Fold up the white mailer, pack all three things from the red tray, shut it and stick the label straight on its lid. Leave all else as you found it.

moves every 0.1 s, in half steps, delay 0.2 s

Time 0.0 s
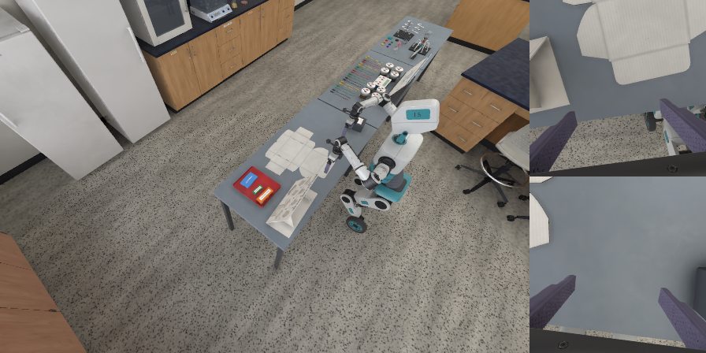C558 R675864591500600500564500577128e739809629 L622848492500600500564500577128e659794428

hold
R500496500 L500496500
R500488500e500488500 L500488500e500488500
R500476500e500476500 L500476500e500476500
R500466500e500466500 L500466500e500466500
R500458500e500460500 L500458500e500460500
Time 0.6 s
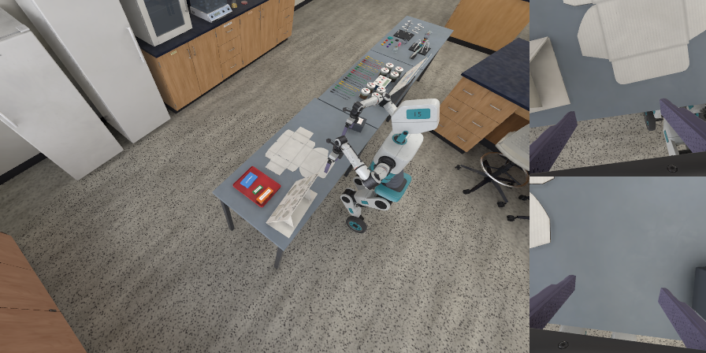C558 R675861591500600500564500577128e739807628 L622846493500600500564500577128e659793428

R500448500e500454497 L500448500e501454501
R500452500e501456499 L500452500e501456501
R500460500e500460500 L500460500e500460500
R500462500e500460500 L500462500e500460500
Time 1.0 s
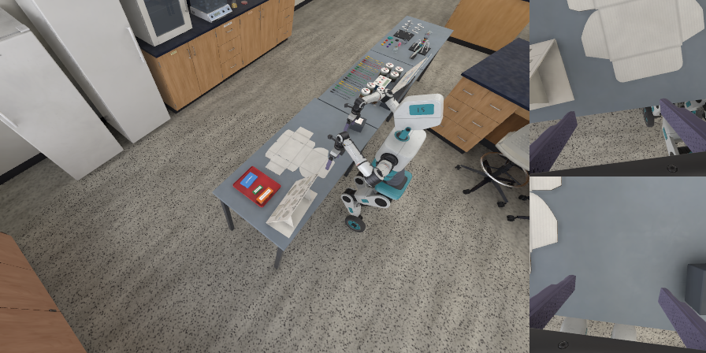C558 R675850591500600500564500577128e739796628 L622835492500600500564500577128e659782428

R500460500e500460500 L500460500e500460500
R500462500e500462500 L500462500e500460500
R500462500e500462500 L500462500e500460500
R500462500e500460500 L500460500e500460500
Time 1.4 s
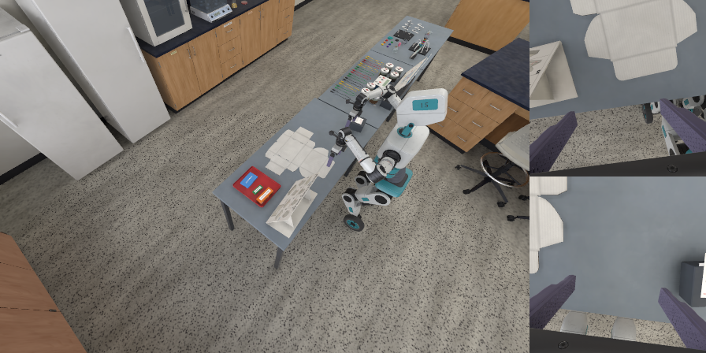C558 R675841591500600500564500577128e739787628 L622826492500600500564500577128e659773428

R500460500e500460500 L500460500e500460500
R500460500e500460500 L500462500e500460500
R500462500e500460500 L500462500e500462500
R500464500e500462500 L500464500e500464500
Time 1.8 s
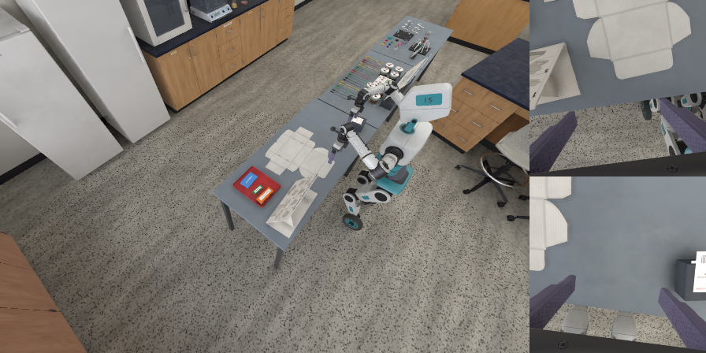C558 R675832591500600500564500577128e739778628 L622817492500600500564500577128e659764428

R500464500e500464500 L500464500e500464500
R500462500e500464500 L500462500e500462500
R500462500e500464500 L500462500e500462500
R500468500e501464501 L500468500e499464499
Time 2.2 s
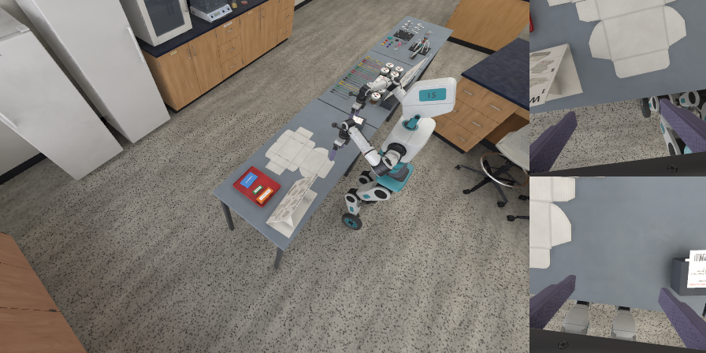C558 R675824591500600500564500577128e739770628 L622809492500600500564500577128e659756428

R500476500e500468503 L500476500e497468497
R500486500e500482503 L500486500e497482497
R500496500
L500500500
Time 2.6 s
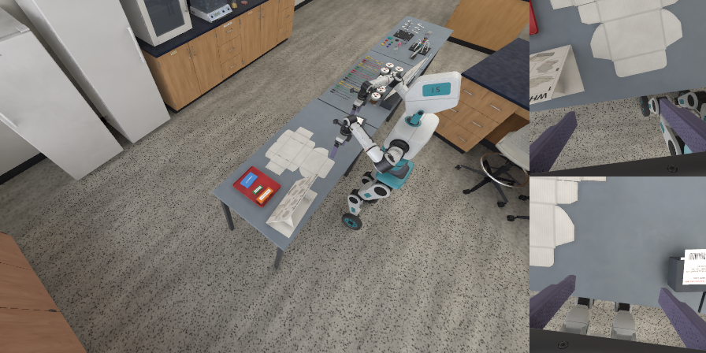C558 R675819591500600500564500577128e739763629 L622803492500600500564500577128e659749428

hold
hold
hold
B500500502
B498500508
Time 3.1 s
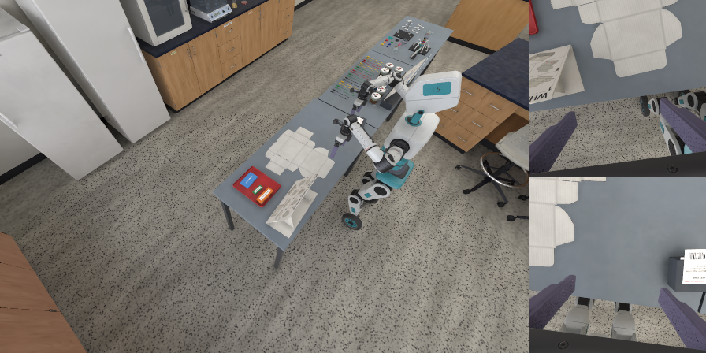C558 R675819591500600500564500577128e739764629 L622803492500600500564500577128e659749428

B496500516
B494500525
L500500497 B492500534
B491500541
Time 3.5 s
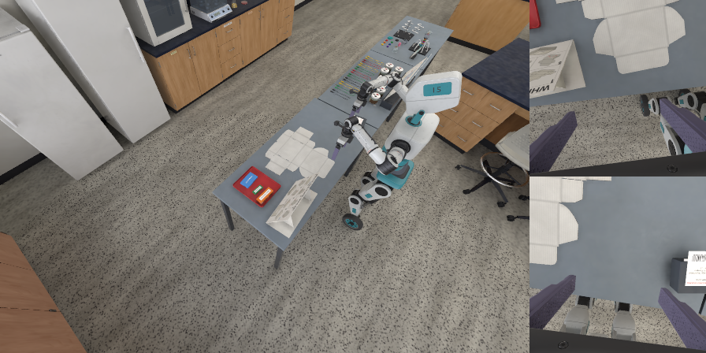C558 R673819587500600500560500580128e735764627 L625803485500600500560500580128e664749423

B489499548
R499500499 L501500499 B488499555
B486499561
B485499566
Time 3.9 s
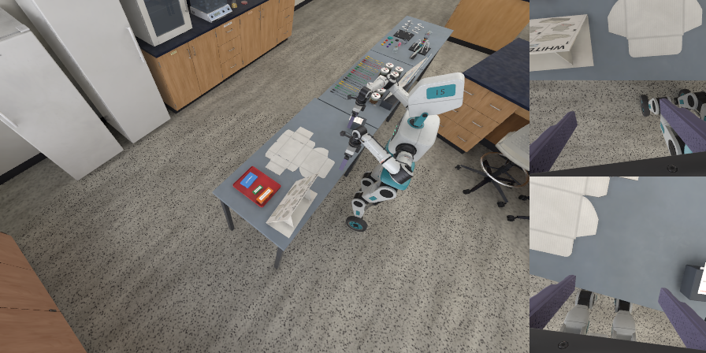C558 R667819571500600500548500588128e723764620 L634803464500600500548500588128e682750407

B484499571
L501498499 B483499575
B483499577
R501498499 B482499579
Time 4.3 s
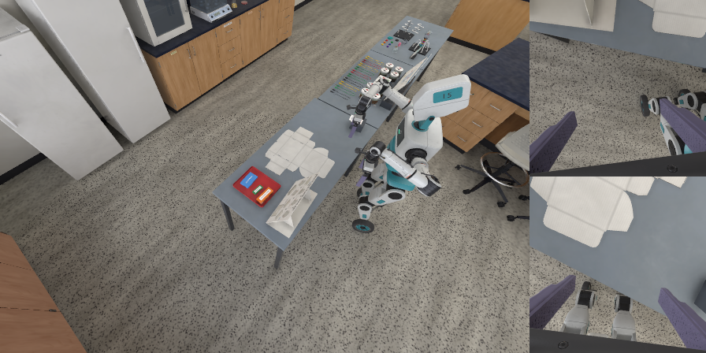C558 R662819547500600500527500596128e706764606 L654803435500600500527500596128e713750390

B482499580
B482498580
R500500500 B482498579
B483499577
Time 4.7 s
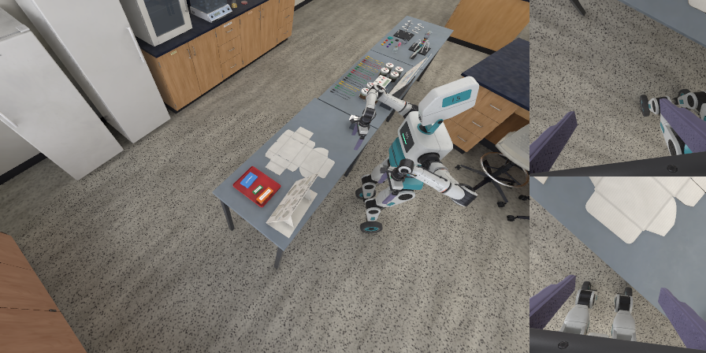C558 R664818519500600500503500600128e692764587 L684803408500600500503500600128e752750380

B484499574
B484499570
B485499566
B486499560
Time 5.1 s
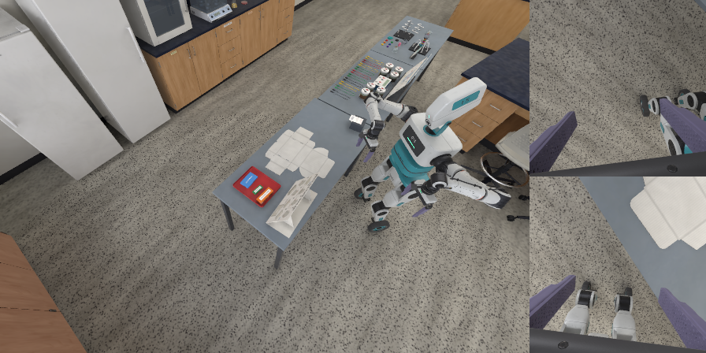C558 R672819494500600500480500598128e683764567 L716803391500600500480500598128e789750379

B488499554
R499500501 L499500501 B489500548
B491500541
B493500533
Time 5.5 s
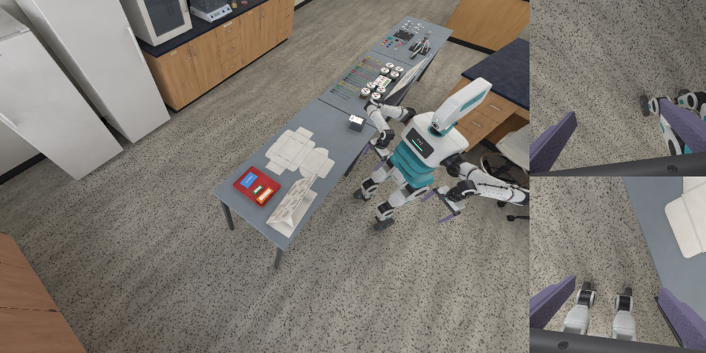C558 R681819477500600500463500593128e680764551 L743803383500600500463500593128e817750384

R499500501 L497500500 B495500525
B496500516
R499500501 L497500500 B498500507
B502500503
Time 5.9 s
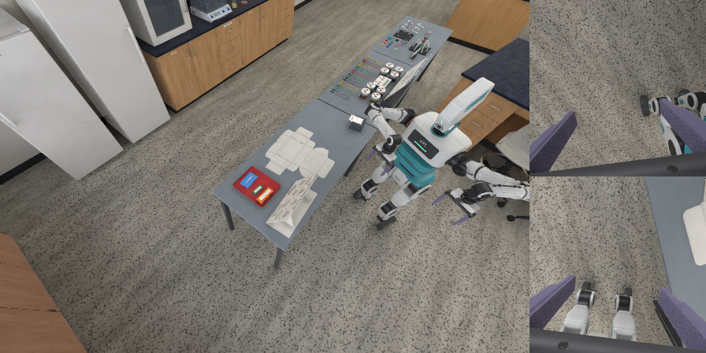C558 R686819470500600500456500590128e679764543 L755803381500600500456500590128e829749388

B508500506
B516500512
R499502499 B523500517
B530501522
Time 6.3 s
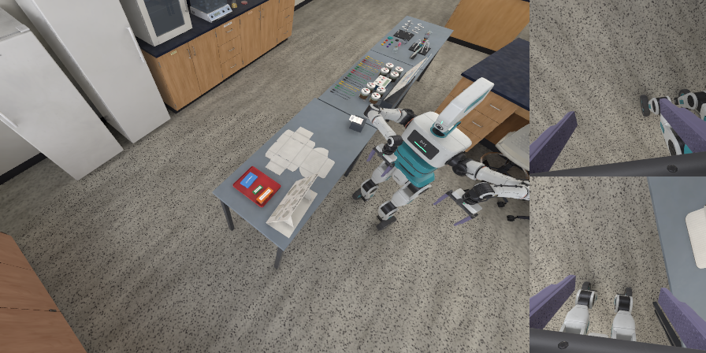C558 R684818466500600500454500589128e675764540 L755803379500600500454500589128e828749387

B537501528
B543501533
B548501536
L500500500 B553502540
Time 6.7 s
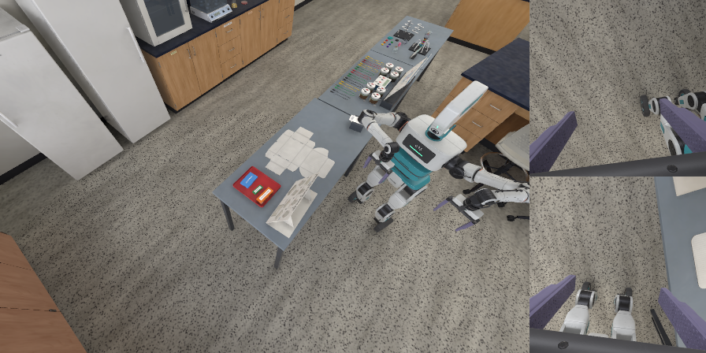C558 R674818450500600500447500585128e659764523 L752803369500600500447500585128e824749383

R500500497 B558503544
L501502499 B562503546
B565503548
B567503551
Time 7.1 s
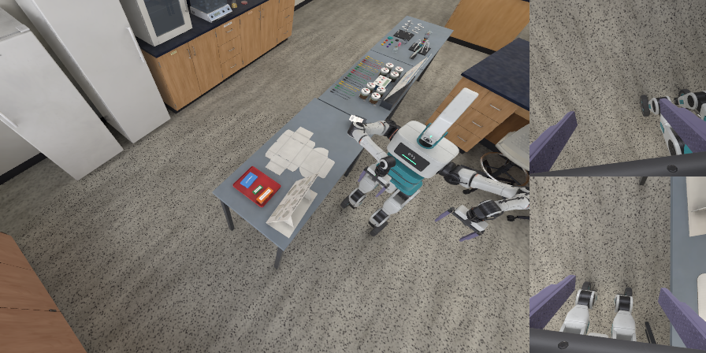C558 R661818422500600500436500577128e637764492 L749803353500600500436500577128e819750376

B569503552
B570503552
B570504553
B569504552
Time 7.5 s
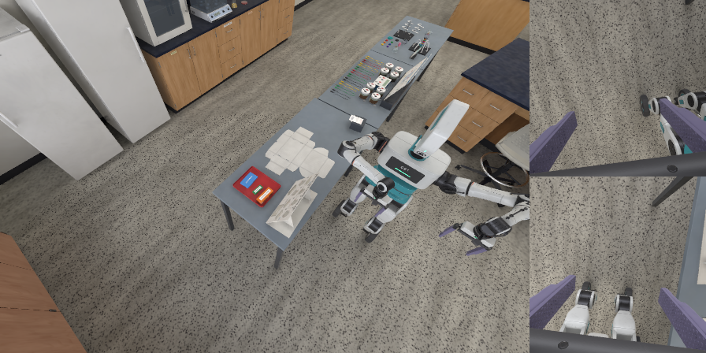C558 R651819387500600500424500566128e615764452 L748803332500600500424500565128e814750367

B567503551
B565503549
B562503547
B559502544
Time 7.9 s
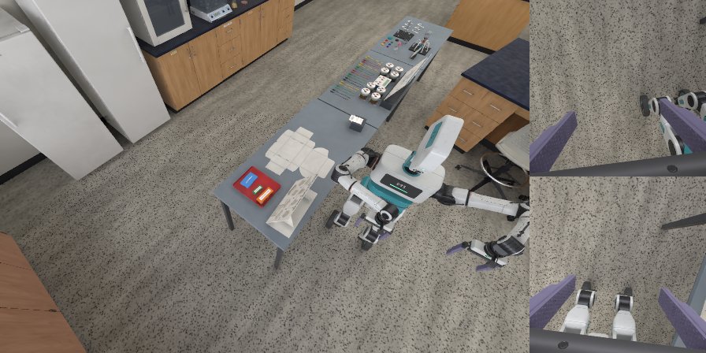C558 R646819351500600500415500553128e601764410 L751803313500600500415500553128e810750357

B554502541
B549502537
B544501533
B538501529
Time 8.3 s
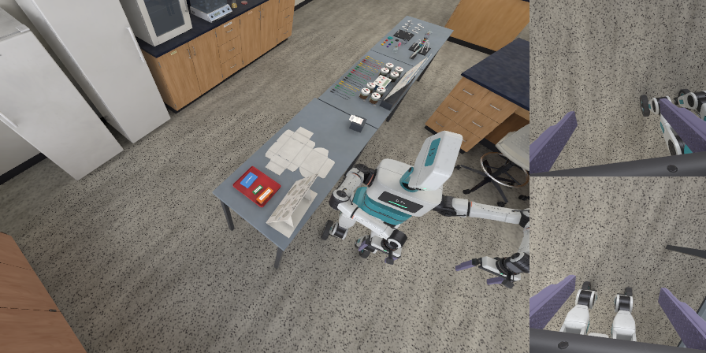C558 R646819325500600500410500543128e595764382 L755803298500600500409500542128e809750351

B531501524
R500500503 B524500518
L499498501 B517500513
B510500508
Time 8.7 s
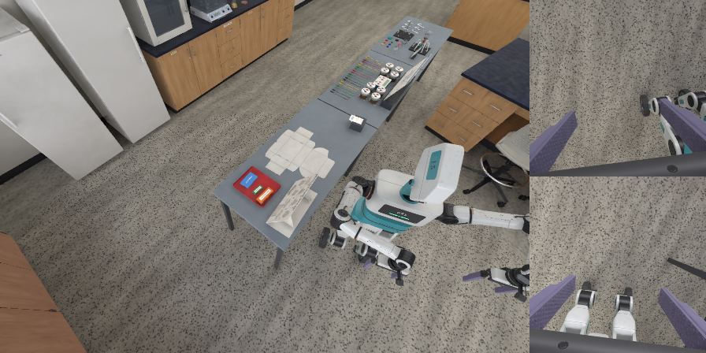C558 R649819304500600500406500534128e592764353 L759803288500600500406500534128e808750344

hold
R500498503 L501500501 B503500498
B506500495
B509500493
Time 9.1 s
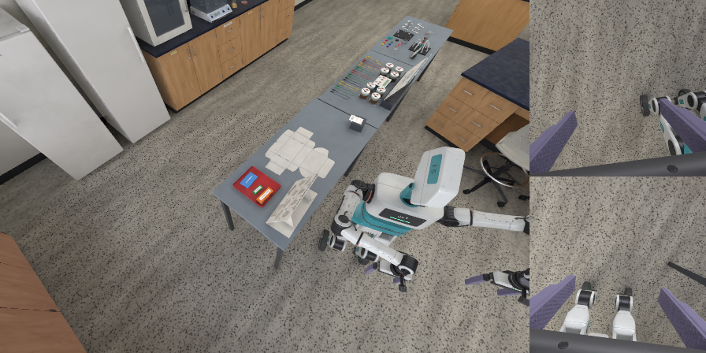C558 R649819302500600500406500533128e592764349 L760803286500600500406500533128e808749342

B513500491
B517500488
B520500485
B523499482
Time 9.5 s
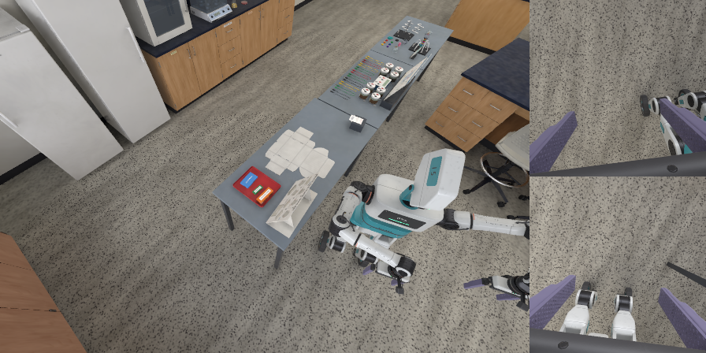C558 R644818298500600500407500536128e588764347 L755803279500600500407500536128e804749334

B526499480
L499500499 B529500478
B533500476
B536499473
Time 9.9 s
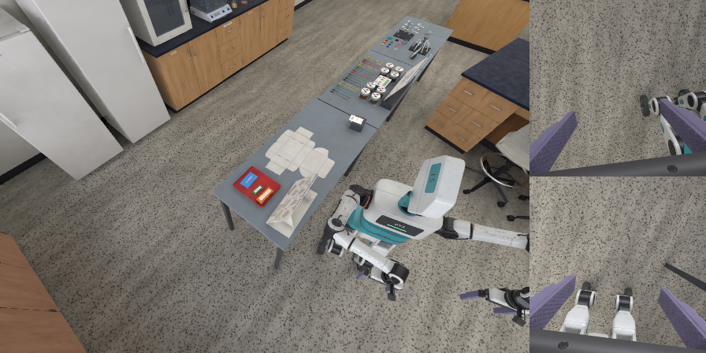C558 R633818291500600500409500542128e581764343 L743803265500600500409500541128e795749317

B538499470
B541499468
B544498466
B547498464
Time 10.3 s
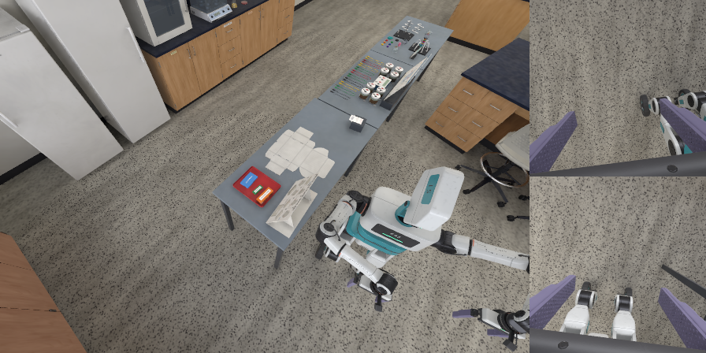C558 R620819282500600500413500549128e573764339 L726803248500600500413500548128e785749299

B550498462
B553498461
B555498459
B557498456
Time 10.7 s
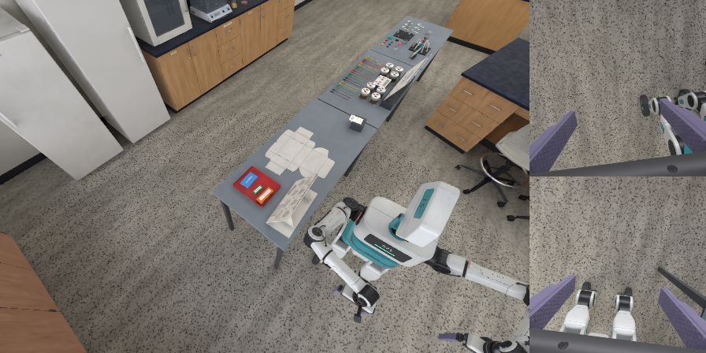C558 R598818271500600500419500558128e558764333 L700803225500600500419500558128e765749270

B559498454
B561497453
R499500501 L497500500 B563497452
B565497451
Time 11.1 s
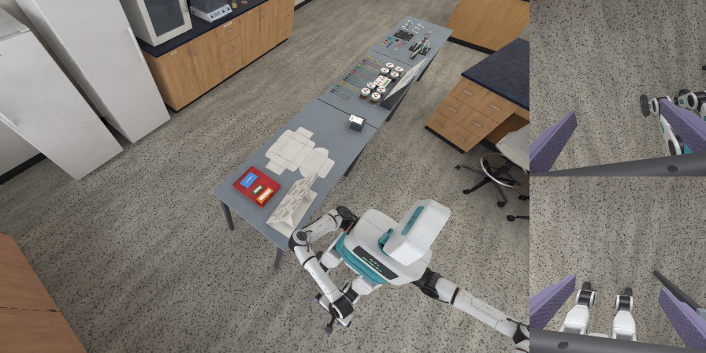C558 R567818261500600500429500570128e535764328 L661803199500600500429500570128e728749230

B566497450
B568497448
B569497447
B571496446
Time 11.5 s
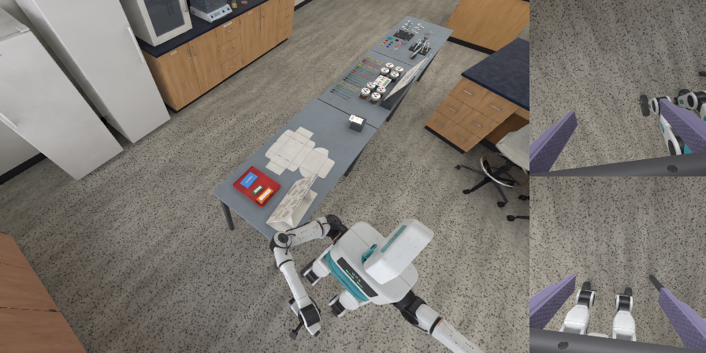C558 R539818256500600500439500579128e519764327 L623803182500600500439500579128e699749207

B572496445
B572496445
B573497444
B574496444
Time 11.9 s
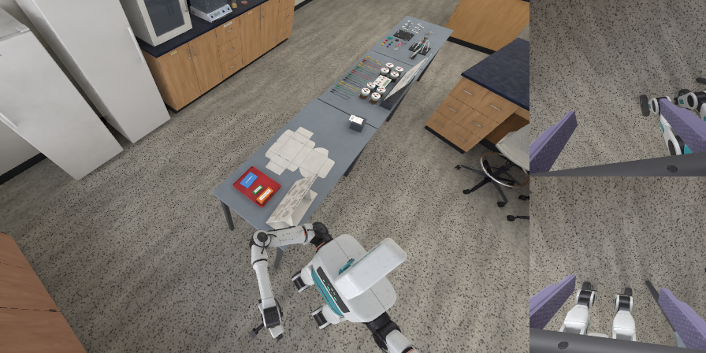C558 R498819255500600500455500589128e490764329 L567803167500600500455500589128e641749174

B574496443
B574496443
B574496443
B574496443
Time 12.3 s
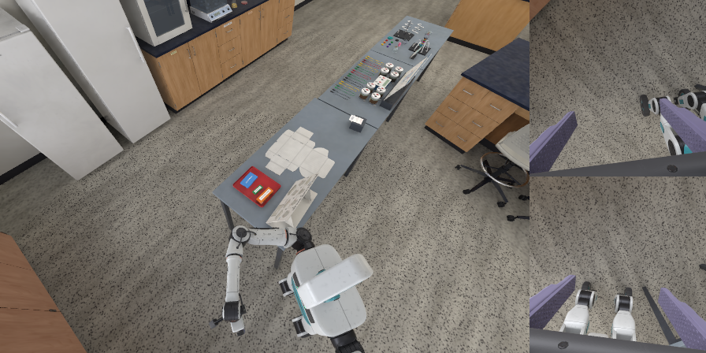C558 R462819262500600500472500596128e467764336 L514803163500600500472500596128e588749157

B574496444
B574497444
B573497444
B572496444
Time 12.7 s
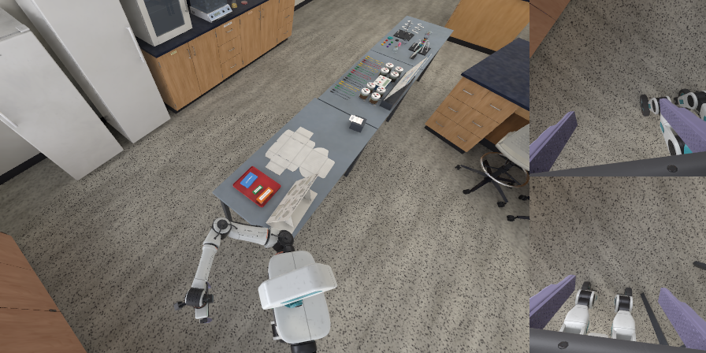C558 R427818275500600500489500599128e445764347 L461803168500600500489500599128e533749149

B572496445
B571497446
B569497448
R500500500 B567497449
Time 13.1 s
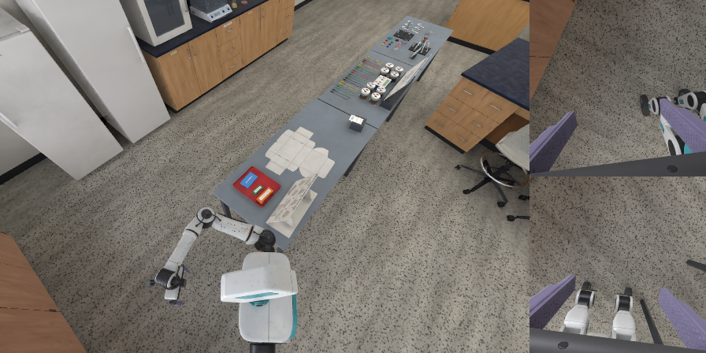C558 R396819293500600500506500600128e426764361 L411803182500600500506500600128e478749151

B566497449
B565497450
B563497452
B561497454
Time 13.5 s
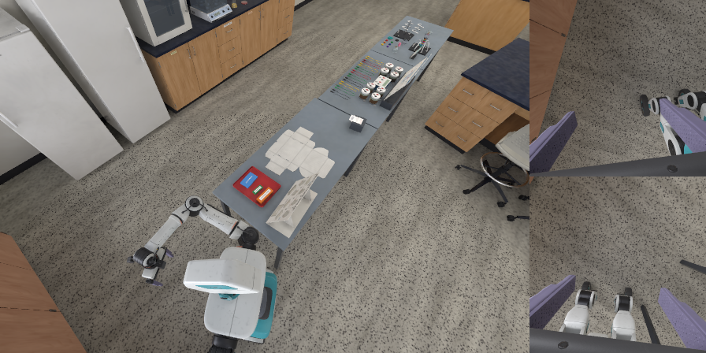C558 R370819314500600500522500598128e411764376 L368803202500600500522500598128e429749161

B559497455
B557498456
B555498458
B552498460
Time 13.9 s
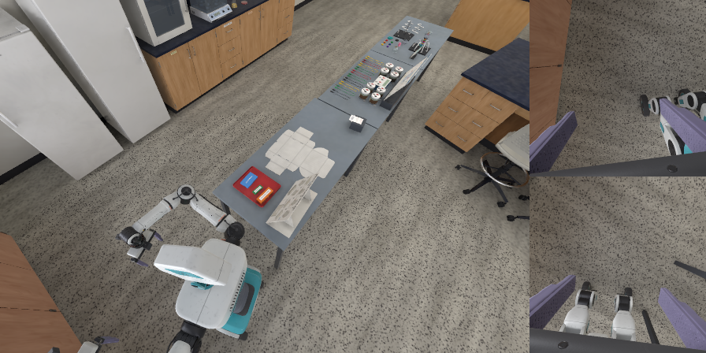C558 R351819336500600500535500594128e399764392 L332803226500600500535500594128e387749176

B549498462
B547499464
L501500499 B544499467
B541499469
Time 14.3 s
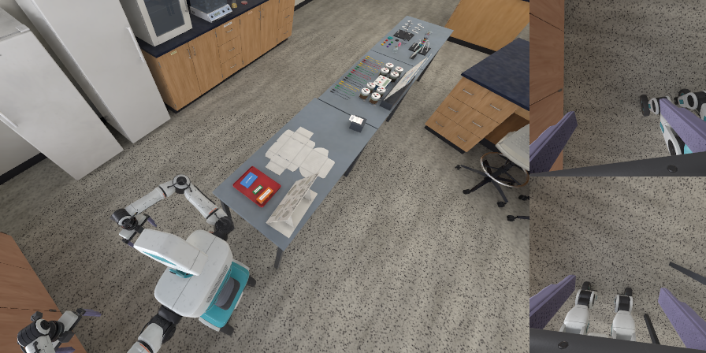C558 R337819357500600500546500589128e392764406 L305803249500600500546500589128e354749194

B538499471
B536499473
B533499475
B529500478
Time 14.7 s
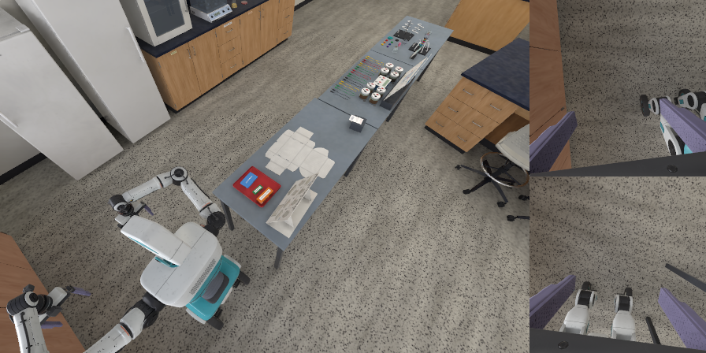C558 R327819374500600500554500584128e387764418 L286803269500600500554500584128e330749210

L501498499 B525500480
R500500497 B522500483
L501500499 B519499485
B516500488
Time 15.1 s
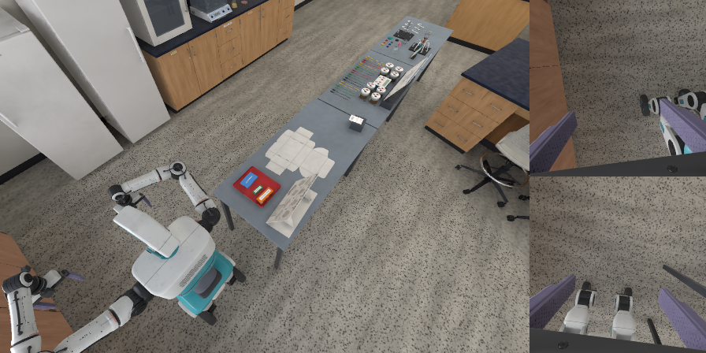C558 R322819386500600500559500580128e384764426 L275803284500600500559500581128e314749222

B513500491
B509500493
B505500496
B502500498
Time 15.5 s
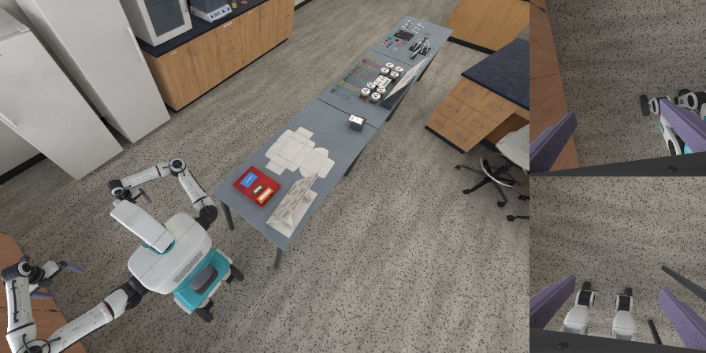C558 R319819392500600500562500579128e383764430 L269803292500600500562500579128e307749228

B502500498
B505500497
B509500494
R499500501 B512500491
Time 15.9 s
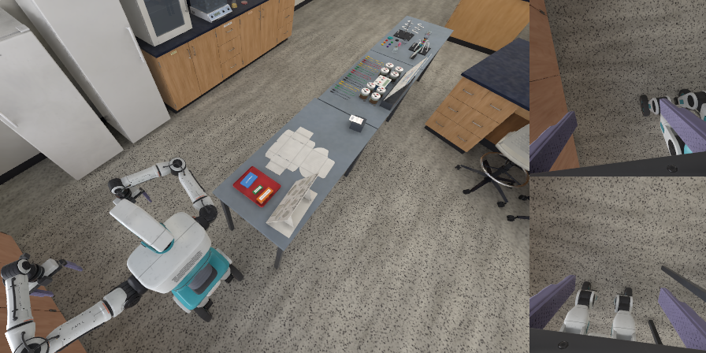C558 R319819393500600500562500578128e383764431 L268803293500600500562500578128e305749229

B516500488
B519500486
B522499484
B525499481
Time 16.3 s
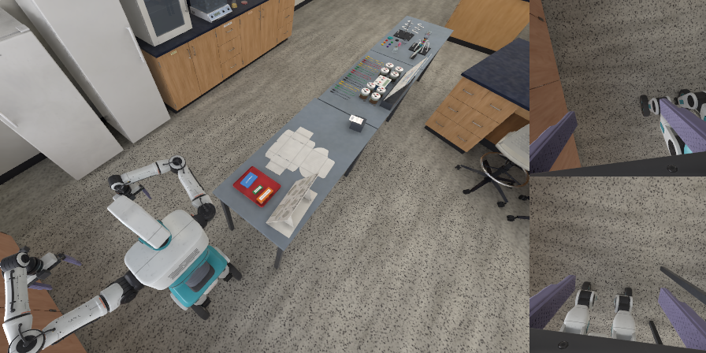C558 R317818400500600500565500576128e381764436 L262803302500600500565500576128e297749237

B529500478
B532500476
B535499474
B538499472
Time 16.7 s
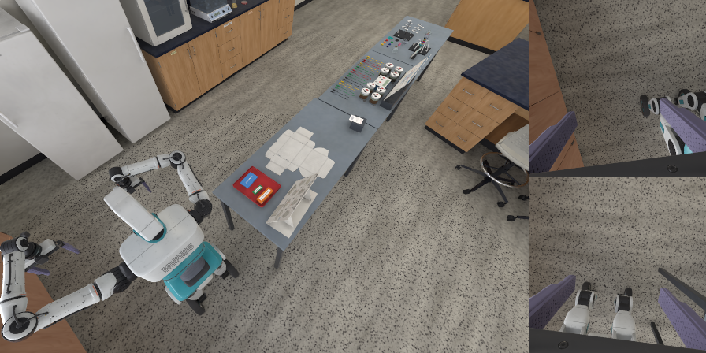C558 R313818413500600500570500571128e380764445 L252803319500600500570500571128e282749252

B541499470
L499500501 B544499468
B546498465
B549498463
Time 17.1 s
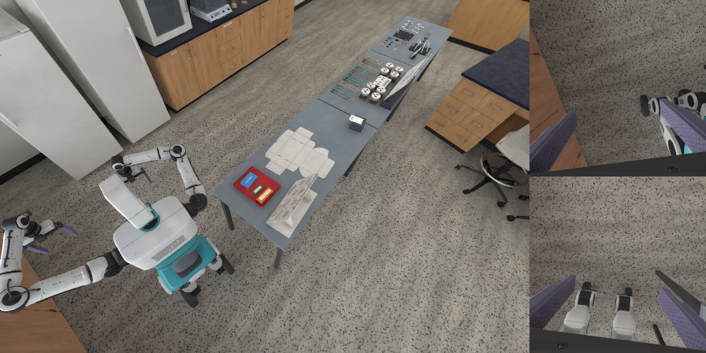C558 R308818433500600500576500565128e378764458 L239803345500600500576500565128e263749275

B552498461
B554498460
B556498458
R501500501 L501500501 B558498456
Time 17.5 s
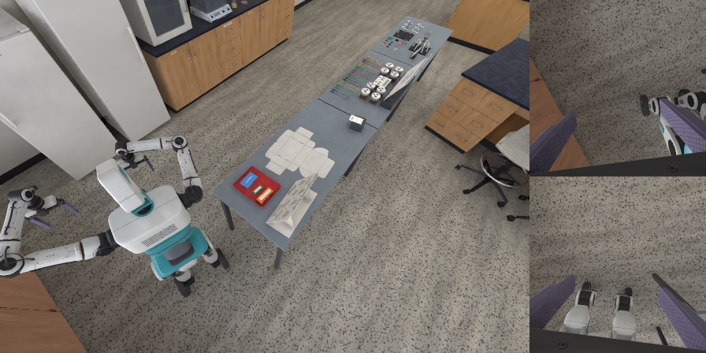C558 R306819459500600500584500555128e378764475 L226803380500600500583500555128e242749307

B561497455
B563497453
B565497452
B566497451
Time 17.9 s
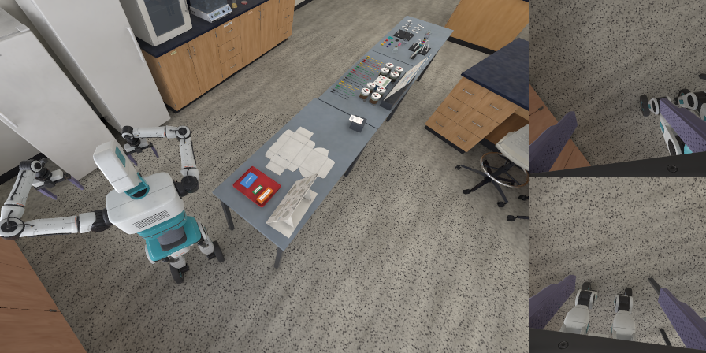C558 R306818485500600500590500544128e380764490 L218803416500600500590500544128e227749337

B567497450
B569497448
B570497447
B571496447
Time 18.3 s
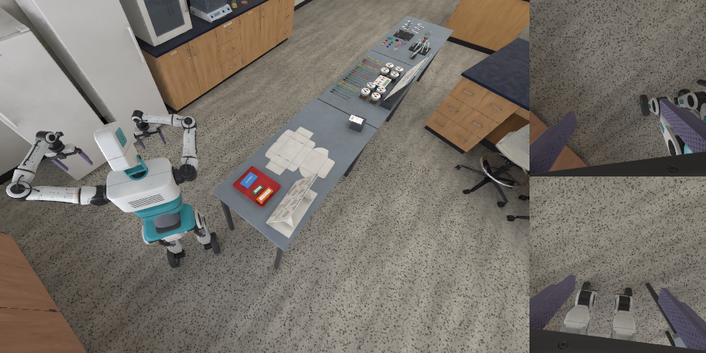C558 R312818517500600500595500530128e385764511 L213803463500600500595500530128e210749383

B572496446
B573496445
B574497445
B574497445
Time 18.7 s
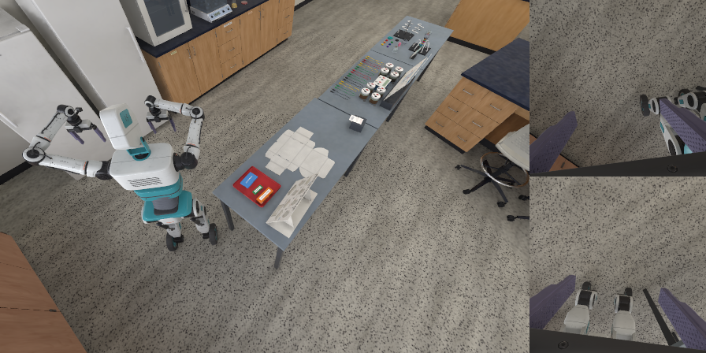C558 R325818555500600500599500511128e397764538 L218803521500600500599500512128e200749449

B574496445
B574496444
B575496444
B575496444
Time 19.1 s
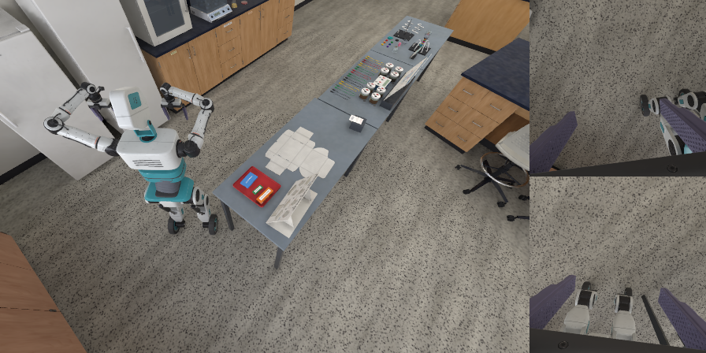C558 R343818588500600500600500494128e411764558 L232803572500600500600500494128e201749505

B574496445
R501500499 B573496446
B572497446
B572497446
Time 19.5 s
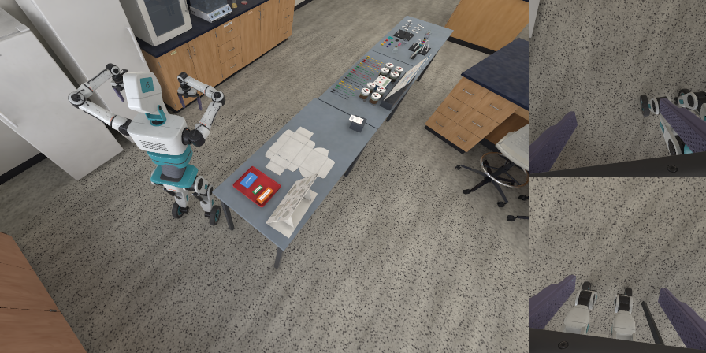C558 R366819616500600500597500477128e428764575 L254803620500600500597500477128e213749559

B571497447
B570496448
B568496449
R501500499 B567497450
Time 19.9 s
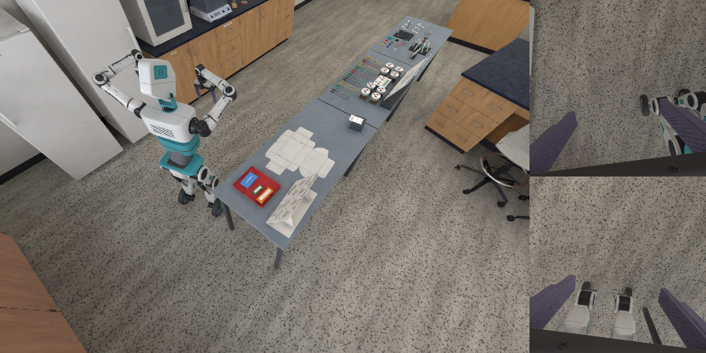C558 R393819639500600500592500461128e447764589 L283803662500600500592500461128e232749608

B565498451
B563497452
B562497454
B560498456
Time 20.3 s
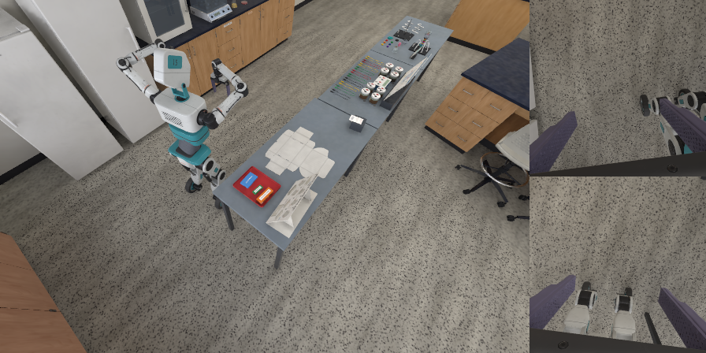C558 R417819655500600500586500449128e462764596 L311803692500600500586500449128e250749641

B558498457
B555498458
B553498460
B550498462
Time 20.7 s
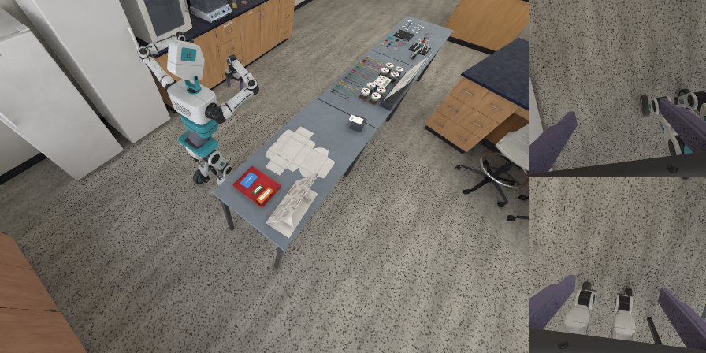C558 R447819668500600500577500437128e485764604 L348803721500600500577500437128e284749684

B548498465
B545499467
B542499468
B539499470
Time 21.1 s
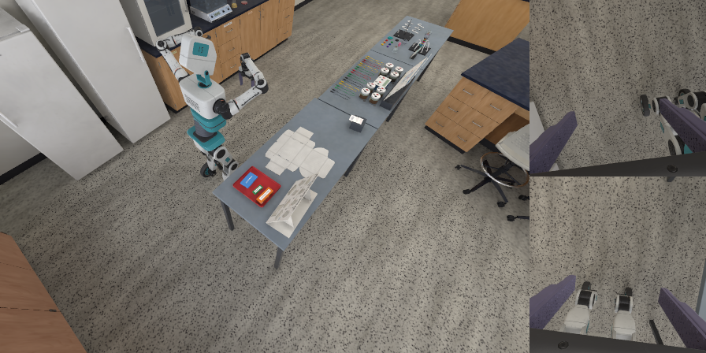C558 R470819675500600500570500428128e500764607 L378803738500600500570500428128e310749709

B537499473
B534499475
R499500501 B530499477
B527500480
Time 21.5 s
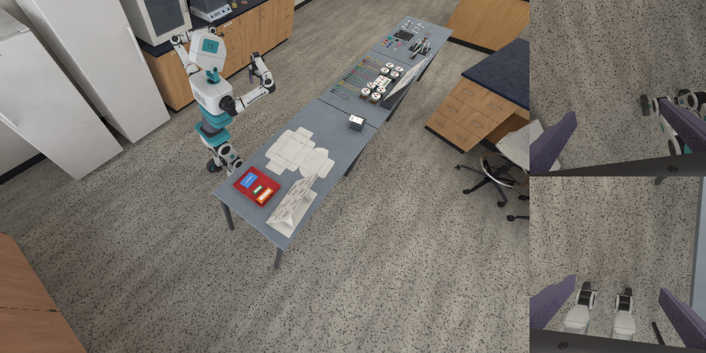C558 R488819678500600500563500423128e512764608 L402803750500600500563500423128e331749726

B524500483
L497500500 B520500485
B517500487
B514500489
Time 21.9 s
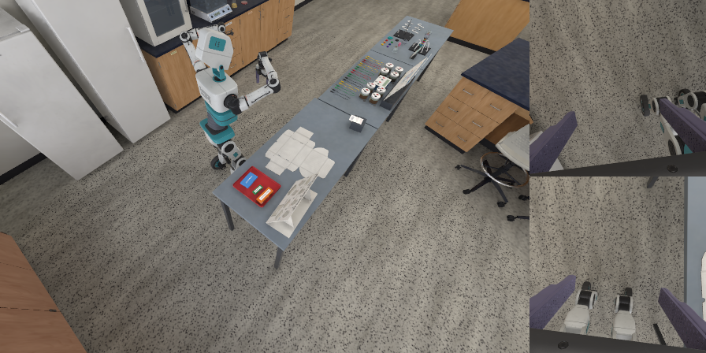C558 R500819680500600500559500419128e520764608 L418803756500600500559500419128e346749737

B510500492
B507500495
hold
hold
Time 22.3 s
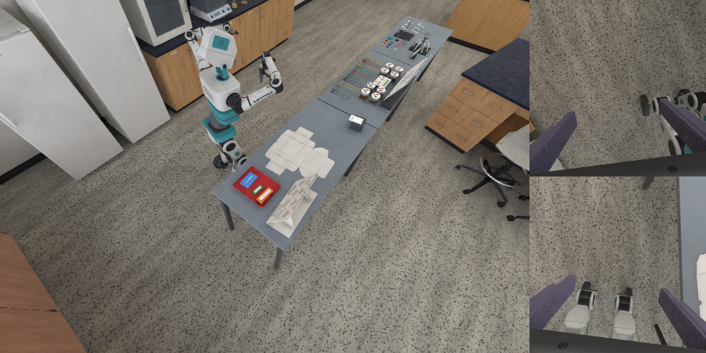C558 R505819680500600500557500418128e523764608 L425803758500600500557500418128e352749740

hold
hold
hold
B501500498
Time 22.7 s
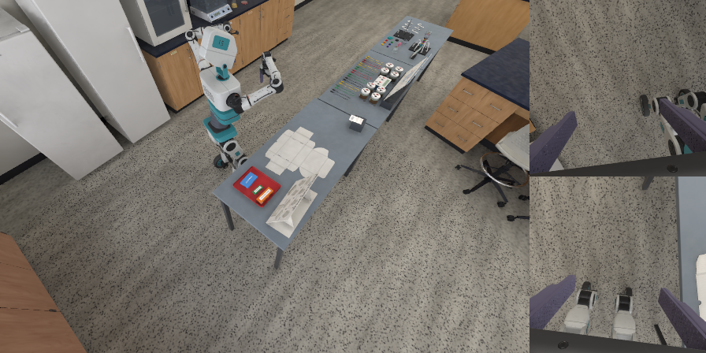C558 R505819680500600500557500418128e524764608 L425803758500600500557500418128e353749741

B509500489
B523499472
L507502501 B537499456
R508504500 B546498444
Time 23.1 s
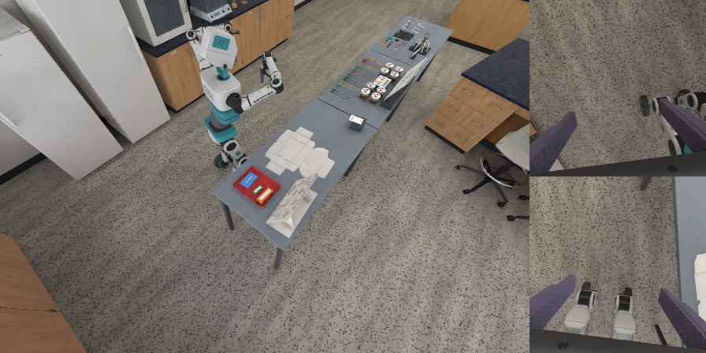C558 R510818679501600500553500415128e527764606 L433803760501600500553500415128e361749746

R504502499 B550497440
L501498499 B548497442
B540498451
B528499465
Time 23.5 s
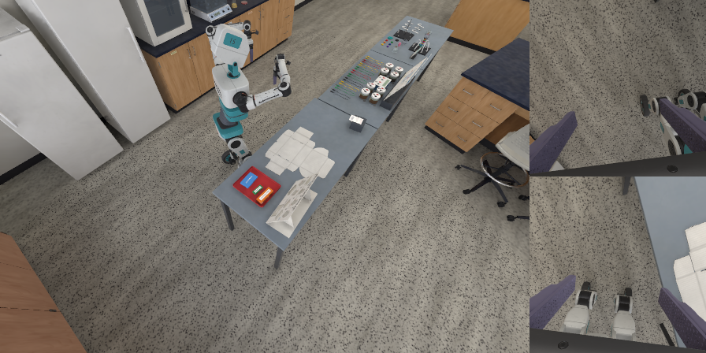C558 R538819670500600500538500407128e540764596 L476803764500600500538500407128e402749763

B513500483
L492498500 B503500493
R494498503 B500500490
R499500501 L497500500 B502500480
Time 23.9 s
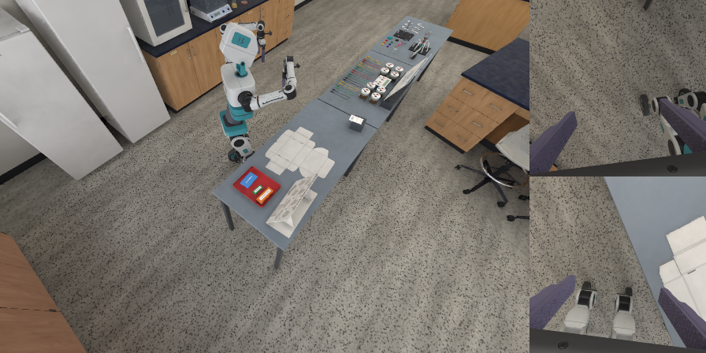C558 R547819665500600500531500405128e544764591 L492803763500600500531500405128e419749767

R504502499 B506500469
L504500499 B508500460
R501500499 B510499451
B511499444
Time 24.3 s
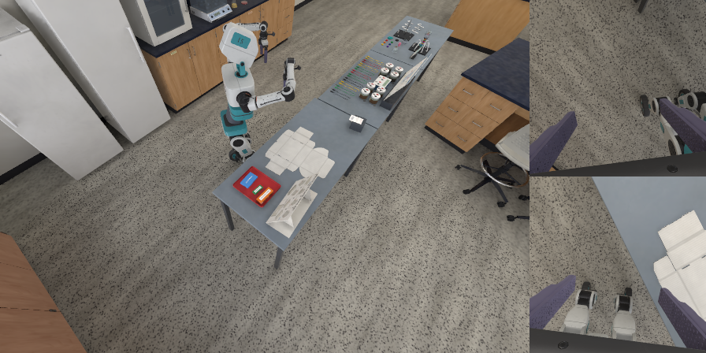C558 R551819657500600500522500403128e541764583 L505803759500600500522500403128e431749769

L501500499 B512500437
R501500499 B513500432
B514499428
L501500499 B514499424
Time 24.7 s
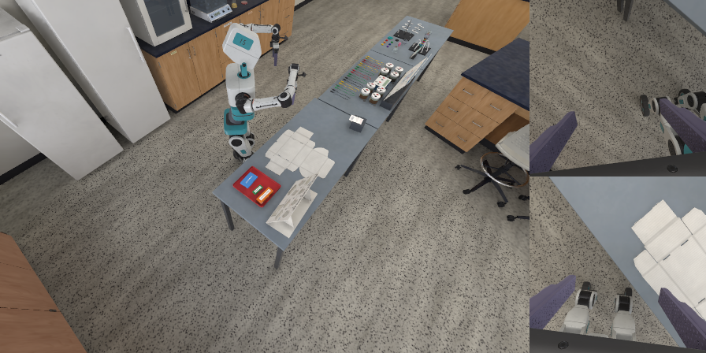C558 R557819636500600500503500400128e534764566 L531803745500600500503500400128e462749770

B514499422
R499500499 B514499422
B514499423
B514499424
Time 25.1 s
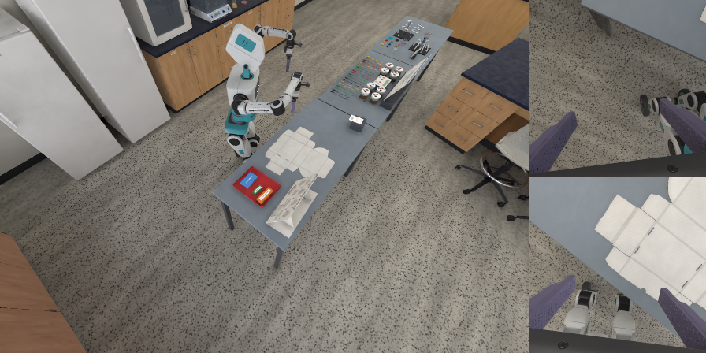C558 R559819613500600500482500402128e523764551 L557803725500600500483500402128e489749764

B514499427
B513499432
B511499438
B510499445
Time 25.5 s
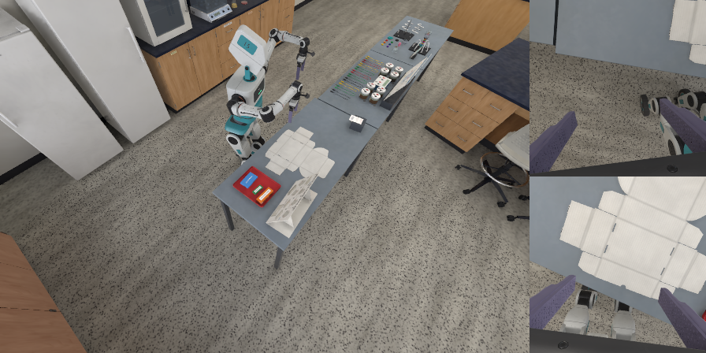C558 R555819584500600500458500409128e502764532 L581803693500600500458500409128e530749746

B509500452
R501500501 B507500461
L500500503 B506500470
R500500503 B504500479
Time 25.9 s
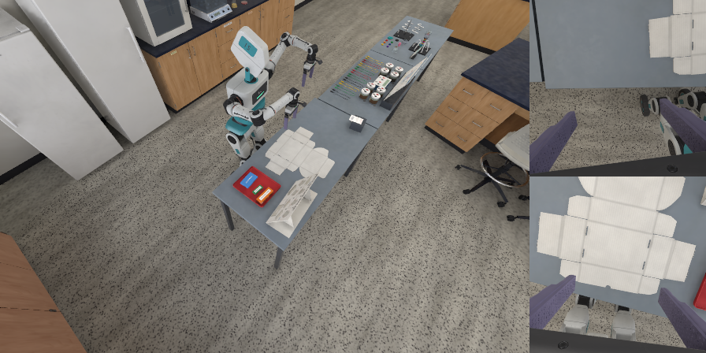C558 R549819568500600500445500417128e489764525 L591803672500600500445500417128e549749733

B502500489
L500500503
hold
hold
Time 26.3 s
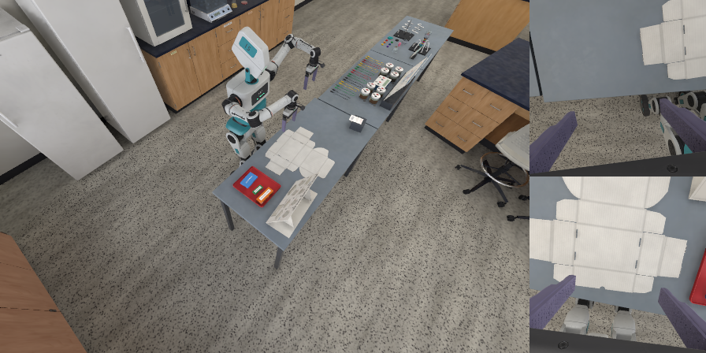C558 R547819565500600500441500419128e485764523 L594803667500600500441500419128e553749729

R500500500
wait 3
R500500503
R501502507503500500500
R503502514507502499500e499500499
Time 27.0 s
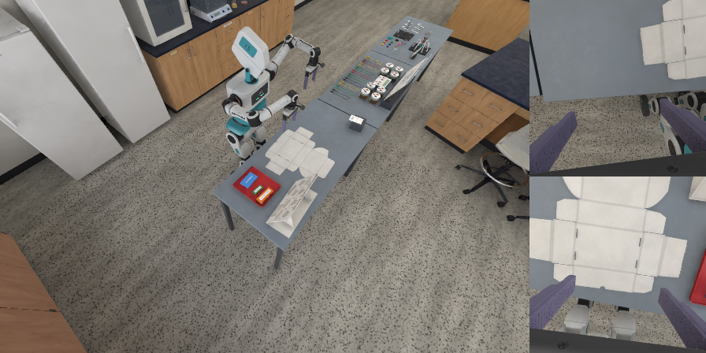C558 R547819565500600500441500419128e486764524 L593803667500600500441500419128e553749729

R503504523509504497500e496494499
R501504530513504496500e493490499
R504502538516504496500e496496499
R505502545520506497500e496496499
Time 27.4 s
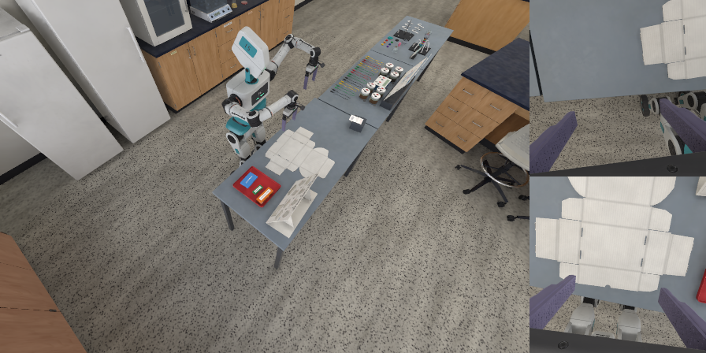C558 R547819568501600504440504420128e485763524 L594803667500600500441500419128e553749729

R505502554523508497500e493492499
R504498558525512497500e490492496
R504494564530514496500e489492494
R504490569533516496500e487488496
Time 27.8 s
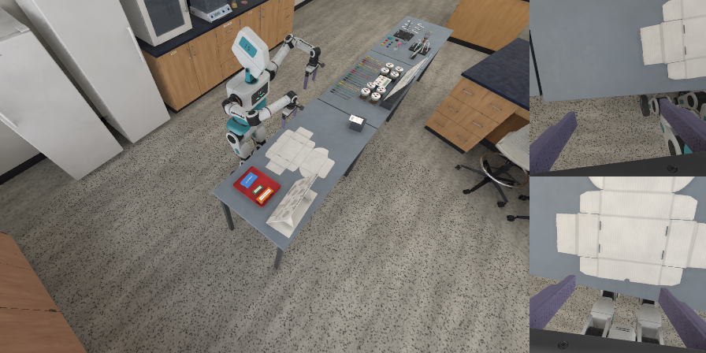C558 R548820580504598520436518426128e484761523 L594803667500600500441500419128e553749729

R507486572535518499500e489490497
R509478575538522502500e490494496
R514472574541526502500e487490496
R515466569542530503500e483486494
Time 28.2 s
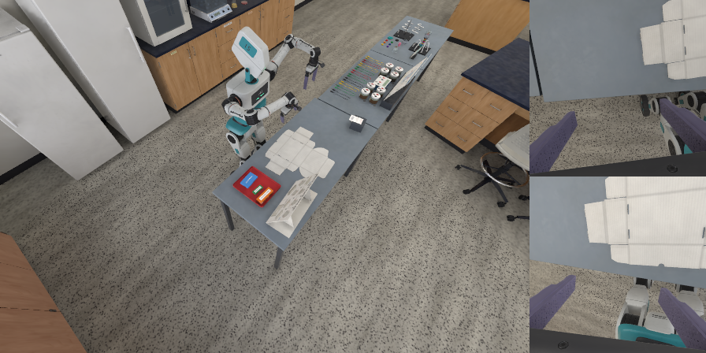C558 R550817595510590543427536442128e481759523 L593803667500600500441500419128e553749729

R521460564545536506500e483488494
R529454555547540507500e483488494
R538450544548544509500e482488496
R546448527549550510500e480488494
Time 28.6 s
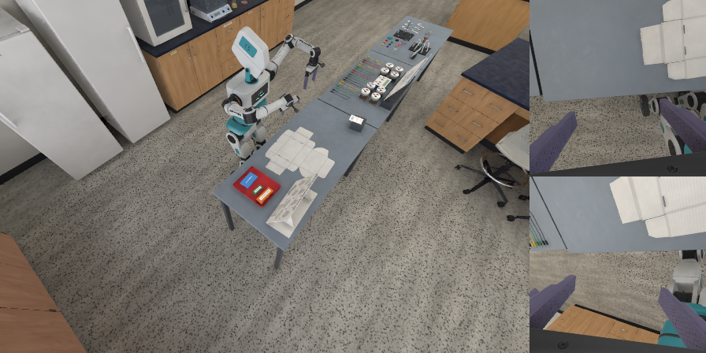C558 R554809610522572566415547477128e478756522 L593803667500600500441500419128e553749729

R555450510549554513500e480488494
R562450489551558514500e482488496
R568454469551560514500e482488496
R572456448547564513500
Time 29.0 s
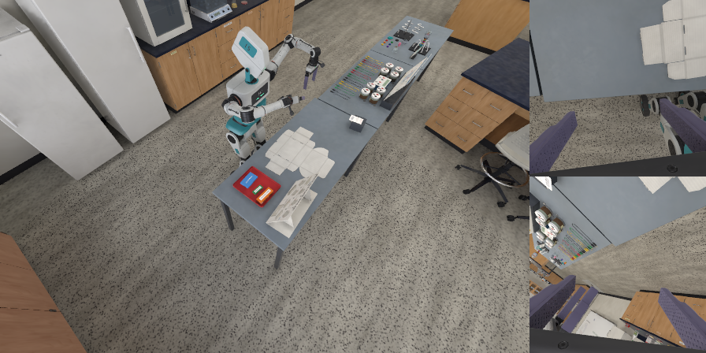C558 R563799615541551576411541521128e475753521 L593803667500600500441500419128e553749729

R574458427545568512500
R570458411545568509500
R563462396541570507500e486484503
R553468383541572507500e487482507
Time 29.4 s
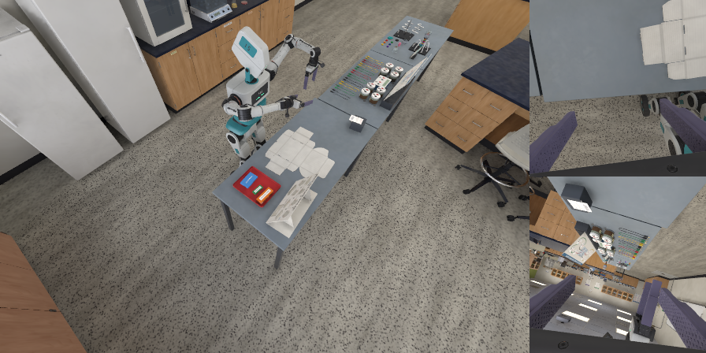C558 R581788602576528559437510577128e470749521 L593803667500600500441500419128e553749729

R540478370548576509500
R528482360562580512500
R516490366579580512500e503490509
R506500387590576509500e511494509
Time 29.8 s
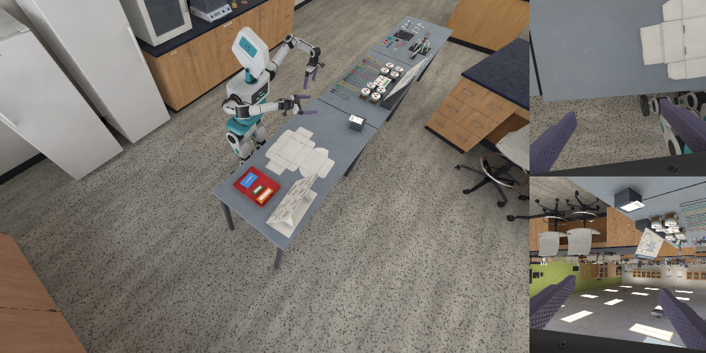C558 R591783579595521523481480596128e468747522 L593803667500600500441500419128e553749729

R502508411593570503500e517500509
R495516429589564499500e518504507
R488522442583562496500e518506507
R482526450579560495500e517506506
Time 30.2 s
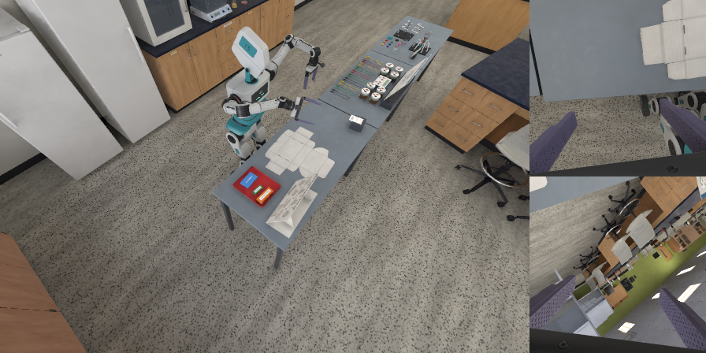C558 R593783551593529479536421549128e470746523 L593803667500600500441500419128e553749729

R475532457576560495500e517506506
R469536463572560496500e516506504
R463540469568562498500e514508503
R456548470566564499500e513510501
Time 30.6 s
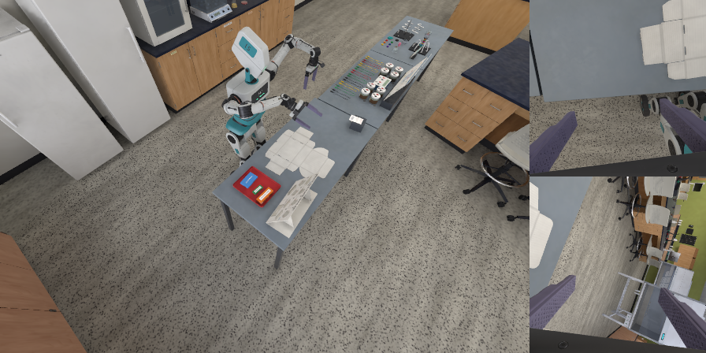C558 R588789541580545461539411476128e473748524 L594803667500600500441500419128e553749729

R446558469566568502500e509516494
R437566467566570507500e504522487
R431572470562568515500
R432572474556560517500
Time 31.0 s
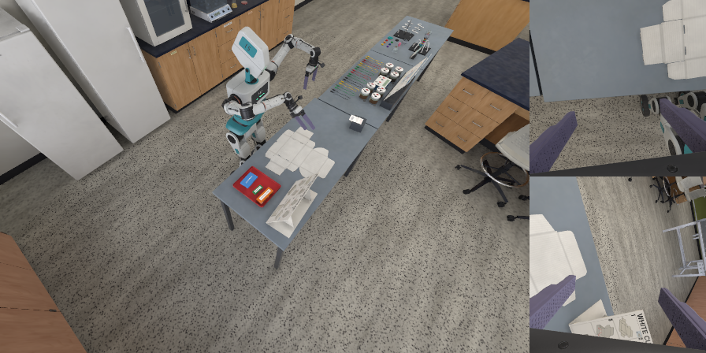C558 R577801534557568455512439422128e475751522 L594803667500600500441500419128e553749729

R435566480552552519500
R438558485547546519500
R442550493542540517500
R449542497539536517500
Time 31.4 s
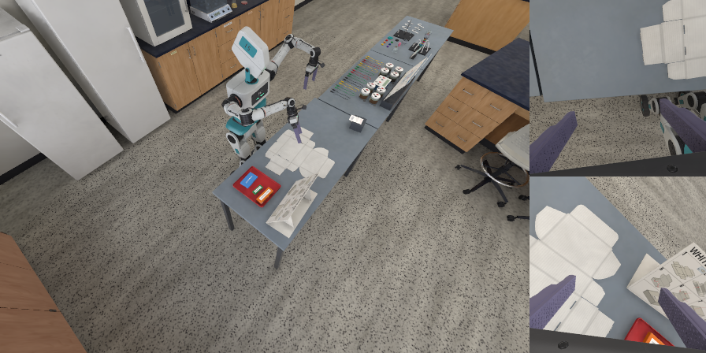C558 R562816528529591470477477406128e473759517 L594803667500600500441500419128e553749729

R458532500534530517500
R465524504528524514500
R470520504525522511500
R475514503520518509500
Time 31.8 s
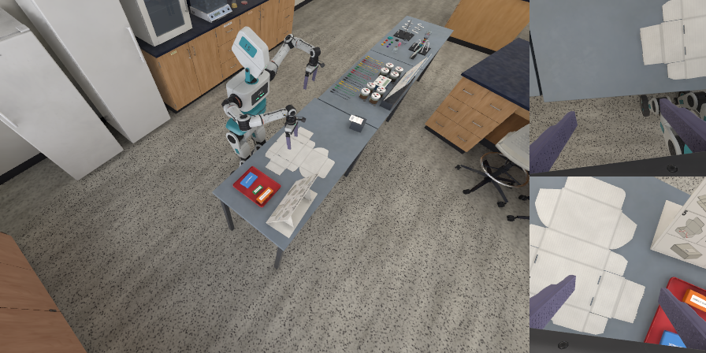C558 R551825528512599492454499411128e470765513 L594803667500600500441500419128e553749729

R482510501516512507500
R489506503510508504500
R494504503506504503500
hold
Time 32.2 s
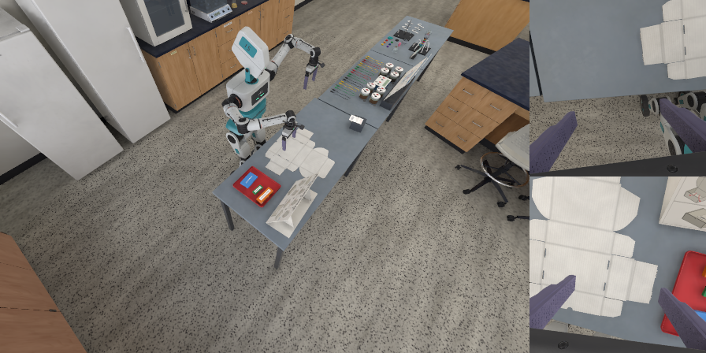C558 R546828529506600506444508418128e468768512 L593803667500600500441500419128e553749729

hold
hold
hold
L501502504500498500500
L504506510499494501500
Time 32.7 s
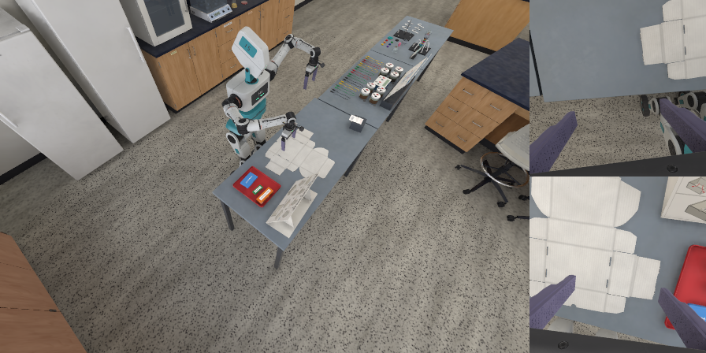C558 R546828529505600507443509419128e468768512 L593803667500600500441500419128e553749729

L506512514496490504500
L510518518493488504500e497520517
L511522523493484504500e494524520
L510528524494482506500e496532521
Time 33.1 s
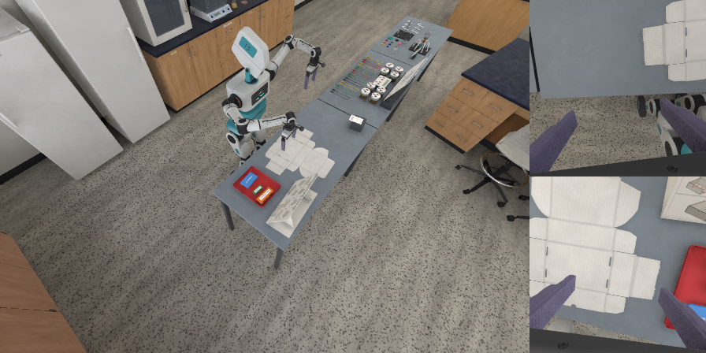C558 R546828529505600507443509419128e468768512 L595806670498600497447496415128e553753732

L510538527491480508500e498542524
L510544524491478511500e498544524
L507552521490478513500e503550520
L504560516491478514500e503558520
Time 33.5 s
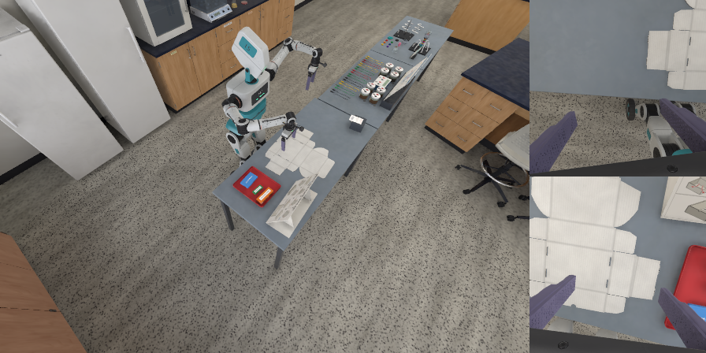C558 R546828529505600507443509419128e468768512 L597814675492599489462487409128e552761737

L501568507491480517500e510562513
L499574496493482518500e517570506
L496578484493484518500e520574500
L490580473494486520500e523570492
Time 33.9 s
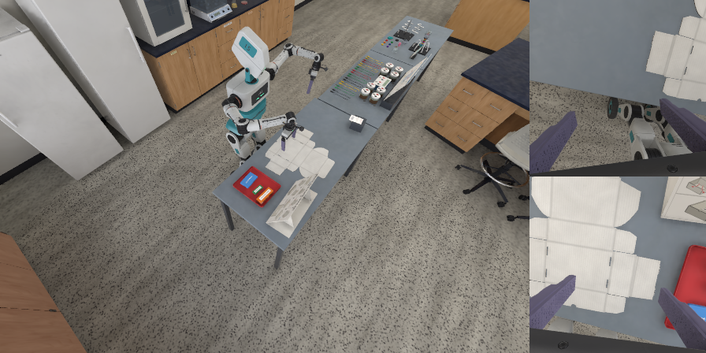C558 R546828529505600507443509419128e468768512 L598828677482596480479476405128e555776740

L485580459497490520500e526570483
L483580446498494518500e533570473
L485576431497500517500e540562461
L491568411496504513500e546558447
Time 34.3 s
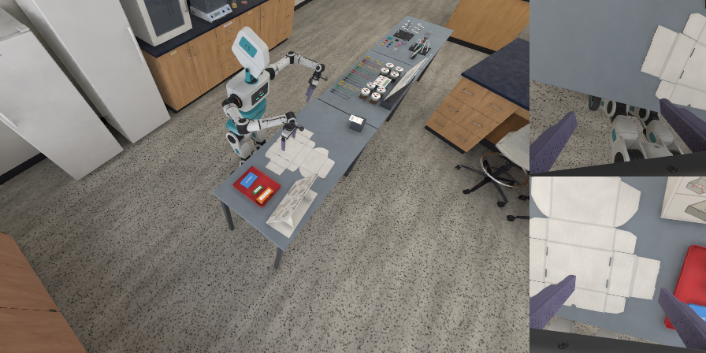C558 R546828529505600507443509419128e468768512 L595846668469592475491471405128e561792736

L495562392493508507500e548552435
L498556378491512503500e551542421
L501546373493516499500e553532408
L501538373496518493500e550516403
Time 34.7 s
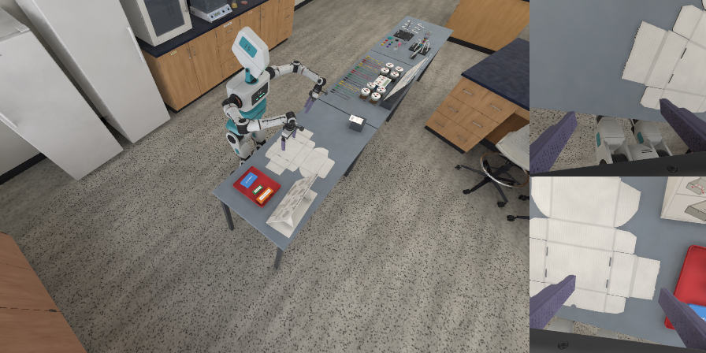C558 R546828529505600507443509419128e468768512 L593860645461588473487466407128e572804721

L501530378499520487500e543500404
L499520388502520484500e537488404
L502514400502518482500e530480408
L508508411503518477500e523470415
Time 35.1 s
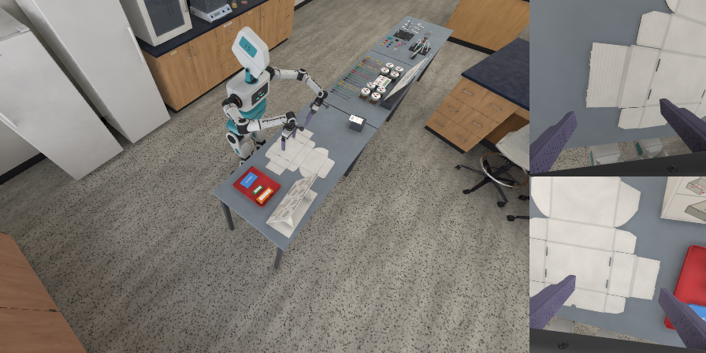C558 R546828529505600507443509419128e469768512 L593867618463591479470467410128e582805698

L510502422504518476500e517464418
L515498432506516477500e510464425
L517494444506512477500e506462435
L519492453503510477500e503464446
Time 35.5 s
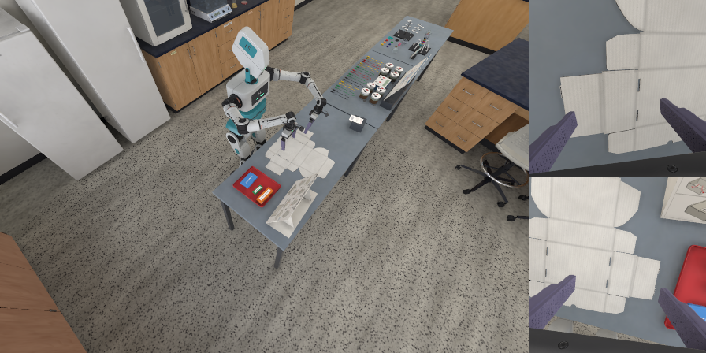C558 R546828529505600507443509419128e469768512 L595868600476596487453477414128e586798679

L519490462504510479500e499468456
L517490469503508483500e497474466
L514492477501506487500e499478470
L511494486501504490500
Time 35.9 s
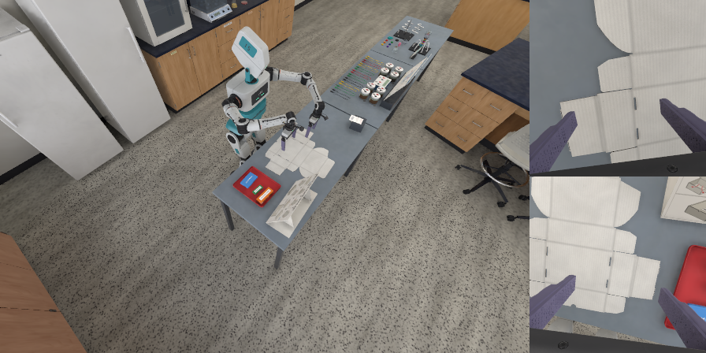C558 R546828529505600507443509419128e469768512 L599866591491599492445488418128e586790669

L504496493
hold
L500500500
hold
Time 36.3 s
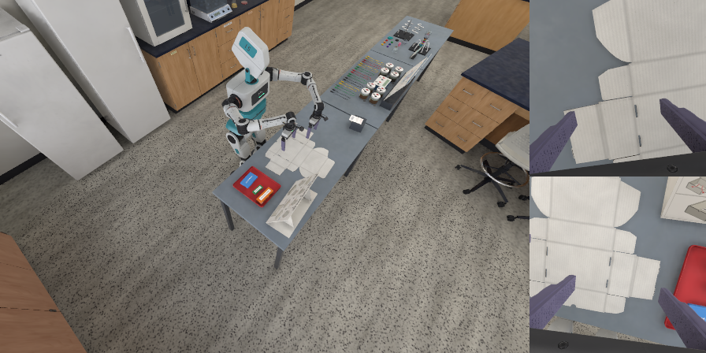C558 R546828529505600507443509419128e468768512 L601865589495600493443491419128e586788666

hold
R509544492500500500479e503514497 L516538496500500500460
R519590482500500500460e514532497 L531578495500500500460
R523608475500502500460 L527596496500500500460
R523604478500500500460 L517588497
R521600479500500500467 L507552499500500497460
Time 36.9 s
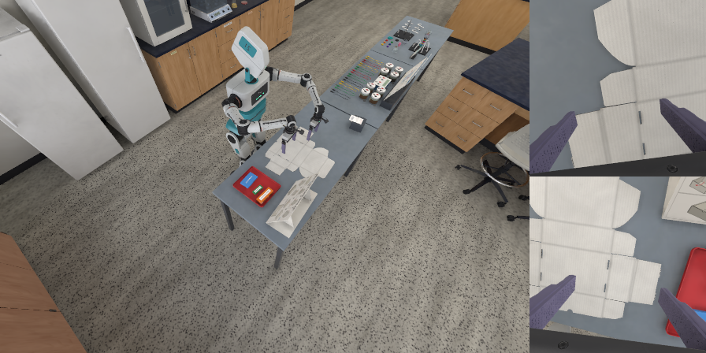C558 R548841526505600507442509419109e471774511 L605876589494600493443491419128e585796663

R523602478499500499475 L501516499500500497460
R523604478e524548510 L501502501499500499477
R521604479e525548514 L501500501500500500500
R518602485e521552516
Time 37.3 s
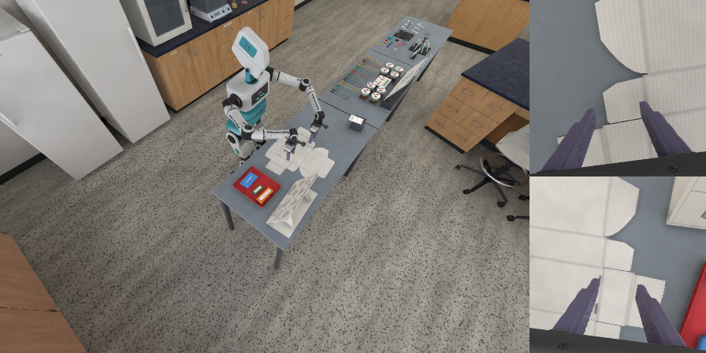C558 R553864521504600507442509419055e477786513 L606886588495600493442491419055e584799661

R510598490e521552516
R504560496
R501518499
hold
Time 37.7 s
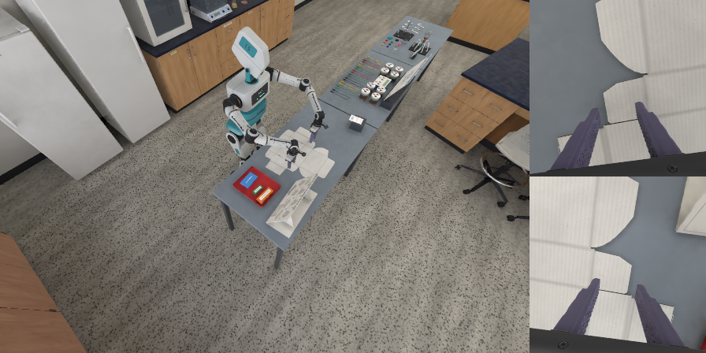C558 R556884518504600507442509419055e481795516 L606886588495600493442491419055e584799661

hold
R501522501 L497524497
R503544503 L494544497
R504538507 L494536494
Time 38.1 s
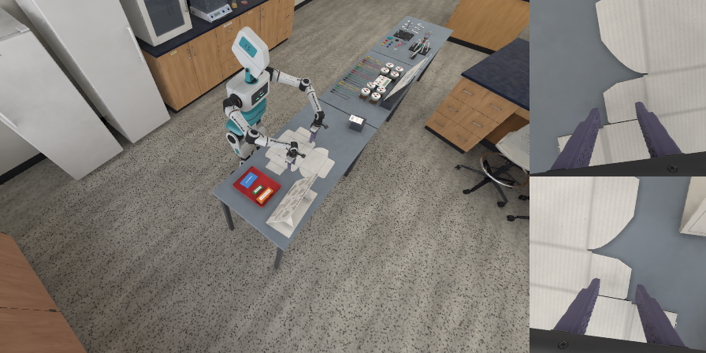C558 R556886518505600507442509419055e482797517 L606886588495600493442491419055e584800660

R507516510 L494516491
R507504510 L492504489
R508500511 L490500487
R506498509 L493498490
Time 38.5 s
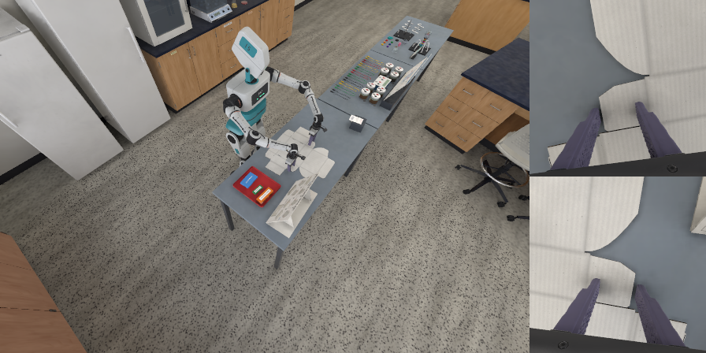C558 R558893520505600507442509419055e484801519 L605893587495600493443492419055e582803658

R504492507 L494492491
R504482507 L494484491e503486497
R506476509 L494476491
R507472510 L492470489
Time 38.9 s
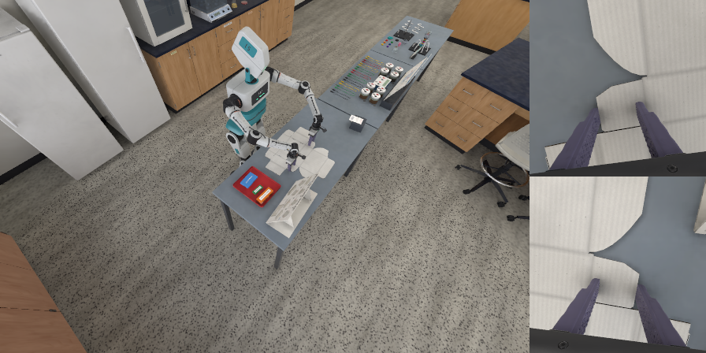C558 R558892520504600506442508419056e484800519 L605892586496600494443493418056e583802657

R508470511 L490470487
R510470516 L489470486
R508472514 L490472487
R500486500 L500486500
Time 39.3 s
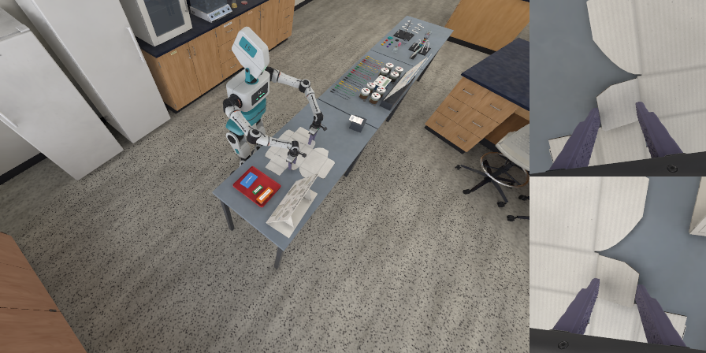C558 R559886521505600506442507419056e484797518 L604886585496600494443493418056e583799658

R489508483e493498493 L511508517
R487540482504500499500 L513538518497500503500
R496556493 L506556509
R501540504501500499500 L497540497499500501500
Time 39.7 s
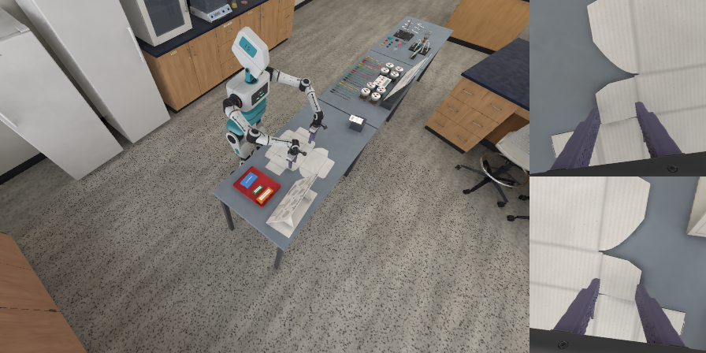C558 R558885520505600507443509419055e482797517 L605886587495600493442491419055e583800660

R508508511 L493508487
R510482513 L492480486
R511466517 L489466483
R518458527503500497500 L482458473496500501500
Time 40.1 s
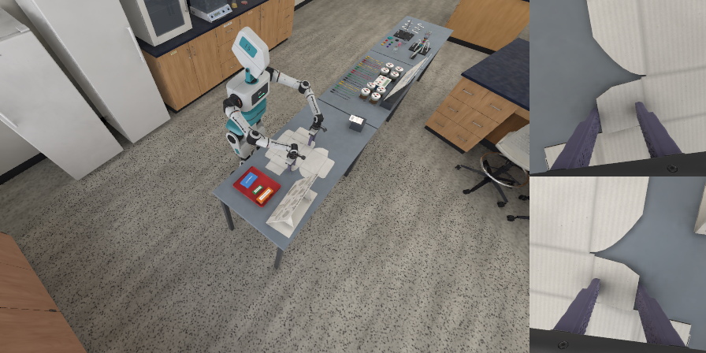C558 R558892521506600508442510419056e483800518 L604892586494600492443490419056e583802658

R525456537507500496494 L475458466493500504494e501478496
R531462545510500493500 L468464456490502507500e499484493
R531472543511498492490 L468474456489500508490e499494490
R531480543514498489500 L469480457486500511500
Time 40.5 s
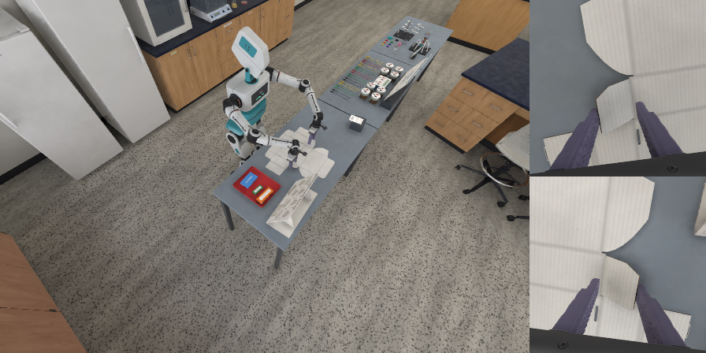C558 R562883526507599510442513419056e484796519 L601883581493599490443488419056e583798657

R531486543518500487485 L469486457482500513485
R528500540518500487500 L472498460482500513500
R527510536518500487500e497520503 L476510464482500513500
R522520531520500486500e496526501 L478520469480500514500
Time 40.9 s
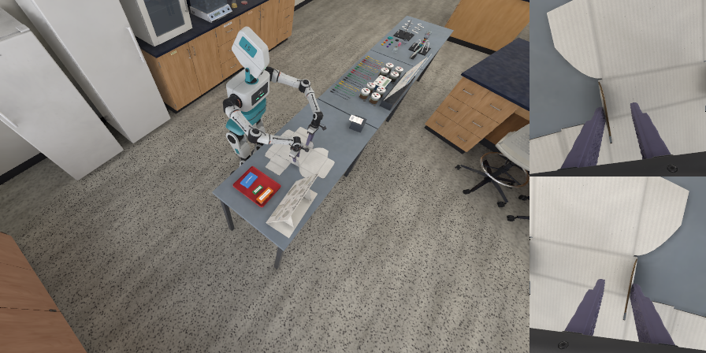C558 R568879535515596522444526421041e485798519 L594879571485596478444474421040e582800656

R520528528520502486500 L480528474480500514500
R514532520514500489500 L486534480484500510500
R510532513511500492500 L490532484489500508500
R506524509 L493524490
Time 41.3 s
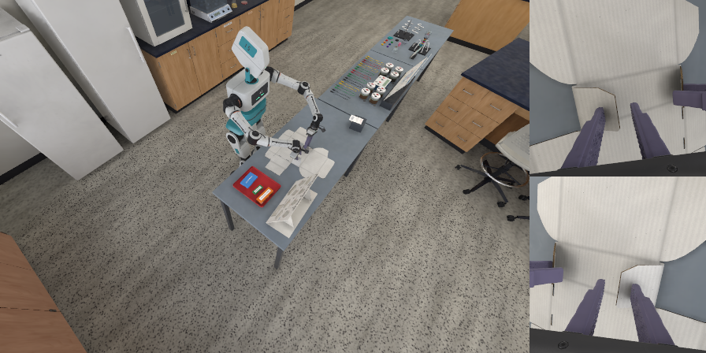C558 R573884542524591535448542426040e484805520 L589884565475591465448458426040e581807658

R501512501 L499510499
R489474486491500506500 L510476516507500493500
R476442467482500513505 L524442536518500487505
R464434446476500518500 L538432553524500482500e518432510
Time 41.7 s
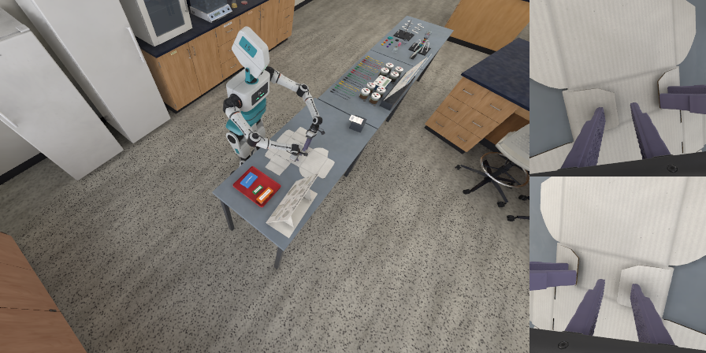C558 R574887543526589537448546428040e483806520 L589887564473589463449454427040e581808658

R449446443476500518507 L538446564524500482507e517436517
R428472476482500513500e459452467 L501472575518500487500
R411498518489500508500 L454496579511500494500
R402510535493500507500 L434510582510500496500
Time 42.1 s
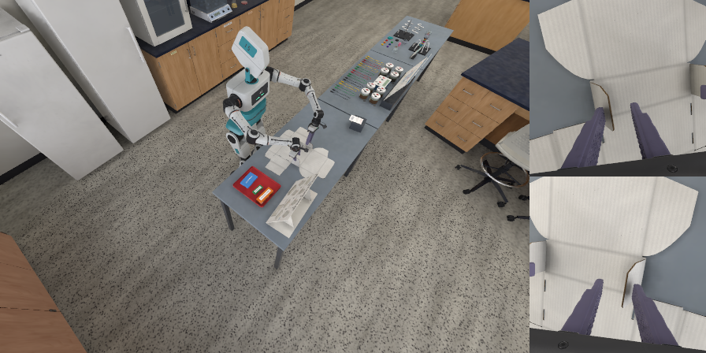C558 R564875532516596521444526421047e478793514 L595875576486596478444474421047e585796664

R402514538494500506504 L433516580510500496504
R405520535494498506500e448490478 L434522579507500496500
R404526533494498508500e452492483 L436524580507500496500
R404528533494500508500e455496486 L437528582509500497500
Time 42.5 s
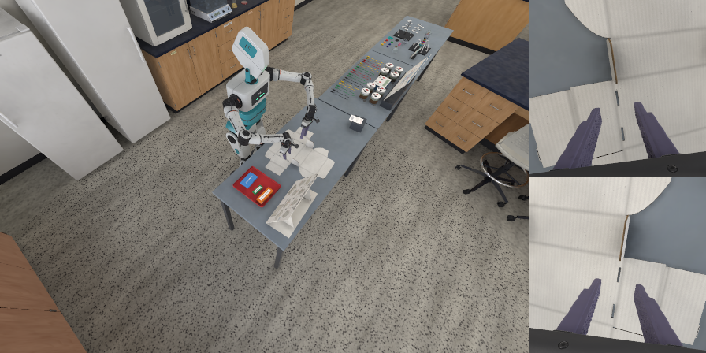C558 R546876539512598515443520420051e467791508 L583876592490598484443481420051e586795676

R402530532493500507504 L439530580509500497504
R404528531493500507500 L437528579509502497500
R411526529494500506500 L442526575509502497500
R446516519 L464516546
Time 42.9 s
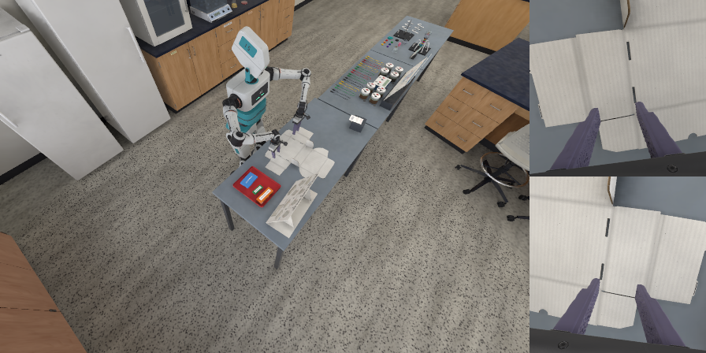C558 R521883547507599509443512419055e454791505 L568883612494599490443488419055e585795691

hold
L500502500
hold
R500500500
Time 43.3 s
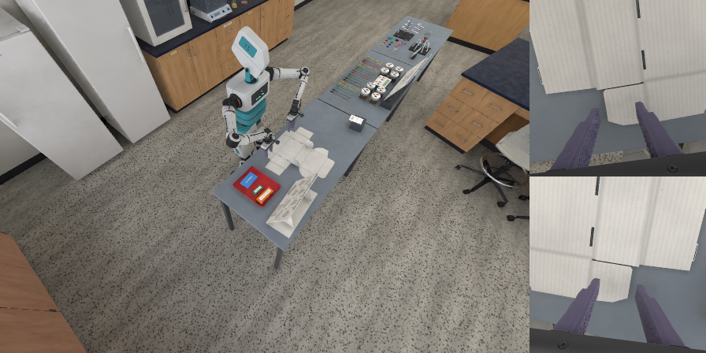C558 R512886550506600507442509419055e451792504 L561886620495600492442491419055e584797694

hold
R500512500 L500512497
R501534501 L499534496e502510484
R503540503 L497540494
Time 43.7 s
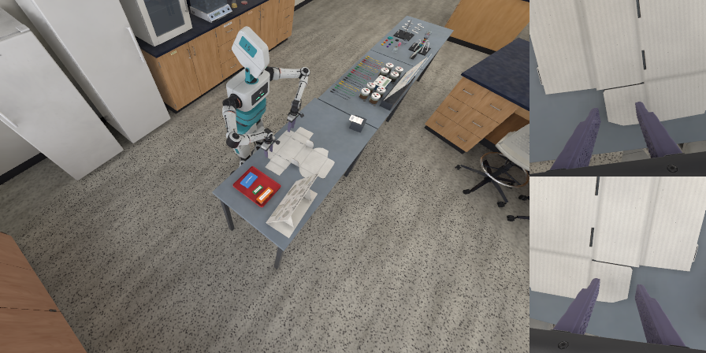C558 R512887550506600507442509419055e451792504 L561887620495600493442491419055e585797694

R506526506 L497526491
R507510510 L493510490
R508504511 L492502489
R508500509e517492503 L493500490
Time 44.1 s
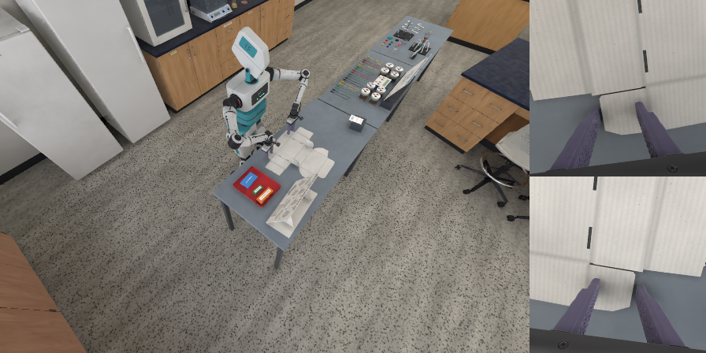C558 R513893551505600507442509419055e454796505 L560893618495600493442491419055e585799690

R506494506500500500500e510492501 L496496493500500500500
R504488507 L493488493
R504480507 L493478493
R507474510 L494474491
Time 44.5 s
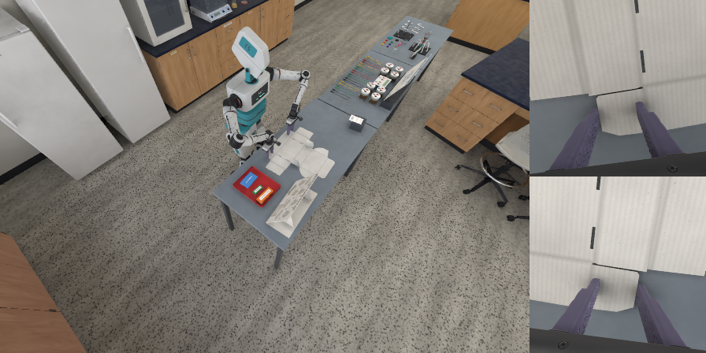C558 R513892552504600506442507419057e456795505 L560892618495600494442493419057e585799688

R508470511 L493472490
R510470513 L490470487
R511470514 L490468484
R506478506 L496478493
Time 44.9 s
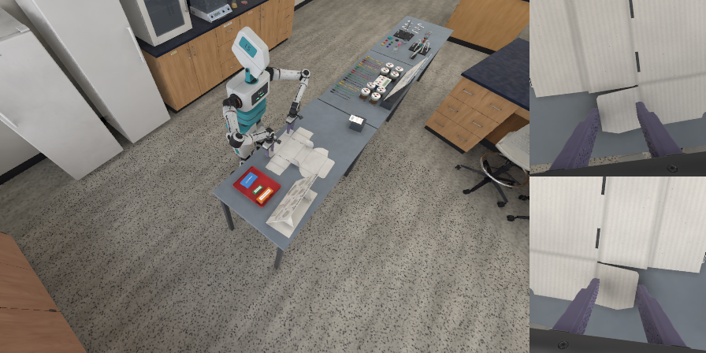C558 R514886553504600506442507419057e456792505 L559886617496600494442493419056e585797688

R493496490 L507496510
R487524482 L513524518
R490552487503500497500 L508552514496500501500
R497552497e499520501 L503552503e497520503
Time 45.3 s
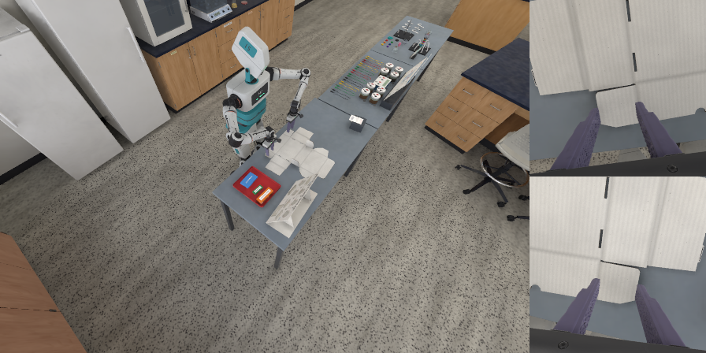C558 R513886552505600507442509419055e454792504 L560886618495600493442492419055e585797691

R506524509501500499500 L494524491499500501500e501506490
R510494513 L489492486
R510472513 L490472487
R515460521 L485460479
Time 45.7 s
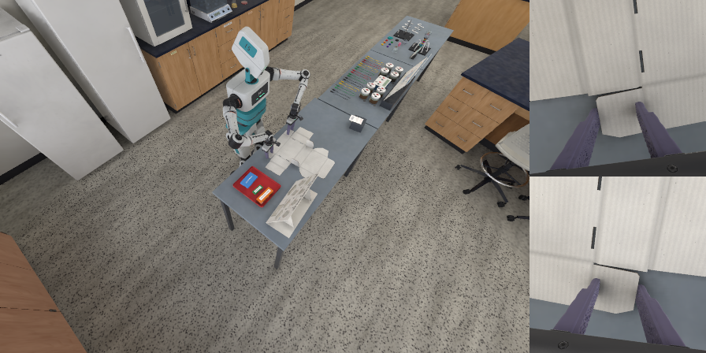C558 R513892552506600508442510419057e455795505 L560892617494600492442490419056e585799690

R521456530504500496500 L479458470494500503500
R528460540509498494493 L473460462491500506493
R531468545511498492500 L469468457489502508500
R531474543516500490489 L469476457486500511490
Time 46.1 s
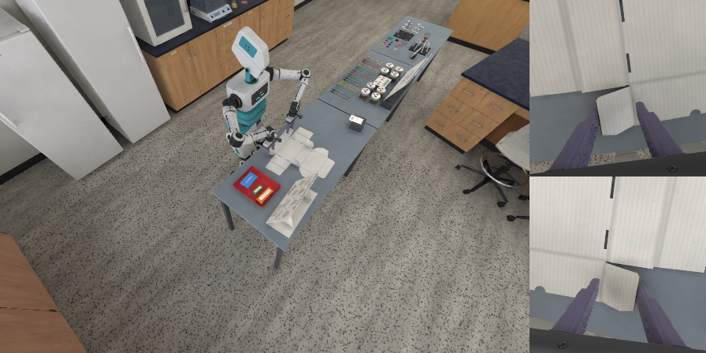C558 R517883557507599509443511419056e458792505 L556883612493599491443488419056e586796687

R531482543518500487500e496502499 L468482456482500513500
R529494541520500486485e497506500 L469492457482500513494
R527504538520500486500e492518500 L473504462480500514500e499514510
R524514533518500487500 L476516467480500514500
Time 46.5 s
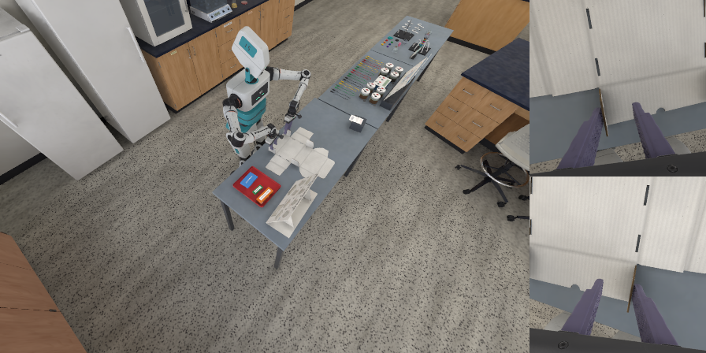C558 R524879567515596522444526421041e459792506 L549879603485597479444474421040e586798686

R522524528517500486500 L480524472482500513500
R518530524517500486500 L483530477483500511500
R511532517514500489500 L487532482484500510500
R507528510510500493500 L492528489490500507500
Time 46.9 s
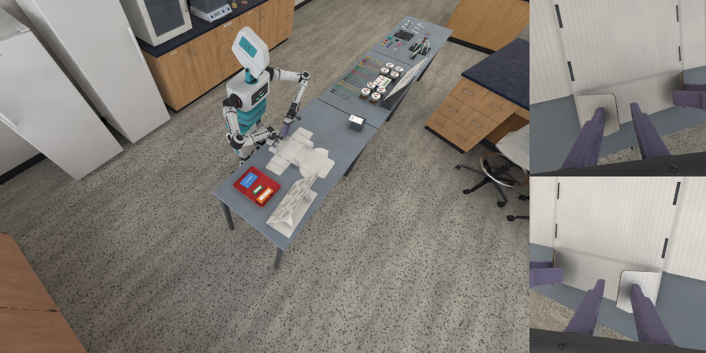C558 R528883573523592533447540425041e457797506 L545883597477592467447460425040e585801687

R503520506 L497520494
R494494494496500504500 L504494507504500499500
R483456477486500511500 L517456523513500490500
R471436456479500515505 L531436543521500485506
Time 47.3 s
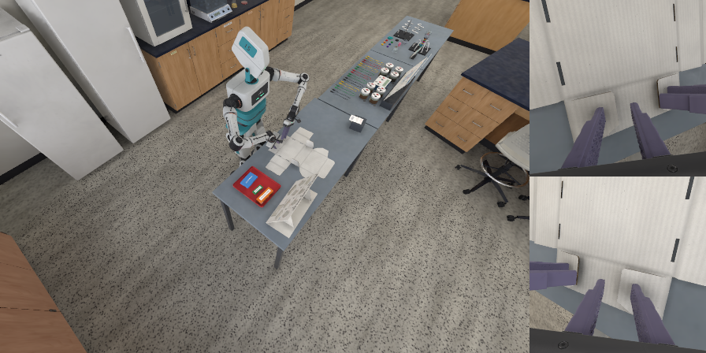C558 R529887574526589537449545427040e455801506 L544887595473589463448455427040e584805689

R458438440476502518500e489438491 L542438560526500483500
R478462432479500515530 L558462544523500483530
R522494428483500511500 L578494502518500487500
R543518421487500510536 L589516485514500492540e506490466
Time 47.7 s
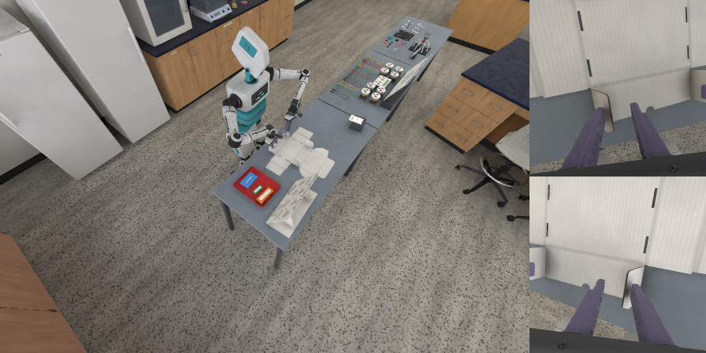C558 R523875562516596522444527421059e454790504 L553875605485596478444473421040e585795691

R530526411489500511500 L593526501513500493540e503494483
R508526405489500508529 L592526525511500492540e500498503
R492526404487500507500 L589526539510500490540e499500513
R485528402487500507509 L587528546510500490540e497504517
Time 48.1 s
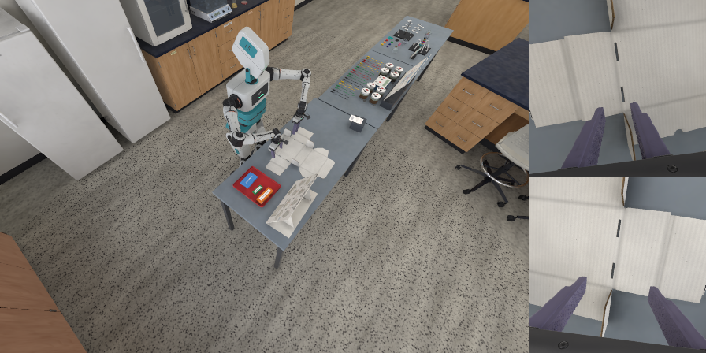C558 R529880543508599513443516420116e457790505 L573880606490599488443484419054e586794687

R485528402487500507500 L587528546511500492540e499502510
R488522425491500506500 L566522536510500493540
R495510466 L531510517504500496540
R499500493497500500500 L507500504500500497540
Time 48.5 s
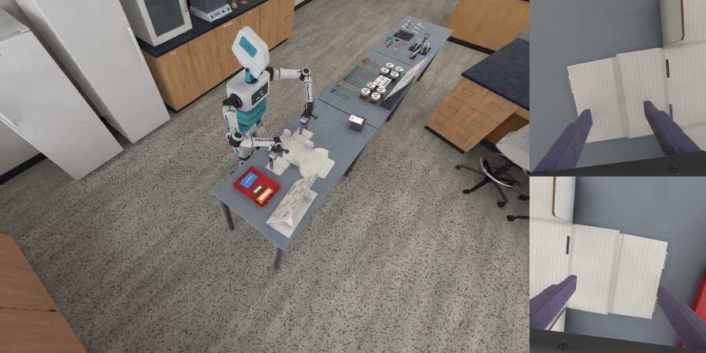C558 R526886523503600506442506419125e455792505 L591886615496600495442494419083e586795689

L500500500500500497520
R501500501
hold
hold
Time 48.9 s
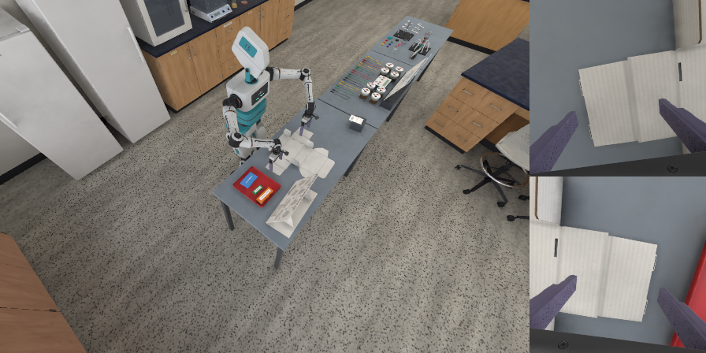C558 R526886522503600504442505418125e455792505 L592886616497600496442495419125e586795689

R500500500
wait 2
R503522500 L497522497
R504542499 L497542494
R506536503 L496536493
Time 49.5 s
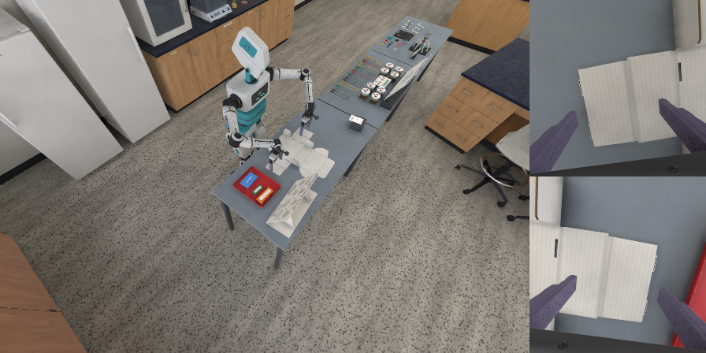C558 R526887522503600504442505419125e455793505 L592887615497600496442495419125e586796689

R507518507 L494516491500498500500
R508506511 L492506491
R508500511 L492502489
R504496507 L494496491
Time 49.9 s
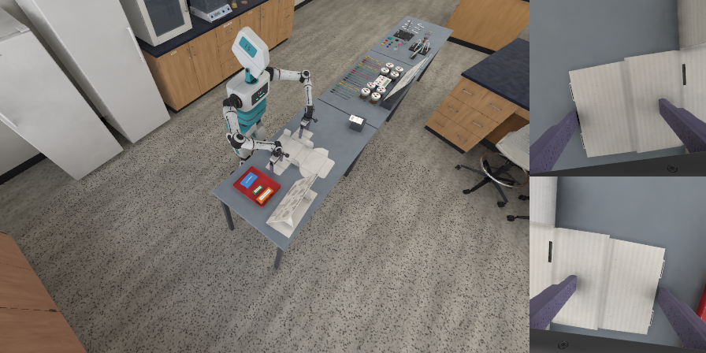C558 R527893524503600504442505418125e458795506 L590893613497600496443495418125e586798686

R504490507e503492500 L496490493
R506482509e506486500 L494482491
R507474510 L494476491
R508470511 L492470489
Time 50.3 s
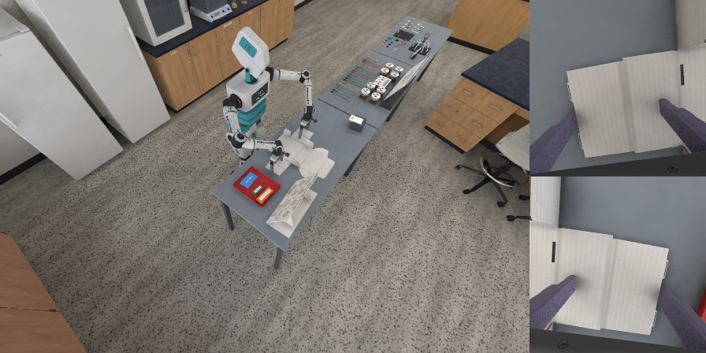C558 R528891524502600503442504419126e459795506 L590891613498600497443496418126e586798685

R510468513 L490466484
R511468517 L487466482
R514468520 L485468479
R517468526 L482470476e501484490
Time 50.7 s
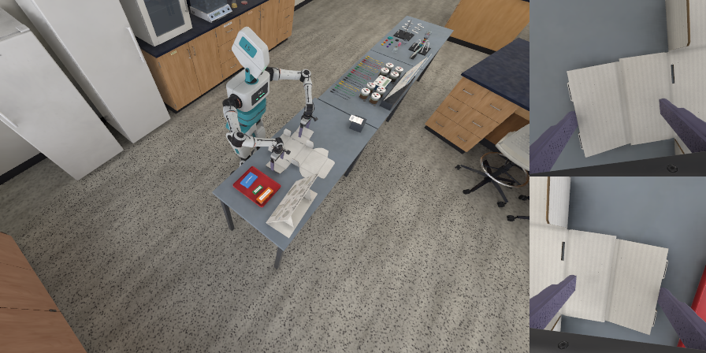C558 R529884525502600503442504419126e459791506 L589884612498600497443497418127e586795685

R520470528 L482470473e501486487
R520474528504498496500 L479474470494502503500e501492487
R521482530507498496500 L478480469493502504500e501492490
R522492531507500496500 L476492467491500506500
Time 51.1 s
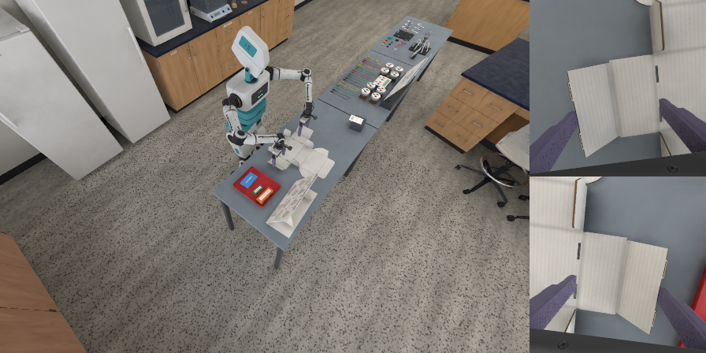C558 R532878529503600503442504418126e461788506 L586878608498600497443497418127e586792682

R522506534507500496500 L478508466493500507500
R522534534 L476534467493502507500
R521564533 L476564467
R522590534510498496500 L476590467493502507500
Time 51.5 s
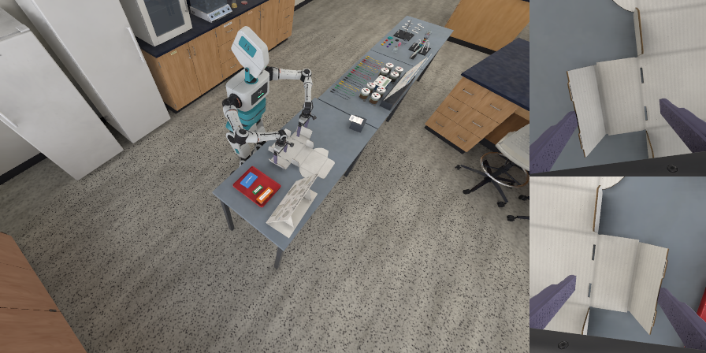C558 R535875534502600502442503419128e466787508 L583875603499600497443497418128e587791678

R524612538513496496500e524554513 L472612463490504510500
R511506494506500500500e493498496 L507506490497500506500
R518492507520498492507 L500492480486502517510
hold
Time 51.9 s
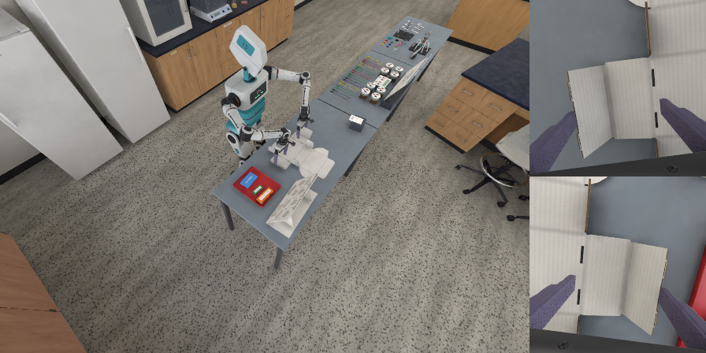C558 R536877533494599489442488420125e475786512 L584877603508599508444512418125e586791668

hold
hold
hold
R501500499501500499500
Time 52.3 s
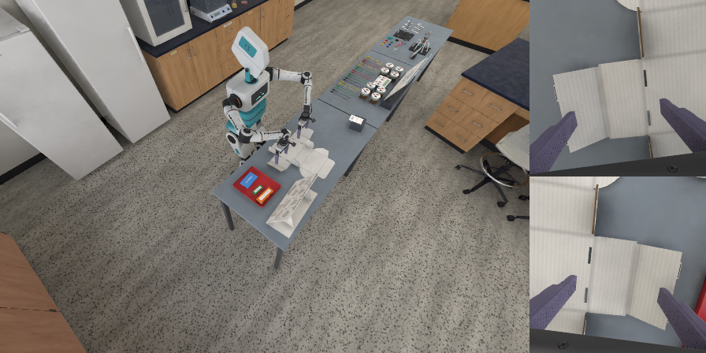C558 R536878533498600496441496419125e470788510 L585878602502600503444504417128e586792673

L499500501499500499500
R500500500
hold
R494502494501500499500 L504500507499500501469
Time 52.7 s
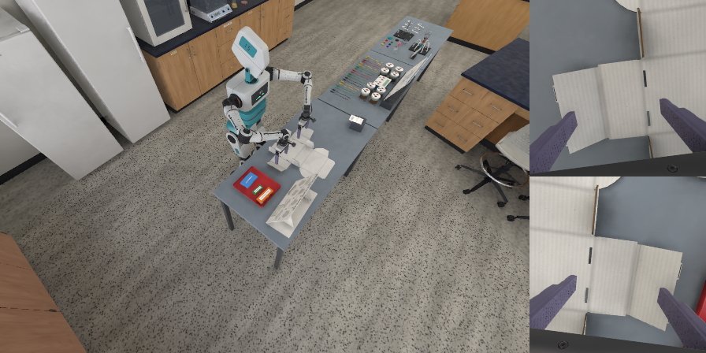C558 R536878533499600497441497419125e470788510 L585878602503600502444503417128e586792674

R479500476506498497500 L515500527496502504500
R466500460509498494500 L525500543493502507497
R462500456509498494500 L528500548493502507500
R469510466507498496500 L522510540494502506500
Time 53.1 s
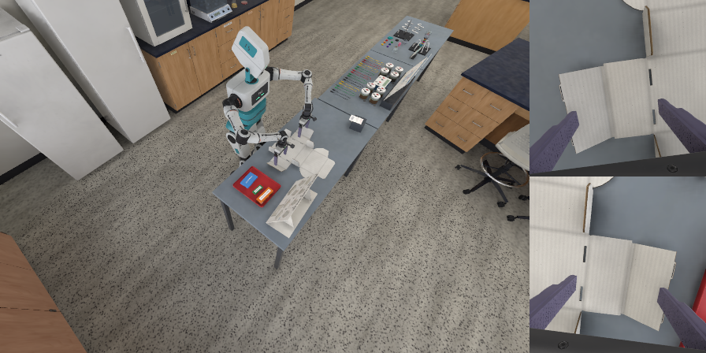C558 R532878528501600501442501419125e462788507 L588878608500600499443499418101e586792681

R487534487 L508534517
R504546507 L496544493499500501500
R514528517500500500500 L487528482
R515502521e523494506 L486504477
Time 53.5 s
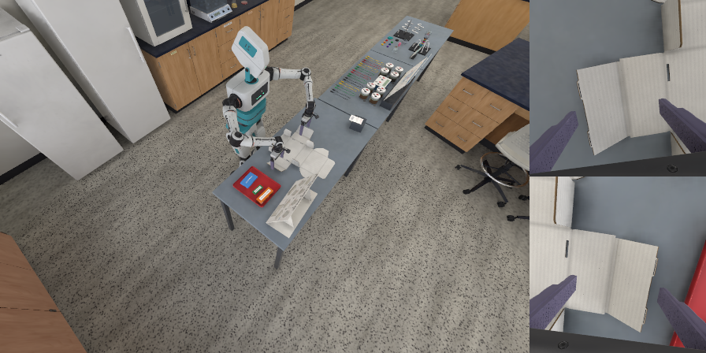C558 R529884524503600504443505418125e458792505 L590883612496600496443495418125e586795686

R515484521e523488506 L485484479
R517476523 L483474477
R517476526504500499500 L483476474499500501500
R517480526 L483482474497500503500
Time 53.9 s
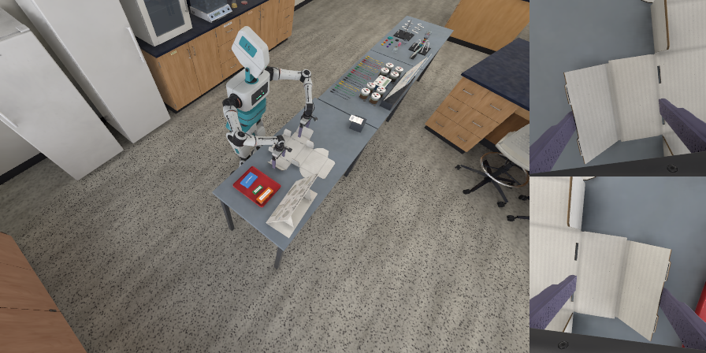C558 R532881529503600504443505418125e462790506 L587881607497600496443495418125e586794682

R517488526503500497500 L483488474496500504500
R518502527503500497500 L482502476496500504500e500500486
R518526524503500497500 L482524476e499510479
R515546521500500500500 L485546479500500500500e497520472
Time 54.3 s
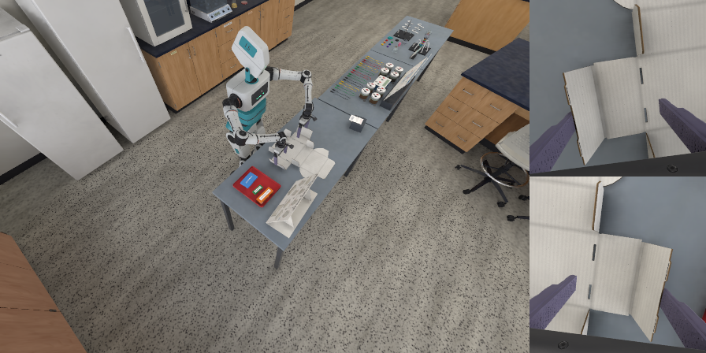C558 R536879535505600506443508418125e465790507 L583879602495600494443492418125e586794679

R511560514497500503500 L489560483503500497500e496526467
R508564511493500504500 L492556489e496524473
R504554504486500511500 L493534490496500501500
R501532501483500511500 L496514493493500504500
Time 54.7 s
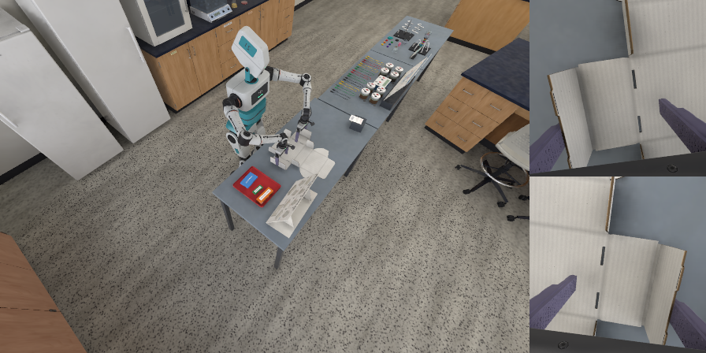C558 R538891538502600503442504418125e472795511 L580890598496600495443493418125e586799672

R500514500 L497504494
L494502491
R499518499497500503500 L494498491499500501500
L494486491
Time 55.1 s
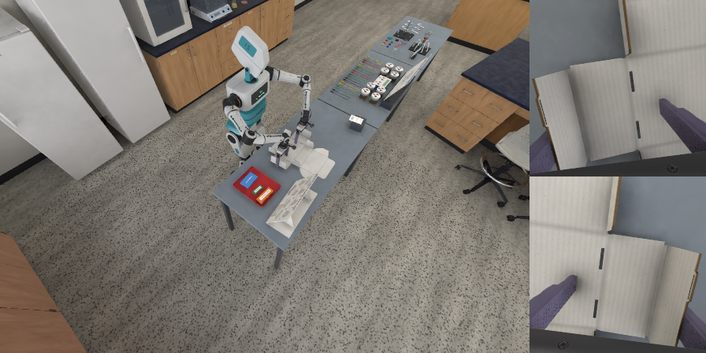C558 R539893538499600498443497418125e476796513 L580892597494600493443491418127e585800673

L493474490
L492466489499500501486
L493462490
L493462490497500503475
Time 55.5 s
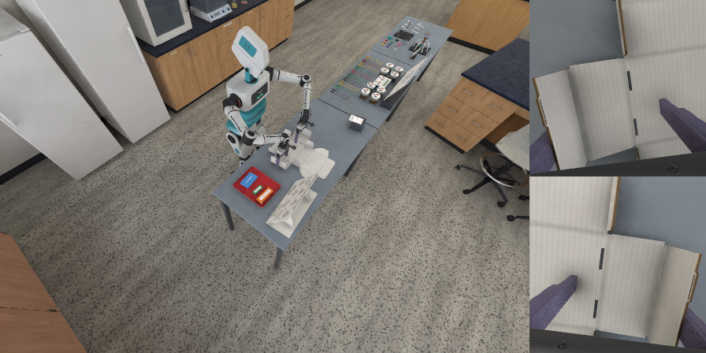C558 R539893538499600498443498418125e476796513 L579887596495600493443491418126e586798673

L492462486
L483468474496502504486
L485480476494502506500
L482486473490500507494
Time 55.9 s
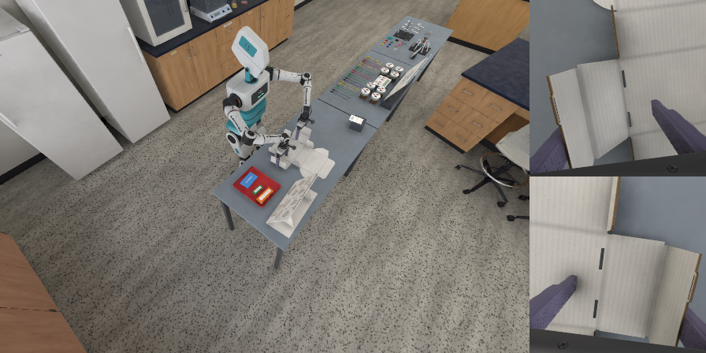C558 R539893538499600498443498418125e476796513 L578878595494600492443490418091e586795673

L480484469487500510500
L475486463484500513495
L469494455482500513500e499510499
L479496467486500508504e500500500
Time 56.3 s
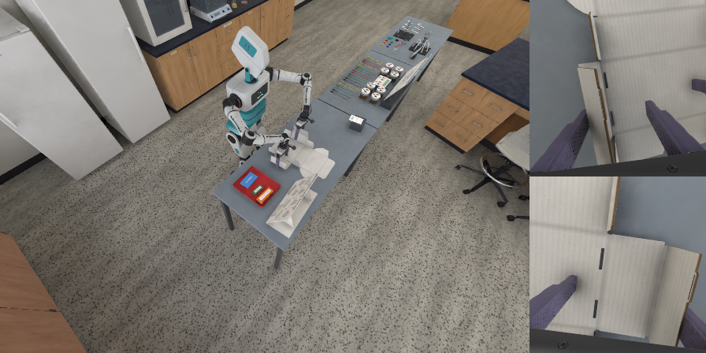C558 R539893538499600498443498418125e476796513 L573875588488598483444479420081e586796673

L513486513501500499500e501490513
L542476554514500492509e504474527
L553470571520500486500
L546454561518500487500
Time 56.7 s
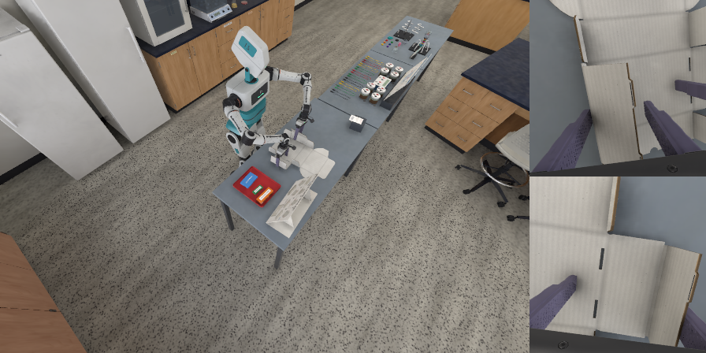C558 R539893538499600498443498418125e476796513 L575872590488598483444479420090e586793675

L525424534511500494500
L510408510504502499496
L494416491501510499500
L486438480499518499495
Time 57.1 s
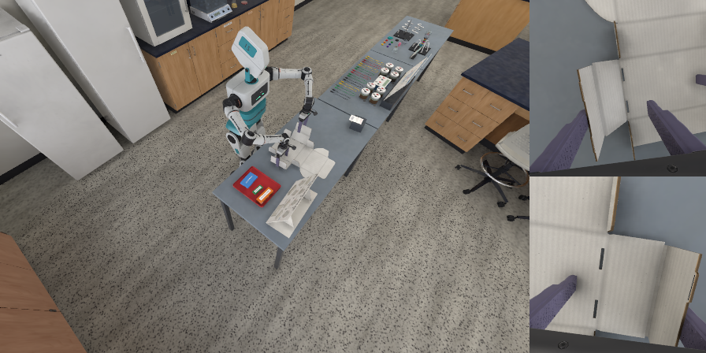C558 R539893538499600498443498418125e476797513 L581856598494599490442489419090e587785680

L479464470497528497500e499480476
L475484466494534497495e499486476
L473496464494536497500
L475502463494536497500
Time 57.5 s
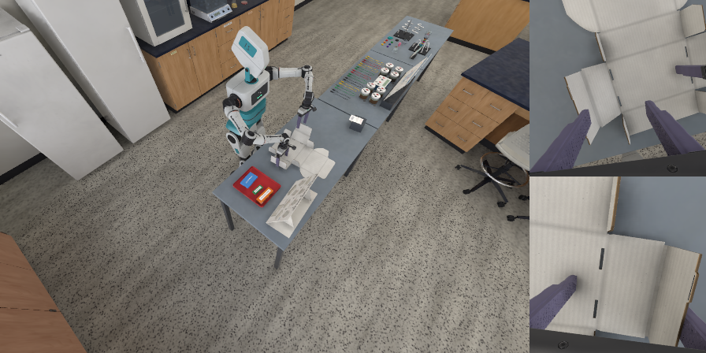C558 R539893538499600498443498418125e476796513 L576846593494599489427488432084e586780675

L473504462493536496500
L472506463493536496497
L472504463494536497500
L473504462493536499500
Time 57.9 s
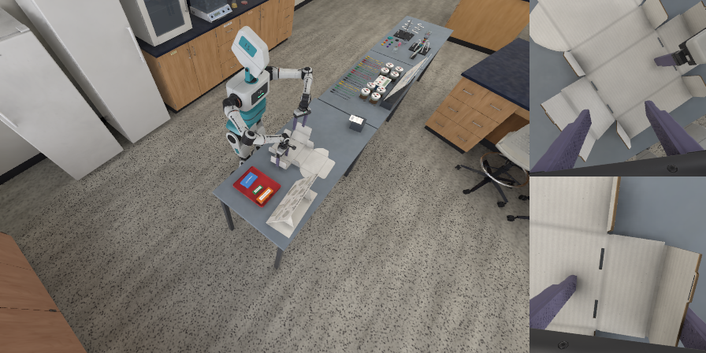C558 R539893538499600498443498418125e476796513 L569847585494599486411488456081e586781668

L475506463492536497500
L473510464493536496500
L472514466494536497500
L476522467494536497497
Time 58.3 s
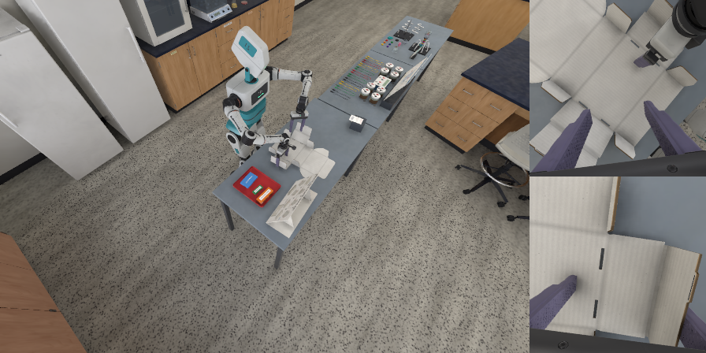C558 R539893538499600498443498418125e476796513 L563848577492598483402489483081e585783661

L482530473493536496500e496512484
L486538480493536496500e497514489
L490540487492536497496
L496544493493536499500
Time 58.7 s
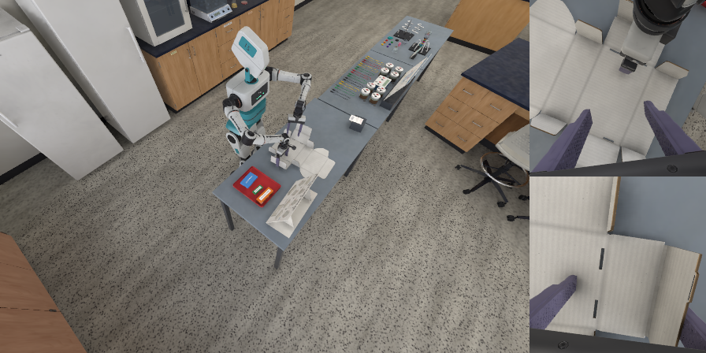C558 R539893538499600498443498418125e476797513 L558854571490598481401492512078e583786656

L500548497494536497500
L500546497493536496500
L500546497493536496500
L500552500494532497496
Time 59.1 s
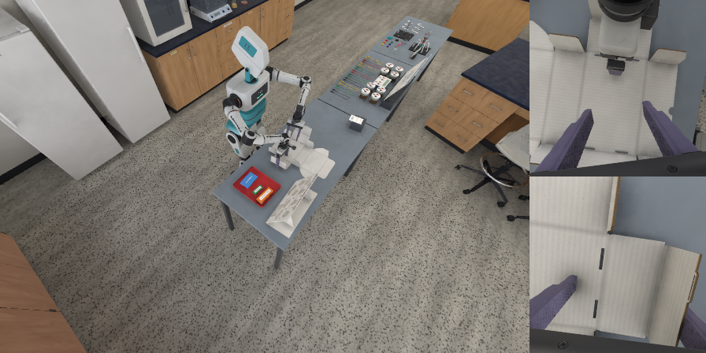C558 R539893538499600498443498418125e476796513 L557864570487597480408496540077e583793656

L500564500494524497500
L501580499496516499497e494534497
L501596499
L501596499
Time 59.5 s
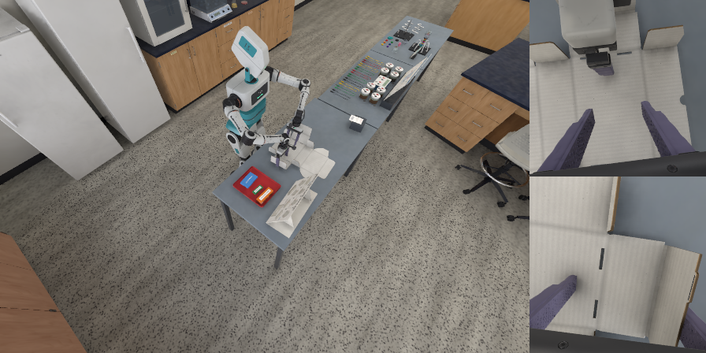C558 R539893538499600498443498418125e476796513 L557878570485597479418499557070e582800656

L501578499
L501552499
L501528501
hold
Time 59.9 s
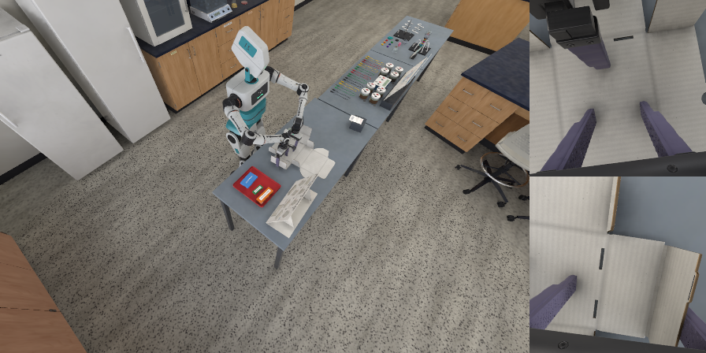C558 R539893538499600498443498418125e476796513 L557892570485596478418500557068e580808655

hold
R499510501503500500500
R500504503510500496500
R501494504513500493500
R504488504513500490500
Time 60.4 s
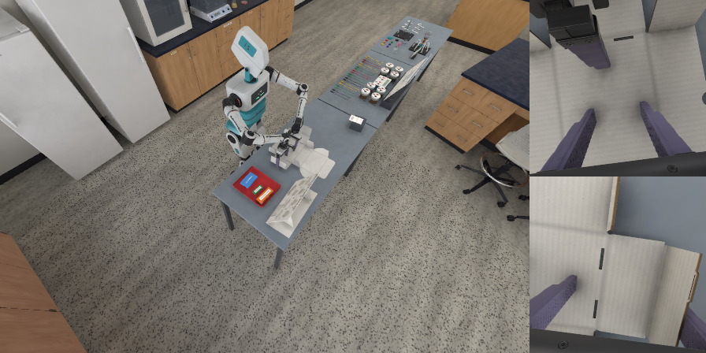C558 R539893538501600501443501418126e473797512 L557892570485596478418500557068e580808655

R506494506510500493500
R507500510
R507498510
R507492510
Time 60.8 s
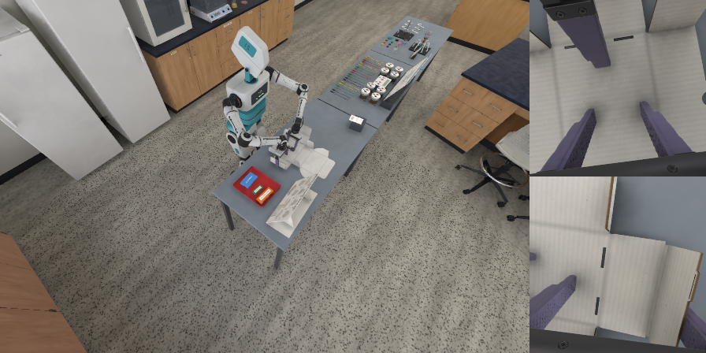C558 R539892539506600508443510418127e469797510 L557892570485596479418500558068e580808655

R508478511e501482499
R510466513504500499486
R510462513
R508462511504500499474
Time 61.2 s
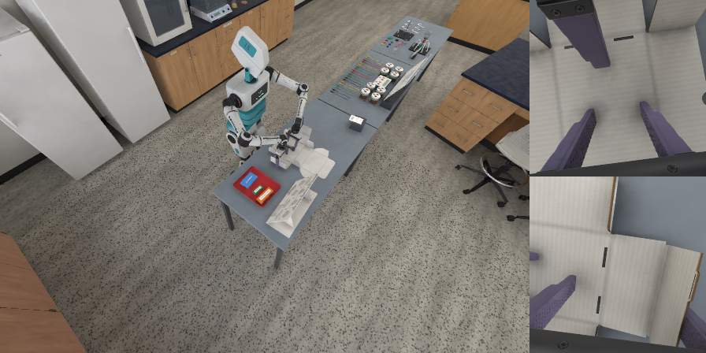C558 R539888539505600507443509418127e470794510 L557892570485597479418500558068e580807655

R510464513
R515466521504500499477
R518478527507500496500
R518484524510500493494
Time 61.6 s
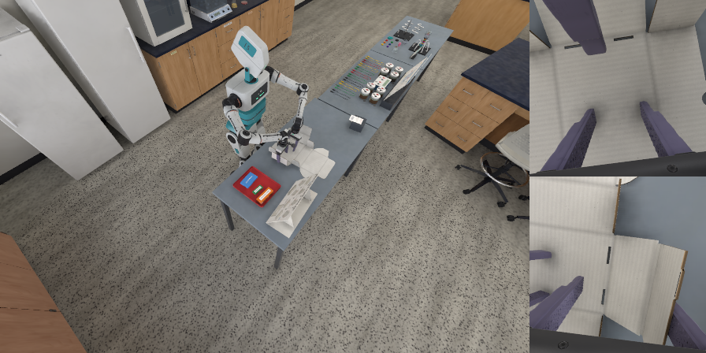C558 R540880540505600507443509418093e470791510 L557892570485597479418500558068e580807655

R520486526514500492500
R527486533516500490494
R534492543517500489500
R532496541517500489505
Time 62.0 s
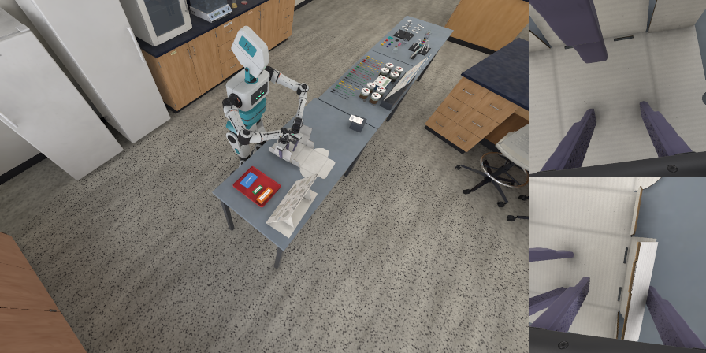C558 R544876547510598514444517419080e470791510 L557892570485596478418500558068e580808655

R501490496504500499500e490494496
R469480449490500507510e477470489
R455472429483500511500e473464487
R448472436480500514500e473464490
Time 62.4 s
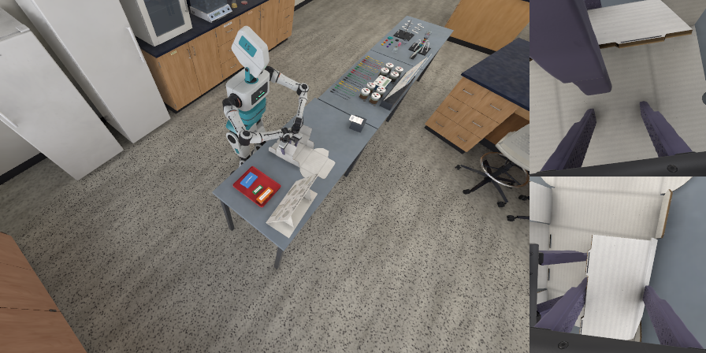C558 R546873549514597519444524420080e468790509 L557892570485596478418500558068e580807655

R435482480487500510500
R422498526
R429504539499492501500
R443504534499484501500
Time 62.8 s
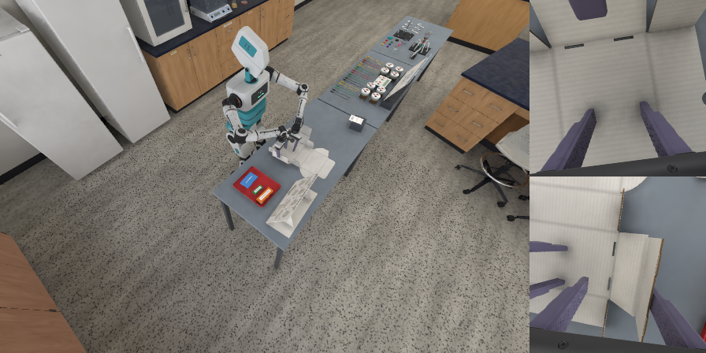C558 R532868542507599509443511419090e459785506 L557892570485596478418500558068e580808655

R459504524499474501500
R470504518499466501500
R476504515499464501500
R479504515499466501487e501494501
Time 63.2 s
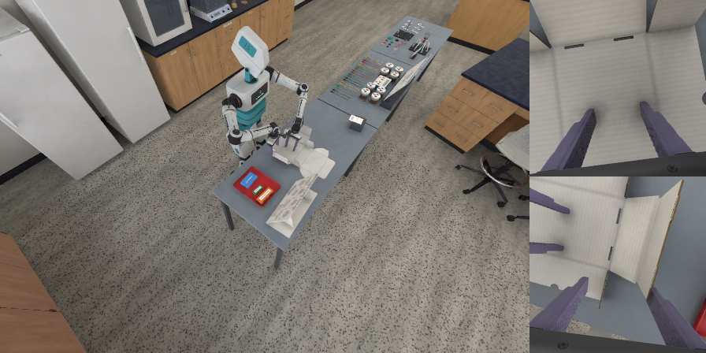C558 R520868549506600508456510411090e454785504 L557892570485596478418500558068e580808655

R480504517497466503500
R481502518499464501474
R480504520499464501500
R483504520497464500486
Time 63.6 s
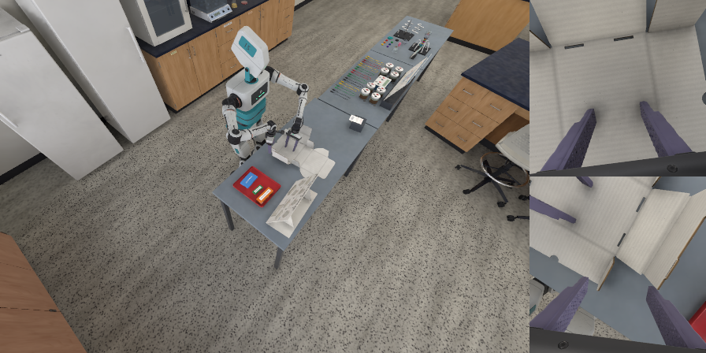C558 R515868553503600507482507402073e454784505 L557892570485596478418500558068e580808655

R484506521497464500500
R484506521499466501487
R486504523499466501500
R486504523497464500487e514496503
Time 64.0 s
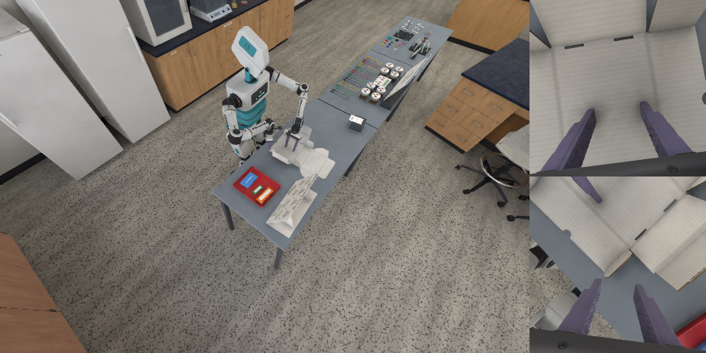C558 R511869558502600506510505401040e456785505 L557892570485596478418500558068e580808655

R484506521497464500500e516492504
R487508521499466499487
R490512521500466500500
R491518517499464501489
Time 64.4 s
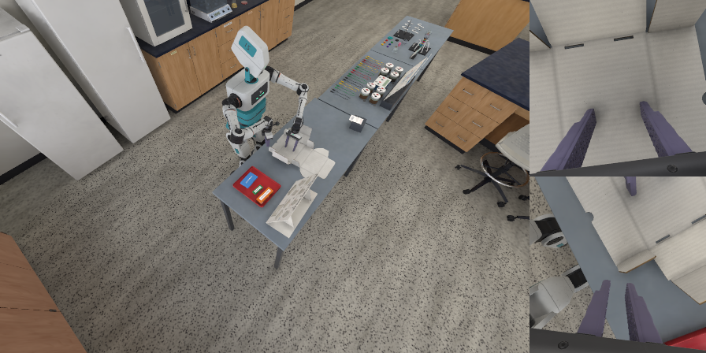C558 R507870563501600504537503407014e459784506 L557892570485596478418500558068e580807655

R496524513497464500500
R503528509497466500500
R506530503497466500500
R507532499497466500500
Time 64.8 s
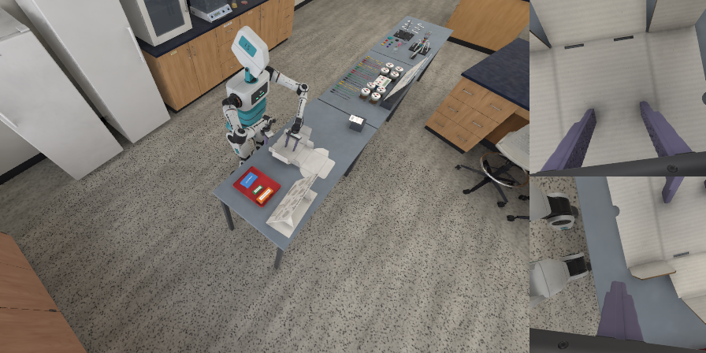C558 R505873567500600502558502418000e463786507 L557892570485596478418500558068e580807655

R511534497499466499500
R511536497500470500500
R507524499500484500500
R504508499
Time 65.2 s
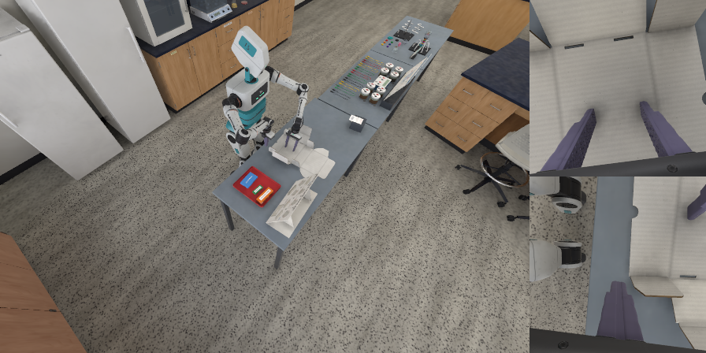C558 R507881568500600500579500439000e467790508 L557892570485596478418500558068e580807655

R501500499500500500500
hold
R503504497
R507518493
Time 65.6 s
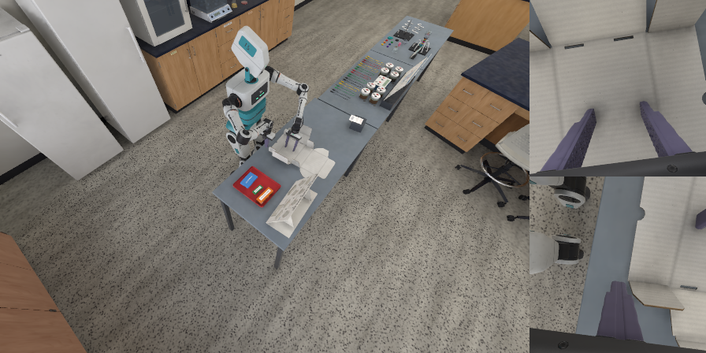C558 R507883568500600500582500443000e468790509 L557892570485596478418500558068e580807655

R510530490e506508503
R510516490
R510494493
R514478492
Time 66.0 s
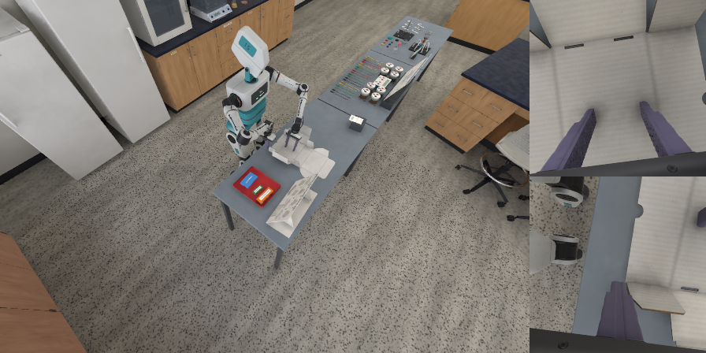C558 R509886566500600500582500442000e469791509 L557892570485596478418500558068e580807655

R517472489
R521468485
R528466480
R536468476
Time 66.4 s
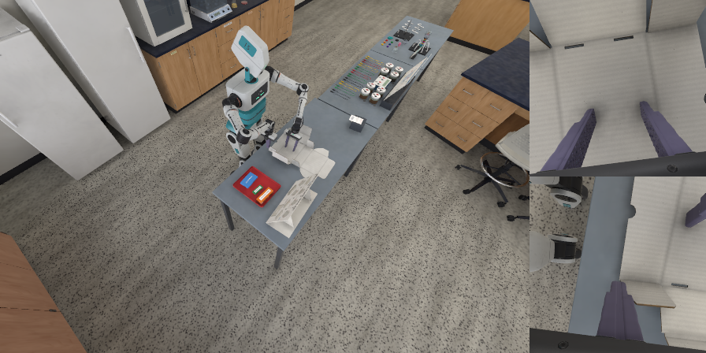C558 R512880565500600500582500442000e468788509 L557892570485596478418500557068e580807655

R541472473
R547478471
R550484468
R551494466
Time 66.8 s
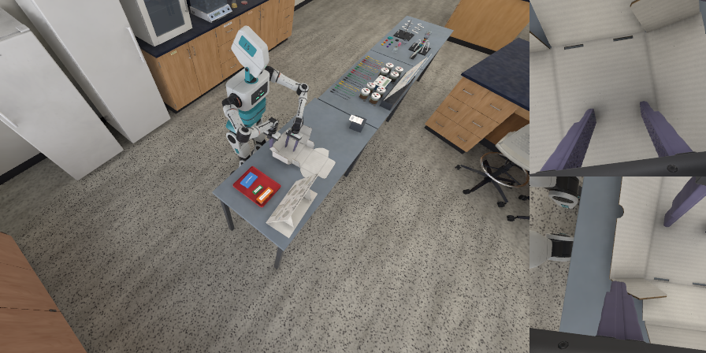C558 R519873560499600501582501442000e468784509 L557892569485596478418500557069e580807655

R550502468
R544510471e516500507
R540514472
R538522473
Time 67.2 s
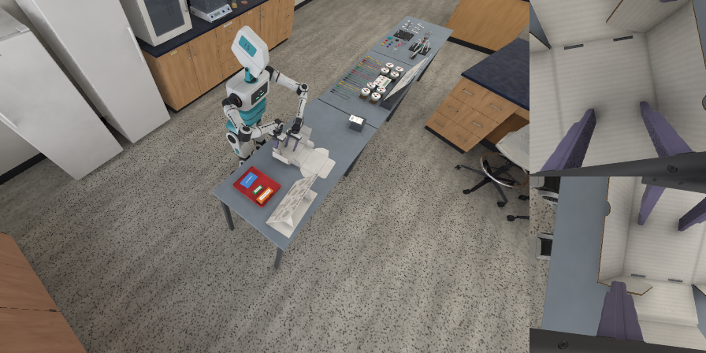C558 R528872554500600500582500442000e471783510 L557892569485596478418500557069e580807655

R540520472
R543486469497500497500
R551450461494500491500
R567458451493500490500
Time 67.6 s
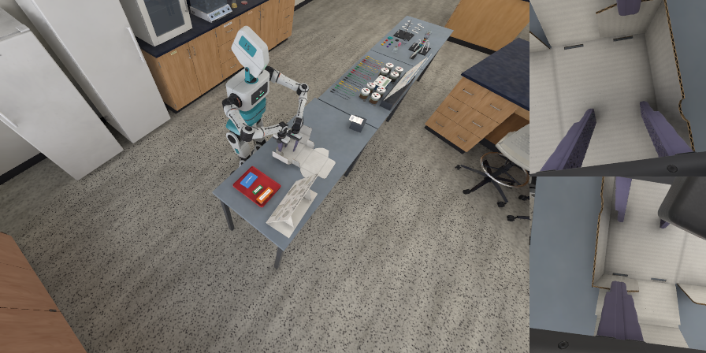C558 R537872548501600499582499442000e474784512 L557892569485596478418500557069e580807655

R580488441494500491500e525496514
R587506437494500491500e538504521
R588510436493500490500e541510524
R587512437493500490500e539518526
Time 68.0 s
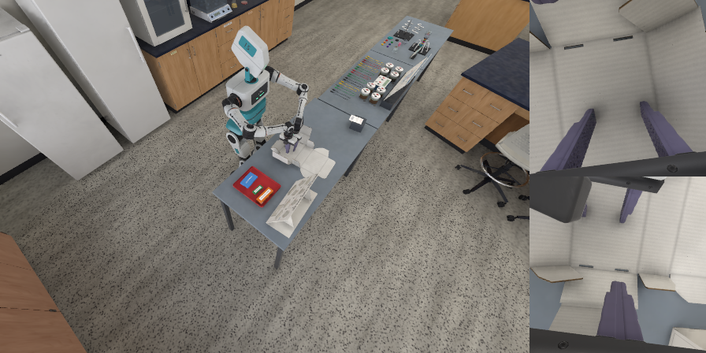C558 R553867536507600495581491443000e479783515 L557892569485596478418500557069e580807655

R587512437493500490500e545520531
R587516437493500490500e548522537
R580526441493500490500
R554556461493500490500
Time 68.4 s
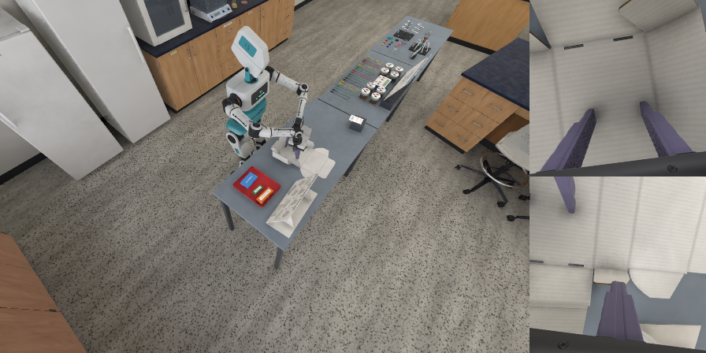C558 R569868524513599491581484443000e487786520 L557892569485596478418500557069e580808655

R526582480493500490500
R511560492493500493500
R504524496
hold
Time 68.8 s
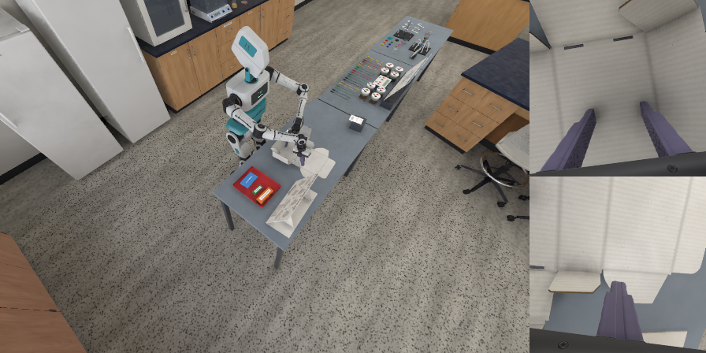C558 R579880517519597487580477444000e494794527 L557892569485596478418500557069e580808655

hold
hold
hold
R501506499
R503508497
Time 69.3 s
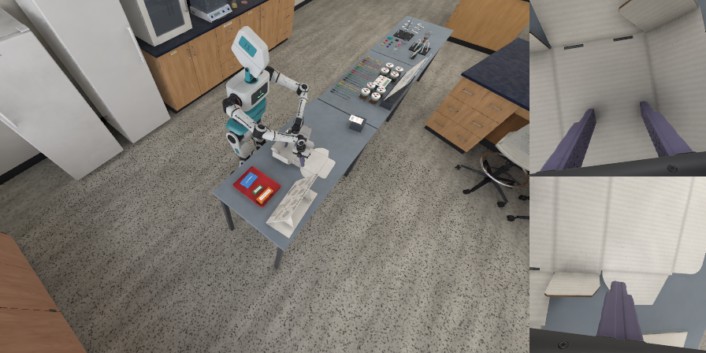C558 R579881517520597485579475444000e494795526 L557892569485596478418500557069e580808655

hold
hold
hold
R494522508501498501500
R486536514501496501500
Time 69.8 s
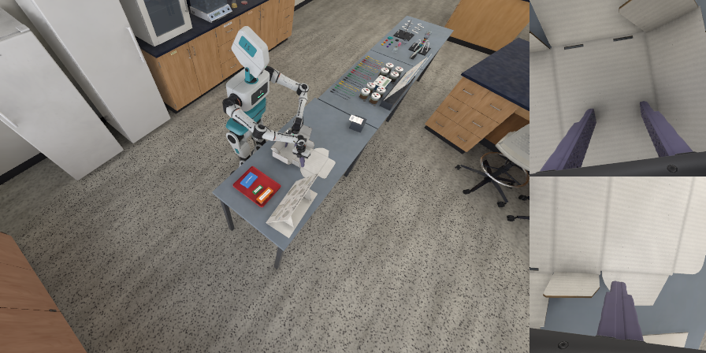C558 R579882517520597486579475444000e494796527 L557892569485596478418500557069e580808655

R487522510500498500500
R491496506
R493480507500500497500e483474483
R489472508499500496500
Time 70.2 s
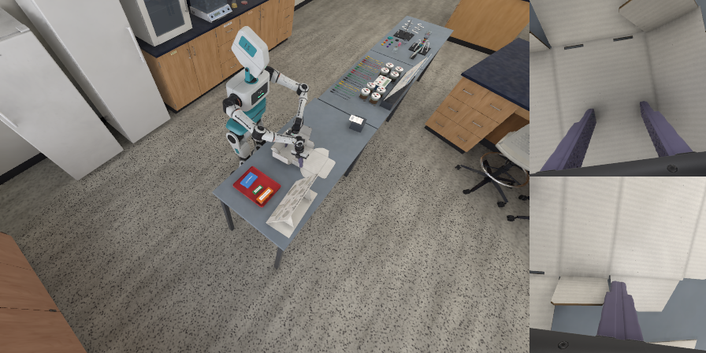C558 R577886519520597486580475445000e492797525 L557892569485596478418500557069e580808655

R483466514496500496500
R476466518496500496500
R469468522497500494500
R464472527499500496500
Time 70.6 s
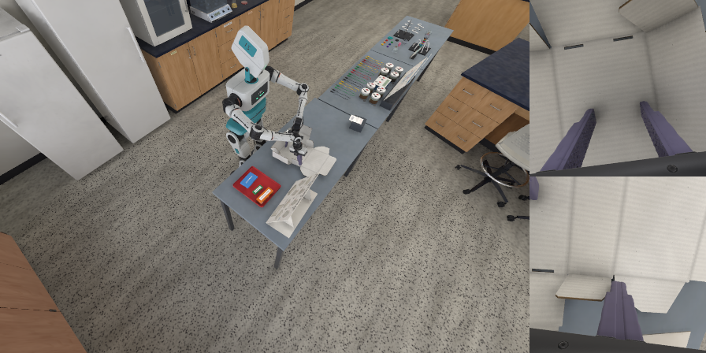C558 R574880521524596484579471446000e488792521 L557892569485596478418500557069e580807655

R462480529497500497500
R459486529497500497500
R457496531499500496500e473484484
R459502529499500496500e476484487
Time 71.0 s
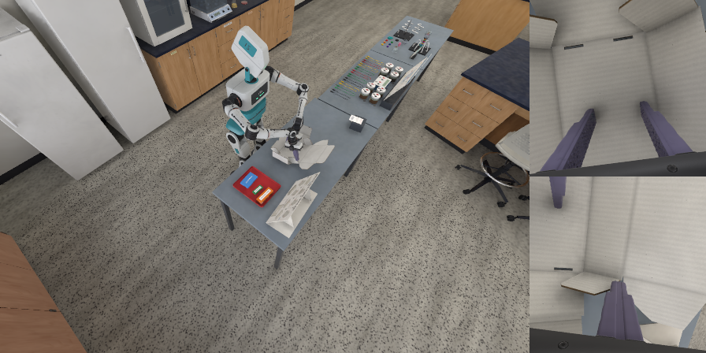C558 R566872527529593480577464447000e479785514 L557892569485596478418500557069e580807655

R462510529497500497500e482494490
R464514527497500497500
R464522527499500499500
R466526522499500499500
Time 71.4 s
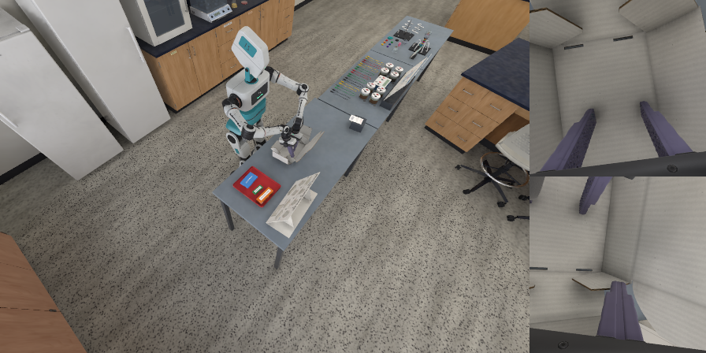C558 R557871534534591477575459448000e475783512 L557892569485596478418500557069e580808655

R482530513
R499530501 L499522504503500500503
R504526496 L496490501506500497500
L494452500509500494505e504460484
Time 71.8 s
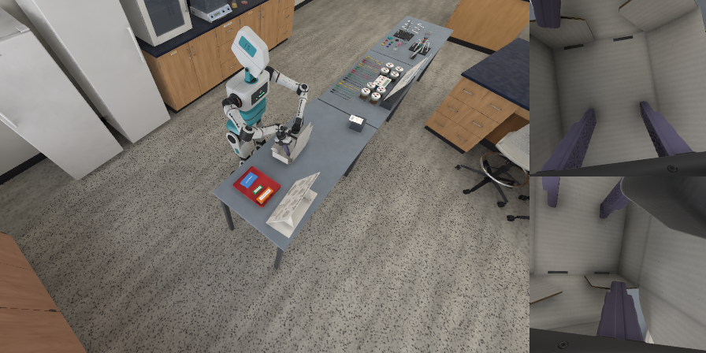C558 R551875538536590475574456449000e473785511 L557892569485596478418500557069e580808655

L496416493509500494500
L494410500511500494500
L497422520510500493500
L500436545510500493503
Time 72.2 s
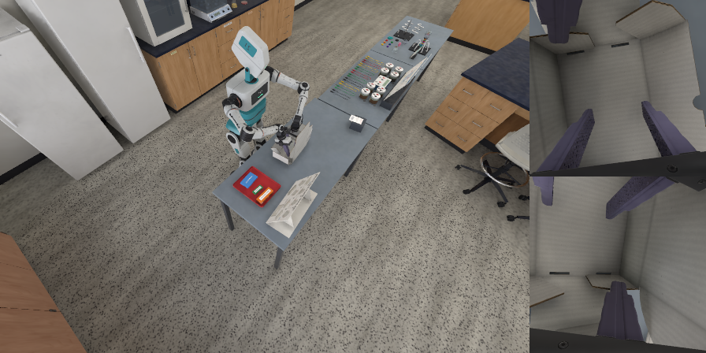C558 R552875538536590476574456449000e473785511 L556880569489598484418500557074e581798651

L502458568510498496500
L505480582510498496500
L508490591511500494500e517474560
L509492592511500494503
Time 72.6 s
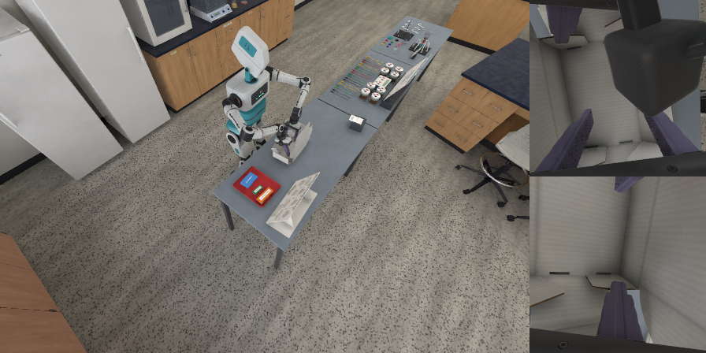C558 R552875538536590476574456449000e473785511 L555868579493599490418500557077e583792656

L516506585511500494500
L522522574510500496500
L517520545509500497500
hold
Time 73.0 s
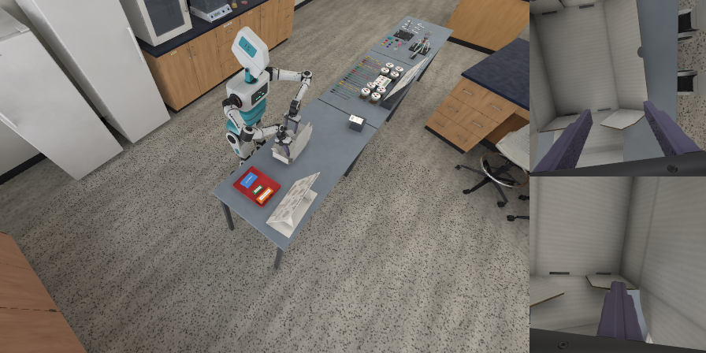C558 R552875538536590476574456449000e473785511 L558867601499600497417501556080e586788672

hold
hold
hold
hold
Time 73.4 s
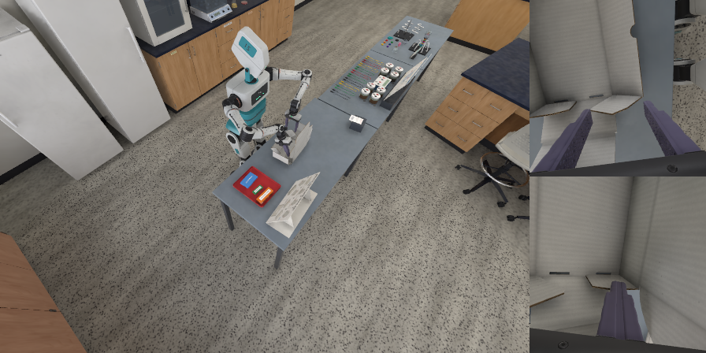C558 R552875538536590476574456449000e473785511 L559868604500600500417500556080e586788673

L503502497
L504504496
L503504497
hold
hold
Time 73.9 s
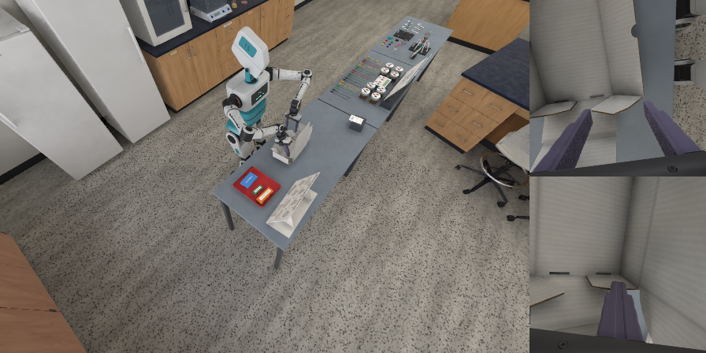C558 R552875538536590476574456449000e473785511 L560869604500600500417500556080e586789673

L509524497
L514542494
L517532489
L520512486
L524502482
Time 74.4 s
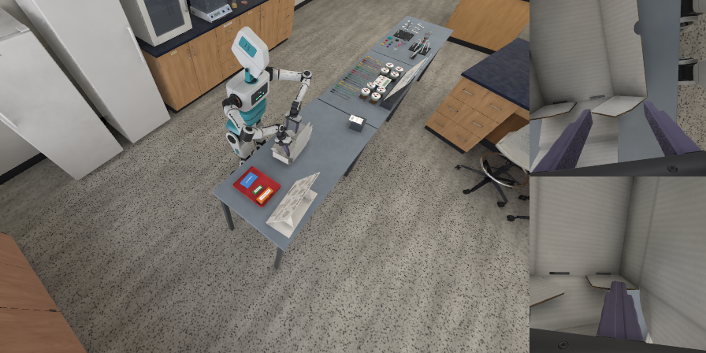C558 R552875538536590476574456449000e473785511 L561874604500600501417499556080e586792672

L528498478
L534500472
R501522496 L538506471
L540512469e497498480
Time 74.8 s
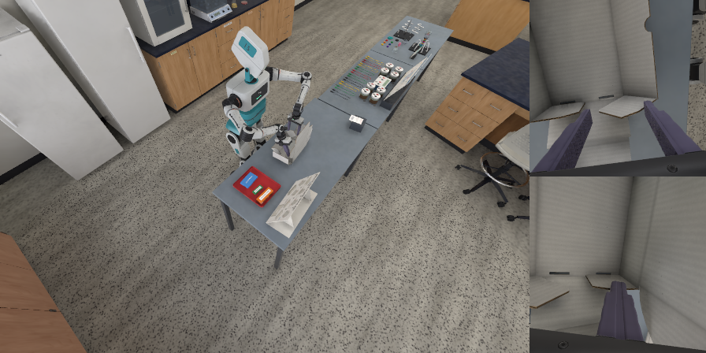C558 R552875538536590476574456449000e473785511 L566874600499600501417499556080e586792670

L538518471
L537524472
L533530476499498499488
L520534486
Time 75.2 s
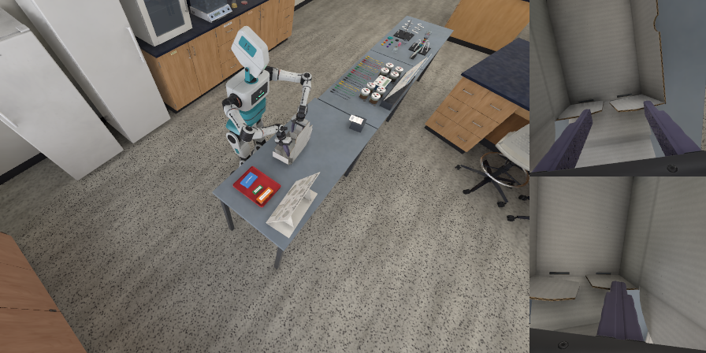C558 R552875538536590476574456449000e474785511 L574874593499600501417498556080e585792665

L507536493497500497500
L503538497
hold
hold
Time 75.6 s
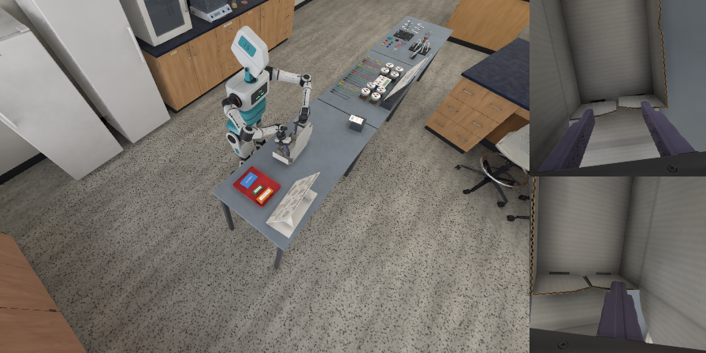C558 R552875538537590475574456449000e474785511 L577875591500600500417500556071e585793664

hold
L500536500501500501507
hold
hold
R490488501508518506510 L500534500500500500510
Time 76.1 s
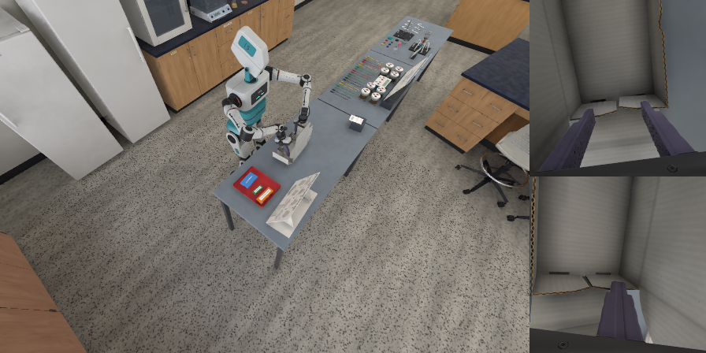C558 R552875538537590475574456449000e474785511 L577875591500600500417500556071e585793663

R477456506516538507519 L500532500
R479438507516550504500e497468500 L500534503
R479438504518556504515e501464504 L499534504501500504500
R470446493518560504500e489474497
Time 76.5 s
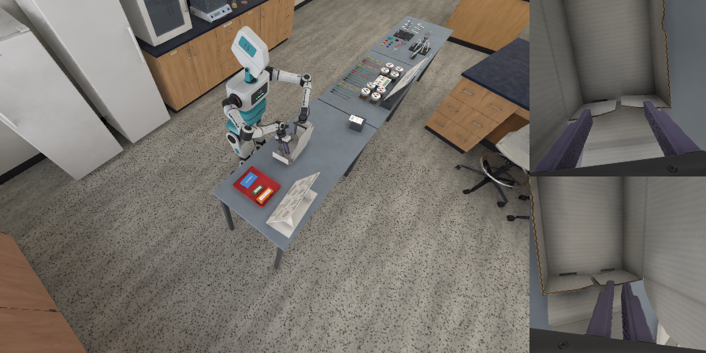C558 R548866539528593475560463429019e473781511 L578875590501600499417502556080e585792664

R462456479518560504508e473484490 L497534503503500503492
R458474466518558504500e462492484
R455490454520558506509e453500481 L497534506
R454500450520558506500e452504483
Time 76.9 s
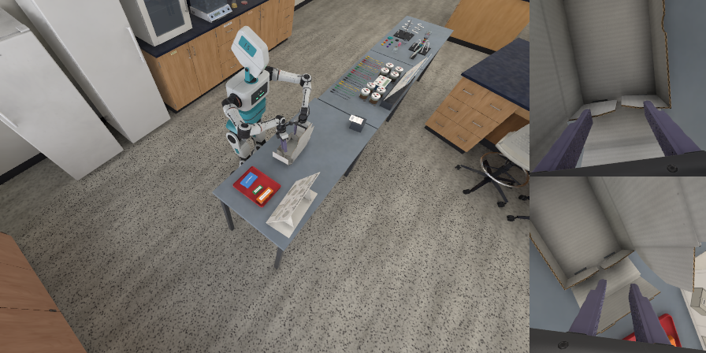C558 R539856535516596479522476406035e467777509 L578875590501600499417502556080e585792664

R455504452518558504500
R458508452518558504500
R461516452518558504500
R471534459517558506500
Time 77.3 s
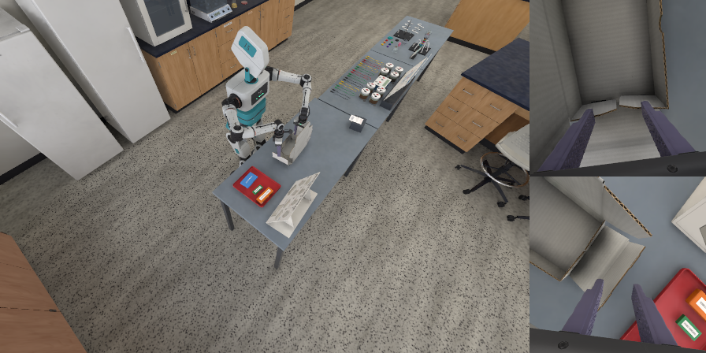C558 R528856525505599489479490403044e456779505 L577875590500600500417500556072e585793664

R485556467516554504503
R504588473511534503500e504536499
R516606476504512501500e524540504
R514572486500502500500e517524503
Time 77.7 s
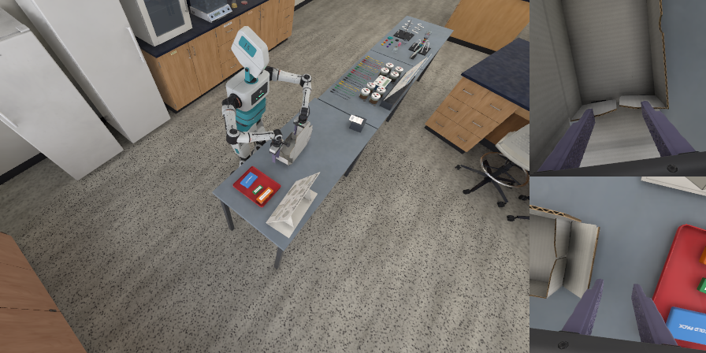C558 R524868517500600500444500417044e452785504 L577875590500600500417500556072e585792664

R507526496499500499503
hold
hold
hold
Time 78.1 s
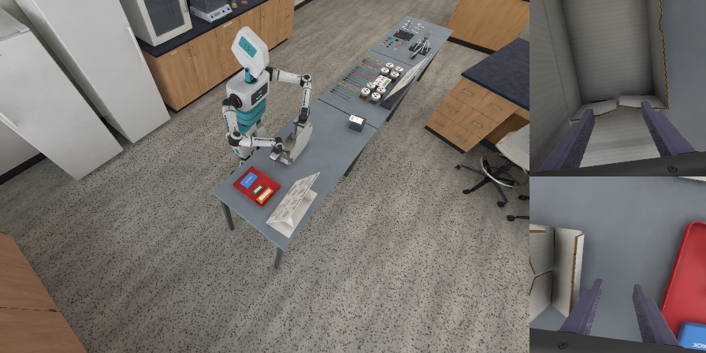C558 R526877516500600500443500418047e455789505 L577875590500600500417500556072e585793664

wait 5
R504502499
hold
hold
hold
R514500514510500496500
R524496530520500489500
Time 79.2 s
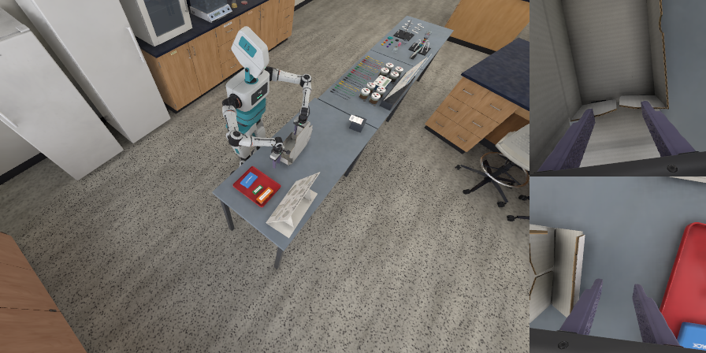C558 R526877516501600500443500418047e455789505 L577875590500600500417500556072e585793664

R527496536521500485500
R527496536523500483500
R524496533524500485500
R524498530524500485500
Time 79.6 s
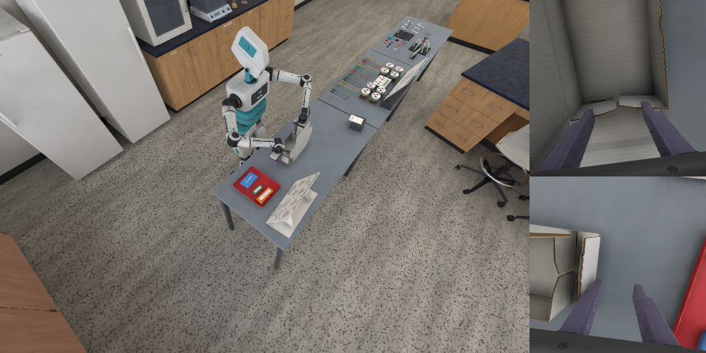C558 R531876523511598515444519419046e452791504 L577875590500600500417500556072e585793664

R525502534524498485500
R527502536524498485500
R528504540523500486500
R524506530518502487500
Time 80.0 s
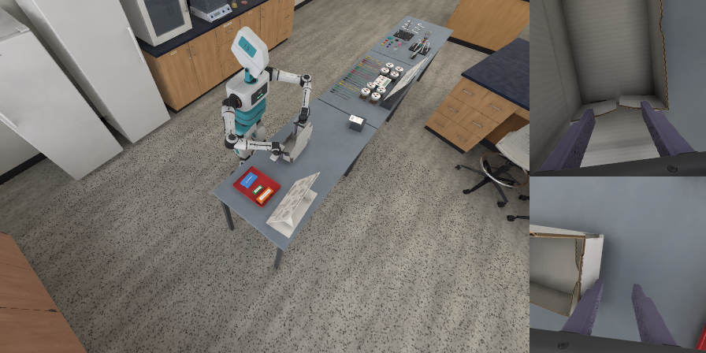C558 R535875529523592533449540424047e447795504 L578875591500600500417500556071e585793664

R522508528520500486500
R524508530518500487500
R527506536511500494500e516512504
R532504541504500499500e530500504
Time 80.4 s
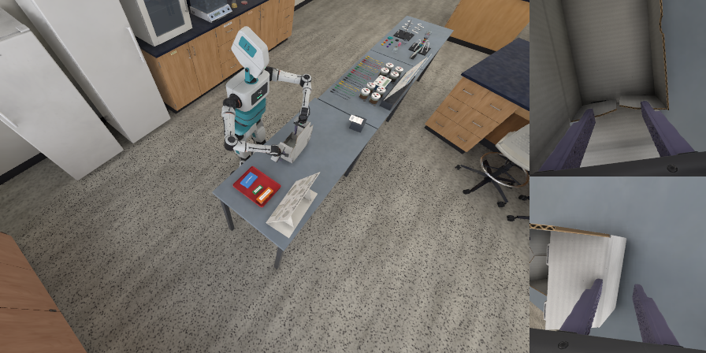C558 R540875536532583546453556431047e446801504 L578875591500600500417500556071e585793664

R532504541
R525506537500500500480
R511502517
R499494493499500501475
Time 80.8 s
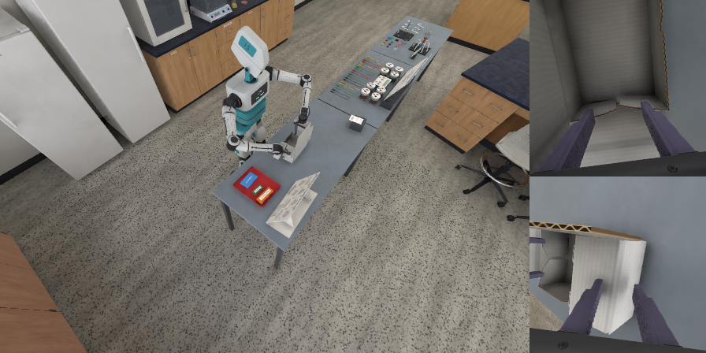C558 R545875544533582547454558433047e451801505 L578875591501600500417501556072e585792663

R497496489
R499502493
hold
R501508496500500500495
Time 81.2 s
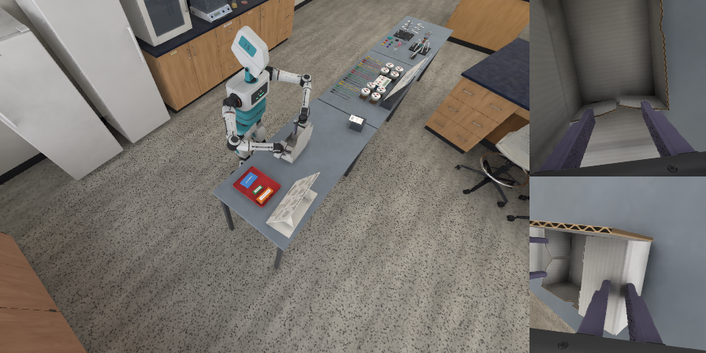C558 R545873544533582547454557432024e451800505 L578875591501600500417501556072e585792664

R501522496
R500540494
R501554496500500503500
R500560497
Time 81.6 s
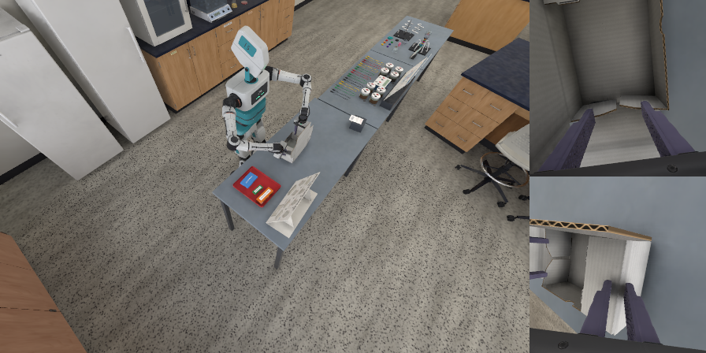C558 R545875544534581548455558433020e451801505 L578875591501600500417501556072e585792663

R500546497
R497540497494500506500
R496536499484500513500
R494534497476500521500e540474503
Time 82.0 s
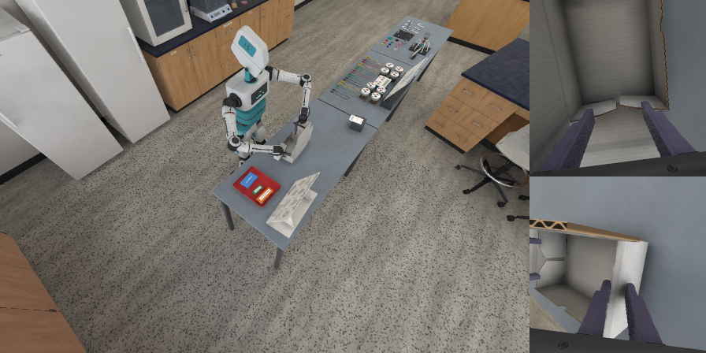C558 R546879544534581547454558433024e452803506 L578875591500600500417501556072e585792663

R494532497472500522500e548470506
R494526497472500522510e552474510
R494522494473500521504e556476514
R494522494473500521506
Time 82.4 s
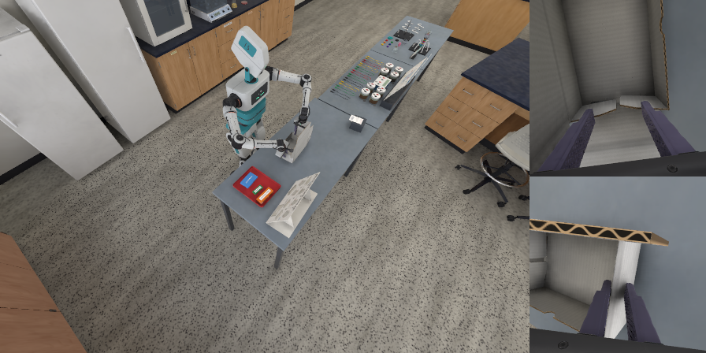C558 R546881544522593530447537423021e462797507 L578875591500600500417500556072e585793663

R496520493473500521500
R499516493472500520496
R497530491473500518500
R496542490477500517500
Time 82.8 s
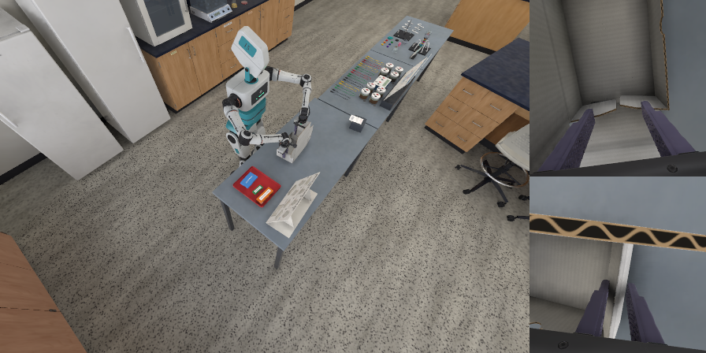C558 R545883544508599511444514418027e474792512 L578875591500600500417500556072e585792663

R496534487486500511500
R494522489
R494514489496502504476
hold
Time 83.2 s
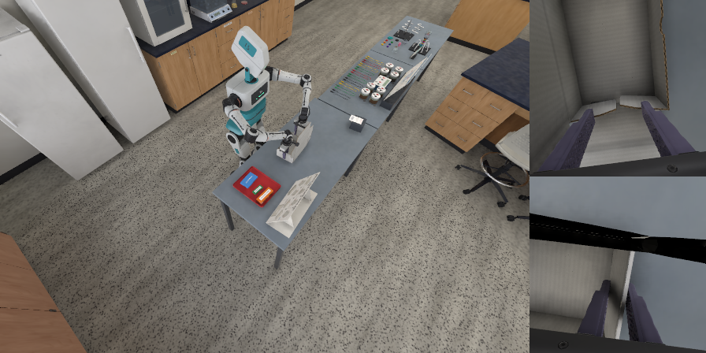C558 R545888544502600502444502417024e480793515 L578875591500600500417500556072e585792663

R504500501501498499500 L503502497500500500500
hold
hold
hold
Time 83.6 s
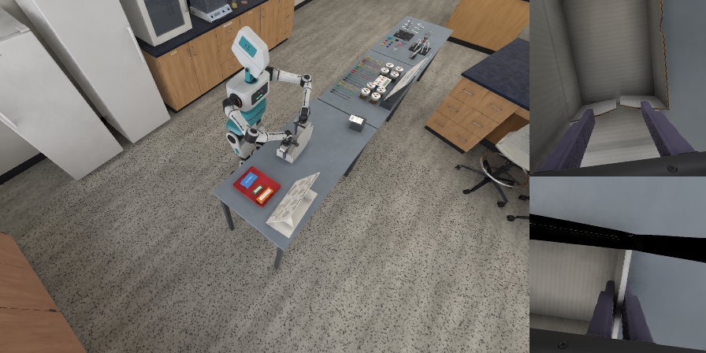C558 R545888544501600502444502417011e480794515 L578875590500600500417500556071e585792663

hold
hold
hold
hold
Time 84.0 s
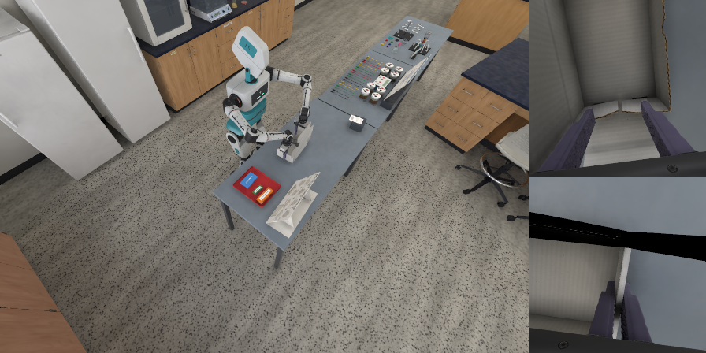C558 R545888544501600500444501417009e481793516 L578875590500600500417501556072e585792663

hold
hold
hold
hold
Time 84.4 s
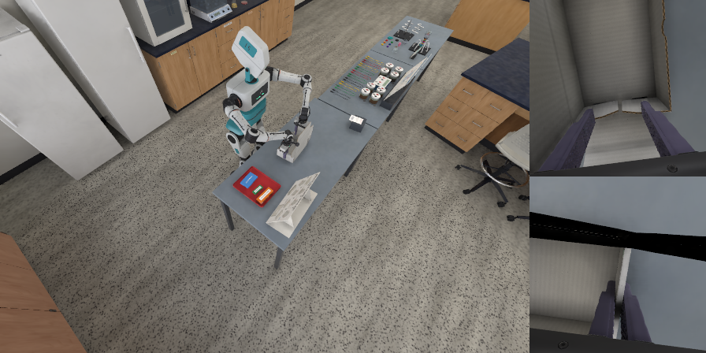C558 R545888544501600500444500417009e481793516 L578875590500600500417501556072e585792663

hold
hold
hold
R500506500504500499500 L497512500
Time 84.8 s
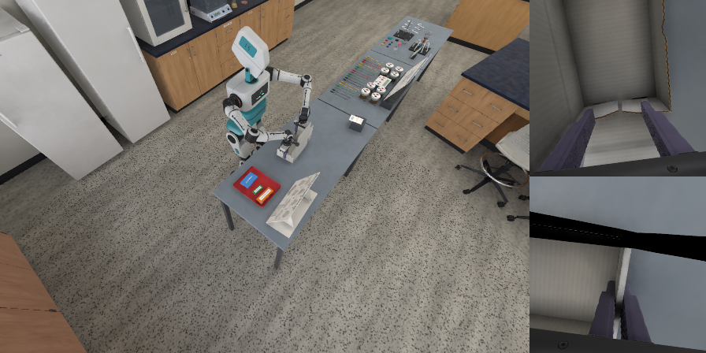C558 R545888544501600500444500417009e481793516 L578875590500600500417501556072e585792664

R499514496 L497520500
R497522494 L499520501
R497528494 L499520501
R497532494
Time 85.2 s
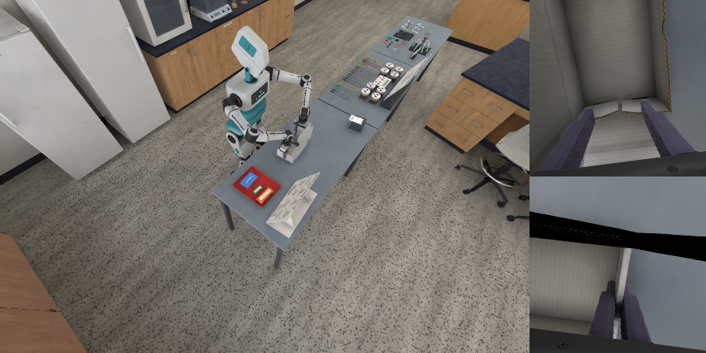C558 R545889544501600500444500417009e481794516 L578875590501600499417501556072e585793663

hold
hold
hold
R499522499
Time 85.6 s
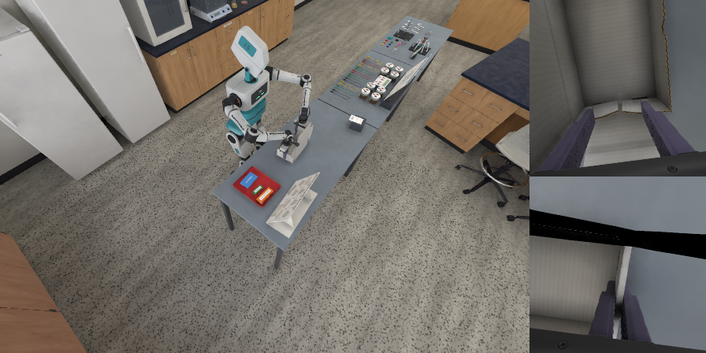C558 R545889544501600500444501417009e481794516 L578875590501600499417501556072e585793663

R500514500 L499514501501498501495
R501514501 L497484506501482501500
L497450511500462503490
L503428514499448501500
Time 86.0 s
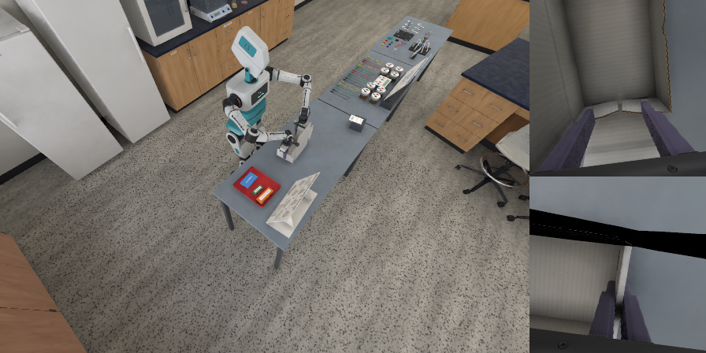C558 R546889544501600500444501417008e481794516 L578874591500600501414500551072e585792664

Re496508499 L506430520500442500495e504462524
L511446531500440500500e504466535
L521460544501440501495
L528478554501442501500
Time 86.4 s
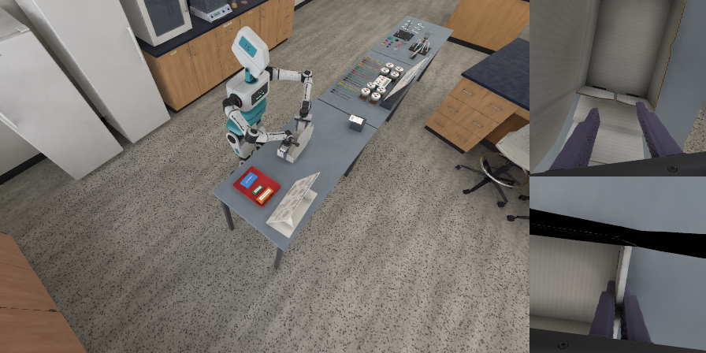C558 R546889544502600501444502417008e481794516 L579859595501600499401501511057e586785670

L532492558501442501496
L534500562501440501500
L535502561501440501500
L534508560501442501500e494498554
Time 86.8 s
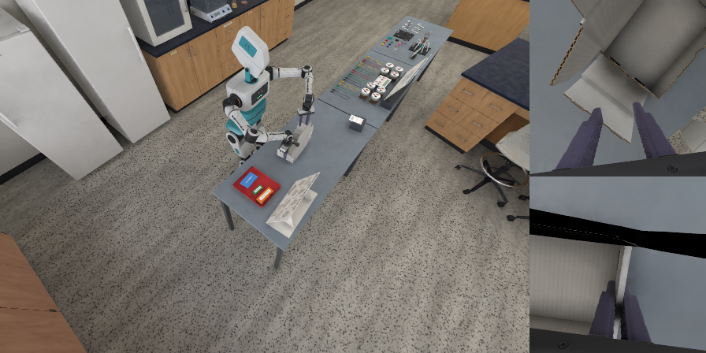C558 R546889544502600501444502417008e481794516 L585856608500600500406500465048e586784684

L534514557500442500500
L532532544500440500500
L531554528501444501500
L530586507501466501500
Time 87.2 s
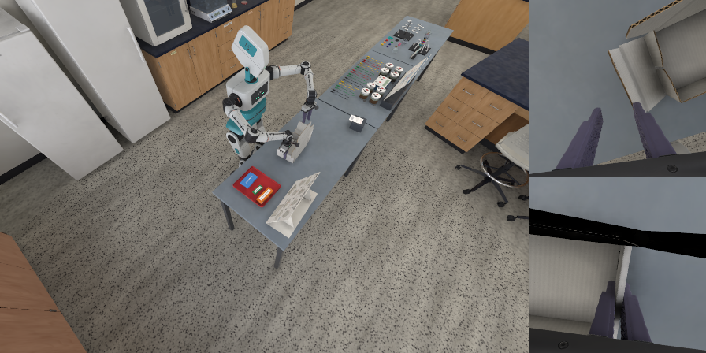C558 R546889544502600501444502417008e481794516 L592858620500600499428499431048e585784693

L525604495
L516572493e503522483
L506524497500500497500
hold
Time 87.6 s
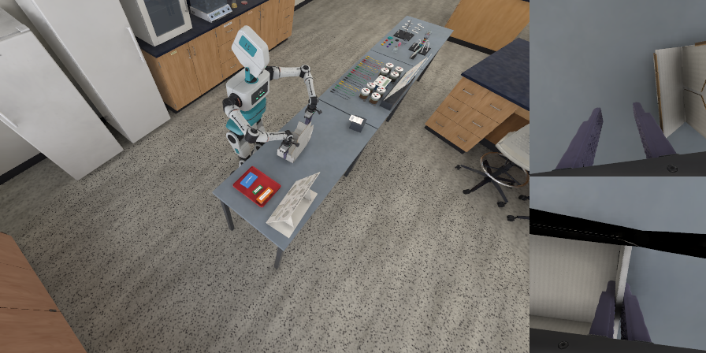C558 R546889544501600501444501417008e481794516 L598877621499600500444499417048e585792693

hold
L501502499
hold
R499512501 L494500489496500504500
R501512501 L482496470486500511500
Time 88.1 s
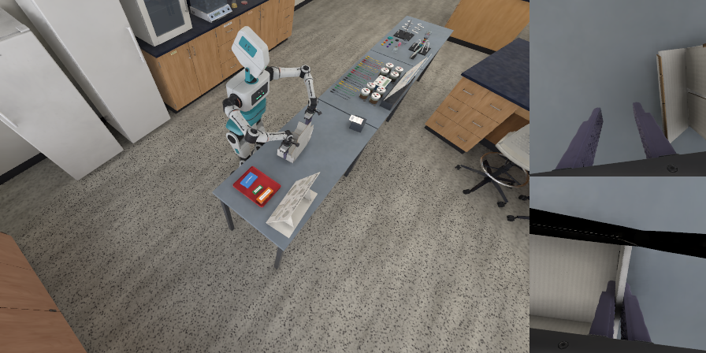C558 R546889544502600501444502417008e481794516 L598877621500600500444500417048e585792693

R503512503 L475494457479500515500
L473494456477500514500
L475496460477500514500
L479496467477500517500
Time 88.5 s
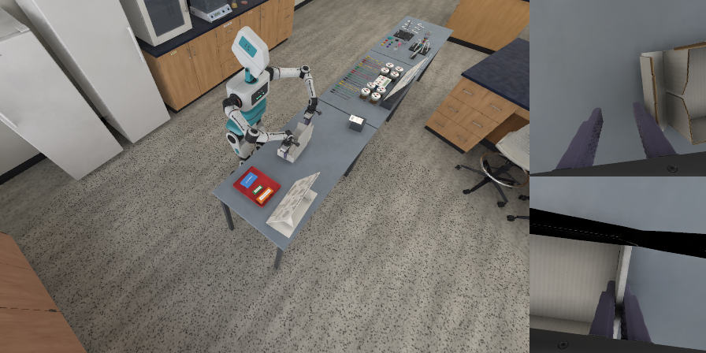C558 R547889544501600501444501417008e481794516 L593876613491599486445484418048e585794694

L480498472477500517500
L480500472477500514500
L482500470479500515500
L482502470479500515500
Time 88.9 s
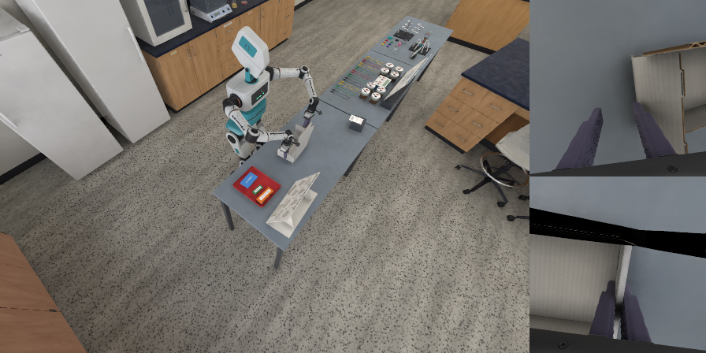C558 R547889544501600500444500417008e482794516 L588875607480593469448463423047e583797698

L480504469479500513500
L480506469480500514500
L478504466486500511500e500512492
L473504459493500504500e504504479
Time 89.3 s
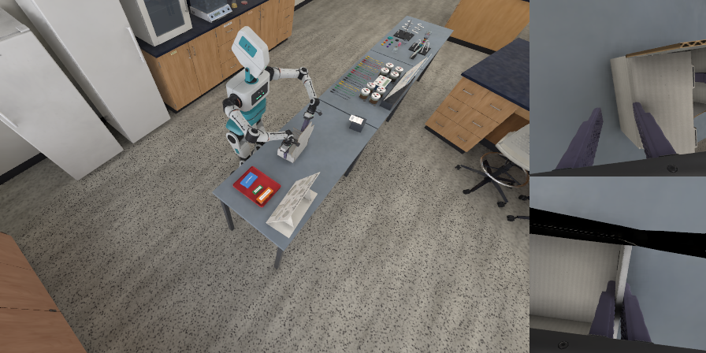C558 R547889544501600500444500417008e482794516 L584875600469584455453446430048e582802700

L469502455
L465502450
L472498463499502501481
L494496494
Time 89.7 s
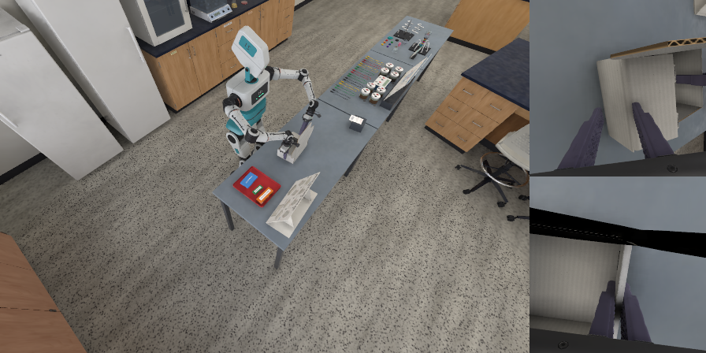C558 R546889543501600500444500417009e481794516 L578875592468582452454442432047e583802695

L506492509
L506496506
hold
hold
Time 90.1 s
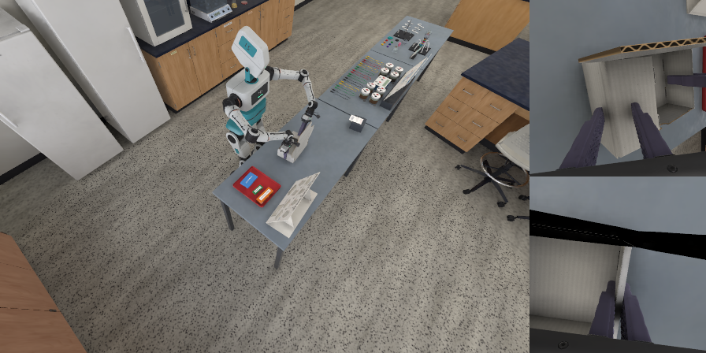C558 R547889543501600500444500417009e482794516 L578873592467581452454442433027e583802695

L503502500503500500495
hold
L500504500500500500500
hold
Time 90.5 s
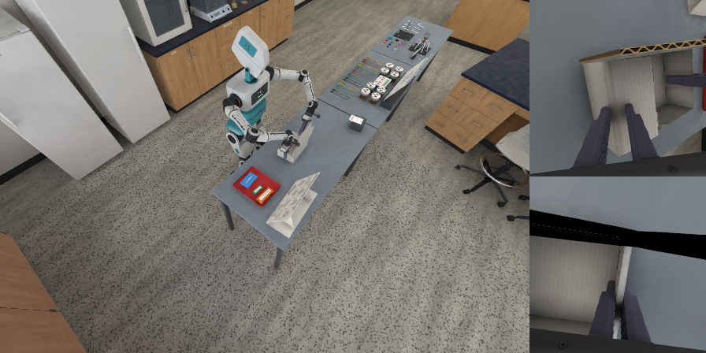C558 R547889544501600500444500417009e482794516 L578873592467582453454443432023e583802695

L500514500500500500495
L501530501
L500546500
L499562499
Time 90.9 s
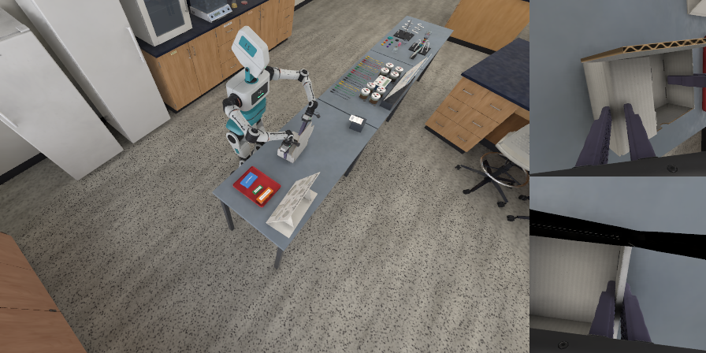C558 R547889544501600500444500417008e482794517 L578874592467581451454442433021e583802695

L497558497
R501502499500500500500 L503502497500500500500
L503498497500500500497
hold
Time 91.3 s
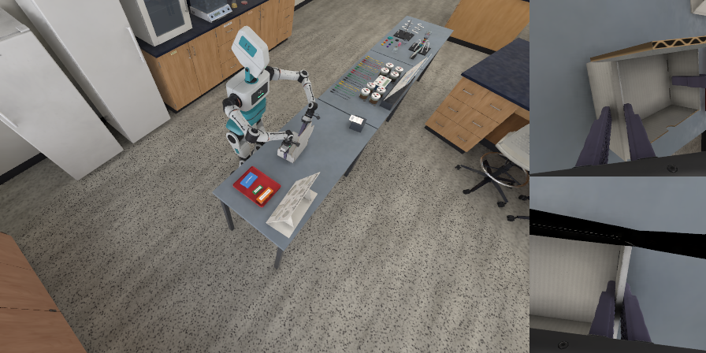C558 R547889543501600500444500417008e482794517 L579877592467581451454441433021e583804695

hold
hold
hold
hold
hold
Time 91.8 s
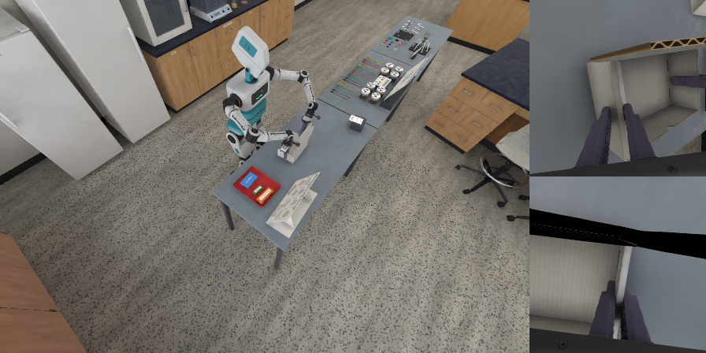C558 R547889543500600500444500417008e482794517 L579877591467581452454442433020e583804695

hold
hold
R500508500 L501512496500500500490
R501510499501500501500 L501524493504500499500
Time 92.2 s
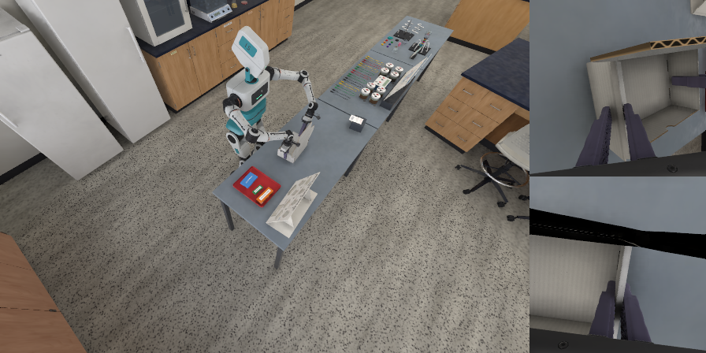C558 R547889543500600500444500417008e482794517 L579877591467581452454442433020e583804695

R500512500 L500530494514500492500
L500534497524500485510
L500536497528500480506
L501538499528500480500
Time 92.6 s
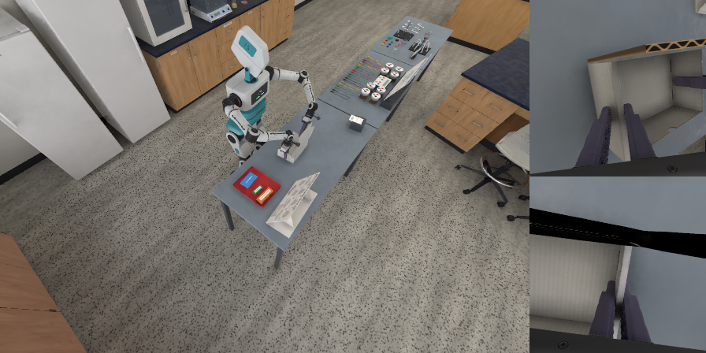C558 R547889543500600499444500417008e482794517 L579878591471586457452449429019e584802690

L501540499528500483500
L499540499527500485500e503488438
L501520499524500482500
L503510503526500480496
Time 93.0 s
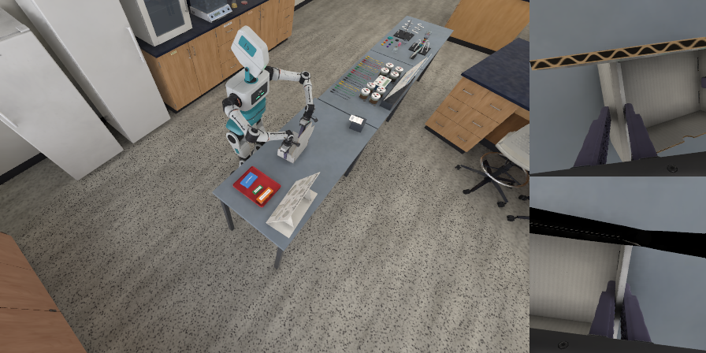C558 R547889543500600499444500417008e482794517 L579882591484596478446472421026e586798677

L506522503526500483500
L506534503521500485500
L503528503513500490500
hold
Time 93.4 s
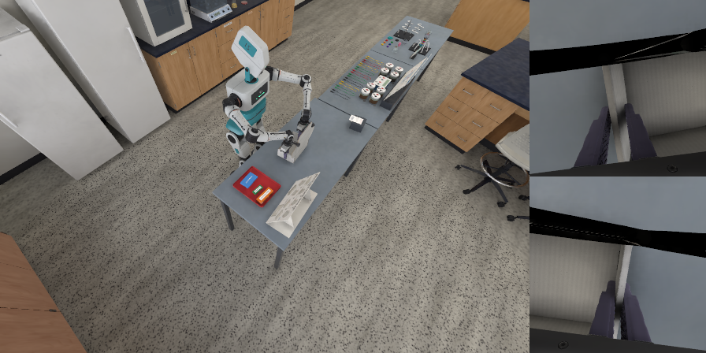C558 R547889543500600499444500417008e482794517 L579886591497600496444495418022e585797664

hold
L503500500500500500478
hold
hold
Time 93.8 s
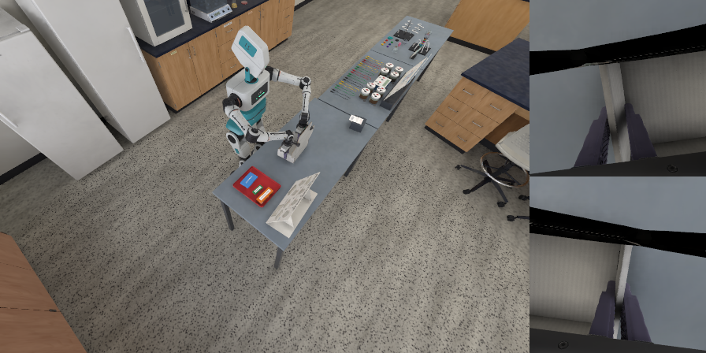C558 R547889543500600499444500417008e482794517 L579888591500600499444499417022e584797663

R500512500
hold
hold
hold
hold
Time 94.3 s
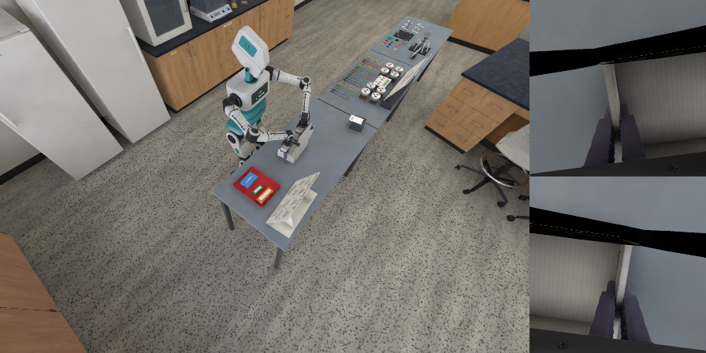C558 R547889543500600499444500417008e482794517 L580889592500600500444500417009e584797663

R499514496 L501508499
R497516494 L504516501
R496524493 L506524503
R494532491 L506532503
R494534491
L504532504
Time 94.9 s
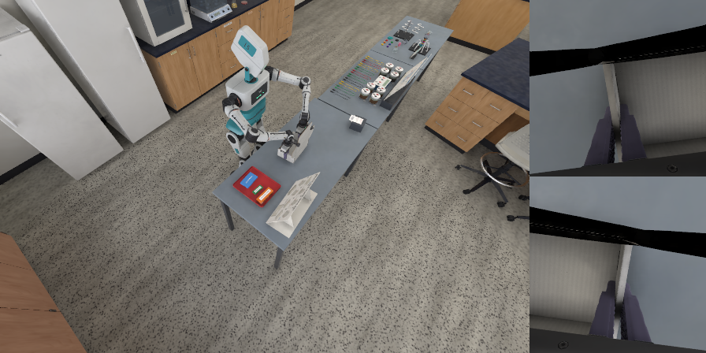C558 R547889543500600500444500417008e482794517 L580889592500600500444500417009e584798663

L504532504
hold
R494530491503500503510 L504530504501500501510
R497526494503500503506 L503526503501500501505
R499522499501500501514 L501520501500500503514
R499516499 L501514499
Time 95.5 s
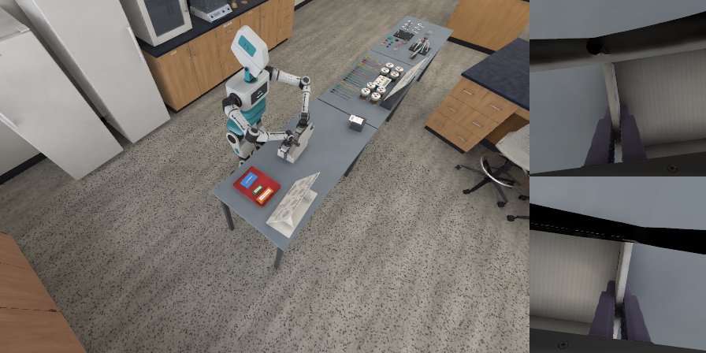C558 R547889543501600500444500417009e482795517 L580889592501600499444500417009e584798663

R501506499 L500510497
R501492499 L499496499
L497494500500500500500
hold
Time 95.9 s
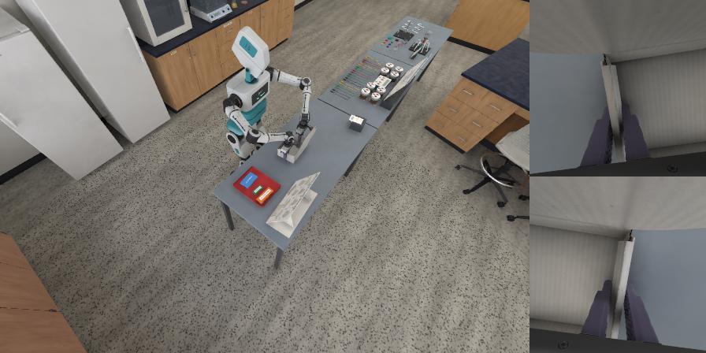C558 R547891543500600500444500417019e482795517 L580890591500600499444499417023e584798663

L500502500
hold
hold
R500500500
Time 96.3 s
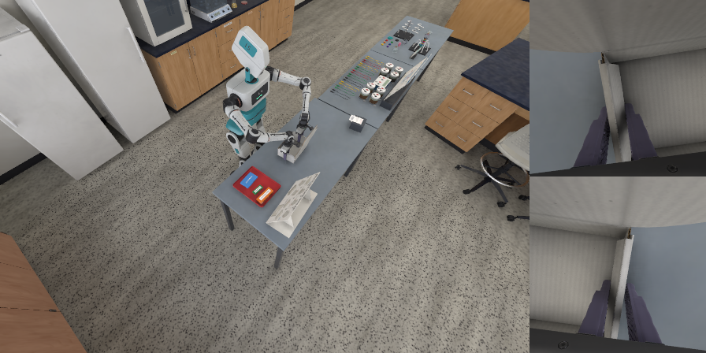C558 R547890543500600500444500417023e482795517 L580890591500600499444499417023e584798663

hold
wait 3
R497498500 L500500503
L499500504
hold
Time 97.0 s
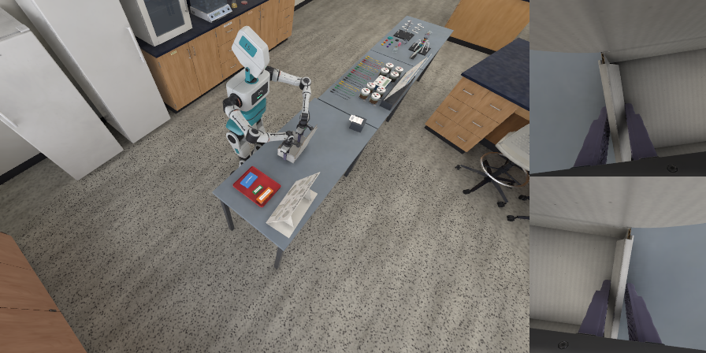C558 R547890543500600500444500417023e482795517 L580890591500600499444499417023e584798663

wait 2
R501498501500500500477
R501498501500498500500
R501498501
hold
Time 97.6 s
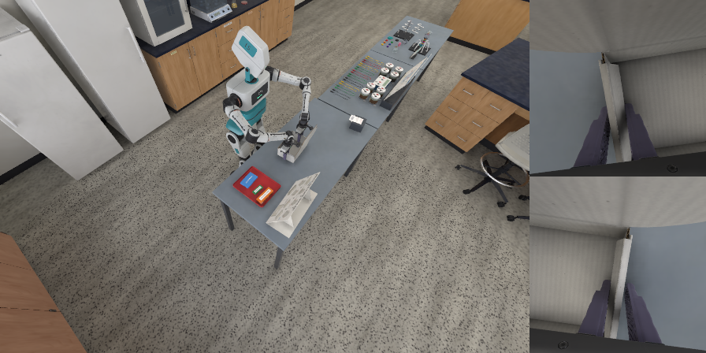C558 R547890543500600500444500417022e482795517 L580890592500600499444499417023e584798663

hold
R500500500 L501500499500500497500
R500506500 L510498496492498486500
R499514501 L517496492482498473500
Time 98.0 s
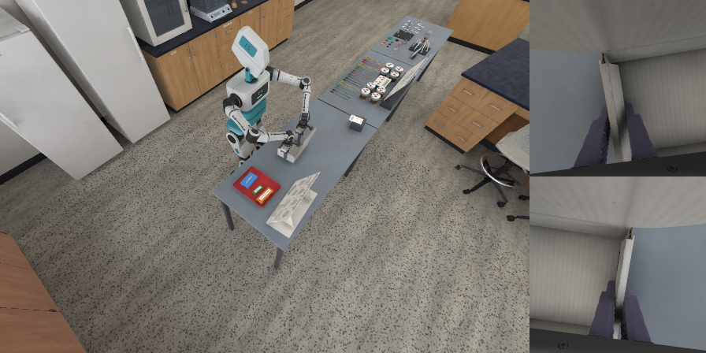C558 R547890543500600500444500417008e482795517 L580890592500600499444500417023e584798663

R497512500 L518494490478498466500e506488523
L518494487478500466500e504490518
L518494487478500466500
L518494487478500466500
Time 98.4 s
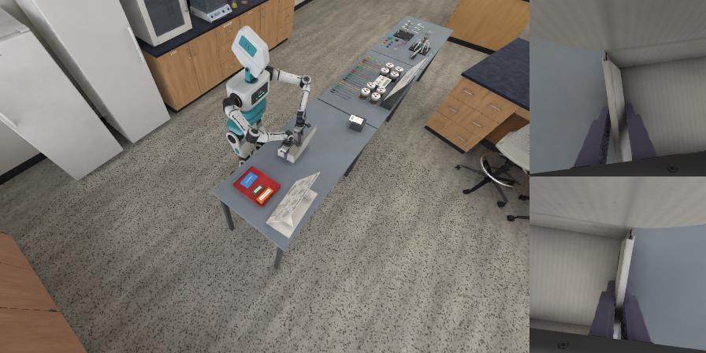C558 R547890543502600499444500417008e482795517 L583889590521597486445500417023e585796668

L518494487478500466500
L520494489478500466500
L520494489478500466500
L520494489478500466500e493534499
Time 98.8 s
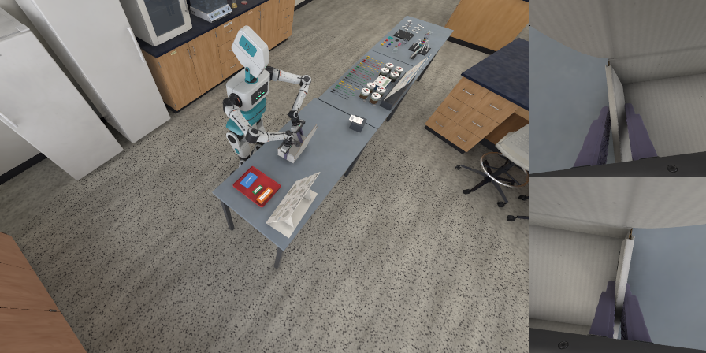C558 R547890543502600499444500417008e482795517 L587887587544585470445500417023e585800670

L520494486478500466500e492536494
L518494487479500467490e490536493
L513500493486500480500e493524496
L504504499
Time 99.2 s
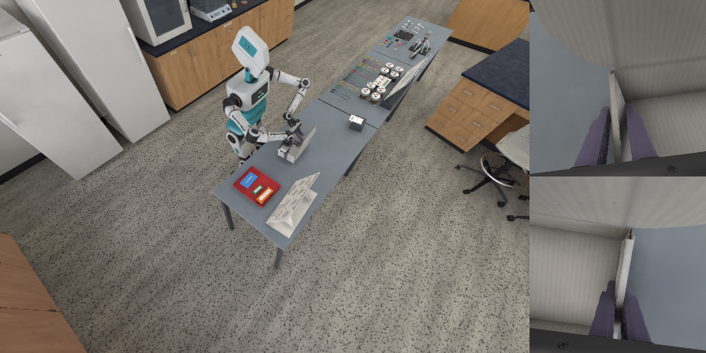C558 R547890543502600499444500417008e482795517 L591886585563565458445500417023e583808669

L503504500500500497500
hold
hold
hold
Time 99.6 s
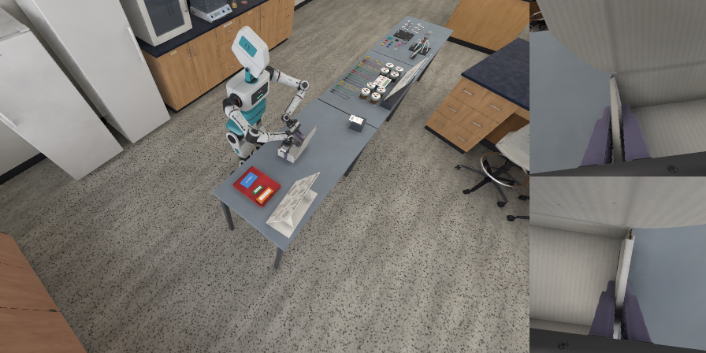C558 R547890543502600499444500417008e482795517 L591886584567558455444499417013e583810669

hold
hold
L503504503
R496508501504500504514 L504506504500500500500
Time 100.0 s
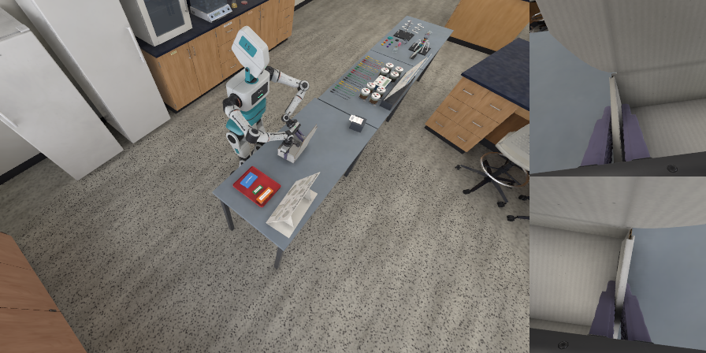C558 R547890543502600499444500417008e482795517 L591886585567558455444500417013e583809669

R496502501 L506510503499500496500
R496496501 L506514500494500491500
L507514499493500490500
L507516501496500490500
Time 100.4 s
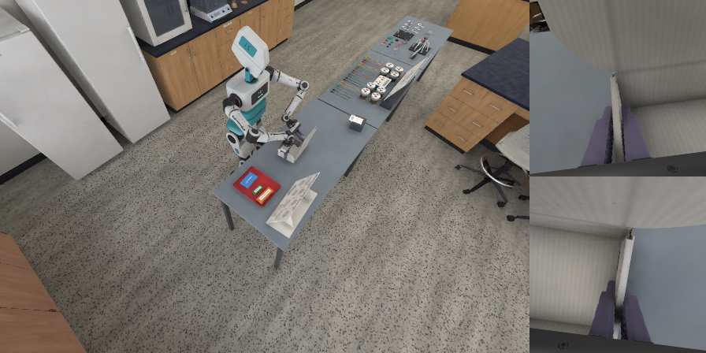C558 R547890543501600499444500417012e482795517 L592886585568556454444499417013e582811670

hold
L504518501496500493500
hold
hold
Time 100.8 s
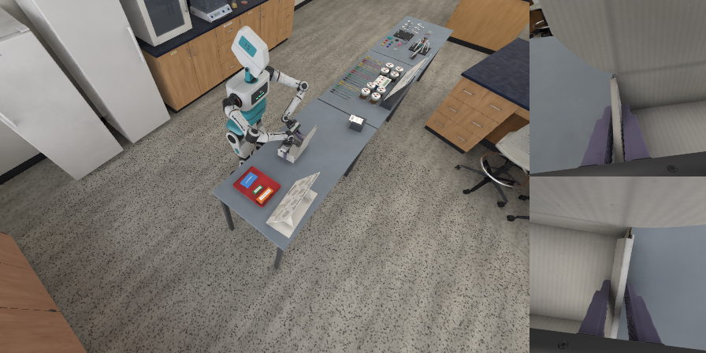C558 R547890544500600500444501417023e482795517 L592886584569555453444499417013e582811670

hold
hold
hold
hold
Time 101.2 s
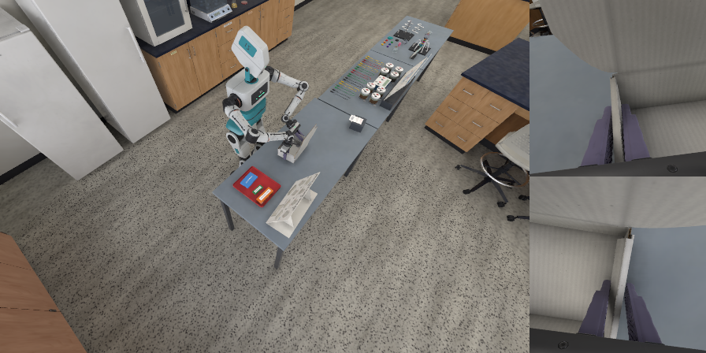C558 R547890544500600501444501417023e482795517 L592886584569555452444499417013e582811670

hold
R501502499
L507516501496498490496
hold
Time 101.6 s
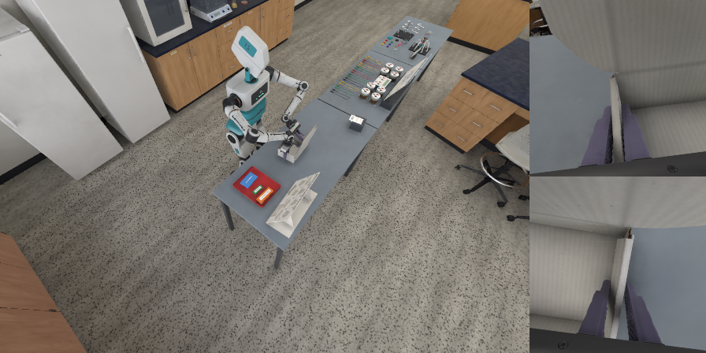C558 R547890544500600501444501417023e482795517 L592886584569555452444499417013e582811670

L507514501
hold
hold
hold
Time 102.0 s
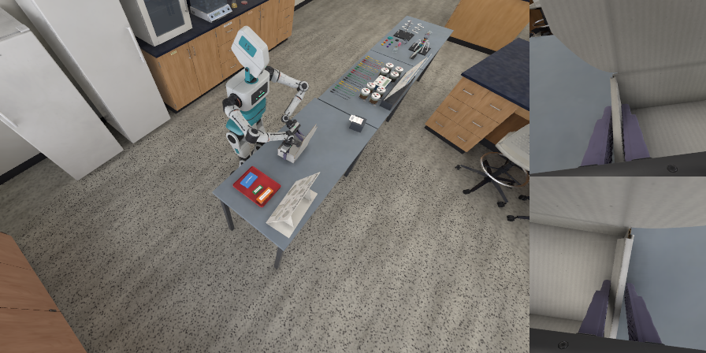C558 R547890544500600501444501417023e482795517 L592886584569555453444499417011e582811670

hold
L507516501497500491497
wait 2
L506516500
L504518499
L504520499
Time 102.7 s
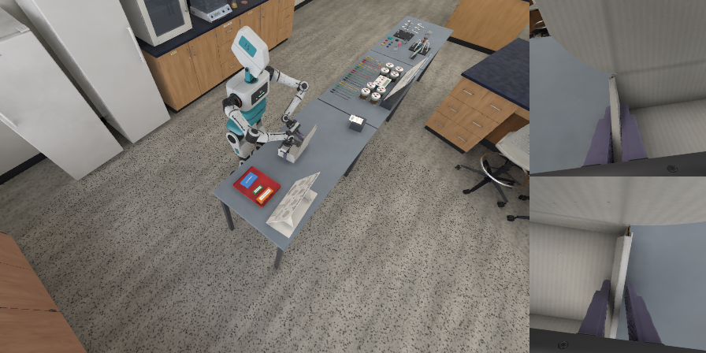C558 R547890544500600501444501417023e482795517 L592886584569555453444500417009e582811670

L504522499
L504524499
hold
hold
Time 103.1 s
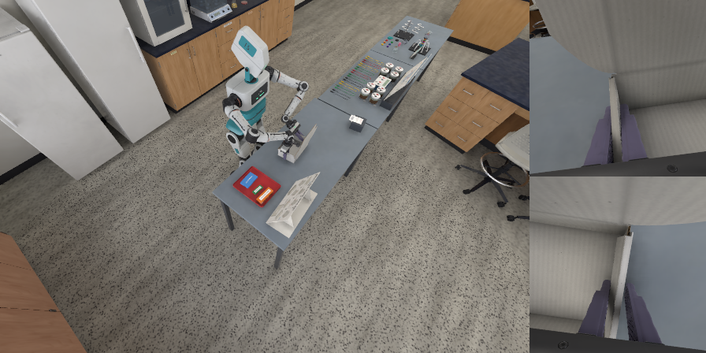C558 R547890544500600501444501417023e482795517 L592886584569555453444500417009e582812669

hold
hold
R511492506506500497522 L504516499496498493495
R520482514510500493536 L504508499
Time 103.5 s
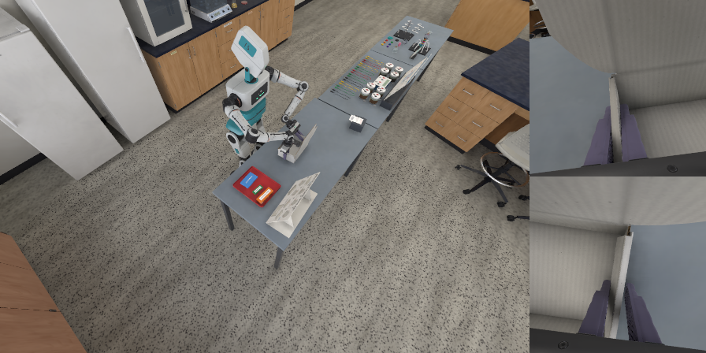C558 R547890544500600501444501417023e482795517 L592886584569555453444500417009e582812669

R520476517510500493500
R517470520511500492540
R513472518514500492540e483488489 L503508497496500493500
R511478517514500492540
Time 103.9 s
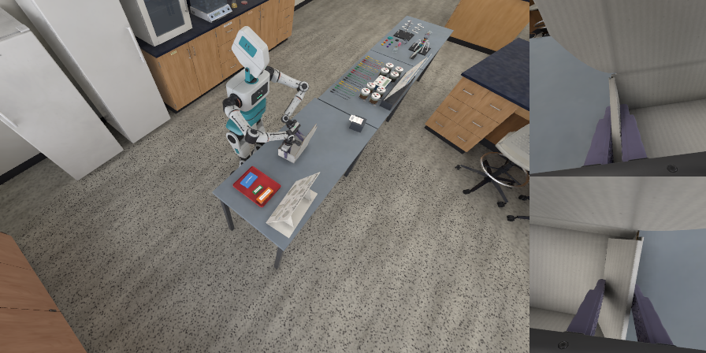C558 R550884547506600508445510417060e480795515 L592886584570555453444500417009e582812669

R513476516509500494500
R511474514504500499503
R508484509
R503492503500500500508
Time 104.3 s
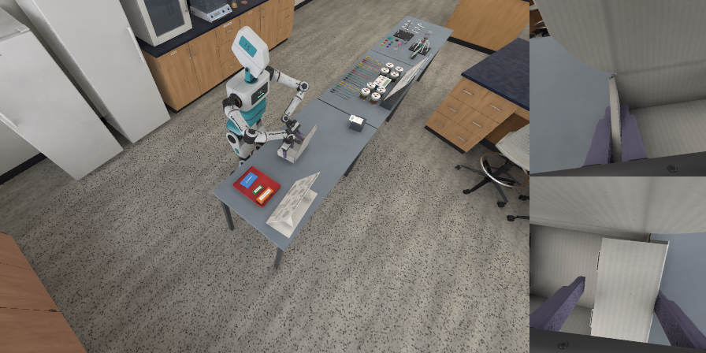C558 R553879551510598515445518418102e479793514 L592886584569555453444500417009e582812670

R501474501501500499500
R501448499504500499510
R497426491499500501500
R490414484490500507500e501442501
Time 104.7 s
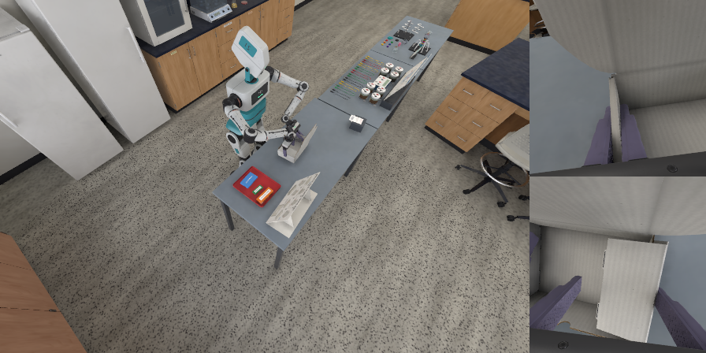C558 R553872551511598517445520419120e477790513 L592886584569555453444500417009e582812670

R486414480486500511500 Le496510490
R489428483486496511495
R499466493490476507500
R506500506494454503491
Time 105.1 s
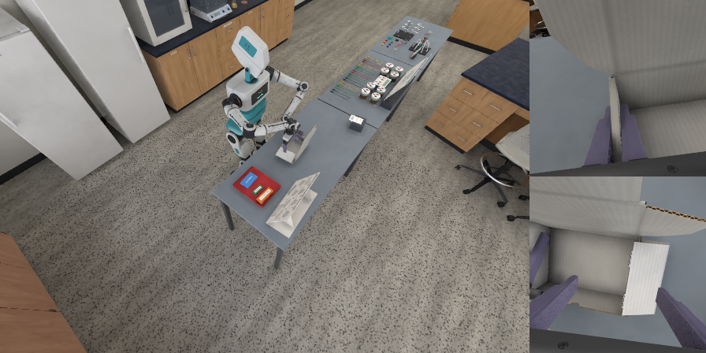C558 R550854548505600508445509417120e478778514 L592886584570555453444500417009e582811669

R508516511497444500500
R510518513499442499495
R508518511497444500500
R510516510496444499496e515506510
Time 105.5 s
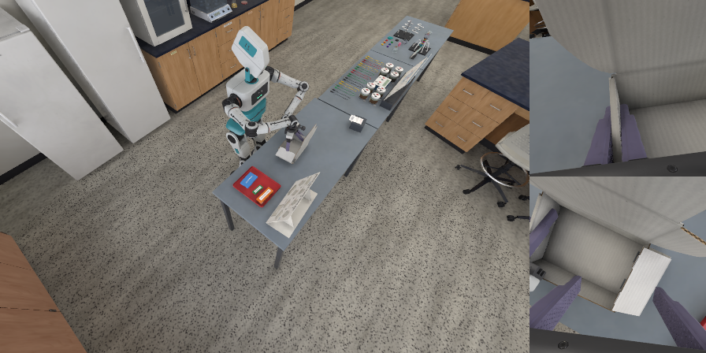C558 R552855550502600506482506402106e482780516 L592886584570555453444500417009e582811669

R510518510497444497500e515504510
R507520507499444499495
R504520507497444500500
R504520504497444500496
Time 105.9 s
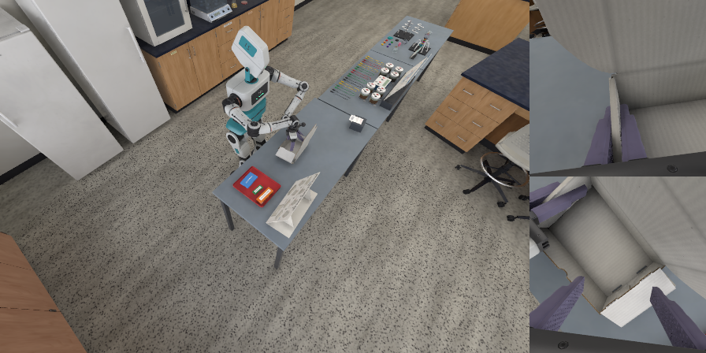C558 R553859552501600504525504403097e485782519 L592886584570555453444500417009e582811669

R504522501497444500500
R503522500497444497496
R501520499497444497500e500504500
R496522490497448500500e499504499
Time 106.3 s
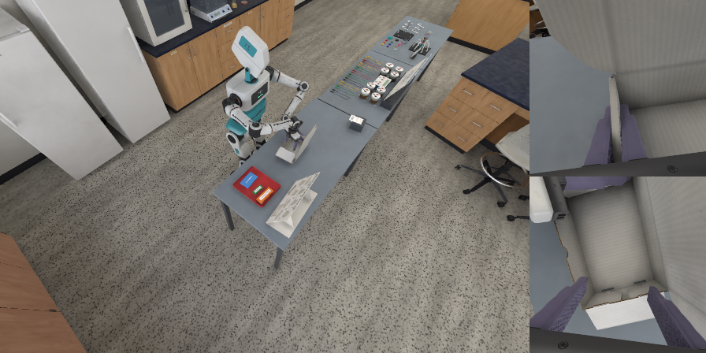C558 R554863553500600502564502423089e487785520 L592886584570555453444500417009e582811669

R478526466497464500500e476510481
R462528442500482500500e452512466
R471518456e465504476
R490506484
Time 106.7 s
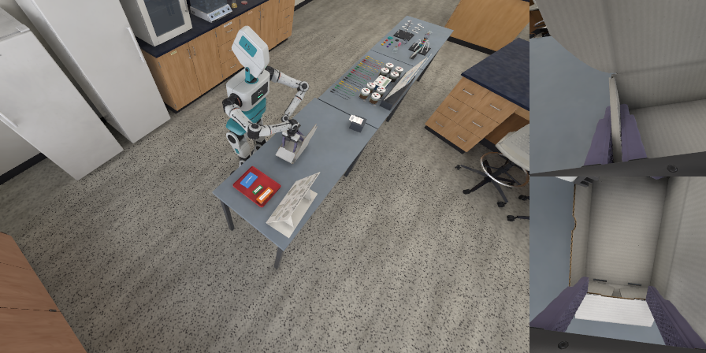C558 R550868547500600500582500443089e485786518 L592886584570555453444500417009e582811669

hold
hold
R506502509
R513504516500502500500
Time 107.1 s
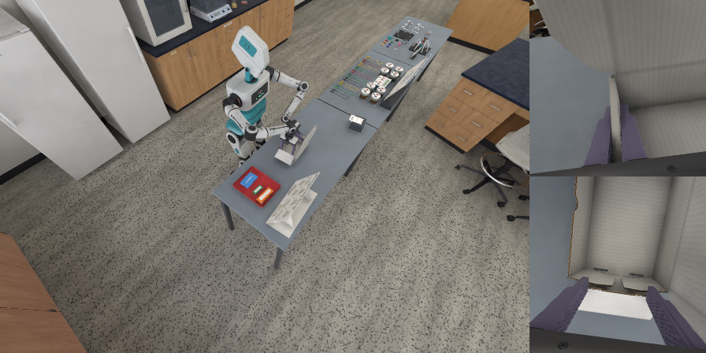C558 R548869544500600501583501444089e480787515 L592886584569555453444500417009e582811669

R508512511
R501520501 L503506500496500493510
R493518490 L503504500500500500504
R487512482 L501502501506500509500
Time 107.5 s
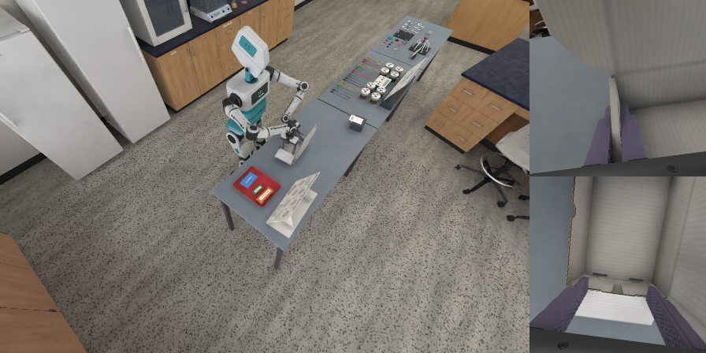C558 R549871546500600501583500444089e482788516 L592886584569555453444500417009e582811669

R492512486 L500500500504500507500
R497518494500500500490 L499500499
R500516500
R501516501499500501482 L499500499500500500497
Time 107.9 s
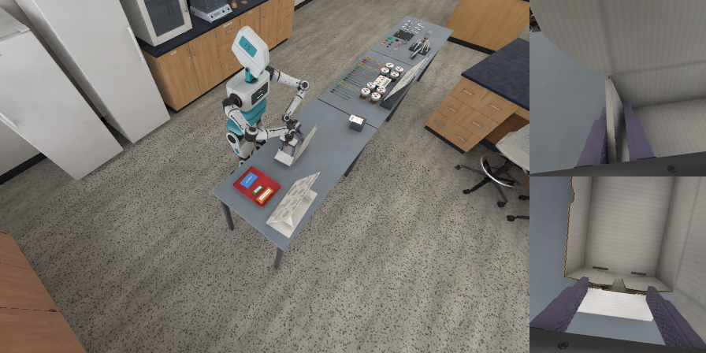C558 R548874543500600501583500444089e480789515 L592886584567559455444500417013e583809670

R499520501
R500522500
R499524499
R497526500 L497502497500502500497
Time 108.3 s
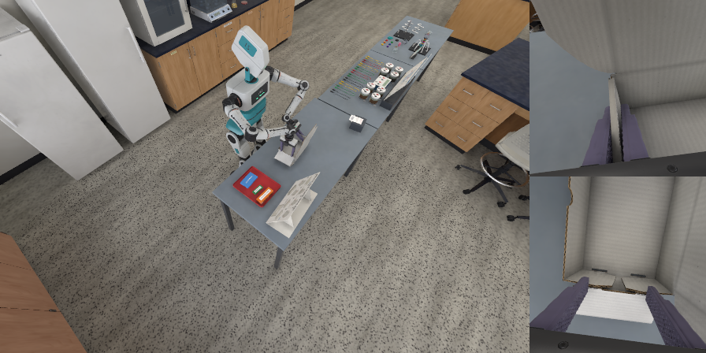C558 R548874543500600500583500444088e480789515 L593886585567559455444500417011e583809670

L497504497
L496506496
L499512493497502497500
L500518492496502496500
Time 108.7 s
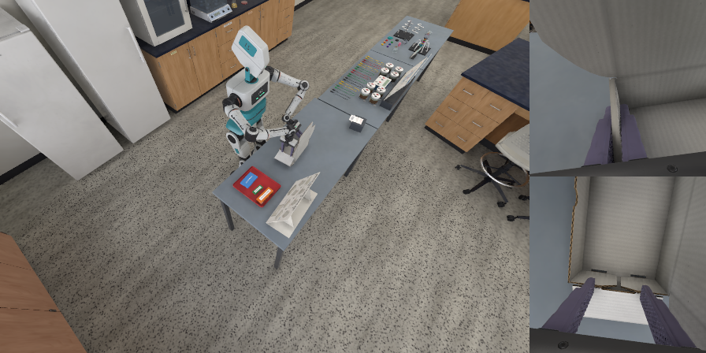C558 R548875543500600500583500444070e480790515 L593886585567559455444500417009e583809670

L500522492496502496500
L501524493496502496500
L501524493496502496500
hold
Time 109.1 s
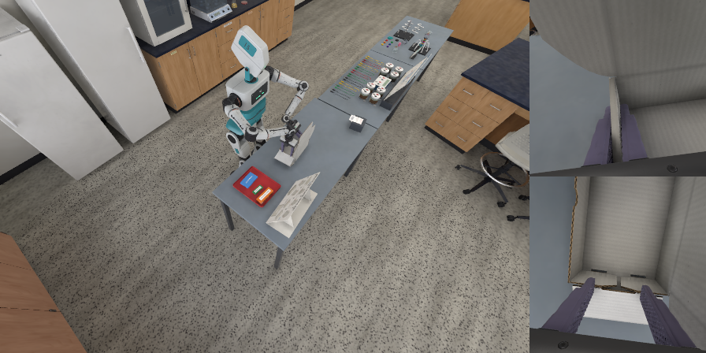C558 R548875543500600500583500444070e481790515 L593887585569556454445500417010e582811669

hold
L503522494
L506524497
hold
L504520499
L501508499500502500500e501498499
L497494500501502504510e504486499
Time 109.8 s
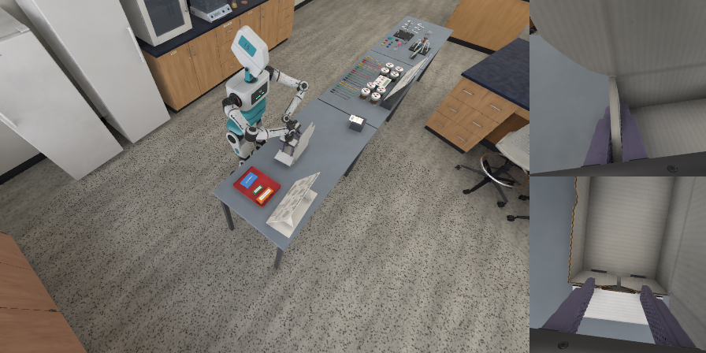C558 R548875543500600500583500444070e481790515 L593887585568557454445500417010e582811670

L499488499
hold
hold
hold
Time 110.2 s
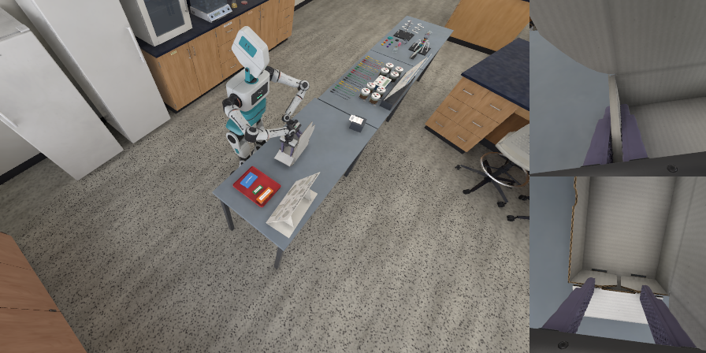C558 R548875543500600500583500444070e480790515 L592886585567559455444500417020e583809669

L501502499500500500500
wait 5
L504502499
hold
hold
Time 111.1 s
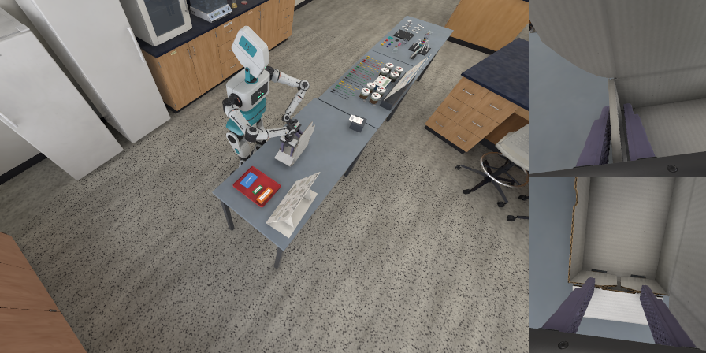C558 R548875543500600500583500444070e480790515 L592886585567559455444500417020e583809670

hold
L501504499500500500489
R497512500501502501500 L501506499
R496476501504508501500 L501512499499500499500
R493436501511518503500e486470489 L503516497497500497500
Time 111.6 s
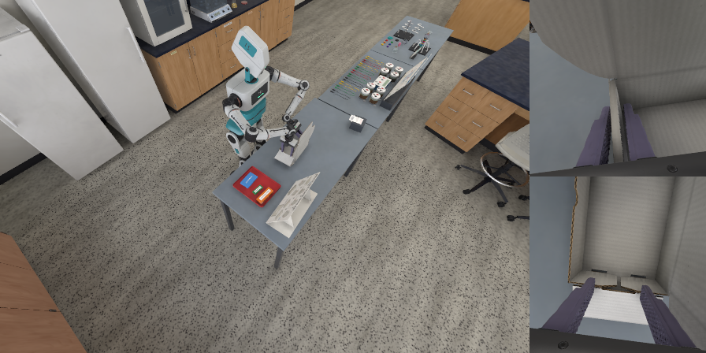C558 R548875543500600500583500444070e480790515 L593886585567558455444500417020e583809670

R493420501520530503500e475468486 L501512499499500496500
R487436496525542506496e465482481
R477458483530546507500
R470470470531548506493
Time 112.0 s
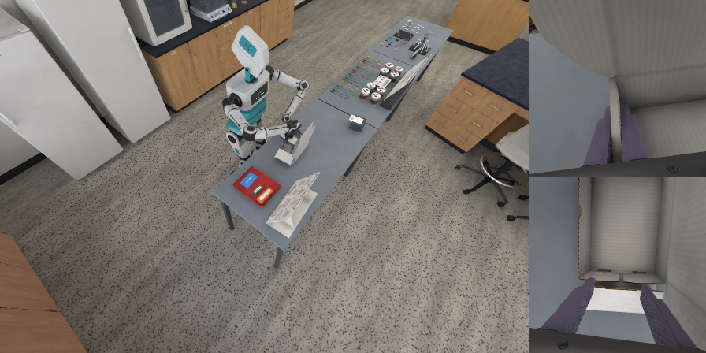C558 R546862544499599511571508431071e475785512 L593887584568557454444500417010e583810669

R465484464531548506500 L501512501
R463494460530546507493
R465498459530546507500
R466500460530546507497e432516485
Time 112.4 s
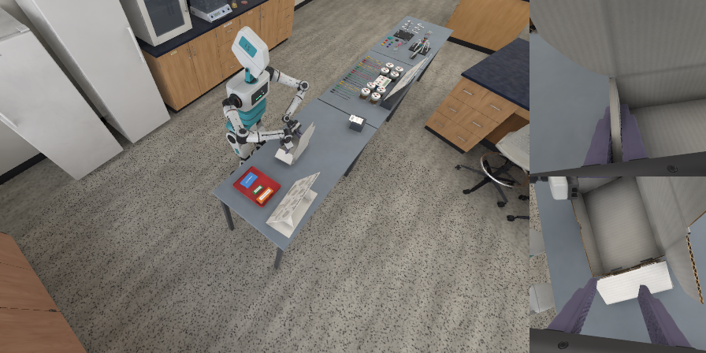C558 R540857538502595531545527415064e464787507 L593887584568557454444500417010e583810669

R468508462530546507500e434516490
R473518462528548506500e436518493
R489536474528548506500e452528497
R509548489531546506500e473534501
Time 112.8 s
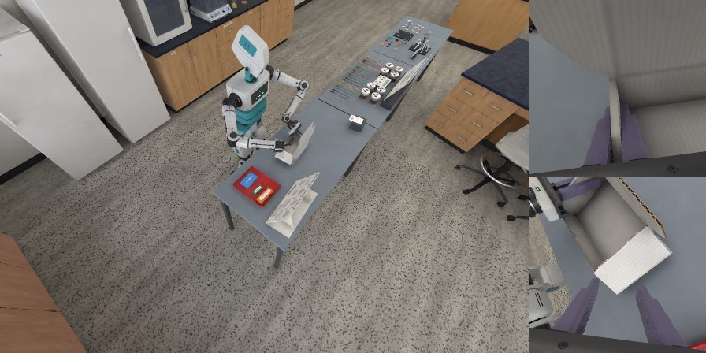C558 R531857528515585551507551414058e446792503 L593887584568557454444500417010e582810669

R521554502531546506500
R525558509528546506500
R530564510523538506500
R530568510517530503500
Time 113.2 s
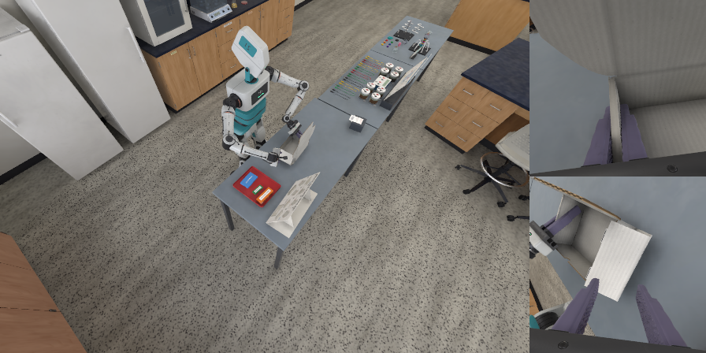C558 R533868527532572561476569431058e442800504 L593887584568558454444500417010e583810669

R521546507508518500500
hold
R501500499500500500500
hold
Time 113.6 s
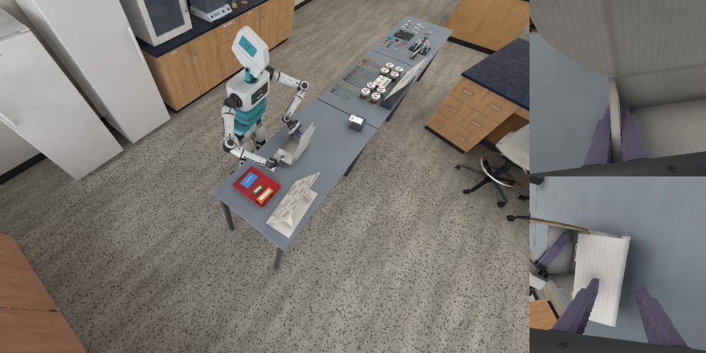C558 R538879529542566562463575445058e443806505 L593887584568558454444500417010e583810669

hold
hold
hold
R514498520
R525492540
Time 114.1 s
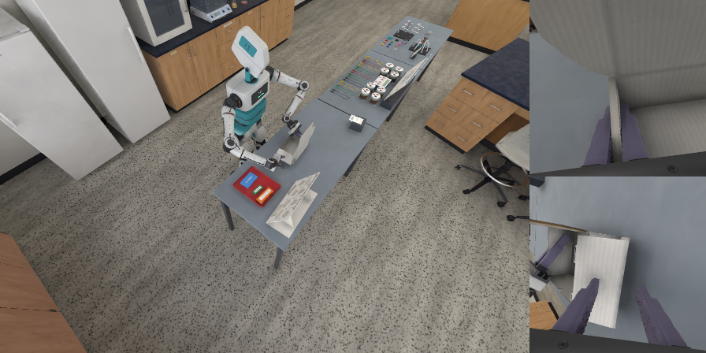C558 R538879528542566562463575445058e443806505 L593887584568558454444500417010e583810669

R525484540e510488499
R521478530497502503493e510480496
R520484526489500508500e518474496
R520496528480500514489e534468497
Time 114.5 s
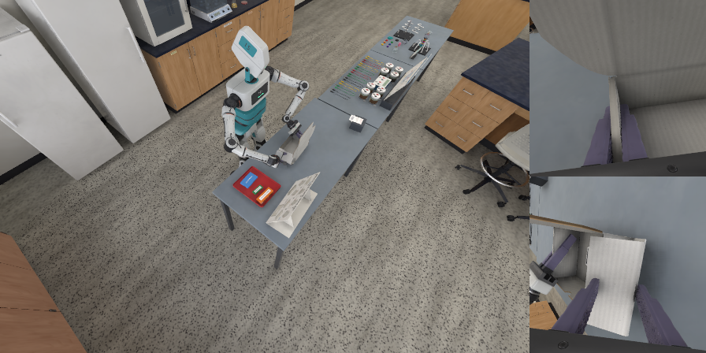C558 R543875536541567561462574445058e445804505 L593887584568558454444500417010e583810669

R520504528477500517500
R520506526479500515500
R522504528486500508500
R521500530496500501479
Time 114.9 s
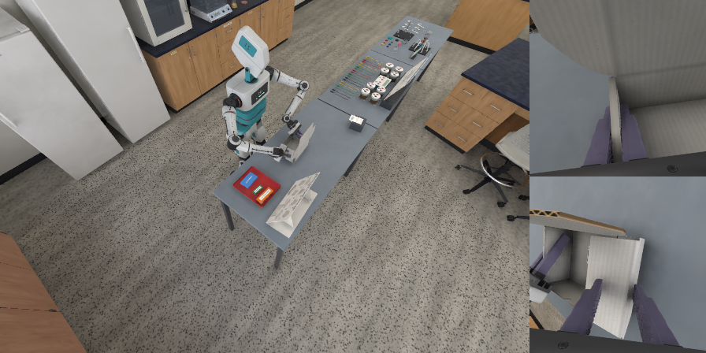C558 R547875542533581549454559434047e454797505 L593887584568558454444500417010e583810669

R508494511
R497488494501500499494
R497490494
R499498496
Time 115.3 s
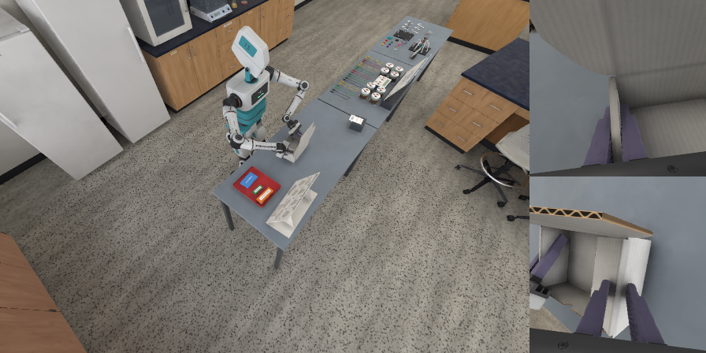C558 R549874545532582547454557432023e456796505 L593887584567558454444499417010e583810670

R500516497
R499534496
R500538500
R501538501497500503500
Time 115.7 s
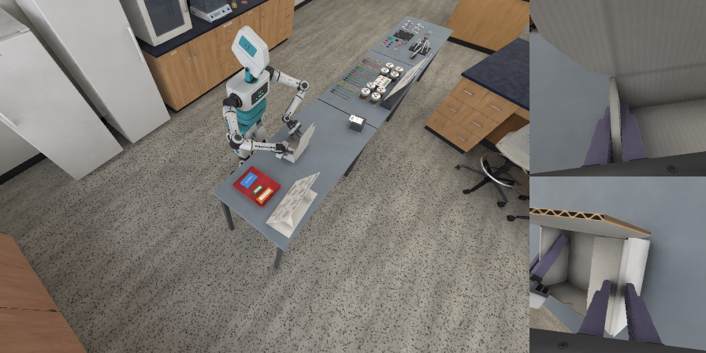C558 R549876544533581548454558433023e456798506 L593887584568558454444500417010e583810669

R501528501487500510500e527484504
R499524501477500517500
R497522500473500521500
R497520500472500522500
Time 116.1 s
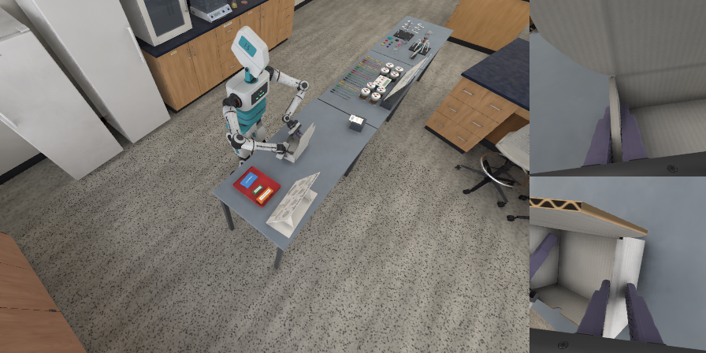C558 R549880545528587540451549428025e461795507 L593887584568558454444500417010e583810669

R497516497473500521500
R499510499472500520503
R500508497473500518500
R501508496473500515497
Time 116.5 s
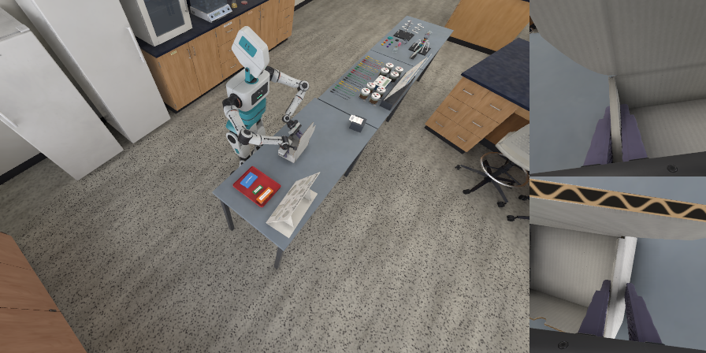C558 R549883545514597521445525420023e473789511 L593887584568558454444500417010e583810669

R509508489470502496500
R517508483468502473500e503466503
R519508482469502463500
R520506483469502463500
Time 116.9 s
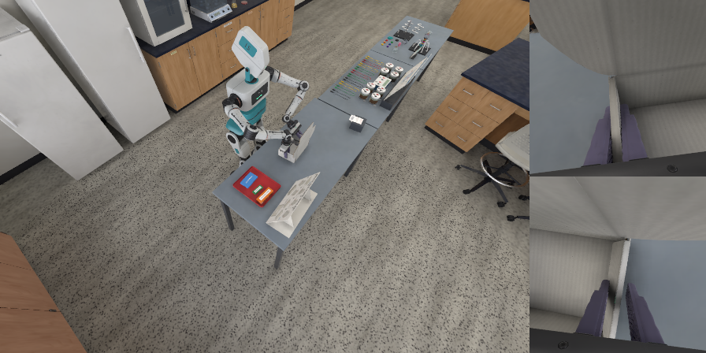C558 R550885543514599501444509417026e479785515 L593887584568558454444500417010e583810669

R521506482469504463500
R523506483468504462500
R524504485468502462500
R524502485468502462500e494576500
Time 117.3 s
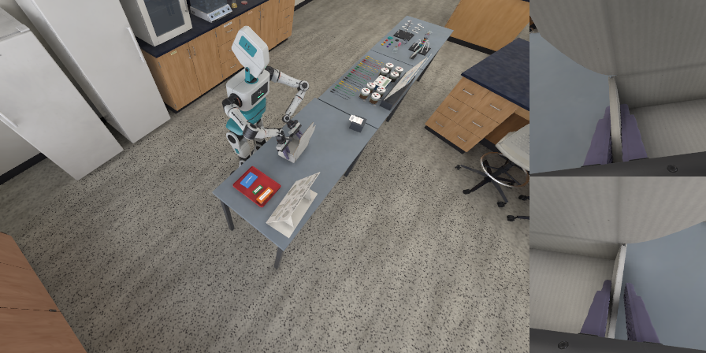C558 R554886540541589478445505417020e479783514 L593887584568558454444500417010e583810669

R524502482468502462500e497580506
R521502482471504464489e501574513
R514502489482502476500e499552510
R506504494e496526504
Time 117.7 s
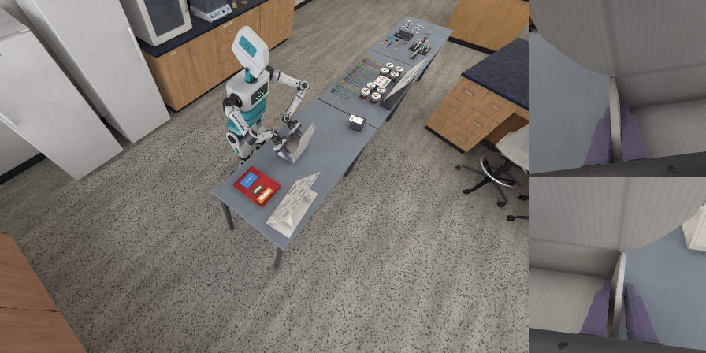C558 R559886536565563457444501417020e479801516 L593887584568558454444500417010e583810669

R501504496e499508501
R500506494
R503512494497500500500
R504518493496502496497
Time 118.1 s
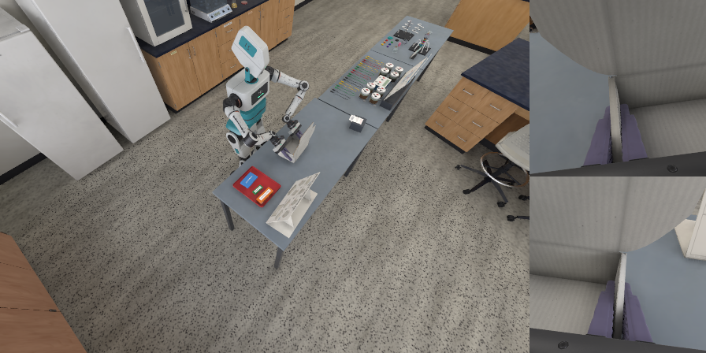C558 R560887536568559455444501417010e478804516 L593887584568558454444500417010e583810669

R504522493496500496500
R506526492497500494500e496530507
R506528492497500494500e493534507
hold
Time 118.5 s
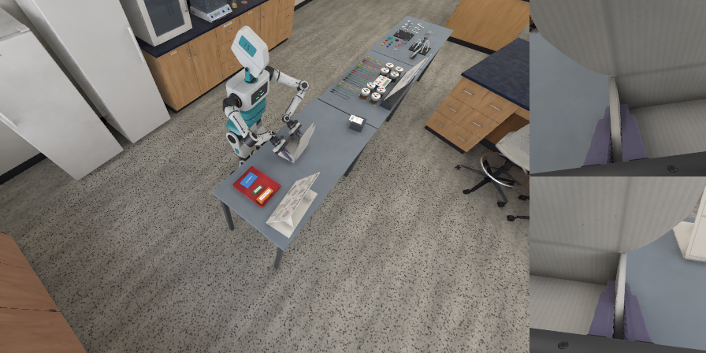C558 R560887536568557454444500417010e478806517 L593887584568558454444500417010e583810669

hold
hold
R501508496500500500507 L499500501500500500507
R499494499501500504523 L496492501501502501523
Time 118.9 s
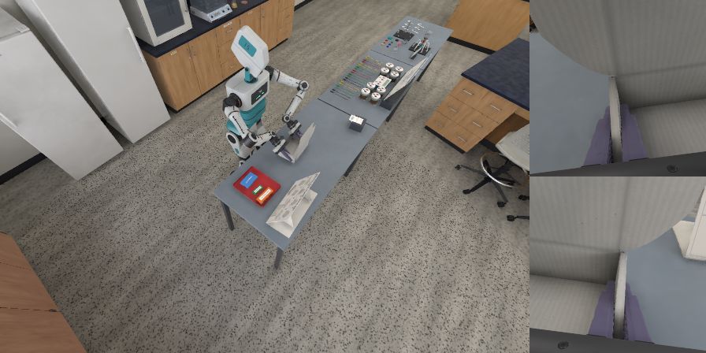C558 R560887536568557454444501417009e477807516 L593887584568558454444500417010e583810669

R499488499501500501500 L499486501
R501488499 L499488501
R501496501 L500496500499500499500
hold
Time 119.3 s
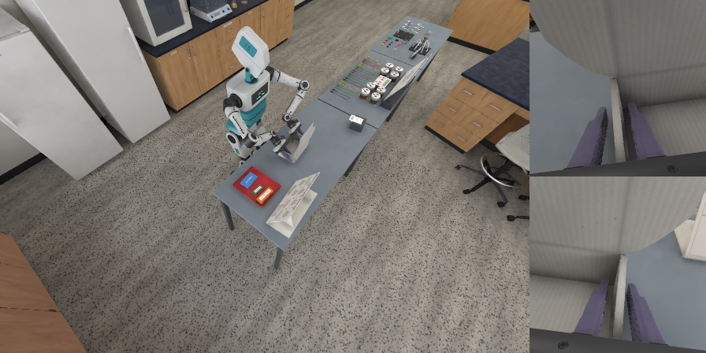C558 R560886536567560455444501417033e477805515 L593886585567559454444500417033e583809670

hold
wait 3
L500500500
R499500501
L499498501
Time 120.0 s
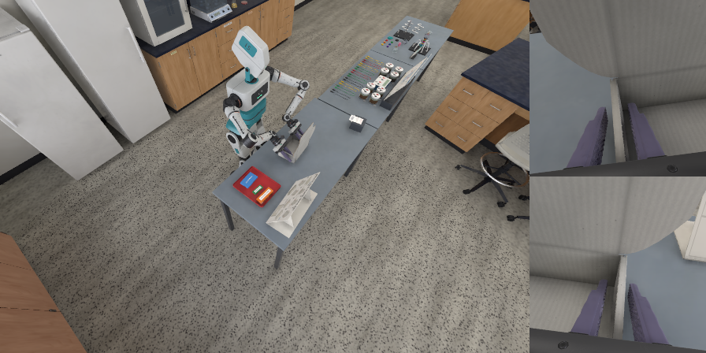C558 R560886536567559455444501417032e477805515 L593886584567559454444500417033e583809670

hold
hold
hold
R489486506514500523500e501454490 L491486508515500521500
R477470511528500545500e496416482 L482468515531500543500
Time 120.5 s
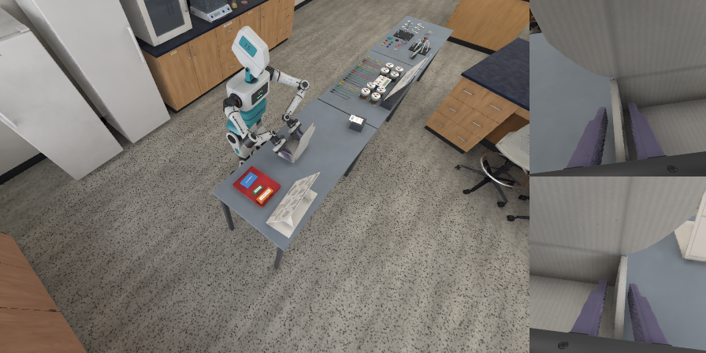C558 R560886536567559455444501417032e477805515 L593885585567559454444500417033e583809670

R474460517534500551500e493410484 L473460515534500551500
R473462518536500551500e500420494 L470464518535500553500e506452503
R474462520536500551500 L472464517535500553500e504442493
R476460521536500551500 L473462518535500553500
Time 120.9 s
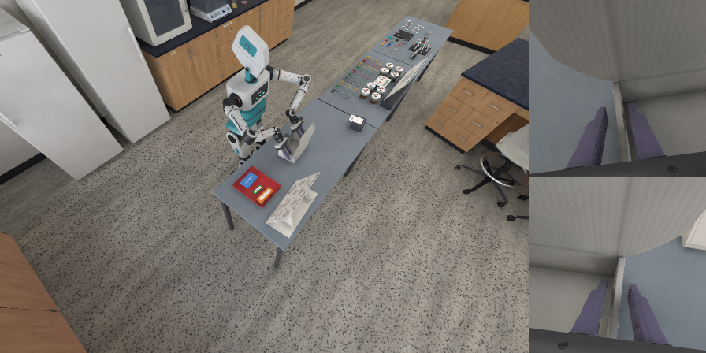C558 R555879538545584469444499417032e476787512 L589879588546583469444500417033e586794673

R476460518536500551500 L474460517535500553500
R474464514534500548500 L474466520532500550500
R477484503521498530500 L493482521520500531500
R480508486 L506506523
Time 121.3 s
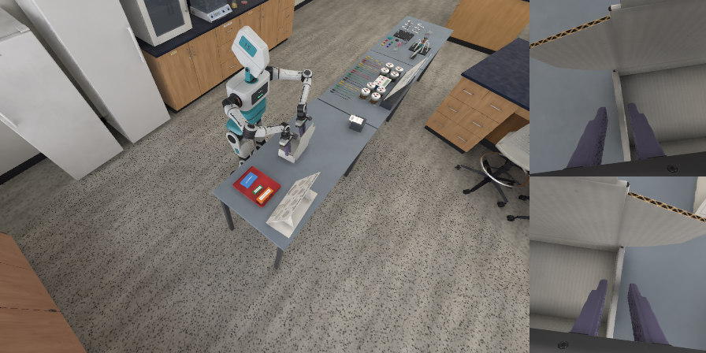C558 R549871542509599494444500417032e479781515 L583871592509599494444500417033e586786668

R487534487 L507534516
R496550496 L503552506
R501538499 L501540501
R500532497 L501528501
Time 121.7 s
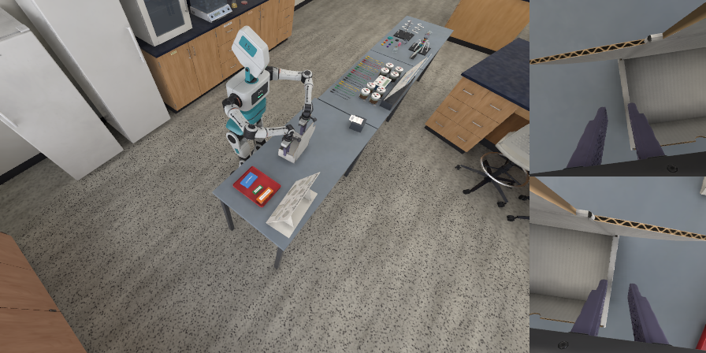C558 R546873540500600501444501417032e479784514 L583872596500600500444500417033e586788669

R501506499 L501504501
R500478503499502504509e499480501 L497476500503500500508e503480497
R487454521e493466499 L475452503
R473444538e487464496 L453444510
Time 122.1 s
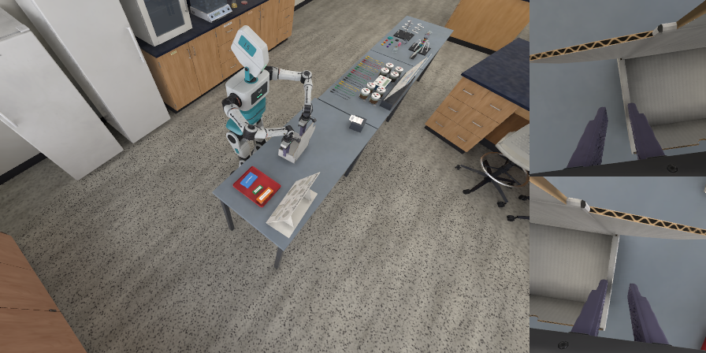C558 R546873541500600501444501417032e479783514 L583873596499600499444499417033e586787669

R480466528e492478497 L466468508501500499500
Re501492501 L491492503
L500502500
hold
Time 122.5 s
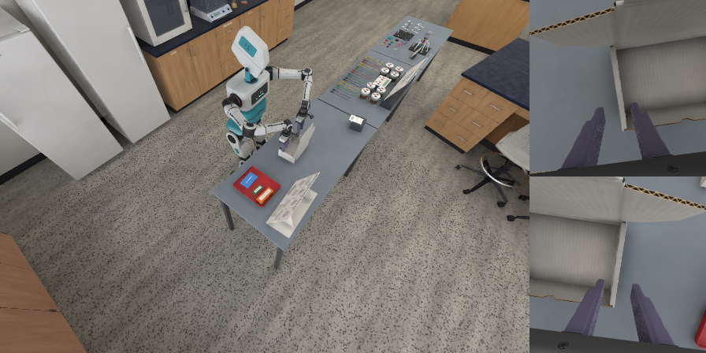C558 R542865546500600500444500417041e477779514 L577864597500600499444499417040e586783670

hold
R500500500
hold
hold
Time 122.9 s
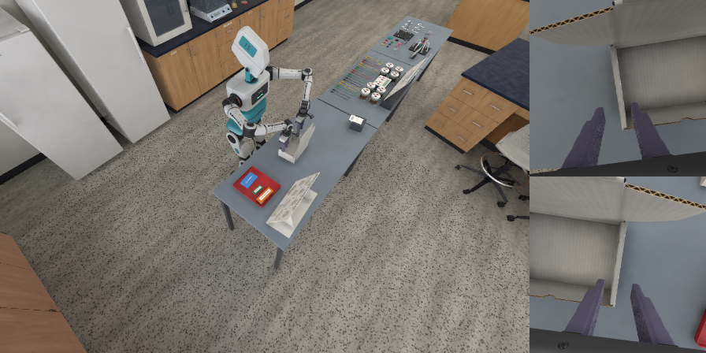C558 R542865546500600500444500417041e477778514 L577864597500600500444500417040e586783670

hold
R461508469500474500500 L491496545500502500504
R424516437501450499500 L484492592500502500507
R409520427501444499500 L481488609500502500500
R409520427500444500516e398502468 L480488607500504500503
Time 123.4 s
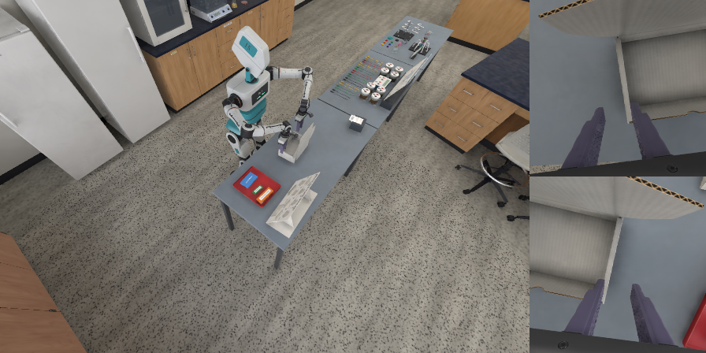C558 R534867539500600501460501408041e468780509 L575864607500600500443500418047e587782680

R410520429499444501500 L482490607
R410518429499444501534 L484490600501502501500
R409520427500442500500 L488492562
R410520426500442500531
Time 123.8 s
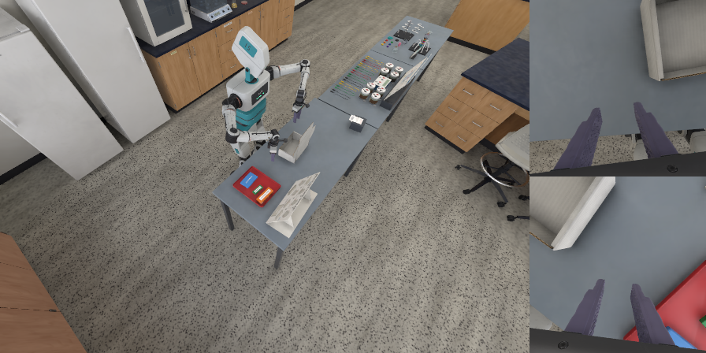C558 R514871523500600501503500400062e444781503 L571861630500600499442499419050e582783704

R411522424499444501500
R411520427499444501511e415504514
R410518429499442501500 L500500503
R411518427499442501500
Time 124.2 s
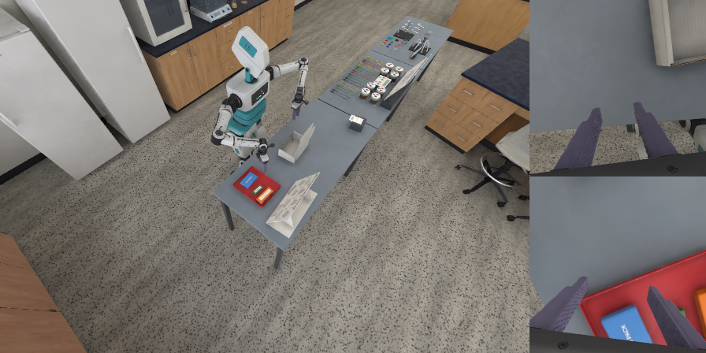C558 R494875507500600501545501411104e422784505 L570861632500600499441499419050e581783706

R410520426499444501500
R417518433500448500500
R449512460500468500500
R485504487499488501500
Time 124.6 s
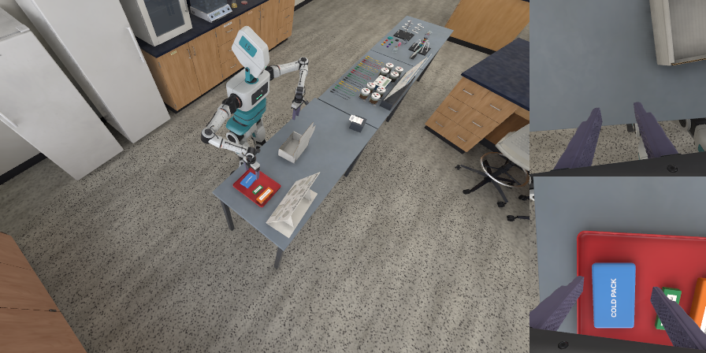C558 R474879491500600501578501437104e406787510 L570861632500600500441499419050e581783706

hold
hold
R500500500
hold
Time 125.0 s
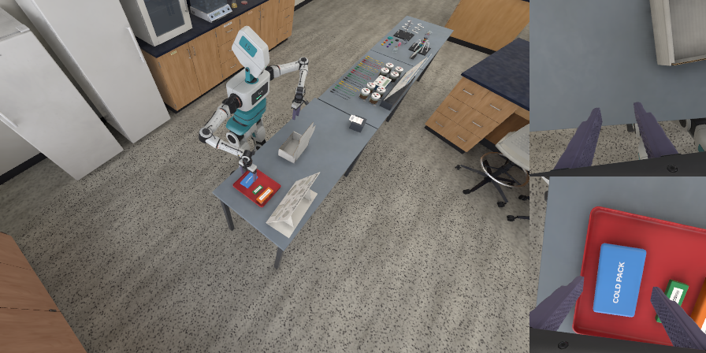C558 R472880489500600501581501441104e405787510 L570861632500600500441500419050e581783706

R500520497
R499554496
R497566494
R497548497
R500524500499500499462
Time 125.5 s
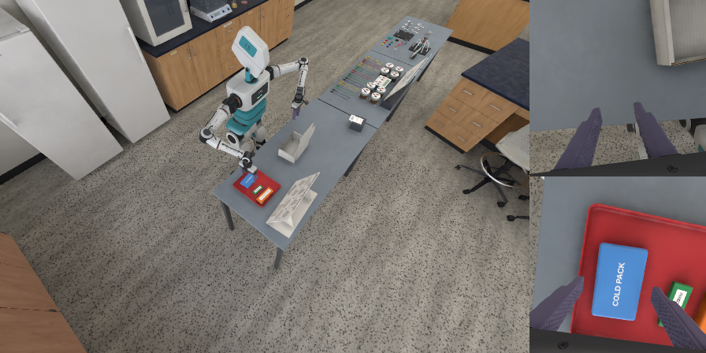C558 R472888489499600501581501441104e408788509 L570861632500600500441500419050e581783706

R500508500
hold
hold
hold
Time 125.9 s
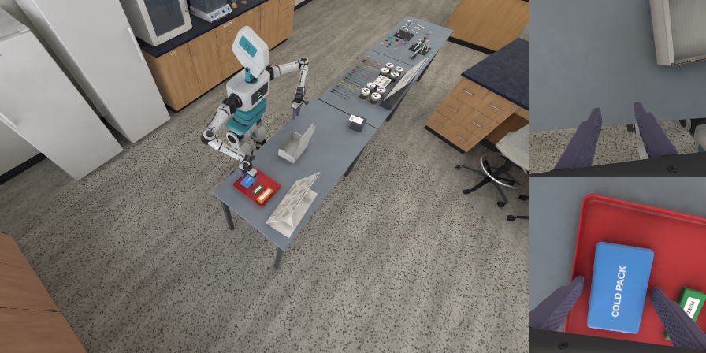C558 R472892488500600500581500441104e409789509 L570861632500600500441500419050e581783706

hold
hold
hold
R500476500
R500434500
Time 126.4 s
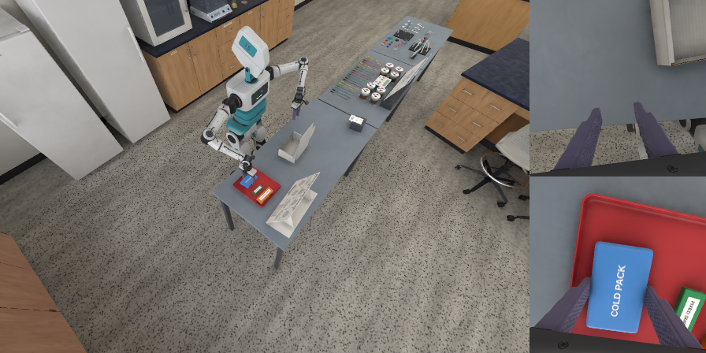C558 R472892488500600500581500441080e409789509 L570861632500600500441500419050e581783706

R524422521 L500500500
R563446558e533486485
R591470581e568482472 Le499496501
R597478587501498501500e582482472
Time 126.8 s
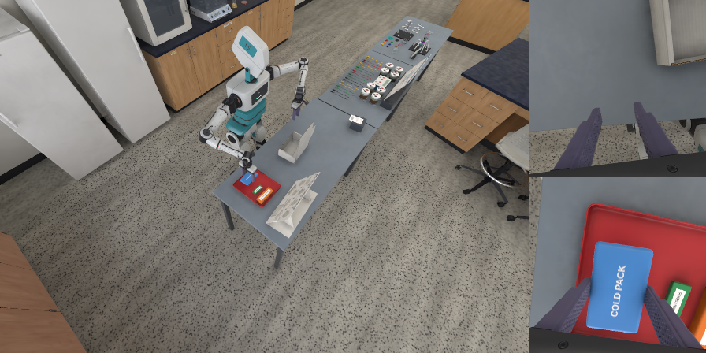C558 R476880492501600500581500441080e409787509 L570861632500600500441500419050e581782706

R596474588e589486477
R596474591501498499500e595482482
R596478591e602482489
R596476588e607484498
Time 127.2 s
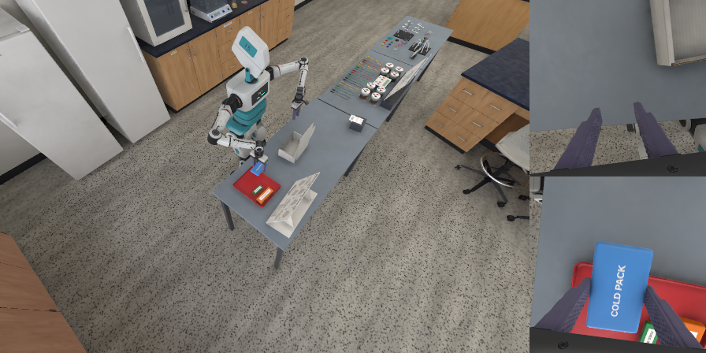C558 R497875511499600500581501442080e430783503 L570861632500600500441500419050e581781706

R597474587e615486508
R598476588501498499500e620486519
R598482588
R598486585
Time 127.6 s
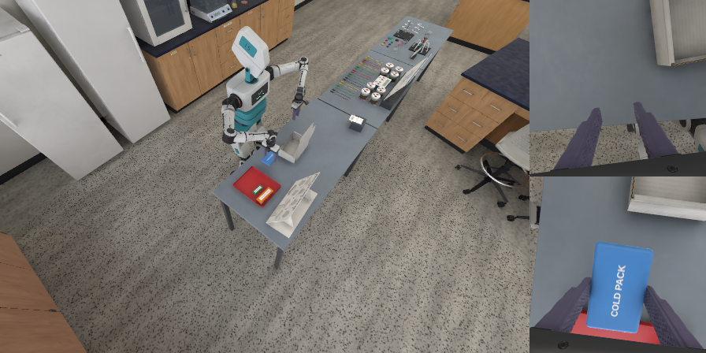C558 R519870531499600500582501442080e456779505 L570861632500600500441500419050e581782706

R600492584
R603494584501498499500e610504560
R604498583e607506571
R606498581500498497500e598510580
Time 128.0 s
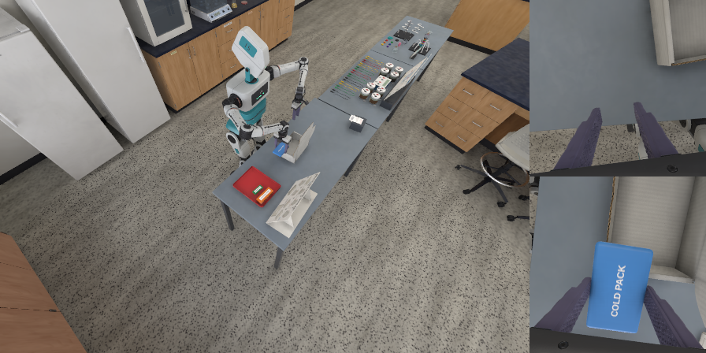C558 R538867548499600501582501443080e475780512 L570861632500600500441500419050e581782706

R579498563
R537500529
hold
hold
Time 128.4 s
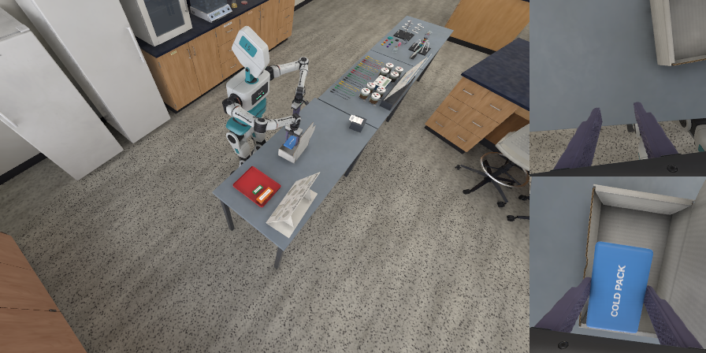C558 R560867567499600501583501444080e497782530 L570861633500600500441500419050e581782706

hold
hold
hold
R500498497
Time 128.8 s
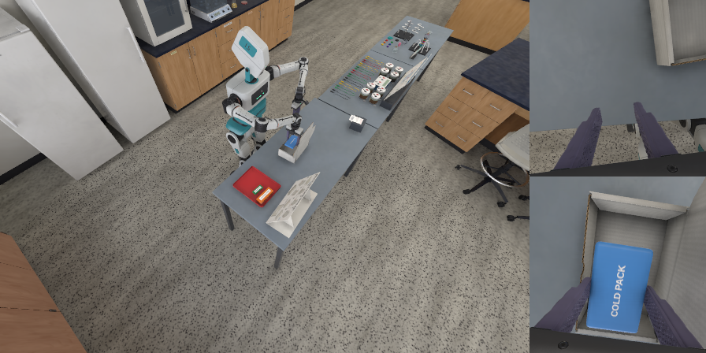C558 R560867566500600501583500444080e496782529 L570861632500600500441500419050e581782706

hold
hold
hold
R507542496
R513588493
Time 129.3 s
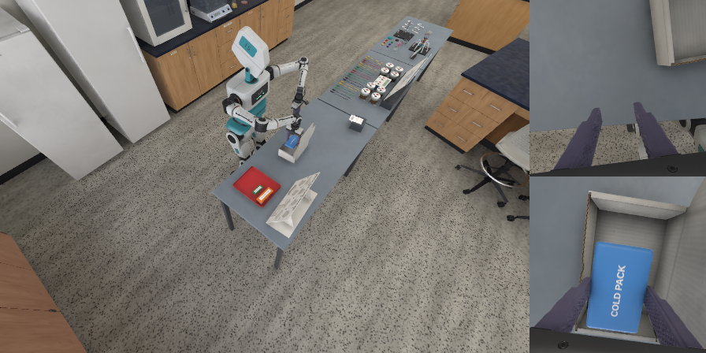C558 R560867566500600501583500444080e496782529 L570861632500600500441500419050e581782706

R510606496e517556520
R504598499
R500566500
R497534500499500499514
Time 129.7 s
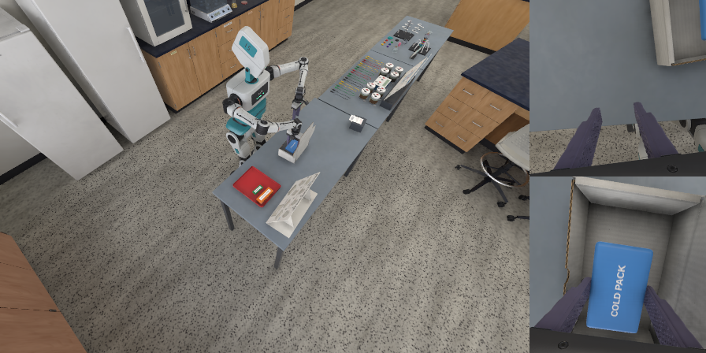C558 R562885565499600501583501444080e499794533 L570861632500600500441500419050e581782706

R500512500
hold
hold
hold
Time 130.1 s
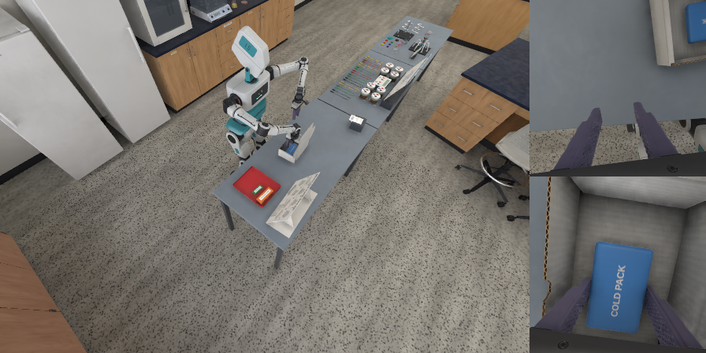C558 R562892565500600500583500444080e499797533 L570861632500600500441500419050e581782706

hold
R500492500
R497456500
R494416503
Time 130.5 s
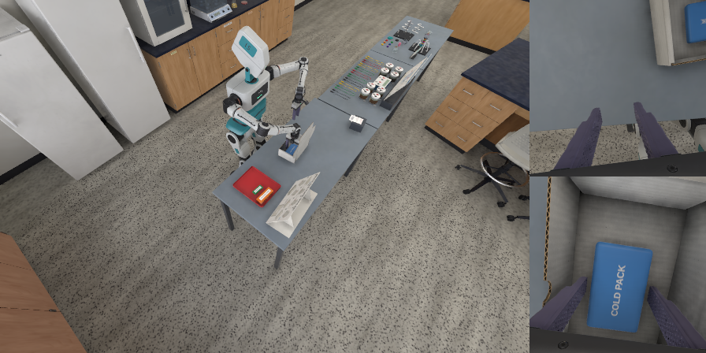C558 R562892565500600500583500444094e499796533 L570861632500600500441500419050e581782706

R493400504e492442483
R489404497e486442483
R462434462500502503500e461454460
R431466422497502506500e434470439
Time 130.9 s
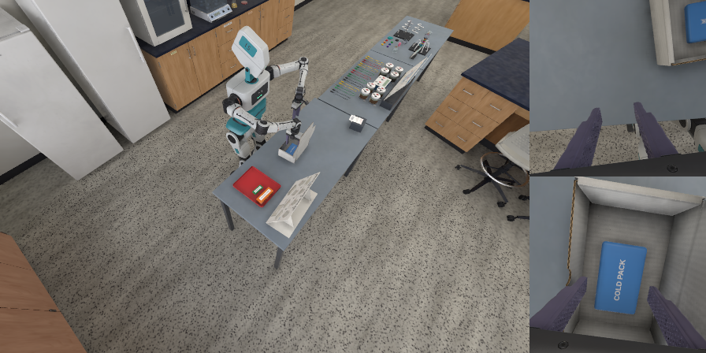C558 R561874565501600500583499444094e496785529 L570861632500600500441500419050e581782706

R416482403496504504500e421478434
R417484402496504504500e416480440
R421490401496504504500e415488449
R426498396496504504493e414494456
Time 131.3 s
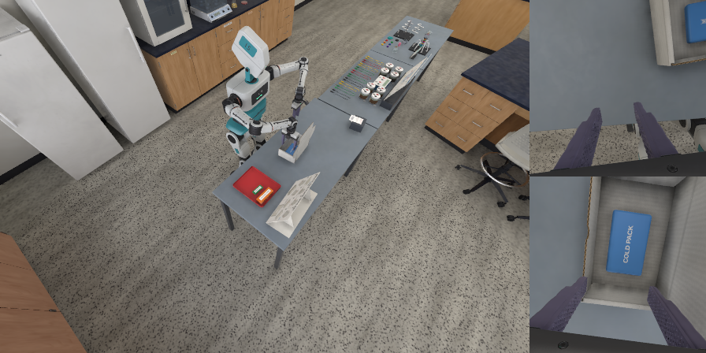C558 R546866549499600498582500442094e480778515 L570861632500600500441499419050e581782706

R436506389497504506500e424502466
R444514387497504506487e437504476
R450520384496504504500
R454522382494504503494
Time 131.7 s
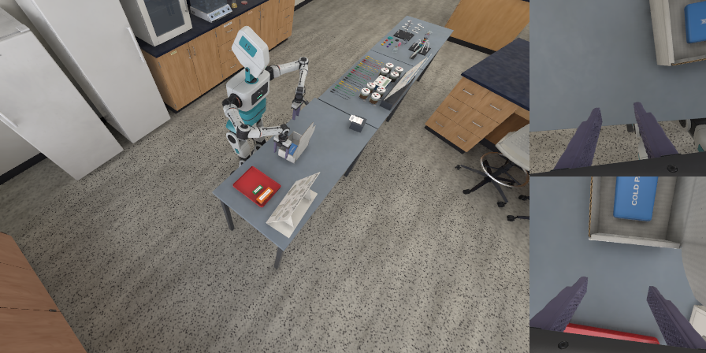C558 R531866525496600496580500440081e462778507 L570861632500600500441499419050e581782706

R454524382494504506500
R455524384494504506494
R455522384494504503500e472510494
R454522385494504503500e477506497
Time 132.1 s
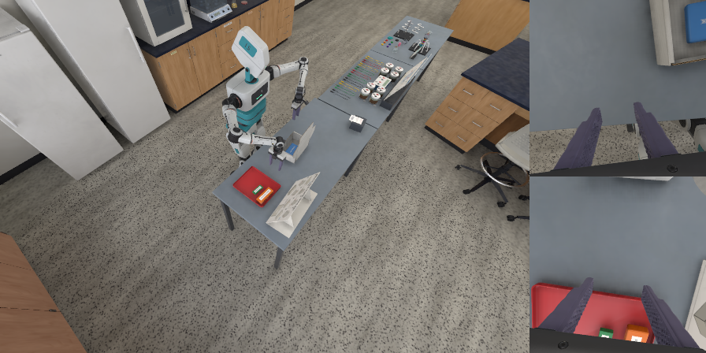C558 R520871499493599493578501437069e452782504 L570861632500600500441499419050e581782706

R455522384494504503500e487512499
R457522382494504503500e499520499
R454524382494504503500e508522500
R458522392494502503500
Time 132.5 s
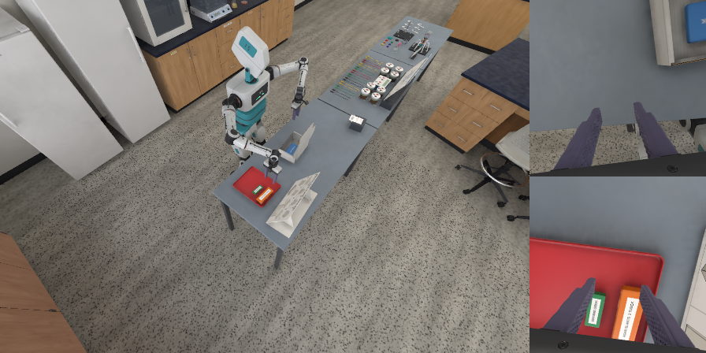C558 R510876473490599490576501435069e450785504 L570861632500600500441500419050e581782706

R478514435
R494504480
R501500499497500500500
hold
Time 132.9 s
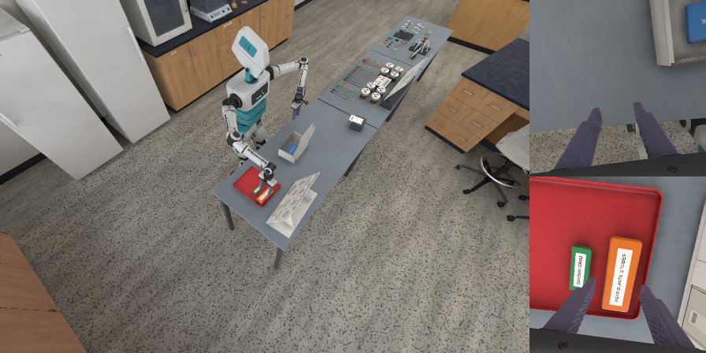C558 R503880455488599489575501434069e453789504 L570861632500600500441500419050e581782706

R503506500500500500493
R503536500
R503566500
R501560501
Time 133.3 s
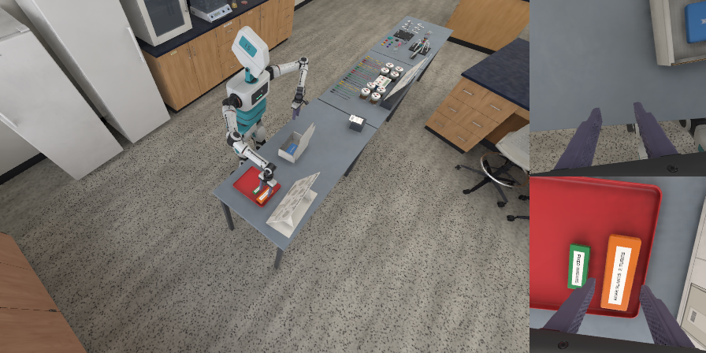C558 R503881454489599488575501434069e454791504 L570861632500600500441500419050e581782706

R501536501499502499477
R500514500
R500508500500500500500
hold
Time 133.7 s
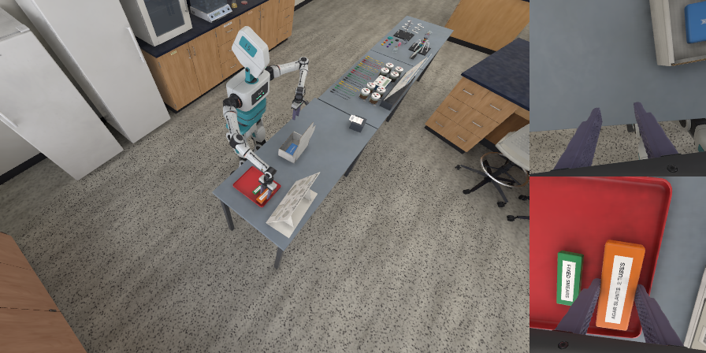C558 R503891455489599488575500433051e456796505 L570861632500600500441499419050e581782706

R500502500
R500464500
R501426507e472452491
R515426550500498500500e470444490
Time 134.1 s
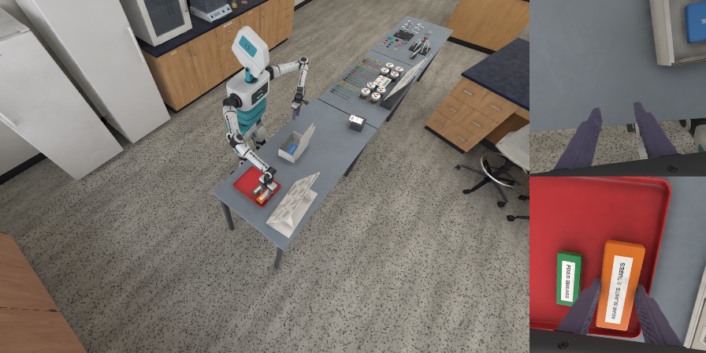C558 R503890455488599488575501434051e455794505 L570861632500600500441500419050e581782706

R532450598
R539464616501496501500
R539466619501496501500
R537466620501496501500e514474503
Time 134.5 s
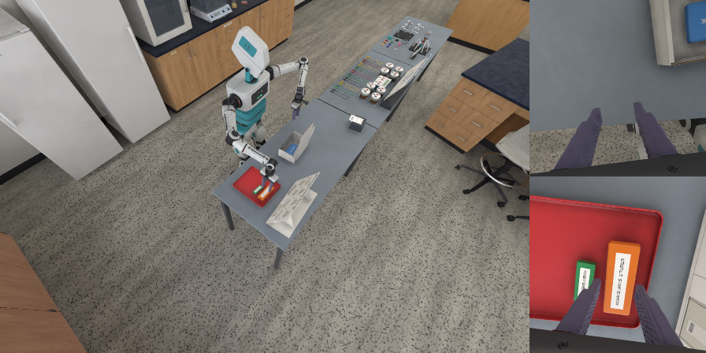C558 R507877465489599487575500434052e450786504 L570861632500600500441500419050e581782706

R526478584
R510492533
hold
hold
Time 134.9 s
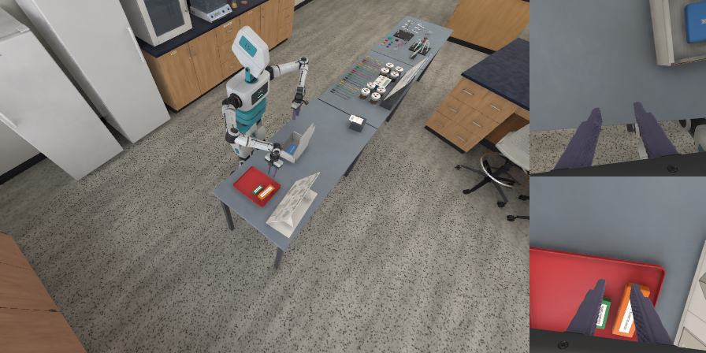C558 R515870489489598486577500437039e451781504 L570861633500600500441499419050e581782706

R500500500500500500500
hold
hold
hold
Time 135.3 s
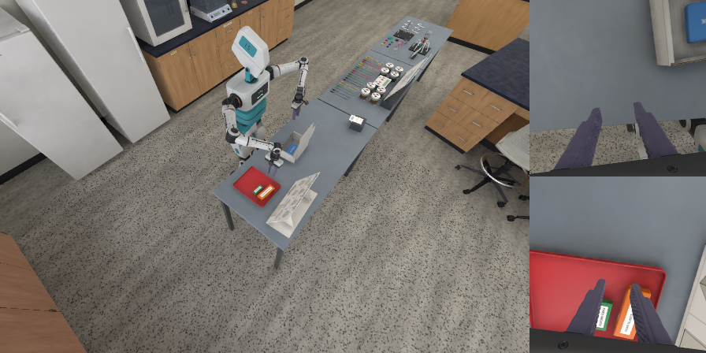C558 R515870489489598487577500437039e451781504 L570861632500600500441500419050e581782706

hold
R487512465504504496515
R476524428509506492527
R472528415511508489500
R475526415511508489500
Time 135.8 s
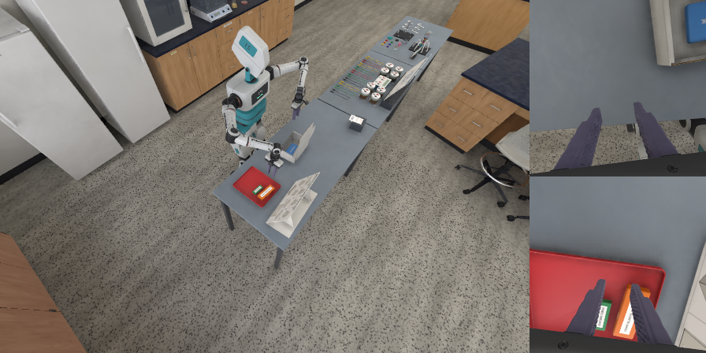C558 R513872484490599489576500435039e448783504 L570861633500600500441499419050e581782706

R475526415510508490500
R475526421509508489500
R483516452
Re504500499
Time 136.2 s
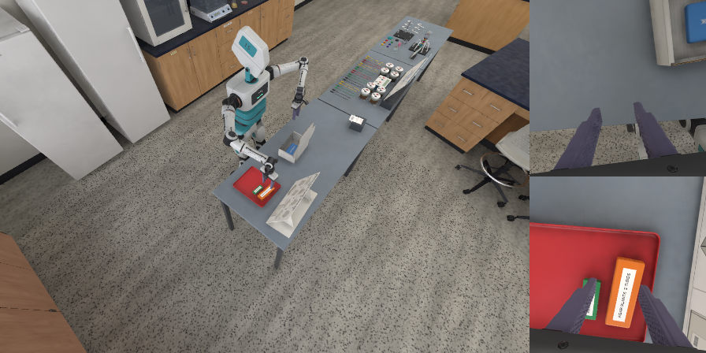C558 R507878465498600499572500431066e447790503 L570861632500600500441499419050e581782706

R503498500
hold
R500506497500500500500
R499538496
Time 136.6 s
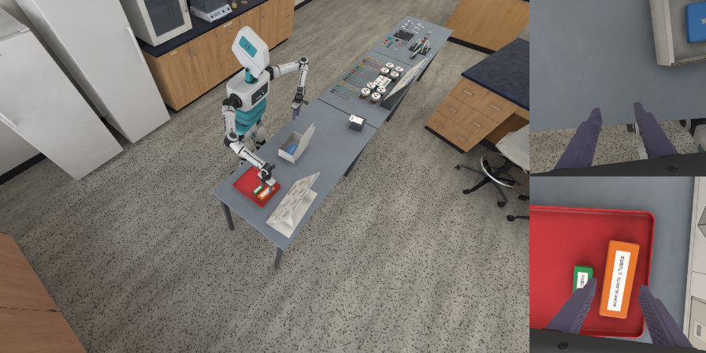C558 R506879461500600500571500430066e448790503 L570861632500600500441500419050e581782706

R500566497500502500500
R500560500
R500536500500500500473
R500514500
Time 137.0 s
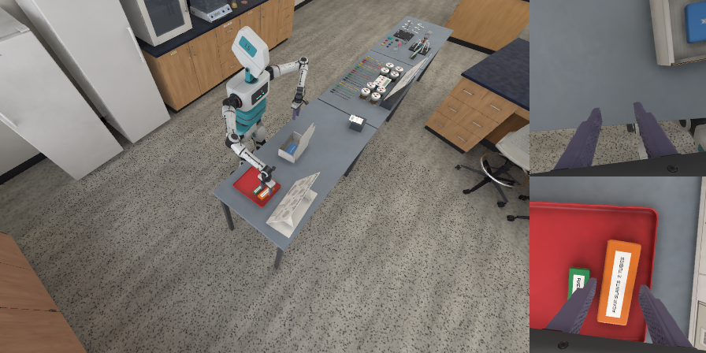C558 R506889461500600500570500429066e451795504 L570861632500600500441500419050e581782706

R500504500
hold
hold
hold
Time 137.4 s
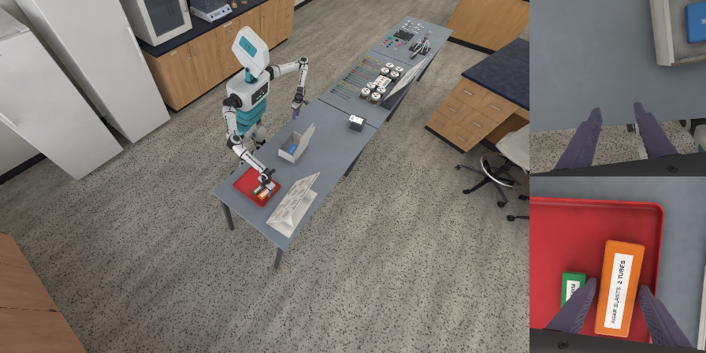C558 R506892461500600500571500429058e451797505 L570861632500600500441500419050e581782706

R500492500
R500456500e486470497
R503422509e476454493
R518434550500498500500e476456493
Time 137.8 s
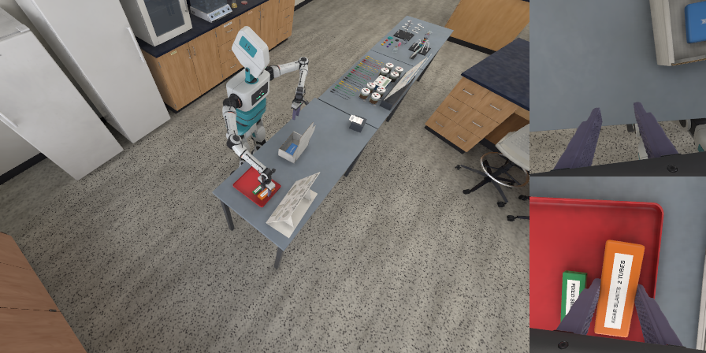C558 R506888460500600500571500429051e450794504 L570861632500600500441500419050e581782706

R533464591501496501500
R542478608501494501500
R543482612501494501500
R543480612501494499500e513482501
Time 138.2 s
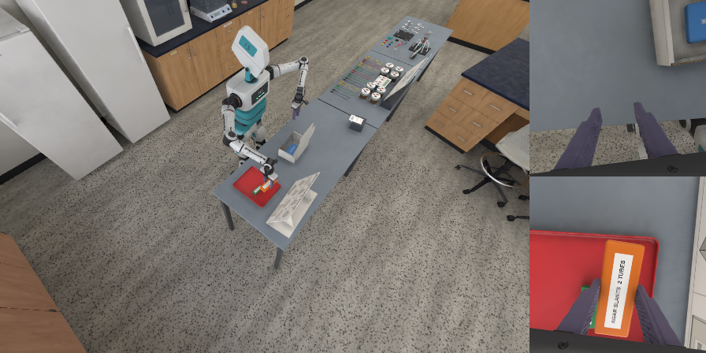C558 R512878477500600499573499431051e445786503 L570861632500600500441500419050e581781706

R543480612501494499500e523480503
R543480612503494500500
R543480612501494501500
R545480611501494501500
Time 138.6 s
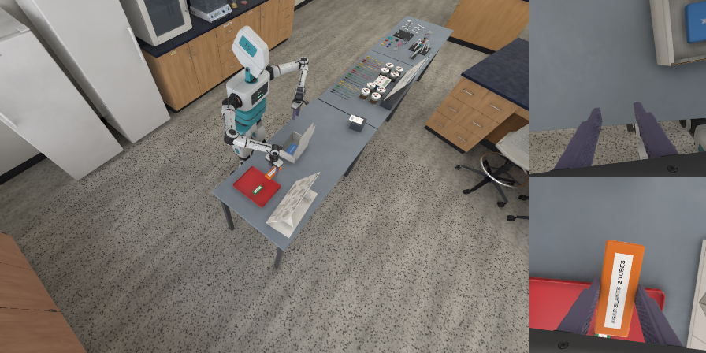C558 R522873502500600499576499434051e450783504 L570861632500600500441500419050e581782706

R545480611e559486515
R546482609503496500500e564486519
R550484608501494499500e569488524
R557490604500494500500e582492534
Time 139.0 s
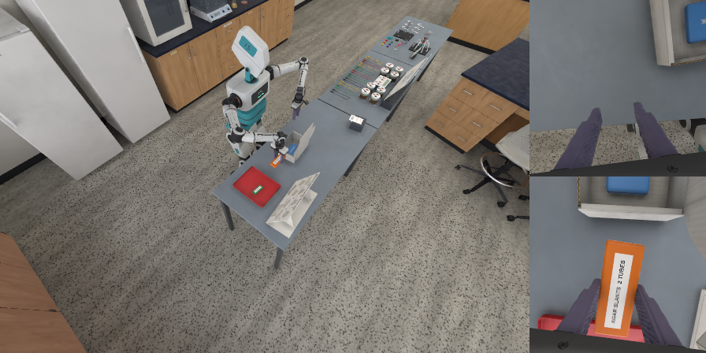C558 R532869527500600499578500437051e463780507 L570861632500600500441500419050e581781706

R567492599500494500500
R573496597501494499500
R576498594501494499500
R577500590501494499500e583504567
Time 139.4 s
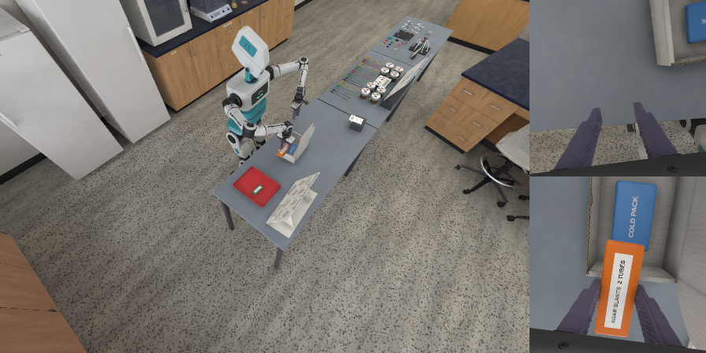C558 R546867549499600499581500441051e482780516 L570861632500600500441500419050e581782706

R574500584501494499500
R545500551
R514500517
hold
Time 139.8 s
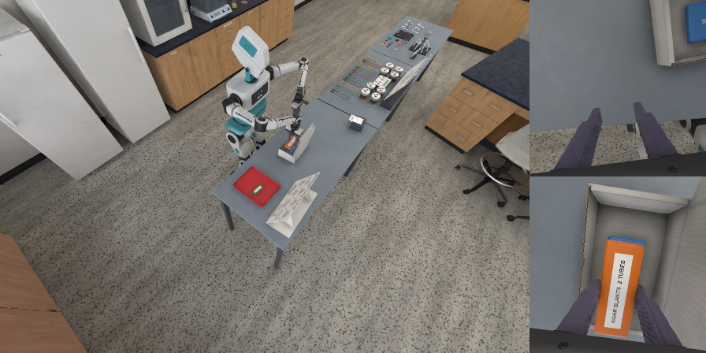C558 R560867566499600500583501444051e497782530 L570861633500600500441500419050e581782706

hold
hold
hold
R506534494
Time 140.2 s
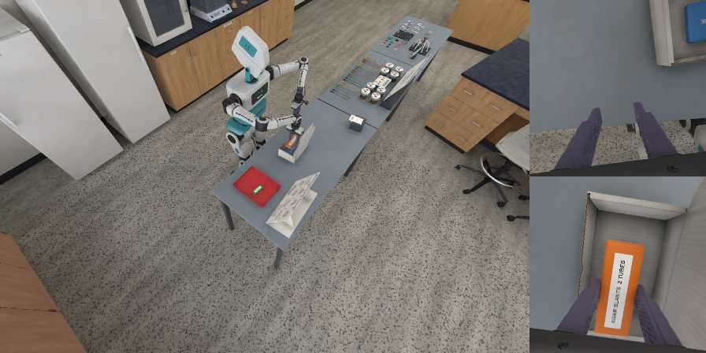C558 R560867566500600500583500444051e497782530 L570861632500600500441500419050e581782706

R513570490
R509586494
R503580497
R499554499e504524507
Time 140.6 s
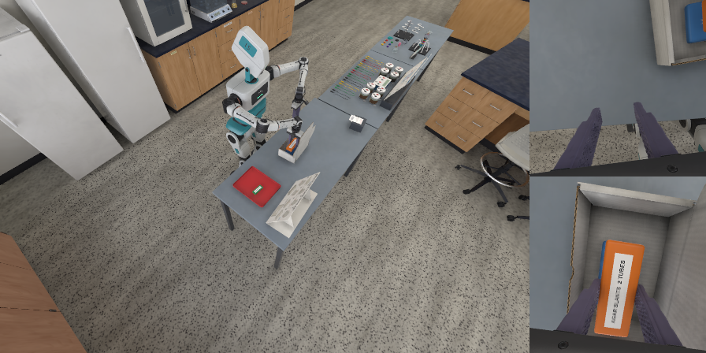C558 R562880565499600500583501444051e499790532 L570861632500600500441500419050e581782706

R500528500499500499515
hold
R500502500
hold
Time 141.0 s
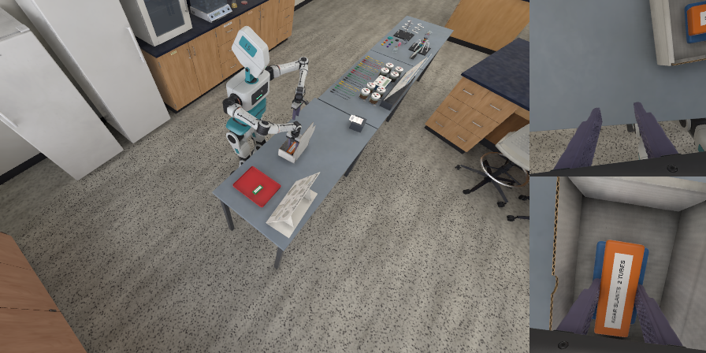C558 R562888565500600500583500444054e500793533 L570861632500600500441500419050e581782706

R500494500
R497466503
R496434504
R494418503
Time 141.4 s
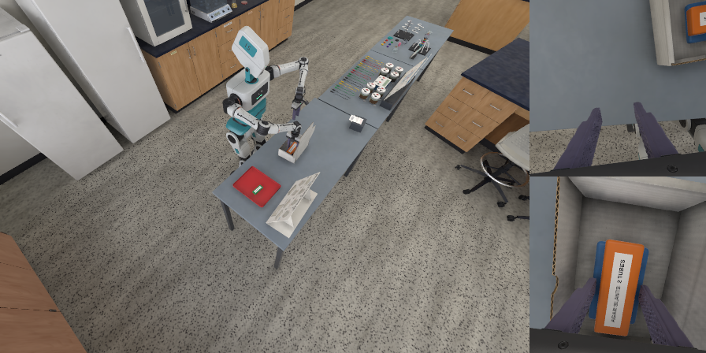C558 R562885565500600500583500444066e499792532 L570861632500600500441500419050e581782706

R489422497e483452483
R461446463500502500500e463460460
R433470426501504501500e433474435
R421480409501504501500e411478427
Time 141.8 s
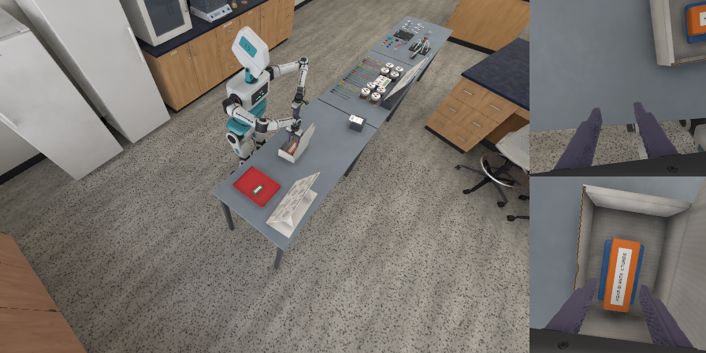C558 R558869562500600499583499444066e494782526 L570861633500600500441499419050e581782706

R419484406501504501500e408484436
R421486406499504501500e406488444
R421496406499506501497e407494454
R426504402501506501500e405502461
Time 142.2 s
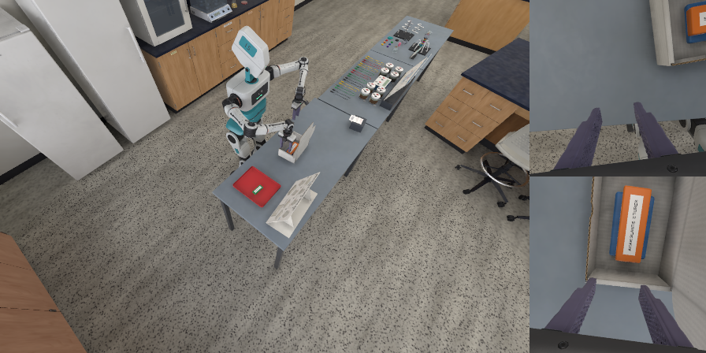C558 R540865541501600499581499441066e473778512 L570861632500600500441499419050e581782706

R430512401501504501500e411510470
R430520401499504501500e417508478
R433524401499506501497
R434524399499506501500
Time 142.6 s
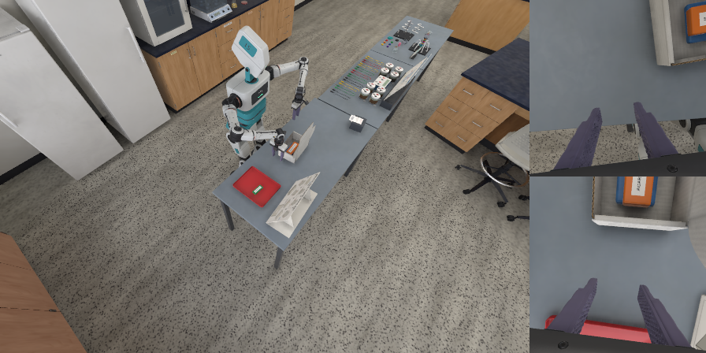C558 R524867520501600500578500438063e453779505 L570861632500600500441499419050e581782706

R434524399499504501500
R434522399499504501500
R434522399499506501500e448506501
R434524399500506500500
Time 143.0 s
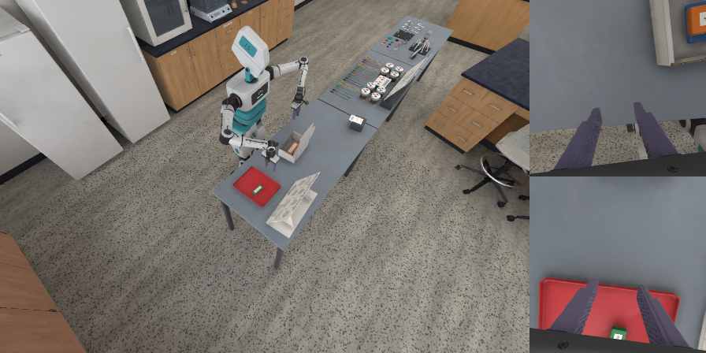C558 R509872497500600500576500435060e437783503 L570861632500600500441499419050e581782706

R434522399499504499500
R433524398497504500500
R438522406499504501500
R464514443499504501500
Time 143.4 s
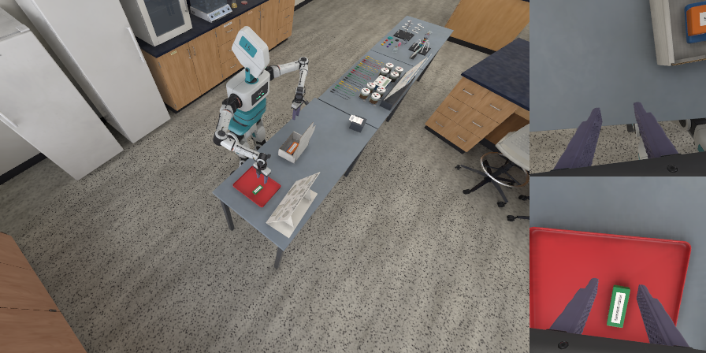C558 R494878474500600500574500432060e429786503 L570861632500600500441499419050e581782706

R490504482
R501498499
hold
R501506501e501496499
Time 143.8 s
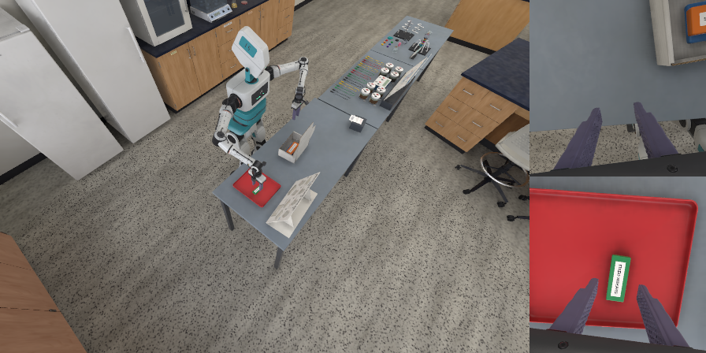C558 R489879467500600500572500431060e428787503 L570861632500600500441500419050e581782706

R501536501e513504499
R501566501
R501560501
R500536500500500500460
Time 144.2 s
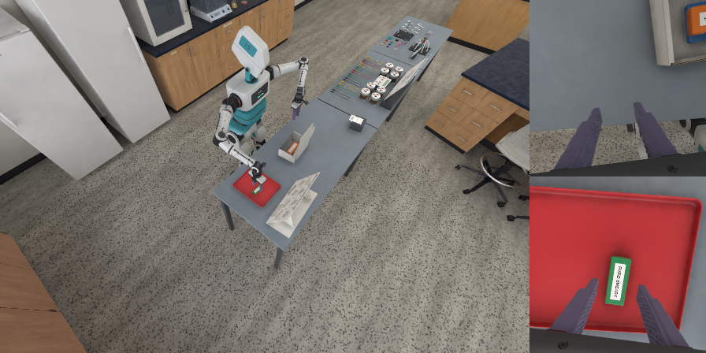C558 R490887467500600500572500431060e431789503 L570861632500600500441500419050e581782706

R500514500
hold
hold
hold
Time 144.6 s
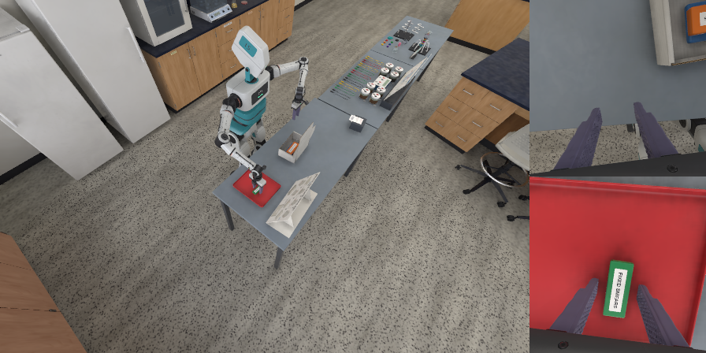C558 R490892467500600500572500431052e433791503 L570861632500600500441500419050e581782706

R500500500
R500494500
R500458500
R504422507
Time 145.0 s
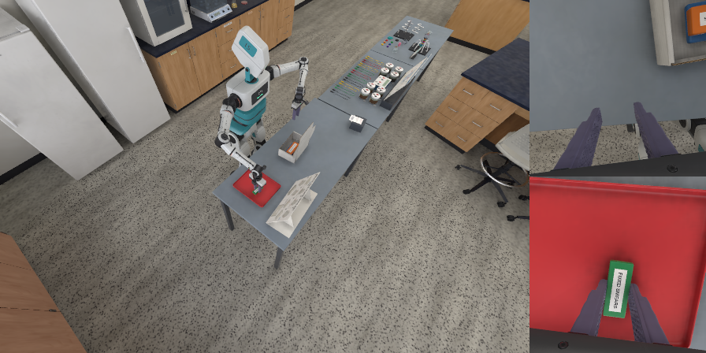C558 R490891467500600500572500431033e432791503 L570861632500600500441500419050e581782706

R529432544501498499500e489470500 Le500502500
R553464582501496501500
R566482601501494501500
R567482602500494500500
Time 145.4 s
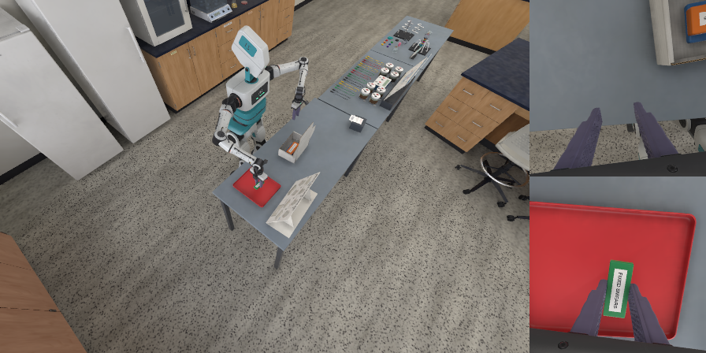C558 R496879477500600499573499432033e430785503 L570861632500600500441500419050e581782706

R566480601e541486499
R566480601503496500500e555486499
R566480601503494500500e561488502
R566482601500494500500e571486506
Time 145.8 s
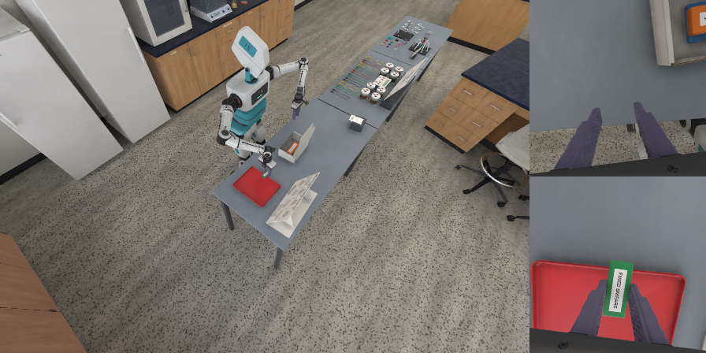C558 R511874499500600499576499435033e439783503 L570861632500600500441500419050e581782706

R566482601500496500500e575488510
R566478601503496500500e579490515
R567480599503494500500e582492520
R569486598501494499500e586494527
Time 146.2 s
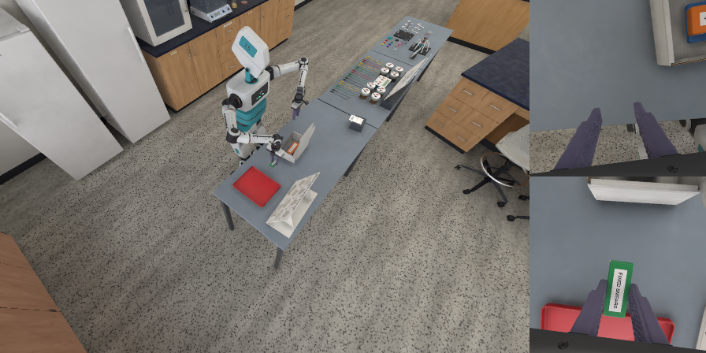C558 R525870522500600499578500438033e456780505 L570861632500600500441500419050e581782706

R573490597501496499500e587494534
R576492597501496499500
R577496595500494500500
R579498594499494499500
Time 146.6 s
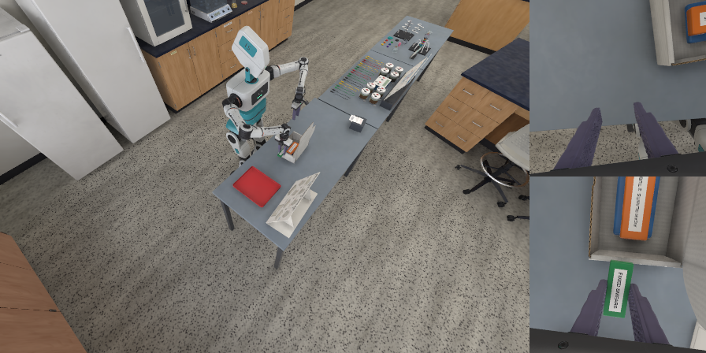C558 R541867544499600500580500441033e476779513 L570861632500600500441500419050e581782706

R579500591500496497500e583504567
R573500585500496497500
R546498553
R515500516501498499500
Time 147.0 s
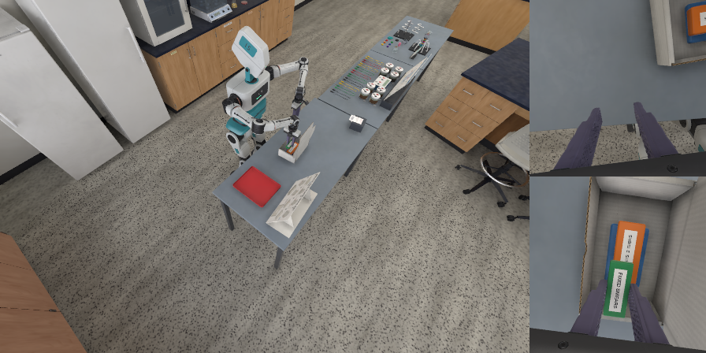C558 R558867564499600499583500444033e496781528 L570861632500600500441500419050e581782706

hold
hold
hold
hold
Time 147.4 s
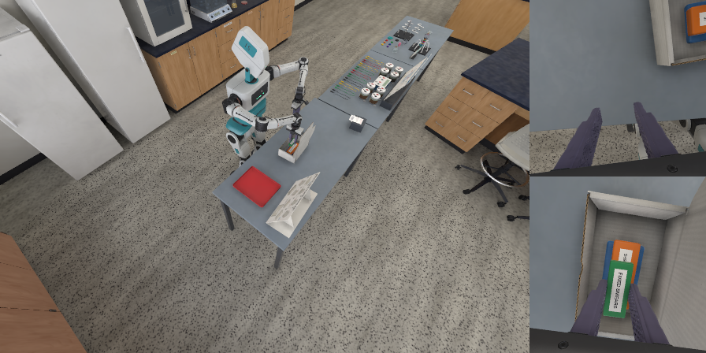C558 R560867566500600500583500444033e497782530 L570861632500600500441500419050e581782706

R506524494
R511548492
R509558494
R504556499
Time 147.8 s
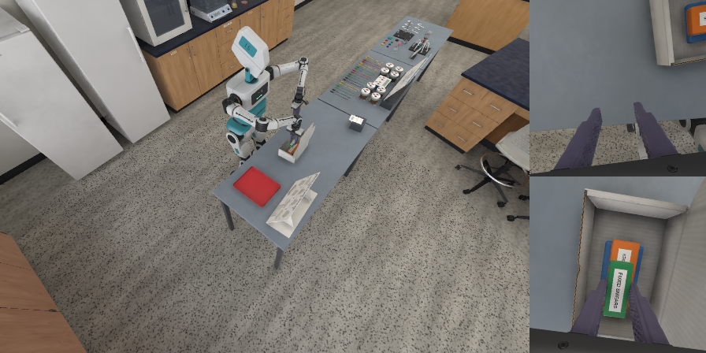C558 R562873565499600500583500444033e498785531 L570861632500600500441500419050e581782706

R500540500
R500524500499500499515 L500496494500504500497
R500510500 L499470470500526500500
R499496501 L499442445500548500500e514464444
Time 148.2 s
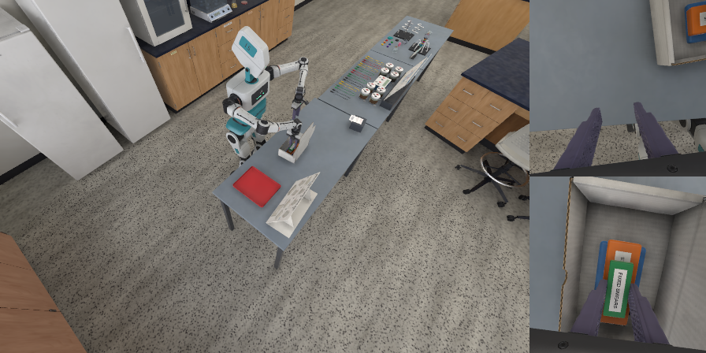C558 R562881565500600500583500444033e499790532 L570861632500600500441500419050e581782706

R496454501e496466493 L496430434500558500497e515460432
R489414500501500499503 L496428431500560500494
R475406486506500497500 L496428434500558500500
R459422467510500496511 L498430432500558500497
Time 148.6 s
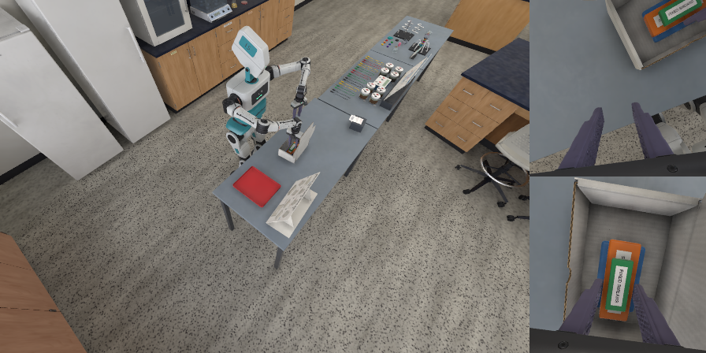C558 R561872565501600500583499444051e497784530 L570846618500600500413499450041e584775692

R445450444516500490500e409474424 L498430429500558500500
R437476430521500487508 L498430432500560500496
R433486426524500487500 L498430432499560499500
R437496430521500487500 L498430432499558499497e485466431
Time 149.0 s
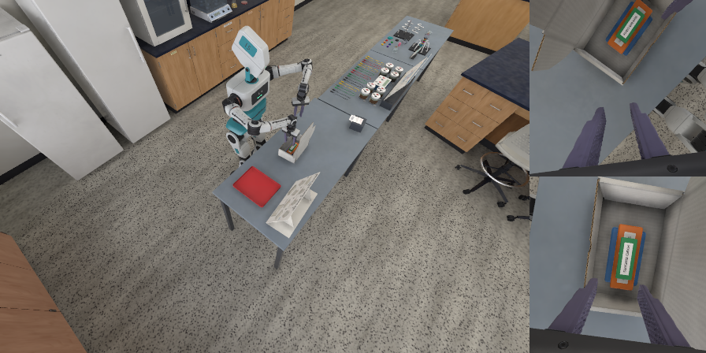C558 R550860554509599511583499444070e478779514 L569830603499600500400499494034e584769676

R459532450514500492500 L503434432499558499500e481466429
R485562473 L516440431499558499500
R497548489 L544462431500552500500
R500518497 L570484431499542499500
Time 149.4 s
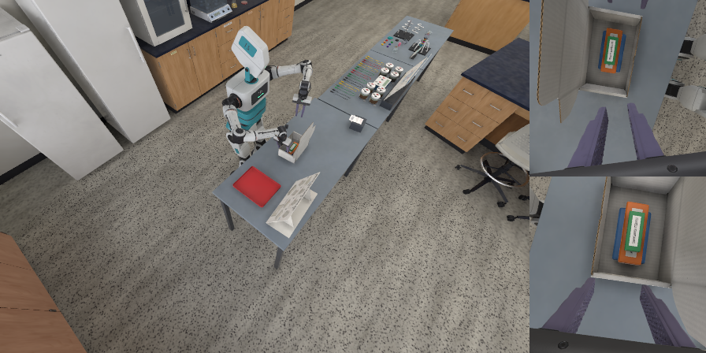C558 R540866543515596522583500444070e460786506 L570815588499600500407499538031e581762661

L582498435499524499500
L588504438
L567508457e475500446
L533506482499500496500
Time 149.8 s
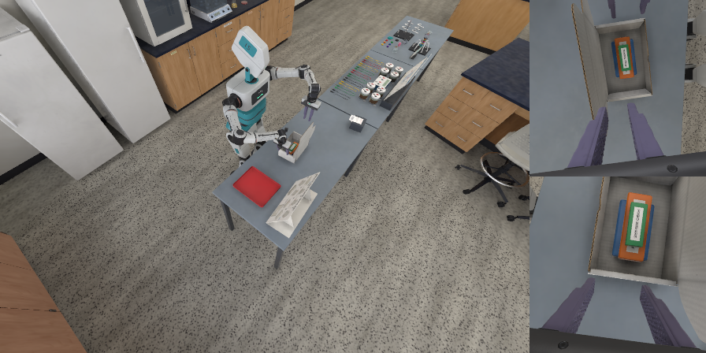C558 R540868542515597522583500444070e461787506 L587813573498600501417498556031e575764644

hold
hold
hold
hold
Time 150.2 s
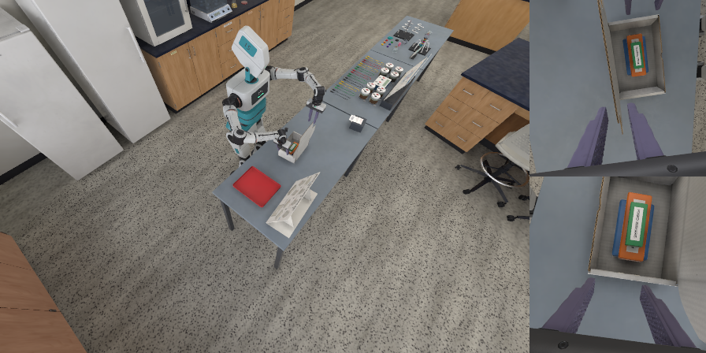C558 R540868542514597521583500444070e461786506 L591814571500600500417500556031e574763642

R506518509 L500530500
R510536516 L500560500
R508540511 L503572500
R504530504 L500562500500500500469
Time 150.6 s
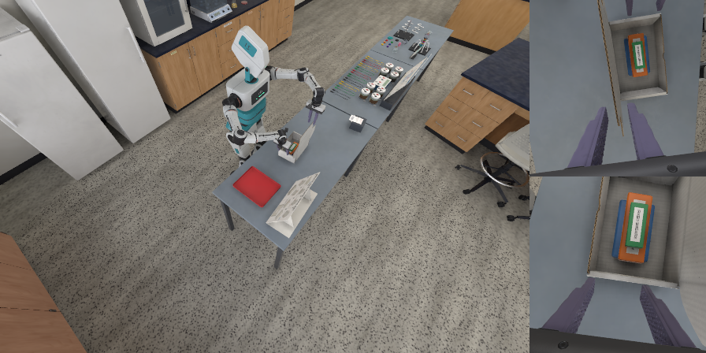C558 R542872544514597521583500444070e463789507 L591820571500600500417500556031e575767643

R499518499 L497534500
hold
L503502497
hold
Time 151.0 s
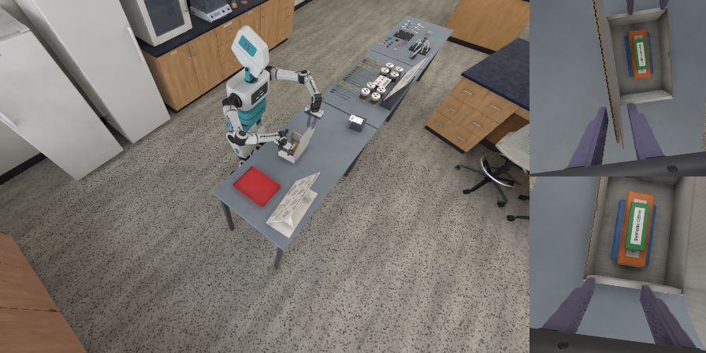C558 R542874545515596522583500444070e463790507 L591829571500600500417500556026e577771644

hold
L501502499499500499500
L500502500489500483500
L497502503478500466500e525482568
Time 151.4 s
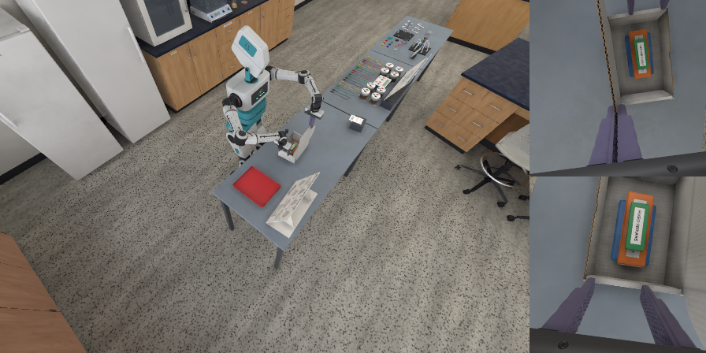C558 R542874545515596522583500444070e463790507 L591829571501600500417501556002e577771644

L497506503471500456500
L499508501468500450500
L501510501464500446500
L503514500464500443500
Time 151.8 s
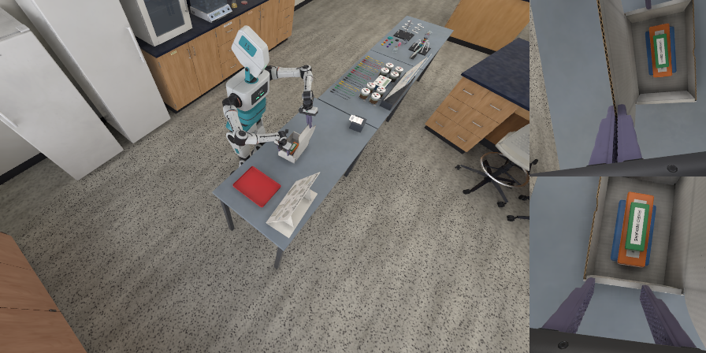C558 R542874545515596523583500444070e463790507 L589829572532592479423538551002e582768660

L506516500465500445500
L507518499466500446500
L509520497466500446500
L510520496466500446500e497554455
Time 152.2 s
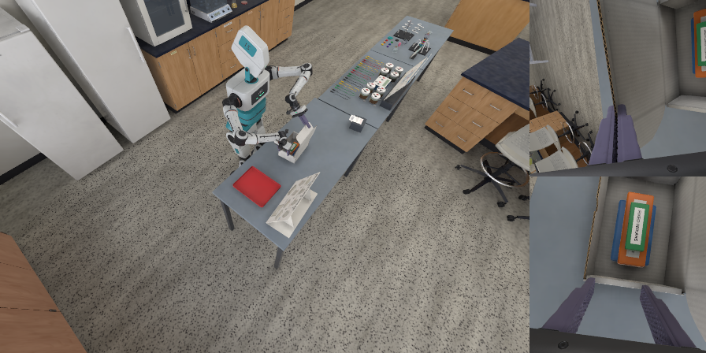C558 R542874545515596523583500444070e463790507 L589832572566560455450580533002e584772663

Re506496503 L507514496476500464500e495538463
L506506497492500489500
L504498499511500514500
R496518499 L501492501527498536500
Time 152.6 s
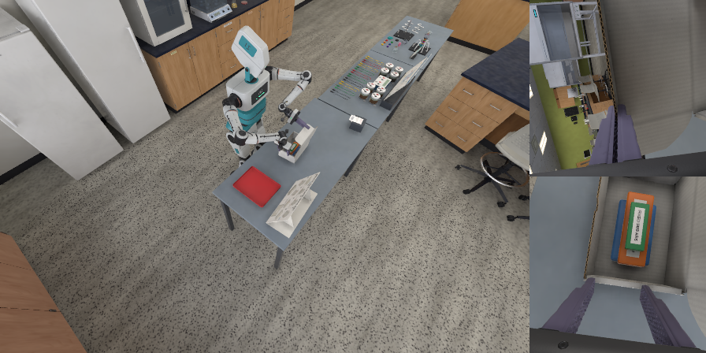C558 R542874545515596522583500444070e464789507 L589834572578531447474595517002e583780656

L499488504532498547500
L497490506532498547500
L497492506529500541500
L497494506527500538518
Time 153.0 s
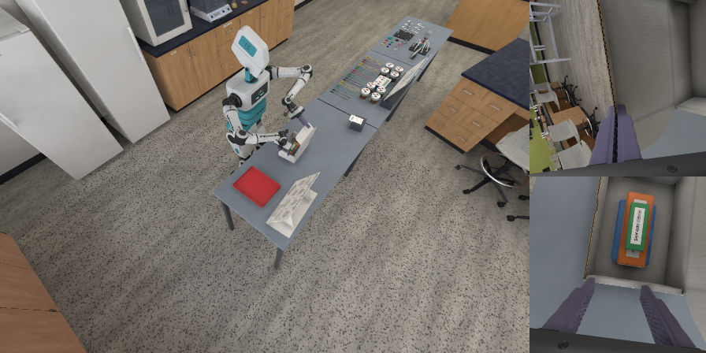C558 R543874545515596522583500444070e464789507 L588831572564563456448578535002e584772663

L497498503518500527500e496484499
hold
L501502501
R494516497497500503493 L501500501499500499510
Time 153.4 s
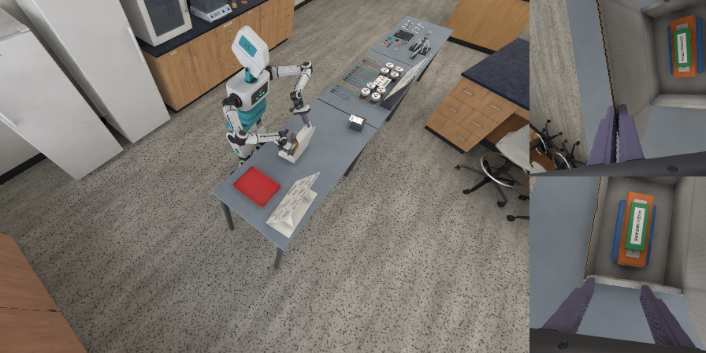C558 R543874545515596522583500444070e464789507 L587830573546583469431555547020e583766664

R492486489494500503500 L486470511
R487440479490500507478 L463428525
R489398472486500508500 L488434554508498511500
R486390472483500511464e507434507 L542476582521498530500
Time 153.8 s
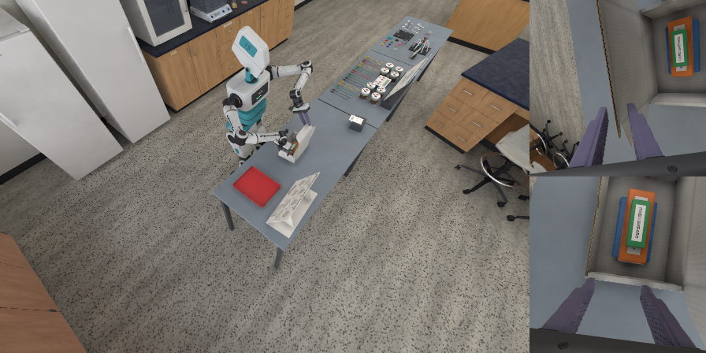C558 R541871543514597520583500444070e463788507 L585825575546583468431556547030e582765665

R496394470482500513500e517430514 L579518585529500541500
R506396469480500514500 L584544568529500544504
R519412462484500513500 L569562533528500540500
R536438456490500510500 L552576499525500534500
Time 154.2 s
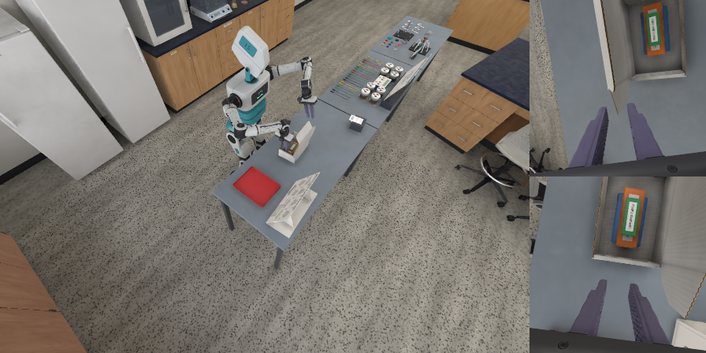C558 R540844536505600505583499444034e465772509 L596823593521597485420525554030e584766677

R554464452494500506500 L538574482521500527500
R571492447 L520542486511500514500e496516448
R572510451497500500500 L504512496503500503500
R543510472
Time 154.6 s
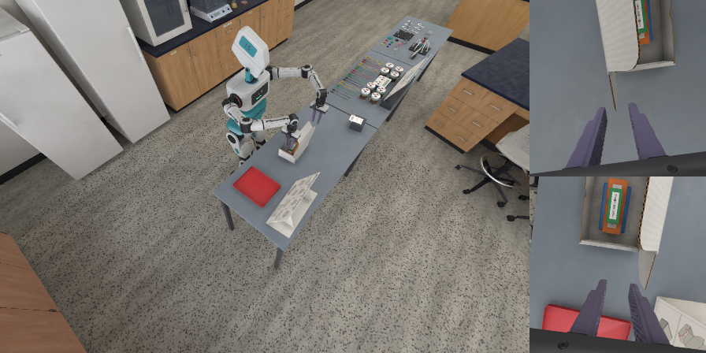C558 R552835525500600501583501444034e477769516 L605837591499600500417499556034e584773663

hold
hold
hold
R504530499500500500496 L503530500500500500496
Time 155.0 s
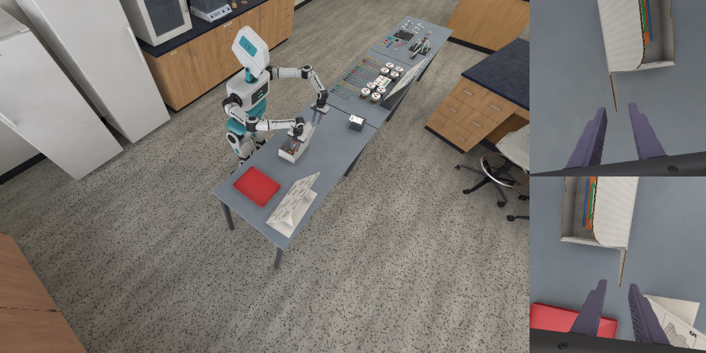C558 R557837522500600500583500444034e482770518 L605837591500600500417500556034e584773664

R504558499500500500486e503524497 L503558500500500500486
R501564499e499522496 L503564500
R500550500500500500474 L500550500500500500474
R500528500 L500528500
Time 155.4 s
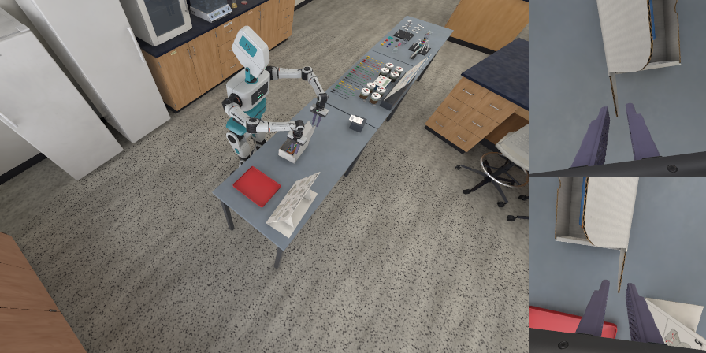C558 R558846521500600500583500444020e483774518 L605846591500600500417500556020e585778664

L500512500
R501510501500500500500
R499510501500504500500 L499512501500496500500
R493510507500522500500 L490512504500478500500
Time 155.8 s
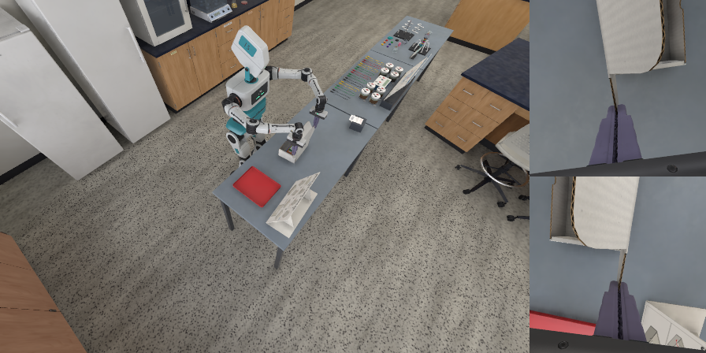C558 R557849521500600500583500444002e483775518 L605848592500600500417500556002e585779664

R486510514500540500500 L482512510501458501500
R483510520501554501500 L474512508501446501500e501494513
R483510525501562501500 L470512507501438501500e500490514
R484510530501564501500e490492496 L467512504501436501500
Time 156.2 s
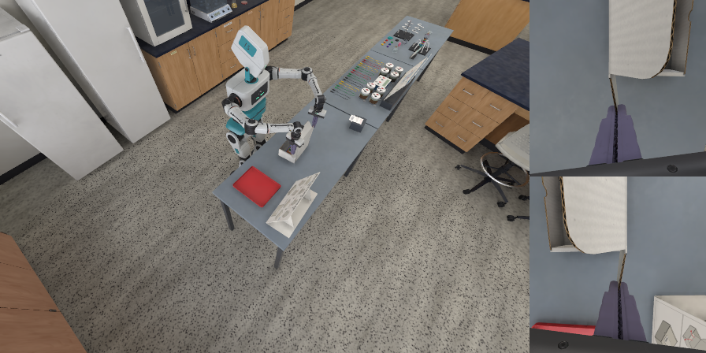C558 R554849524500600499565499424002e480775516 L602848593501600499405501532002e585778667

R487510532501564501500e493488499 L465512501501436501500
R491510534501564501500e499490501 L466510497503436503500
R494510534501564501500e504494504 L465510493501436504500
R498510535503564500500e504494504 L466510488500436503500
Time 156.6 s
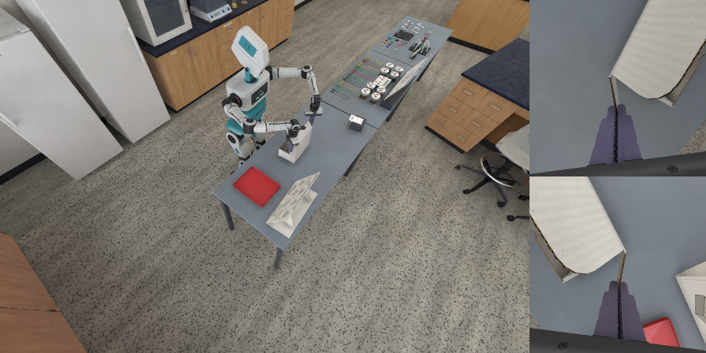C558 R551849530501600499522499402002e478772515 L594849594501600499401501484002e585776668

R501512535501564499500e506492506 L466512486500436500500
R504512535500562497500 L468512484496438499500
R504514535499560493500 L468514484494440497500
R504514533499556490500 L470516484493446496500
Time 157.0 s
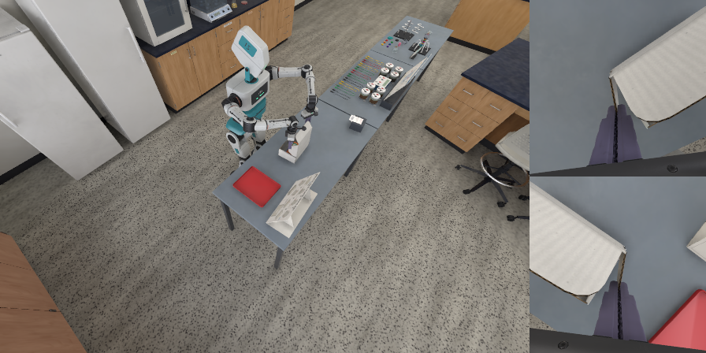C558 R551849538503600497474498403002e479769516 L587849591504600498420502439002e585775667

R504516530497550489500 L473516484492452494500
R501518524497538486500 L476518490489462491500
R496522518493526482500e490484499 L479522496485474487500
R489526514487514479500e490486499 L482528504483486480500
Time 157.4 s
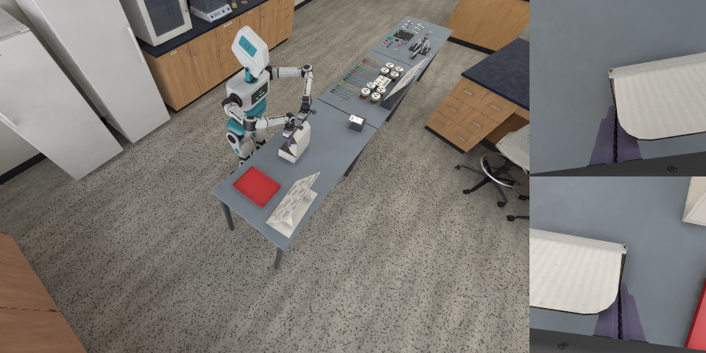C558 R551851544512599491441500420002e478768517 L582851589513599492448500415002e585774667

R483530514483506474500e489496494 L480532511482496476500
R479534513480502472500e493500496 L480536514482500473500
R480536511480500472500 L482536513480500472500
R482536510480498474500 L483536514482500473500
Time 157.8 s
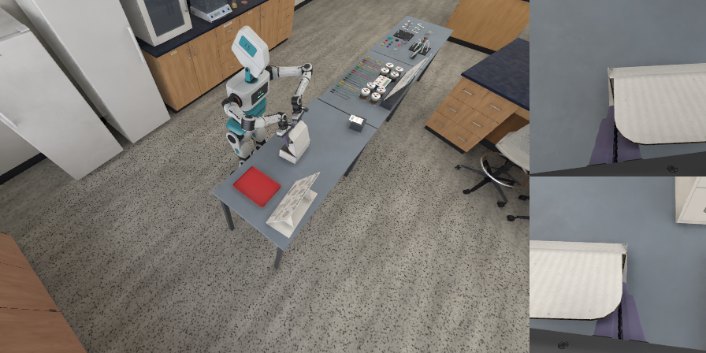C558 R548857547533592477436504423002e476765516 L577857590533592478452496412002e585775671

R484532510483498477500 L486532511485502476512e502526484
R491520506489498486500 L490522507492502486500
hold
hold
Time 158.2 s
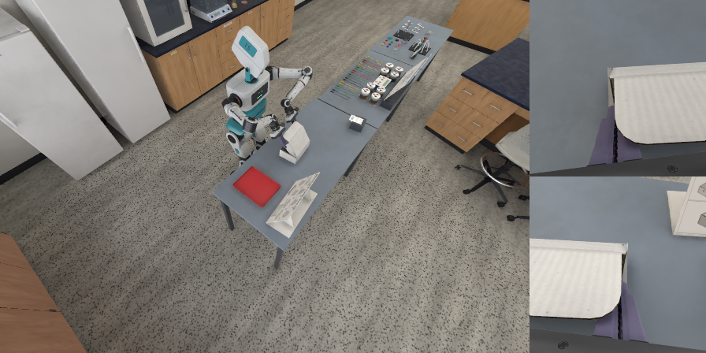C558 R545863549549581467438505422002e478770516 L575863592549581467450495414003e586780669

L499496501501500501500
L487472513503504500500
L479450530508512500500
L498456558520526509500
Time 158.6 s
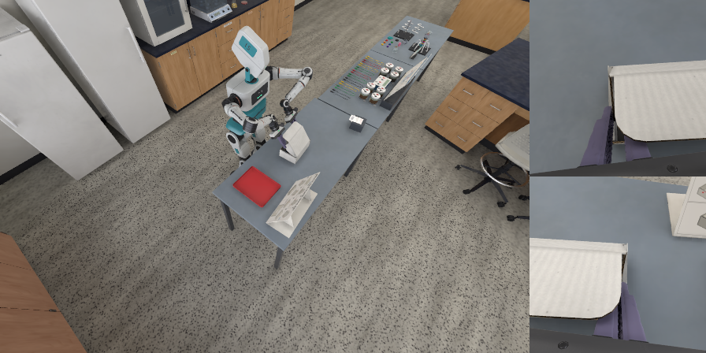C558 R545863549549580467438505421002e479771516 L573861594549581467449496414014e586779669

L526474584531538520510e488444636
L526466561528546517500e478446612
L510444516523552506518e480454554
L503432492523556497500
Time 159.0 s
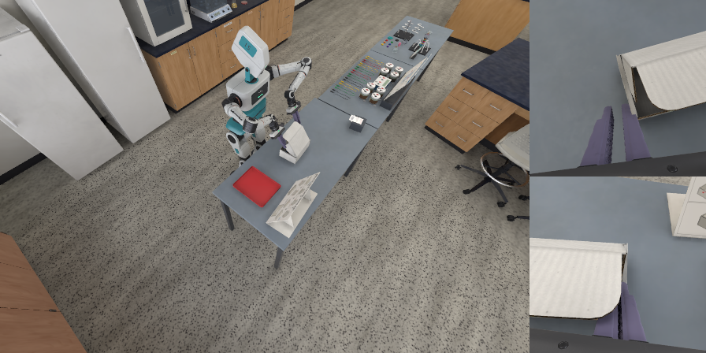C558 R545863549549581467438505421002e479771516 L576852607532590471428504431014e583768692

R500502500 L504430487523556497526
L503432486523556497500
L502434482521556496508
L497446469520556494500
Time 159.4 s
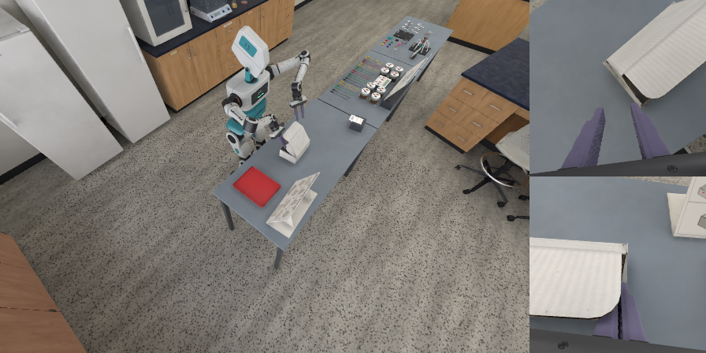C558 R545863549549580467439505421002e479771516 L576836605522594475406514469040e580760693

L490462453521556496507e496472436
L486478441521556496500e496476417
L483486432520558494503e495486409
L483496432520558494500e494496408
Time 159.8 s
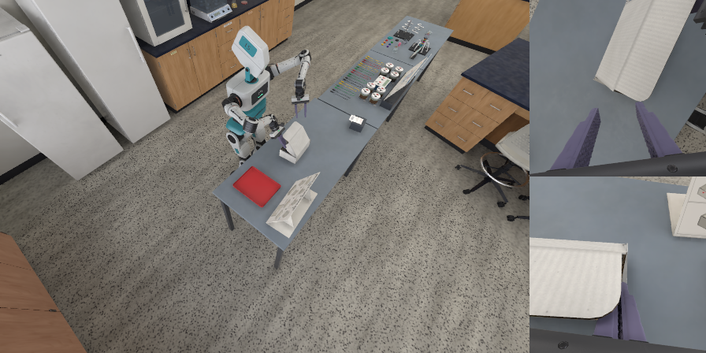C558 R545863549549580467439505421002e479771516 L574827595516597483403518514055e579754680

L485502433518556496500e489502407
L486526435514540497500
L485556439507520499500
L483564463501508499500
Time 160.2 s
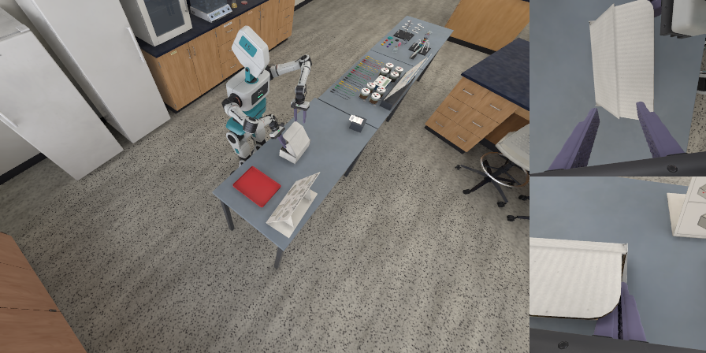C558 R545863549549580467439505421002e479771516 L571829580513599491416515552058e577755660

R500502500501500501512 L482554496
L486532511
L494512506
hold
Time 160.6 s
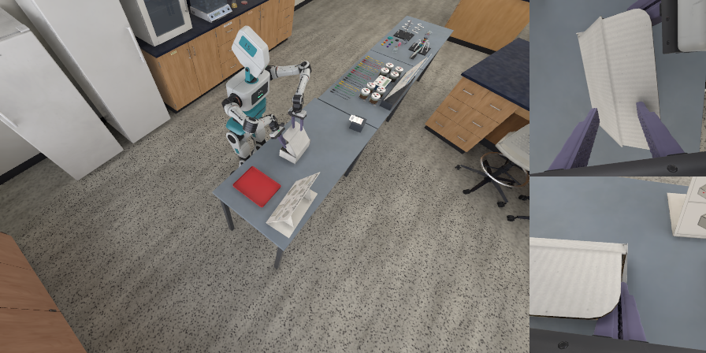C558 R545863549549580467439505421002e479771516 L567839577513599491418516555057e578760654

hold
R489478506499498501500
R473452513497492506500
R453450490500480517500e436444484
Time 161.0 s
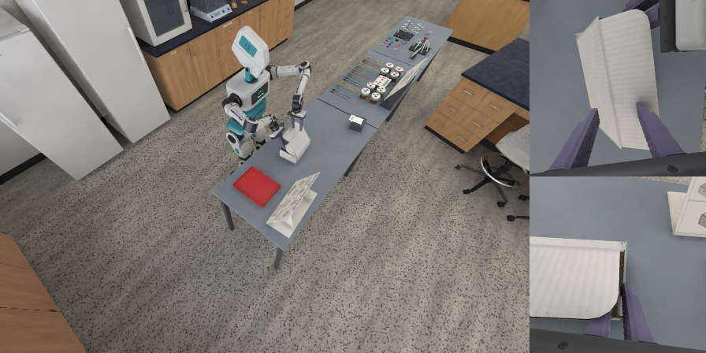C558 R544862550549581467439504421014e478770516 L567840577513599491418516556058e578760654

R437468453505468531503e386436470
R442484444510456533500e373460468
R478500466506446523500e410514468 L499502501
R506512483500438514500e448544473 L499504501
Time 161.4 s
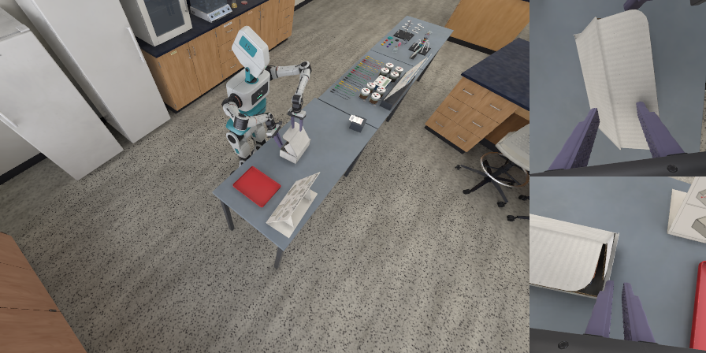C558 R532854543540589480460497409017e458759511 L567840577513599491418515555058e578760654

R513520487497434511500e466544480 L499506501
R513518487499434510509 L497506503
R514518492499434510500 L497506503
R517520494497434508522 L497506503
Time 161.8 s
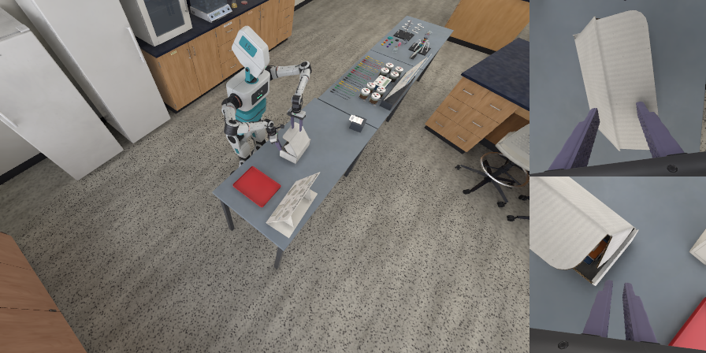C558 R534858540536593499508496400026e449767506 L566841577513599491418516555058e578760654

R518520499499434507500 L497506503
R516520502497434508524 L497504503
R514520503497434508500 L497504503e497494500
R521524504499440507531 L497506503
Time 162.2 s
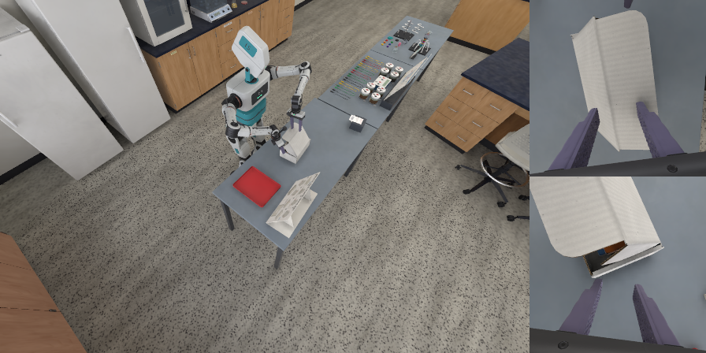C558 R538862539527595514555497417069e454772506 L565842578513599491418516555058e578761654

R535534502499452507500 L497506503
R538536502499466504500e562522517
R521520502499484501500e532512510 L499502501
R506504500499496499500e504502501
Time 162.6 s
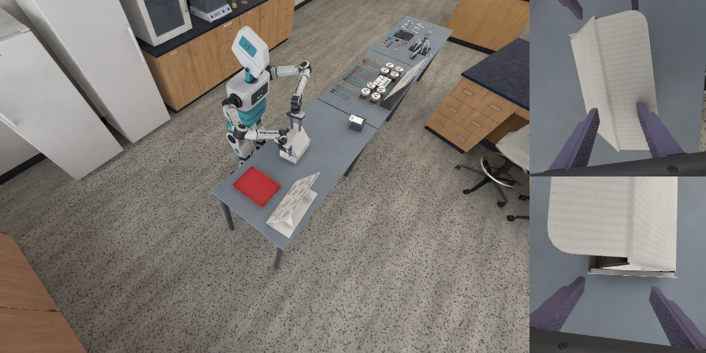C558 R545869540514597522582501443100e467777509 L565843578513599491418516555058e578760654

hold
hold
R510518504500498500500 L496512504500498500500
R517534509500496500500 L489522506500496500500
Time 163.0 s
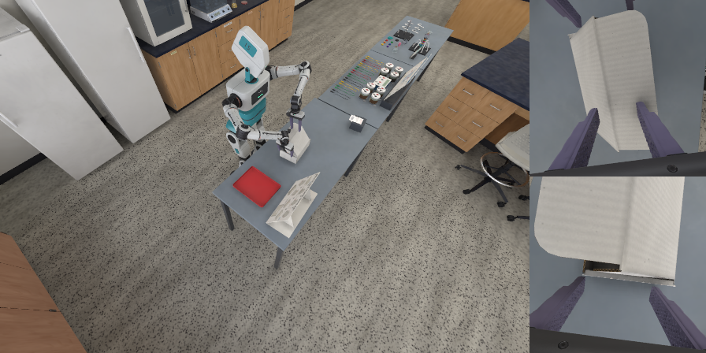C558 R545870540515597521583500444100e467778509 L565843578513599491418516555058e578760654

R513540507 L473534496500496500500
R504534501 L459544481
R499532499 L459550464
L472552452
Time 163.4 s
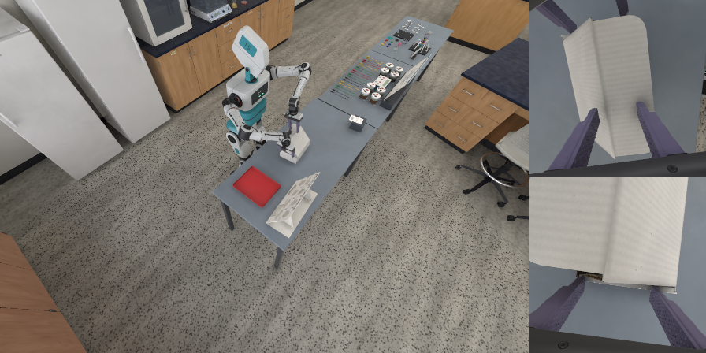C558 R548874542515596522584500446100e471782510 L559849578513599492417516553058e577762650

R496532499 L483542446
L495528449497500500503e480516457
L510514459494500494500
L524508470490500487496
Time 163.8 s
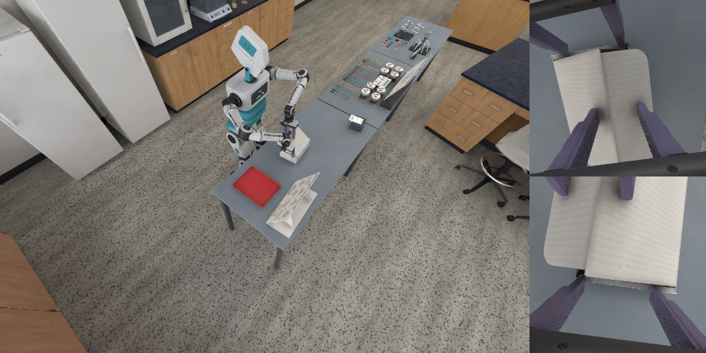C558 R548874542515596523584500446100e470782510 L554858569513599492417515554059e574767641

L523514483486500480500
L511520492483500474500
L501526499483500474500
L500528500485500479500
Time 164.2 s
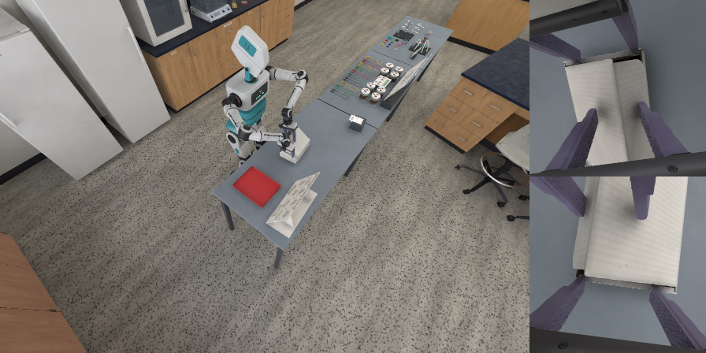C558 R548874542515596523584500446100e470782510 L556861565526595484420531552059e571767636

L499528501487498482500
L497528503490498484514e485502479
L494522506500500500500
L490516510513500518529
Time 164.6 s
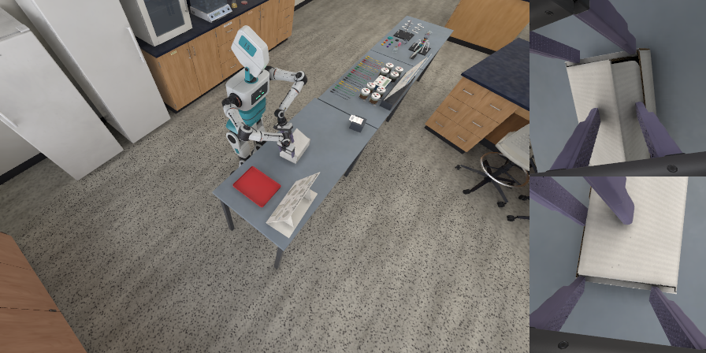C558 R548874542515596523584500446100e470782510 L554867566539589475425547548056e568767632

L484516513520500528500
L483514511520500531500
L489514508520500531500
L491516506520500528500
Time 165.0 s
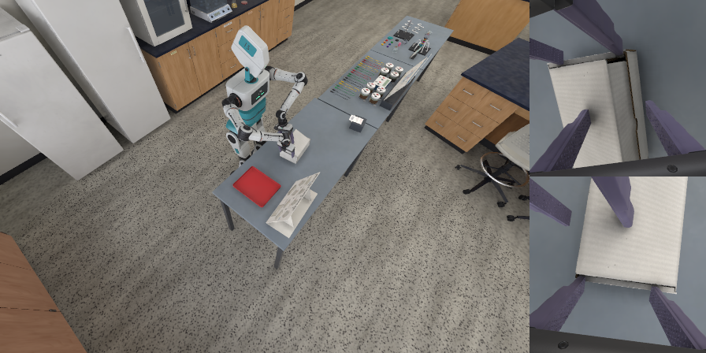C558 R548874542515596523584500446100e470782510 L551869568523596485419528552085e571770634

L496516504515500524500
L499518501513500521500
L500520500510500516500
L500520500507500510500
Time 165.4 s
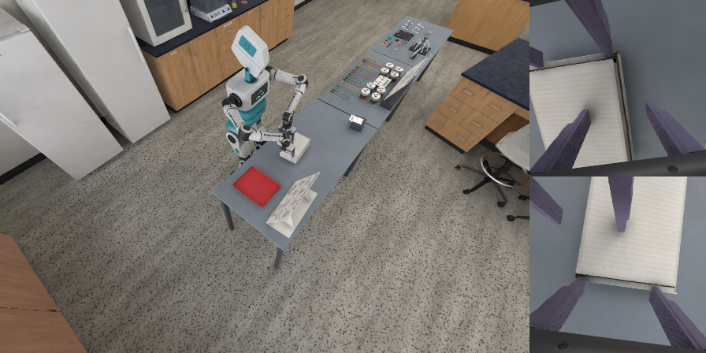C558 R548874542515596523584500446100e470782510 L549872569505600497416506554085e573777635

hold
hold
hold
R496494499 L503466500e500474506
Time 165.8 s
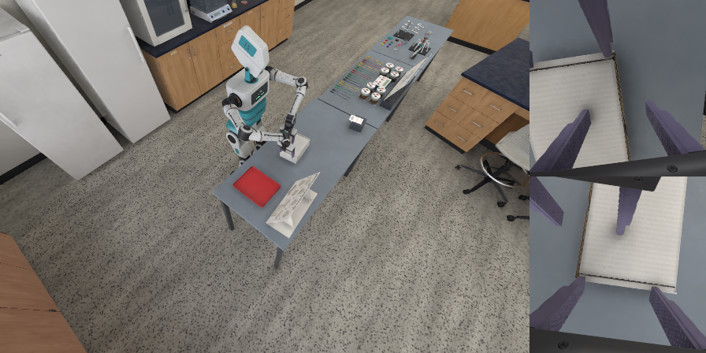C558 R548874542515596523584500446100e470782510 L549874569501600500416501554085e573779635

R497454500496500501473e494464500 L504432504501496501488e501452516
R501416501e490450501 L514440534501476501500
R499402501497500500460e487454501 L522468568500456500476
R500404500499500501460e486456503 L528486579500446500500
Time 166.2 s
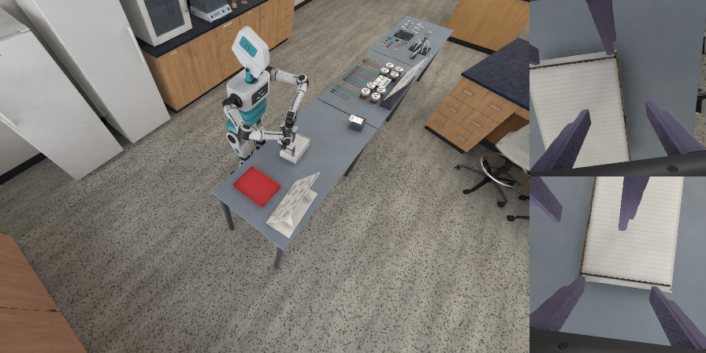C558 R548867542514597522584500446100e470779510 L550865570500600500414500551085e573774636

R500412500501500501460e490462504 L528488579501444501480
R500446500501500501469e496476504 L526488581501444501500
R500484500 L526486581501444501488
L529488581501444501500
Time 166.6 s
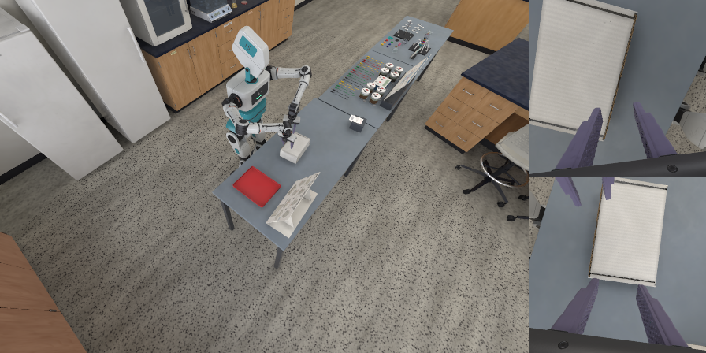C558 R548847542514597521584500446046e466768510 L556861590500600499400500506048e580766656

L529488581503444500488
L528488582503446500500
L526486581500446500488e498486586
L528486579500444500500
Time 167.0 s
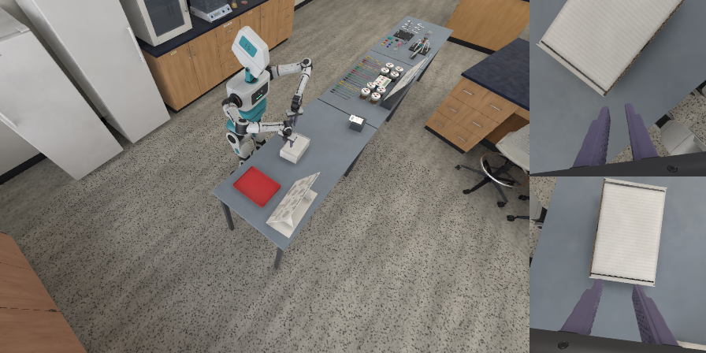C558 R548847542514597522584500446046e466768511 L562858608500600500407500464024e583763676

L528486579503444500488
L528488582503444500500
L525488574501450501500e484526589
L514494545501470501500e490524555
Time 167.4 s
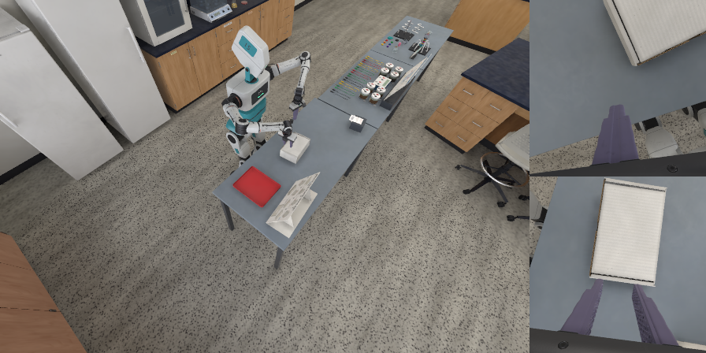C558 R548847542514597522584500446046e466768511 L569854626500600499431500428000e581763697

L506498514503490500500e499510513
L503500500
hold
hold
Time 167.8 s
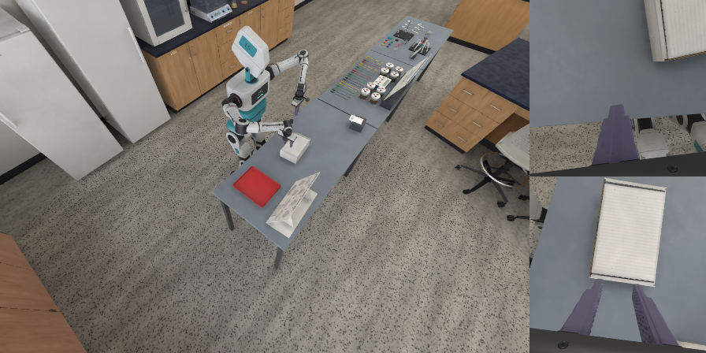C558 R548847542514597522584500446046e466768511 L571853632500600500441500419000e579766704

hold
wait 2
R499500501
hold
hold
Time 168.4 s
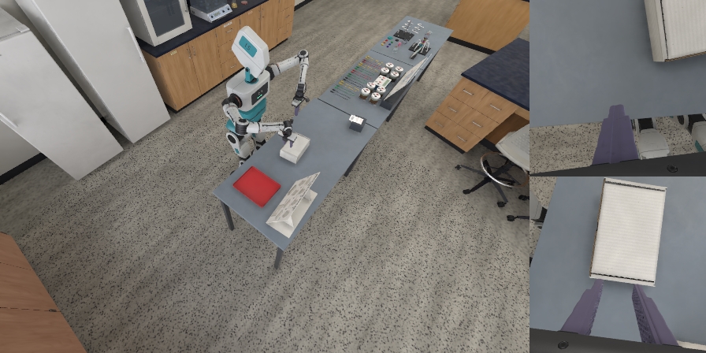C558 R548847542514597522584500446046e466768511 L571854632500600500441500419000e579766704

hold
R501500501501498499500
R506502503503498494500
R514504509507496490500
R523504514513494485500e490514493
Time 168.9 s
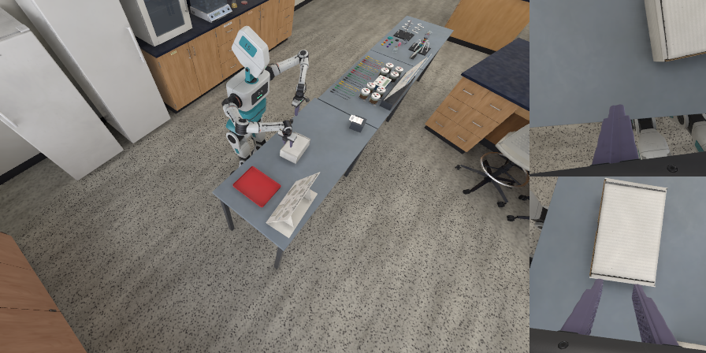C558 R548847542515596522584500446046e466768510 L571854632500600500441500419000e579766704

R532502519519494476500e485518490
R541500516521494468500e475526486
R548494509521496459500e466534483
R555486499519498453500e461538483
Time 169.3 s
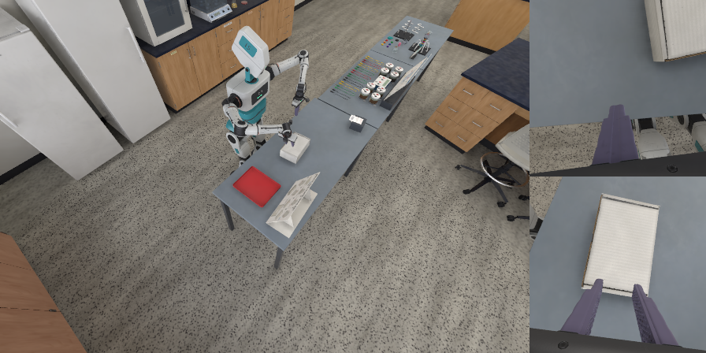C558 R554848545527590534586493450046e462773508 L571854632500600500441500419000e579766704

R558480482516504448500e459540484
R557476458510512445500e455542486
R551474430503520443500e448546487
R542474403495528443500e442544490
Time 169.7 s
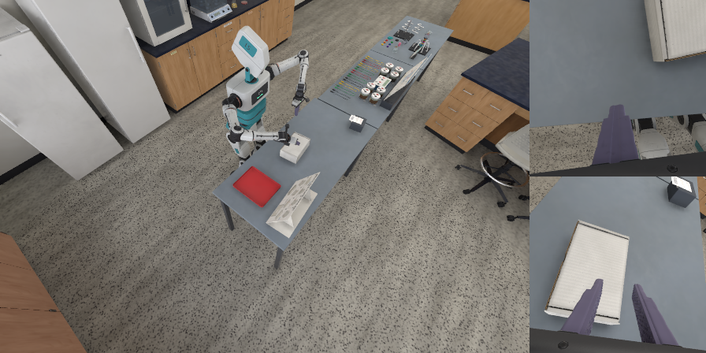C558 R566844543557570544579469447046e454781505 L571854632500600500441500419000e579766704

R526478376488536448500e442536493
R505486354479542456500e441532497
R481496339473548464500e441532500
R459504333469550474500e443528502
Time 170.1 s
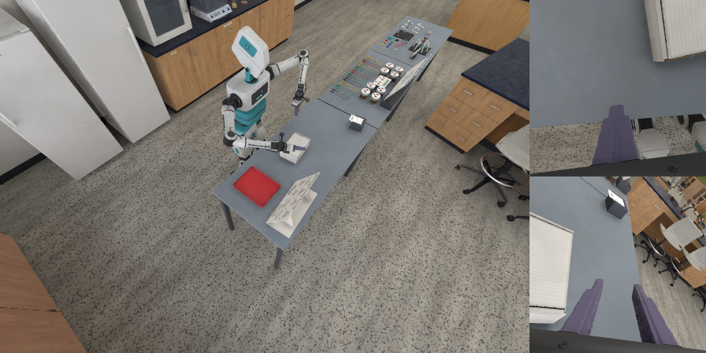C558 R574839520588542523546439435046e441790503 L571854632500600500441500419000e579767704

R437514334466552486500e443524505
R422516344466550494500e448518507
R410520361469548500500e456510507
R410520381472544505500e462506507
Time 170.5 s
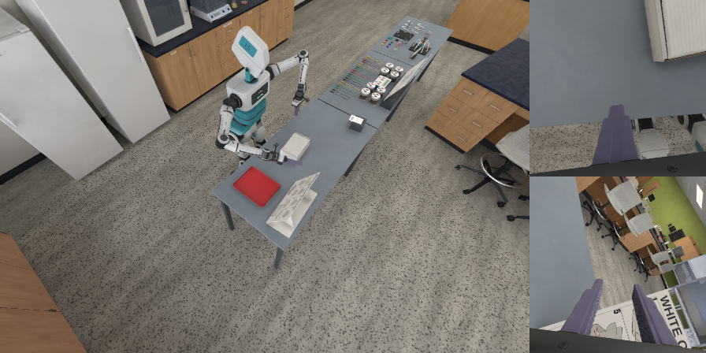C558 R563841483594528480511419442046e428795504 L571854632500600500441500419000e579766704

R416518403476536510500e467506507
R427516426482530510500
R444512449487522507500
R468506470493512504500
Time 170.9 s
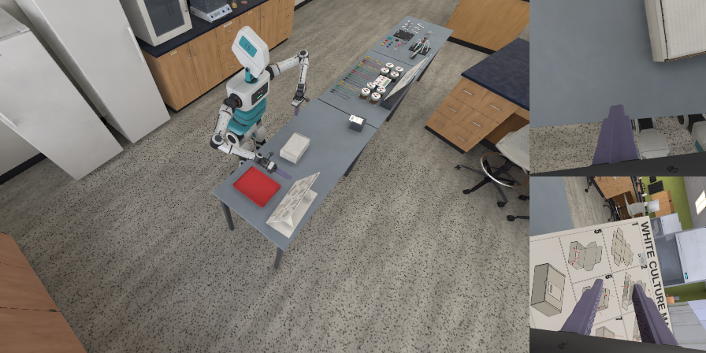C558 R543845458582524448500409458046e421796505 L571854632500600500441500419000e579766704

R487502487497506503500
R497502497
hold
hold
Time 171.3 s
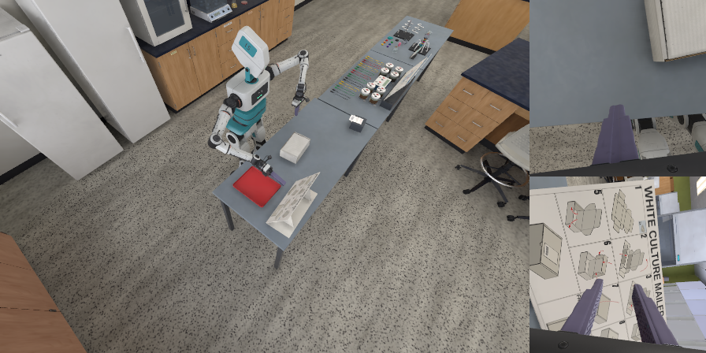C558 R537846453576524440500407463046e420796506 L571854632500600500441500419000e579766704

hold
B495500506
B485500519
R500496503 B472499534
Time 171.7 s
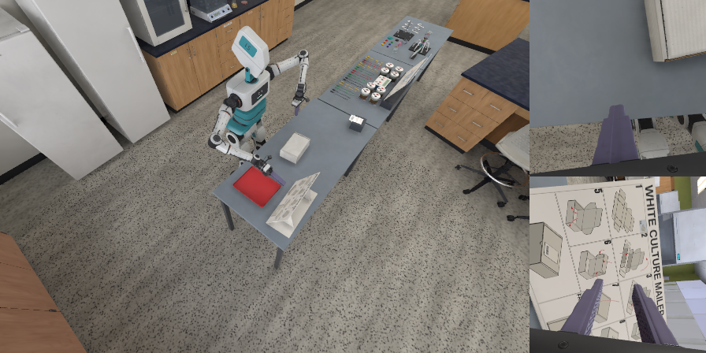C558 R538847453576524440500407463046e420796506 L570854633500600500442500419000e578766705

L497498506 B460498547
R500496503 B451498557
R500498503 B446497565
B443496569
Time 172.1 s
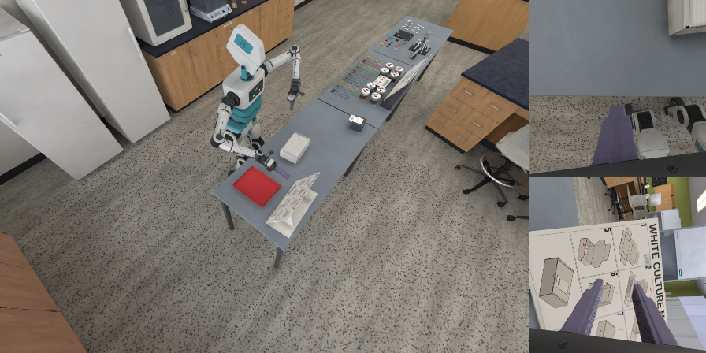C558 R549846474584524451505407463046e425796510 L556854657499600500453500412000e554766729

R500500500 B443496569
B446497565
L500500500 B452497559
B460498549
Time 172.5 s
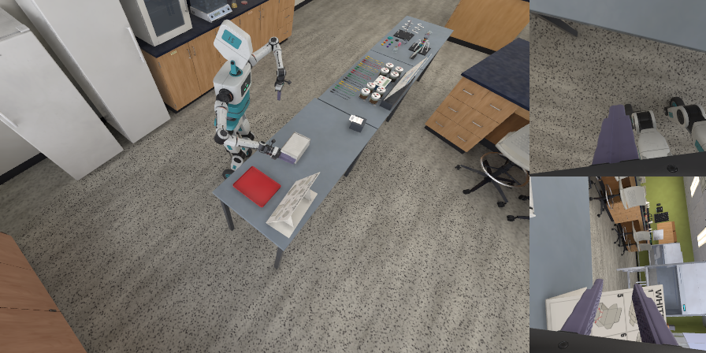C558 R559846509592524470513407465046e431796517 L527853688500600500473500404000e511766759

B471499536
R500504497 L503500497 B483499521
R500504497 B496500509
R500504494 L504502496 B508500508
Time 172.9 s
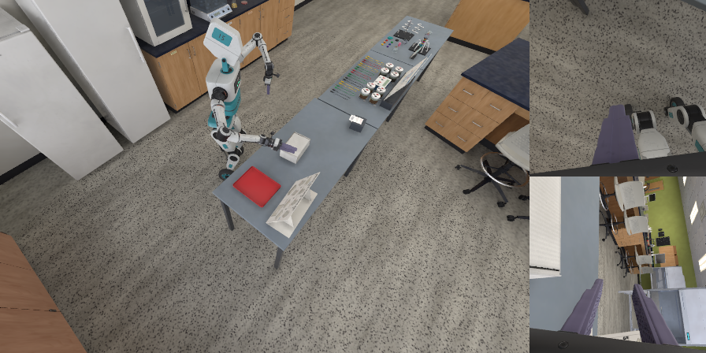C558 R561846528595524481516407467046e433796521 L509853703500600500484500401000e484766771

R501502499 B520500519
R504502501 L501502501 B531501533
R506502503 B541502544
R504502504 B549503553
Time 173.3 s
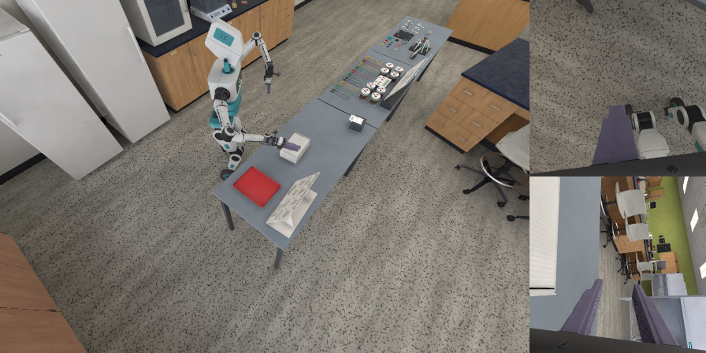C558 R576846535596524487518407468046e448796522 L514853707500600500490500400000e486766773

B555503561
B560504566
R501500501 B563504568
L500500503 B563504569
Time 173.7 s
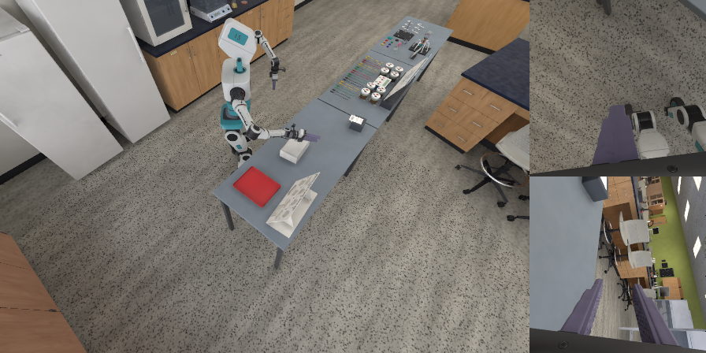C558 R620846566597524504524407472046e497796529 L528853723500600500508500400000e487766783

B561504567
B557504563
B552503556
B544502548
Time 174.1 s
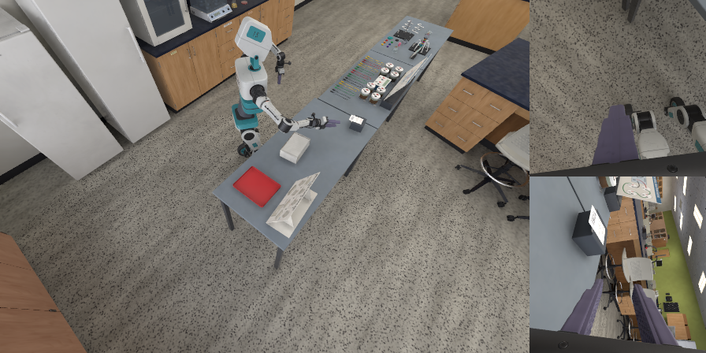C558 R662846610594524524530407477046e549796548 L539854745500600500529500404000e487766795

L499500499 B534501538
R497498497 B523501526
R496496496 L499498499 B512500513
R497498494 L500498497
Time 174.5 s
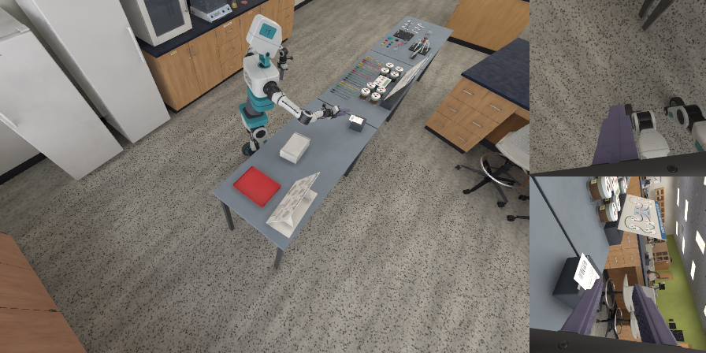C558 R682847639590524535532407481046e578796564 L544854758500600500540500408000e486766802

hold
hold
hold
hold
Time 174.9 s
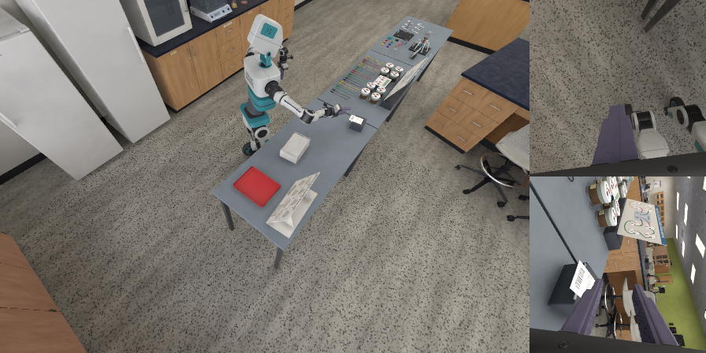C558 R683846640590524536532407481046e578796565 L544853758500600500541500409000e486766802

hold
hold
R510542504
R520584509
R523600511
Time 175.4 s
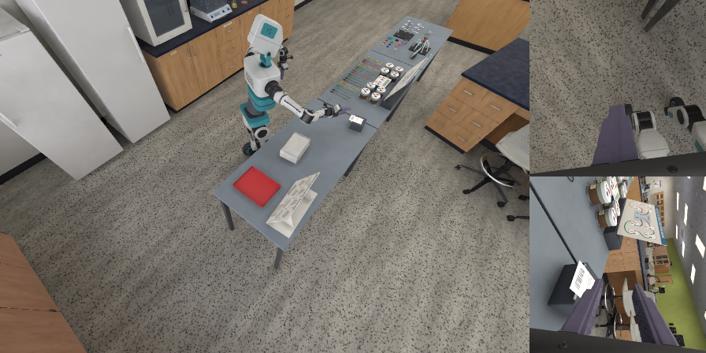C558 R683847640590524536532407481046e580798566 L544853758500600500541500409000e486766802

R527592513
R547572519
R565546526
R561524524
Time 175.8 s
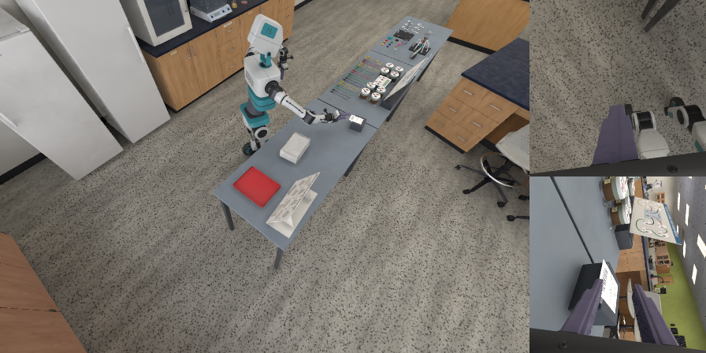C558 R688866642590524536532407481046e584807574 L544853758500600500541500409000e486766802

R542510517501500501460
R521502507500500500460
R506498500499500501460
R500498500499500501464
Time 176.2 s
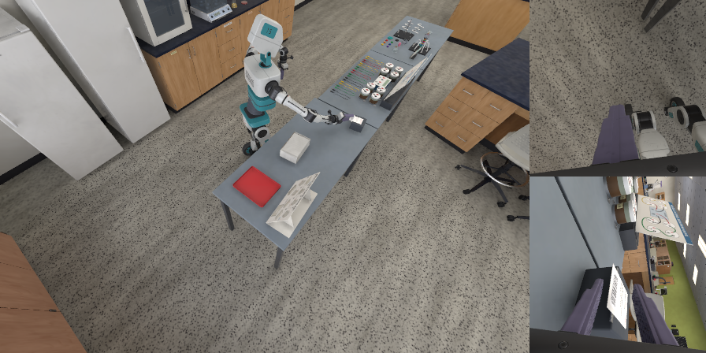C558 R701873648590524537532407481045e589814588 L544853758500600500541500409000e486766802

hold
hold
R500496500
R497482503
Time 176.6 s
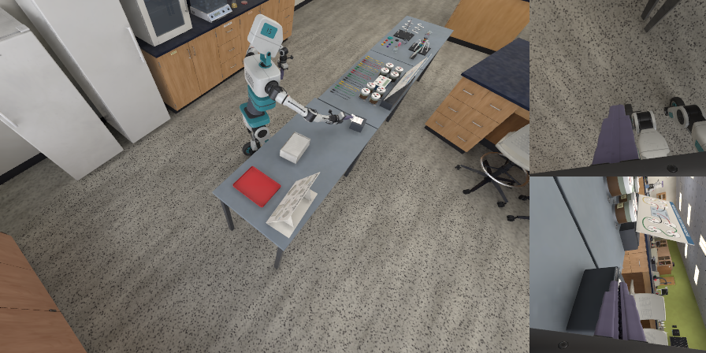C558 R701873647590524537533407482001e589814588 L544853758500600500541500409000e486766802

R493462504
R493434504499500496500
R487416507497496491500
R450422524500478492500
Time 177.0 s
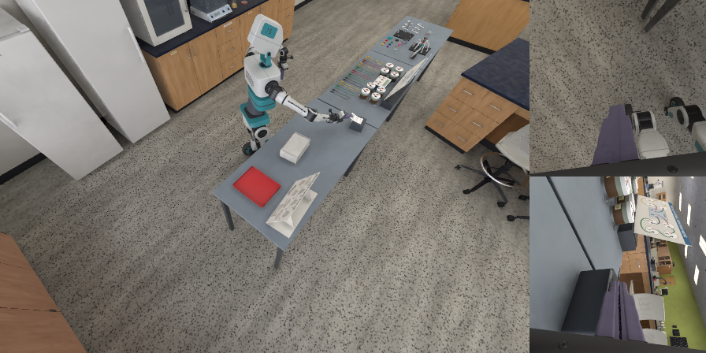C558 R700866648590524536532407482000e589809584 L544853758500600500541500409000e486766802

R411438540501458490500
R402448543503454492500
R409456542503456492500e466480452
R413458540503458492500e478474466
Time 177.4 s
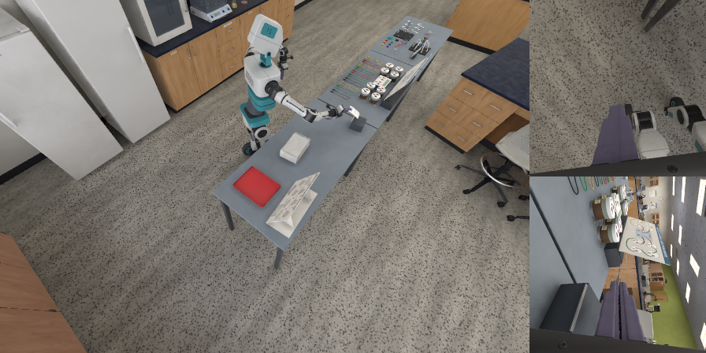C558 R687850654582518554529405488000e582803570 L544853758500600500541500409000e486766802

R411458540503458492500
R408458540503458492500
R399456543503452492500
R388450546503448492500
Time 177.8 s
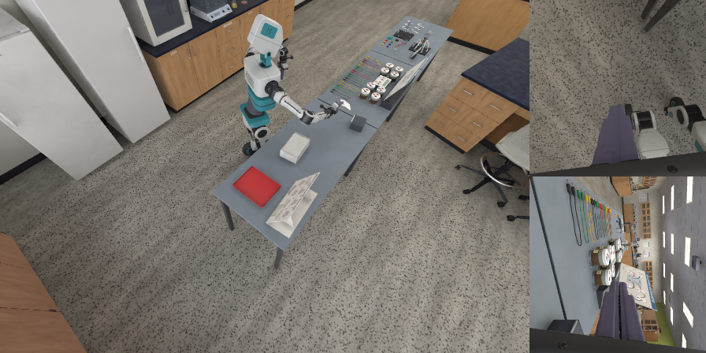C558 R667841663563512577525403495000e577797563 L544853758500600500541500409000e486766802

R379448546503446492500
R377450543503444492500
R414468529503460494500
R465490513500482497500
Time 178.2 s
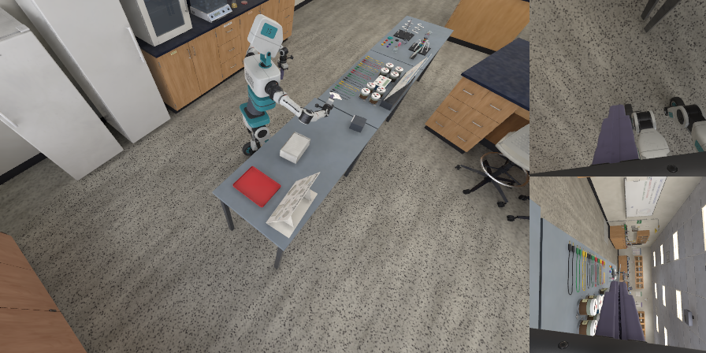C558 R643829672531506595519402501000e574791560 L544853758500600500541500409000e486766802

hold
hold
hold
B499500497
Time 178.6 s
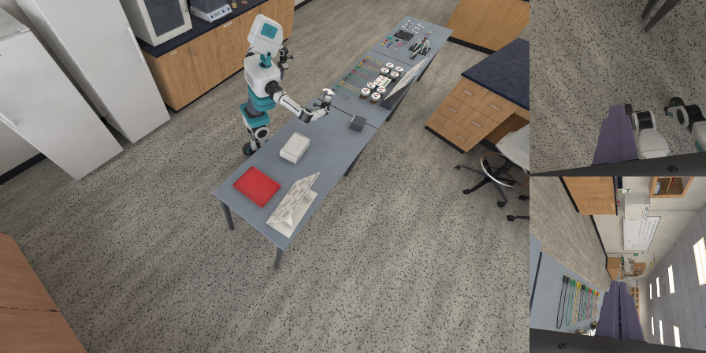C558 R635826675519506598516401502000e575790560 L544853758500600500541500409000e486766802

B498500490
B498500481
B497500472
R500500497 L501500499 B496500464
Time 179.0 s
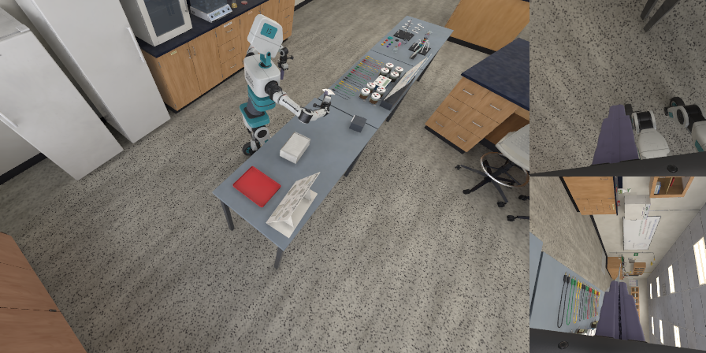C558 R635826672520506598516401502000e571790557 L545854757500600500539500408000e490766801

B495500456
B494500449
B493501442
R500500497 B493501436
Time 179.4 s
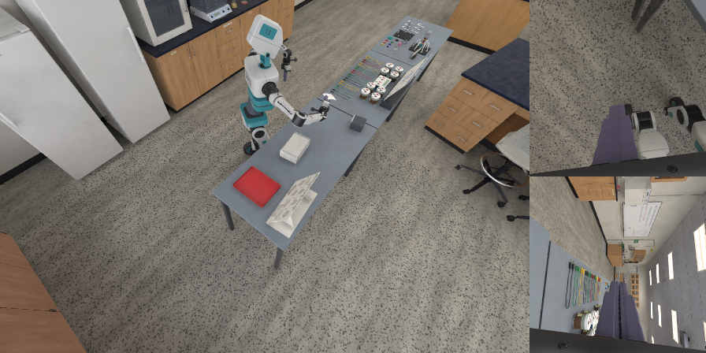C558 R633826656530506595517401501000e559790549 L553853750500600500529500404000e501766800

L500500500 B492501431
L501500499 B492500427
B491500424
B491501422
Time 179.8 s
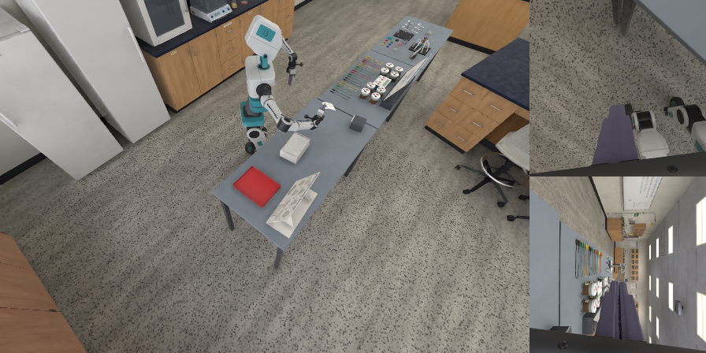C558 R623826622551506586516401497000e523790534 L566854732499600500507500400000e530766791

B491501421
B491501421
B491500422
B491500423
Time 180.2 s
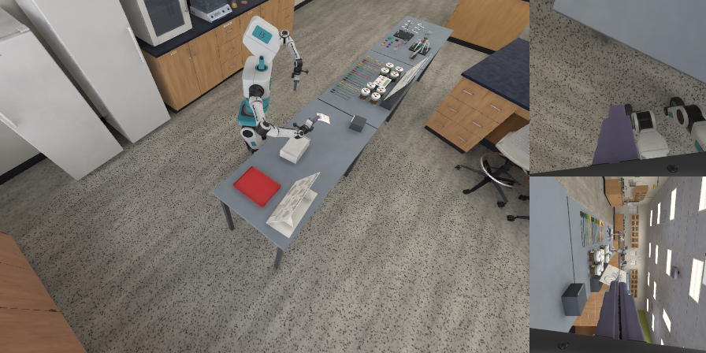C558 R604826589570506571515401493000e485790528 L575853710499600500483500401000e554766776

B492501426
B492501430
B492500435
B493500441
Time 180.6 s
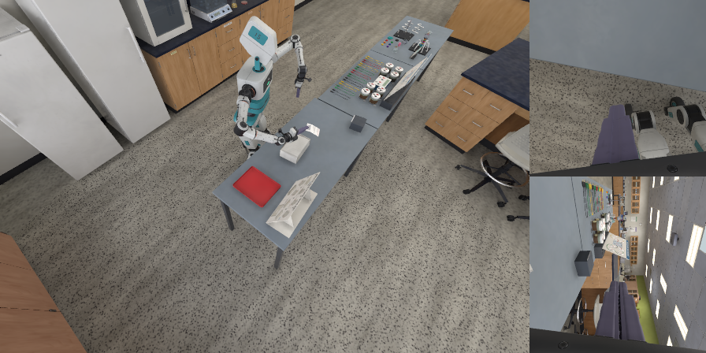C558 R578826563585506553513401490000e449790531 L579853686500600500460500408000e574766756

R500500500 B494501448
B495501454
R503500503 B496500462
B497500470
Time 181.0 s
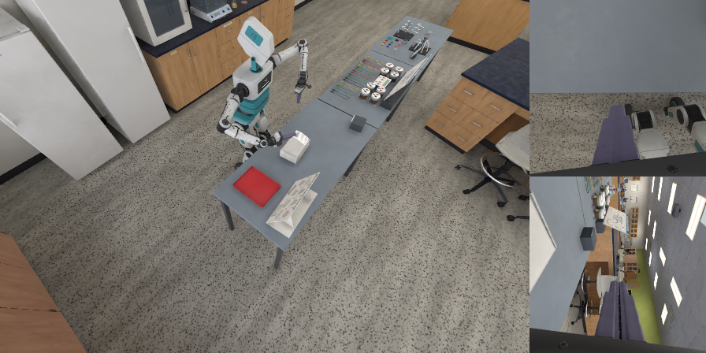C558 R556826548593506537511401487000e425790538 L578853669500600501445500417000e585766739

L500500500 B498500479
B498500488
R504500501 L501500504
hold
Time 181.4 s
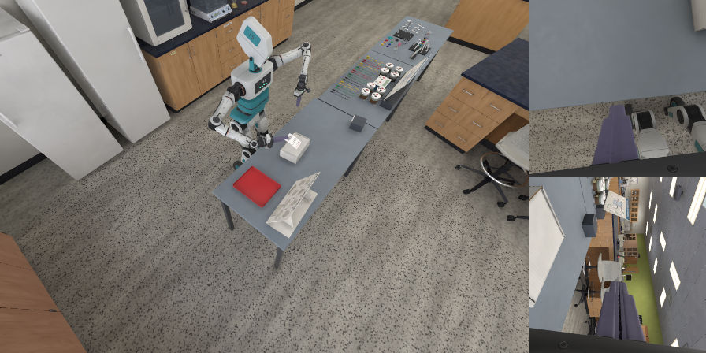C558 R544826542595506529510401487000e415790542 L576853661500600500438500422000e588766732

hold
R500500500
hold
hold
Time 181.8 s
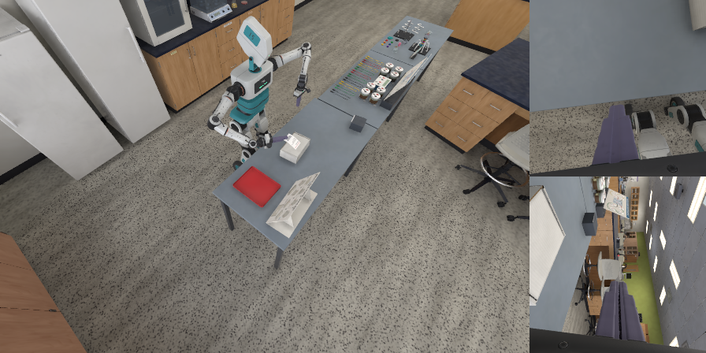C558 R544826542596506529510401487000e415790542 L576853661500600500438500422000e588767733

hold
R522536537500500503500 L505500442497508497500
R545572574499500504500 L506500384493516493500
R552588584499500507500 L507500361492520491500
R549584584499498507500 L507500361492520491500e502488380
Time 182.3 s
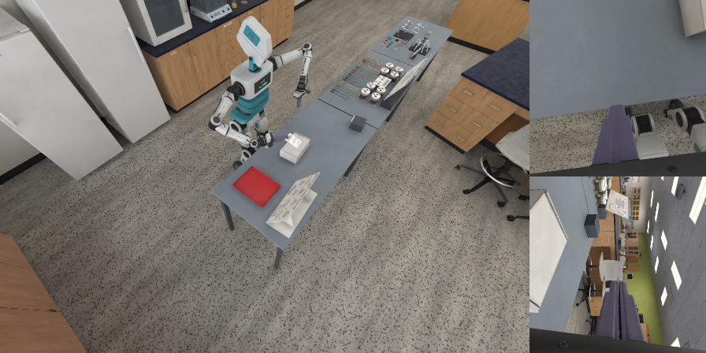C558 R549834550595507529512402487000e420793541 L577853649502600498433500426000e590765721

R549582587497498506500 L507498364490520490500e494494385
R546578581499500507500 L505498363489520491500e487504392
R527548550 L507500361489520491500e481512398
R507514516499500501500 L507498361487520493500e477518402
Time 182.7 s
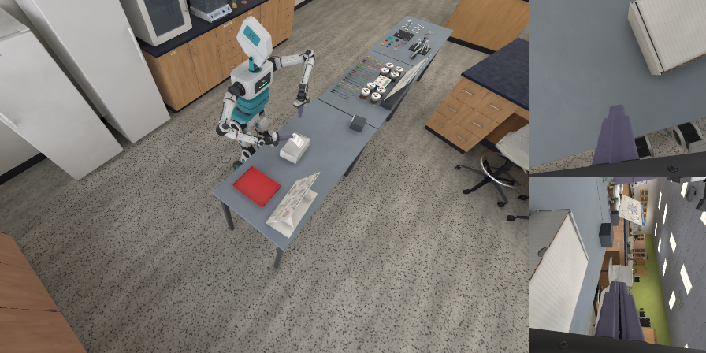C558 R559850566595512530516402488000e429803540 L579853622507599492424501435000e590763700

L505498363487518493500e471524405
L507498361487518493500e464528406
L507498361487520493500e455534406
R500500500 L507498364487520493500e447538409
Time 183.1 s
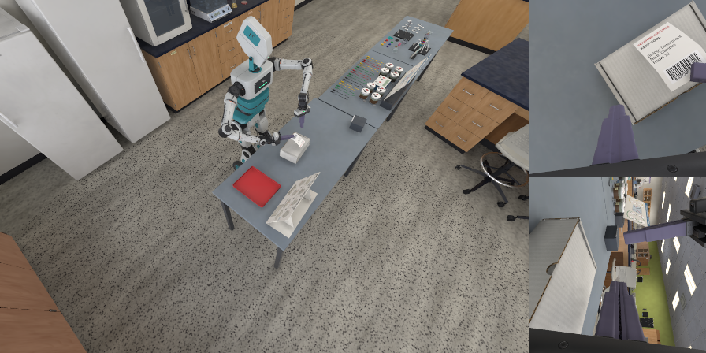C558 R561854570595513530517402489000e432809541 L580853588510598483414500448000e582769672

L505498377489518494500e443540422
L506498390489516494500e435538423
L505498411490512496500e438536440
L503498452493506496500
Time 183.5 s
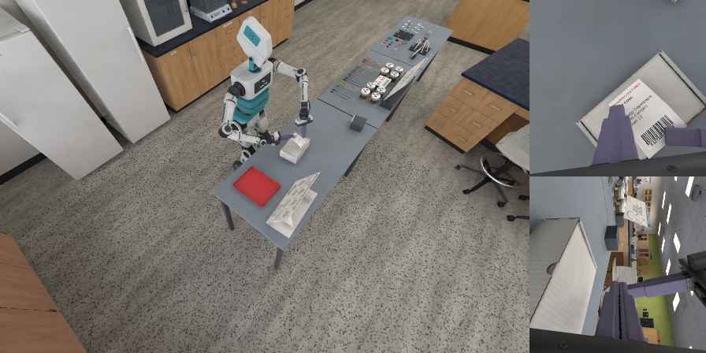C558 R561854570595513530517402489000e432809541 L581853564511596476409500459000e573776657

hold
hold
L503500500
hold
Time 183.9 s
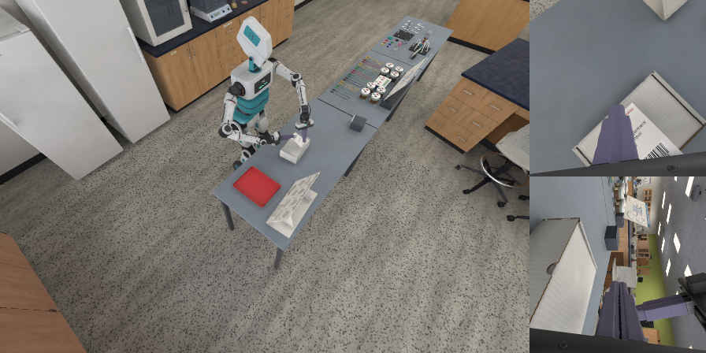C558 R561854571595513530517402489000e432809541 L581852555511595472407500463000e565781649

hold
R501500499
hold
hold
R500518500 L494514506
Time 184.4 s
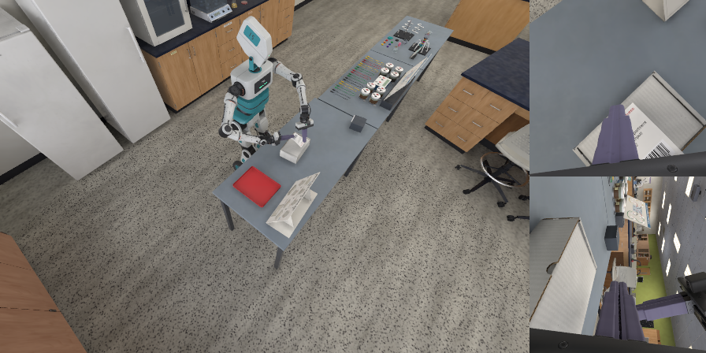C558 R561854570595513530517402489000e433808541 L581853555512595471407500463000e565781649

R500538503 L487530510
R497548503 L486536511
R494546503e513516504 L487536510
R490548507 L487552510
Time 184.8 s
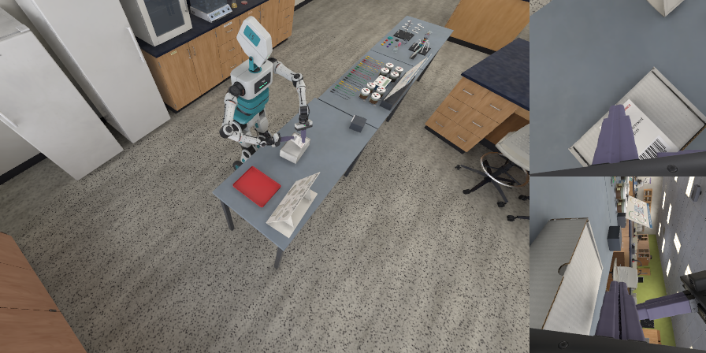C558 R561861571594513530517402489000e434812542 L579858557512595471407500463000e567782650

R487546507 L489568508
R491528506 L493564504
R497508503500500500510 L496548501
R500500500500500500508 L499526501
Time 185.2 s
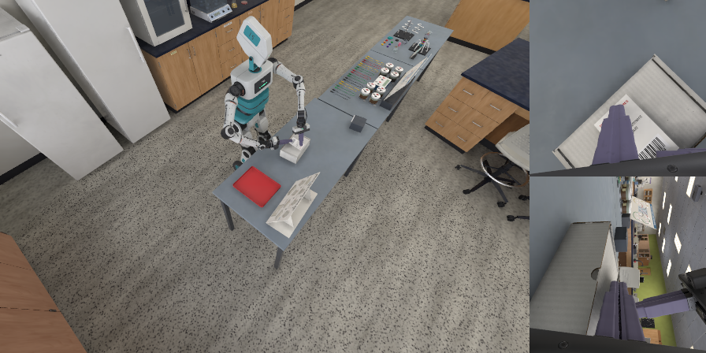C558 R559869572595513530517402489000e436816543 L577871559512595471407500463000e568788651

hold
hold
R494500503
R469500520
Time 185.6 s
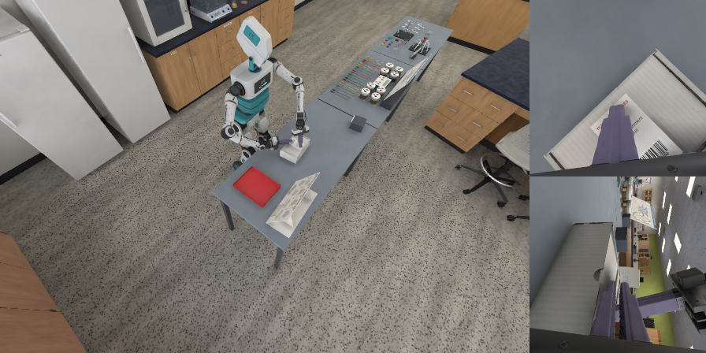C558 R559869572595513530517402489007e436816543 L577873559512595471407500463000e567790651

R440498534 L501508501
R428490515 L496494504e503484503
R425480495 L487482510
R424476485500498500500 L470482518
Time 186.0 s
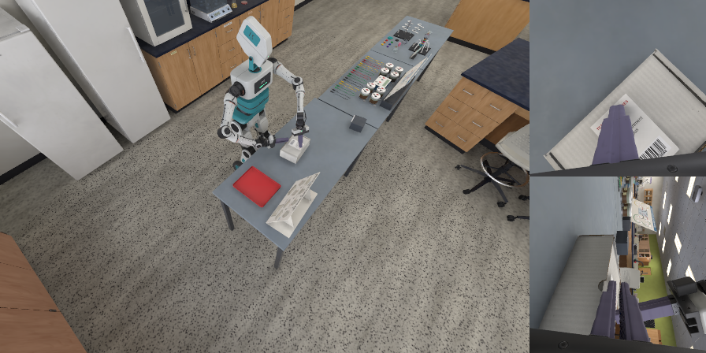C558 R548868576595513530517402489007e426814544 L576872559512595471407500463000e568789651

R424476485 L459498527
R425476484 L472516520
R429478485500500500540 L486524508
R458486491501500499540 L496518504
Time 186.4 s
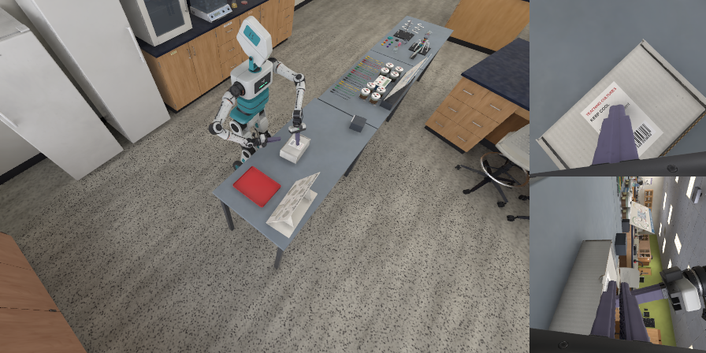C558 R531863573594514530518402489007e412804545 L570872563512595471407500463000e571785654

R487496499501498499540
R501502499500498500540
R501502499500500500540
R501500499500500500537
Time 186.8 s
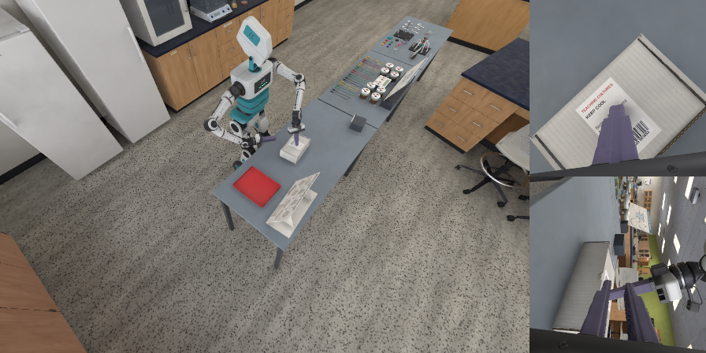C558 R525861572594513530517402489042e408800547 L569873564512595471407500463000e571785654

hold
hold
R500502500 L496508501
L491494506
L482480513
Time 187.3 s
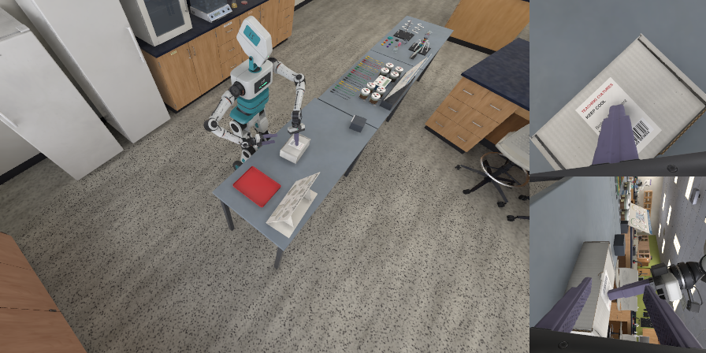C558 R525861572594513530517402489079e408800547 L569873564512595471407500463000e571785654

L472480520e508472511
L460496525e504474507
L470516518
L486526508
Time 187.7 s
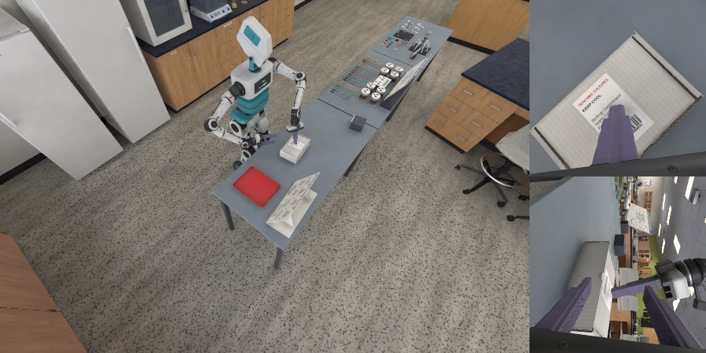C558 R525862572594513530517402489079e407801547 L564870567512595471407500463000e572780656

L494520506
R500500500 L499502501
L499472501
L500438503501500501540
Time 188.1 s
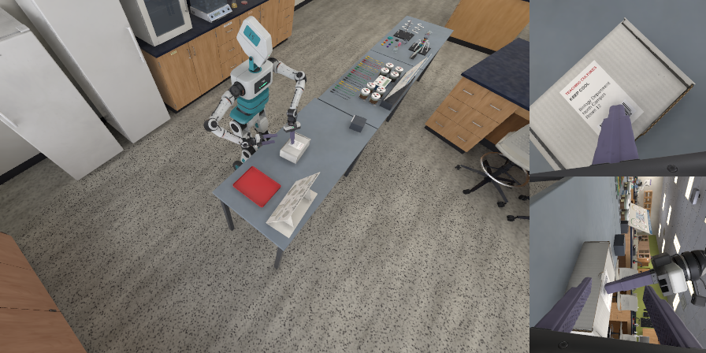C558 R525861572594513530517402489079e408801547 L561873569512595471407500463000e572781656

L503422514500500500540e513452524
L504426527500500500540e515448530
L507428533500500500540e517452534
L508428534501500501540e515452538
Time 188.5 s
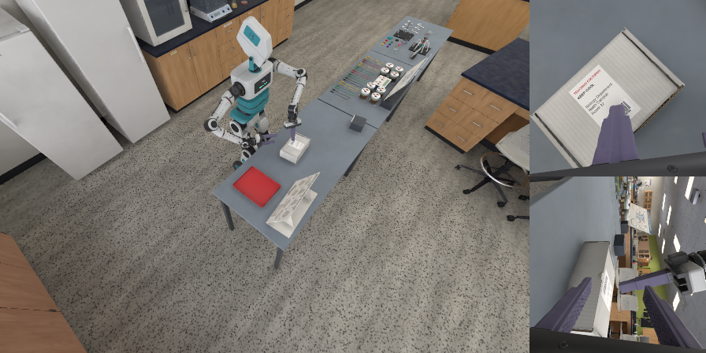C558 R525861572594513530517402489079e407801547 L561860571512595471407500463000e575772660

L505430534501500501540
L505434531500500500540
L503460520500500500540
L500488506501500501540
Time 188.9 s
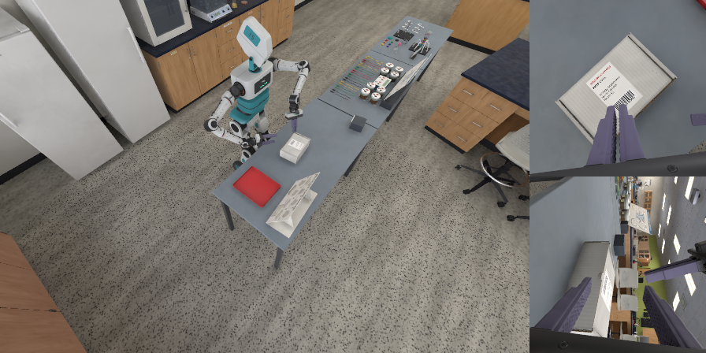C558 R525861572594513530517402489079e407801547 L563844579512595471407500463027e578762669

L500500500503500500523
hold
hold
hold
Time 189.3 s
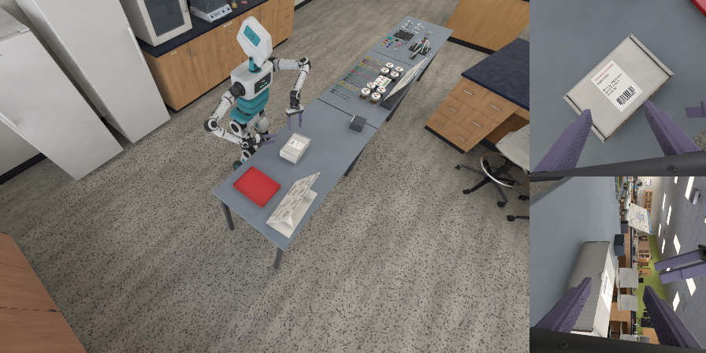C558 R525861572594513530517402489079e407801547 L563841580512595471407500463080e578761670

hold
hold
hold
hold
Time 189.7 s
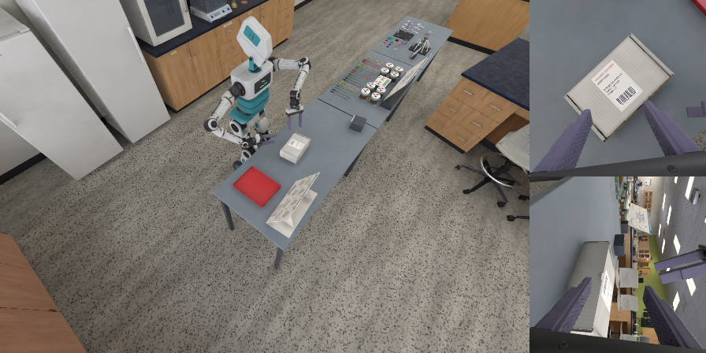C558 R525861572594513530517402489079e407801547 L563841580512595472407500463080e578761669

hold
hold
hold
hold
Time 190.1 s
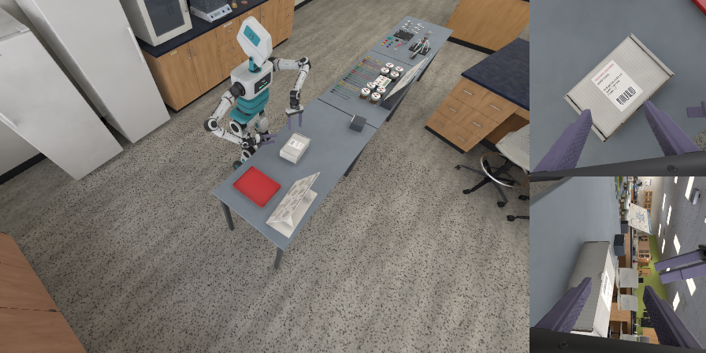C558 R525861572594513530517402489079e407801547 L563841580512595472407500463080e578761669

done
